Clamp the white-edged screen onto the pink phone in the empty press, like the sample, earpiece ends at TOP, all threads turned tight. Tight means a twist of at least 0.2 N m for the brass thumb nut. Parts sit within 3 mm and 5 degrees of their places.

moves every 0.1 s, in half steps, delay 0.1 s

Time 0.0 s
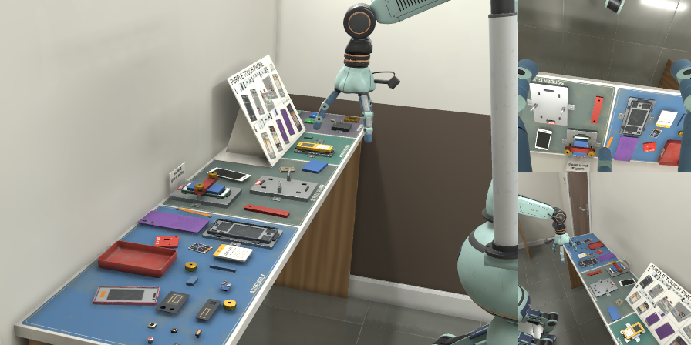C520 R560611641500600500435500424142t500418647i571541647m429541647e640518625

hold
B502502504
B509508516
B517516532
B525524546
B530529555
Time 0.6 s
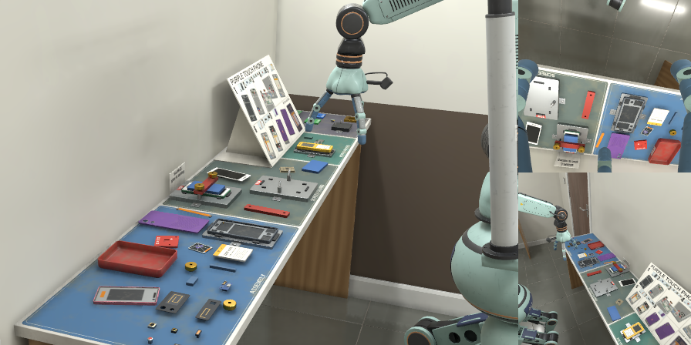C520 R553611635500600500441500419142t500418647i571541647m429541647e635518625

B533533561
B533533563
B532532561
B529528554
B523522543
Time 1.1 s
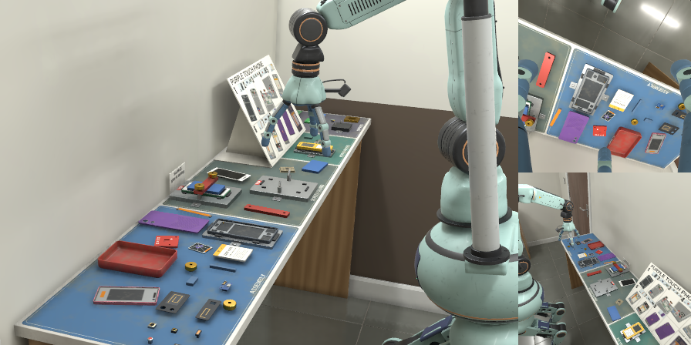C520 R526611610500600500461500408142t500418647i571541647m429541647e610518619

B516515530
B507507514
hold
hold
hold
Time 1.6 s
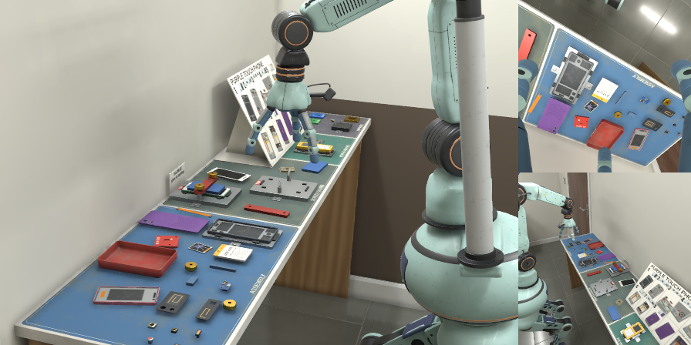C520 R520611601500600500468500405142t500418647i571541647m429541647e600518615

hold
hold
hold
R493504496499494502500t500502500i498499500m502499500
R483510488501486503500t500512500i490494500m510494500
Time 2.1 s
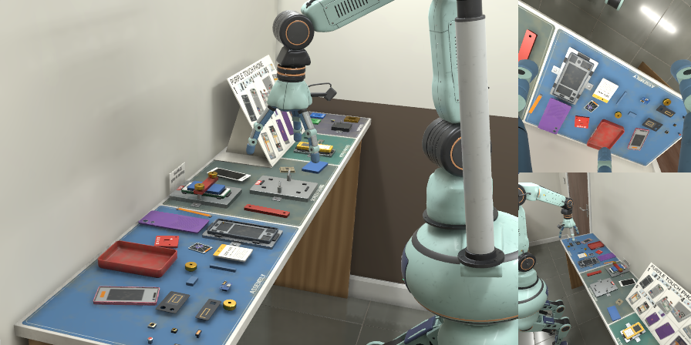C520 R520611601500600500468500405142t500418647i571541647m429541647e600518615

R466520476501476504500i490494500m510494500
R451530465499464508500t500510499i491495499m509495499
R437538454503454511500t500507499i491495499m509495499
R430542450504448514500t500506500i490495500m510495500
R425546446504444514500t500506500i489494500m511494500
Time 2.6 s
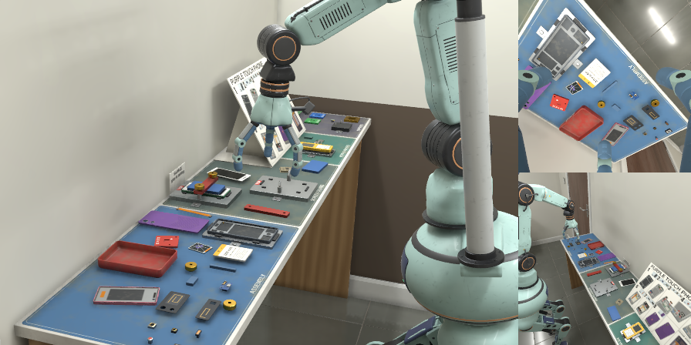C520 R507619592493600501500501400115t500433646i556532646m444532646e590520613

R425546446506444515500t500506500i489494500m511494500
R425546446506444515500t500507500i490494500m510494500
R423546445508444515500t500508500i491494500m509494500
R423544445510444514500t500508500i496497500m504497500
R425544446512444515500t500509500i496498500m504498500
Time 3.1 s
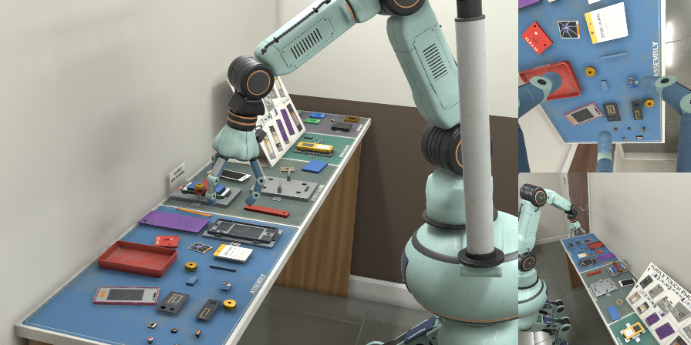C520 R486631577481598500551510414085t500444646i542524647m458524647e571527605

R425546446512446515500t500509500m502499500
R425546446514446515500t500501500i494497499m506497499
R423546445516444516500t500510499i484490497m517490497
R423546445516446516500t500504500i496497500m504498500
R423546447516448516500t500503500i504502501m496503501
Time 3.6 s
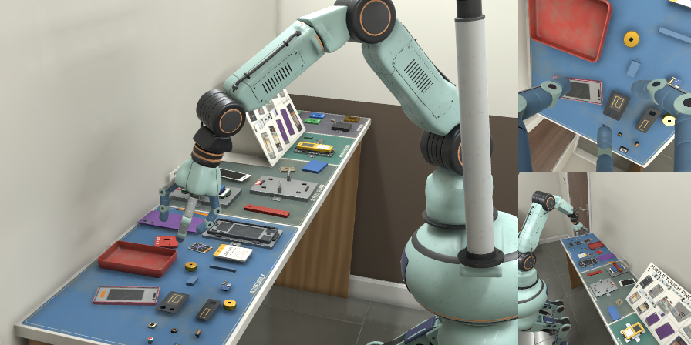C520 R465644562469595501584528454062t500455646i531518645m469518645e554540595

R426544448518448514500
R435538453516454514500
R445534463515462511500i503502500m497501500
R458534475510474508500
R467536485506486506500
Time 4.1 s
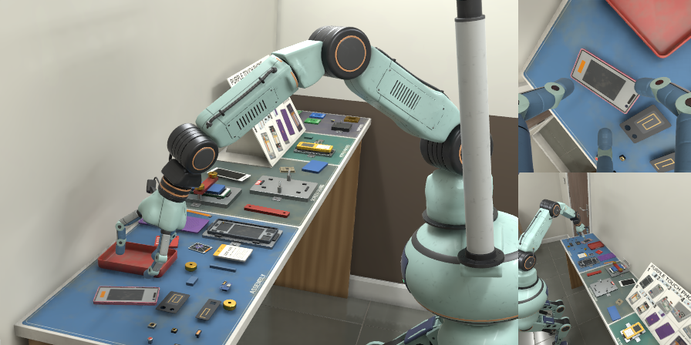C520 R447655550460592500591540497073t500455646i538522647m462522647e542556585

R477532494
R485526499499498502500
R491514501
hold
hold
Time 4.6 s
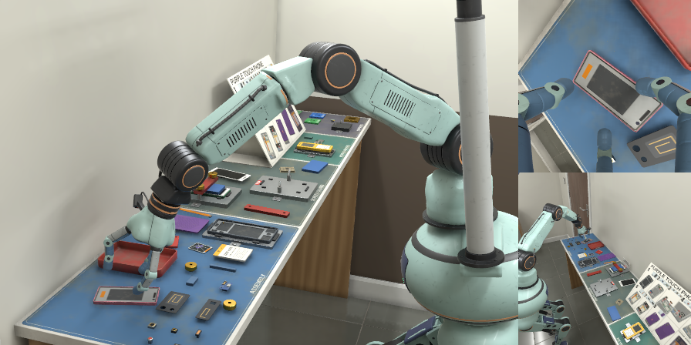C520 R442662549458591499591542501073t500455646i539522647m461522647e537564583

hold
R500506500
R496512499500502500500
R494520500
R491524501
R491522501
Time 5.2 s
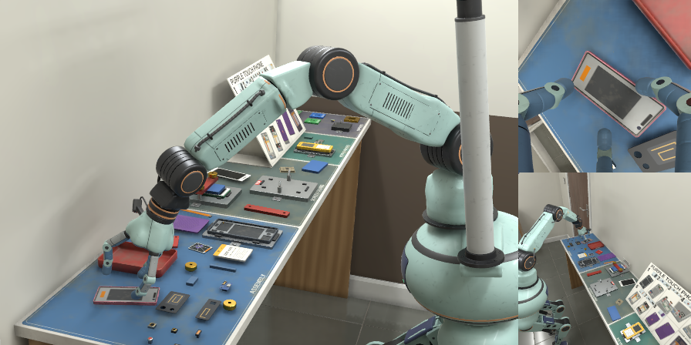C520 R441665549458591500591542500073t500455646i539522647m461522647e536566582

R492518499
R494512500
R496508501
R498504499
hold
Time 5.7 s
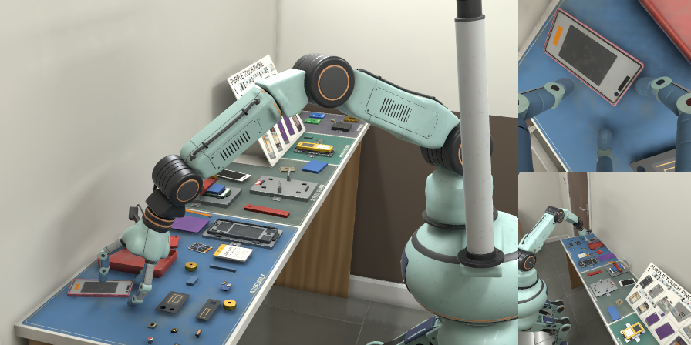C520 R439669549458591500591542500073t500455646i539522647m461522647e534569582

hold
hold
R506488500
R510476501
R504466506
R494466511
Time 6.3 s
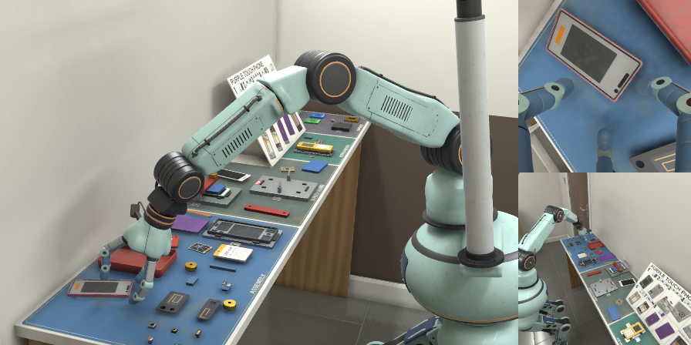C520 R440666549458591500591542500073t500455646i539522647m461522647e536567582

R466476520
R444488530
R447496527
R463498517
R482498509
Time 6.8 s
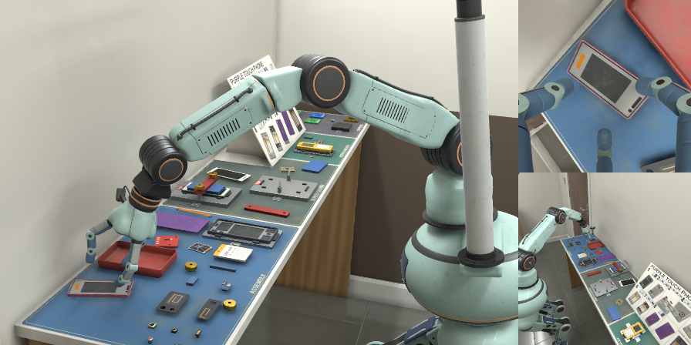C520 R431661555458591500591542500074t500455646i539522647m461522647e533571585

hold
hold
hold
R496506499
R492514499
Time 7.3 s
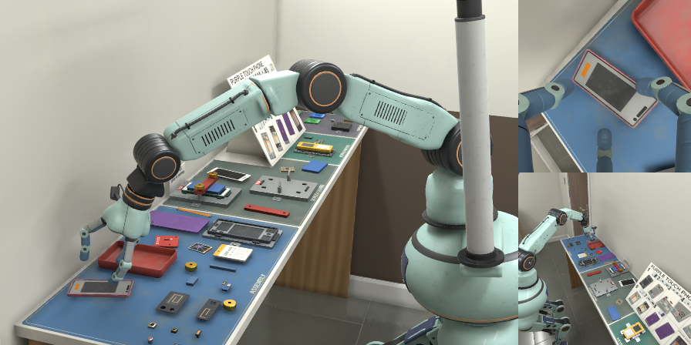C520 R429661556458591500591542500074t500455646i539522647m461522647e532573585

R487524500
R485530499
R487528500499500502500
R490522499
R492514499
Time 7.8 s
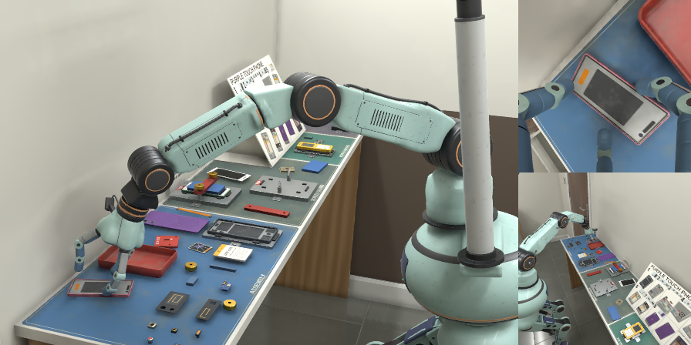C520 R426667556457590500590543500074t500455646i539522647m461522647e529580584

R496510499
R498504499
hold
hold
R500502500t500506500i495497500m505497500
Rt500512500i490494500m510494500
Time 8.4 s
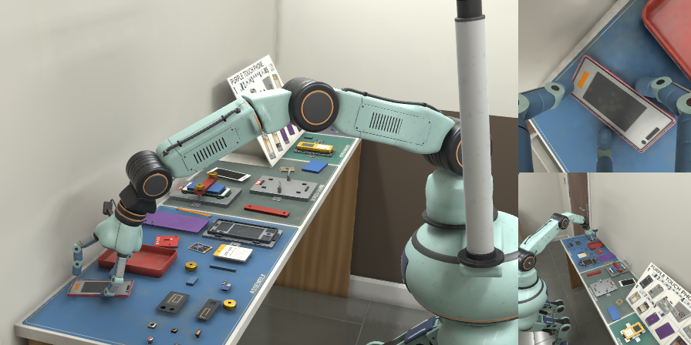C520 R425669556457590500590543500073t500456646i539522647m461522647e528582584

Rt500512500i490494500m511494500
Rt500512500i497498500m507496500
R500502500t500512500i502503500m498502500
Rt500500499i496499499m504499499
Rt500503498i488495497m511495497
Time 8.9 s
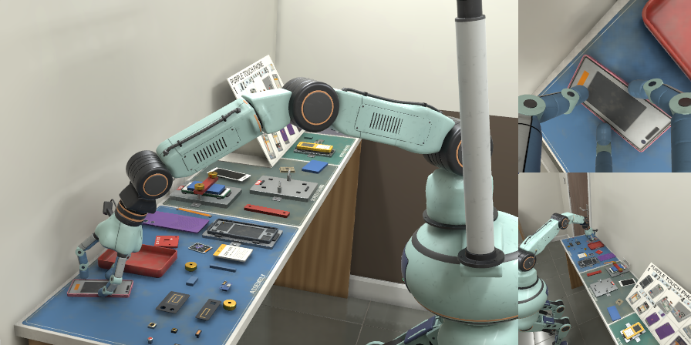C520 R425669556457590500590543500051t500474646i533518647m468517647e528582584

Rt500506497i482491495m517491495
Rt500509497i481491495m519491494
hold
hold
hold
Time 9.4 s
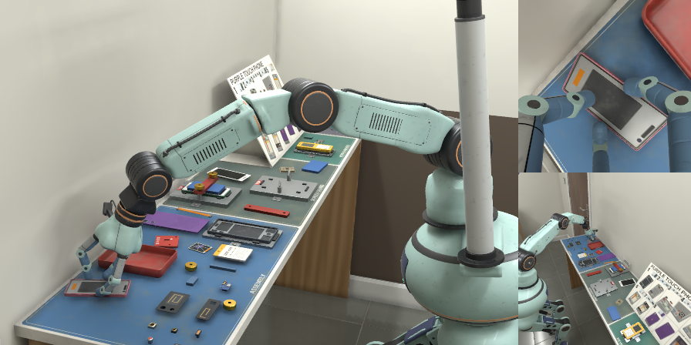C520 R425669556457590500590543500042t500480643i532512647m468512646e528583584

hold
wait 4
R502496501
R504490499
R511476499
R519462500
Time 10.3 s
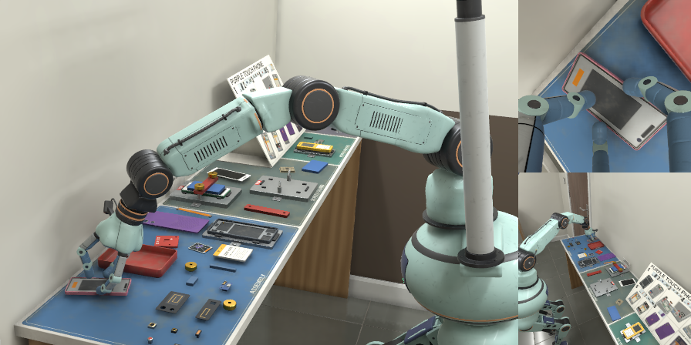C520 R425668556457590500590543500042t500481643i532511647m468511646e529582584

R529448501500502500500
R539442502
R554458503497506497500
R566478503493512496500
R580492507492518493500
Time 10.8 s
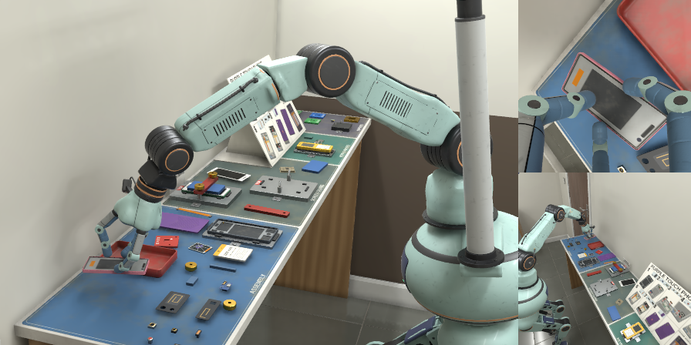C520 R436656556458591500591542496042t500481643i532511647m468511646e535565586

R592498516490524492500
R589498531487532489500
R580498552482540486500
R567500571480548485500
R561500583478556482500
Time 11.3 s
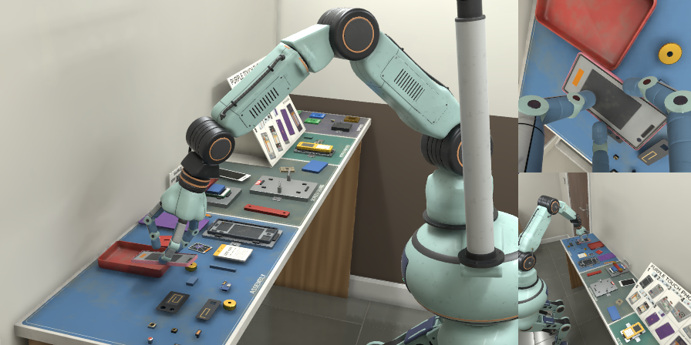C520 R460655565465594498588532464042t500481643i532511647m468511646e546548592

R557500590479560480500
R556500592481562481500
R556498592484562480500
R556498592484562480500
R556500592485562480500
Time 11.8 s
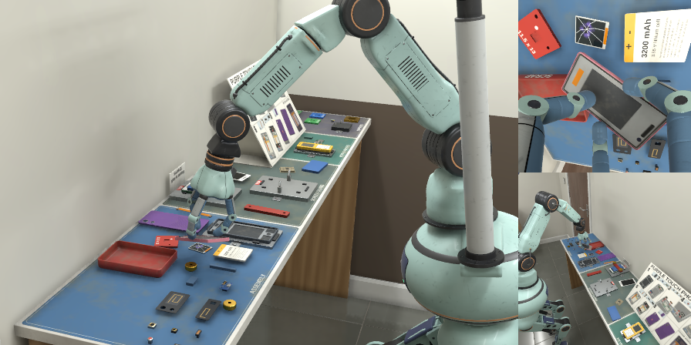C520 R476655589479598496556508417042t500481643i532511647m468511646e554539605

R558500593488562479500
R556500592492562479500
R556498592494562479500
R556498592494562479500
R556500592497564478500
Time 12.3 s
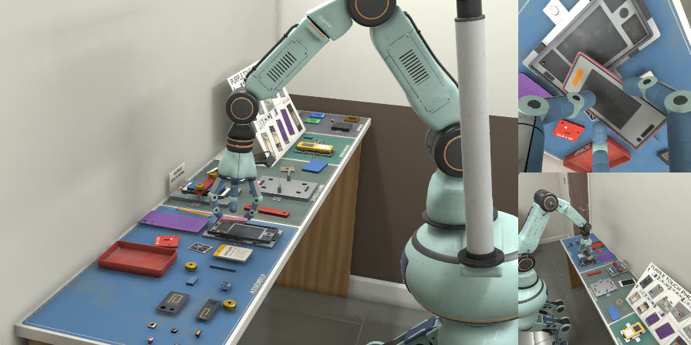C520 R493655615495600494499494400042t500481643i532511647m468511646e560534615

R556500592499564479500
R557500590501562479500
R556500592501562477500
R556500592504562476500
R556500592508562477500
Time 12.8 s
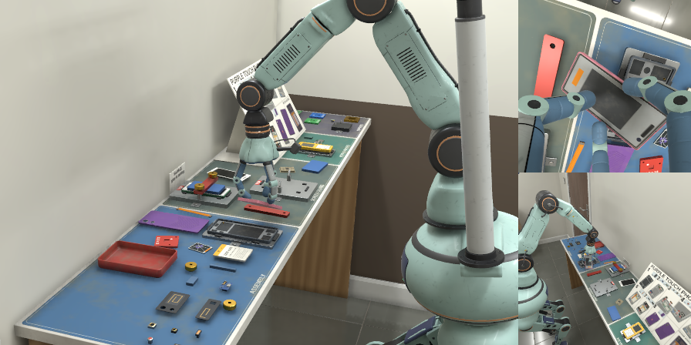C520 R509655640510599490441498419042t500481643i532511647m468511646e563533625

R556500592509560478500
R557500590510560476500
R556500592512562477500
R556500592514560477500
R556500592514558475500
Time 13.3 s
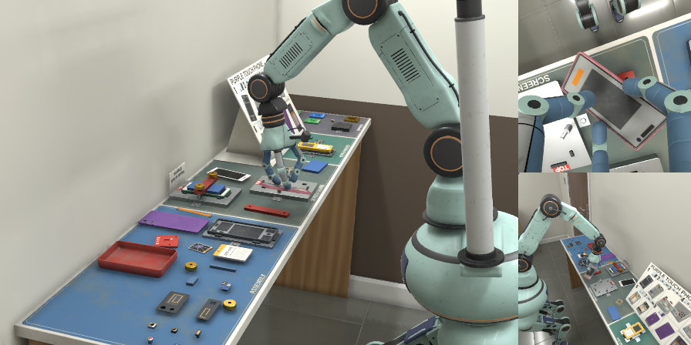C520 R526655665525596488408520467042t500481643i532511647m468511646e564535635

R547500587516554478500
R532502580517548480500
R503500575514540482500
R472500571513532485500
R451506564510526489500
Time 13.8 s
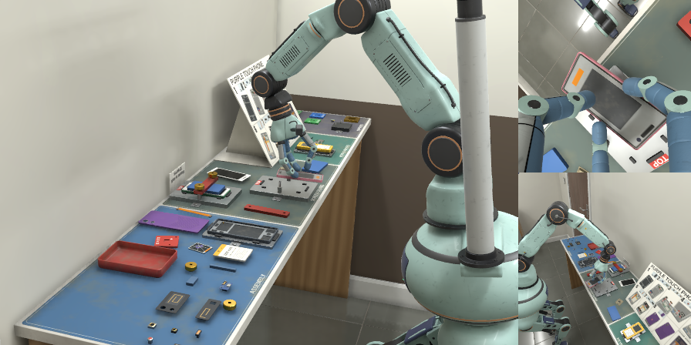C520 R534654687537592486409539515042t500481643i532511647m468511646e562542647

R447512552507518492500
R462524534506510496500
R480534516505506497500
R494532504
R498522499
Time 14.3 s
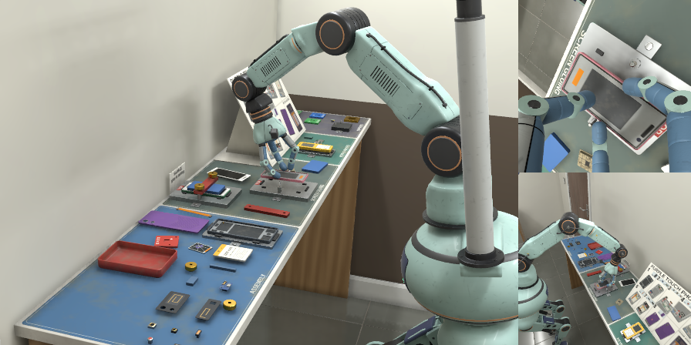C520 R524660697541590486414543529042t500481643i532511647m468511646e553556656

R500510500
R500504500
hold
hold
hold
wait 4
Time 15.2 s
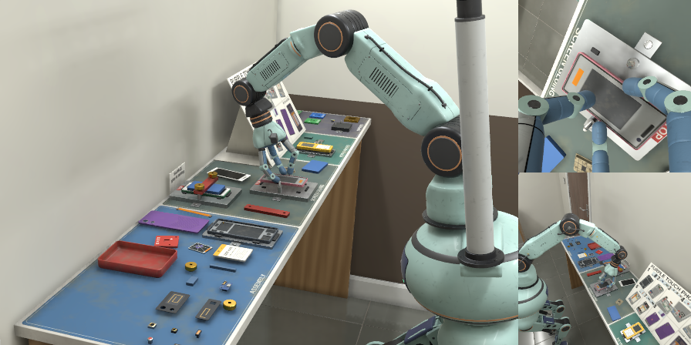C520 R524663697540590486414543529042t500481643i532511647m468511646e552558657

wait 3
R501502498
R501504496
R501506496499500502500
R503510497
R503512499
R500510500
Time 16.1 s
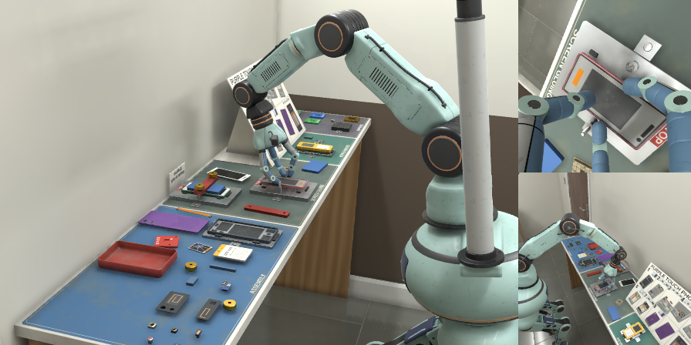C520 R525664697539591486414542529042t500481643i532511647m468511646e552558657

R500508500
R500506500
hold
hold
Rm519497495
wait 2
Rt500498501i483497495m517497495
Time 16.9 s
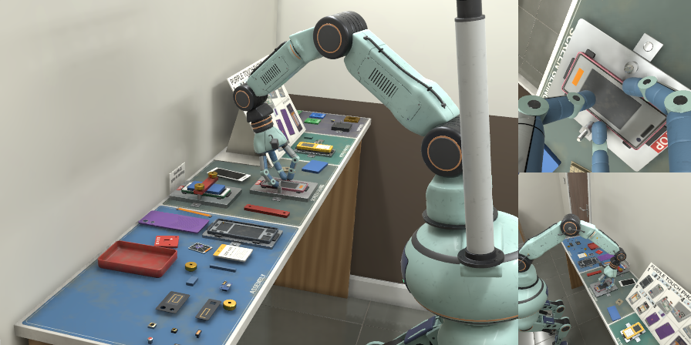C520 R525666697539591486414542529042t500481643i532511647m468511646e552559657

Rt500491503i491501498m509502498
Rt500481504i500507500m499507500
Rt500480503i505510500m495510500
Ri506508500m493509500
Rt500493500i506509500m494509500
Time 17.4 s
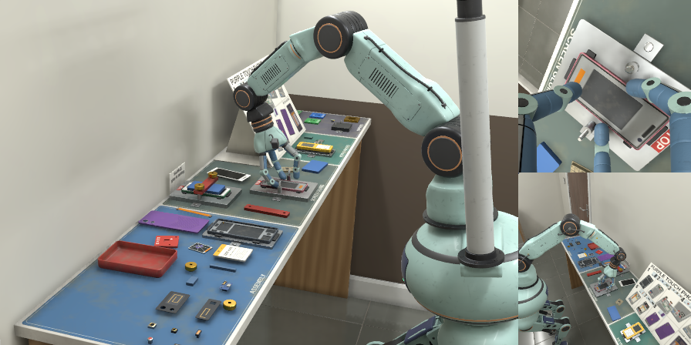C520 R525666697539591486414542529060t500462647i534517647m466517646e552559657

Rm496506500
Ri500502500m500502500
Ri499499500
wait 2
R501484498
R500464500m500501501
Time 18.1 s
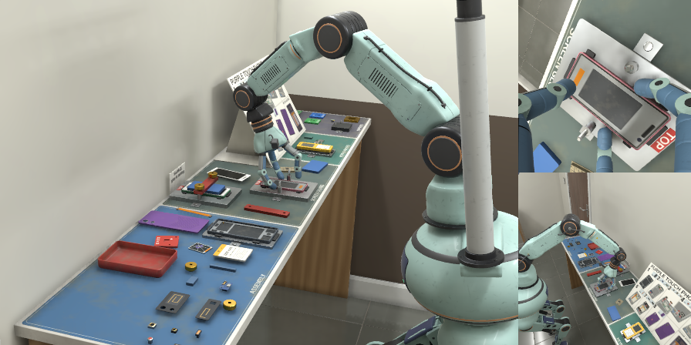C520 R525666697539591486414542529070t500457647i537522647m463522646e552559657

R497450503504506501500m500500501
R492448504510518501500m500499500
R487464508518538504500
R479486514526556504500
R471498518532574506500
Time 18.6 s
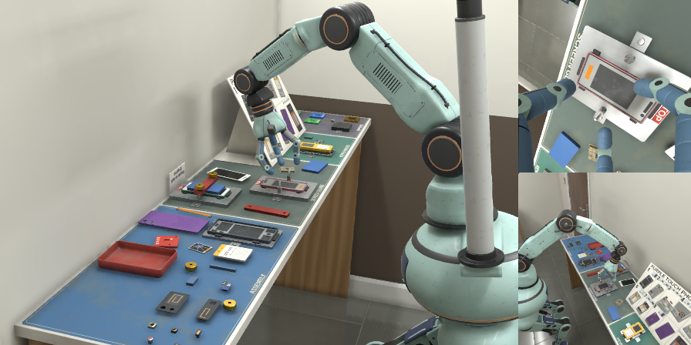C520 R523655698536592487419538545070t500457647i537522647m463522647e555553654

R467500518535586509500
R466498520534592511500
R466498520531594514500
R466498520529596516500
R468498521524596516500
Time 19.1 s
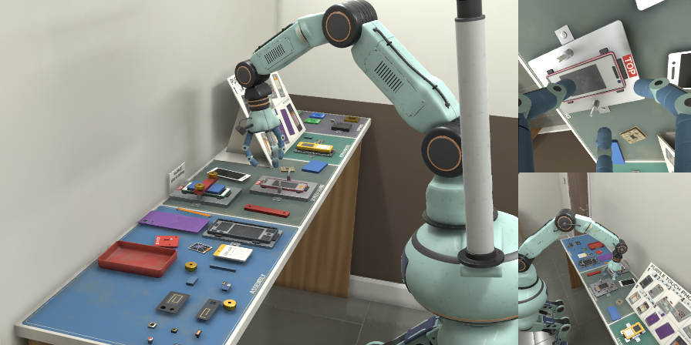C520 R514655703519598494478510597070t500457647i537522647m463521647e556551654

R466498520519596519500
R466500520516596520500
R466500520514596521500
R466498520509598524500
R466498520504598527500
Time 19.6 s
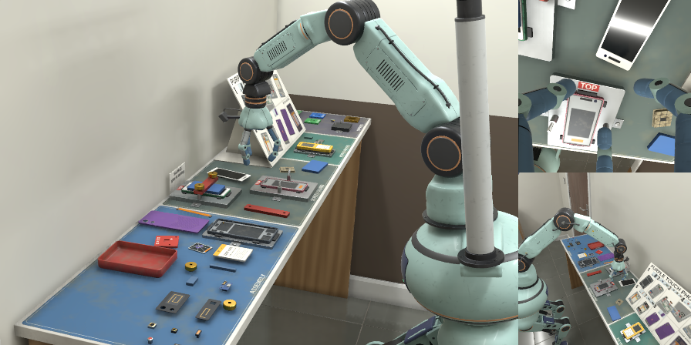C520 R504654709501600503564497576070t500457647i537522647m463521647e558550654

R466500520501596528500
R466500520497596528500
R466498520494594530500
R469500517491586528500
R472502516489574526500
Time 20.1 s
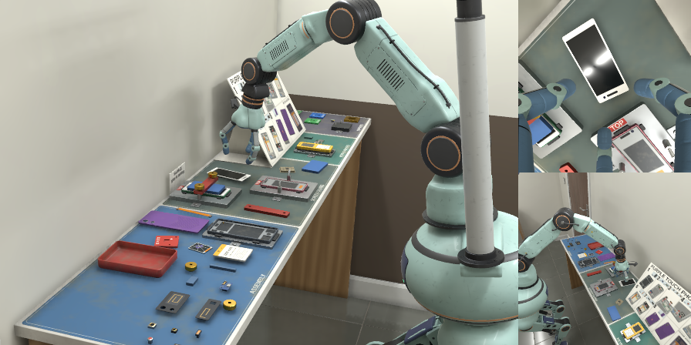C520 R494654715481598512598520495070t500457647i537522647m463521647e558550654

R477512513492552518500
R482522511496532511500
R487526506498514506500
R491526503
R495516503
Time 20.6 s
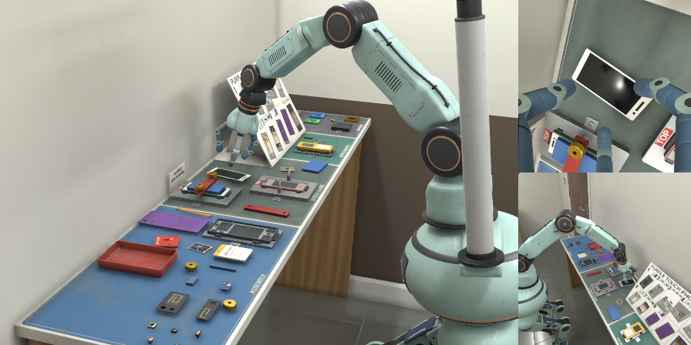C520 R488658719472595516582532453070t500457647i537522647m463521647e557553656

hold
hold
hold
hold
R497506501
R497514503500502500500
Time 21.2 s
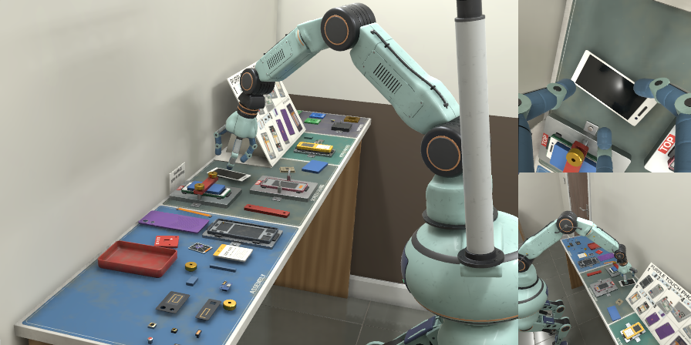C520 R487660719472595516583532454070t500457647i537522647m463521647e556554657

R494524504
R494530504
R494528504501500503500
R492522504
R496516501
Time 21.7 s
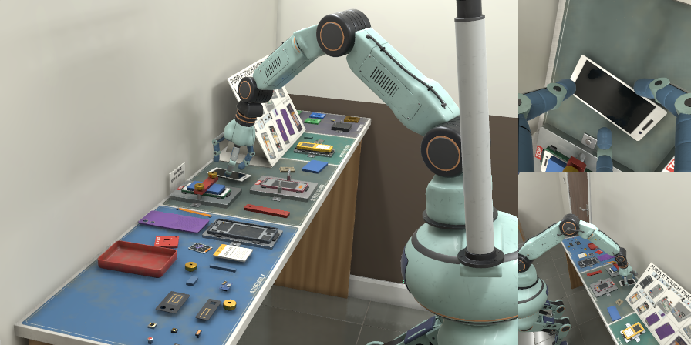C520 R486667720471594516582533453070t500457647i537522647m463521647e554558659

R497508501
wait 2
R500500500
hold
Rt500506500i495497500m505497500
R500502500t500512500i490494500m510494500
Rt500512500i490494500m510494500
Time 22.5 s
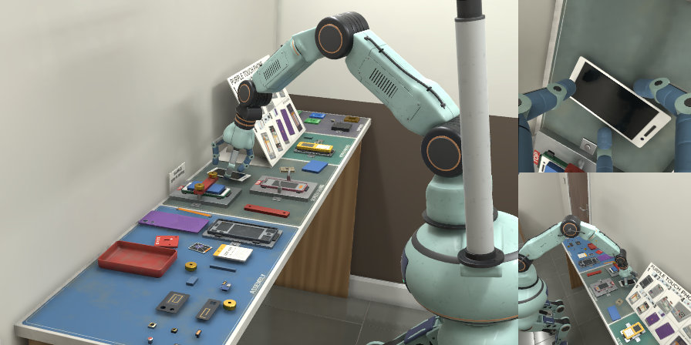C520 R485668721471594517582533453068t500458647i536521647m463521647e553559659

Rt500512500i489494500m511494500
Rt500512500i489494500m511495500
Rt500503500i498500499m503500499
R497504501t500500499i493498497m507498497
Rt500501497i489497495m511496495
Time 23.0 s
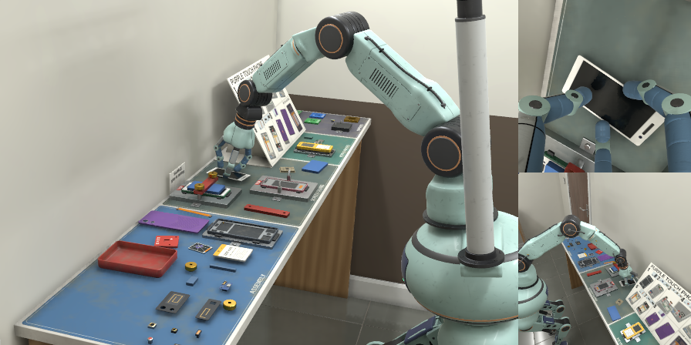C520 R485668721471594517582533453043t500476647i529514648m470514648e553559659

Rt500504497i487495495m513495495
Rt500504498
hold
hold
hold
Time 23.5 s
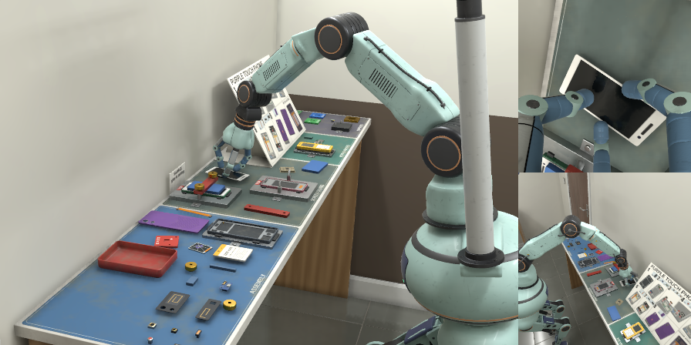C520 R485669721471594516582533453041t500479644i530512646m470512646e553560659

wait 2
R503496499
R505488497
R508474496
R511458493
R518446489501496498500
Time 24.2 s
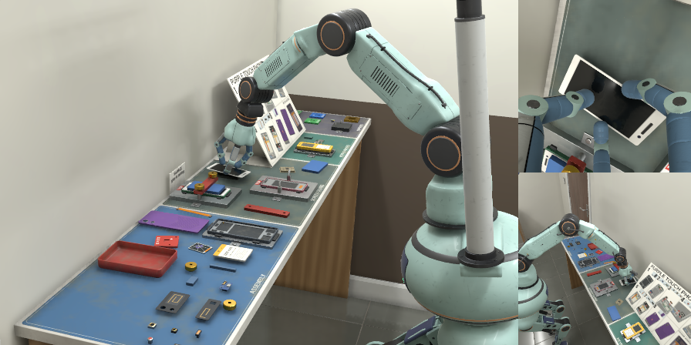C520 R486665720471594517582533453041t500479644i530512646m470512646e554557658

R523442489502486494500
R521460488506468487500
R518482489510450482500
R521494488510430476500
R523496487511414474500
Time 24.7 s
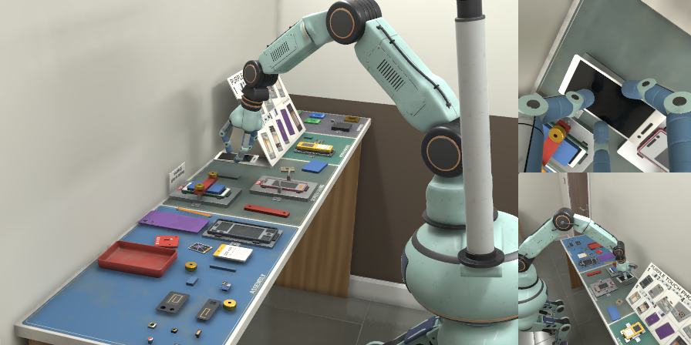C520 R492655716477596514595526482041t500479644i530512646m470512646e559550654

R526500485509408473500
R527500483507406473500
R524500485504406476500
R524500485501404477500
R526500485497404478500
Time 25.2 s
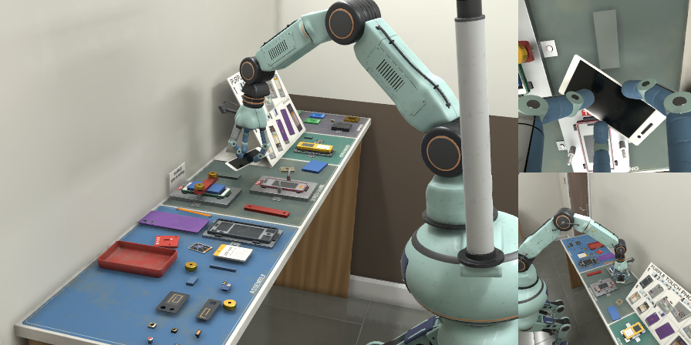C520 R499654712492599507576502565041t500479644i530512646m470512646e558550654

R524500485494404479500
R524500485492404480500
R525500483487404481500
R526500485485404482500
R526500485482404484500
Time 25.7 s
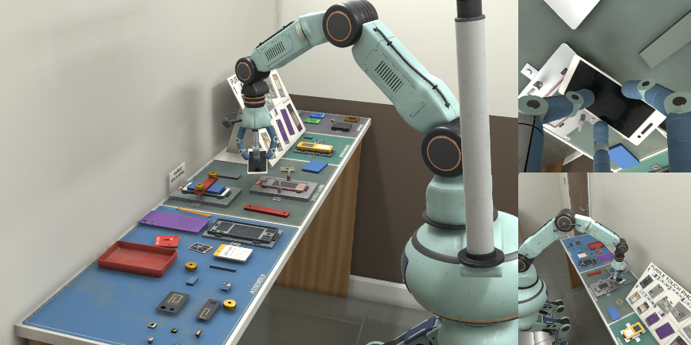C520 R507654707509600499495502600041t500479644i530512646m470512646e557551654

R526500485479406487500
R524500485475408487500
R523500487475412487500
R523500487474418489500
R525500483477438492500
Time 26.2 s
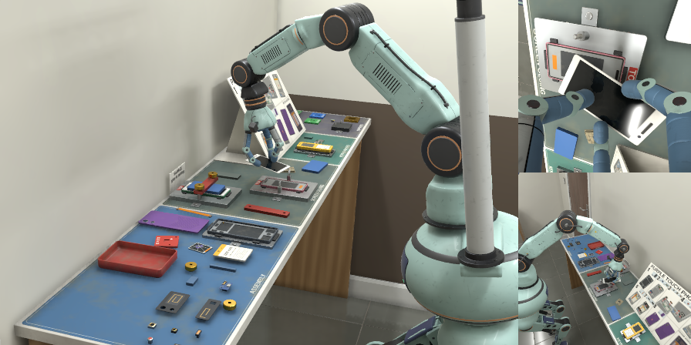C520 R514654703525596492422525558041t500479644i530512646m470512646e555554655

R530500480484458497500
R542504476492478499500
R550510470496492499500
R534524480
R513536494
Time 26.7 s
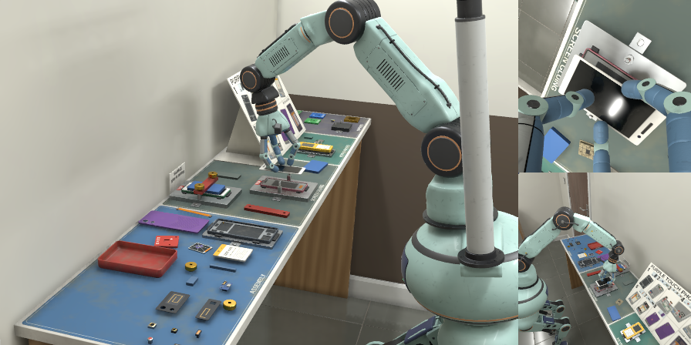C520 R524656697530595490410531531041t500479644i530512646m470512646e558549653

R502534501
R500522500
R500510500
hold
R500500500
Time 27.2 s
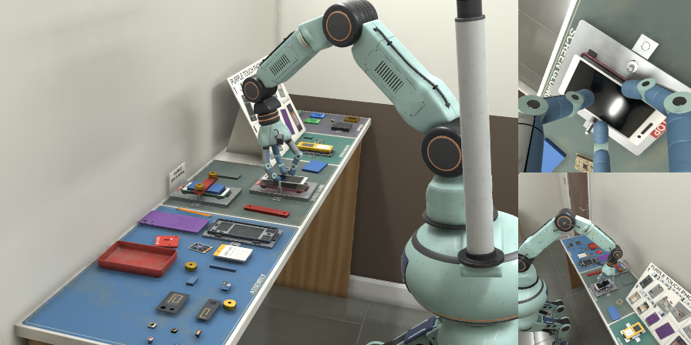C520 R525662696530595490411532531041t500479644i530512646m470512646e556551654

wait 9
R500504500
R500506500502500501500
R501510498
R501512498
R500514500
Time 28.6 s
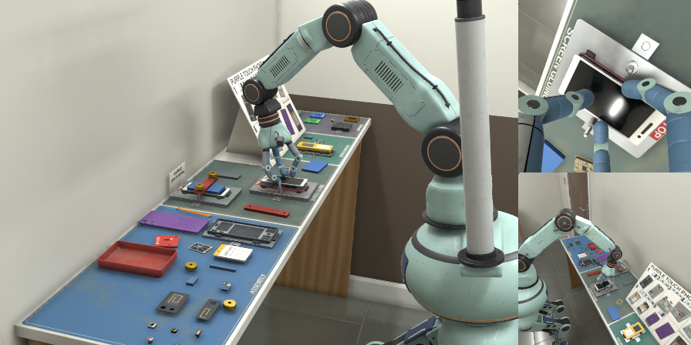C520 R525664696530595491410531532041t500479644i530512646m470512646e556551654

R500512500
R500508500501500503500
R500504500
R500504500501500503500
hold
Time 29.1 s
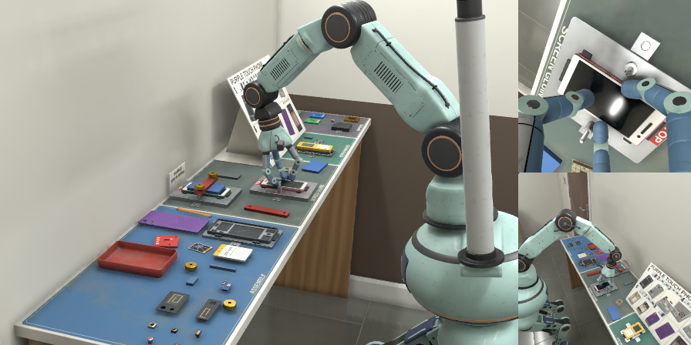C520 R525666696529595491410530532040t500479644i529511646m470511646e556552654

Ri487499497
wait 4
Ri488497497m512497497
Rt500496501i492499498m509499498
Rt500489503i499503500m501503500
Rt500483503i505507501m496506501
Rt500486502i506508501m494507501
Ri507509501m494508500
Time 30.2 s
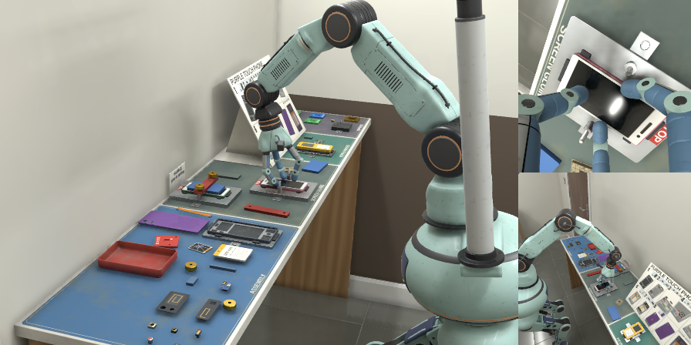C520 R525666696528596491410529532047t500469646i530511645m470512646e556552654

Ri508510502m493509501
Ri508511502m493510501
Ri508512502m493510502
Ri509512502m493510502
Ri510511502m492510502
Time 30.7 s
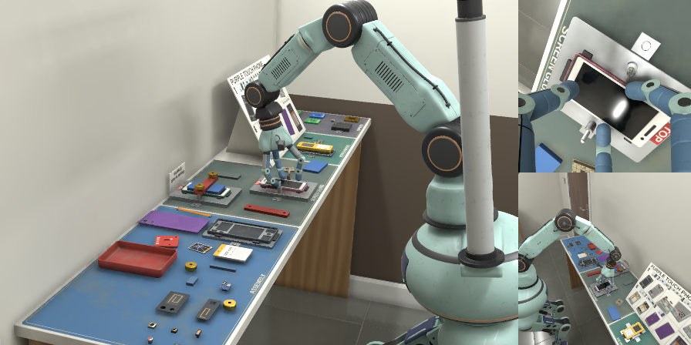C520 R525666696528596492410529532057t500461647i530516645m469517645e556552654

Ri511511502
Rm491509502
Ri512510502m490509502
Ri513510502m489509502
hold
R497504501i514510503m488509502
R498500499i514510503m492506502
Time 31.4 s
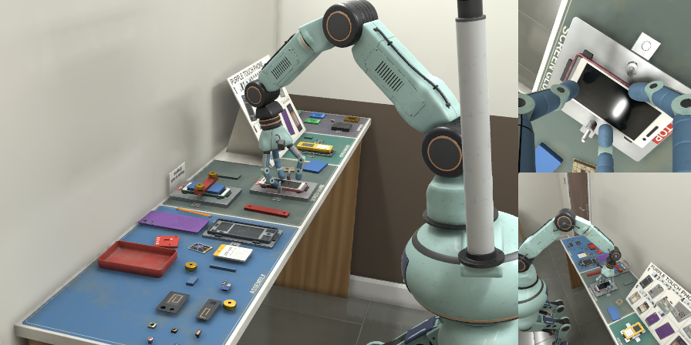C520 R525665696528596492410529532061t500461647i531519645m467521646e556551654

R498494499m503496500
R499494497t500505500i501501501m502496499
R500494500t500512500i495495499m509492499
Ri494494498m510493499
Rt500506500i490492499m511493500
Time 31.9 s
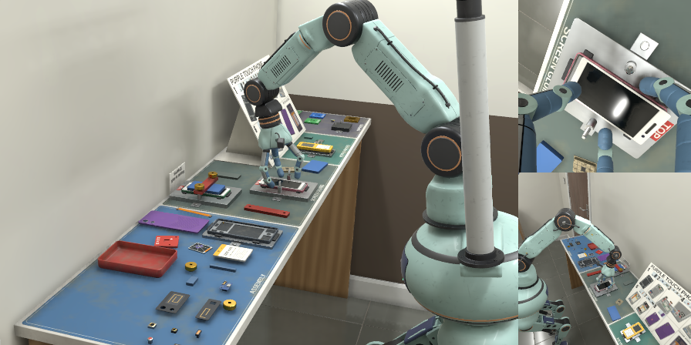C520 R525664696528596491410529532067t500466647i540525648m462523647e557551653

Rt500502500i489493499m511493500
Rt500501500i489493500m505497500
Ri497498500
Rt500504499i496498499m505497498
Rt500500499i496498500m502499500
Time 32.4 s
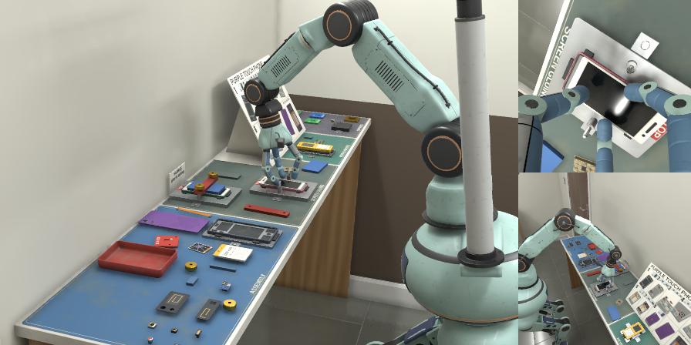C520 R525664696528596491410529532043t500473647i527516647m475515647e557551653

Rt500502499i496498499m504498499
Rt500498500i497498500m500500501
Rt500499501
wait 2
R500502500
R500504500
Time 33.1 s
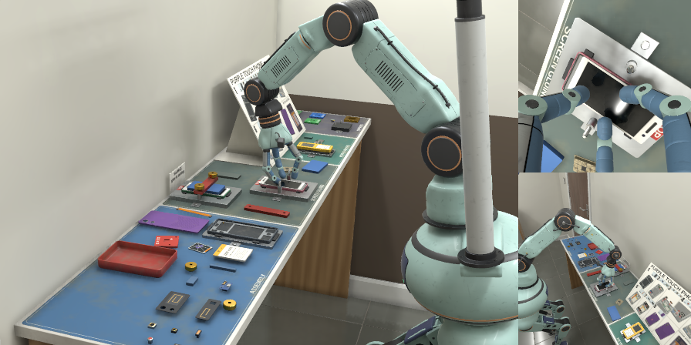C520 R525664696528596491410529532037t500473647i523513646m477513647e557551653

R500508500
R500508500
R500506500
hold
R503504499m499501500
R504504499i500501501
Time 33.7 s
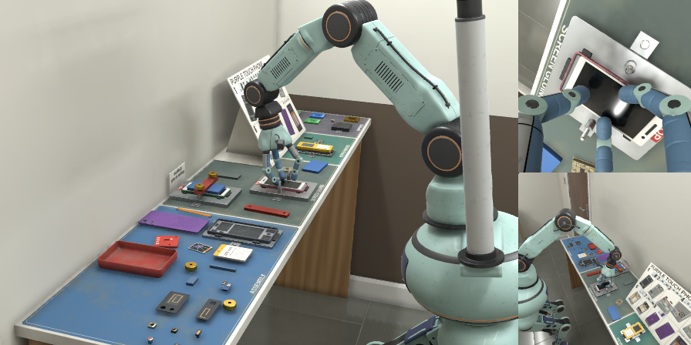C520 R525665696528596492410529532037t500473647i523512646m477512647e556551654

R507504498i500502501m499502500
R509504497498498499500i501502501
R509502497
R507502498
R504504499500500500500
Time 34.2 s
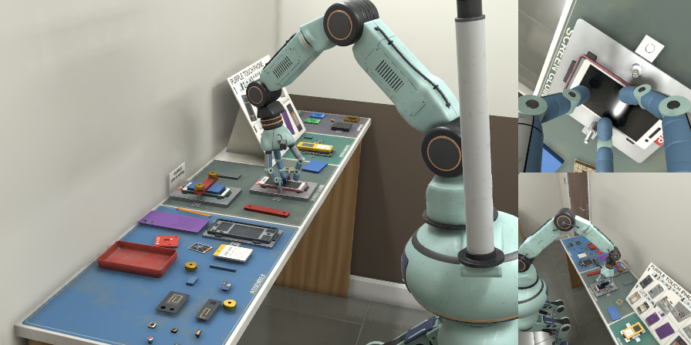C520 R527665696528596491410529531037t500473647i522513646m477514646e557551654

Ri502502501
Ri503502501
Rm499501501
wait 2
R500502500
R500498500
R500494500
R497490501
R492488504t500505500i496497500m505497500
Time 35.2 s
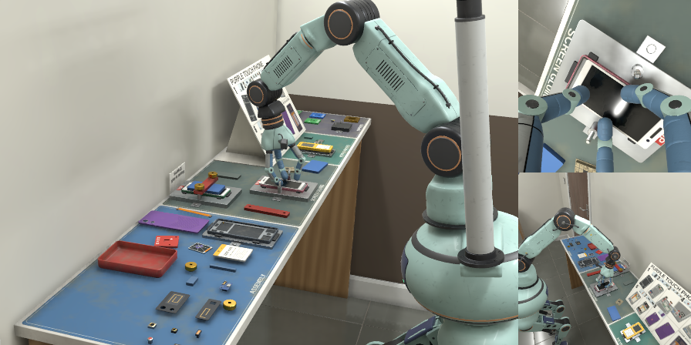C520 R527665696528596491409529531039t500473647i525515647m476514647e557550653

R477492507i495497500
R460498512t500505500i495497500m505496500
R446502516t500502499i497498499m503498499
R441502519t500506498i493496497m507496497
R446500518t500501500i498499500m501500500
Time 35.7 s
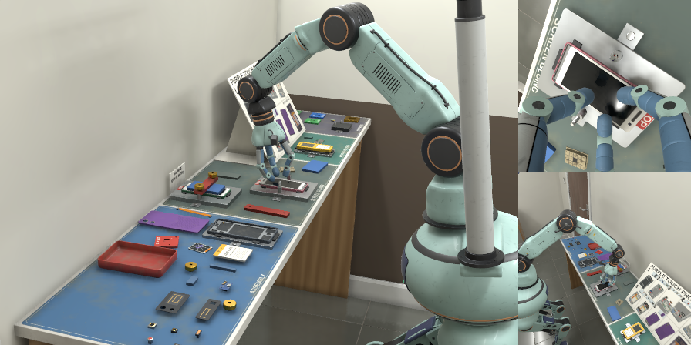C520 R519663698528596491410529531028t500479647i520512647m481511647e554554655

R455502515t500499501
R472508508
R489512503
R497512501m499500500
R499512502
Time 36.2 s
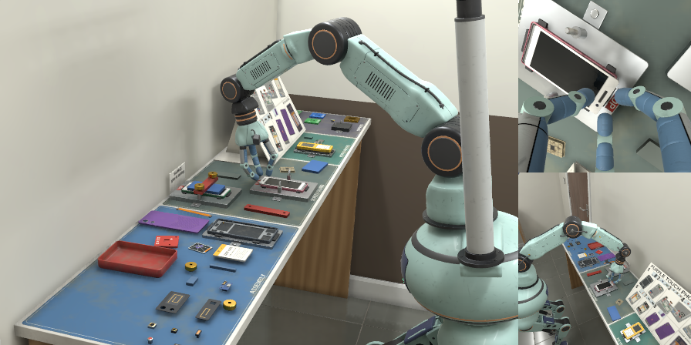C520 R509665702528596491410529531026t500479647i518511647m483511647e549563657

hold
R500502500
hold
hold
hold
R503500499
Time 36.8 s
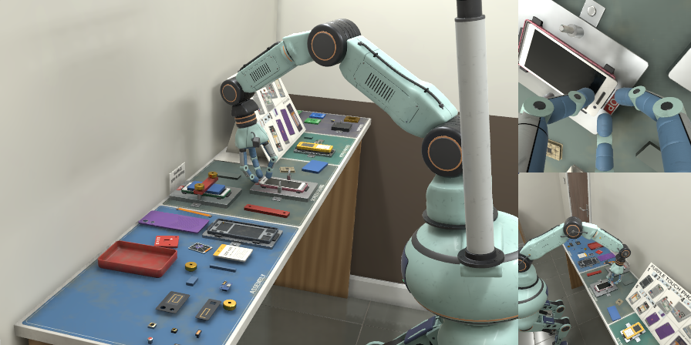C520 R509666702528596491410529531026t500479647i518511647m482510647e549563657

R504502499
R507502498
R507502498
R507500498
R507500498
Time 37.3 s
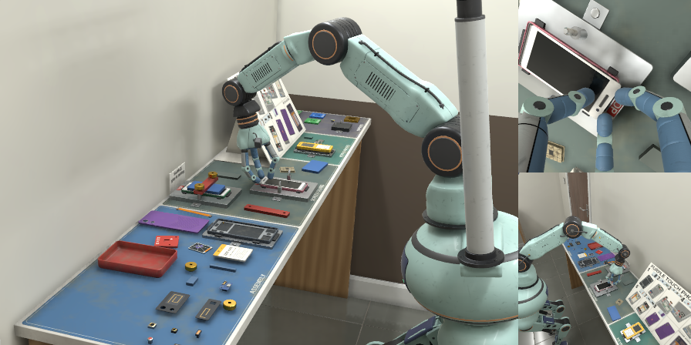C520 R510667701528596491410529531026t500479647i518511647m482511647e549563657

R507500498
hold
R503498499
hold
hold
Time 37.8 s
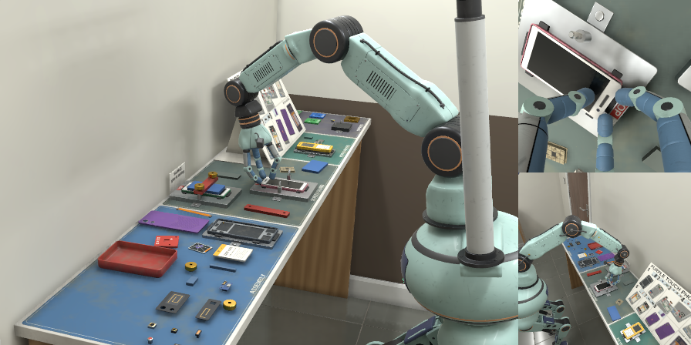C520 R511666701528596491409529531027t500479647i518511647m482511647e550561657

hold
R502500501i500498499
hold
R503502499
R504502499
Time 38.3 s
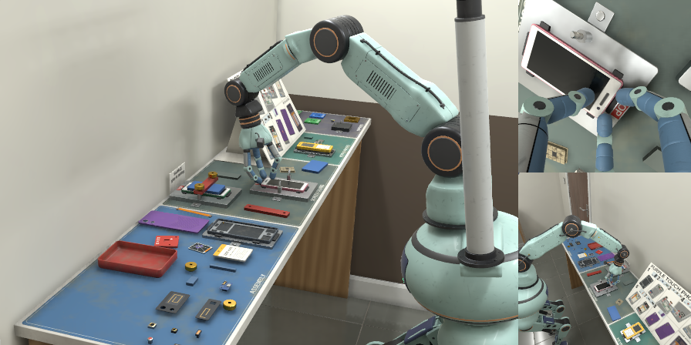C520 R512666701528596491409529531027t500479647i519512647m481511647e550561657

hold
R503500499i499496499
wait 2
R500500500t500488500i510502499m489506500
R498496499t500479500i521507499m478512499
R496482501i521509499m480511499
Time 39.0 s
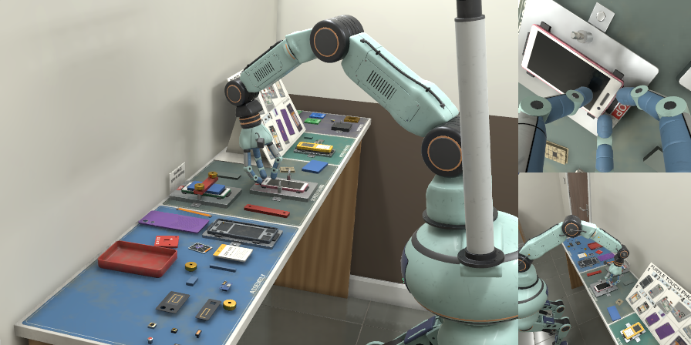C520 R512666701528596491410529531036t500473647i522512646m477513647e550561657

R495468503i511508500m489506499
R501454504500504500500i502504500m498502500
R510446509501510503500m501500501
R522458524503524505500
R537480542503540505500
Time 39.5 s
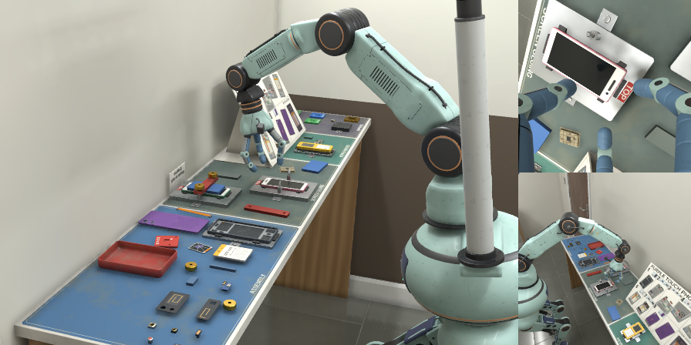C520 R512655703526596491411527537069t500458647i537521646m463522647e553557656

R552494559502558507500
R563500569504572508500
R570500576500578506500
R569500578498578506500
R570502580494580504500
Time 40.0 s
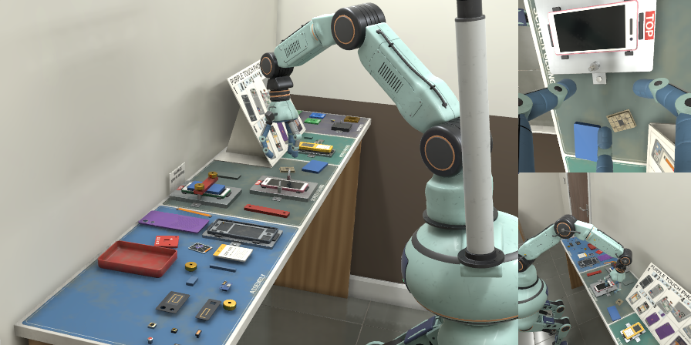C520 R528654720510597480448522583068t500458647i536521646m463521647e563555665

R571500578491580503500
R572500576487578500500
R570500576486576498500
R560502566486566498500
R548504552486552498500
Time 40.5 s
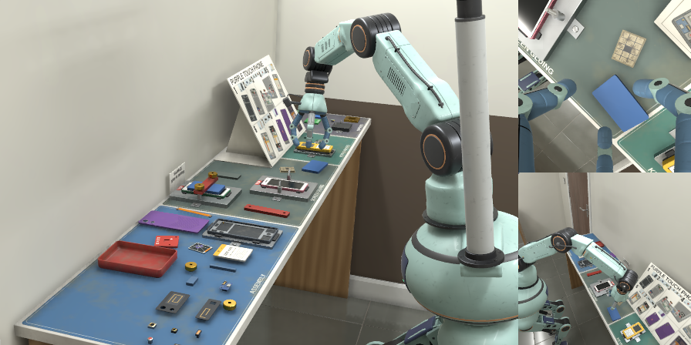C520 R547654741491595469517532593068t500458647i536521646m463521647e577562681

R532514532491536497500
R515526513494522498500
R503528499
R498524493
R497514495
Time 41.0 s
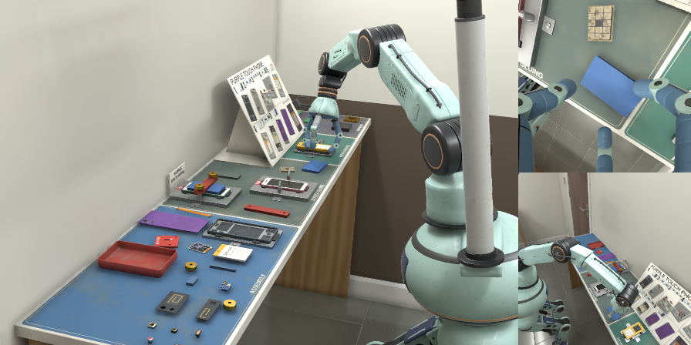C520 R553659746484593466540538584068t500458647i536521646m463521647e583570688

hold
hold
hold
R497508497
R496516492500502500500
R497524491
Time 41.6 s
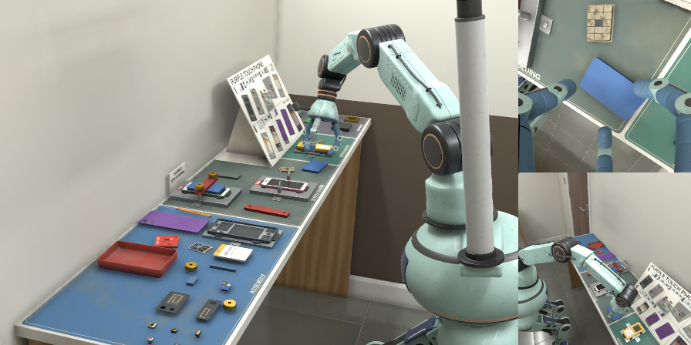C520 R552661745484593466540537584068t500458647i536521646m463521647e582570688

R497528491
R496526492
R496520494
R497514495
R499510496
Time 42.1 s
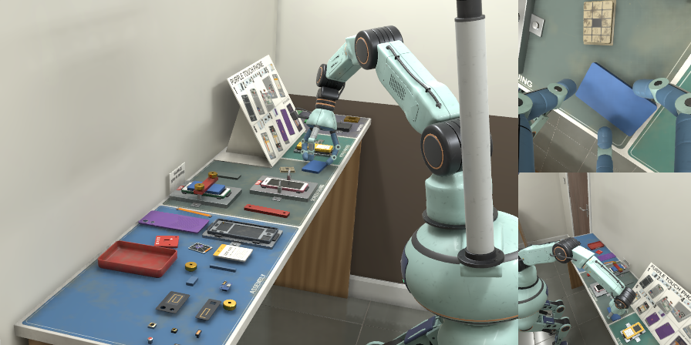C520 R551667743484593466540537583068t500458647i536521646m463521647e581571688

hold
hold
hold
R498502499t500512500i490494501m511494500
hold
Rt500513499i490494500m511493499
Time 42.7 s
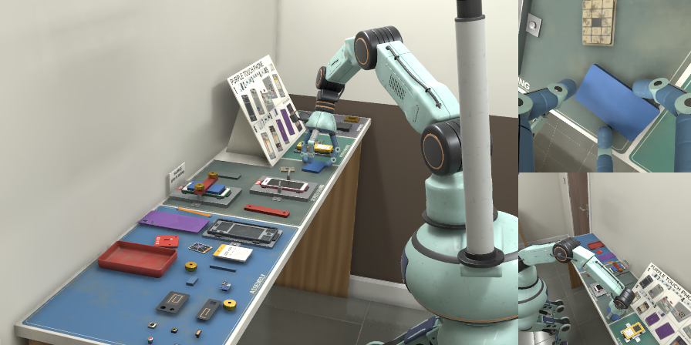C520 R551669742484593466540537584064t500460647i535520646m465520647e581572688

Rt500513500i489494500m500500499
Rt500501500i496499499m503499499
Rt500501499i493498498m508497498
Rt500502497i490496495m514494496
Rt500506497i488495495m515493495
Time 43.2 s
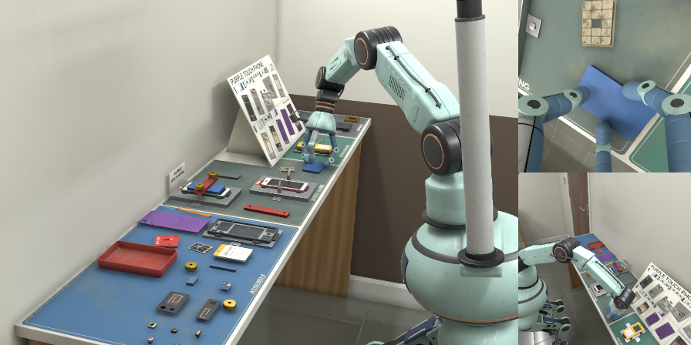C520 R551669742484593466540537584046t500473647i529514647m469516647e580572688

hold
Rt500502499
hold
Rm514497496
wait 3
R501496503
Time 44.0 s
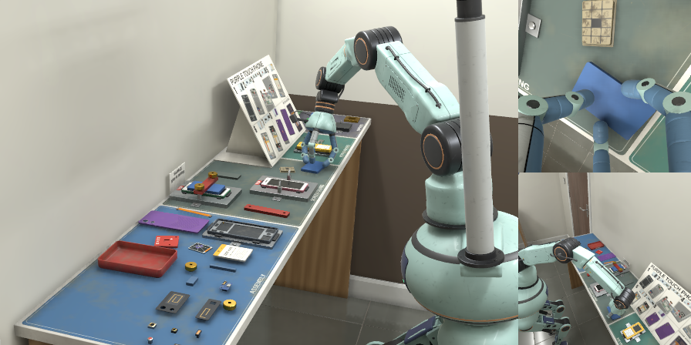C520 R551669742484593466540537584041t500479643i529511646m470512646e580572688

R503490503
R504476508
R506462513
R509450511502496501500
R511444504504486501500
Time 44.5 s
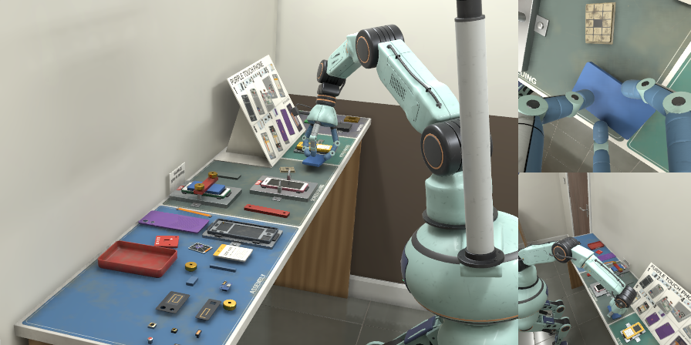C520 R552663744484593466540537584041t500479643i529511646m470512646e581570688

R509456472508466501500
R506476439513448500500
R493488424513438500500
R481496424511436499500
R465498427509434499500
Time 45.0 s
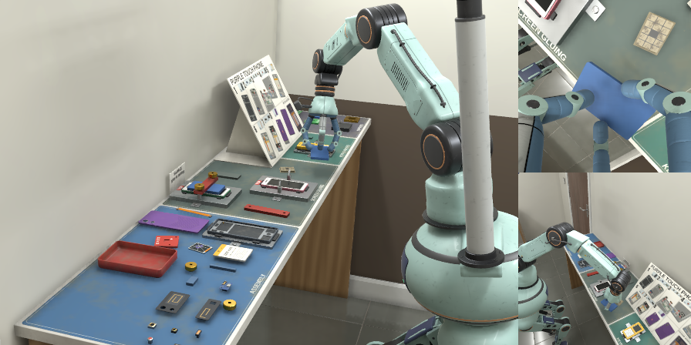C520 R553654732496596472501529596041t500479643i529511646m470512646e579556678

R451498431508432496500
R440498427504426495500
R435498422500422494500
R433498421496422492500
R437498422493424489500
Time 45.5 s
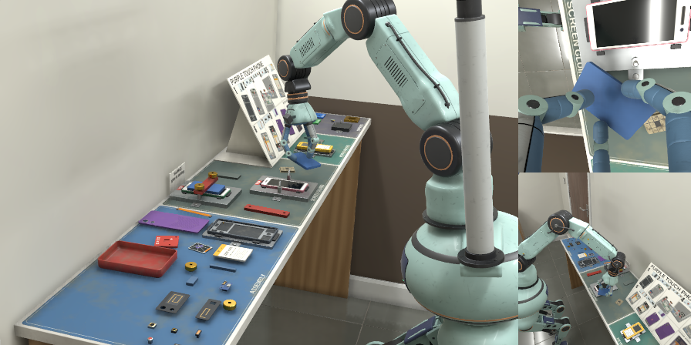C520 R538654712518597481439526575041t500479643i530511646m470512646e568548663

R443500431490430491500
R452502442490442492500
R468514462494462494500
R482524477495478496500
R491526489
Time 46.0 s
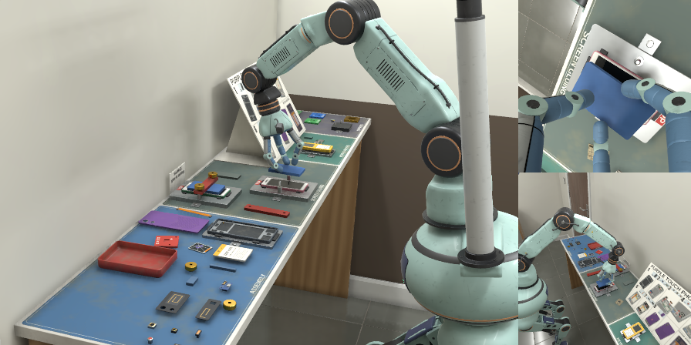C520 R526656697534593488412536532041t500479643i530511646m470512646e558550654

R497524497
R500516500500500500500
hold
hold
hold
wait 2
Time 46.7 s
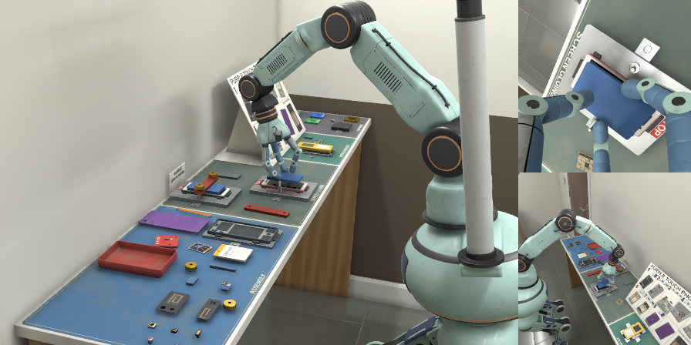C520 R525660696534593488412536530041t500479643i530511646m470512646e556552654

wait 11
R500502500
R500506500
R502510501
R501512503
R499512502
R500512500
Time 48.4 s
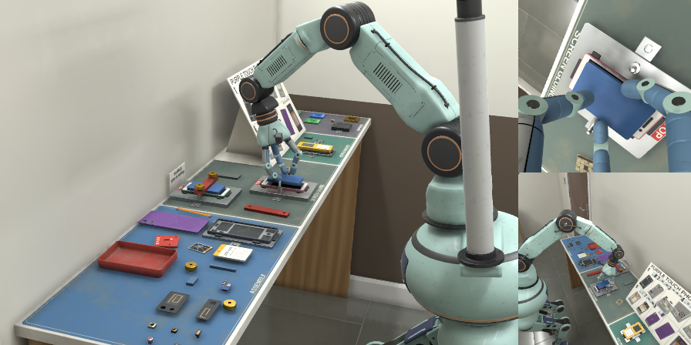C520 R526662696534593488412536530041t500479643i530511646m470512646e555553655

R501508498
R500506500
hold
hold
hold
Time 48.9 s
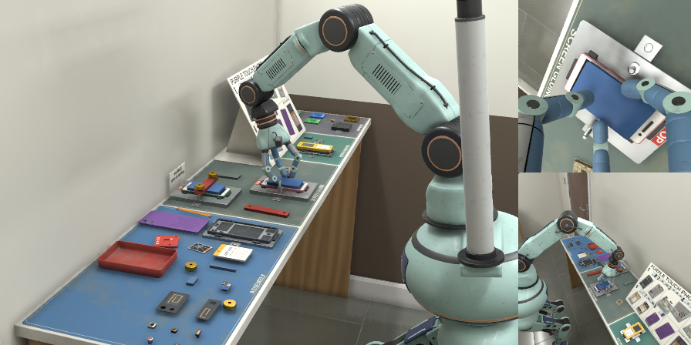C520 R526664696534593488412536530040t500479643i530511646m470511646e554554655

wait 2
Ri488497496m513496496
Rt500496501i491499497m509499497
Rt500489502i499503499m502503499
Rt500484503i504506500m497506500
Ri504506500m496506500
Ri504507501m496507501
Ri502505501
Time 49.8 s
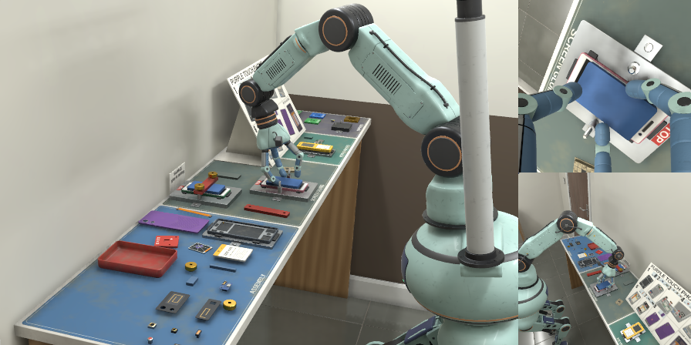C520 R526664696534593488412536530056t500463646i533516646m468516646e555554655

Ri500502500m500502500
hold
Rm501500500
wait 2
R500484500t500505500i496498500m504498500
R501466498
R499456491502500501500t500505500i496498500m504498500
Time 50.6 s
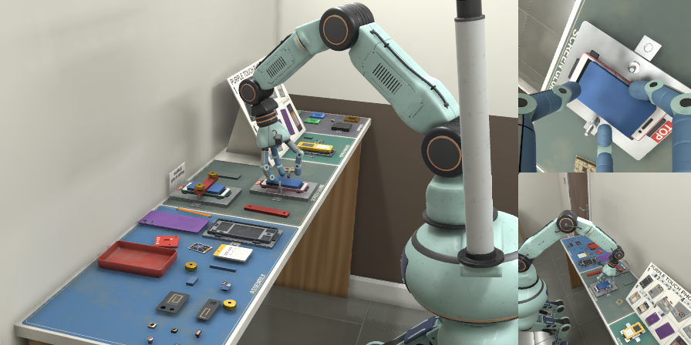C520 R525662696534593488412536530056t500465647i532518646m468518646e555554655

R496456482t500503500i496498500m504498500
R489470463502502501500t500503499i496498499m504498499
R485488442501504503500t500501500i498499500m502499500
R481498424501504504500t500503499i497498499m503498499
R475500410501504504500t500499501i501500501m499500501
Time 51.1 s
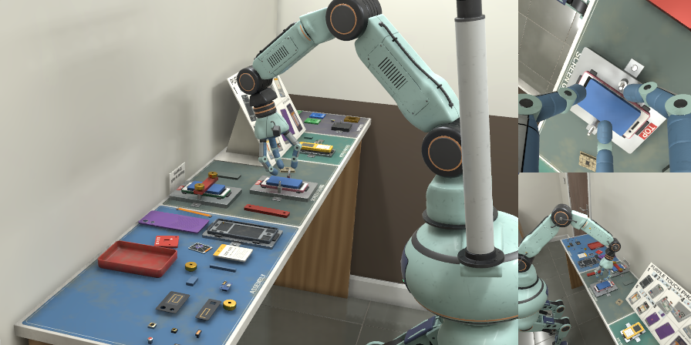C520 R523654686532594489412534532046t500469646i527516646m473516646e558546648

R473498405501504504500t500503499i497498499m504498499
R474498405501506504500t500499501i501500501m499500501
R478500419501506504500
R483504436501504504500i501501501
R489518456t500499500
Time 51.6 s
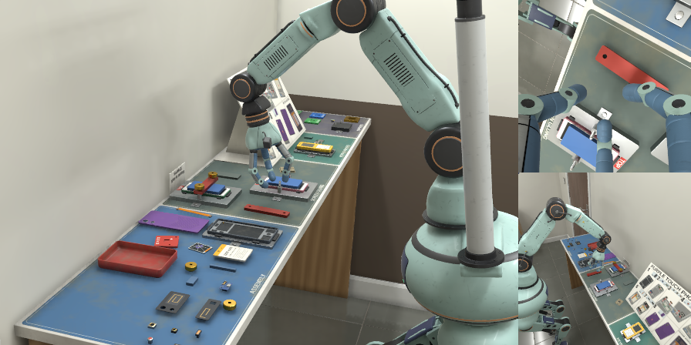C520 R516654662528595490412530537045t500469647i527515647m474515647e558540637

R494530475
R495534490
R499530497
R500516500
hold
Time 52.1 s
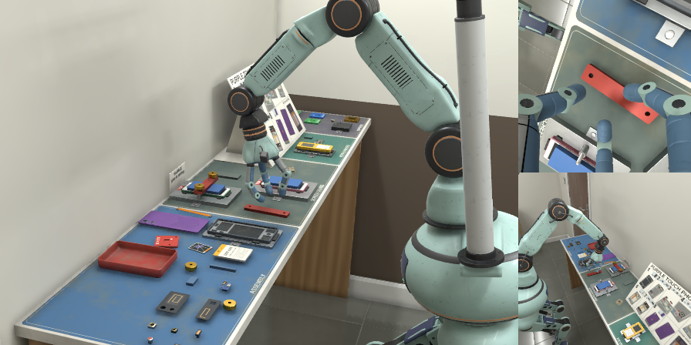C520 R514661657527596489412529537046t500469647i527516647m473515647e555542635

hold
R500508500
R498518499
R498526499
R498528499499502502500
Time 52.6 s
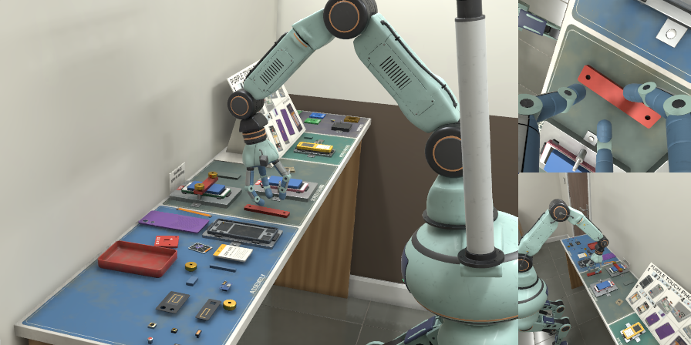C520 R514664657527596489412529537046t500469647i527516647m473515647e554544636

R498526499
R500522500
R500514500
R500508500
R500504500
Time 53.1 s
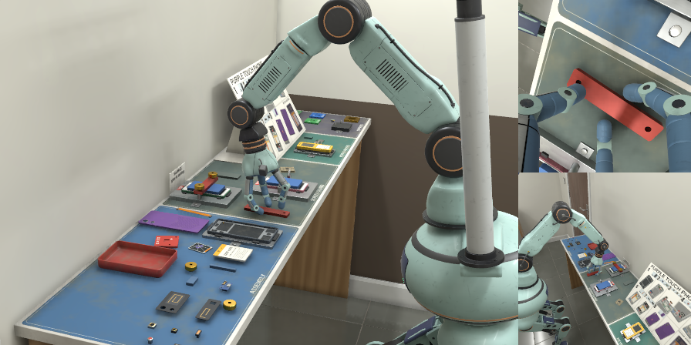C520 R514670657526596489412529538046t500469647i527516647m473515647e551547637

R500502500
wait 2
Rt500506500i495497500m506497500
R500502500t500512500i489494500m511494500
Rt500512500i489494500m511494500
Rt500507500i494497500m505497500
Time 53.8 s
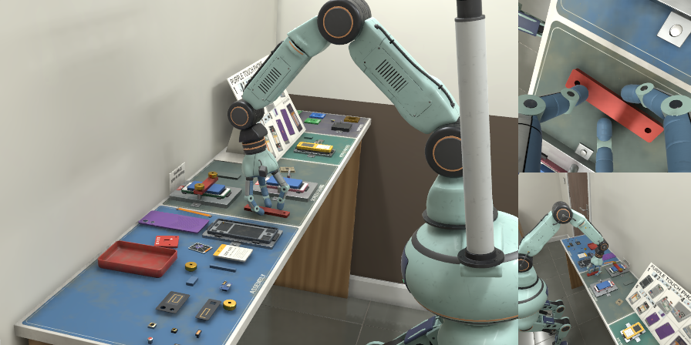C520 R514670657526596489412529538036t500474647i523513647m477513647e551547637

Rt500502498i495497497m505497497
Rt500504497i491495495m509496495
Rt500505497i489494494m512495494
Rt500502499i494498497m507498497
Rt500501500i494499498m507499498
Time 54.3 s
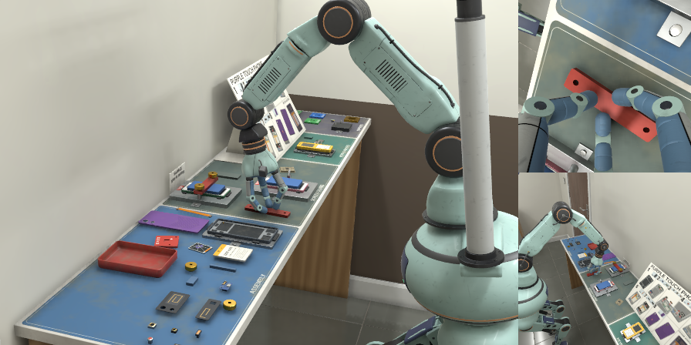C520 R514670657526596489412529538019t500484644i517507645m483507645e551547637

Rt500501500i492499497m508498497
Rt500502500i491498497m509498497
Rt500503499i490498496m510497496
Rt500502499
Rm510498496
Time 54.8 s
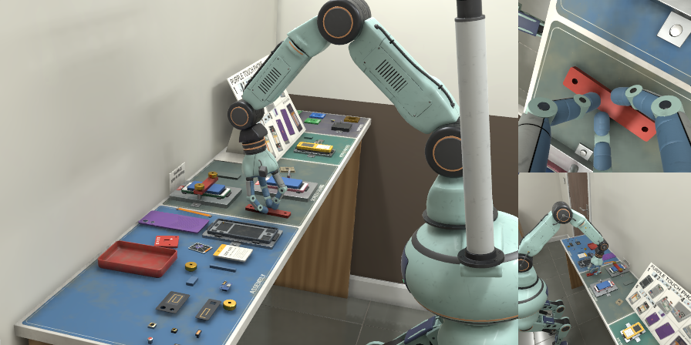C520 R514670657526596489412529538016t500487644i517506645m483506645e551547637

hold
hold
R500496500
R500490500
R500478500
R499466502
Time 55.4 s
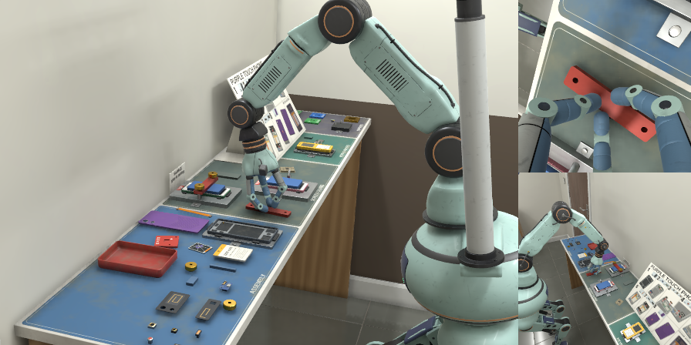C520 R514669657526596489412529537016t500488643i517506645m483505645e551547637

R501448504
R504438508502506501500
R506446519503520503500
R511464535505536504500
R515482556505558504500
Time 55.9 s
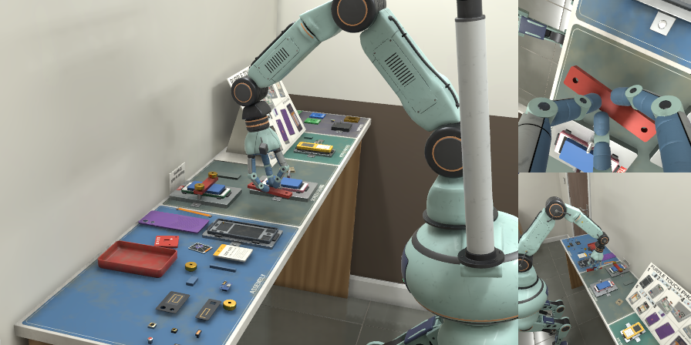C520 R515655660523596488416526547016t500488643i517506645m483505645e558540635

R521494570504576506500
R525500578504584506500
R527500585503588505500
R526498587499590504500
R524498582495588503500
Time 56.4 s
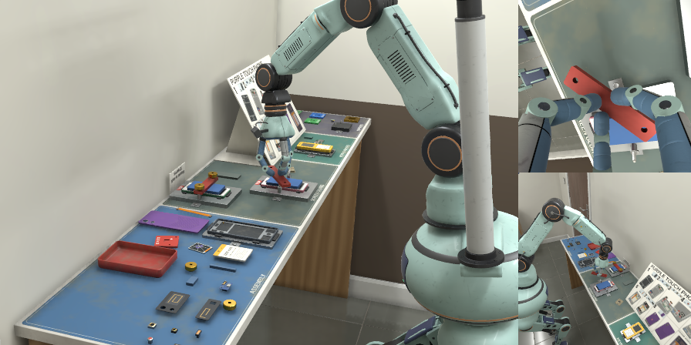C520 R521654680506598479471522593016t500488643i517506645m483505645e565539644

R520500572493576502500
R519502559492562499500
R513508538494544498500
R506512519496524499500
R501516504498510499500
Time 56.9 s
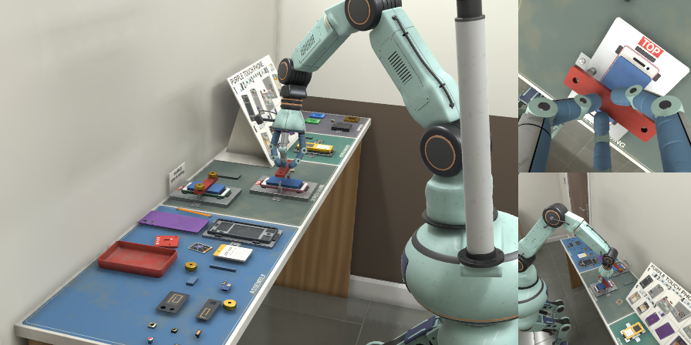C520 R525655696492596474527528592016t500488643i517506645m483505645e569541654

R498514499
R499508497
hold
hold
hold
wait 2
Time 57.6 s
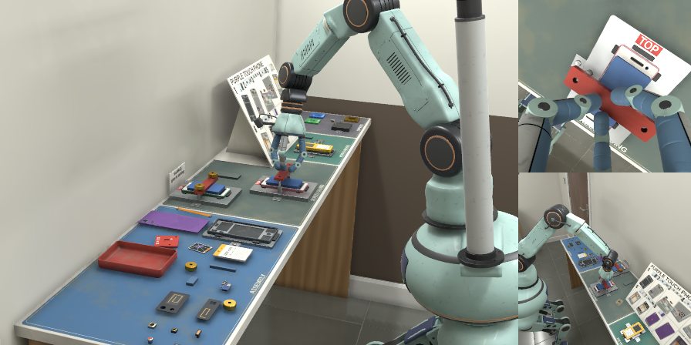C520 R525657696491596473530528591016t500488643i517506645m483505645e568543656

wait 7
R500500500499500502500
R502502501
R502502501497498501500
R502504501497498501500
R502506501
R500506500
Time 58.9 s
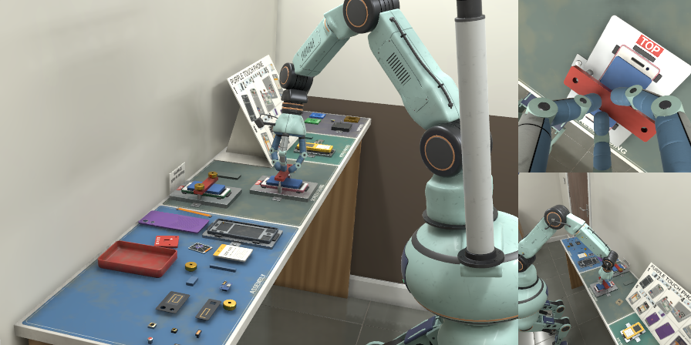C520 R525658696490596472528530591016t500488643i517506645m483505645e568543657

R500508500
R500512500
R500516500
R500516500
R500512500
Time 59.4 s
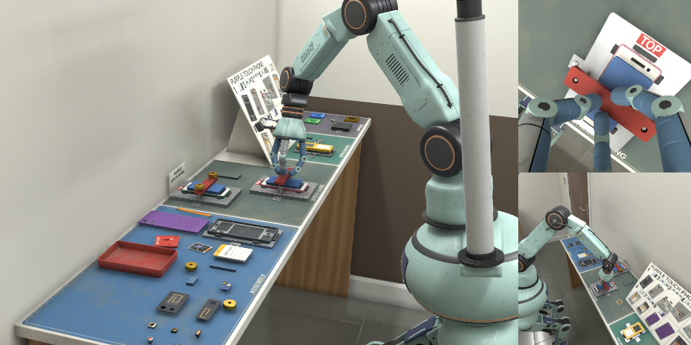C520 R525661696490595472528530591016t500488643i517506645m483505645e568545658

R500508500
R500506500
R500502500
hold
hold
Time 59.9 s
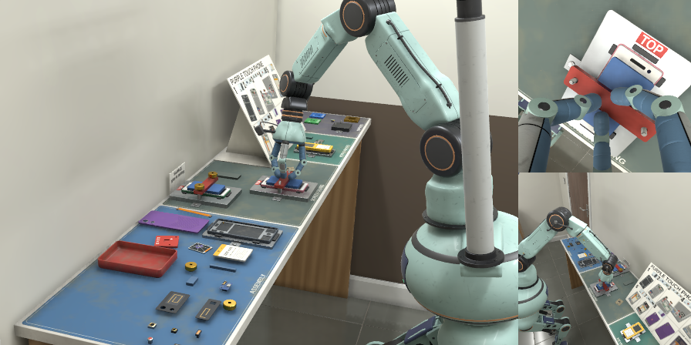C520 R525663696490595472528530591016t500488643i517506645m483505645e567546658

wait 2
Rm509498496
Rt500496501i494500498m506501498
Rt500490503i501504500m498505500
Rt500487503i506507501m494507501
Rt500489503i507507502m493508502
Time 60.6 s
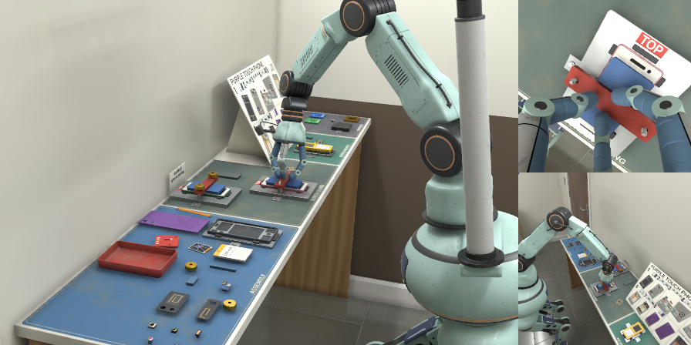C520 R525663696490595472528530591021t500481645i517508645m483507645e567546658

Rt500494501i507506501m493506501
Ri503502501m497503501
Rm499501500
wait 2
R503484505t500502500i497498499m503498499
R504466508499498502500t500506498i492496497m507496497
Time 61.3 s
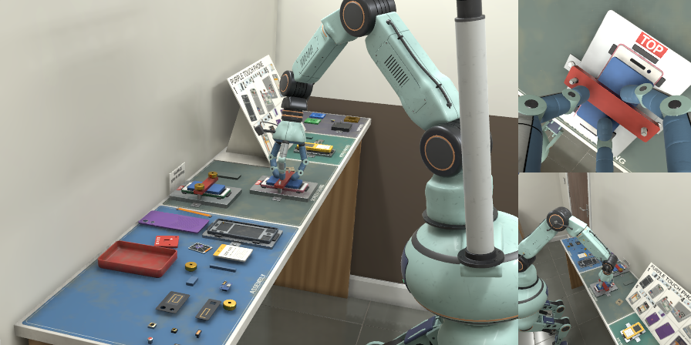C520 R525663696490596472528530591039t500473646i524514647m476514647e567546658

R501458503499492502500t500502499i497498499m502499499
R499460489503484503500t500504498i494497498m505497498
R494474462506470508500t500497502i503502502m497501502
R485490436506456513500
R480498413508442513500m497502502
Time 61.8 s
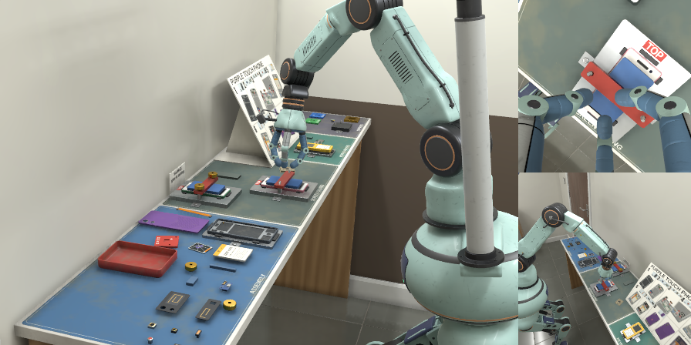C520 R525654693490596473515528595028t500477645i518511645m481511645e570540653

R480500401511432516500t500499500
R479500396511428516500i501500500
R478500394510426516500
R478500396510428516500
R478500396510428514500
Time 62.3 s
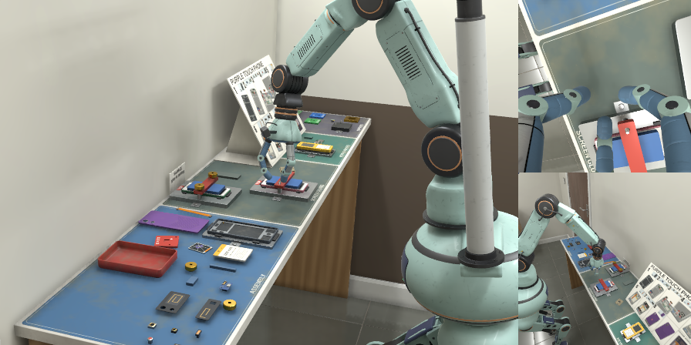C520 R519654667493597477452516586035t500474647i522513647m478513647e570533638

R478498396510426514500
R478498396508426513500
R479500396509428511500
R478500396509428511500
R478500396507426511500
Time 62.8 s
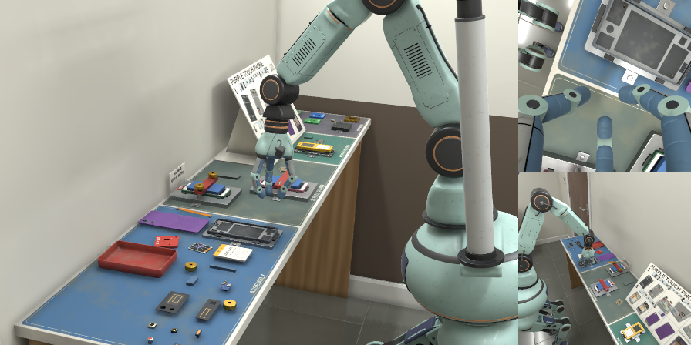C520 R513654638495598483406501534035t500474647i522513647m478513647e571529626

R478498396507426511500
R480498394508426509500
R480498394508426509500
R478500396506426506500
R478500396506428506500
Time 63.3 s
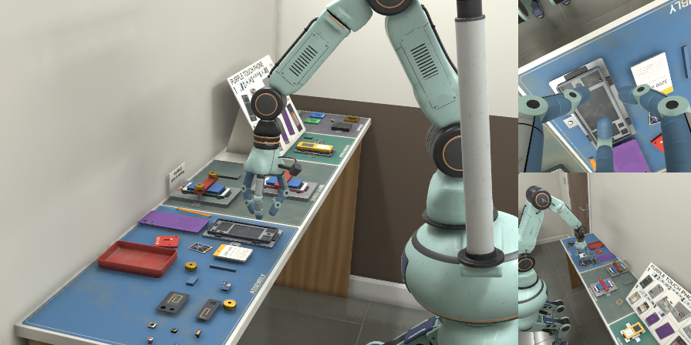C520 R507654609496599488407492464035t500474647i522513647m478513647e569528616

R478500396506428506500
R479500396506426506500
R479500396505426504500
R477500398505426504500
R478500396506426502500
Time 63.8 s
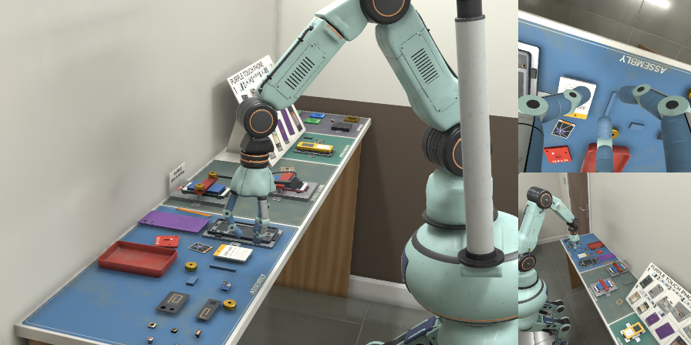C520 R501654580498600494454494411035t500474647i522513647m478513647e563532604

R478500396506426502500
R479500398504426501500
R479500398504428501500
R481500412504438501500
R486504428502448501500
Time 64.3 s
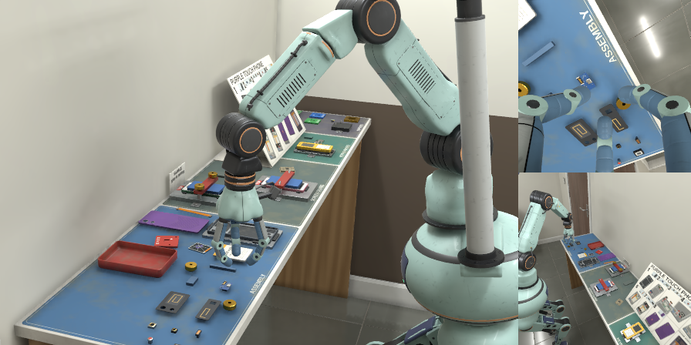C520 R494654552500600499523499403035t500474647i522513647m478513647e555541589

R490518453502466501500
R494534473500480500500
R497536489
R499530497
R499516502
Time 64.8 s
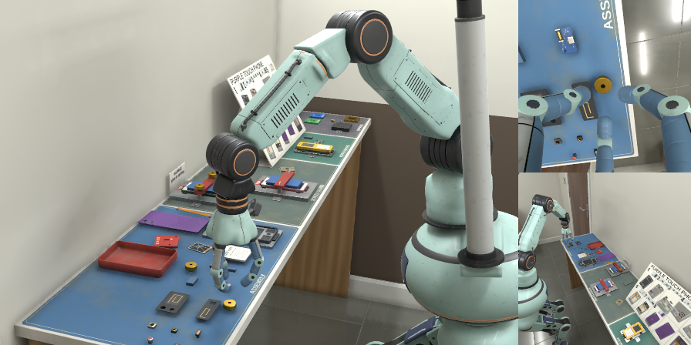C520 R492660540500600501551500414035t500474647i522513647m478513647e550548581

hold
R500500500
hold
hold
R500506500
R499512502
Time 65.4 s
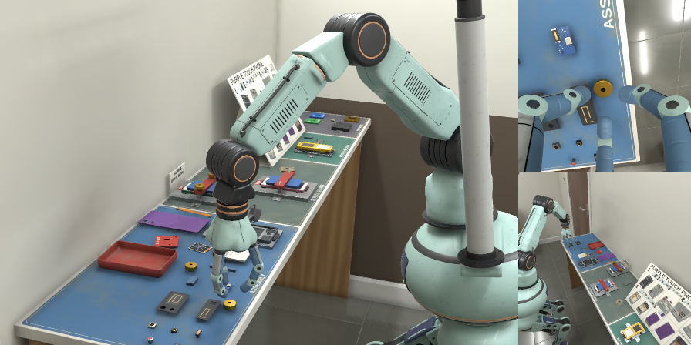C520 R492662540500600500550500414035t500474647i522513647m478513647e550549581

R499520502
R499524502
R498524499
R498522499
R500520500
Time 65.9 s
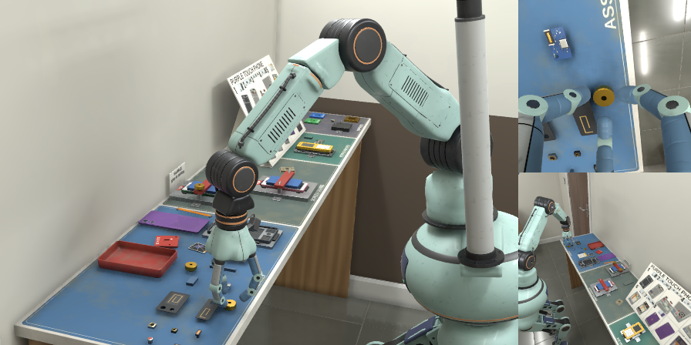C520 R491668540500600500550500414035t500474647i522513647m478513647e548551580

R502518501
R500514500
R498510499
hold
hold
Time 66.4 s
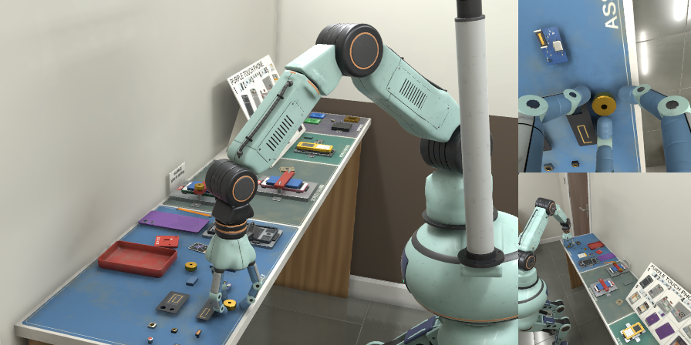C520 R491672540500600500550500414035t500474647i522513647m478513647e546554579

hold
Ri495497500m504497500
hold
Ri495497500m505497500
Ri495497500m505497500
Ri495497500m505497500
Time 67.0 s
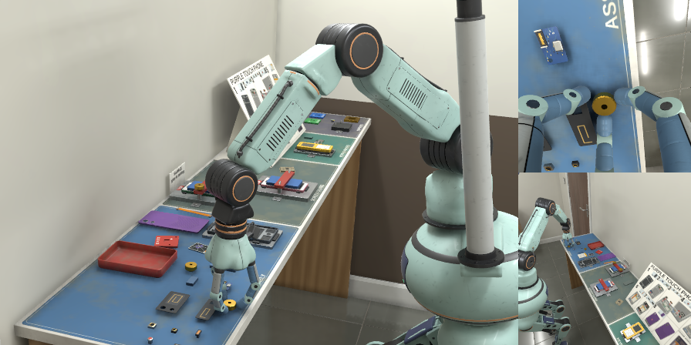C520 R491671540500600500550500414028t500474647i518510647m482510647e546554579

Ri495497500m505497500
Rt500503499i496498498m504498498
Rt500506498i492496495m508497495
Rt500509497i490495494m510495494
hold
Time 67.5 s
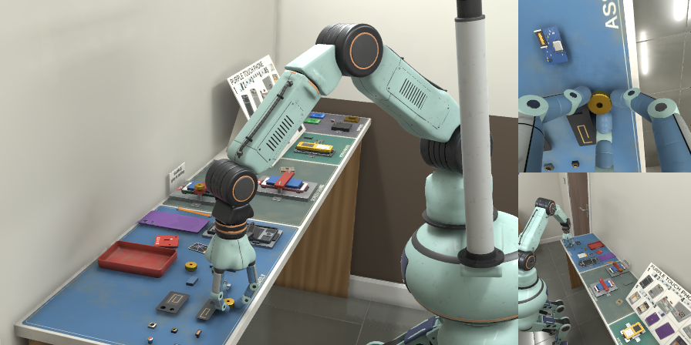C520 R491671540500600500550500414021t500475646i514507646m486507646e546554579

hold
Rm508495496
Rt500507498i493496497m506496497
Rt500505498i495497497m504497498
hold
R500498500
R500494500i495496497
R500484500
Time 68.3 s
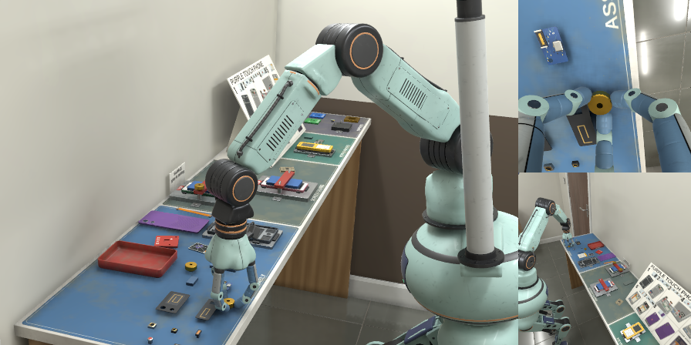C520 R491671540500600500550500414021t500476646i514508646m486507646e546553579

R500470500
R502454501
R501440503
R502438513
R506448532
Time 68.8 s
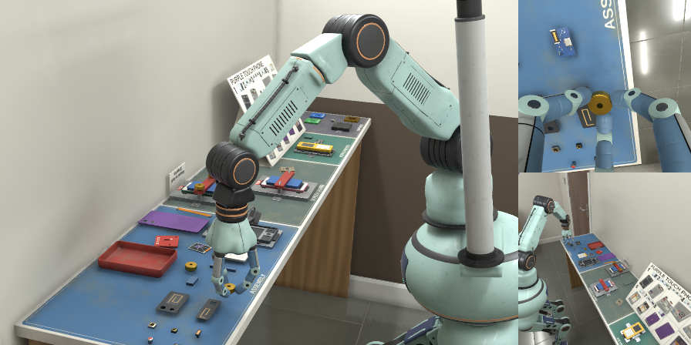C520 R491661540500600500550500414021t500476646i514508646m486507646e550549581

R512466554t500506498i494496497m506496497
R516486579502498501500t500507497i493495496m507496496
R519498595t500508497i492495496m508495496
R522500600t500506498i495497498m505497498
R522500604
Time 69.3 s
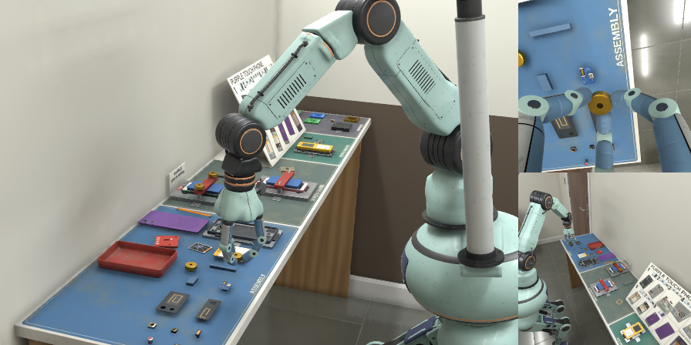C520 R495654557499600501551501414020t500476646i514508646m487507646e556539592

R522500606502500501500i494496497m506496497
R522500606t500507497i493495496m507495496
R521500604503498499500t500508497i491494495m508494495
R521500604
R522500606504498501500i492494496m508495496
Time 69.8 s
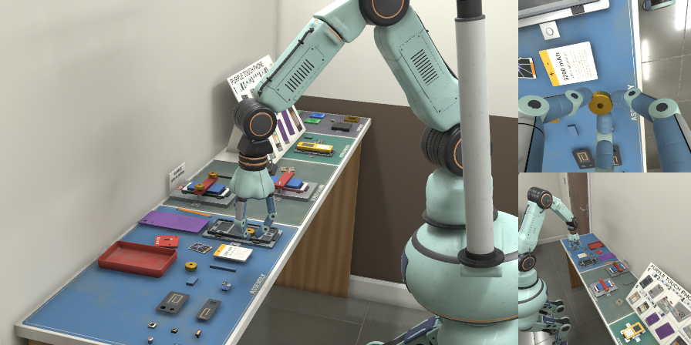C520 R501654586499600501552501414020t500477646i514508646m487508646e563532605

R522498606
R522498606
R521500604
R521500604
R522500604
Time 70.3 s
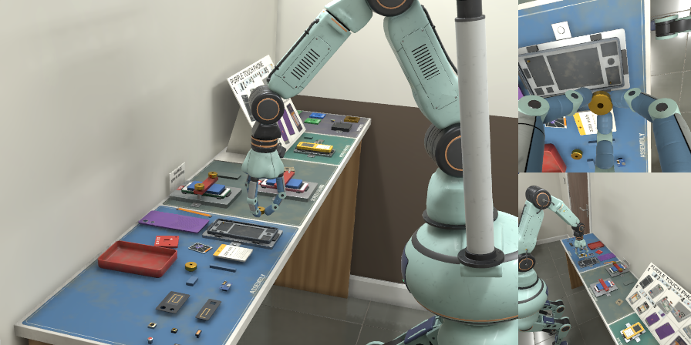C520 R508653616498600502552502415020t500477646i514508646m487508646e569528615

R522500606504498501500
R520500606
R522500606
R522500604503500499500
R521500604
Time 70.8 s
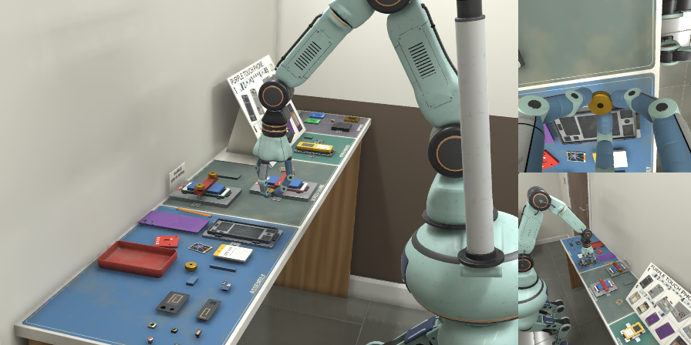C520 R514654645498600503553504415020t500477646i514508646m487508646e572528624

R520500606504498501500
R521500604
R521500597m506495497
R518500586
R513502568503500499500t500507497i493496496m505496497
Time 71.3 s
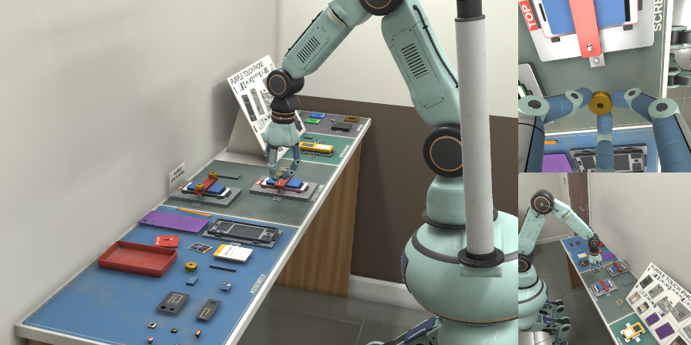C520 R520653673497600504554505416020t500477646i514508646m487508646e572530633

R509506543t500506498i494496497m504497498
R503510522i495497498
R499510508
R499508502
hold
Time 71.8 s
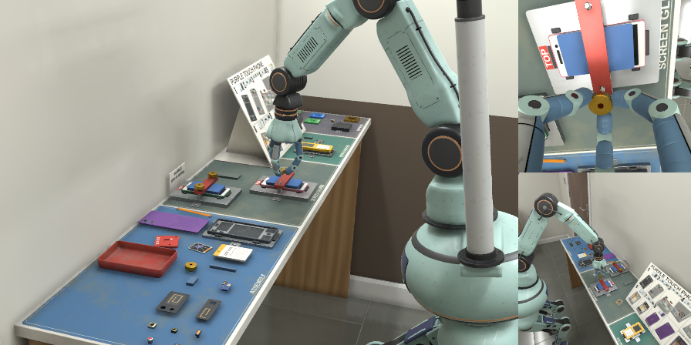C520 R522655684498600505554505416021t500477646i514508646m486508646e570533638

hold
R501500498
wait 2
R500506500498500499500
R498512499496500499500
R498516499496498499500
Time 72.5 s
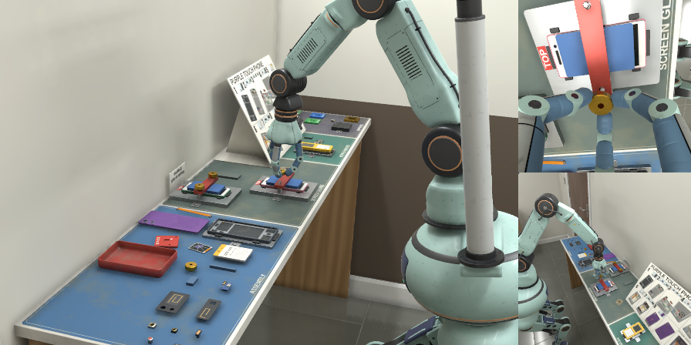C520 R523656684498600504554505416021t500477646i514508646m486508646e570533639

R498518499496498499500
R500516500496500499500
R500512500
R500510500
R500506500
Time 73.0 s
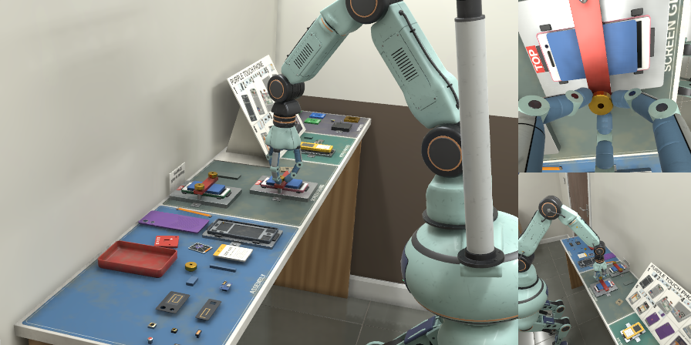C520 R522661684499600501554501416021t500477646i514508646m486508646e567536641

R500502500
R500502500t500506497i493495496m505497497
Rt500505498i494496497m504498498
hold
R500500500500508500500t500508497i491494495m508495496
R499500502500550500500t500515493i483488489m517490490
R497500501498594499500t500524487i473483479m527484481
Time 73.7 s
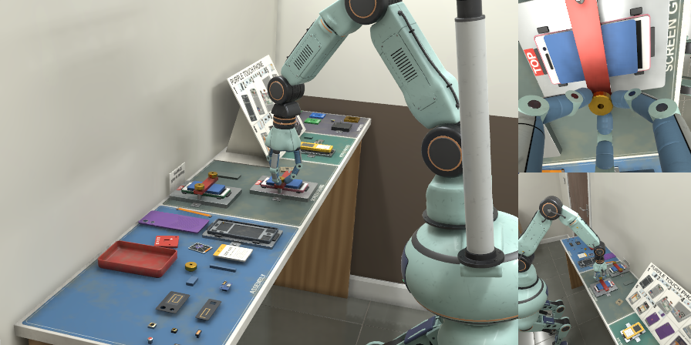C520 R522661684499600501548502412020t500477645i514508646m486508646e567536642

R499498504498612499500t500521489i475484482m524485483
R501496504498618499500t500523487i473482479m526483480
R500494506500618500500t500524487i473480478m527482479
R502494507500618500500m527481479
R503494505500618500500
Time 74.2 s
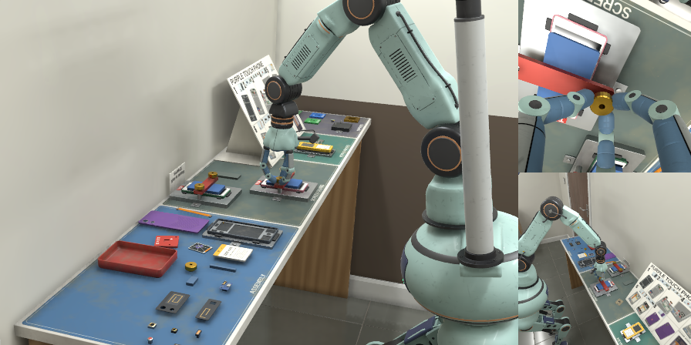C520 R521661684500600501446500416018t500479644i512510645m488509645e566537642

R505494504500620500500
R505494504500620500500
R506494502500620500500t500522488i475479478m526481479
R506494500498618499500t500521488i475479479m525481480
R506494500498618499500
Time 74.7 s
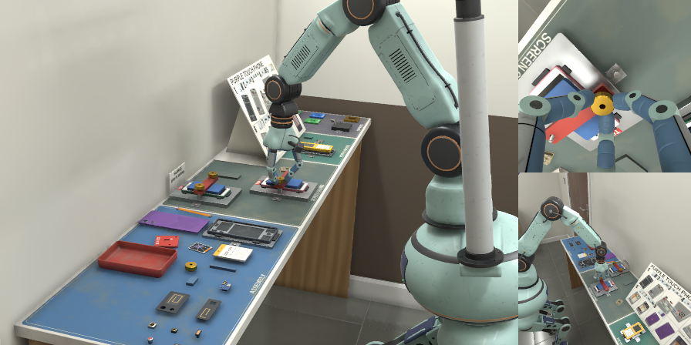C520 R521661685500600500401500513018t500480644i512510646m488510646e566537642

R505494497501618498500
R505494497501620498500
R505494497498618499500
R504494495498618499500t500521489i476479480m524482481
R502494494500618500500
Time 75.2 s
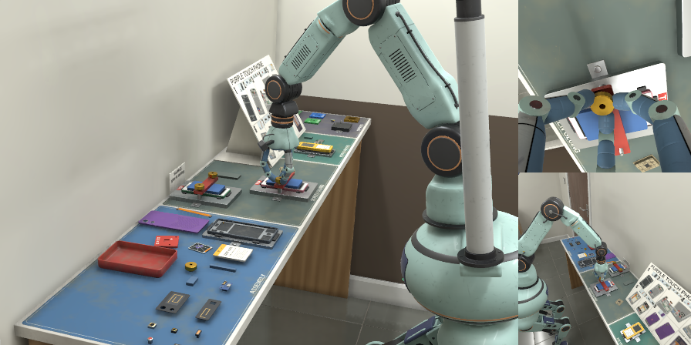C520 R522661686500600500469500595018t500480644i512510646m488509646e566537643

R502494494500618500500
R500494494498618499500
R499494496498618499500
R497494495500618500500i476479480
R497494495500618500500m523482482
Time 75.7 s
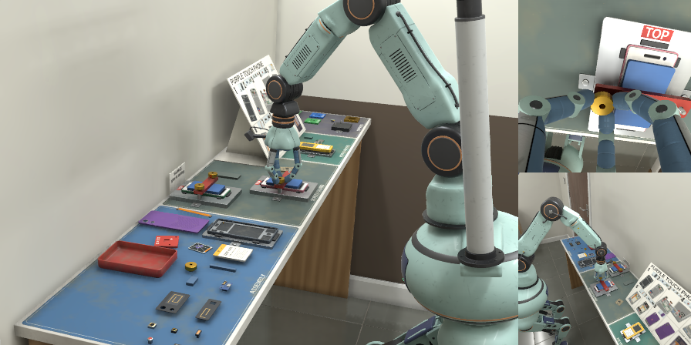C520 R522662685500600499571500570018t500480645i512510646m488510646e566537643

R495494496500620500500t500520489i477480481
R494496498500618500500t500516492i481486487m518486488
R494496500502618501500t500506498i493494497m506495497
R496494501502612501500t500499500i501500500m499501500
R496496501499568502500t500497500i503501500m498501500
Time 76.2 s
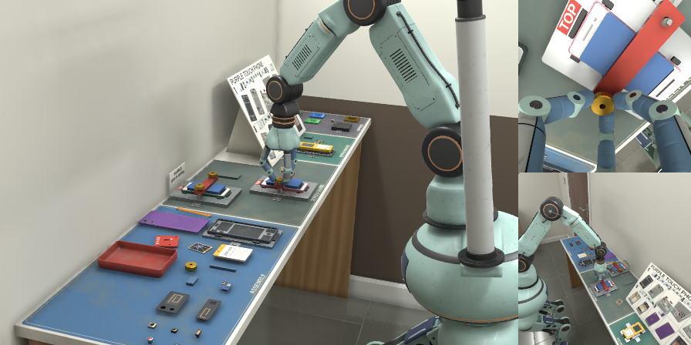C520 R522661685500600500594500467020t500479645i513511647m488510646e566537643

R497498501499524502500i502501499m498501499
Rt500498500
Rt500501500m499499499
R497500501500492500500t500503500
R499500502500450500500
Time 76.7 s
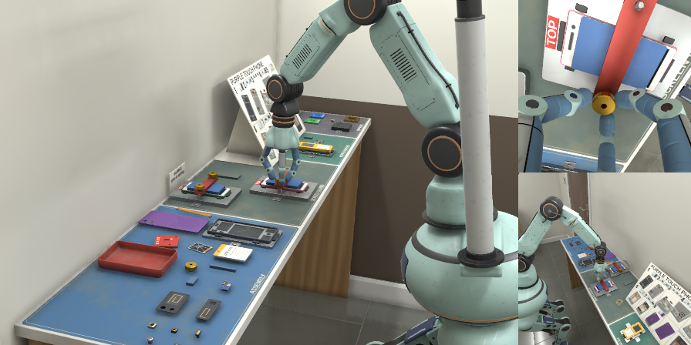C520 R522661685499600500586500449025t500477645i516512646m485512646e567537642

R500500500500406500500t500502500
R500500500500386500500
R500500500500384500500
R499500502500382500500m501500500
R499500502500382500500m502500500
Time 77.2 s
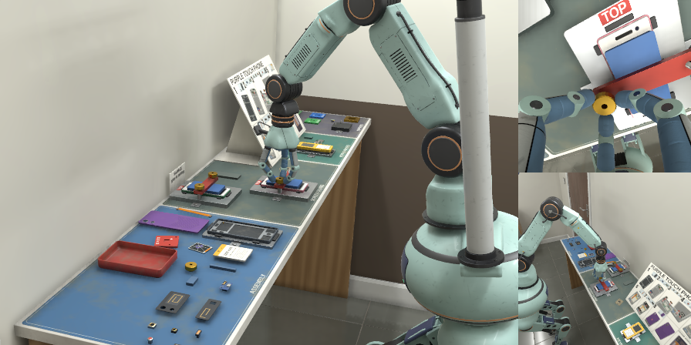C520 R522661685500600499593500537024t500479645i516512646m484511646e566537643

R500500500499382502500
R500500500499382502500
R500500500500382500500
R500500500500382500500
R500500500500382500500m502499499
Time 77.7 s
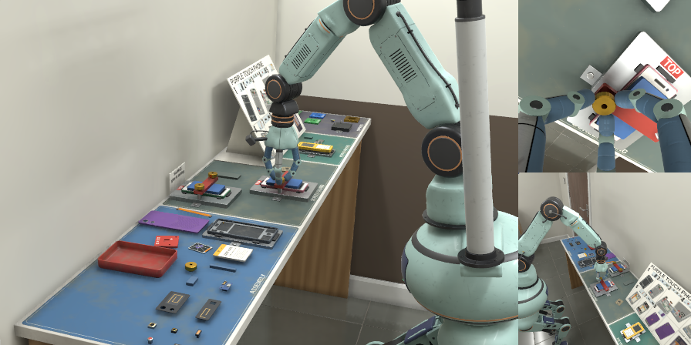C520 R522661685501600500506500600024t500479645i516512646m484512646e566537643

R500500500500382500500
R500500500500382500500t500501499
R500500500499382502500
R500500500500384500500
R500500500500384500500
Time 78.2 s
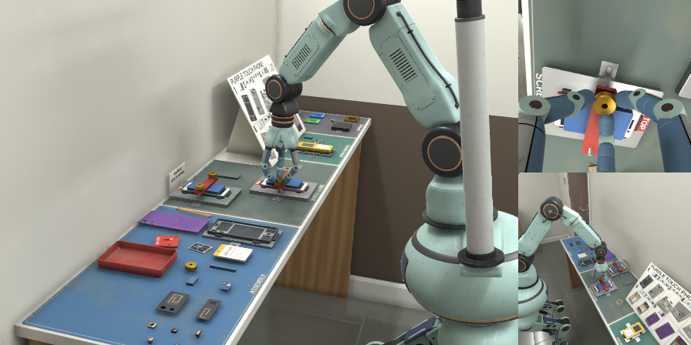C520 R522661685500600500413500549024t500480644i516513646m485511646e566537643

R501500498500382500500t500501500i499498500
R500500500500382500500
R500500500500382500500
R500500500500382500500
R500500500500382500500
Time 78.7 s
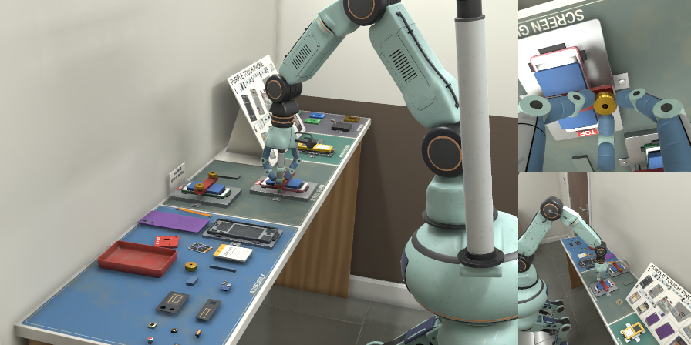C520 R522661685500600500418500443023t500480644i516512647m485511646e566537642

R500500500500382500500t500500503i501497500m498499501
R500500500500382500500t500500501i495494497m504495498
R500500500500384500500t500511495i482487489m517488490
R500500500500384500500t500521487i470482478m529483479
R502500501501398503500i471482478m529484479
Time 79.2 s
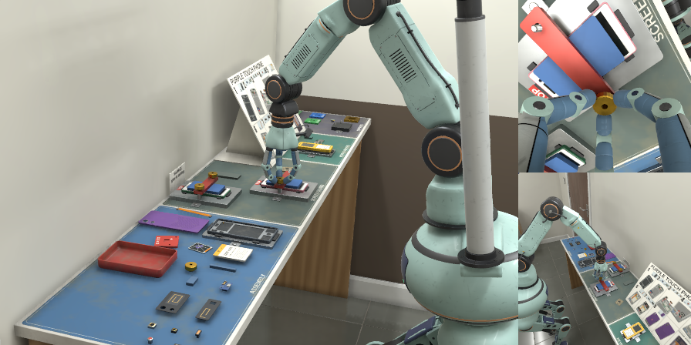C520 R522661685500600500516500401020t500481645i515510646m484508645e566537643

R501498503501482503500t500519489i472483479m528485480
R499498502500570500500
R499498502501610498500t500519489i472482479m530485479
R499498502500618500500t500520489i471482478m530484478
R499498502500620500500
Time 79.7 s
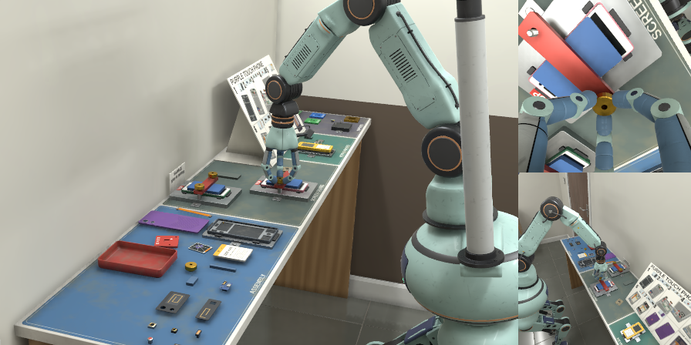C520 R522661685500600500488500401019t500482644i515509645m485508645e566537642

R501498503500620500500
R502498501500620500500
R502498501500620500500t500519489i470484478m528484479
R502498501500620500500
R502498501500618500500
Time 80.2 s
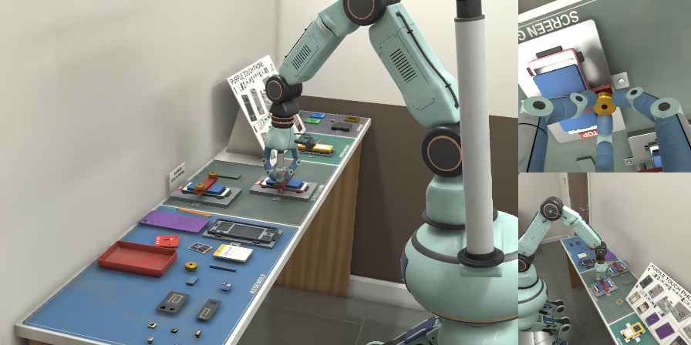C520 R521661685500600500405500468018t500482644i515509645m486509645e566537642

R502498501498618499500
R500498500498620499500
R500498500501620498500
R500498500501618498500
R500498500500618500500
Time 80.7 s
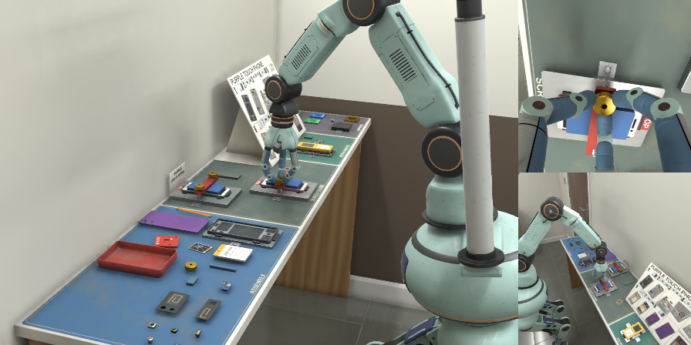C520 R522661685501600500430500572019t500482644i515509645m486508645e566537643

R500498500500618500500
R501498498500618500500t500520489i470484478m528483478
R500498500500618500500
R500498500500618500500
R500498500500618500500
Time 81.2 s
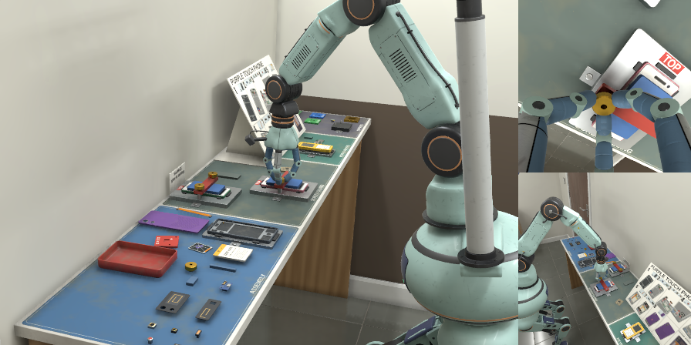C520 R522661685500600500534500594018t500482644i514509645m485507645e566537643

R498498499500618500500
R498498499500618500500
R498498499500618500500
R498498499500616500500t500515492i477487485m523488485
R497498501500618500500t500505498i491495496m508495496
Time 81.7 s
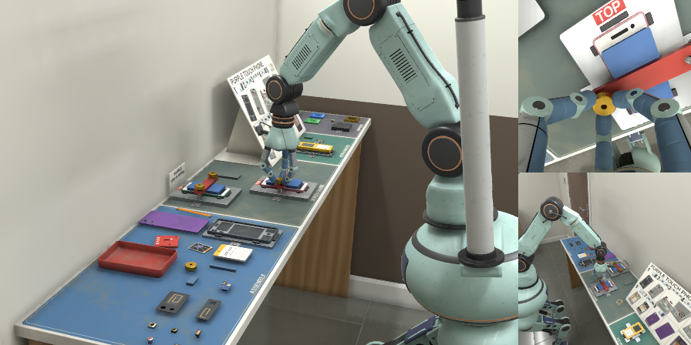C520 R522661685500600500599500510019t500482644i514509645m485507645e566537643

R499500502500610500500t500499500i501500500m499500500
R499500502500568500500t500497500i502502500m497501500
hold
R498500499500504500500
Rt500501500
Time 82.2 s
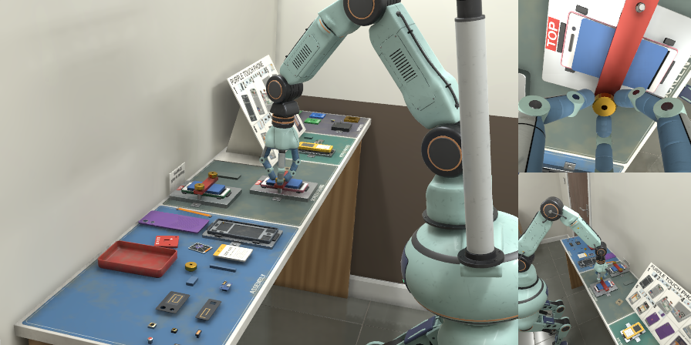C520 R522661685499600500586500448025t500479645i517511646m482510646e566537643

R500500500
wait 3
R502500501
hold
hold
Rm501500500
hold
R500500500500472500500
R500500500500426500500
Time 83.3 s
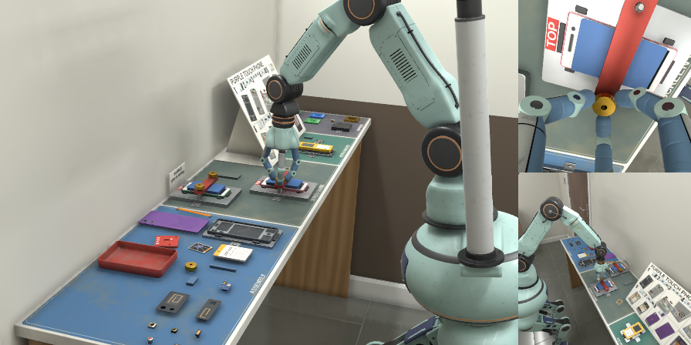C520 R522661685499600500586500448025t500480645i517511646m481509646e566537643

R500500500500394500500
R500500500500384500500
R500500500500384500500
R500502500500382500500
R500502500499382502500
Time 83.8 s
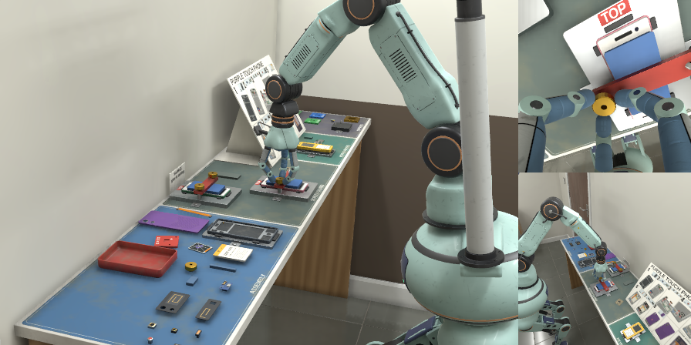C520 R522661685500600500593500538025t500480645i517511646m482509646e566537643

R500500500499382502500
R502498501500382500500
R500500500500382500500t500501500
R500500500500382500500t500502499
R500500500500382500500i500499500
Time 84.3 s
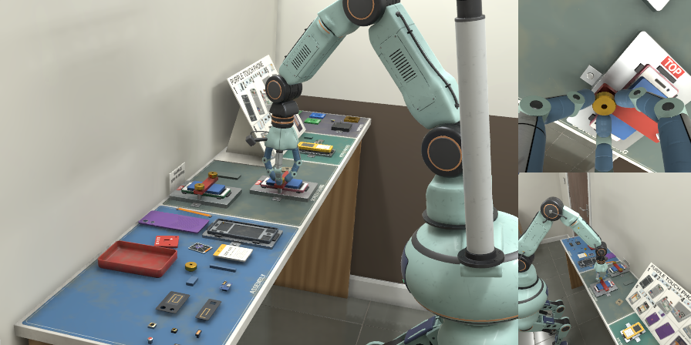C520 R522661685500600500507500600025t500480645i517511646m482509646e566537643

R500500500499384502500
R500500500499382502500
R500500500500382500500
R500500500500382500500
R500500500500384500500
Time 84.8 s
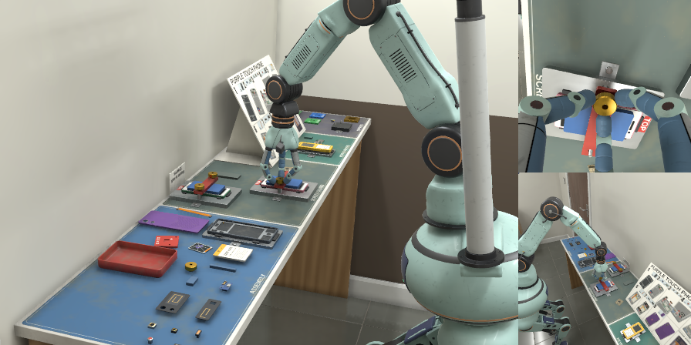C520 R522661685500600500413500549024t500481644i517511646m482509646e566537643

R499500502502382501500
R500500500500382500500
R500500500500384500500
R500500500500382500500
R500500500500382500500t500499500
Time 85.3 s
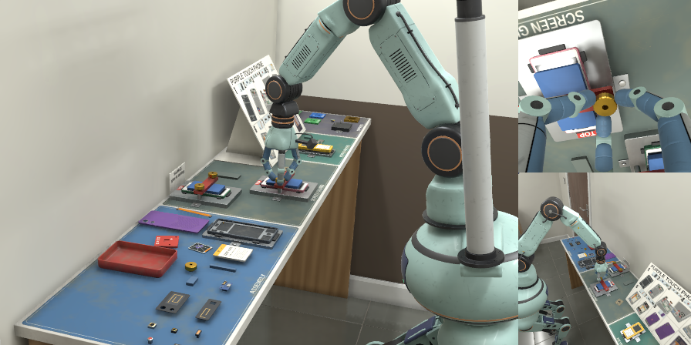C520 R522662685500600500418500443024t500481644i517511646m482509646e566537643

R500500500500382500500t500500501i496496498m505499498
R500500500500384500500t500510496i483489490m518491490
R500500500500382500500t500520490i472483480m529485480
R500500500499382502500t500522487i470482477m531483477
R499498502499434502500m531485478
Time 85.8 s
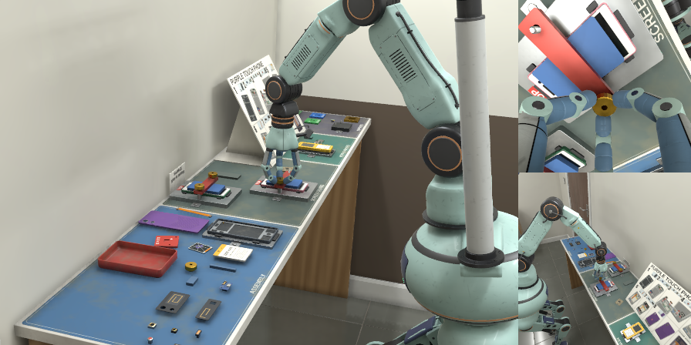C520 R522662685500600500515500401019t500482644i515509645m484507644e566537643

R499498502500530500500
R500498500500596500500t500519490i475483481m529487481
R500498500500616500500t500519489i473483480m529486480
R499498502501618498500t500521488i472482478m530485478
R499498502501618498500
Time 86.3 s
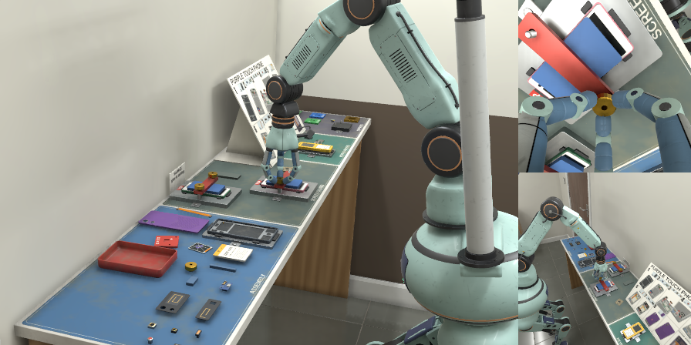C520 R522662685500600500487500401019t500482644i514509644m484507644e566537643

R500500500500620500500
R502498501500618500500
R501498503500618500500
R501500503500616500500
R502498501500618500500
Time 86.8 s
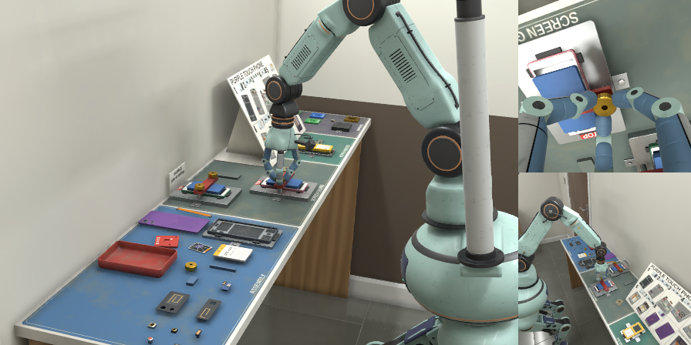C520 R522662685500600500405500468018t500483644i515508644m485508644e566537643

R502498501500618500500
R502500501500616500500
R502500501498618499500
R502498501498620499500
R502498501501618498500
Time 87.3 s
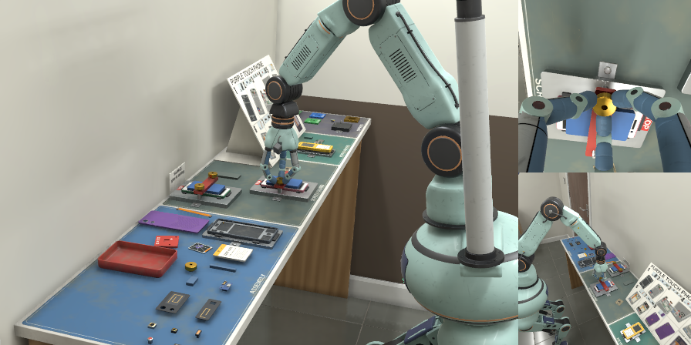C520 R522662685500600500431500572018t500482644i515508645m485508644e566537643

R500500500501618498500i470484478m529485479
R500500500500618500500
R502498501500616500500
R502500501500616500500
R500500500500618500500
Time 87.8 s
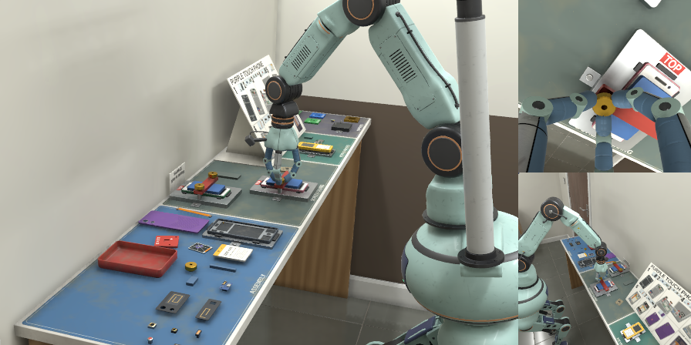C520 R522662685500600500534500594018t500482644i515508645m485507644e566537643

R500498500500618500500
R500500500500618500500
R500500500500618500500
R500500500500618500500t500511495i484491491m516492491
R500500500500618500500t500499500i500499500m501500500
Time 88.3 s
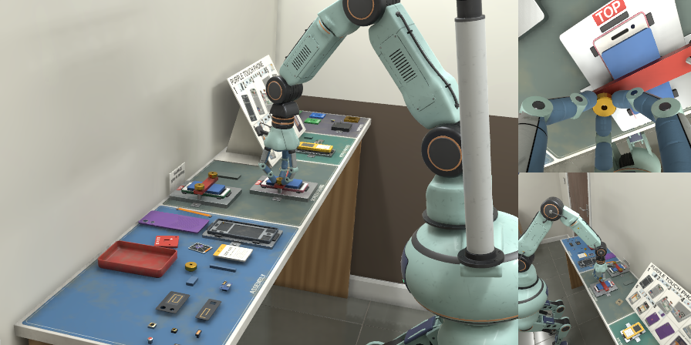C520 R522662685500600500600500510018t500482644i515509644m485507644e566537643

R500500500500590500500t500498500i502501500m498501500
R499500502500542500500
R499500502500512500500
hold
hold
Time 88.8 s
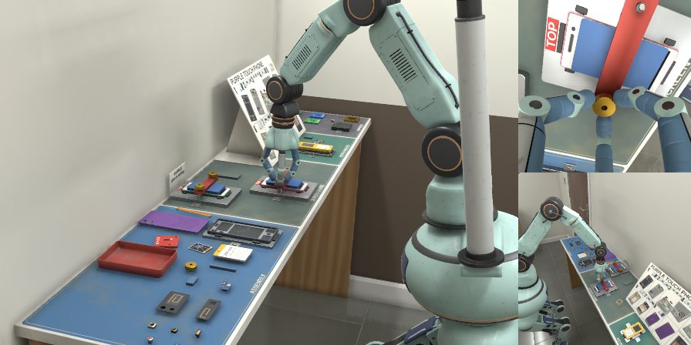C520 R522662685499600500585501448024t500480644i517510645m482510645e566537643

R500500500500450500500m502499499
R500500500500400500500m502498499
R500500500500382500500
R500500500500382500500
R500500500500382500500
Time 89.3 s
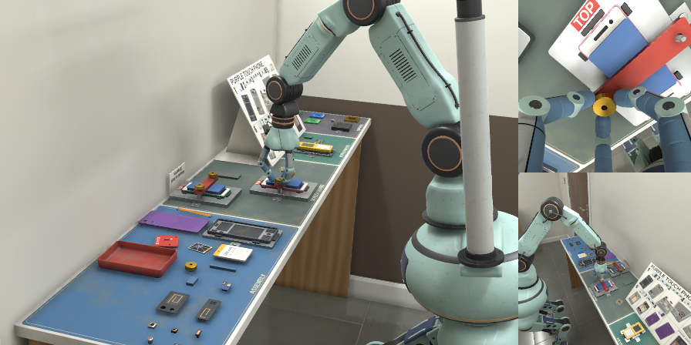C520 R522662685500600500600500505024t500480644i517510645m482508645e566537643

R500500500500382500500
R500500500500382500500m503500500
R500500500500384500500
R500500500500384500500
R500500500500384500500
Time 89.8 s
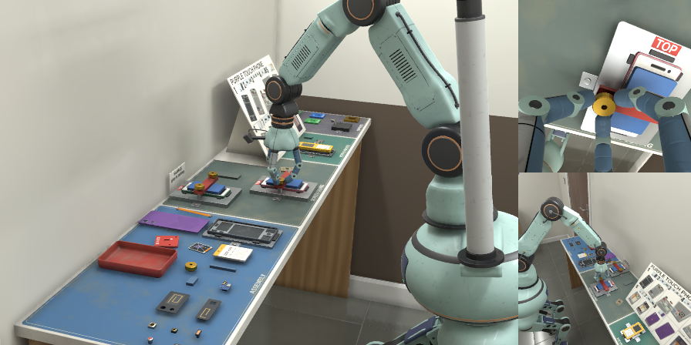C520 R522662685500600500539500592024t500480644i517510645m482508645e566537643

R500500500499382502500m502500499
R500500500499382502500i499499500
R500500500500382500500
R500500500500382500500
R500500500500382500500m502500499
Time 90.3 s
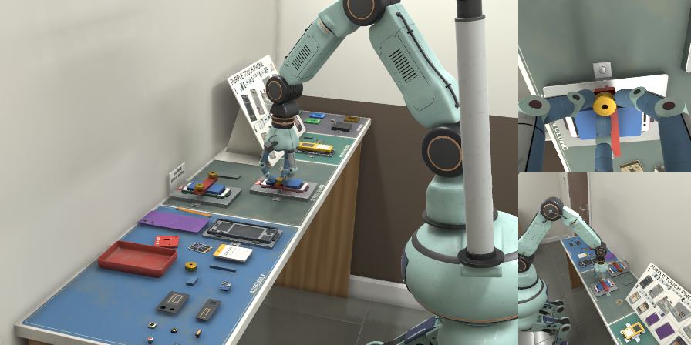C520 R522662685500600500434500575024t500480644i517511645m483508645e566537643

R500500500500382500500i498498499
R501500498500382500500
R501500498500382500500
R500500500500382500500i498498499
R500500500500382500500t500501500i498498499
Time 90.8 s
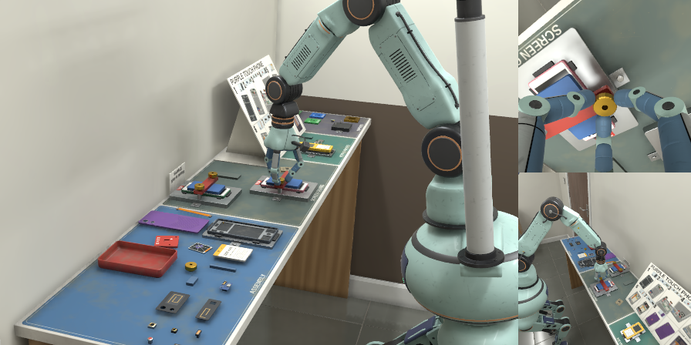C520 R522662685500600500404500473023t500480644i517510645m483509645e566537643

R500500500502382501500t500502500
R502500501502382501500t500499501i497497499m504500499
R502500501500384500500t500509496i484490491m516493492
R500500500500384500500t500519490i473484482m527486482
R500500500500382500500t500522488i471482478m531484478
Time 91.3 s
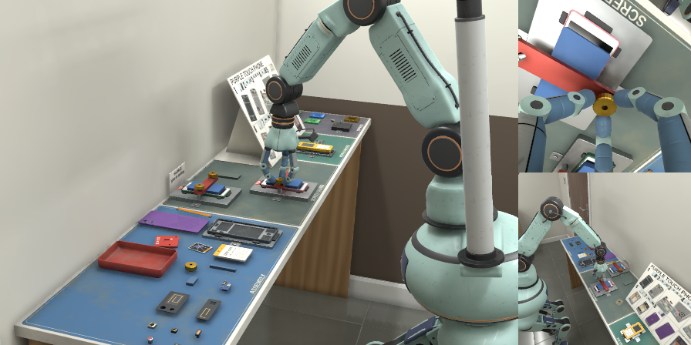C520 R522662685500600500482500402022t500481644i516510645m483508645e566537643

R500500500500398500500
R500500500500480500500i472484479m529485479
R499500502500570500500
R499500502500610500500t500516492i477488485m522488486
R502500501500618500500t500515492
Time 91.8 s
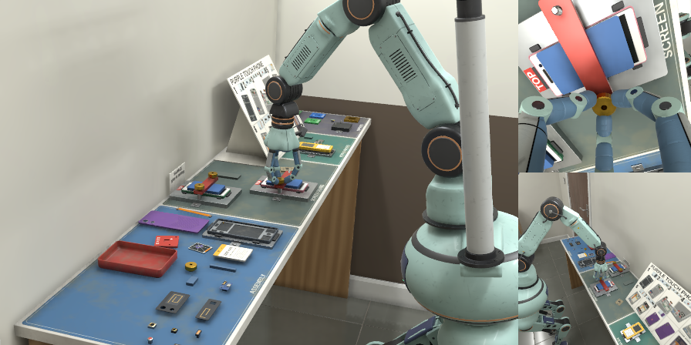C520 R522662685500600500520500402019t500482644i515508644m485508644e566537643

R502500501500620500500t500518490i473487481m525485482
R502500501500618500500t500520488i470486479m528483479
R502500501500618500500
R502500501500618500500
R500500500498618499500
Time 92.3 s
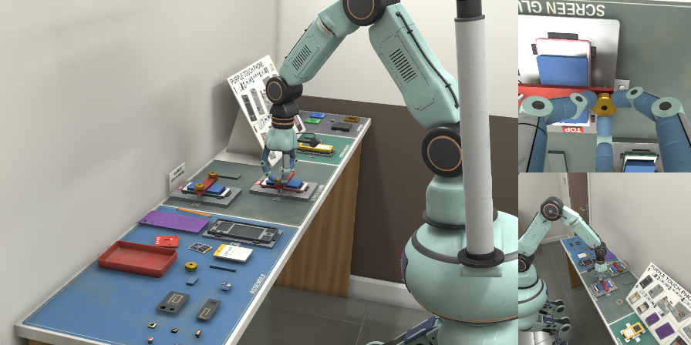C520 R522662685500600501421500439019t500483644i515508644m485508644e566537643

R500500500498618499500
R502500501500618500500
R502500501501616498500
R502500501500616500500
R502500501500620500500
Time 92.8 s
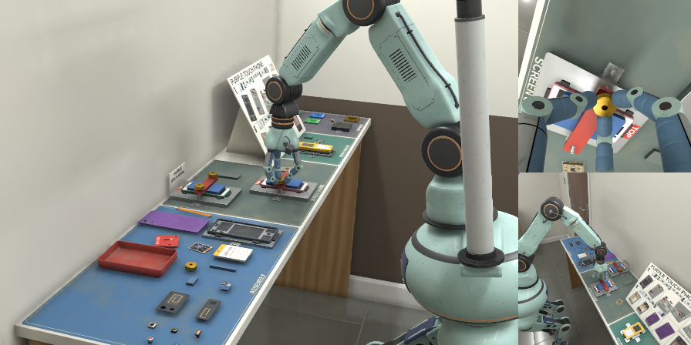C520 R522662685500600500410500544019t500483643i515508644m485509644e566537643

R502500501498620499500t500519489i470486478m527482479
R500500500498618499500
R502500501500616500500
R502500501500618500500
R502500501500618500500
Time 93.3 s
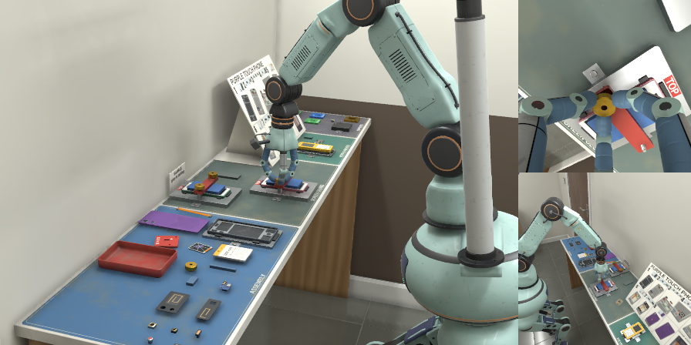C520 R522662685500600500501500600019t500482644i515508644m485508644e566537643

R500500500500618500500
R501500498500616500500
R501500498500618500500
R500500500498618499500
R500500500498620499500t500515492i477490485m522487485
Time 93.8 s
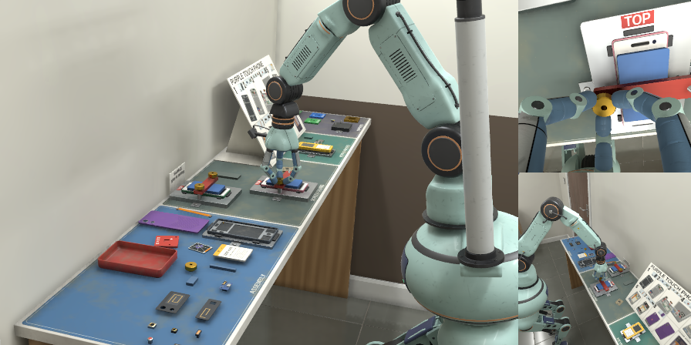C520 R522662685500600500590500543019t500482644i515508644m484507644e566537643

R500500500501620498500t500505498i491496496m508495496
R500500500501610498500t500499500i501500500m499500500
R500500500500568500500t500499500i501501500m499501500
hold
hold
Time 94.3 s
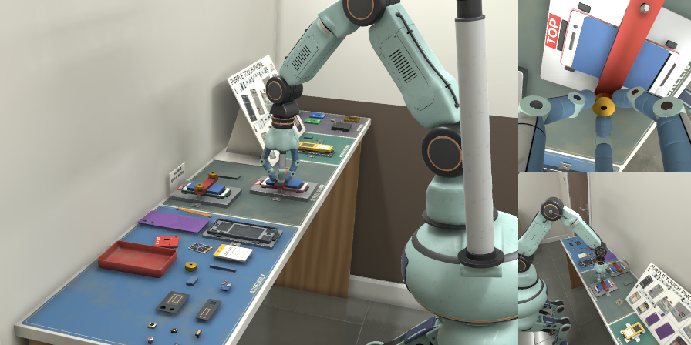C520 R522662685500600500586500450023t500480644i516509645m482509645e566537643

R500500500500500500500i499500500
Rm501499500
R500500500500492500500
R500500500500450500500m502498499
R500500500500406500500t500501499i499499499
R500500500500386500500
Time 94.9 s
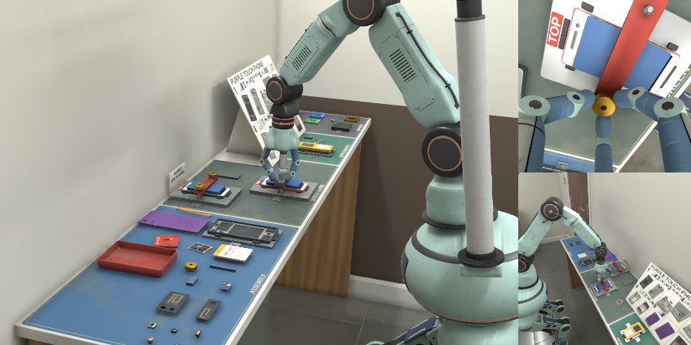C520 R522662685500600500593500463023t500480644i516510645m482508645e566537643

R500500500500382500500
R500500500499382502500i499498499
R500500500499382502500m503500499
R500498500500382500500t500502499
R500500500500384500500
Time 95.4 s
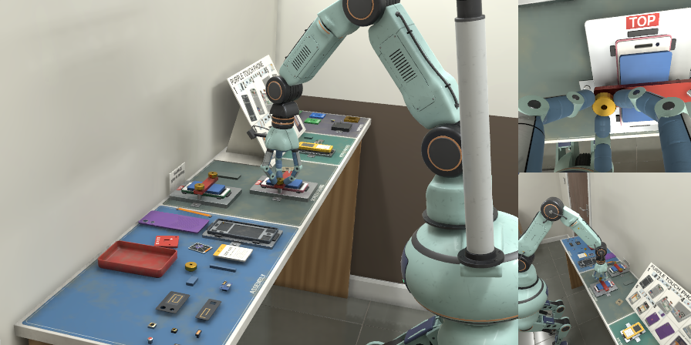C520 R522662685500600499575500566023t500479644i516510644m482507644e566537643

R500500500499382502500i498497499
R500500500499380502500
R500500500500382500500t500502500
R500500500500382500500m503500499
R500500500500384500500i497496499
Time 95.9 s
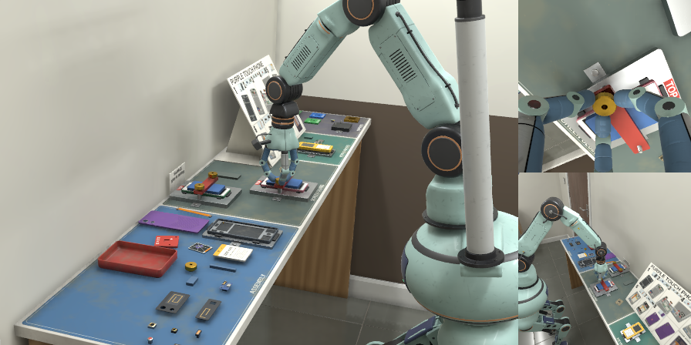C520 R522662685500600500473500596023t500480643i517510645m483508644e566537643

R500500500500384500500
R500500500500382500500t500502499
R500500500500382500500
R500500500500382500500i496495498
R500500500500382500500
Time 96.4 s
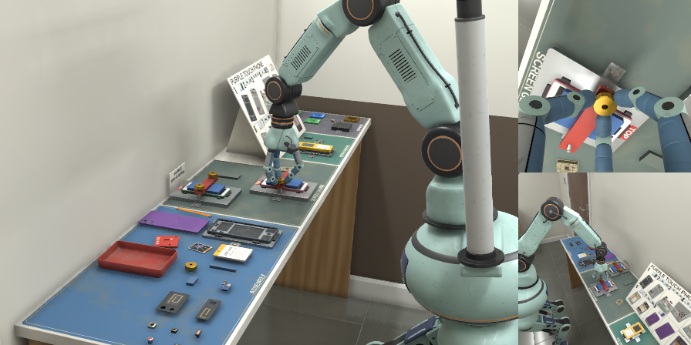C520 R522662685500600500402500517023t500480644i517510645m483508644e566537643

R500500500500382500500
R502500501500382500500t500502499
R502500501499382502500
R500500500499382502500t500499501i496496498m503500500
R500500500502382501500t500509497i484490492m516493493
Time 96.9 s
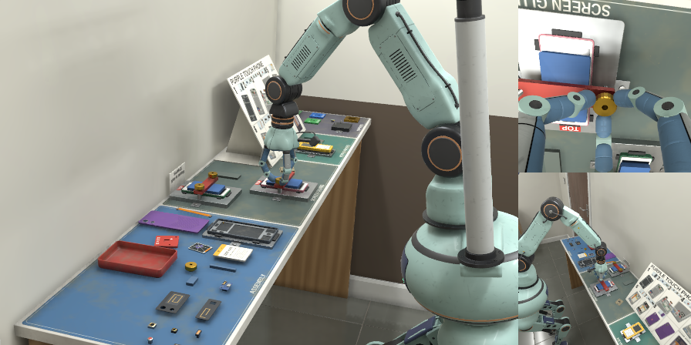C520 R522662685500600500441500419022t500481644i517510645m483508644e566537643

R500500500502382501500t500519491i473484482m527486483
R502500501500382500500t500522488i471483478m530484478
R501500503500398500500
R499500502500476500500m529485479
R499500502500562500500i473483479
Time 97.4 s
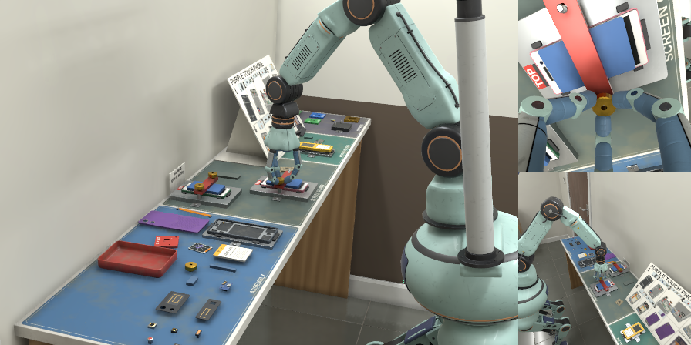C520 R522662685500600500543500410019t500482644i514509644m484507644e566537643

R499500502500602500500
R499500502500608500500
R500500500500608500500
R502500501500610500500
R501500503500610500500
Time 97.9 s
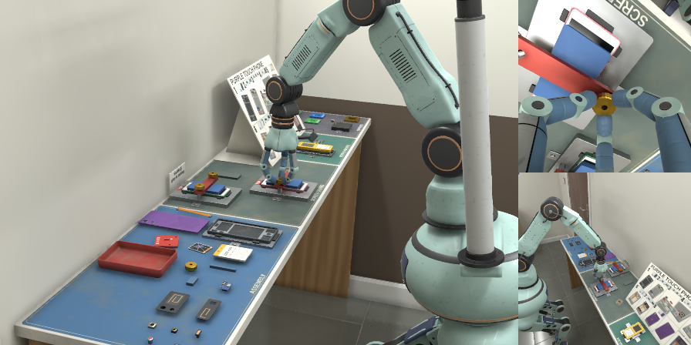C520 R522662685500600500464500407018t500482644i515508644m485508644e566537643

R502500501501610498500
R502500501501608498500i471485479m527483479
R502500501500608500500
R502500501499610502500
R502500501498610499500
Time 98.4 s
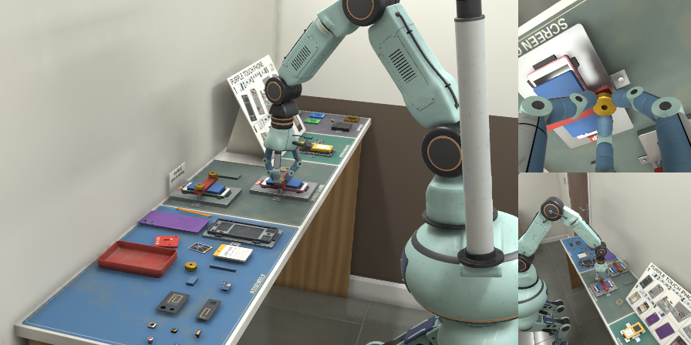C520 R522662685500600501401500484018t500482644i515508644m485508644e566537643

R502500501498610499500
R502500501500608500500i471486479m527482479
R502500501500608500500
R500500500500608500500
R500500500500608500500
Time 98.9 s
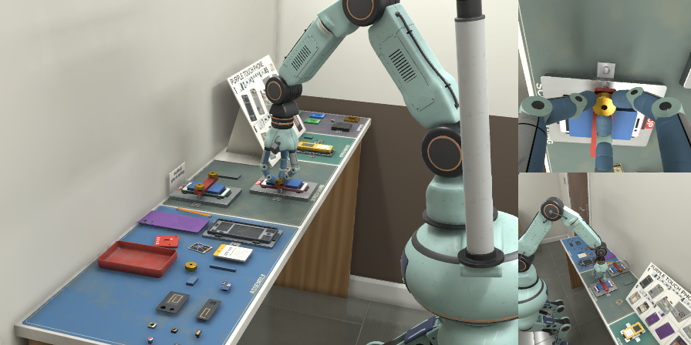C520 R522662685500600500435500576018t500482644i515508644m485508644e566537643

R500500500500608500500
R500500500500610500500
R500500500500600500500
R500498500500562500500
hold
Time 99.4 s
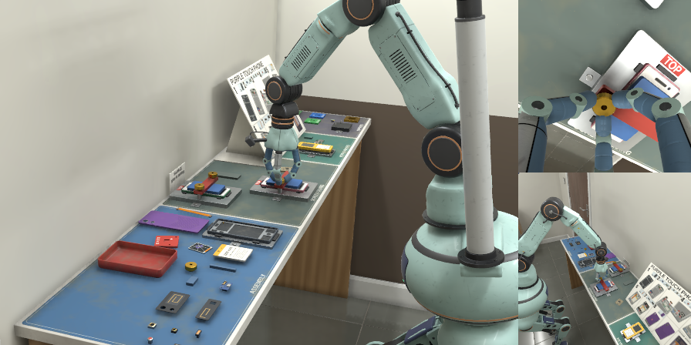C520 R522662685500600500530500595018t500482644i515509644m485507644e566537643

R500500500t500516492i477488486m522486485
R500500500500500500500t500513494i480490489m519488488
hold
R500500500500504500500t500514493i480490488
R500500500500522500500
R500500500500540500500
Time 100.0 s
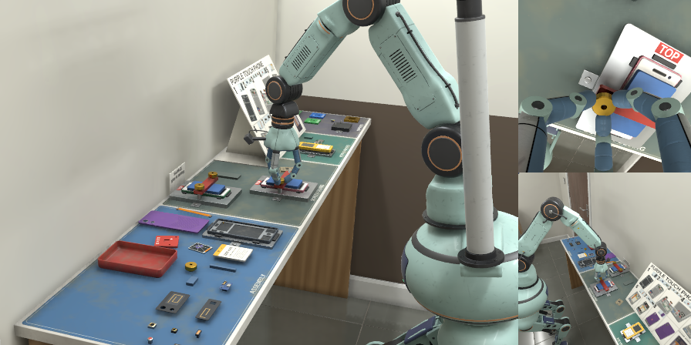C520 R522662685500600500540500592019t500481644i515509645m484507644e566537643

R500500500500530500500
hold
hold
R500500500500524500500
R500500500500544500500
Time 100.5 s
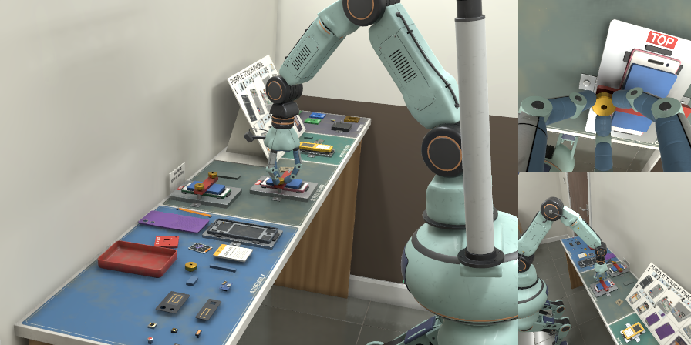C520 R522662685500600500557500582019t500481644i515509645m484507644e566537643

R500500500500532500500
hold
hold
R500500500500526500500
R500500500500552500500
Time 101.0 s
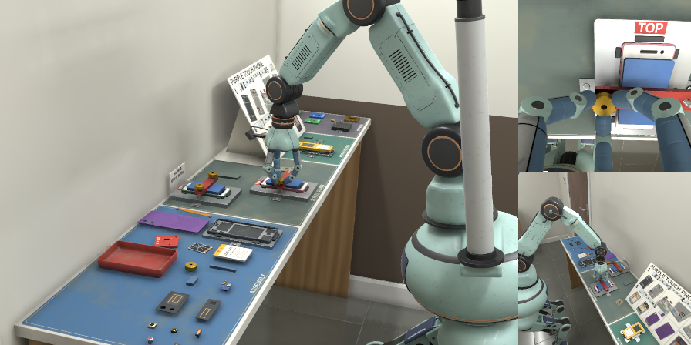C520 R522662685500600500573500568019t500481644i515509645m484507644e566537643

R500500500500560500500
R500500500500556500500
R500500500500536500500
hold
hold
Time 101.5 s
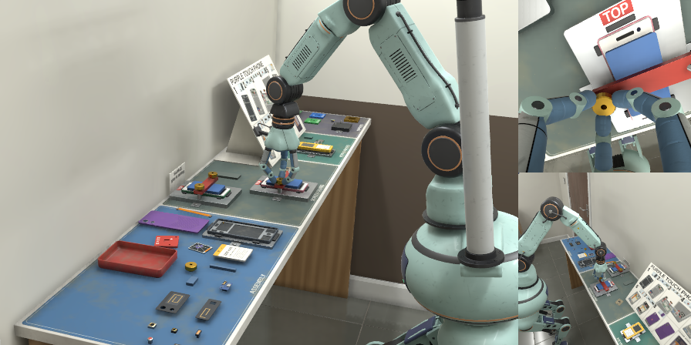C520 R522662685500600500596500528019t500481644i515509645m484507644e566537643

R500500500498526499500
R500500500498552499500
R500500500500560500500
R498500499500556500500
R498500499500536500500
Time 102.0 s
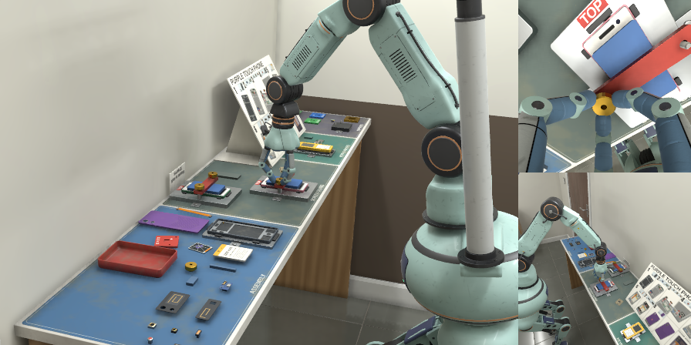C520 R522662685500600500600500497019t500481644i515509645m484507644e566537643

hold
Rt500517491i478488486m522486485
R499500502t500520489i475486483m524484482
R499500502500504500500t500522487i472485480m527483479
R500500500500524500500
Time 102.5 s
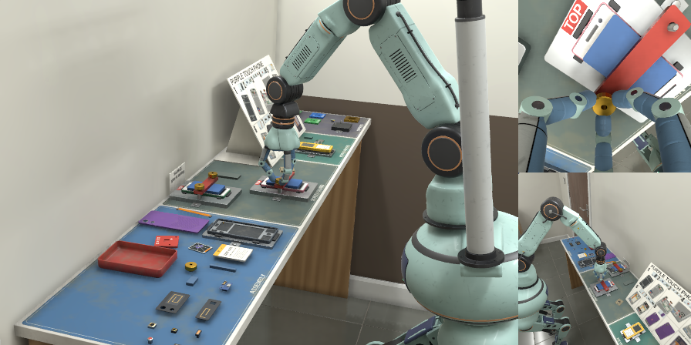C520 R522662685499600500598500481019t500482644i515509645m484507644e566537643

R500500500500540500500
R500500500500530500500t500519489i475486483m525484481
Rt500514492i482490489m519488487
hold
hold
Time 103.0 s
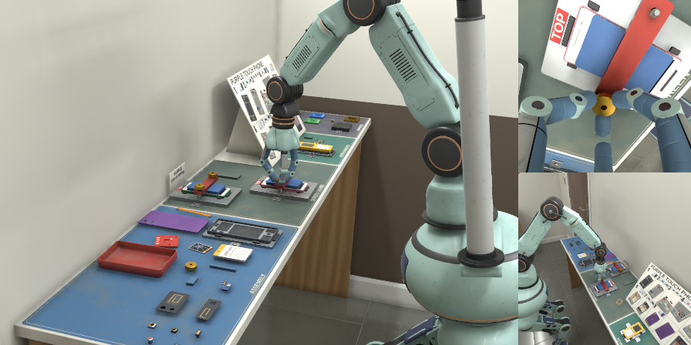C520 R522662685499600500592501461019t500482644i515509645m484507644e566537643

Rt500508497i490495496m510493495
Rt500501500i499500500m501500500
Rt500498500i501501500m499501500
hold
Ri500500499
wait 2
R500500500500456500500
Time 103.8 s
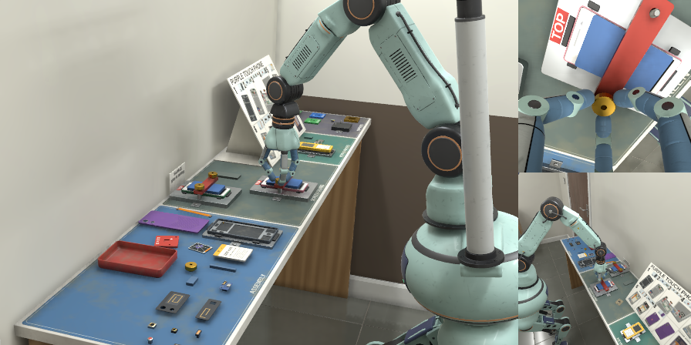C520 R522662685499600500592501461024t500479644i517510645m482509645e566537643

R500500500500412500500
R499500502500396500500
R499500502500396500500
R500500500500394500500
R500500500500394500500
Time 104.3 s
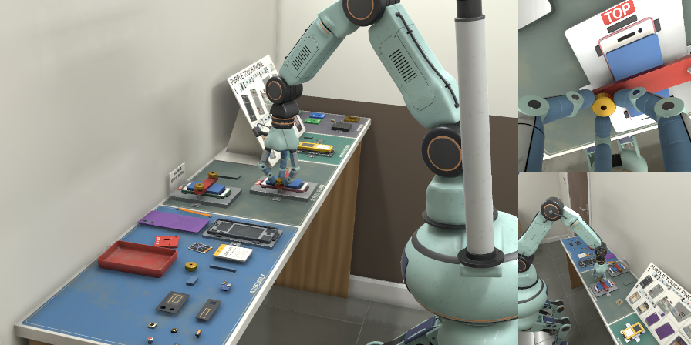C520 R522662685500600500591500541024t500479644i517510645m482508645e566537643

R500500500500394500500
R500500500500394500500i499499500
R500500500499396502500t500501500
R500500500499396502500
R500500500500396500500
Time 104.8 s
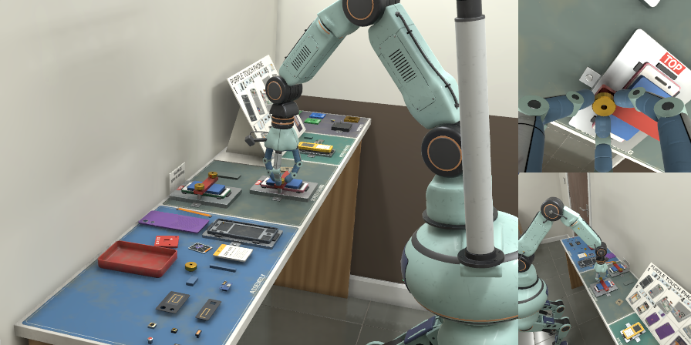C520 R522662685500600500515500599024t500479644i517510645m482508645e566537643

R500500500500396500500
R500500500500394500500i499498499
R500500500500394500500t500498501i498498499m502501500
R501500498500394500500t500507498i488492494m512495495
R501500498500394500500t500517492i477486485m523489486
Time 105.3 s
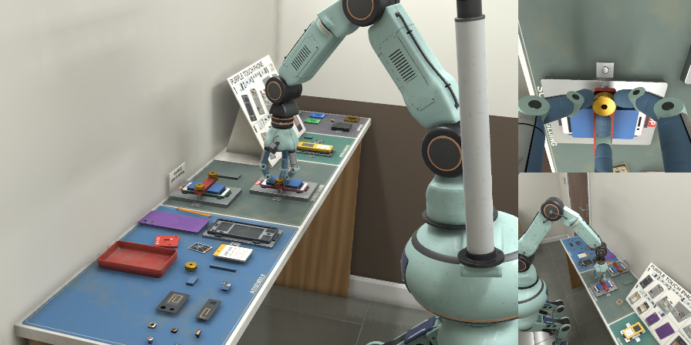C520 R522662685500600500425500566024t500479645i516511645m483509645e566537643

R501500498500396500500t500523487i470481477m530484478
R502498501500410500500t500521488
R502498501500484500500m529486479
R502498501500562500500
R502498501500598500500t500520489
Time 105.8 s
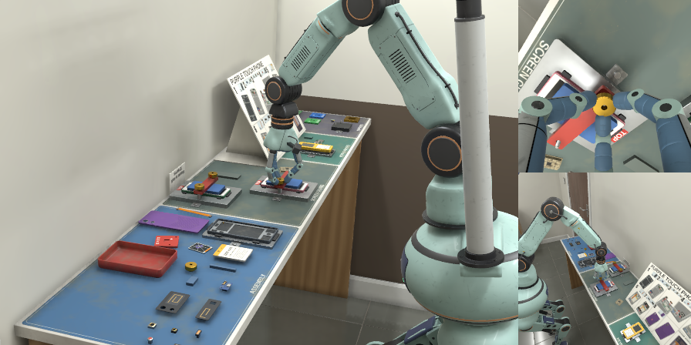C520 R522662685500600500402500518019t500482644i514510644m485507644e566537643

R502498501500606500500
R502498501500608500500
R502498501500606500500
R500498500500608500500
R501498498500608500500
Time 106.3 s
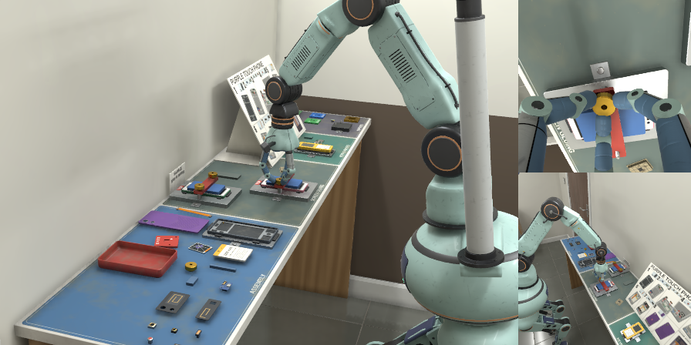C520 R522662685500600500460500592018t500482644i514510644m485507644e566537643

R501498498500604500500
R500498500500598500500
R500498500500562500500
R500498500500520500500
Rt500515492i478485484m524490485
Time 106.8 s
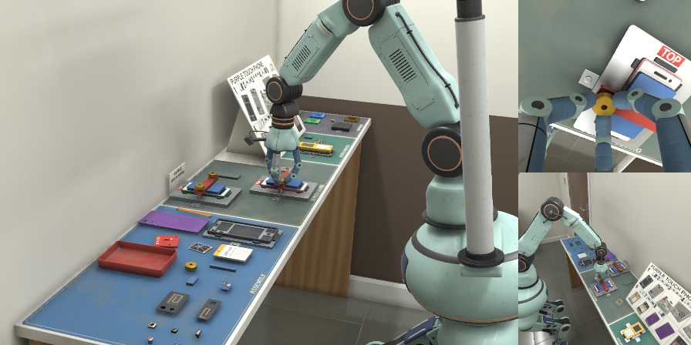C520 R522662685500600500536500593018t500482644i514510644m485507644e566537643

Rt500512494i481486487m521492488
R500498500500500500500
hold
R498498499500512500500
R498498499500534500500
R500498500500538500500t500515493i479486486m522491487
R500498500500520500500t500517491i476485483m525489484
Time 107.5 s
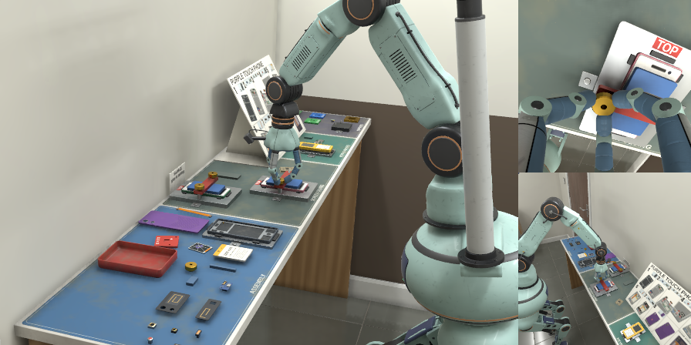C520 R522662685500600500550500587019t500481644i515509644m485508644e566537643

Rt500516492i476486484m524489485
R498498499t500513493i480488487m520491488
hold
R498498499500514500500t500515493i478487486m522490487
R498498499500536500500t500517491i475485483m525489484
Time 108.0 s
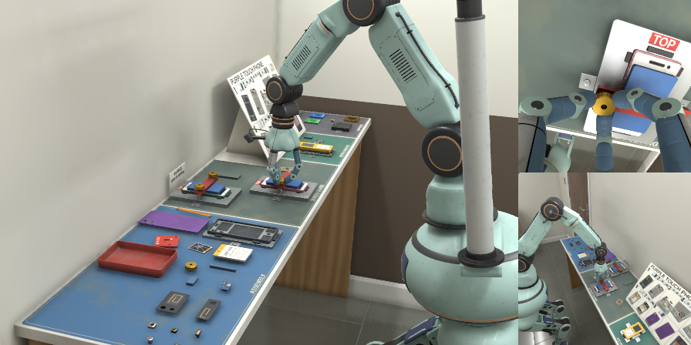C520 R522662685500600500555500583019t500481644i515509645m485508644e566537643

R498498499500538500500t500520489i472484479m527487480
Ri471482478m529486479
hold
hold
R500498500500524500500
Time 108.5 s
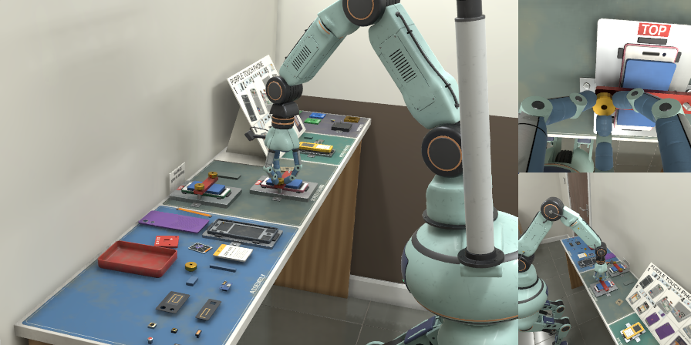C520 R522662685500600500570500571019t500482644i514510645m485508644e566537643

R500498500500544500500
R500498500500532500500t500518490i474484481m526487482
Rt500513494i480488487m520491488
hold
hold
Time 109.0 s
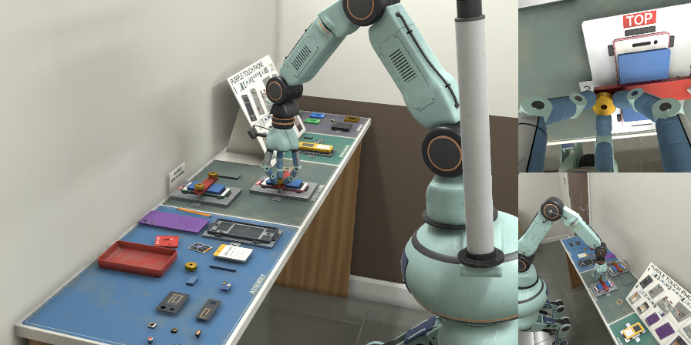C520 R522662685500600500584500555019t500481644i514510645m485508644e566537643

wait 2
R498498499
hold
Rt500515492i478487485m522490486
Rt500517490i475485482m525488483
Rt500520489i472484479m528487480
R498498499500504500500t500521488i471483478m529486479
R498496499500524500500
R498496499500540500500
R500498500500530500500
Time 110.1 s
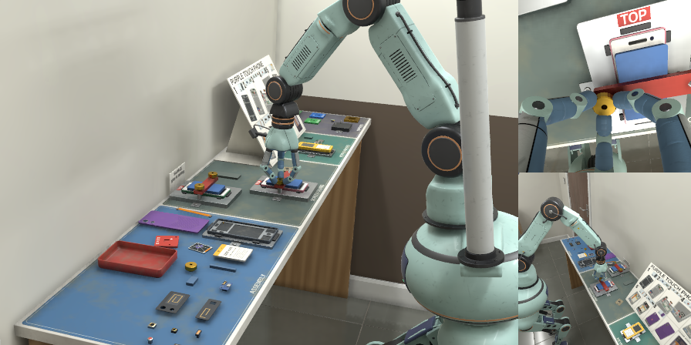C520 R522662685500600500590500544019t500482644i514510645m485508644e566537643

hold
Rt500518490i474483481m527487481
Rt500512494i480487487m521491488
R497496501500504500500
R497496501500526500500
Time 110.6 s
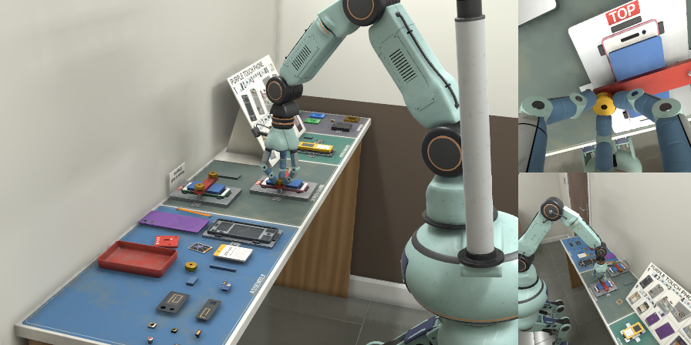C520 R522662685500600500593500536019t500482644i514510645m485508644e566537643

R498498499500550500500t500514493i478486485m523490485
R500498500500562500500t500516491i475485482m526488482
R500498500500558500500t500519489i472483479m528486479
R497498501500536500500t500520489i471483478m529485478
Rt500515492i477486484m524489484
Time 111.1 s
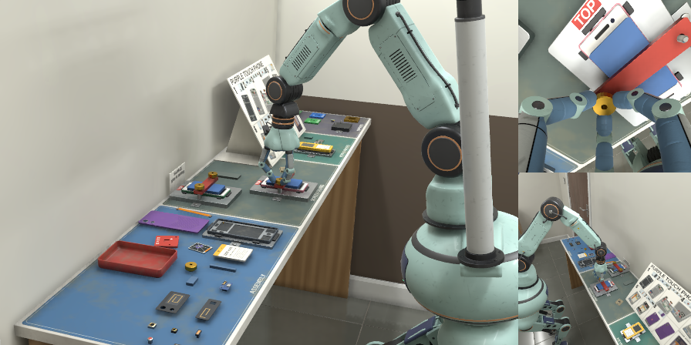C520 R522662685500600500600500492019t500482644i514510645m485508644e566537643

Rt500513493i478486485m522490485
Rt500516492i475484483m525488483
R499496502500504500500t500520489i471482478m529485478
R500496500500524500500
R499498502500540500500
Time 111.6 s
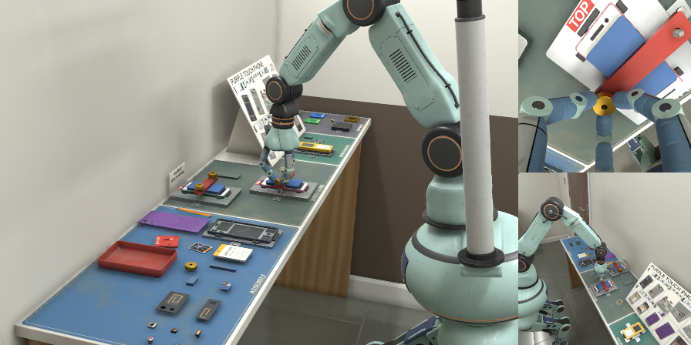C520 R522662685500600499599500486019t500482644i514510645m485508644e566537643

R499498502500530500500
Rt500517491i474484481m527488481
Rt500520489i472482478m530486478
hold
R500496500500502500500
R500496500500522500500
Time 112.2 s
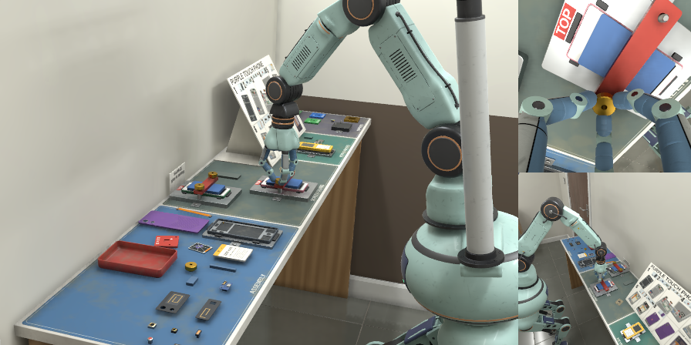C520 R522662685500600500595500469019t500482644i514510645m485508644e566537643

R499498502500540500500
R499498502500530500500t500515492i477486484m524489484
hold
Rt500517491i474484481m527488481
Rt500520489i471482478m530486478
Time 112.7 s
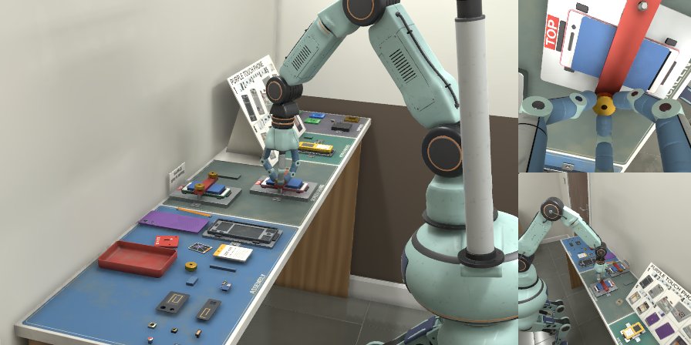C520 R522662685500600500586500450019t500482644i514510645m485508644e566537643

Rt500515492i477486484m524489484
Rt500505498i492495496m509496496
Rt500499500i501500500m499500500
Rt500498500i502501500m498501500
R500498500
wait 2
Rt500501500
Rm501499500
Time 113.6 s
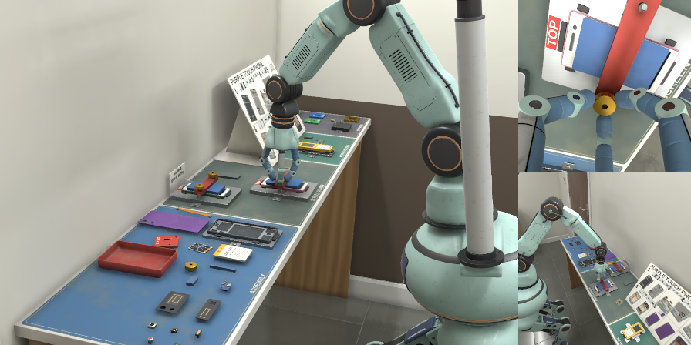C520 R522662685500600500587500450024t500480644i517512645m482509645e566537643

hold
Rm502499500
Rm502500499
hold
Rt500501500
R500502500
hold
Rt500501499i499500500
Rm501499499
hold
R500500500500476500500t500502499i499499499
R500500500502434501500
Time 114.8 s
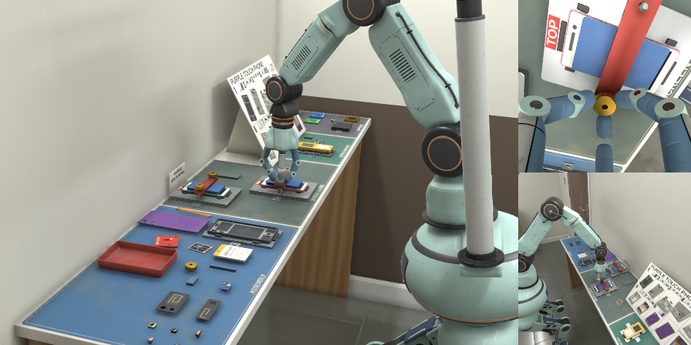C520 R522662685500600500588500452023t500481644i516512645m483509644e566537643

R500500500502408501500
R502500501500400500500i499499500m502500500
R502500501500396500500
R500500500500396500500t500502500
R500500500500396500500t500504499i492493496m509496497
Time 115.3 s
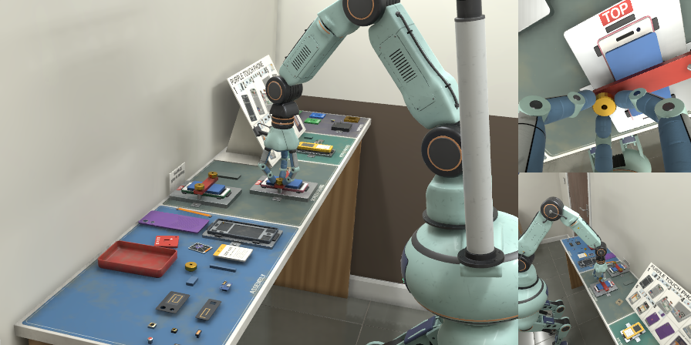C520 R522662685500600500592500538023t500480644i516512645m482509645e566537643

R500500500500398500500t500514494i480486487m521489488
R500500500500396500500t500522488i471481478m529484479
R500500500500396500500
R500500500500436500500m528486480
R500498500498502499500i474482480
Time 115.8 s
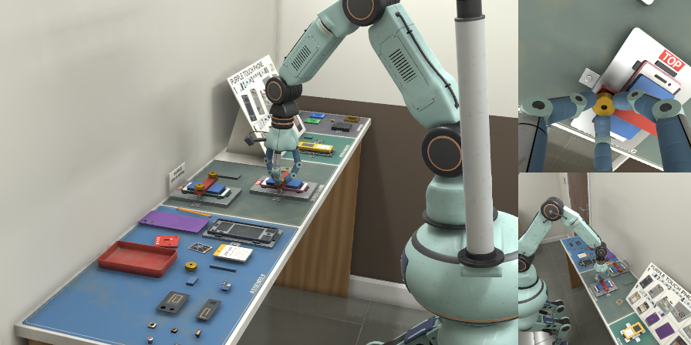C520 R522662685500600500523500597019t500482644i513510644m484506644e566537643

R500498500498534499500t500519490i477483483m526488483
R500500500500522500500t500513493i483487489m519491489
Ri483488489
Rt500514493
Ri482488488
R500500500500514500500
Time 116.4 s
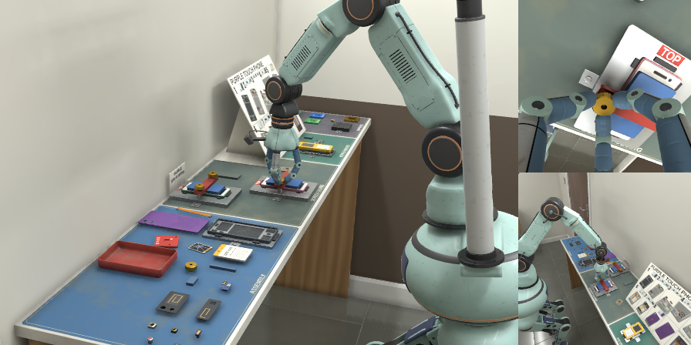C520 R522662685500600500536500593019t500482644i514510644m484507644e566537643

R500500500500536500500
R500500500500538500500
hold
R500500500500504500500
hold
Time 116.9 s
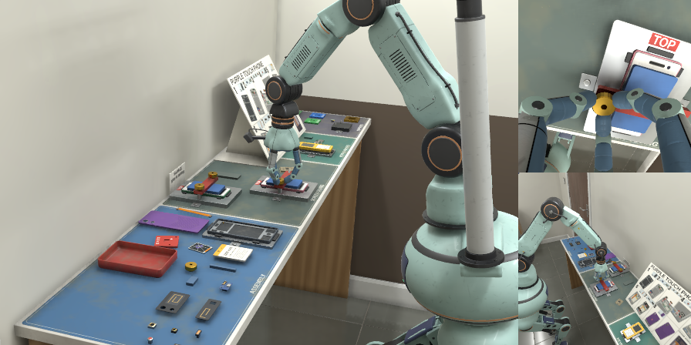C520 R522662685500600499554500584019t500482644i514510644m484507644e566537643

hold
R500500500500524500500
R500500500500544500500
R500500500500530500500
R500500500500510500500
hold
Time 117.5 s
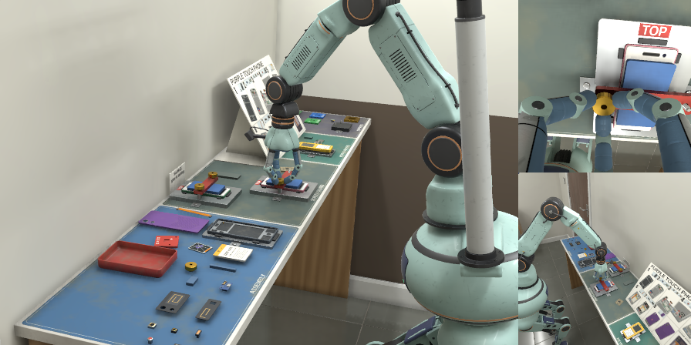C520 R522662685500600499570500571019t500482644i514510644m484507644e566537643

hold
R498500499500526500500m518489489
R500500500500552500500
R500500500500562500500
R498500499500558500500i482489489
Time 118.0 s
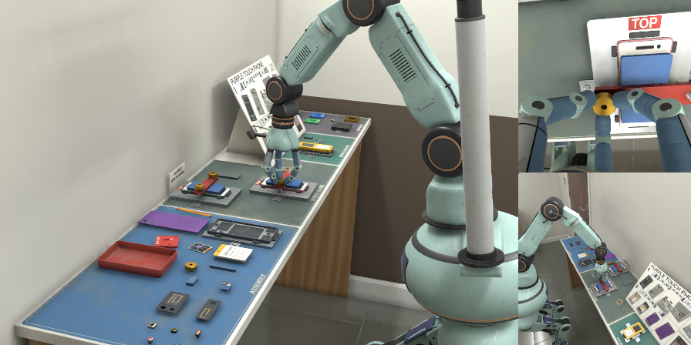C520 R522662685500600499583501556019t500482644i514510644m484507644e566537643

R498500499500536500500
Rt500516491i481487487m520489487
Rt500518490i478485485m523487485
Rt500521488i475484482m526486482
R500498500500504500500t500522487i474483480m527485480
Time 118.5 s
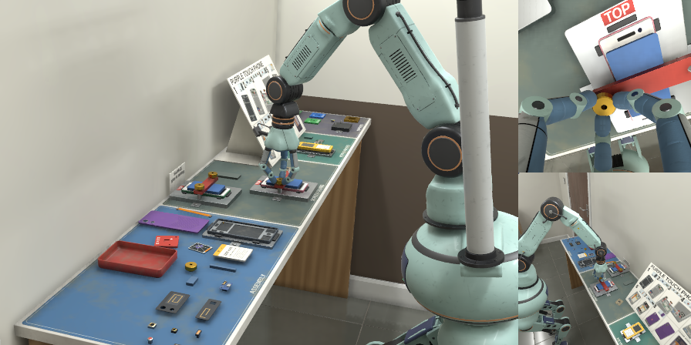C520 R522662685500600500595501531019t500482644i514510644m484507644e566537643

R500498500500522500500
R500500500500540500500t500517491i480486486m522488486
R500498500500530500500t500514493i483487489m519490489
hold
R500500500500502500500
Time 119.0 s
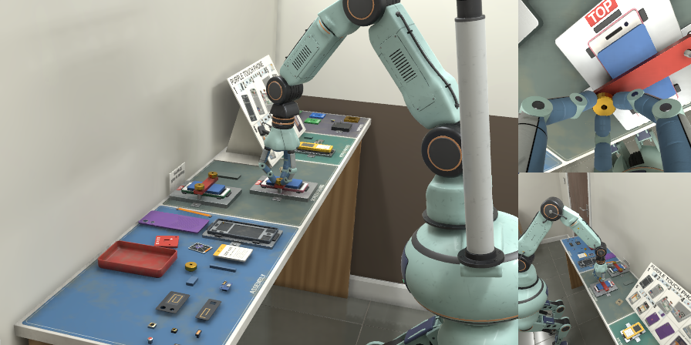C520 R522662685499600500599501511019t500482644i514510644m484507644e566537643

hold
R500500500500504500500
R500500500500522500500
R500500500500540500500
R500500500500530500500
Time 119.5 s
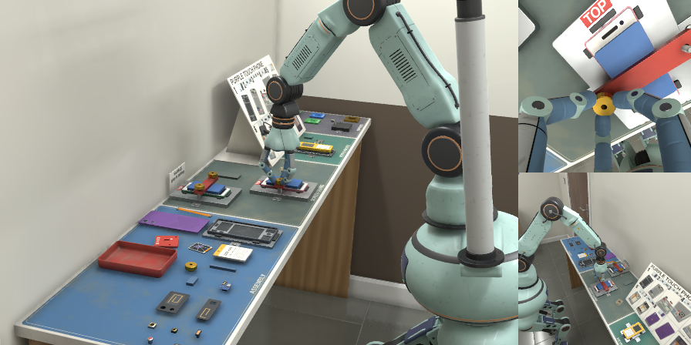C520 R522662685499600500600501503019t500482644i514510645m484507644e566537643

hold
hold
R500500500500524500500
R500500500500544500500
R500500500500532500500
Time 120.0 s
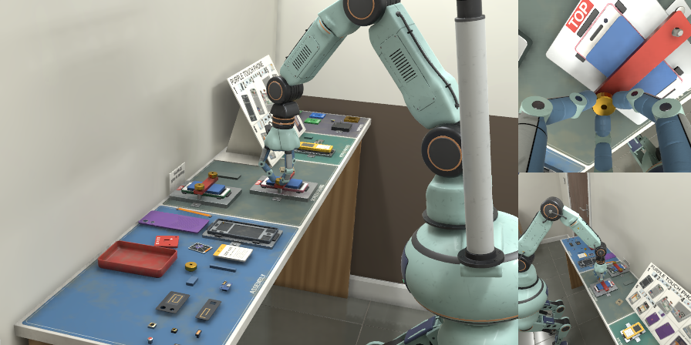C520 R522662685499600500598501483019t500482644i514510645m484507644e566537643

hold
hold
R499498502501522498500
R499500502501542498500
R500500500500532500500
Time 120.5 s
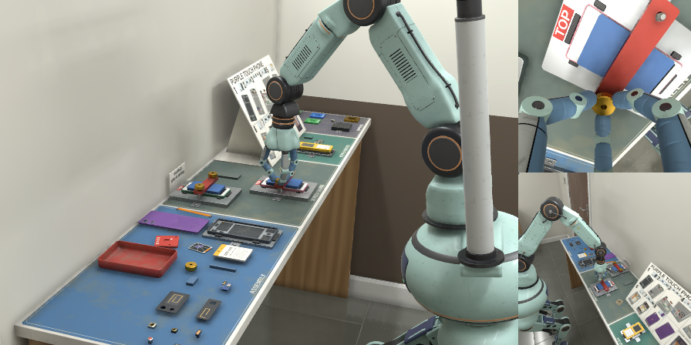C520 R522662685500600500593500462019t500482644i514510645m484507644e566537643

Rt500517490i480487486m522487485
Rt500516491i481487488m520488487
Rt500515492i483489489m518489488
Rt500511495i487491493m514492492
Rt500504499i495497498m505497498
Rt500499500i501500500m499501500
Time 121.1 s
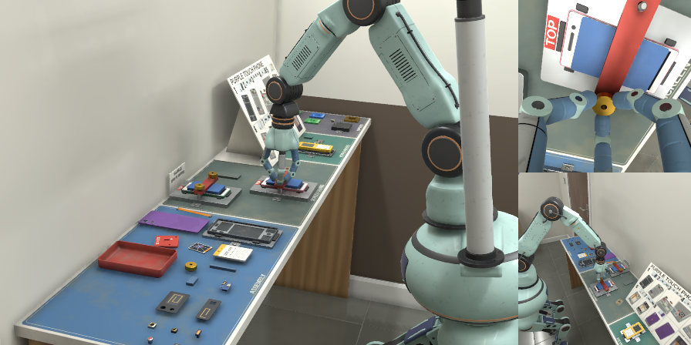C520 R522662685500600500587500450020t500481644i514510645m483507644e566537643

Rt500498500i501501500m499501500
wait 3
Ri500499499
hold
hold
R499500502500456500500
R499500502500412500500
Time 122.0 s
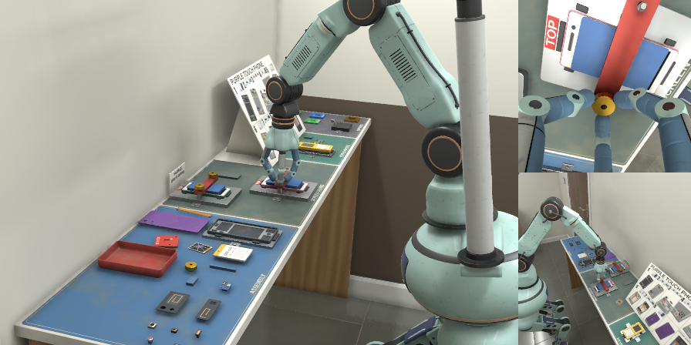C520 R522662685500600500589500454024t500479644i516511644m482508645e566537643

R500500500500398500500
R500500500500398500500
R500500500500398500500m502499499
R500500500500396500500t500496502i504501502m498504502
R500500500499396502500t500506498i492493496m511497496
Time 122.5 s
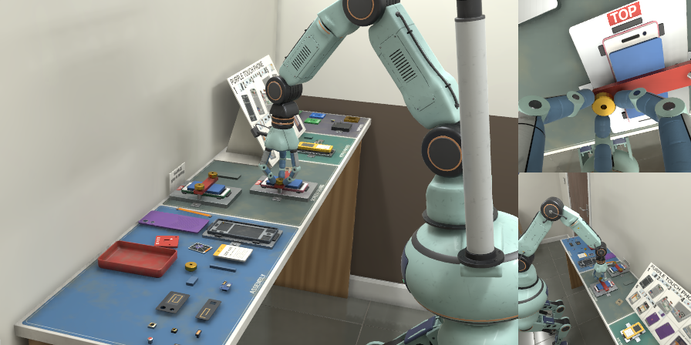C520 R522662685500600500588500547024t500479645i516511644m482508645e566537643

R500500500499398502500t500517492i479486487m523489487
R500500500500398500500t500525486i470482477m531483477
R498498499500408500500i472483479m529485479
R498498499500466500500t500522488
R501498498500526500500t500521488
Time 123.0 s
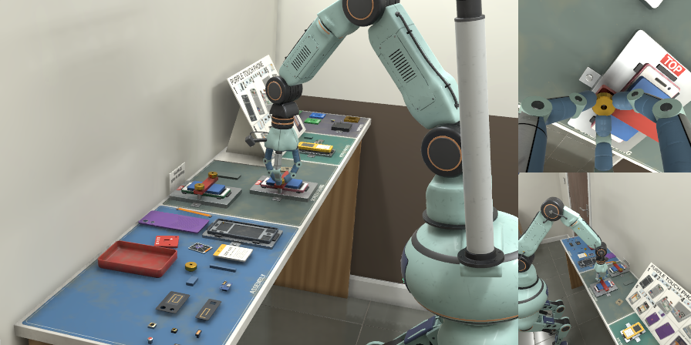C520 R522662685500600500520500598019t500482644i514510644m485507644e566537643

R501498498500532500500t500519490i476484482m526487482
Rt500514493i480486487m521489487
Rt500517491i477485484m524487484
Rt500520489i474483480m527486480
R500498500500504500500t500521488i472482479m529485479
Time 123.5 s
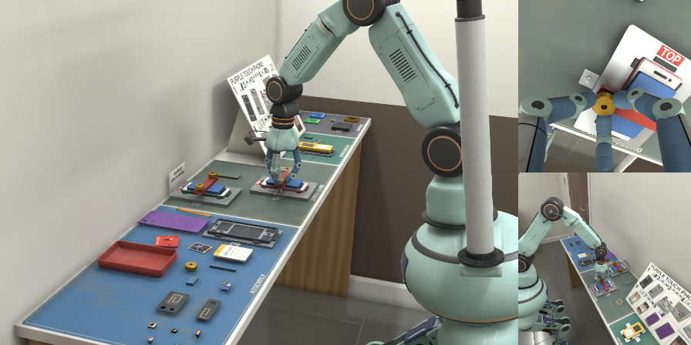C520 R522662685500600500536500593019t500482644i515509644m485508644e566537643

R500498500500524500500
R500498500500540500500t500519490i475484482m526487482
R498498499500530500500t500513494i481488488m520490488
hold
R500498500500502500500t500515493i479487487m521489487
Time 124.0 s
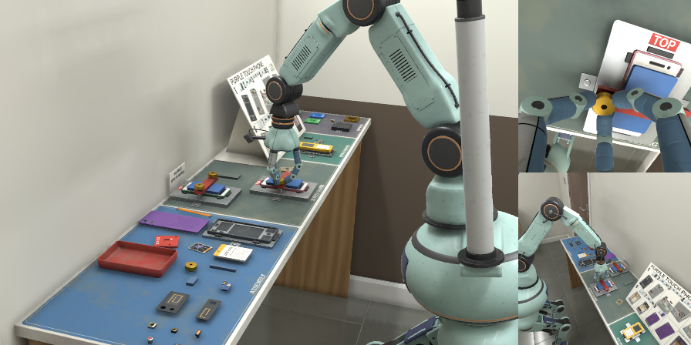C520 R522662685500600500554500584019t500481644i515509644m485508644e566537643

Rt500518490i476485483m524487483
R498500499500504500500
R498498499500522500500t500514493i480488487m520490488
R500498500500540500500t500515493i479487486m521489487
R500500500500530500500t500517491i476485483m524487484
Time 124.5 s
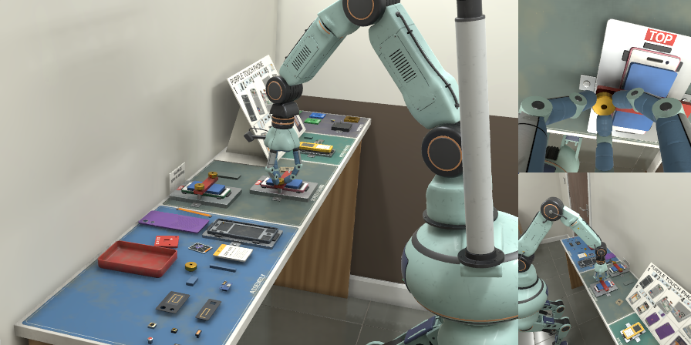C520 R522662685500600500564500577019t500482644i515509644m485508644e566537643

Ri477486484m523488484
R498498499t500514493i481488487m520490488
hold
R498498499500504500500t500516491i477486484m523488485
R498498499500526500500t500519490i475484482m526487482
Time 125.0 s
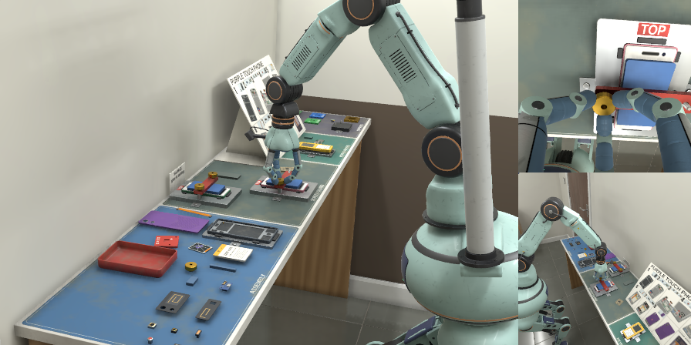C520 R522662685500600500571500570019t500481644i515509644m485508644e566537643

R500500500500550500500t500521488i472483478m529485479
R500498500500560500500
R498498499500558500500t500519490i474484481m526486482
R498498499500536500500t500513493i480488487m519490488
R500498500500512500500t500514493i479487486m521489487
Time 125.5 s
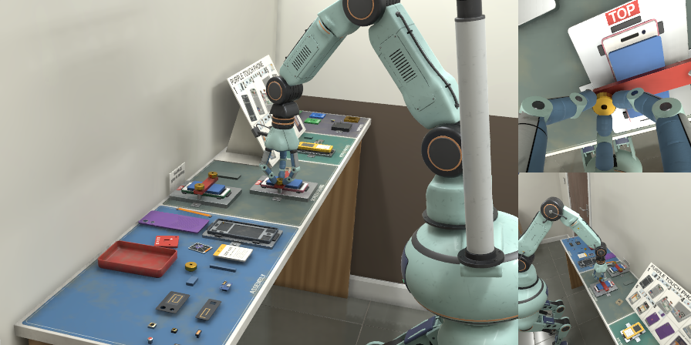C520 R522662685500600500594500533019t500482644i515509644m485508644e566537643

Rt500517491i476485483m524487484
Ri477486484m523488485
R498498499500504500500t500514493i480488487m520490488
R498498499500526500500
R500498500500548500500t500515493i479487486m521489487
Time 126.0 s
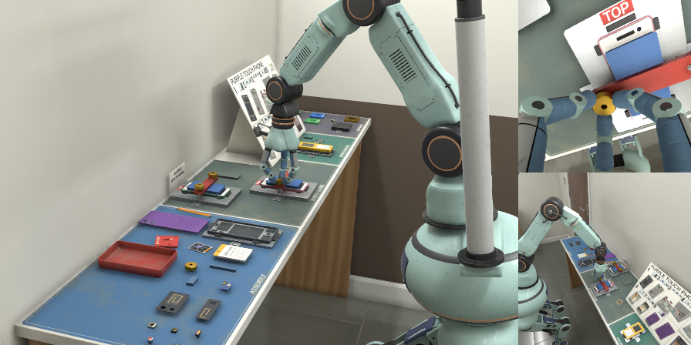C520 R522662685500600500596500527019t500482644i515509644m485508644e566537643

R500498500500560500500t500517491i476485483m524487483
R497500501500558500500i477486484m523488484
R497498501500536500500t500514493i480488487m520490488
Rt500516492i477486485m523488485
Rt500519490i474485481m526486482
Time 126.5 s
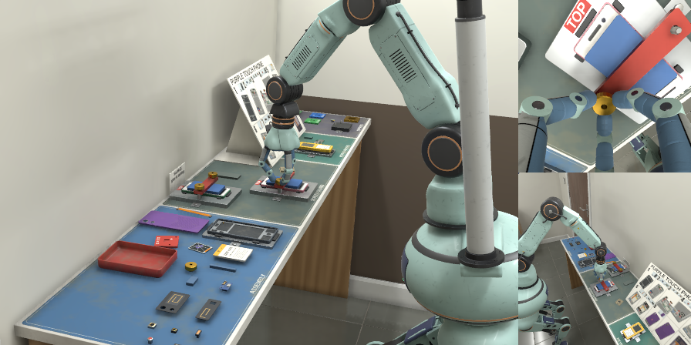C520 R522662685500600500599500484019t500482644i515509644m485508644e566537643

Rt500521488i472483478m528484478
R499498502500502500500
R500498500500522500500
R500498500500540500500
R499498502500530500500t500518490i474484481m526486482
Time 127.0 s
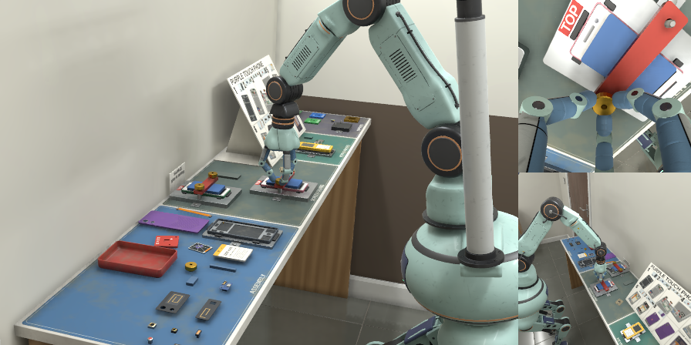C520 R522662685500600500596500472019t500482644i515509644m485508644e566537643

Rt500513494i480488488m520490488
Rt500516492i477487484m523488485
Rt500518490i474485481m526486482
R499500502500502500500t500521488i471483478m528484478
R499498502500522500500
R499498502500540500500i471484478
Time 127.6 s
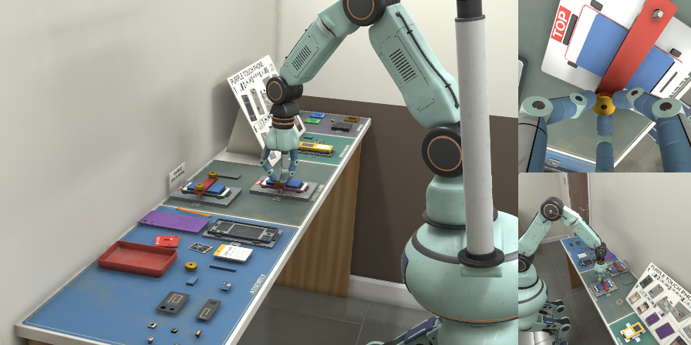C520 R522662685500600500593500463019t500482644i515509644m486509644e566537643

R499498502500530500500
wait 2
Rt500516492i477488485m521487486
Rt500505498i491495496m508495496
Rt500499500i501500500m499500500
Rt500498500i501501500m499501500
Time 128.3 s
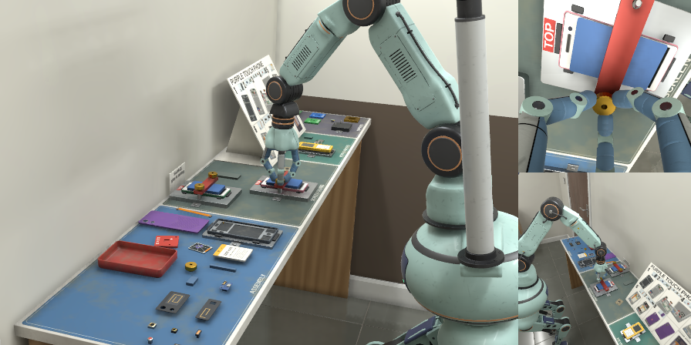C520 R522662685500600500584500445019t500482644i515509645m486509645e566537643

hold
R500500500
hold
hold
R500500500500456500500m501499499
R500500500500410500500i500499499
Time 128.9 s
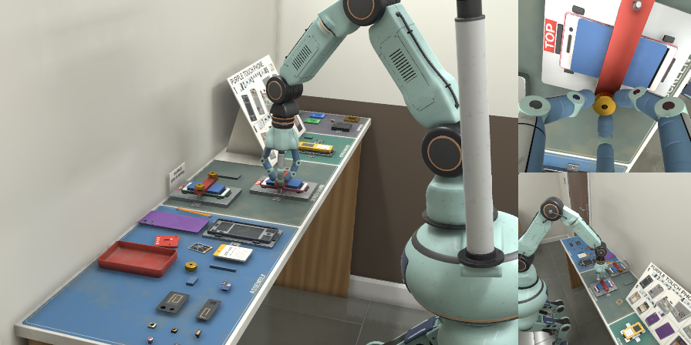C520 R522662685500600500586500449024t500480644i517510645m483511645e566537643

R500500500500394500500t500501500m502499499
R500500500500394500500
R500500500500394500500
R500500500500394500500t500500502i504502502m497501501
R500500500499394502500t500501500i497498499m504497499
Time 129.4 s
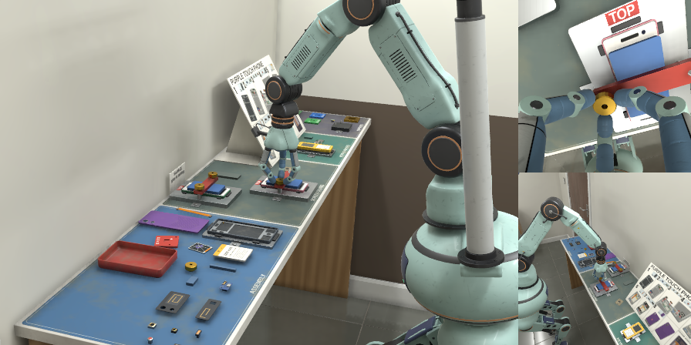C520 R522662685500600500589500545024t500480645i518510644m483510645e566537643

R500502500499394502500t500512495i483491492m517490491
R502500501500392500500t500523487i470483480m529483480
R500500500500404500500t500524486i471483479m531484478
R500500500500466500500t500521488i476482482m528489481
R500498500500526500500t500516492i484482488m525495487
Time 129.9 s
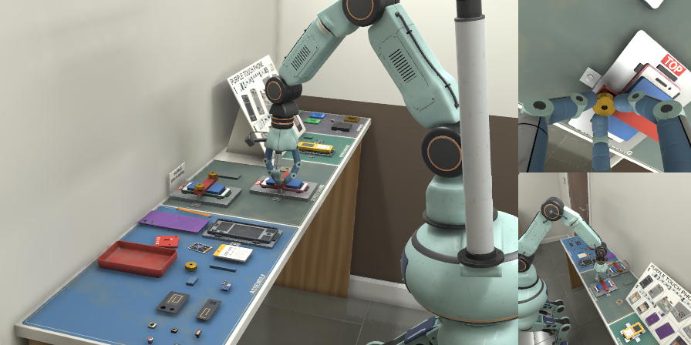C520 R522662685500600500520500598019t500483644i512513644m483504644e566537643

R502498501500532500500t500518490i482480485m529494483
Rt500521488i477479481m531491480
Rt500523487i474479479m531489479
hold
R500500500500504500500
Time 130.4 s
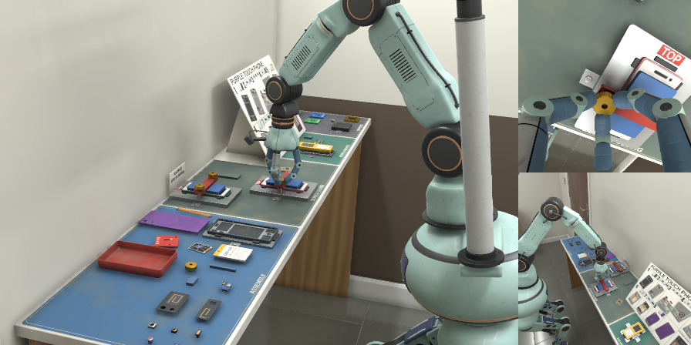C520 R522662685500600500536500593018t500482644i515510644m485506644e566537643

R500500500500524500500m531489479
R500500500500540500500
R498500499500528500500t500520489i476481481m528490482
R497500501500510500500t500516492i479485486m522491487
Rt500519490i475485482m523488484
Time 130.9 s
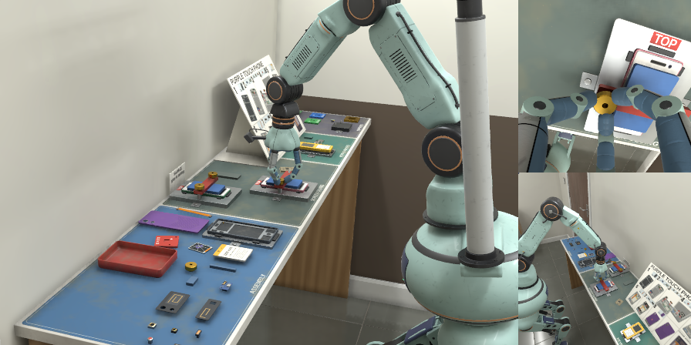C520 R522662685500600500554500584019t500482644i517507645m488510644e566537643

Rt500521488i471484479m525485482
R497500501500504500500t500523487i470484478m526484480
R497500501500522500500
R497500501500540500500m525483480
R497500501500530500500
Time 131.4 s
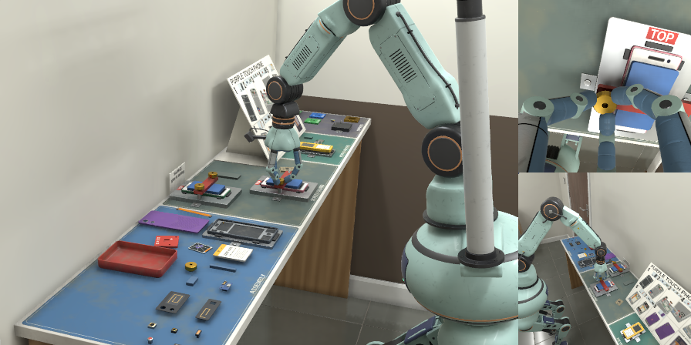C520 R522662685500600499564500577019t500482645i518506645m489510644e566537643

Ri468486478m524482481
hold
Ri468487477m523481481
R497500503500506500500
R497500503500524500500
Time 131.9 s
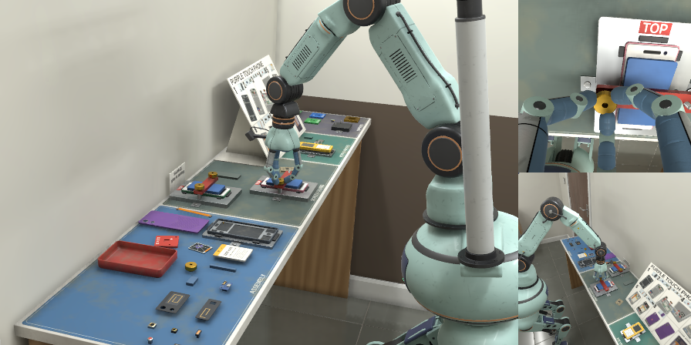C520 R522662685500600499571500571019t500482645i518506645m488510644e566537643

R497500501500540500500
R497500501500530500500i468487477m523480480
R497500503500512500500
hold
hold
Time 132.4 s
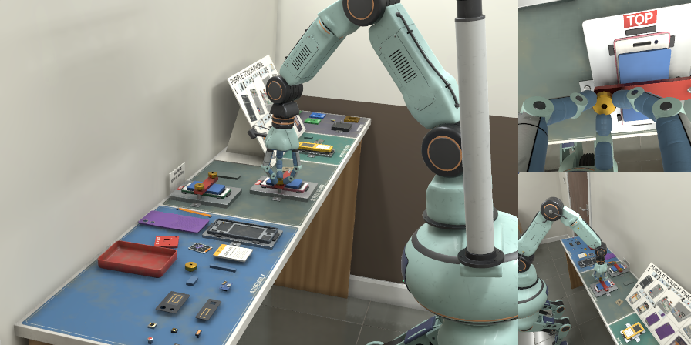C520 R522662685500600499584501555018t500482645i515509644m485507644e566537643

R498500499500524500500i472483479m527484480
R498500499500544500500
R500498500500532500500
hold
hold
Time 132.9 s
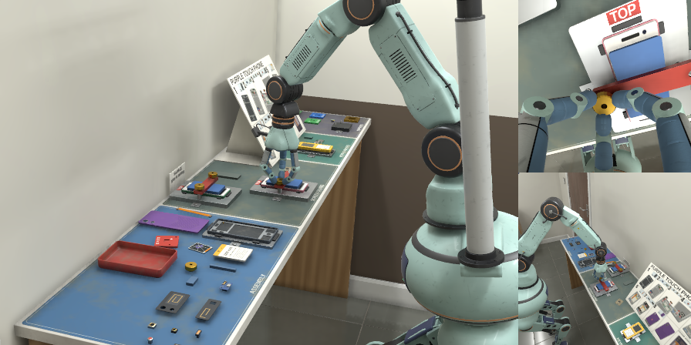C520 R522662685500600499593501536018t500482645i515509644m485507644e566537643

R497500501502524501500
R497500501500544500500
R499498502500532500500
R499500502
hold
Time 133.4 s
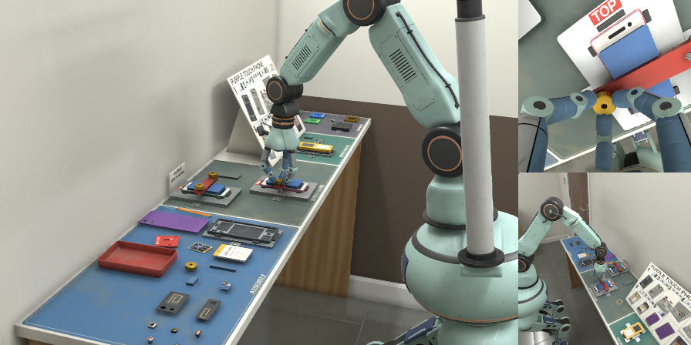C520 R522662685500600499599501516018t500482645i515508644m485508644e566537643

hold
R499500502500524500500i472483479
R499500502500544500500
R499500502501532498500
hold
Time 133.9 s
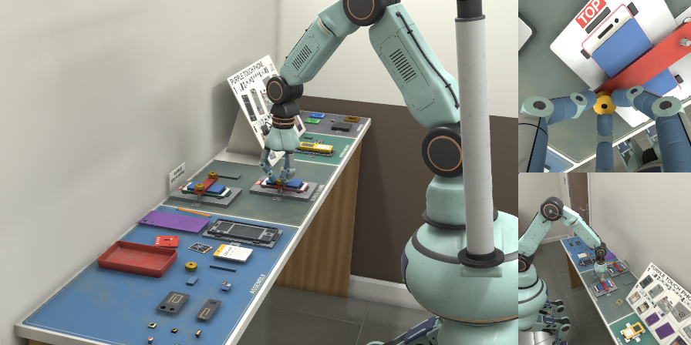C520 R522662685500600499600500497019t500482645i516507644m486509644e566537643

hold
R499500502500502500500i470485478m525481480
R499500502500506500500
R499500502500524500500
R499500502500540500500
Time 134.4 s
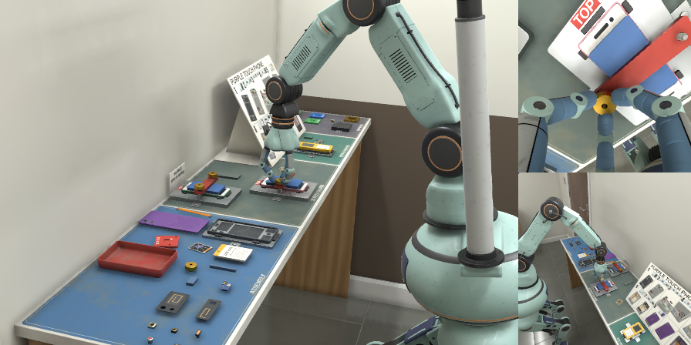C520 R522662685500600499600500491019t500482645i517507644m487509644e566537643

R499500502500532500500i469486478m524480480
hold
hold
R499500504502524501500i468487478m523478480
R499500504502544501500
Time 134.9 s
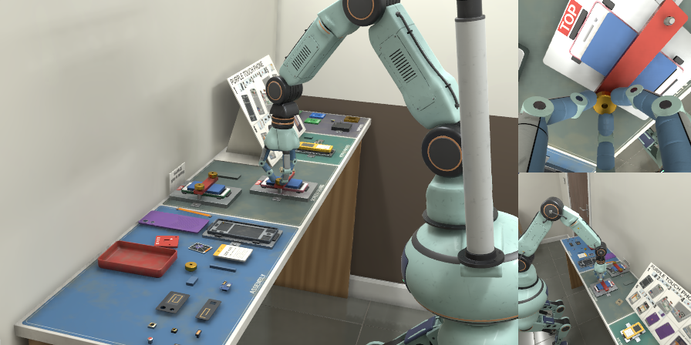C520 R522662685500600500596500472019t500482645i517506644m487509644e566537643

R499500502500532500500
hold
R501500504500504500500t501523487i467488477m522477480
hold
Rt501518491i475489485m520485486
Rt500506497i491497496m507493496
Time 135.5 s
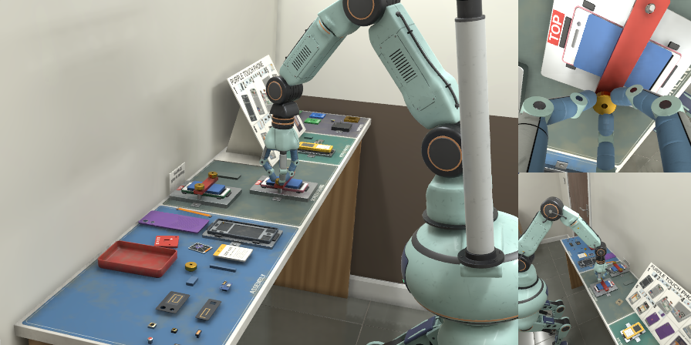C520 R522662685500600500590500456019t500482645i517506644m487510644e566537643

Rt500499500i501500500m499500500
Rt500497500i502501500m498500500
hold
R500500500
Rt500501500
Rt500501500
hold
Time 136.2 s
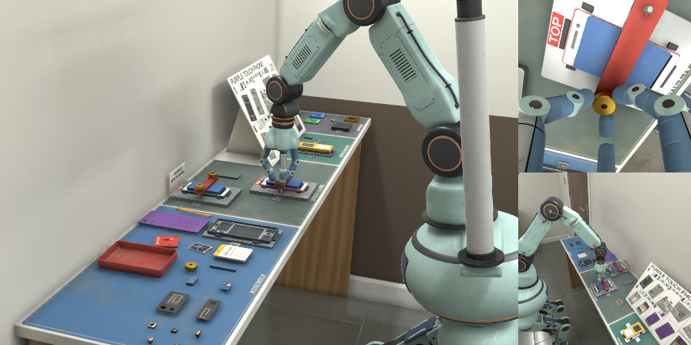C520 R522662685500600500589500455025t500479645i519507645m484512645e566537643

hold
R500500500500458500500m501498499
R500500500500416500500
R500500500500402500500
R499500502500400500500m501499499
R499500502500400500500
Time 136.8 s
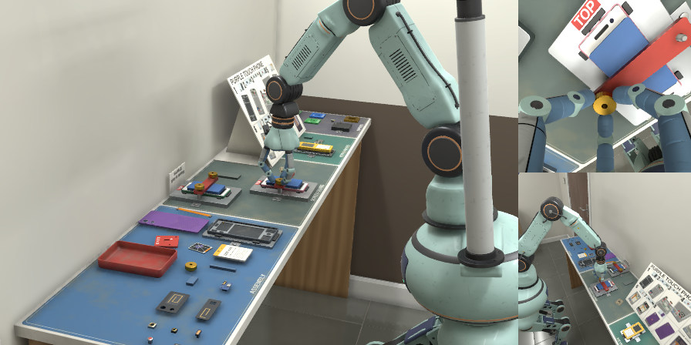C520 R522662685500600500600500504024t500479645i520507645m484510645e566537643

R500500500500400500500t500501502i497502502m496501502
R500500500500398500500
R500500500500398500500t500502501
R500500500500400500500t500505498i494498497m505497498
R500500500499412502500t500515492i481490489m519489490
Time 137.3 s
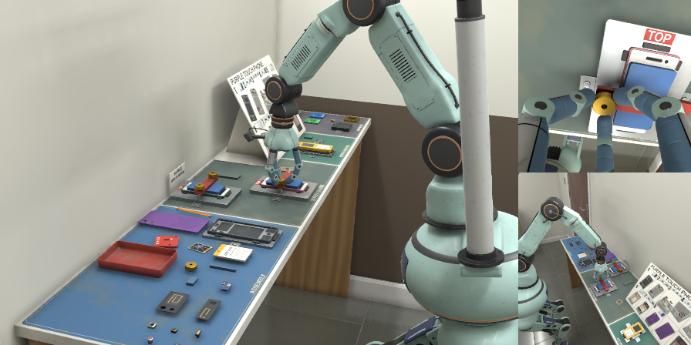C520 R522662685500600500554500584026t500480647i517509647m480511646e566537643

R502500501500470500500t500524486i471483479m530483480
R502500501500526500500t500524486i472482479m529484480
R502500501500532500500t500522488i474484482m525487483
Rt500520489i475486483m523486485
Rt500522488i472487482m522484484
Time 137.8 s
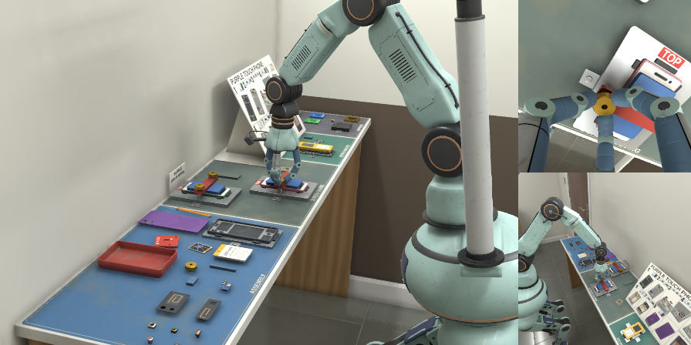C520 R522662685500600500535500594019t500482645i516507645m486510644e566537643

Rt500524486i470486478m524482481
R500498500500504500500i470486479
R500498500500524500500m524483482
R500500500500542500500t500523487m524482482
R500500500500532500500
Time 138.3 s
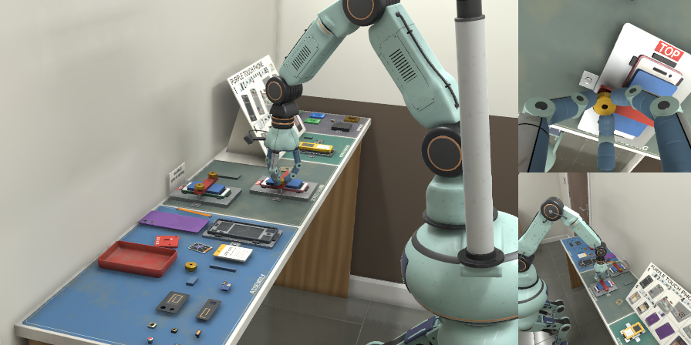C520 R522662685500600500546500589019t500482645i517506645m487511644e566537643

Rt500521488i472491482m520480484
Rt500522488i471492482m520479483
Rt500523487i470492481m521477482
R500498500500504500500
R502498501500524500500i469492481
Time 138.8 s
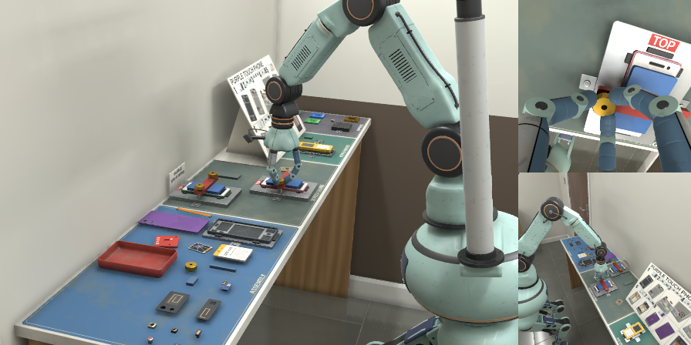C520 R522662685500600500555500584019t500482645i516504645m487512645e566537643

R503500499500540500500m520476481
R501500498500530500500i469494481
Rt501522488i469495482m519474482
hold
R502498501t501521488i468496481
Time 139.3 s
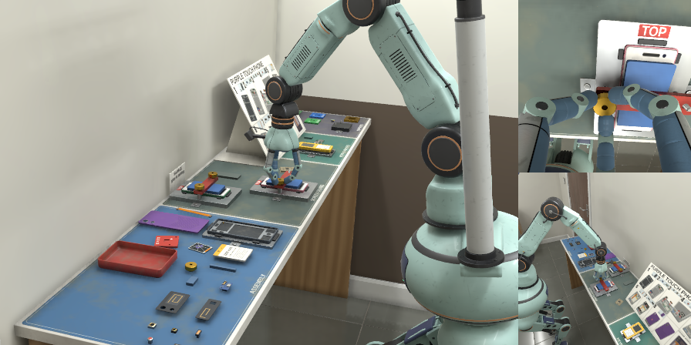C520 R522662685500600500570500571019t500483645i517504645m485510645e566537643

hold
Rt501521488i468497482m521478482
Rt500511495i485495493m512490493
Rt500501500i501497500m501500500
Rt500498500i503498500m499502500
R500500500t500496500i504499500m496502500
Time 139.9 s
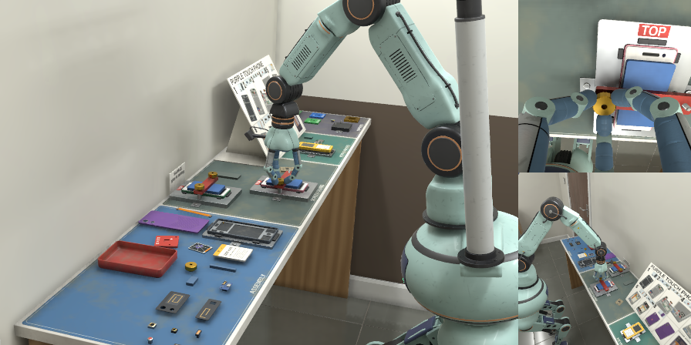C520 R522662685500600500570500571020t500481646i516507646m484509645e566537643

Ri503500499
hold
Ri502502500
Rt500499500i501504501m499501501
Rt500498500i501504501m498501501
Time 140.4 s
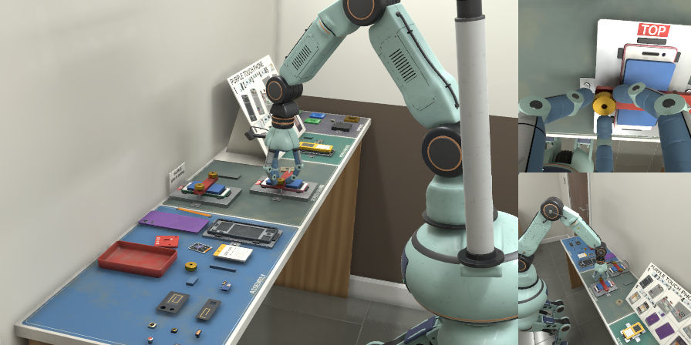C520 R522662685500600500570500571028t500478646i521507645m481511645e566537643

Ri501504501
Rt500498501m499501501
hold
Ri500501500
R500500500500492500500
R500500500500474500500
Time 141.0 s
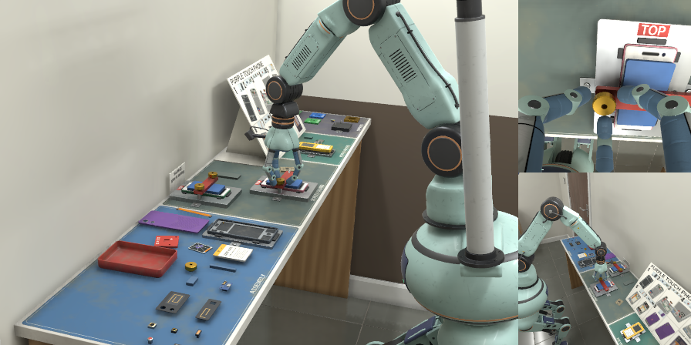C520 R522662685500600500570500572033t500475647i522512646m479512647e566537643

R500500500500460500500
R500500500500456500500
R500500500500456500500t500506500i496498500m505497500
R500500500500458500500
R500500500500458500500t500506500i496498500m505497500
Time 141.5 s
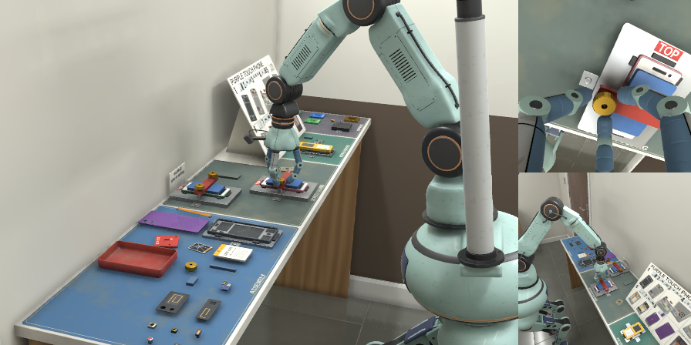C520 R522662685500600500539500592029t500478647i520511647m481511647e566537643

R500500500500458500500t500504500i496498500m504498500
R500500500500482500500t500505498i495498498m505497497
R500500500500524500500t500509496i490494495m511494494
R500500500500540500500t500511494i488492493m514492492
Rt500510495i488494494m512492493
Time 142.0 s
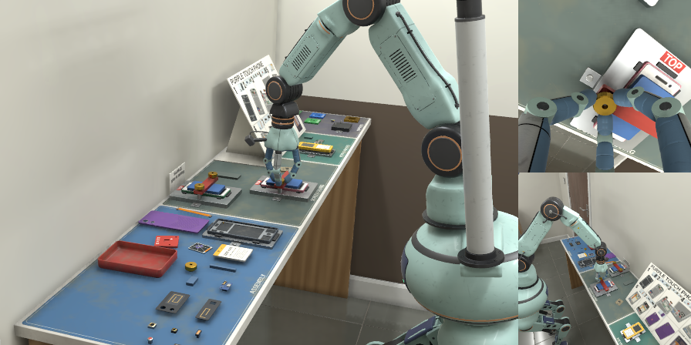C520 R522662685500600500530500595021t500482647i517509646m485510646e566537643

R499500502500506500500t500510495i487495493m512491493
Rt500512494i483494491m514489491
Rt500515492i481492489m516487489
R500498500500514500500t500517491i479492488m518485487
R500498500500536500500i478491487m519485487
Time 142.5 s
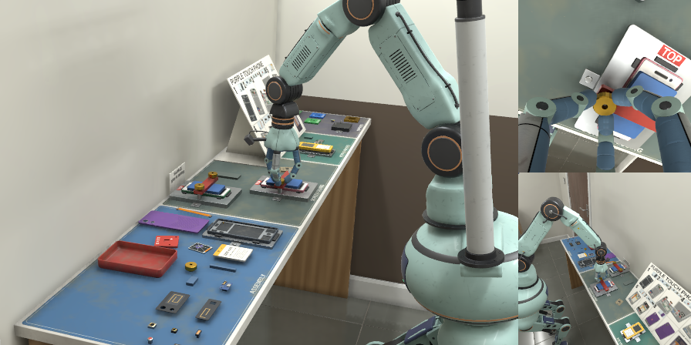C520 R522662685500600500537500593020t500482646i517508645m486510646e566537643

R499498502500538500500t500518490i476491486m519484486
R499498502500520500500i475493486m519482486
Rt500519490m518480486
Ri476495487m518479485
hold
R500498500500514500500i475496487
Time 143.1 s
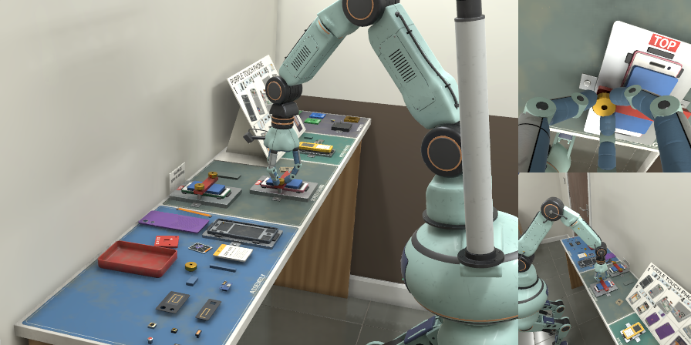C520 R522662685500600500554500584019t500482646i517505645m487512646e566537643

R500498500500536500500t500518490i475497487m517478485
R502498501500538500500
R500498500500520500500
hold
Rt500519490i476493487m520481485
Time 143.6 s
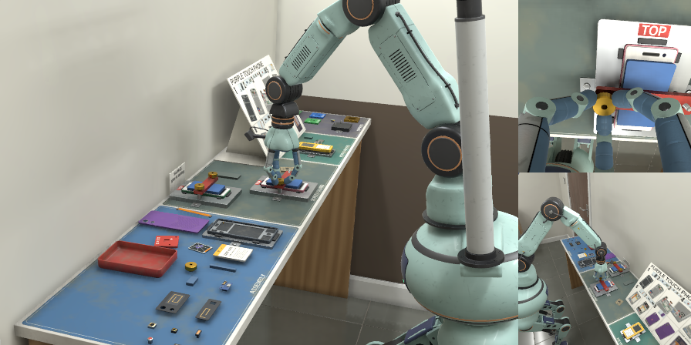C520 R522662685500600499570500571019t500482646i515509645m485508646e566537643

hold
hold
R500500500500526500500
R500500500500544500500
R500498500500532500500
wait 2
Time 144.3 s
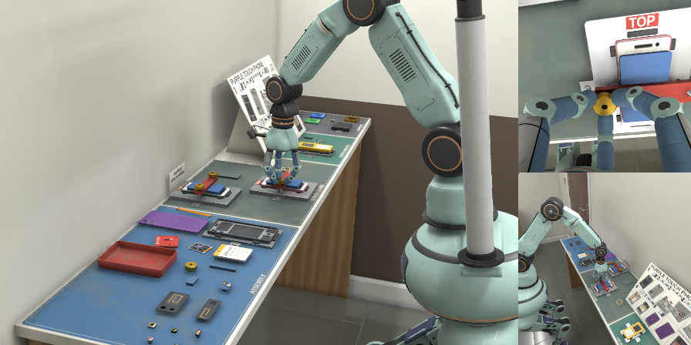C520 R522662685500600500583500556019t500482646i516507645m486510646e566537643

Rt500514493i481496490m516487489
Rt500505498i493499497m505494497
Rt500499500i501500500m499500500
Rt500497500i502502500m497501500
Rt500496500i503503500m496501500
hold
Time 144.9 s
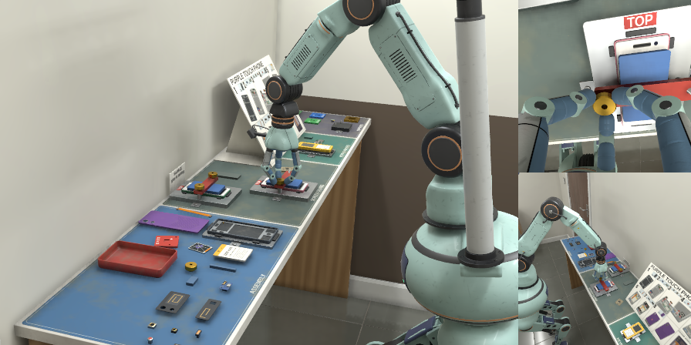C520 R522662685500600500584500555024t500480646i518508646m484512646e566537643

Rm497501500
Rt500498500i502502500m497500500
hold
Rt500498500i501502501
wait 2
R500486500i501501500m499500500
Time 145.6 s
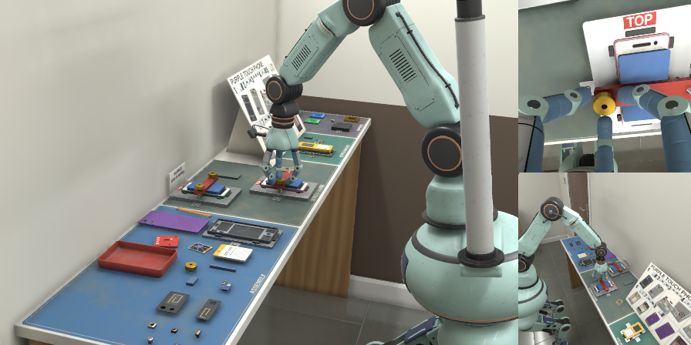C520 R522662685500600499584500555033t500475646i521512646m479512646e566537643

R501470498
R497464491500490500500
R491466482500478500500
R483478463500458500500
R474492445500438500500
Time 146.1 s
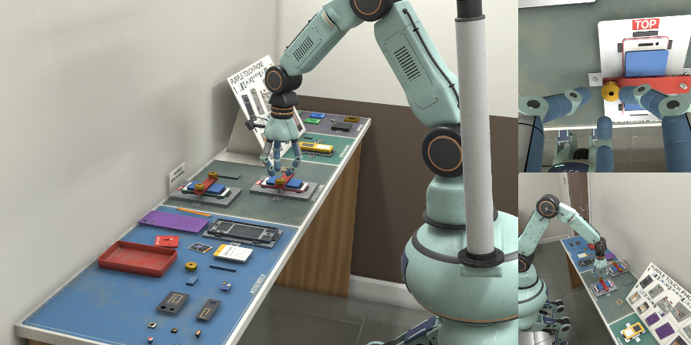C520 R520654682500600500577500564034t500475646i522513646m478512646e569534640

R466500430500420500500
R462502422500410500500
R461500420500406500500
R460500417500404500500
R462500418498406499500
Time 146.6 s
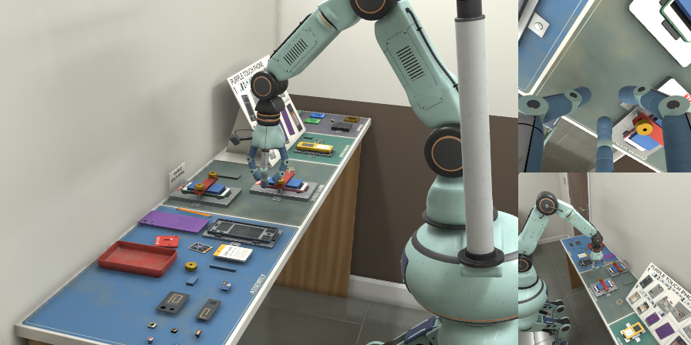C520 R510654662500600501506499600034t500475646i522513646m478512646e567532632

R461500420498408499500
R461500420497406501500
R462500418497406501500
R461500420500406500500
R461500420500406500500
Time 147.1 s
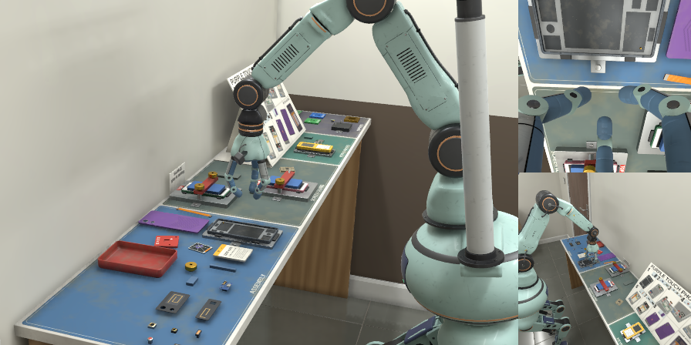C520 R499654639500600500425500566034t500475646i522513646m478512646e563533624

R462500418498404499500
R461500420497404501500
R462500418497406501500
R462500418500408500500
R460500417500406500500
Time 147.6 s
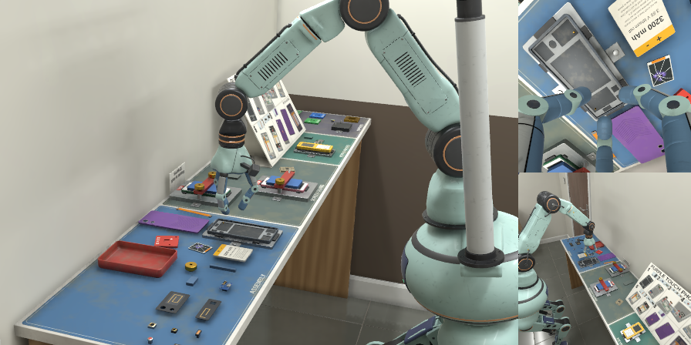C520 R488654617500600501402500482034t500475646i522513646m478512646e557536616

R461500420498404499500
R461500420497404501500
R462500418499406502500
R462500418499406502500
R463500420500406500500
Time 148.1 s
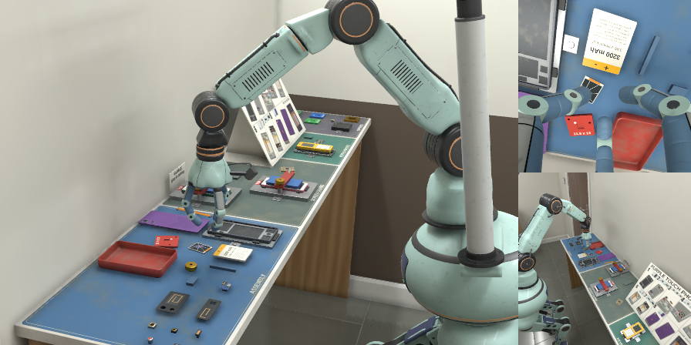C520 R477654594500600501454501411034t500475646i522513646m478512646e550542607

R466500430500418500500
R473504443498434499500
R481520462497454501500
R490534480499472502500
R497536491
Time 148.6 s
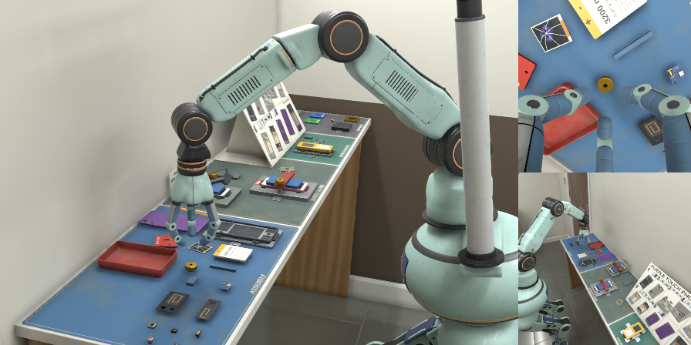C520 R470657579500600500515500401034t500475646i522513646m478512646e543550599

R499530497
R500518500
hold
hold
hold
R500506500
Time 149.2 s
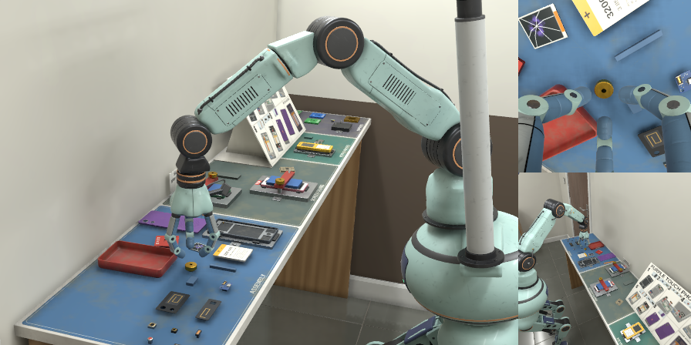C520 R470662578500600500518501402034t500475646i522513646m478512646e541553598

R498512499
R497518501498498499500
R497522501
R500524500
R500522500
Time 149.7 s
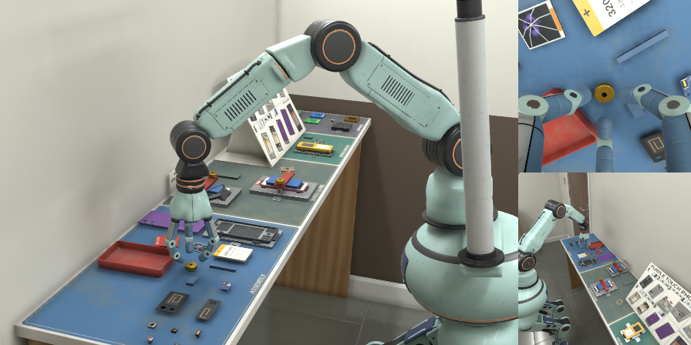C520 R469666578500600500518500402034t500475646i522513646m478512646e539555598

R500518500
R500518500
R500514500
R500508500
R500504500
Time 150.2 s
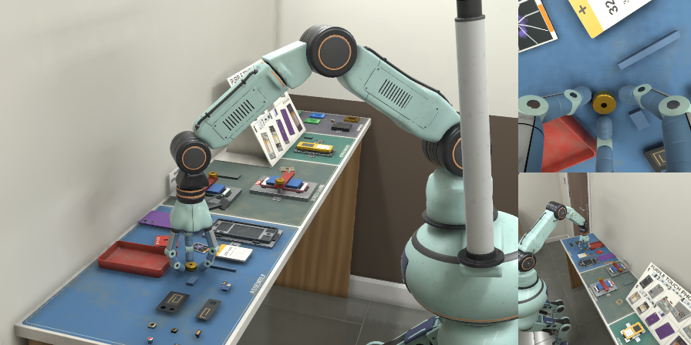C520 R469671578500600500518500402034t500475646i522513646m478512646e538558597

hold
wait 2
Rt500504500i496498500m504498500
hold
Rt500504500i496498500
Rt500504500i496498500m504498500
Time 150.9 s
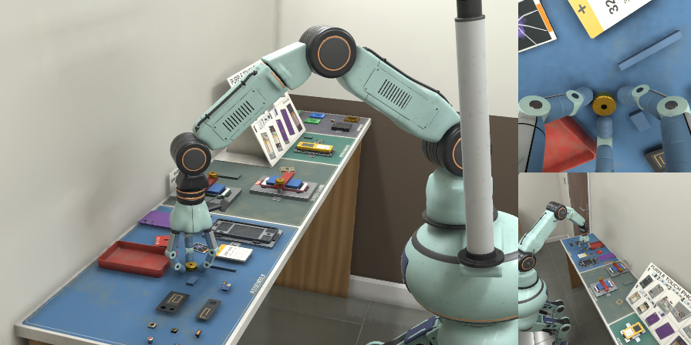C520 R469671578500600500518500402029t500478646i520512646m481511646e538558597

Rt500504500i496498500m504498500
Rt500504500i496498500
Rt500501500i499499500m501499500
Rt500503498i495497497m505497497
Rt500507497i491494495m509494495
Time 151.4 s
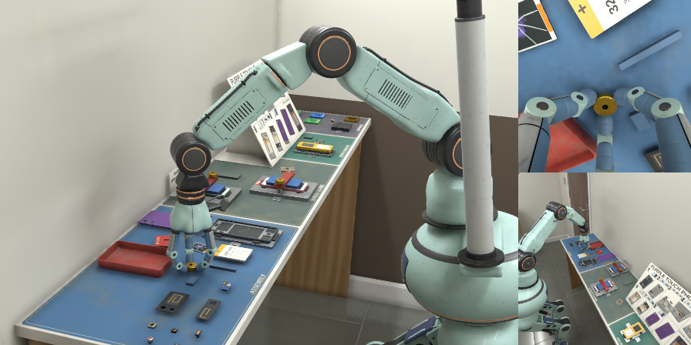C520 R469671578500600500518500402023t500481647i517510647m483510647e538558597

Rt500508496i489493494m511493494
Ri490494495m510494495
Ri490495495
hold
hold
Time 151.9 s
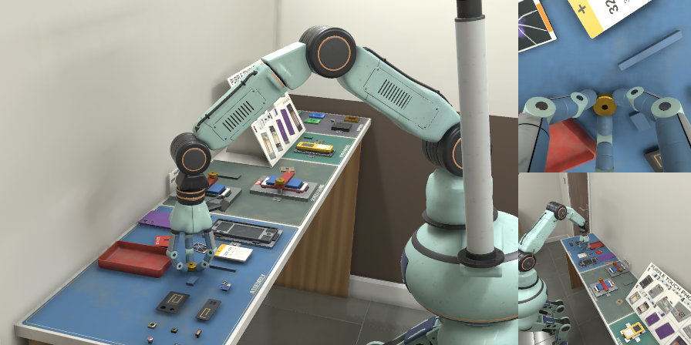C520 R469671578500600500518500402020t500482646i516509646m485509646e537558597

R500494500
R500488500
R500476500
R500462500
R501444503
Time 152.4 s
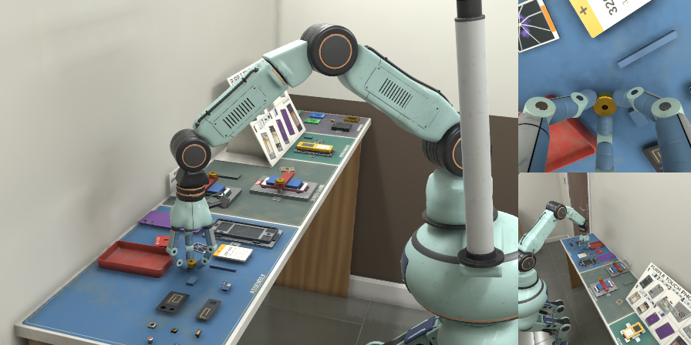C520 R469669578500600500518500402020t500482646i516509646m484509646e539556598

R504432508
R511442525
R520462547
R531480571501498498500
R539492587500494500500
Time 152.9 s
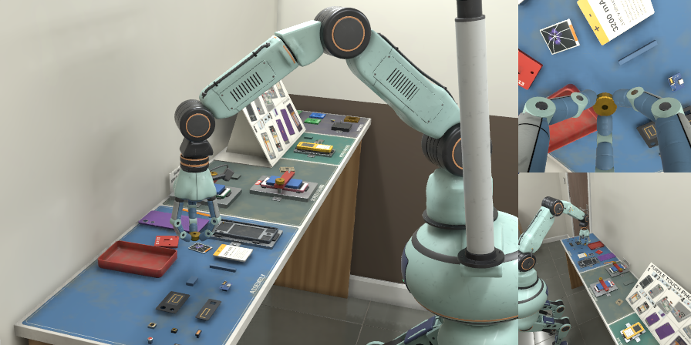C520 R472654584500600500518500402020t500482646i516509646m484509646e545547601

R544500597500494500500
R546500602
R546500604501496498500
R546500602500494500500
R546500602
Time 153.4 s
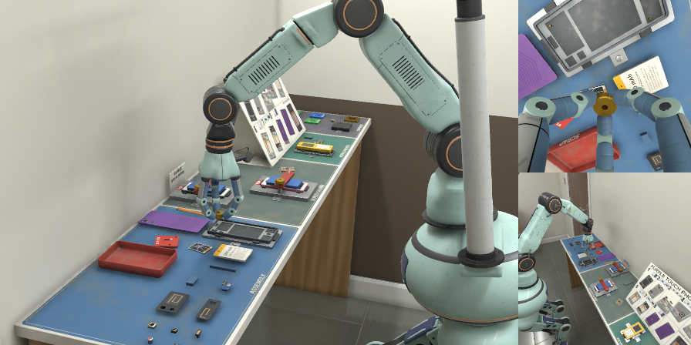C520 R484653610500600499523499403020t500482646i516509646m484509646e554539613

R546500602503496499500
R545500601503494499500
R545500601
R546500602500496500500
R546500602500496500500
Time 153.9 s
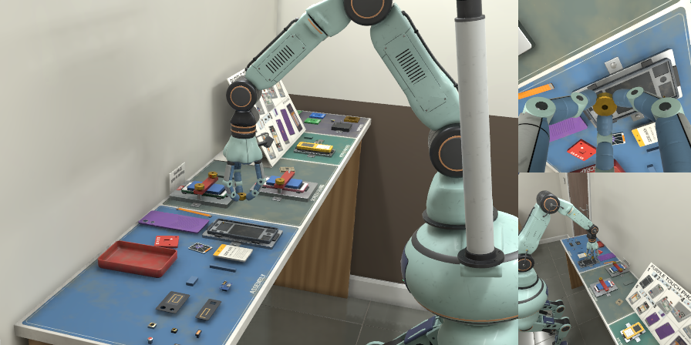C520 R497653638499600499527499404020t500482646i516509646m484509646e562534623

R546500602503496499500
R545500601503494499500
R545500601
R546500602500496500500
R546500602500496500500
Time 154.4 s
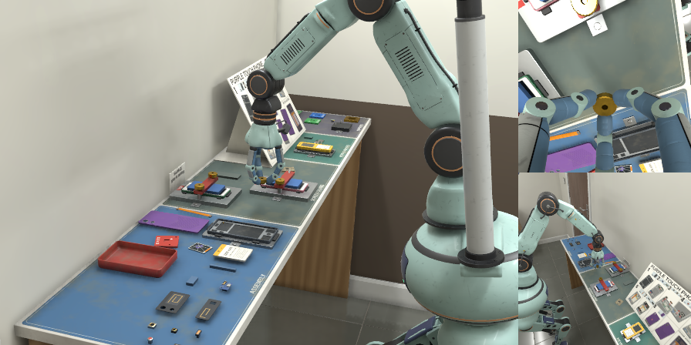C520 R510653666499600499531499405020t500482646i516509646m484509646e566533633

R545500601502496501500
R544500603503496499500
R545500601501496498500
R541500592500496500500
R535500579502496501500
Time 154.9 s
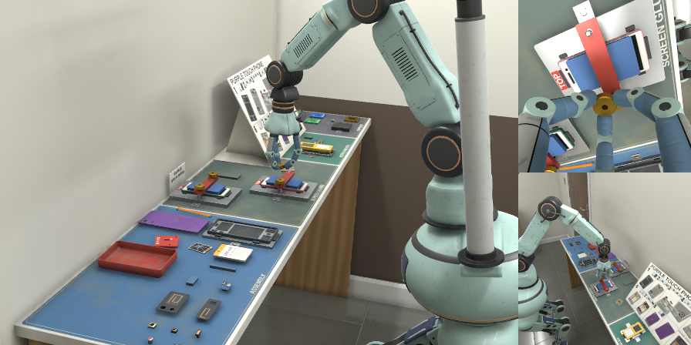C520 R523653694500600498535499406020t500482646i516509646m484509646e569536645

R526504555
R515508532
R506508515
R501508504
hold
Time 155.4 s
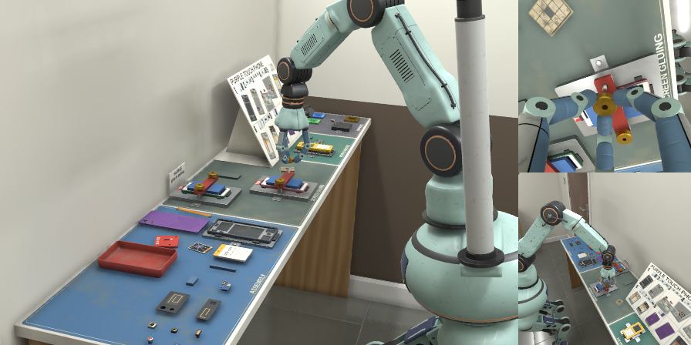C520 R529655708499600499537499407020t500482646i516509646m484509646e570539652

R501502498m509494496
R501500498500498500500
hold
hold
R500504500500502500500
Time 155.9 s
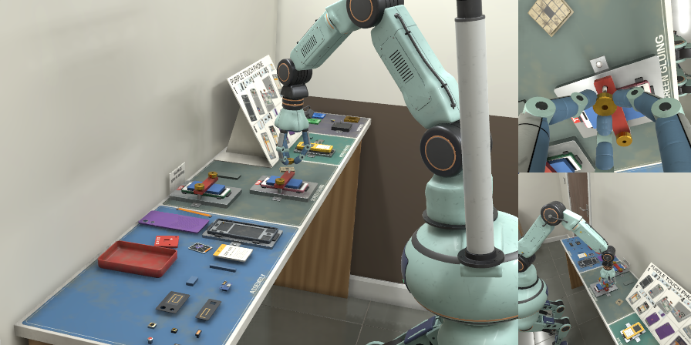C520 R529655708499600499537499407020t500482646i516509646m484509646e570540652

R502508501499504502500
R502514501499506504500
R502518501499508504500
R499516502499506502500
R497512501
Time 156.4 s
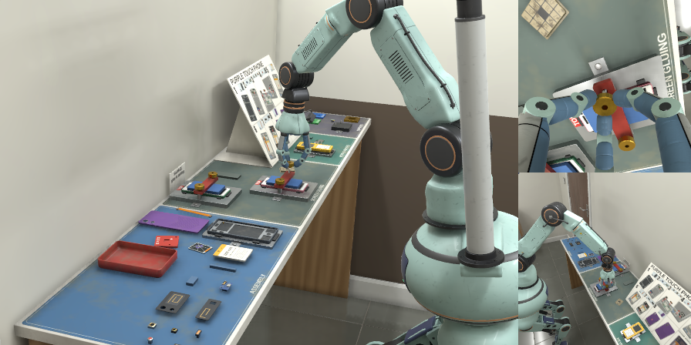C520 R530658708497600498533499406020t500482646i516509646m484509646e569541653

R498512499
R500510500
R500508500
hold
R500502500
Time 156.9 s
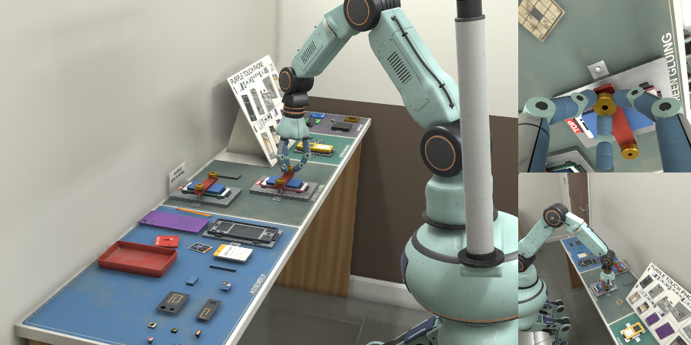C520 R529661708497600498532499405020t500482646i516510646m484509646e568542654

hold
hold
R500500500499550497500t500509496i489493494m512492493
R500500500497600495500t500513494i485490492m516490490
R500500500499616496500
R500498500501616496500i483491491m516490490
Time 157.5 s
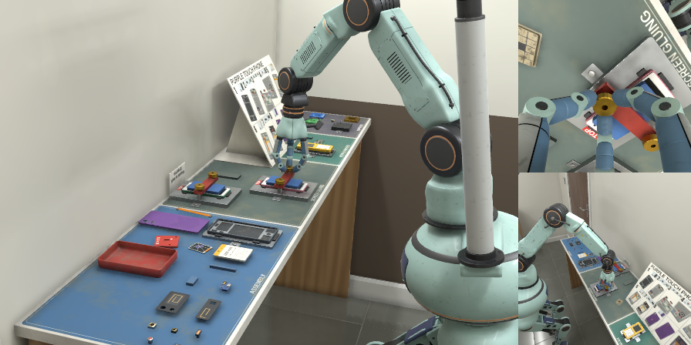C520 R529661708498600499485498401020t500482646i516509646m485509646e568542654

R502496501501618496500t500514493m516489490
R502496501501618498500
R501496498501618498500t500513494
R501496498500618500500
R500496500500618500500
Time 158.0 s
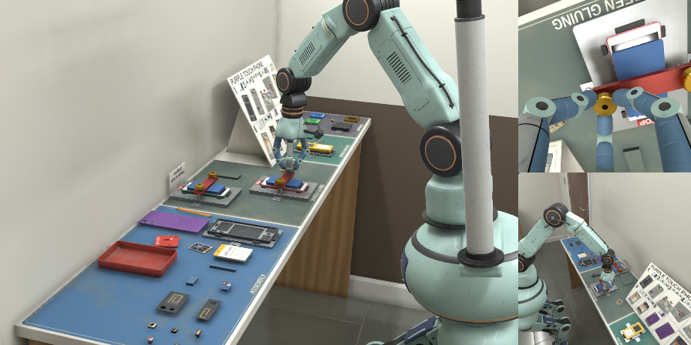C520 R529661708500600500405500470019t500482646i516509646m485509646e568542654

R500496500498616499500
R500496500500616500500m515490491
R502496501500616500500i484492491
R500496500500618500500
R500498500500618500500
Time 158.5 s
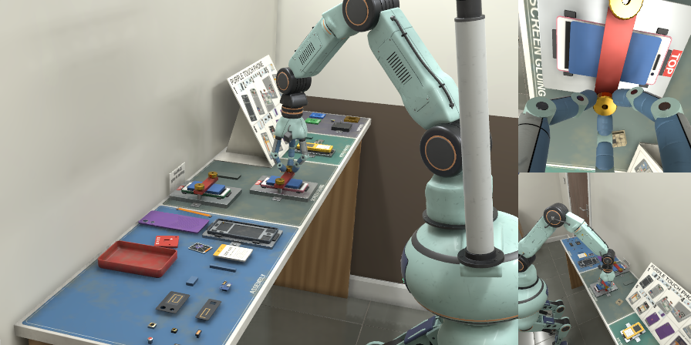C520 R529661708500600500430500572019t500482646i516509646m485509646e568542654

R500498500500616500500t500512494i484492492m514490492
R500496500500616500500
R500496500500618500500
R500498500500616500500
R500498500500616500500i485493492m514490492
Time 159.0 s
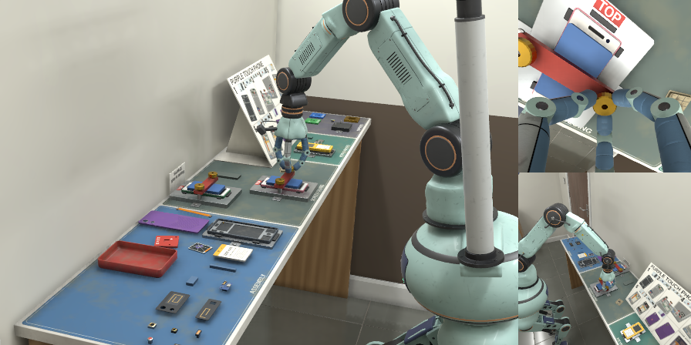C520 R529661708500600500534500594020t500482646i516509646m485509646e568542654

R500498500500616500500
R502498501500618500500m513491492
R502498501500616500500t500511495i486493493
R500498500501616498500
R500498500501618498500t500509496i490495495m510493495
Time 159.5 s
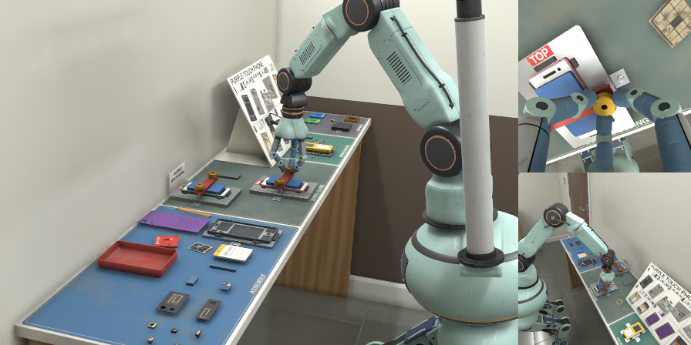C520 R529661708500600500599500512020t500482646i515509646m484508646e568542654

R500498500500618500500t500503499i496498499m504498499
R500498500500608500500t500499500i501501500m499500500
R502498501500568500500t500497500i503502500m497501500
R500498500500524500500t500495499i504503499m496502499
R500500500t500493500i506503500m494503500
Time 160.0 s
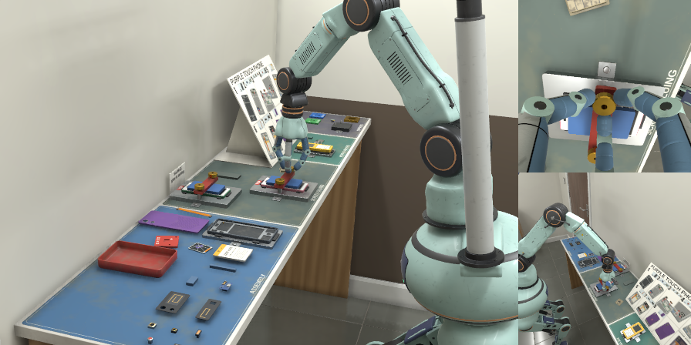C520 R529661708500600500574500433025t500479646i517510646m482510646e568542654

Rt500495500
R500500500500490500500m497502501
R500500500500450500500
R500500500500406500500
R500502500500386500500
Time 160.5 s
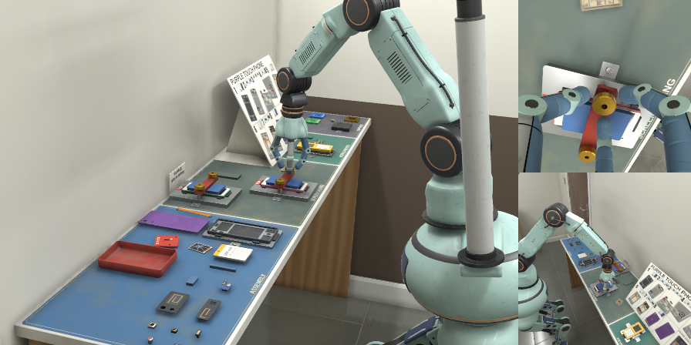C520 R529661708500600500589500454036t500474646i523513646m477513647e568542654

R500502500500384500500
R500500500500382500500
R500500500500382500500
R500500500499382502500
R501500498499384502500
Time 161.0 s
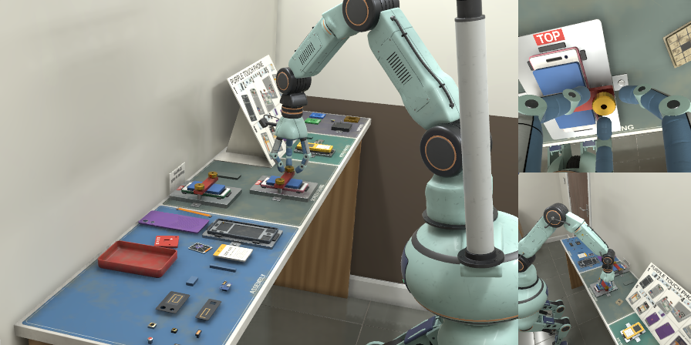C520 R529661708500600500580500560036t500474646i523513646m477513647e568542654

R500500500500384500500
R500500500500382500500
R500500500500382500500
R500500500500384500500
R500500500500382500500
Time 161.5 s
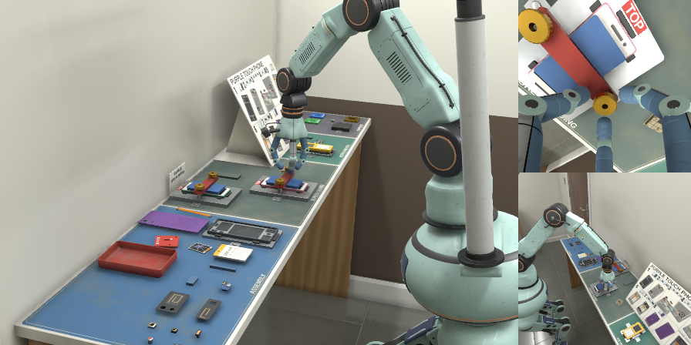C520 R529661708500600500482500598036t500474646i523513646m477513647e568542654

R500500500500380500500
R500500500500382500500
R500500500500382500500
R500500500500382500500
R500500500500382500500
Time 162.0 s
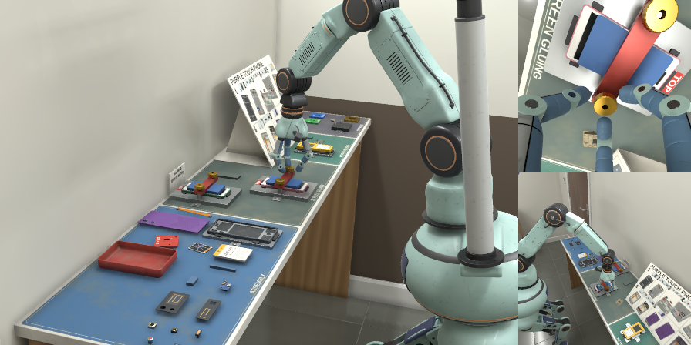C520 R530661708500600500403500526036t500474646i523513646m477513647e568542654

R500500500500382500500
R500500500500382500500
R500500500500384500500
R500500500500382500500t500504500i496498500m505497499
R500500500500382500500
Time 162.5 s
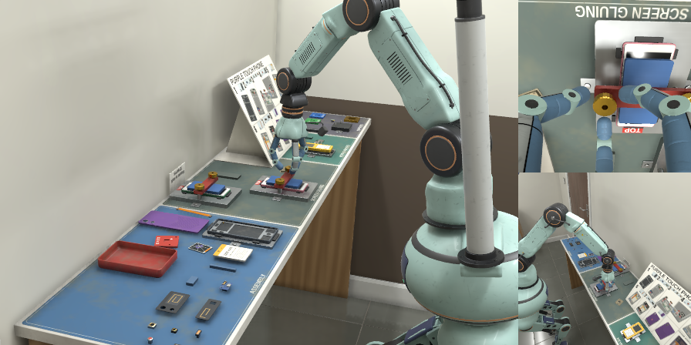C520 R530661708500600500435500424036t500474646i523513646m477513647e568542654

R500500500500384500500i496498500m505498500
R500500500500382500500t500504500i496498500m504498500
R500500500500398500500i496498500m504498500
R500500500500482500500t500504500m501500500
R500500500500572500500t500503498i494497497m507496497
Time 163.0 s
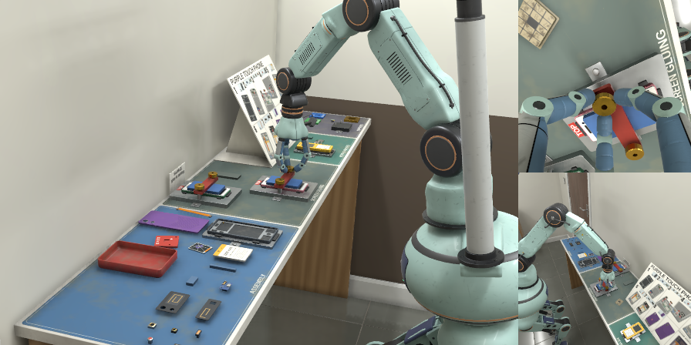C520 R529661708500600500525500403024t500480646i517510647m483510647e568542654

R500500500500610500500t500510495i486492492m515491491
R500500500500618500500t500515492i480489487m521486486
R500500500500618500500t500515492i479489487m521486486
R502500501500618500500t500519490i475488484m525483483
R502498501500618500500t500520489i474487482m526483481
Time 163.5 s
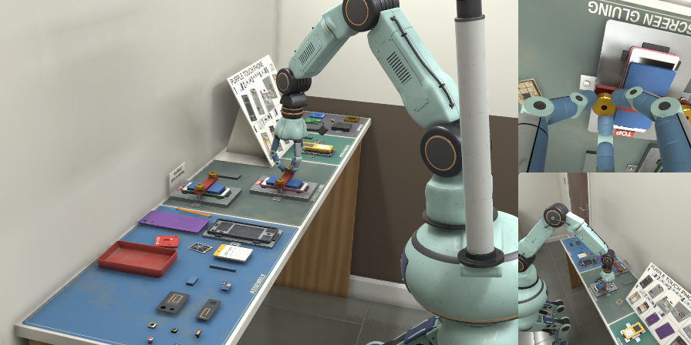C520 R529661708500600500430500429019t500482645i515508645m485510645e568542654

R500498500500618500500i473487482m526482481
R500500500500620500500
R502498501500616500500
R502498501498618499500
R502500501498618499500
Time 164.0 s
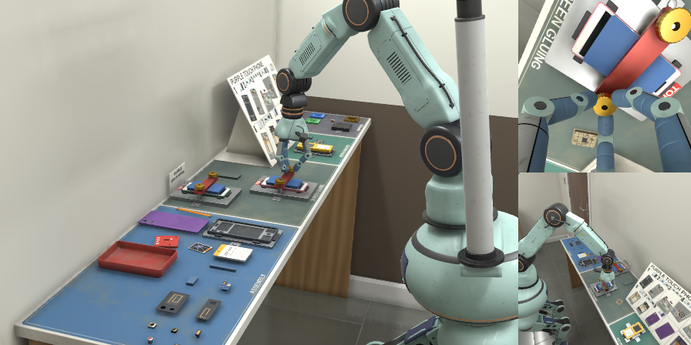C520 R529661708500600500405500532019t500483645i515508645m485510645e568542654

R502498501500618500500
R502498501500618500500m524481481
R502500501500618500500
R502498501500616500500
R502498501500618500500
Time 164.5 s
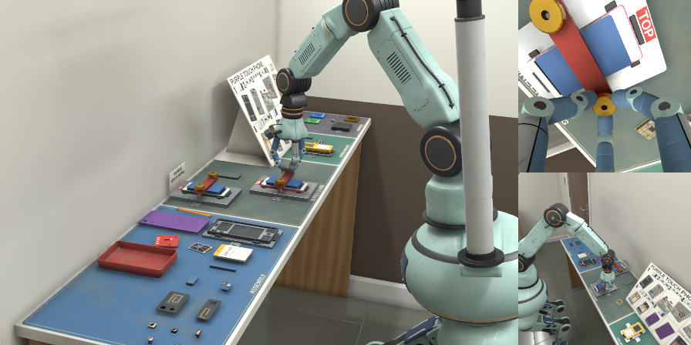C520 R529662708500600500487500599019t500482645i515508645m485509645e568542654

R502500501500620500500
R503500499500618500500i473488483m525482482
R501498498498616499500
R501498498498618499500
R503500499500618500500
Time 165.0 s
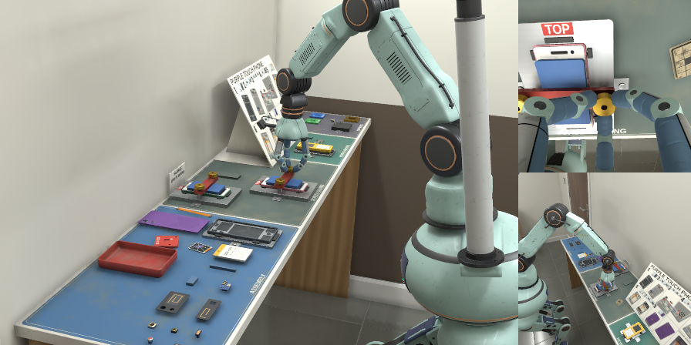C520 R529662708500600500584500554019t500482645i515508645m485509645e568542654

R501500498500616500500
R501498498500616500500t500515492i480491488m519486487
R500500500501618498500t500505498i493497497m507495497
R500500500501610498500t500499500i501500500m499501500
R500500500500568500500t500497500i503502500m498501500
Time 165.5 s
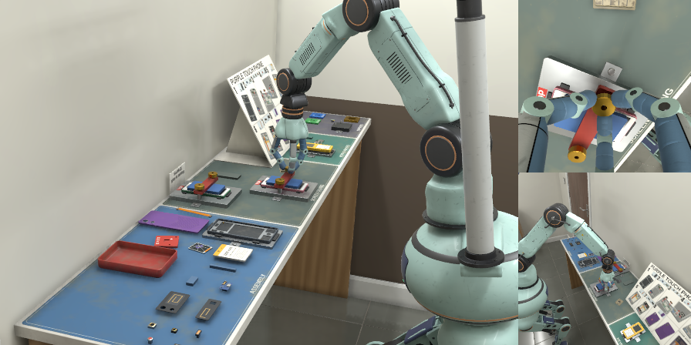C520 R530662708500600500586500449020t500481645i515508645m484509646e568542654

R500500500500524500500t500496500i504502500m496502500
hold
hold
R500500500500450500500t500498500i503502500m497501500
R500500500499400502500t500498501i503502501m497501500
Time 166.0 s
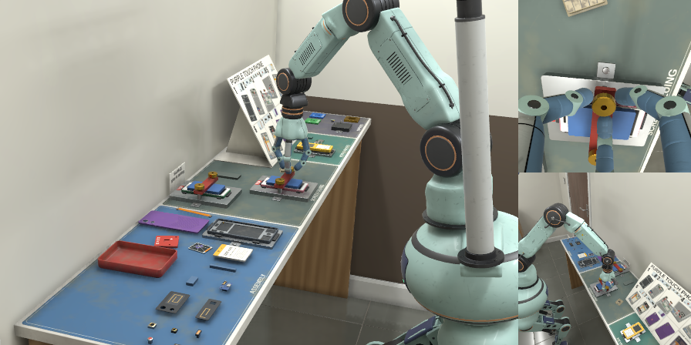C520 R530661708500600500577500437029t500477645i519510645m480512646e568542654

R500500500499384502500t500497501i503502501
R500500500500382500500i502502501
R500500500500382500500
R498500499500382500500
R500498500500384500500
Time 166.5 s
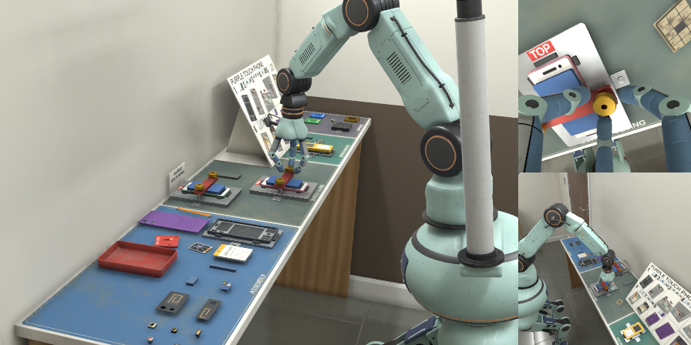C520 R529661708500600500592500540035t500474646i522513646m478513646e568542654

R500498500500382500500
R500500500500382500500
R500502500500382500500
R500500500499382502500
R500500500499384502500
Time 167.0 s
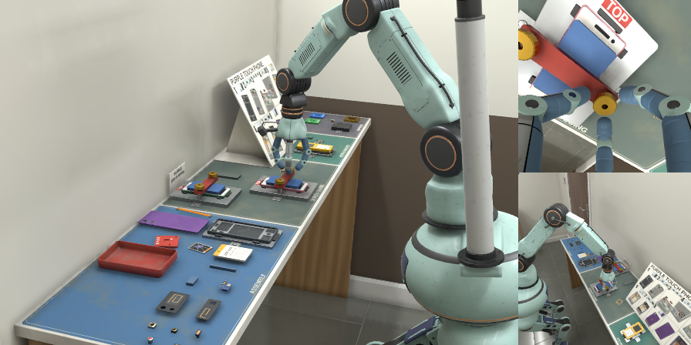C520 R529661708500600500504500600036t500474646i522513646m477513646e568542654

R500500500500382500500
R500500500500382500500
R500500500500384500500
R500500500500382500500
R500500500500382500500
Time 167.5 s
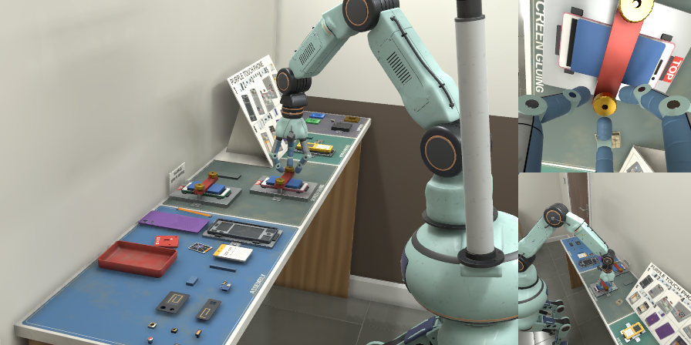C520 R529661708500600500412500547036t500474646i522513646m477513646e568542654

R500500500500384500500
R500500500500382500500
R500500500500382500500
R500500500500382500500
R500500500499382502500t500504500i496498500m503498500
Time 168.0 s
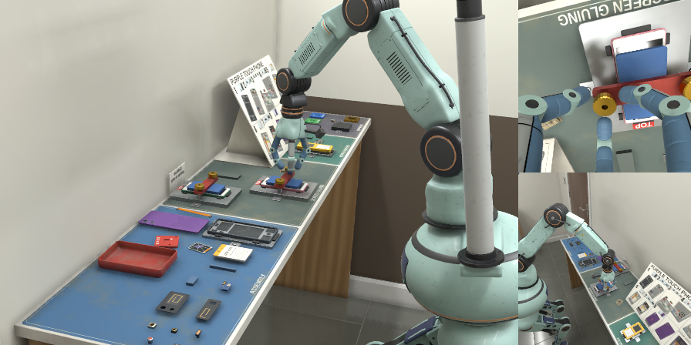C520 R529661708500600500419500441036t500474646i522513646m477513646e568542654

R500500500499382502500
R500500500502382501500i496498500m503498500
R500500500502382501500t500504500i496497500m504498500
R500500500500398500500i496498500
R500500500500482500500t500504500i497498500m504498500
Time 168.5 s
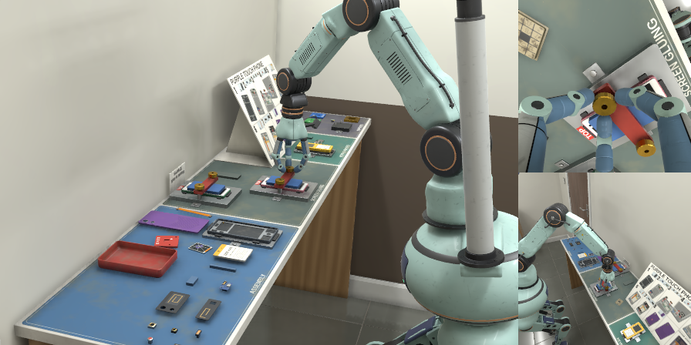C520 R529661708500600500517500401026t500479646i518510647m481510646e568542654

R500500500500570500500t500504498i494496497m506497497
R500500500500610500500t500513493i482490489m517490490
R500500500500618500500t500521488i473485481m525484482
R500500500500618500500t500519490i475487484m523486485
R500498500500618500500t500519490i474486483m524485484
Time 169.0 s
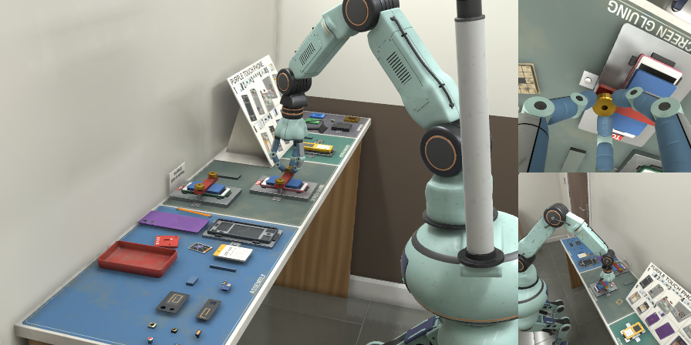C520 R529662708500600500447500415019t500482645i515508645m485509645e568542654

R500498500500616500500t500520489i474486482m525485483
R500498500498616499500
R500498500498618499500
R500498500500620500500
R500498500500618500500
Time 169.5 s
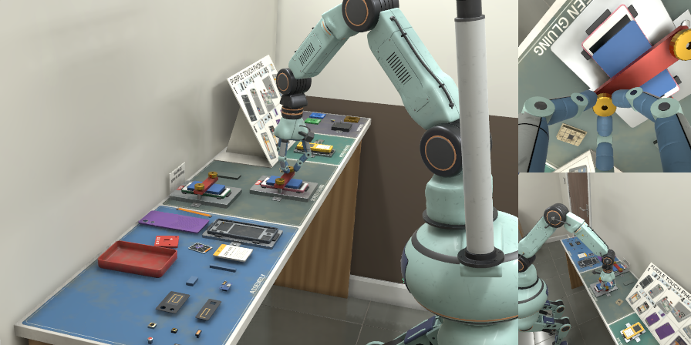C520 R529662708500600500401500511019t500482645i515508645m485509645e568542654

R500498500500616500500
R500498500500618500500
R500498500500618500500
R502498501500618500500
R502498501500618500500
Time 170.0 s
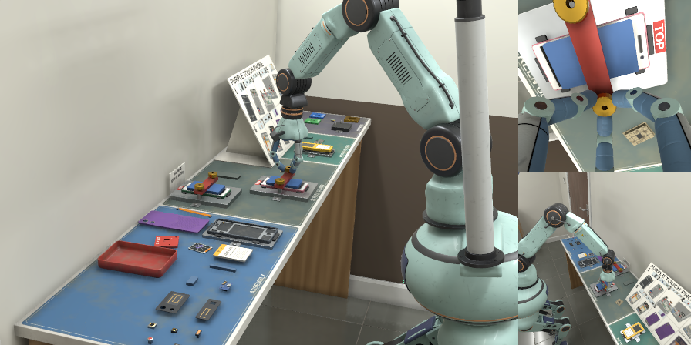C520 R529662708500600500466500594019t500482645i515508645m485509645e568542654

R500498500500618500500
R500498500500618500500
R500498500500616500500
R500498500500618500500t500519490i474487483m524485484
R500498500500620500500
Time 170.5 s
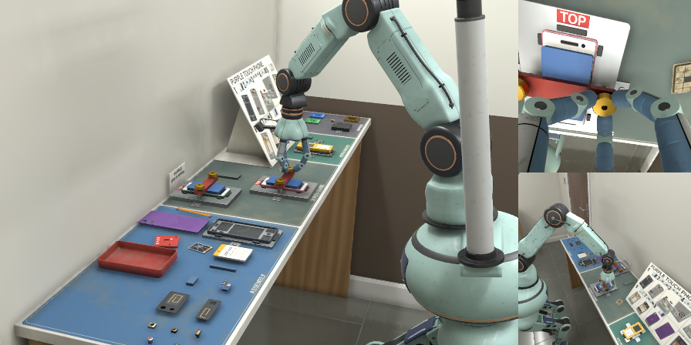C520 R529662708500600500570500572019t500482645i515508645m485509645e568542654

R500498500500618500500
R500498500500618500500
R501498498500618500500t500515492i481489488m519489488
R501498498500618500500t500505498i493496497m507496497
R500500500500610500500t500499500i501500500m499501500
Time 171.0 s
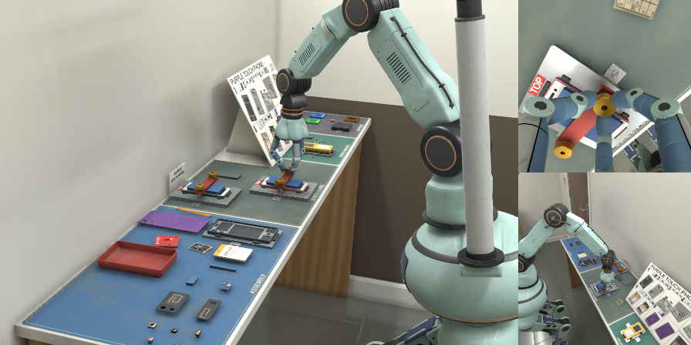C520 R529662708500600500595500468019t500482645i515509645m484509645e568542654

R500500500500568500500t500497500i502502500m497501500
Rt500496500i503502500m496502500
hold
R500500500500500500500
R500500500500492500500t500498500i503502500m498501500
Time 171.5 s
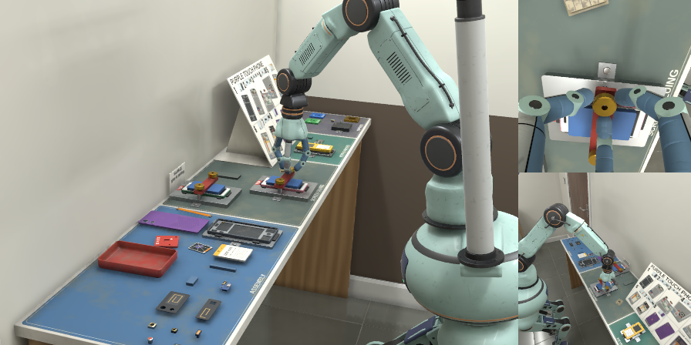C520 R529662708500600500574500433028t500478645i518511646m480511646e568542654

R500500500500450500500t500497501i503502501m498501501
R500498500500406500500i503502501m498501501
R500498500500388500500t500498501i502501501m498501501
R500500500500382500500i502501500
R501500498500382500500t500499500m499501500
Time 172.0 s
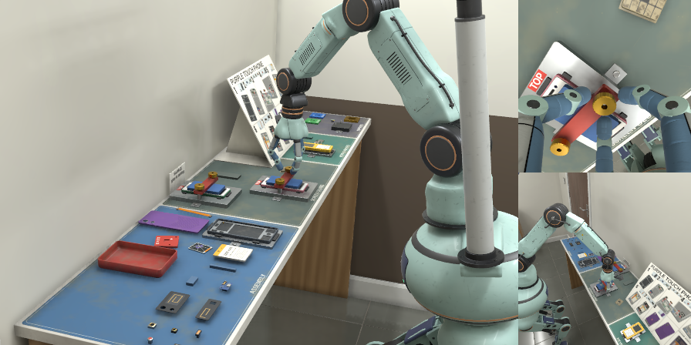C520 R529661708500600500600500496035t500475646i522513647m478512647e568542654

R500500500500382500500
R500500500500382500500
R500500500500382500500
R500500500499382502500
R500500500499384502500
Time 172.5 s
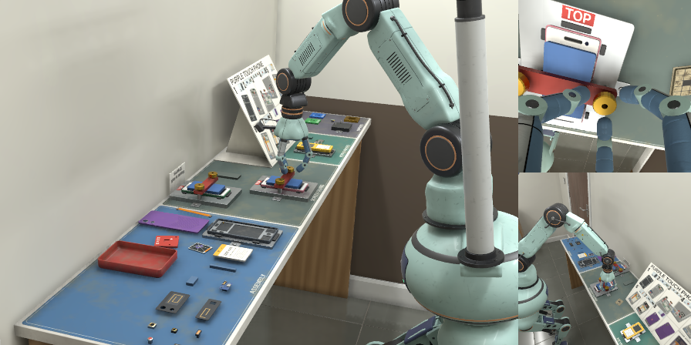C520 R529661708500600500547500588037t500474646i523513647m477513647e568542654

R500500500500382500500
R500500500500382500500
R500500500500382500500
R500500500500382500500
R500500500500382500500
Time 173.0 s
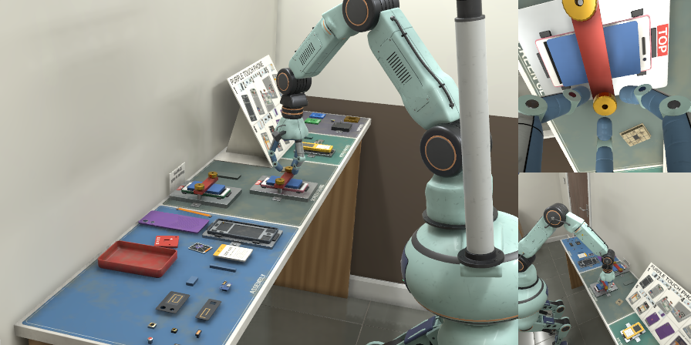C520 R529661708500600500441500580037t500474646i523513647m477513647e568542654

R500500500500384500500
R500500500500384500500
R500500500500382500500
R500500500500382500500
R500500500500382500500
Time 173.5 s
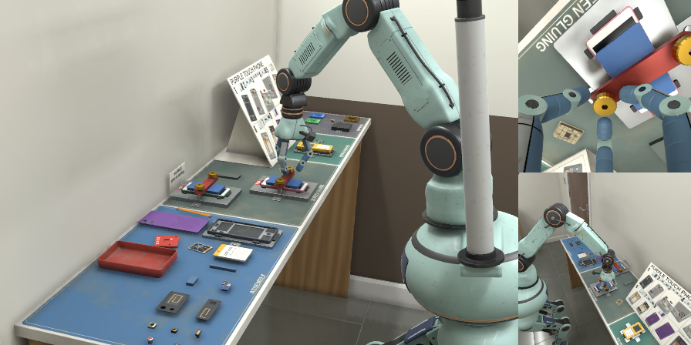C520 R529661708500600500402500482037t500474646i523513647m477513647e568542654

R500500500500382500500
R500500500500382500500t500505500i496497500m504498500
R500500500499384502500
R500500500499384502500i496497500m504498500
R500500500502382501500t500505500i496498500m504498500
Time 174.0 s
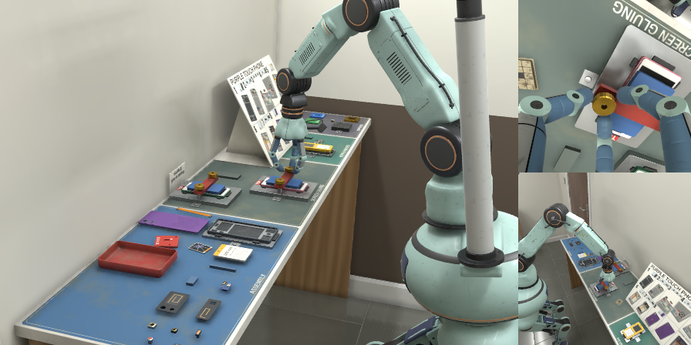C520 R529661708500600500473500404029t500478646i520511647m480512647e568542654

R500500500502398501500i496498500m504498500
R500500500500482500500t500503499i495497498m505497498
R500500500500570500500t500510495i487492493m513492493
R500500500500610500500t500516491i480489487m520488487
R500500500500618500500t500515493i481491489m518488489
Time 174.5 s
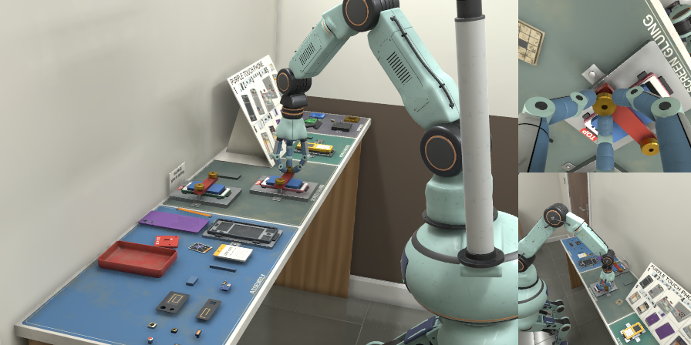C520 R529662708500600500490500401020t500482646i516508646m484510646e568542654

R500498500500618500500t500515492i480491488m518487488
R500498500498618499500t500517491i477489486m521486486
R500498500498616499500
R500498500500618500500m521485486
R500498500500618500500
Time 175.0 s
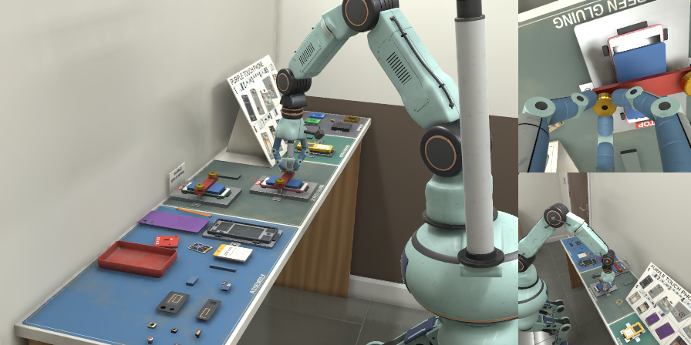C520 R529662708500600500406500466019t500483645i516508645m485510645e568542654

R500498500500618500500
R500498500500618500500
R500498500500618500500
R500498500500618500500
R500498500500618500500
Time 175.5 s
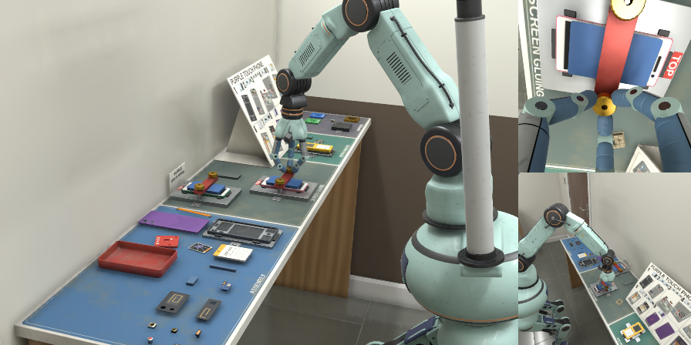C520 R529662708500600500429500570019t500482645i516508645m485509645e568542654

R502498501500618500500
R502498501500616500500
R500498500500618500500
R500498500500618500500
R500498500500618500500i477490486m520485486
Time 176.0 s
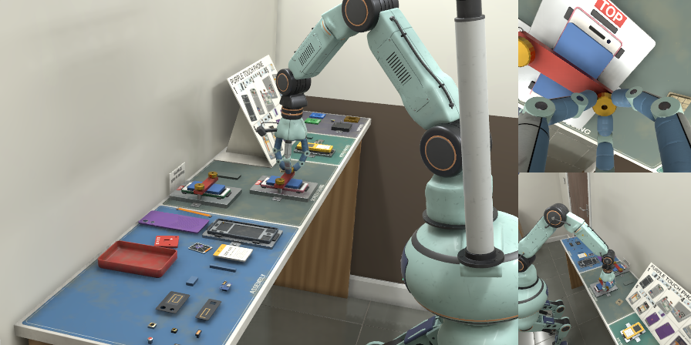C520 R529662708500600500532500595019t500482645i516508645m485509645e567542654

R500498500500618500500
R500498500500618500500
R501498498500618500500
R501498498500618500500
R500498500500616500500t500513493i482492490m515488490
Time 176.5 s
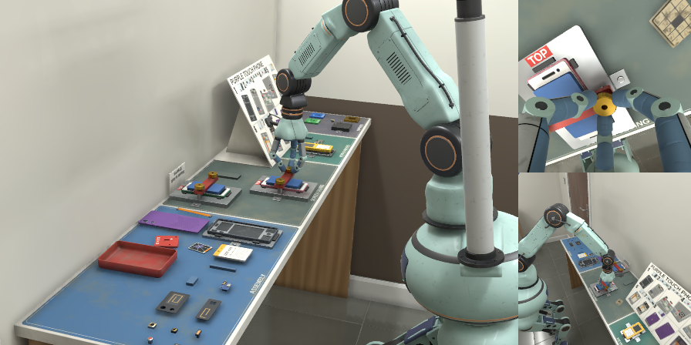C520 R529662708500600500599500512019t500482645i515508645m485509645e568542654

R500498500500616500500t500505498i494497497m505496497
R500498500500610500500t500499500i501500500m499500500
R501498498500568500500t500497500i503502500m498501500
R501500498500524500500t500495500i504503500m496502500
R500500500
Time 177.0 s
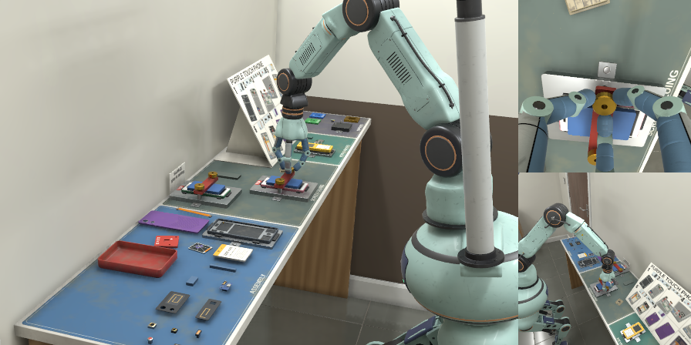C520 R529662708499600500574500433024t500480646i518509646m483510645e568542654

hold
R500500500501490498500t500498501i502502501m497501501
R500500500500450500500t500498501i502502501m497501501
R500500500500406500500t500498501i502502501
R502502501500386500500t500498500
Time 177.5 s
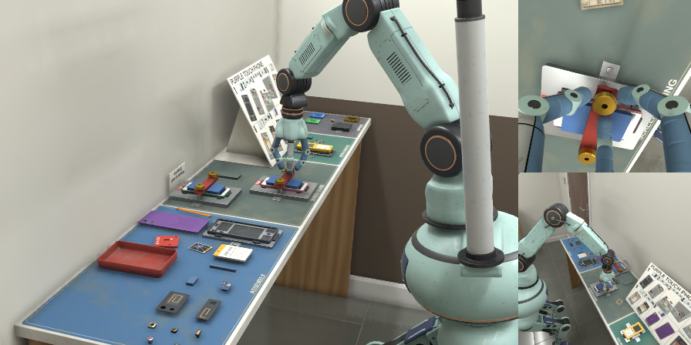C520 R529662708500600500588500453033t500475646i521512646m478512646e568542654

R500502500500382500500m499501500
R500500500500384500500
R500500500500382500500
R500500500499382502500
R500500500499382502500i501500500
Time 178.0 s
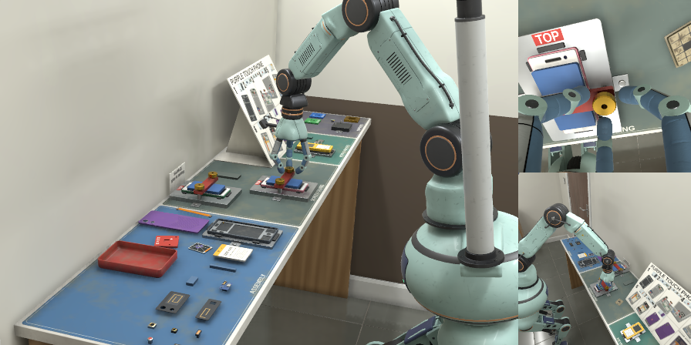C520 R529662708500600500581500559036t500474646i522513647m477513646e568542654

R500500500500380500500
R500500500500382500500
R500500500500382500500
R500500500500382500500
R500500500500384500500
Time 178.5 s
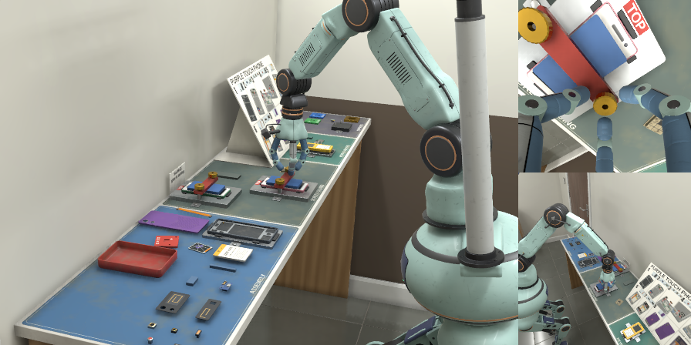C520 R530662708500600500482500598037t500474646i523513647m477513646e568542654

R500500500500382500500
R500500500500382500500
R500500500500382500500
R500500500500382500500
R500500500500382500500
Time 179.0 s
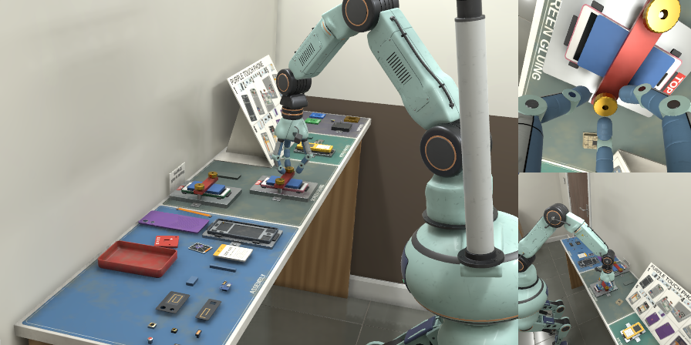C520 R530662708500600500403500526037t500474646i523513647m477513646e568542654

R500500500500382500500
R500500500500384500500
R500500500500382500500
R500500500500382500500t500505500i496498500m505497500
R500500500500382500500m508495500
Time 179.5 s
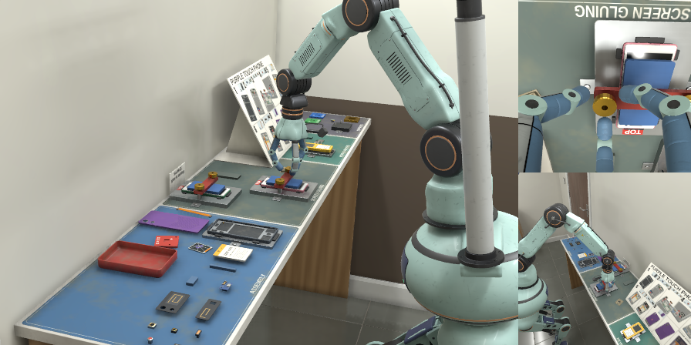C520 R530662708500600500435500424037t500474646i523513647m477513646e568542654

R500500500500384500500i496498500m504498500
R500500500500384500500t500505500i496498500m504498500
R500500500500398500500i496498500m501500500
R500500500500478500500t500500499i499500500
R500500500500564500500t500509495i488493493m514492492
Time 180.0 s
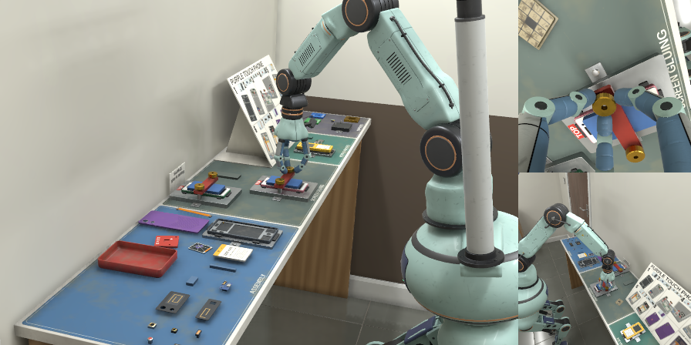C520 R529662708500600500526500403024t500480647i517510647m482510647e568542654

R500500500500602500500t500518490i477487485m524486484
R500498500500608500500t500523488i472484480m529481479
R500498500500610500500t500524486i470484478m530479476
R502498501500610500500t500524486
R502498501500610500500
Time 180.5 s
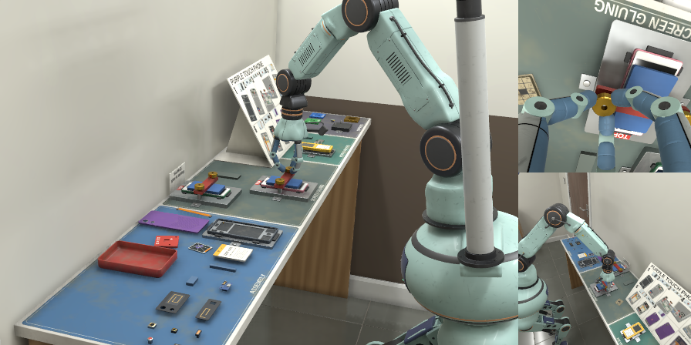C520 R529662708500600500436500424019t500482645i516507645m486511645e567542654

R502498501500608500500i469486478m528478477
R502496501500610500500
R502496501500610500500
R502498501500610500500
R502498501500608500500
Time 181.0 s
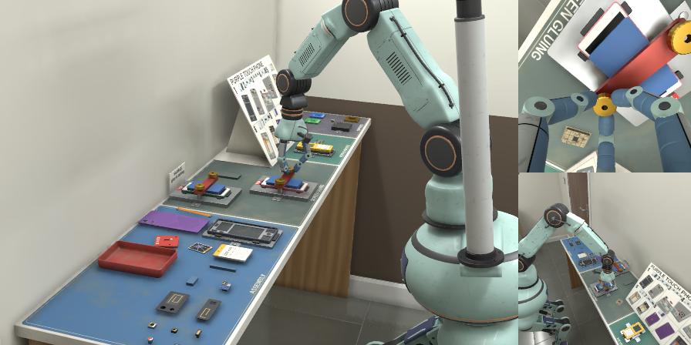C520 R529662708500600500402500517019t500483645i516508645m486511645e567542654

R502496501498608499500
R502496501498610499500m527477476
R502498501500610500500
R502496501500610500500
R502496501500610500500
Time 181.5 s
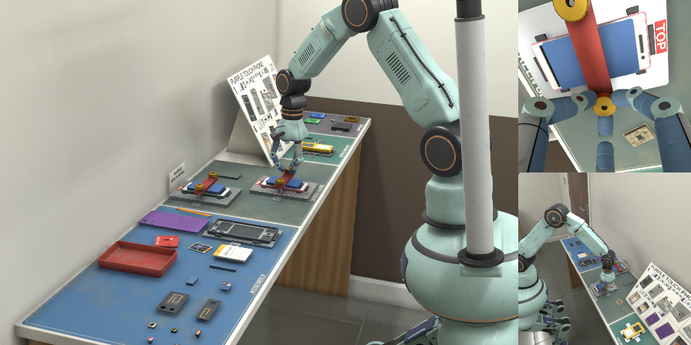C520 R529662708500600500465500594018t500482645i515508645m486509645e567542654

R500498500500610500500
R501496498500608500500i469486478
R503496499500602500500
R502498501500564500500
hold
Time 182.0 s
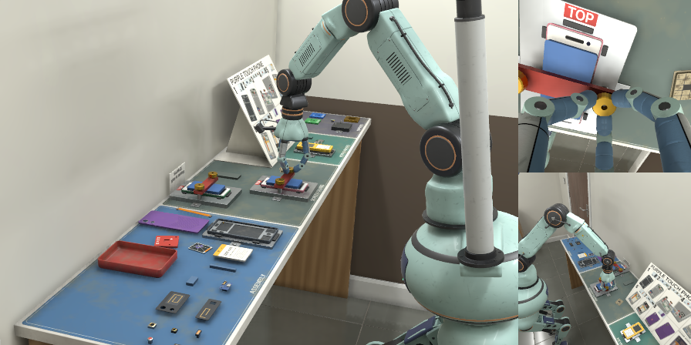C520 R529662708500600500558500582018t500482645i515508645m485508645e568542654

Rt500522488i472488481m526481480
R500496500500500500500t500518491i476491486m522483485
Rt500520489i473489483m525482481
R501498498500504500500t500524486i470486478m529480476
R501498498500524500500i471485479
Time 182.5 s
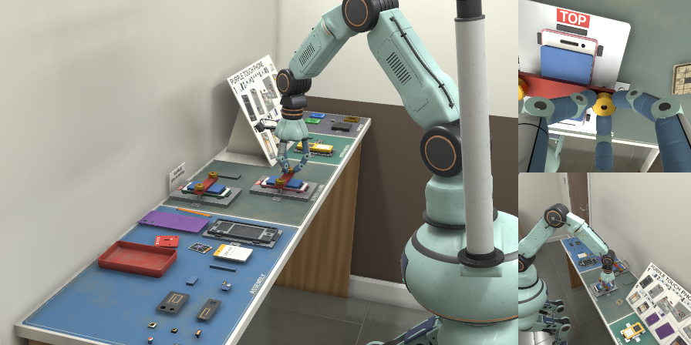C520 R529662708500600500561500579019t500482645i514509645m484508645e568542654

R501498498500540500500m529480477
R500498500500530500500
hold
R500498500500502500500
hold
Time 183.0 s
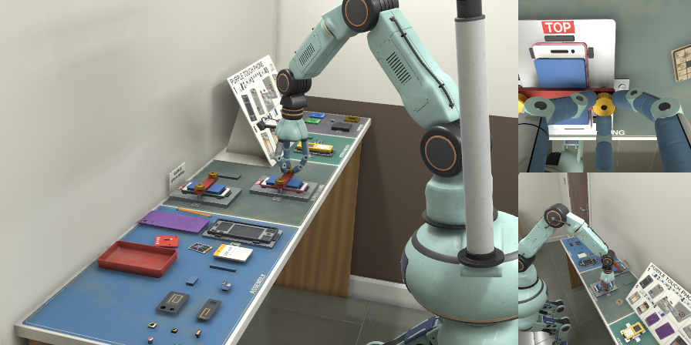C520 R529662708500600500576500565018t500482645i514509645m485508645e568542654

R501498498500504500500t500523486i472486480m528481477
R501498498500524500500
R500498500500540500500
R500496500500530500500
Rt500524486i470485479m529480477
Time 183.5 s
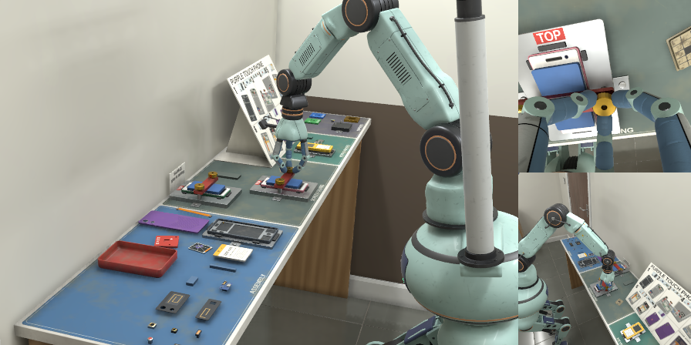C520 R529662708500600500587500550018t500482645i515508645m485509645e568542654

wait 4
R500494500
hold
hold
R500494500500524500500t500523486i471486479m528479477
R500494500500544500500
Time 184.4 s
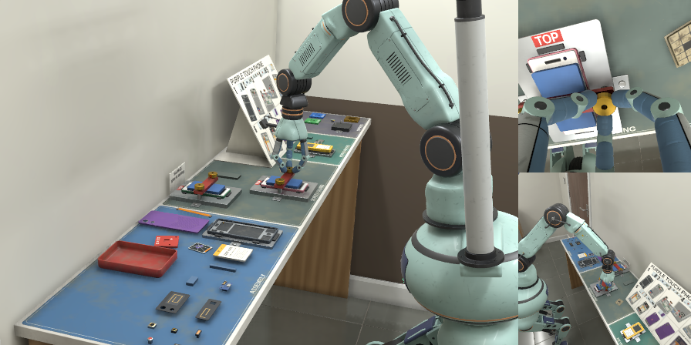C520 R529662708500600500589500546018t500482645i515508645m485509645e568542654

R500494500500532500500
R500494500500512500500
hold
hold
R500494500500524500500
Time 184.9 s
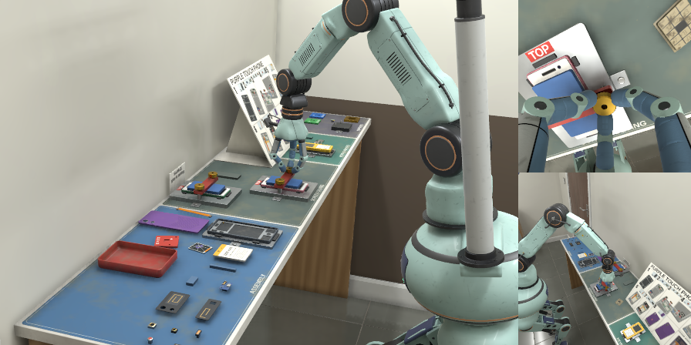C520 R529662708500600500596500529018t500482645i516507645m486509645e568542654

R500494500500544500500
R500494500500532500500
Ri469489479m526477477
hold
hold
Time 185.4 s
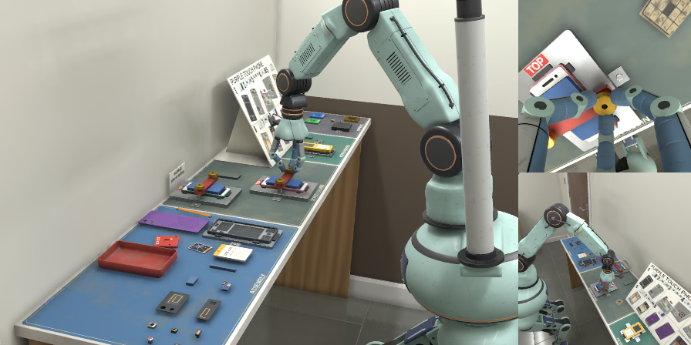C520 R529662708500600500600500509018t500482645i516506645m487510645e568542654

R500496500500526500500
R500496500500544500500
R500494500500532500500t501523486i468491479m525475477
hold
hold
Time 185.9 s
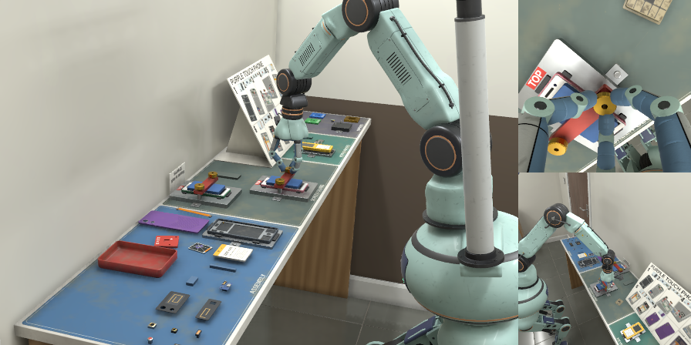C520 R529662708500600500599500488018t500482645i516506645m487510645e568542654

R500496500500526500500
R500496500500544500500
R502494501500532500500i467492479m524474477
hold
hold
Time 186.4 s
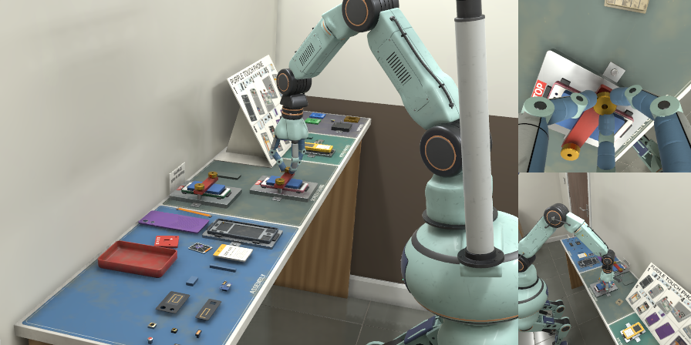C520 R529662708500600500595500468019t500482645i516506645m487510645e568542654

R500496500500526500500t501524486i466493478m524472476
R500496500501546498500
R500496500501532498500t501524486i466495479m524471475
R499496497500512500500t501524487i468497481m524469475
Rt501523487i469498481m522468475
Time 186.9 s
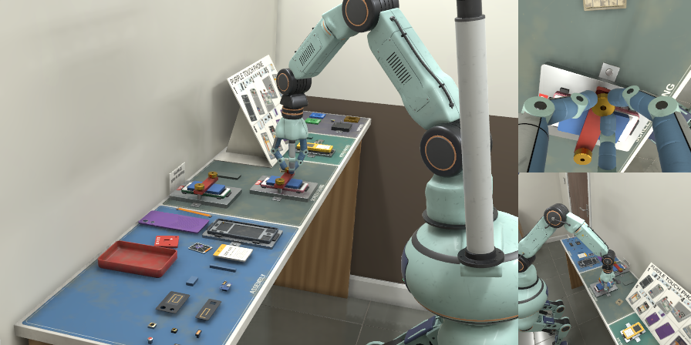C520 R530662708500600500586500449018t500482645i515504644m487512646e568542654

Rt501522487i469499482m522468476
Rt501517491i476496486m520475482
Rt500506498i492499497m507492496
Rt500499500i501501500m499500500
Rt500497500i502502500m497501500
Rt500495500i503503500m495501500
Rt500493500i505507500m492501500
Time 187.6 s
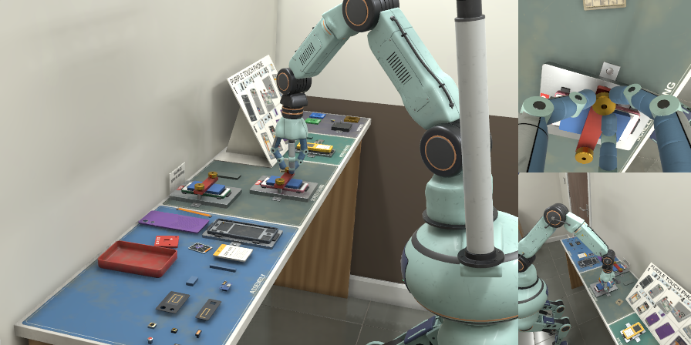C520 R529661708500600500586500448023t500480645i518505645m486514646e568542654

Rt500495501i505508501m493500500
hold
Ri501503501m498499500
hold
hold
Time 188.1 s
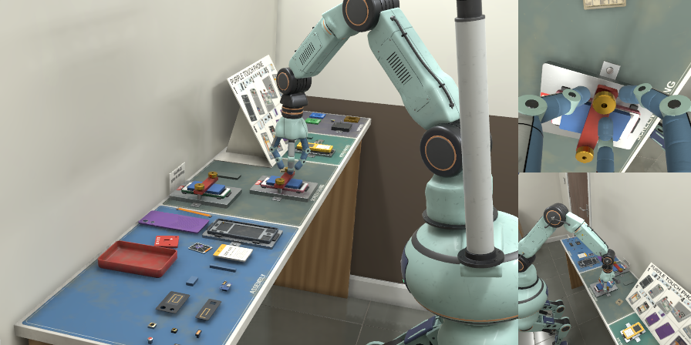C520 R529661708500600500585500448036t500474646i523513646m477514646e568542654

hold
hold
R500504500
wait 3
R500488500
R500472500t500493500i506503500m494503500
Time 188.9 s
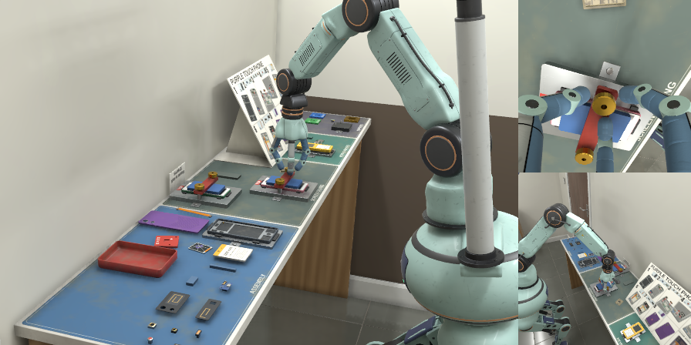C520 R529662708500600500585500448036t500474646i523513646m477514646e568542654

R502454501t500488500i510506500m490505500
R504440499
R509440497
R517442493
R524438491
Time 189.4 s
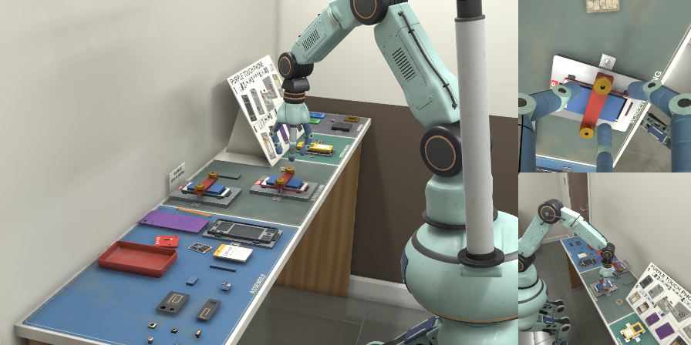C520 R530649707500600500585500448058t500462646i532518647m468518646e572537649

R530432491
R528438490
R523446493
R516462495
R509478497
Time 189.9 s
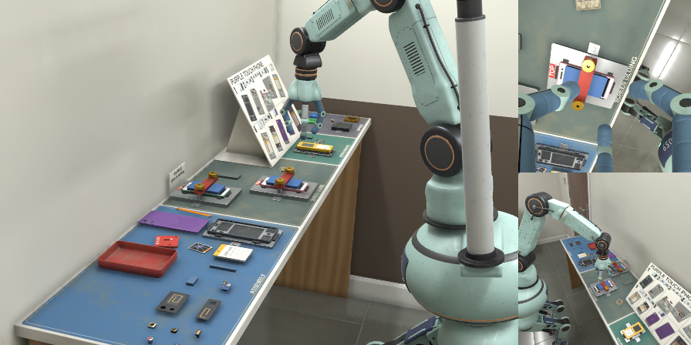C520 R538632705500600500585500448059t500462646i533519647m468519646e580529641

R504490499
hold
hold
hold
hold
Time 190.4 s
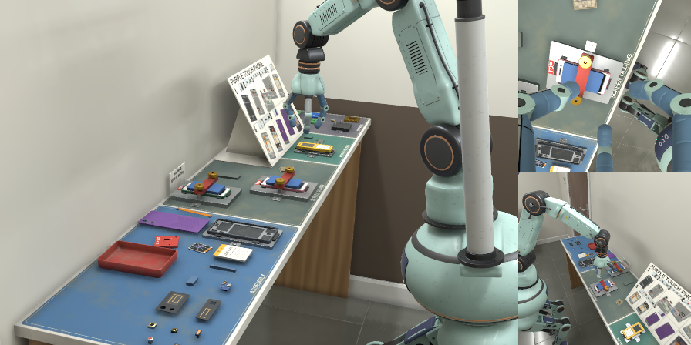C520 R539629705500600500585500448059t500462646i533519647m468519646e582528639

hold
hold
hold
hold
hold
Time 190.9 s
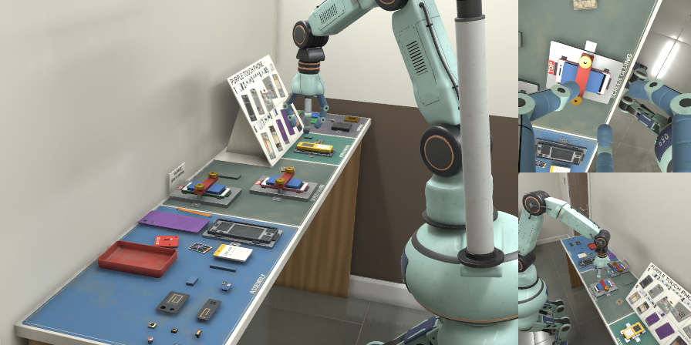C520 R539629705500600500585500448059t500462646i533519647m468519646e581528639

done
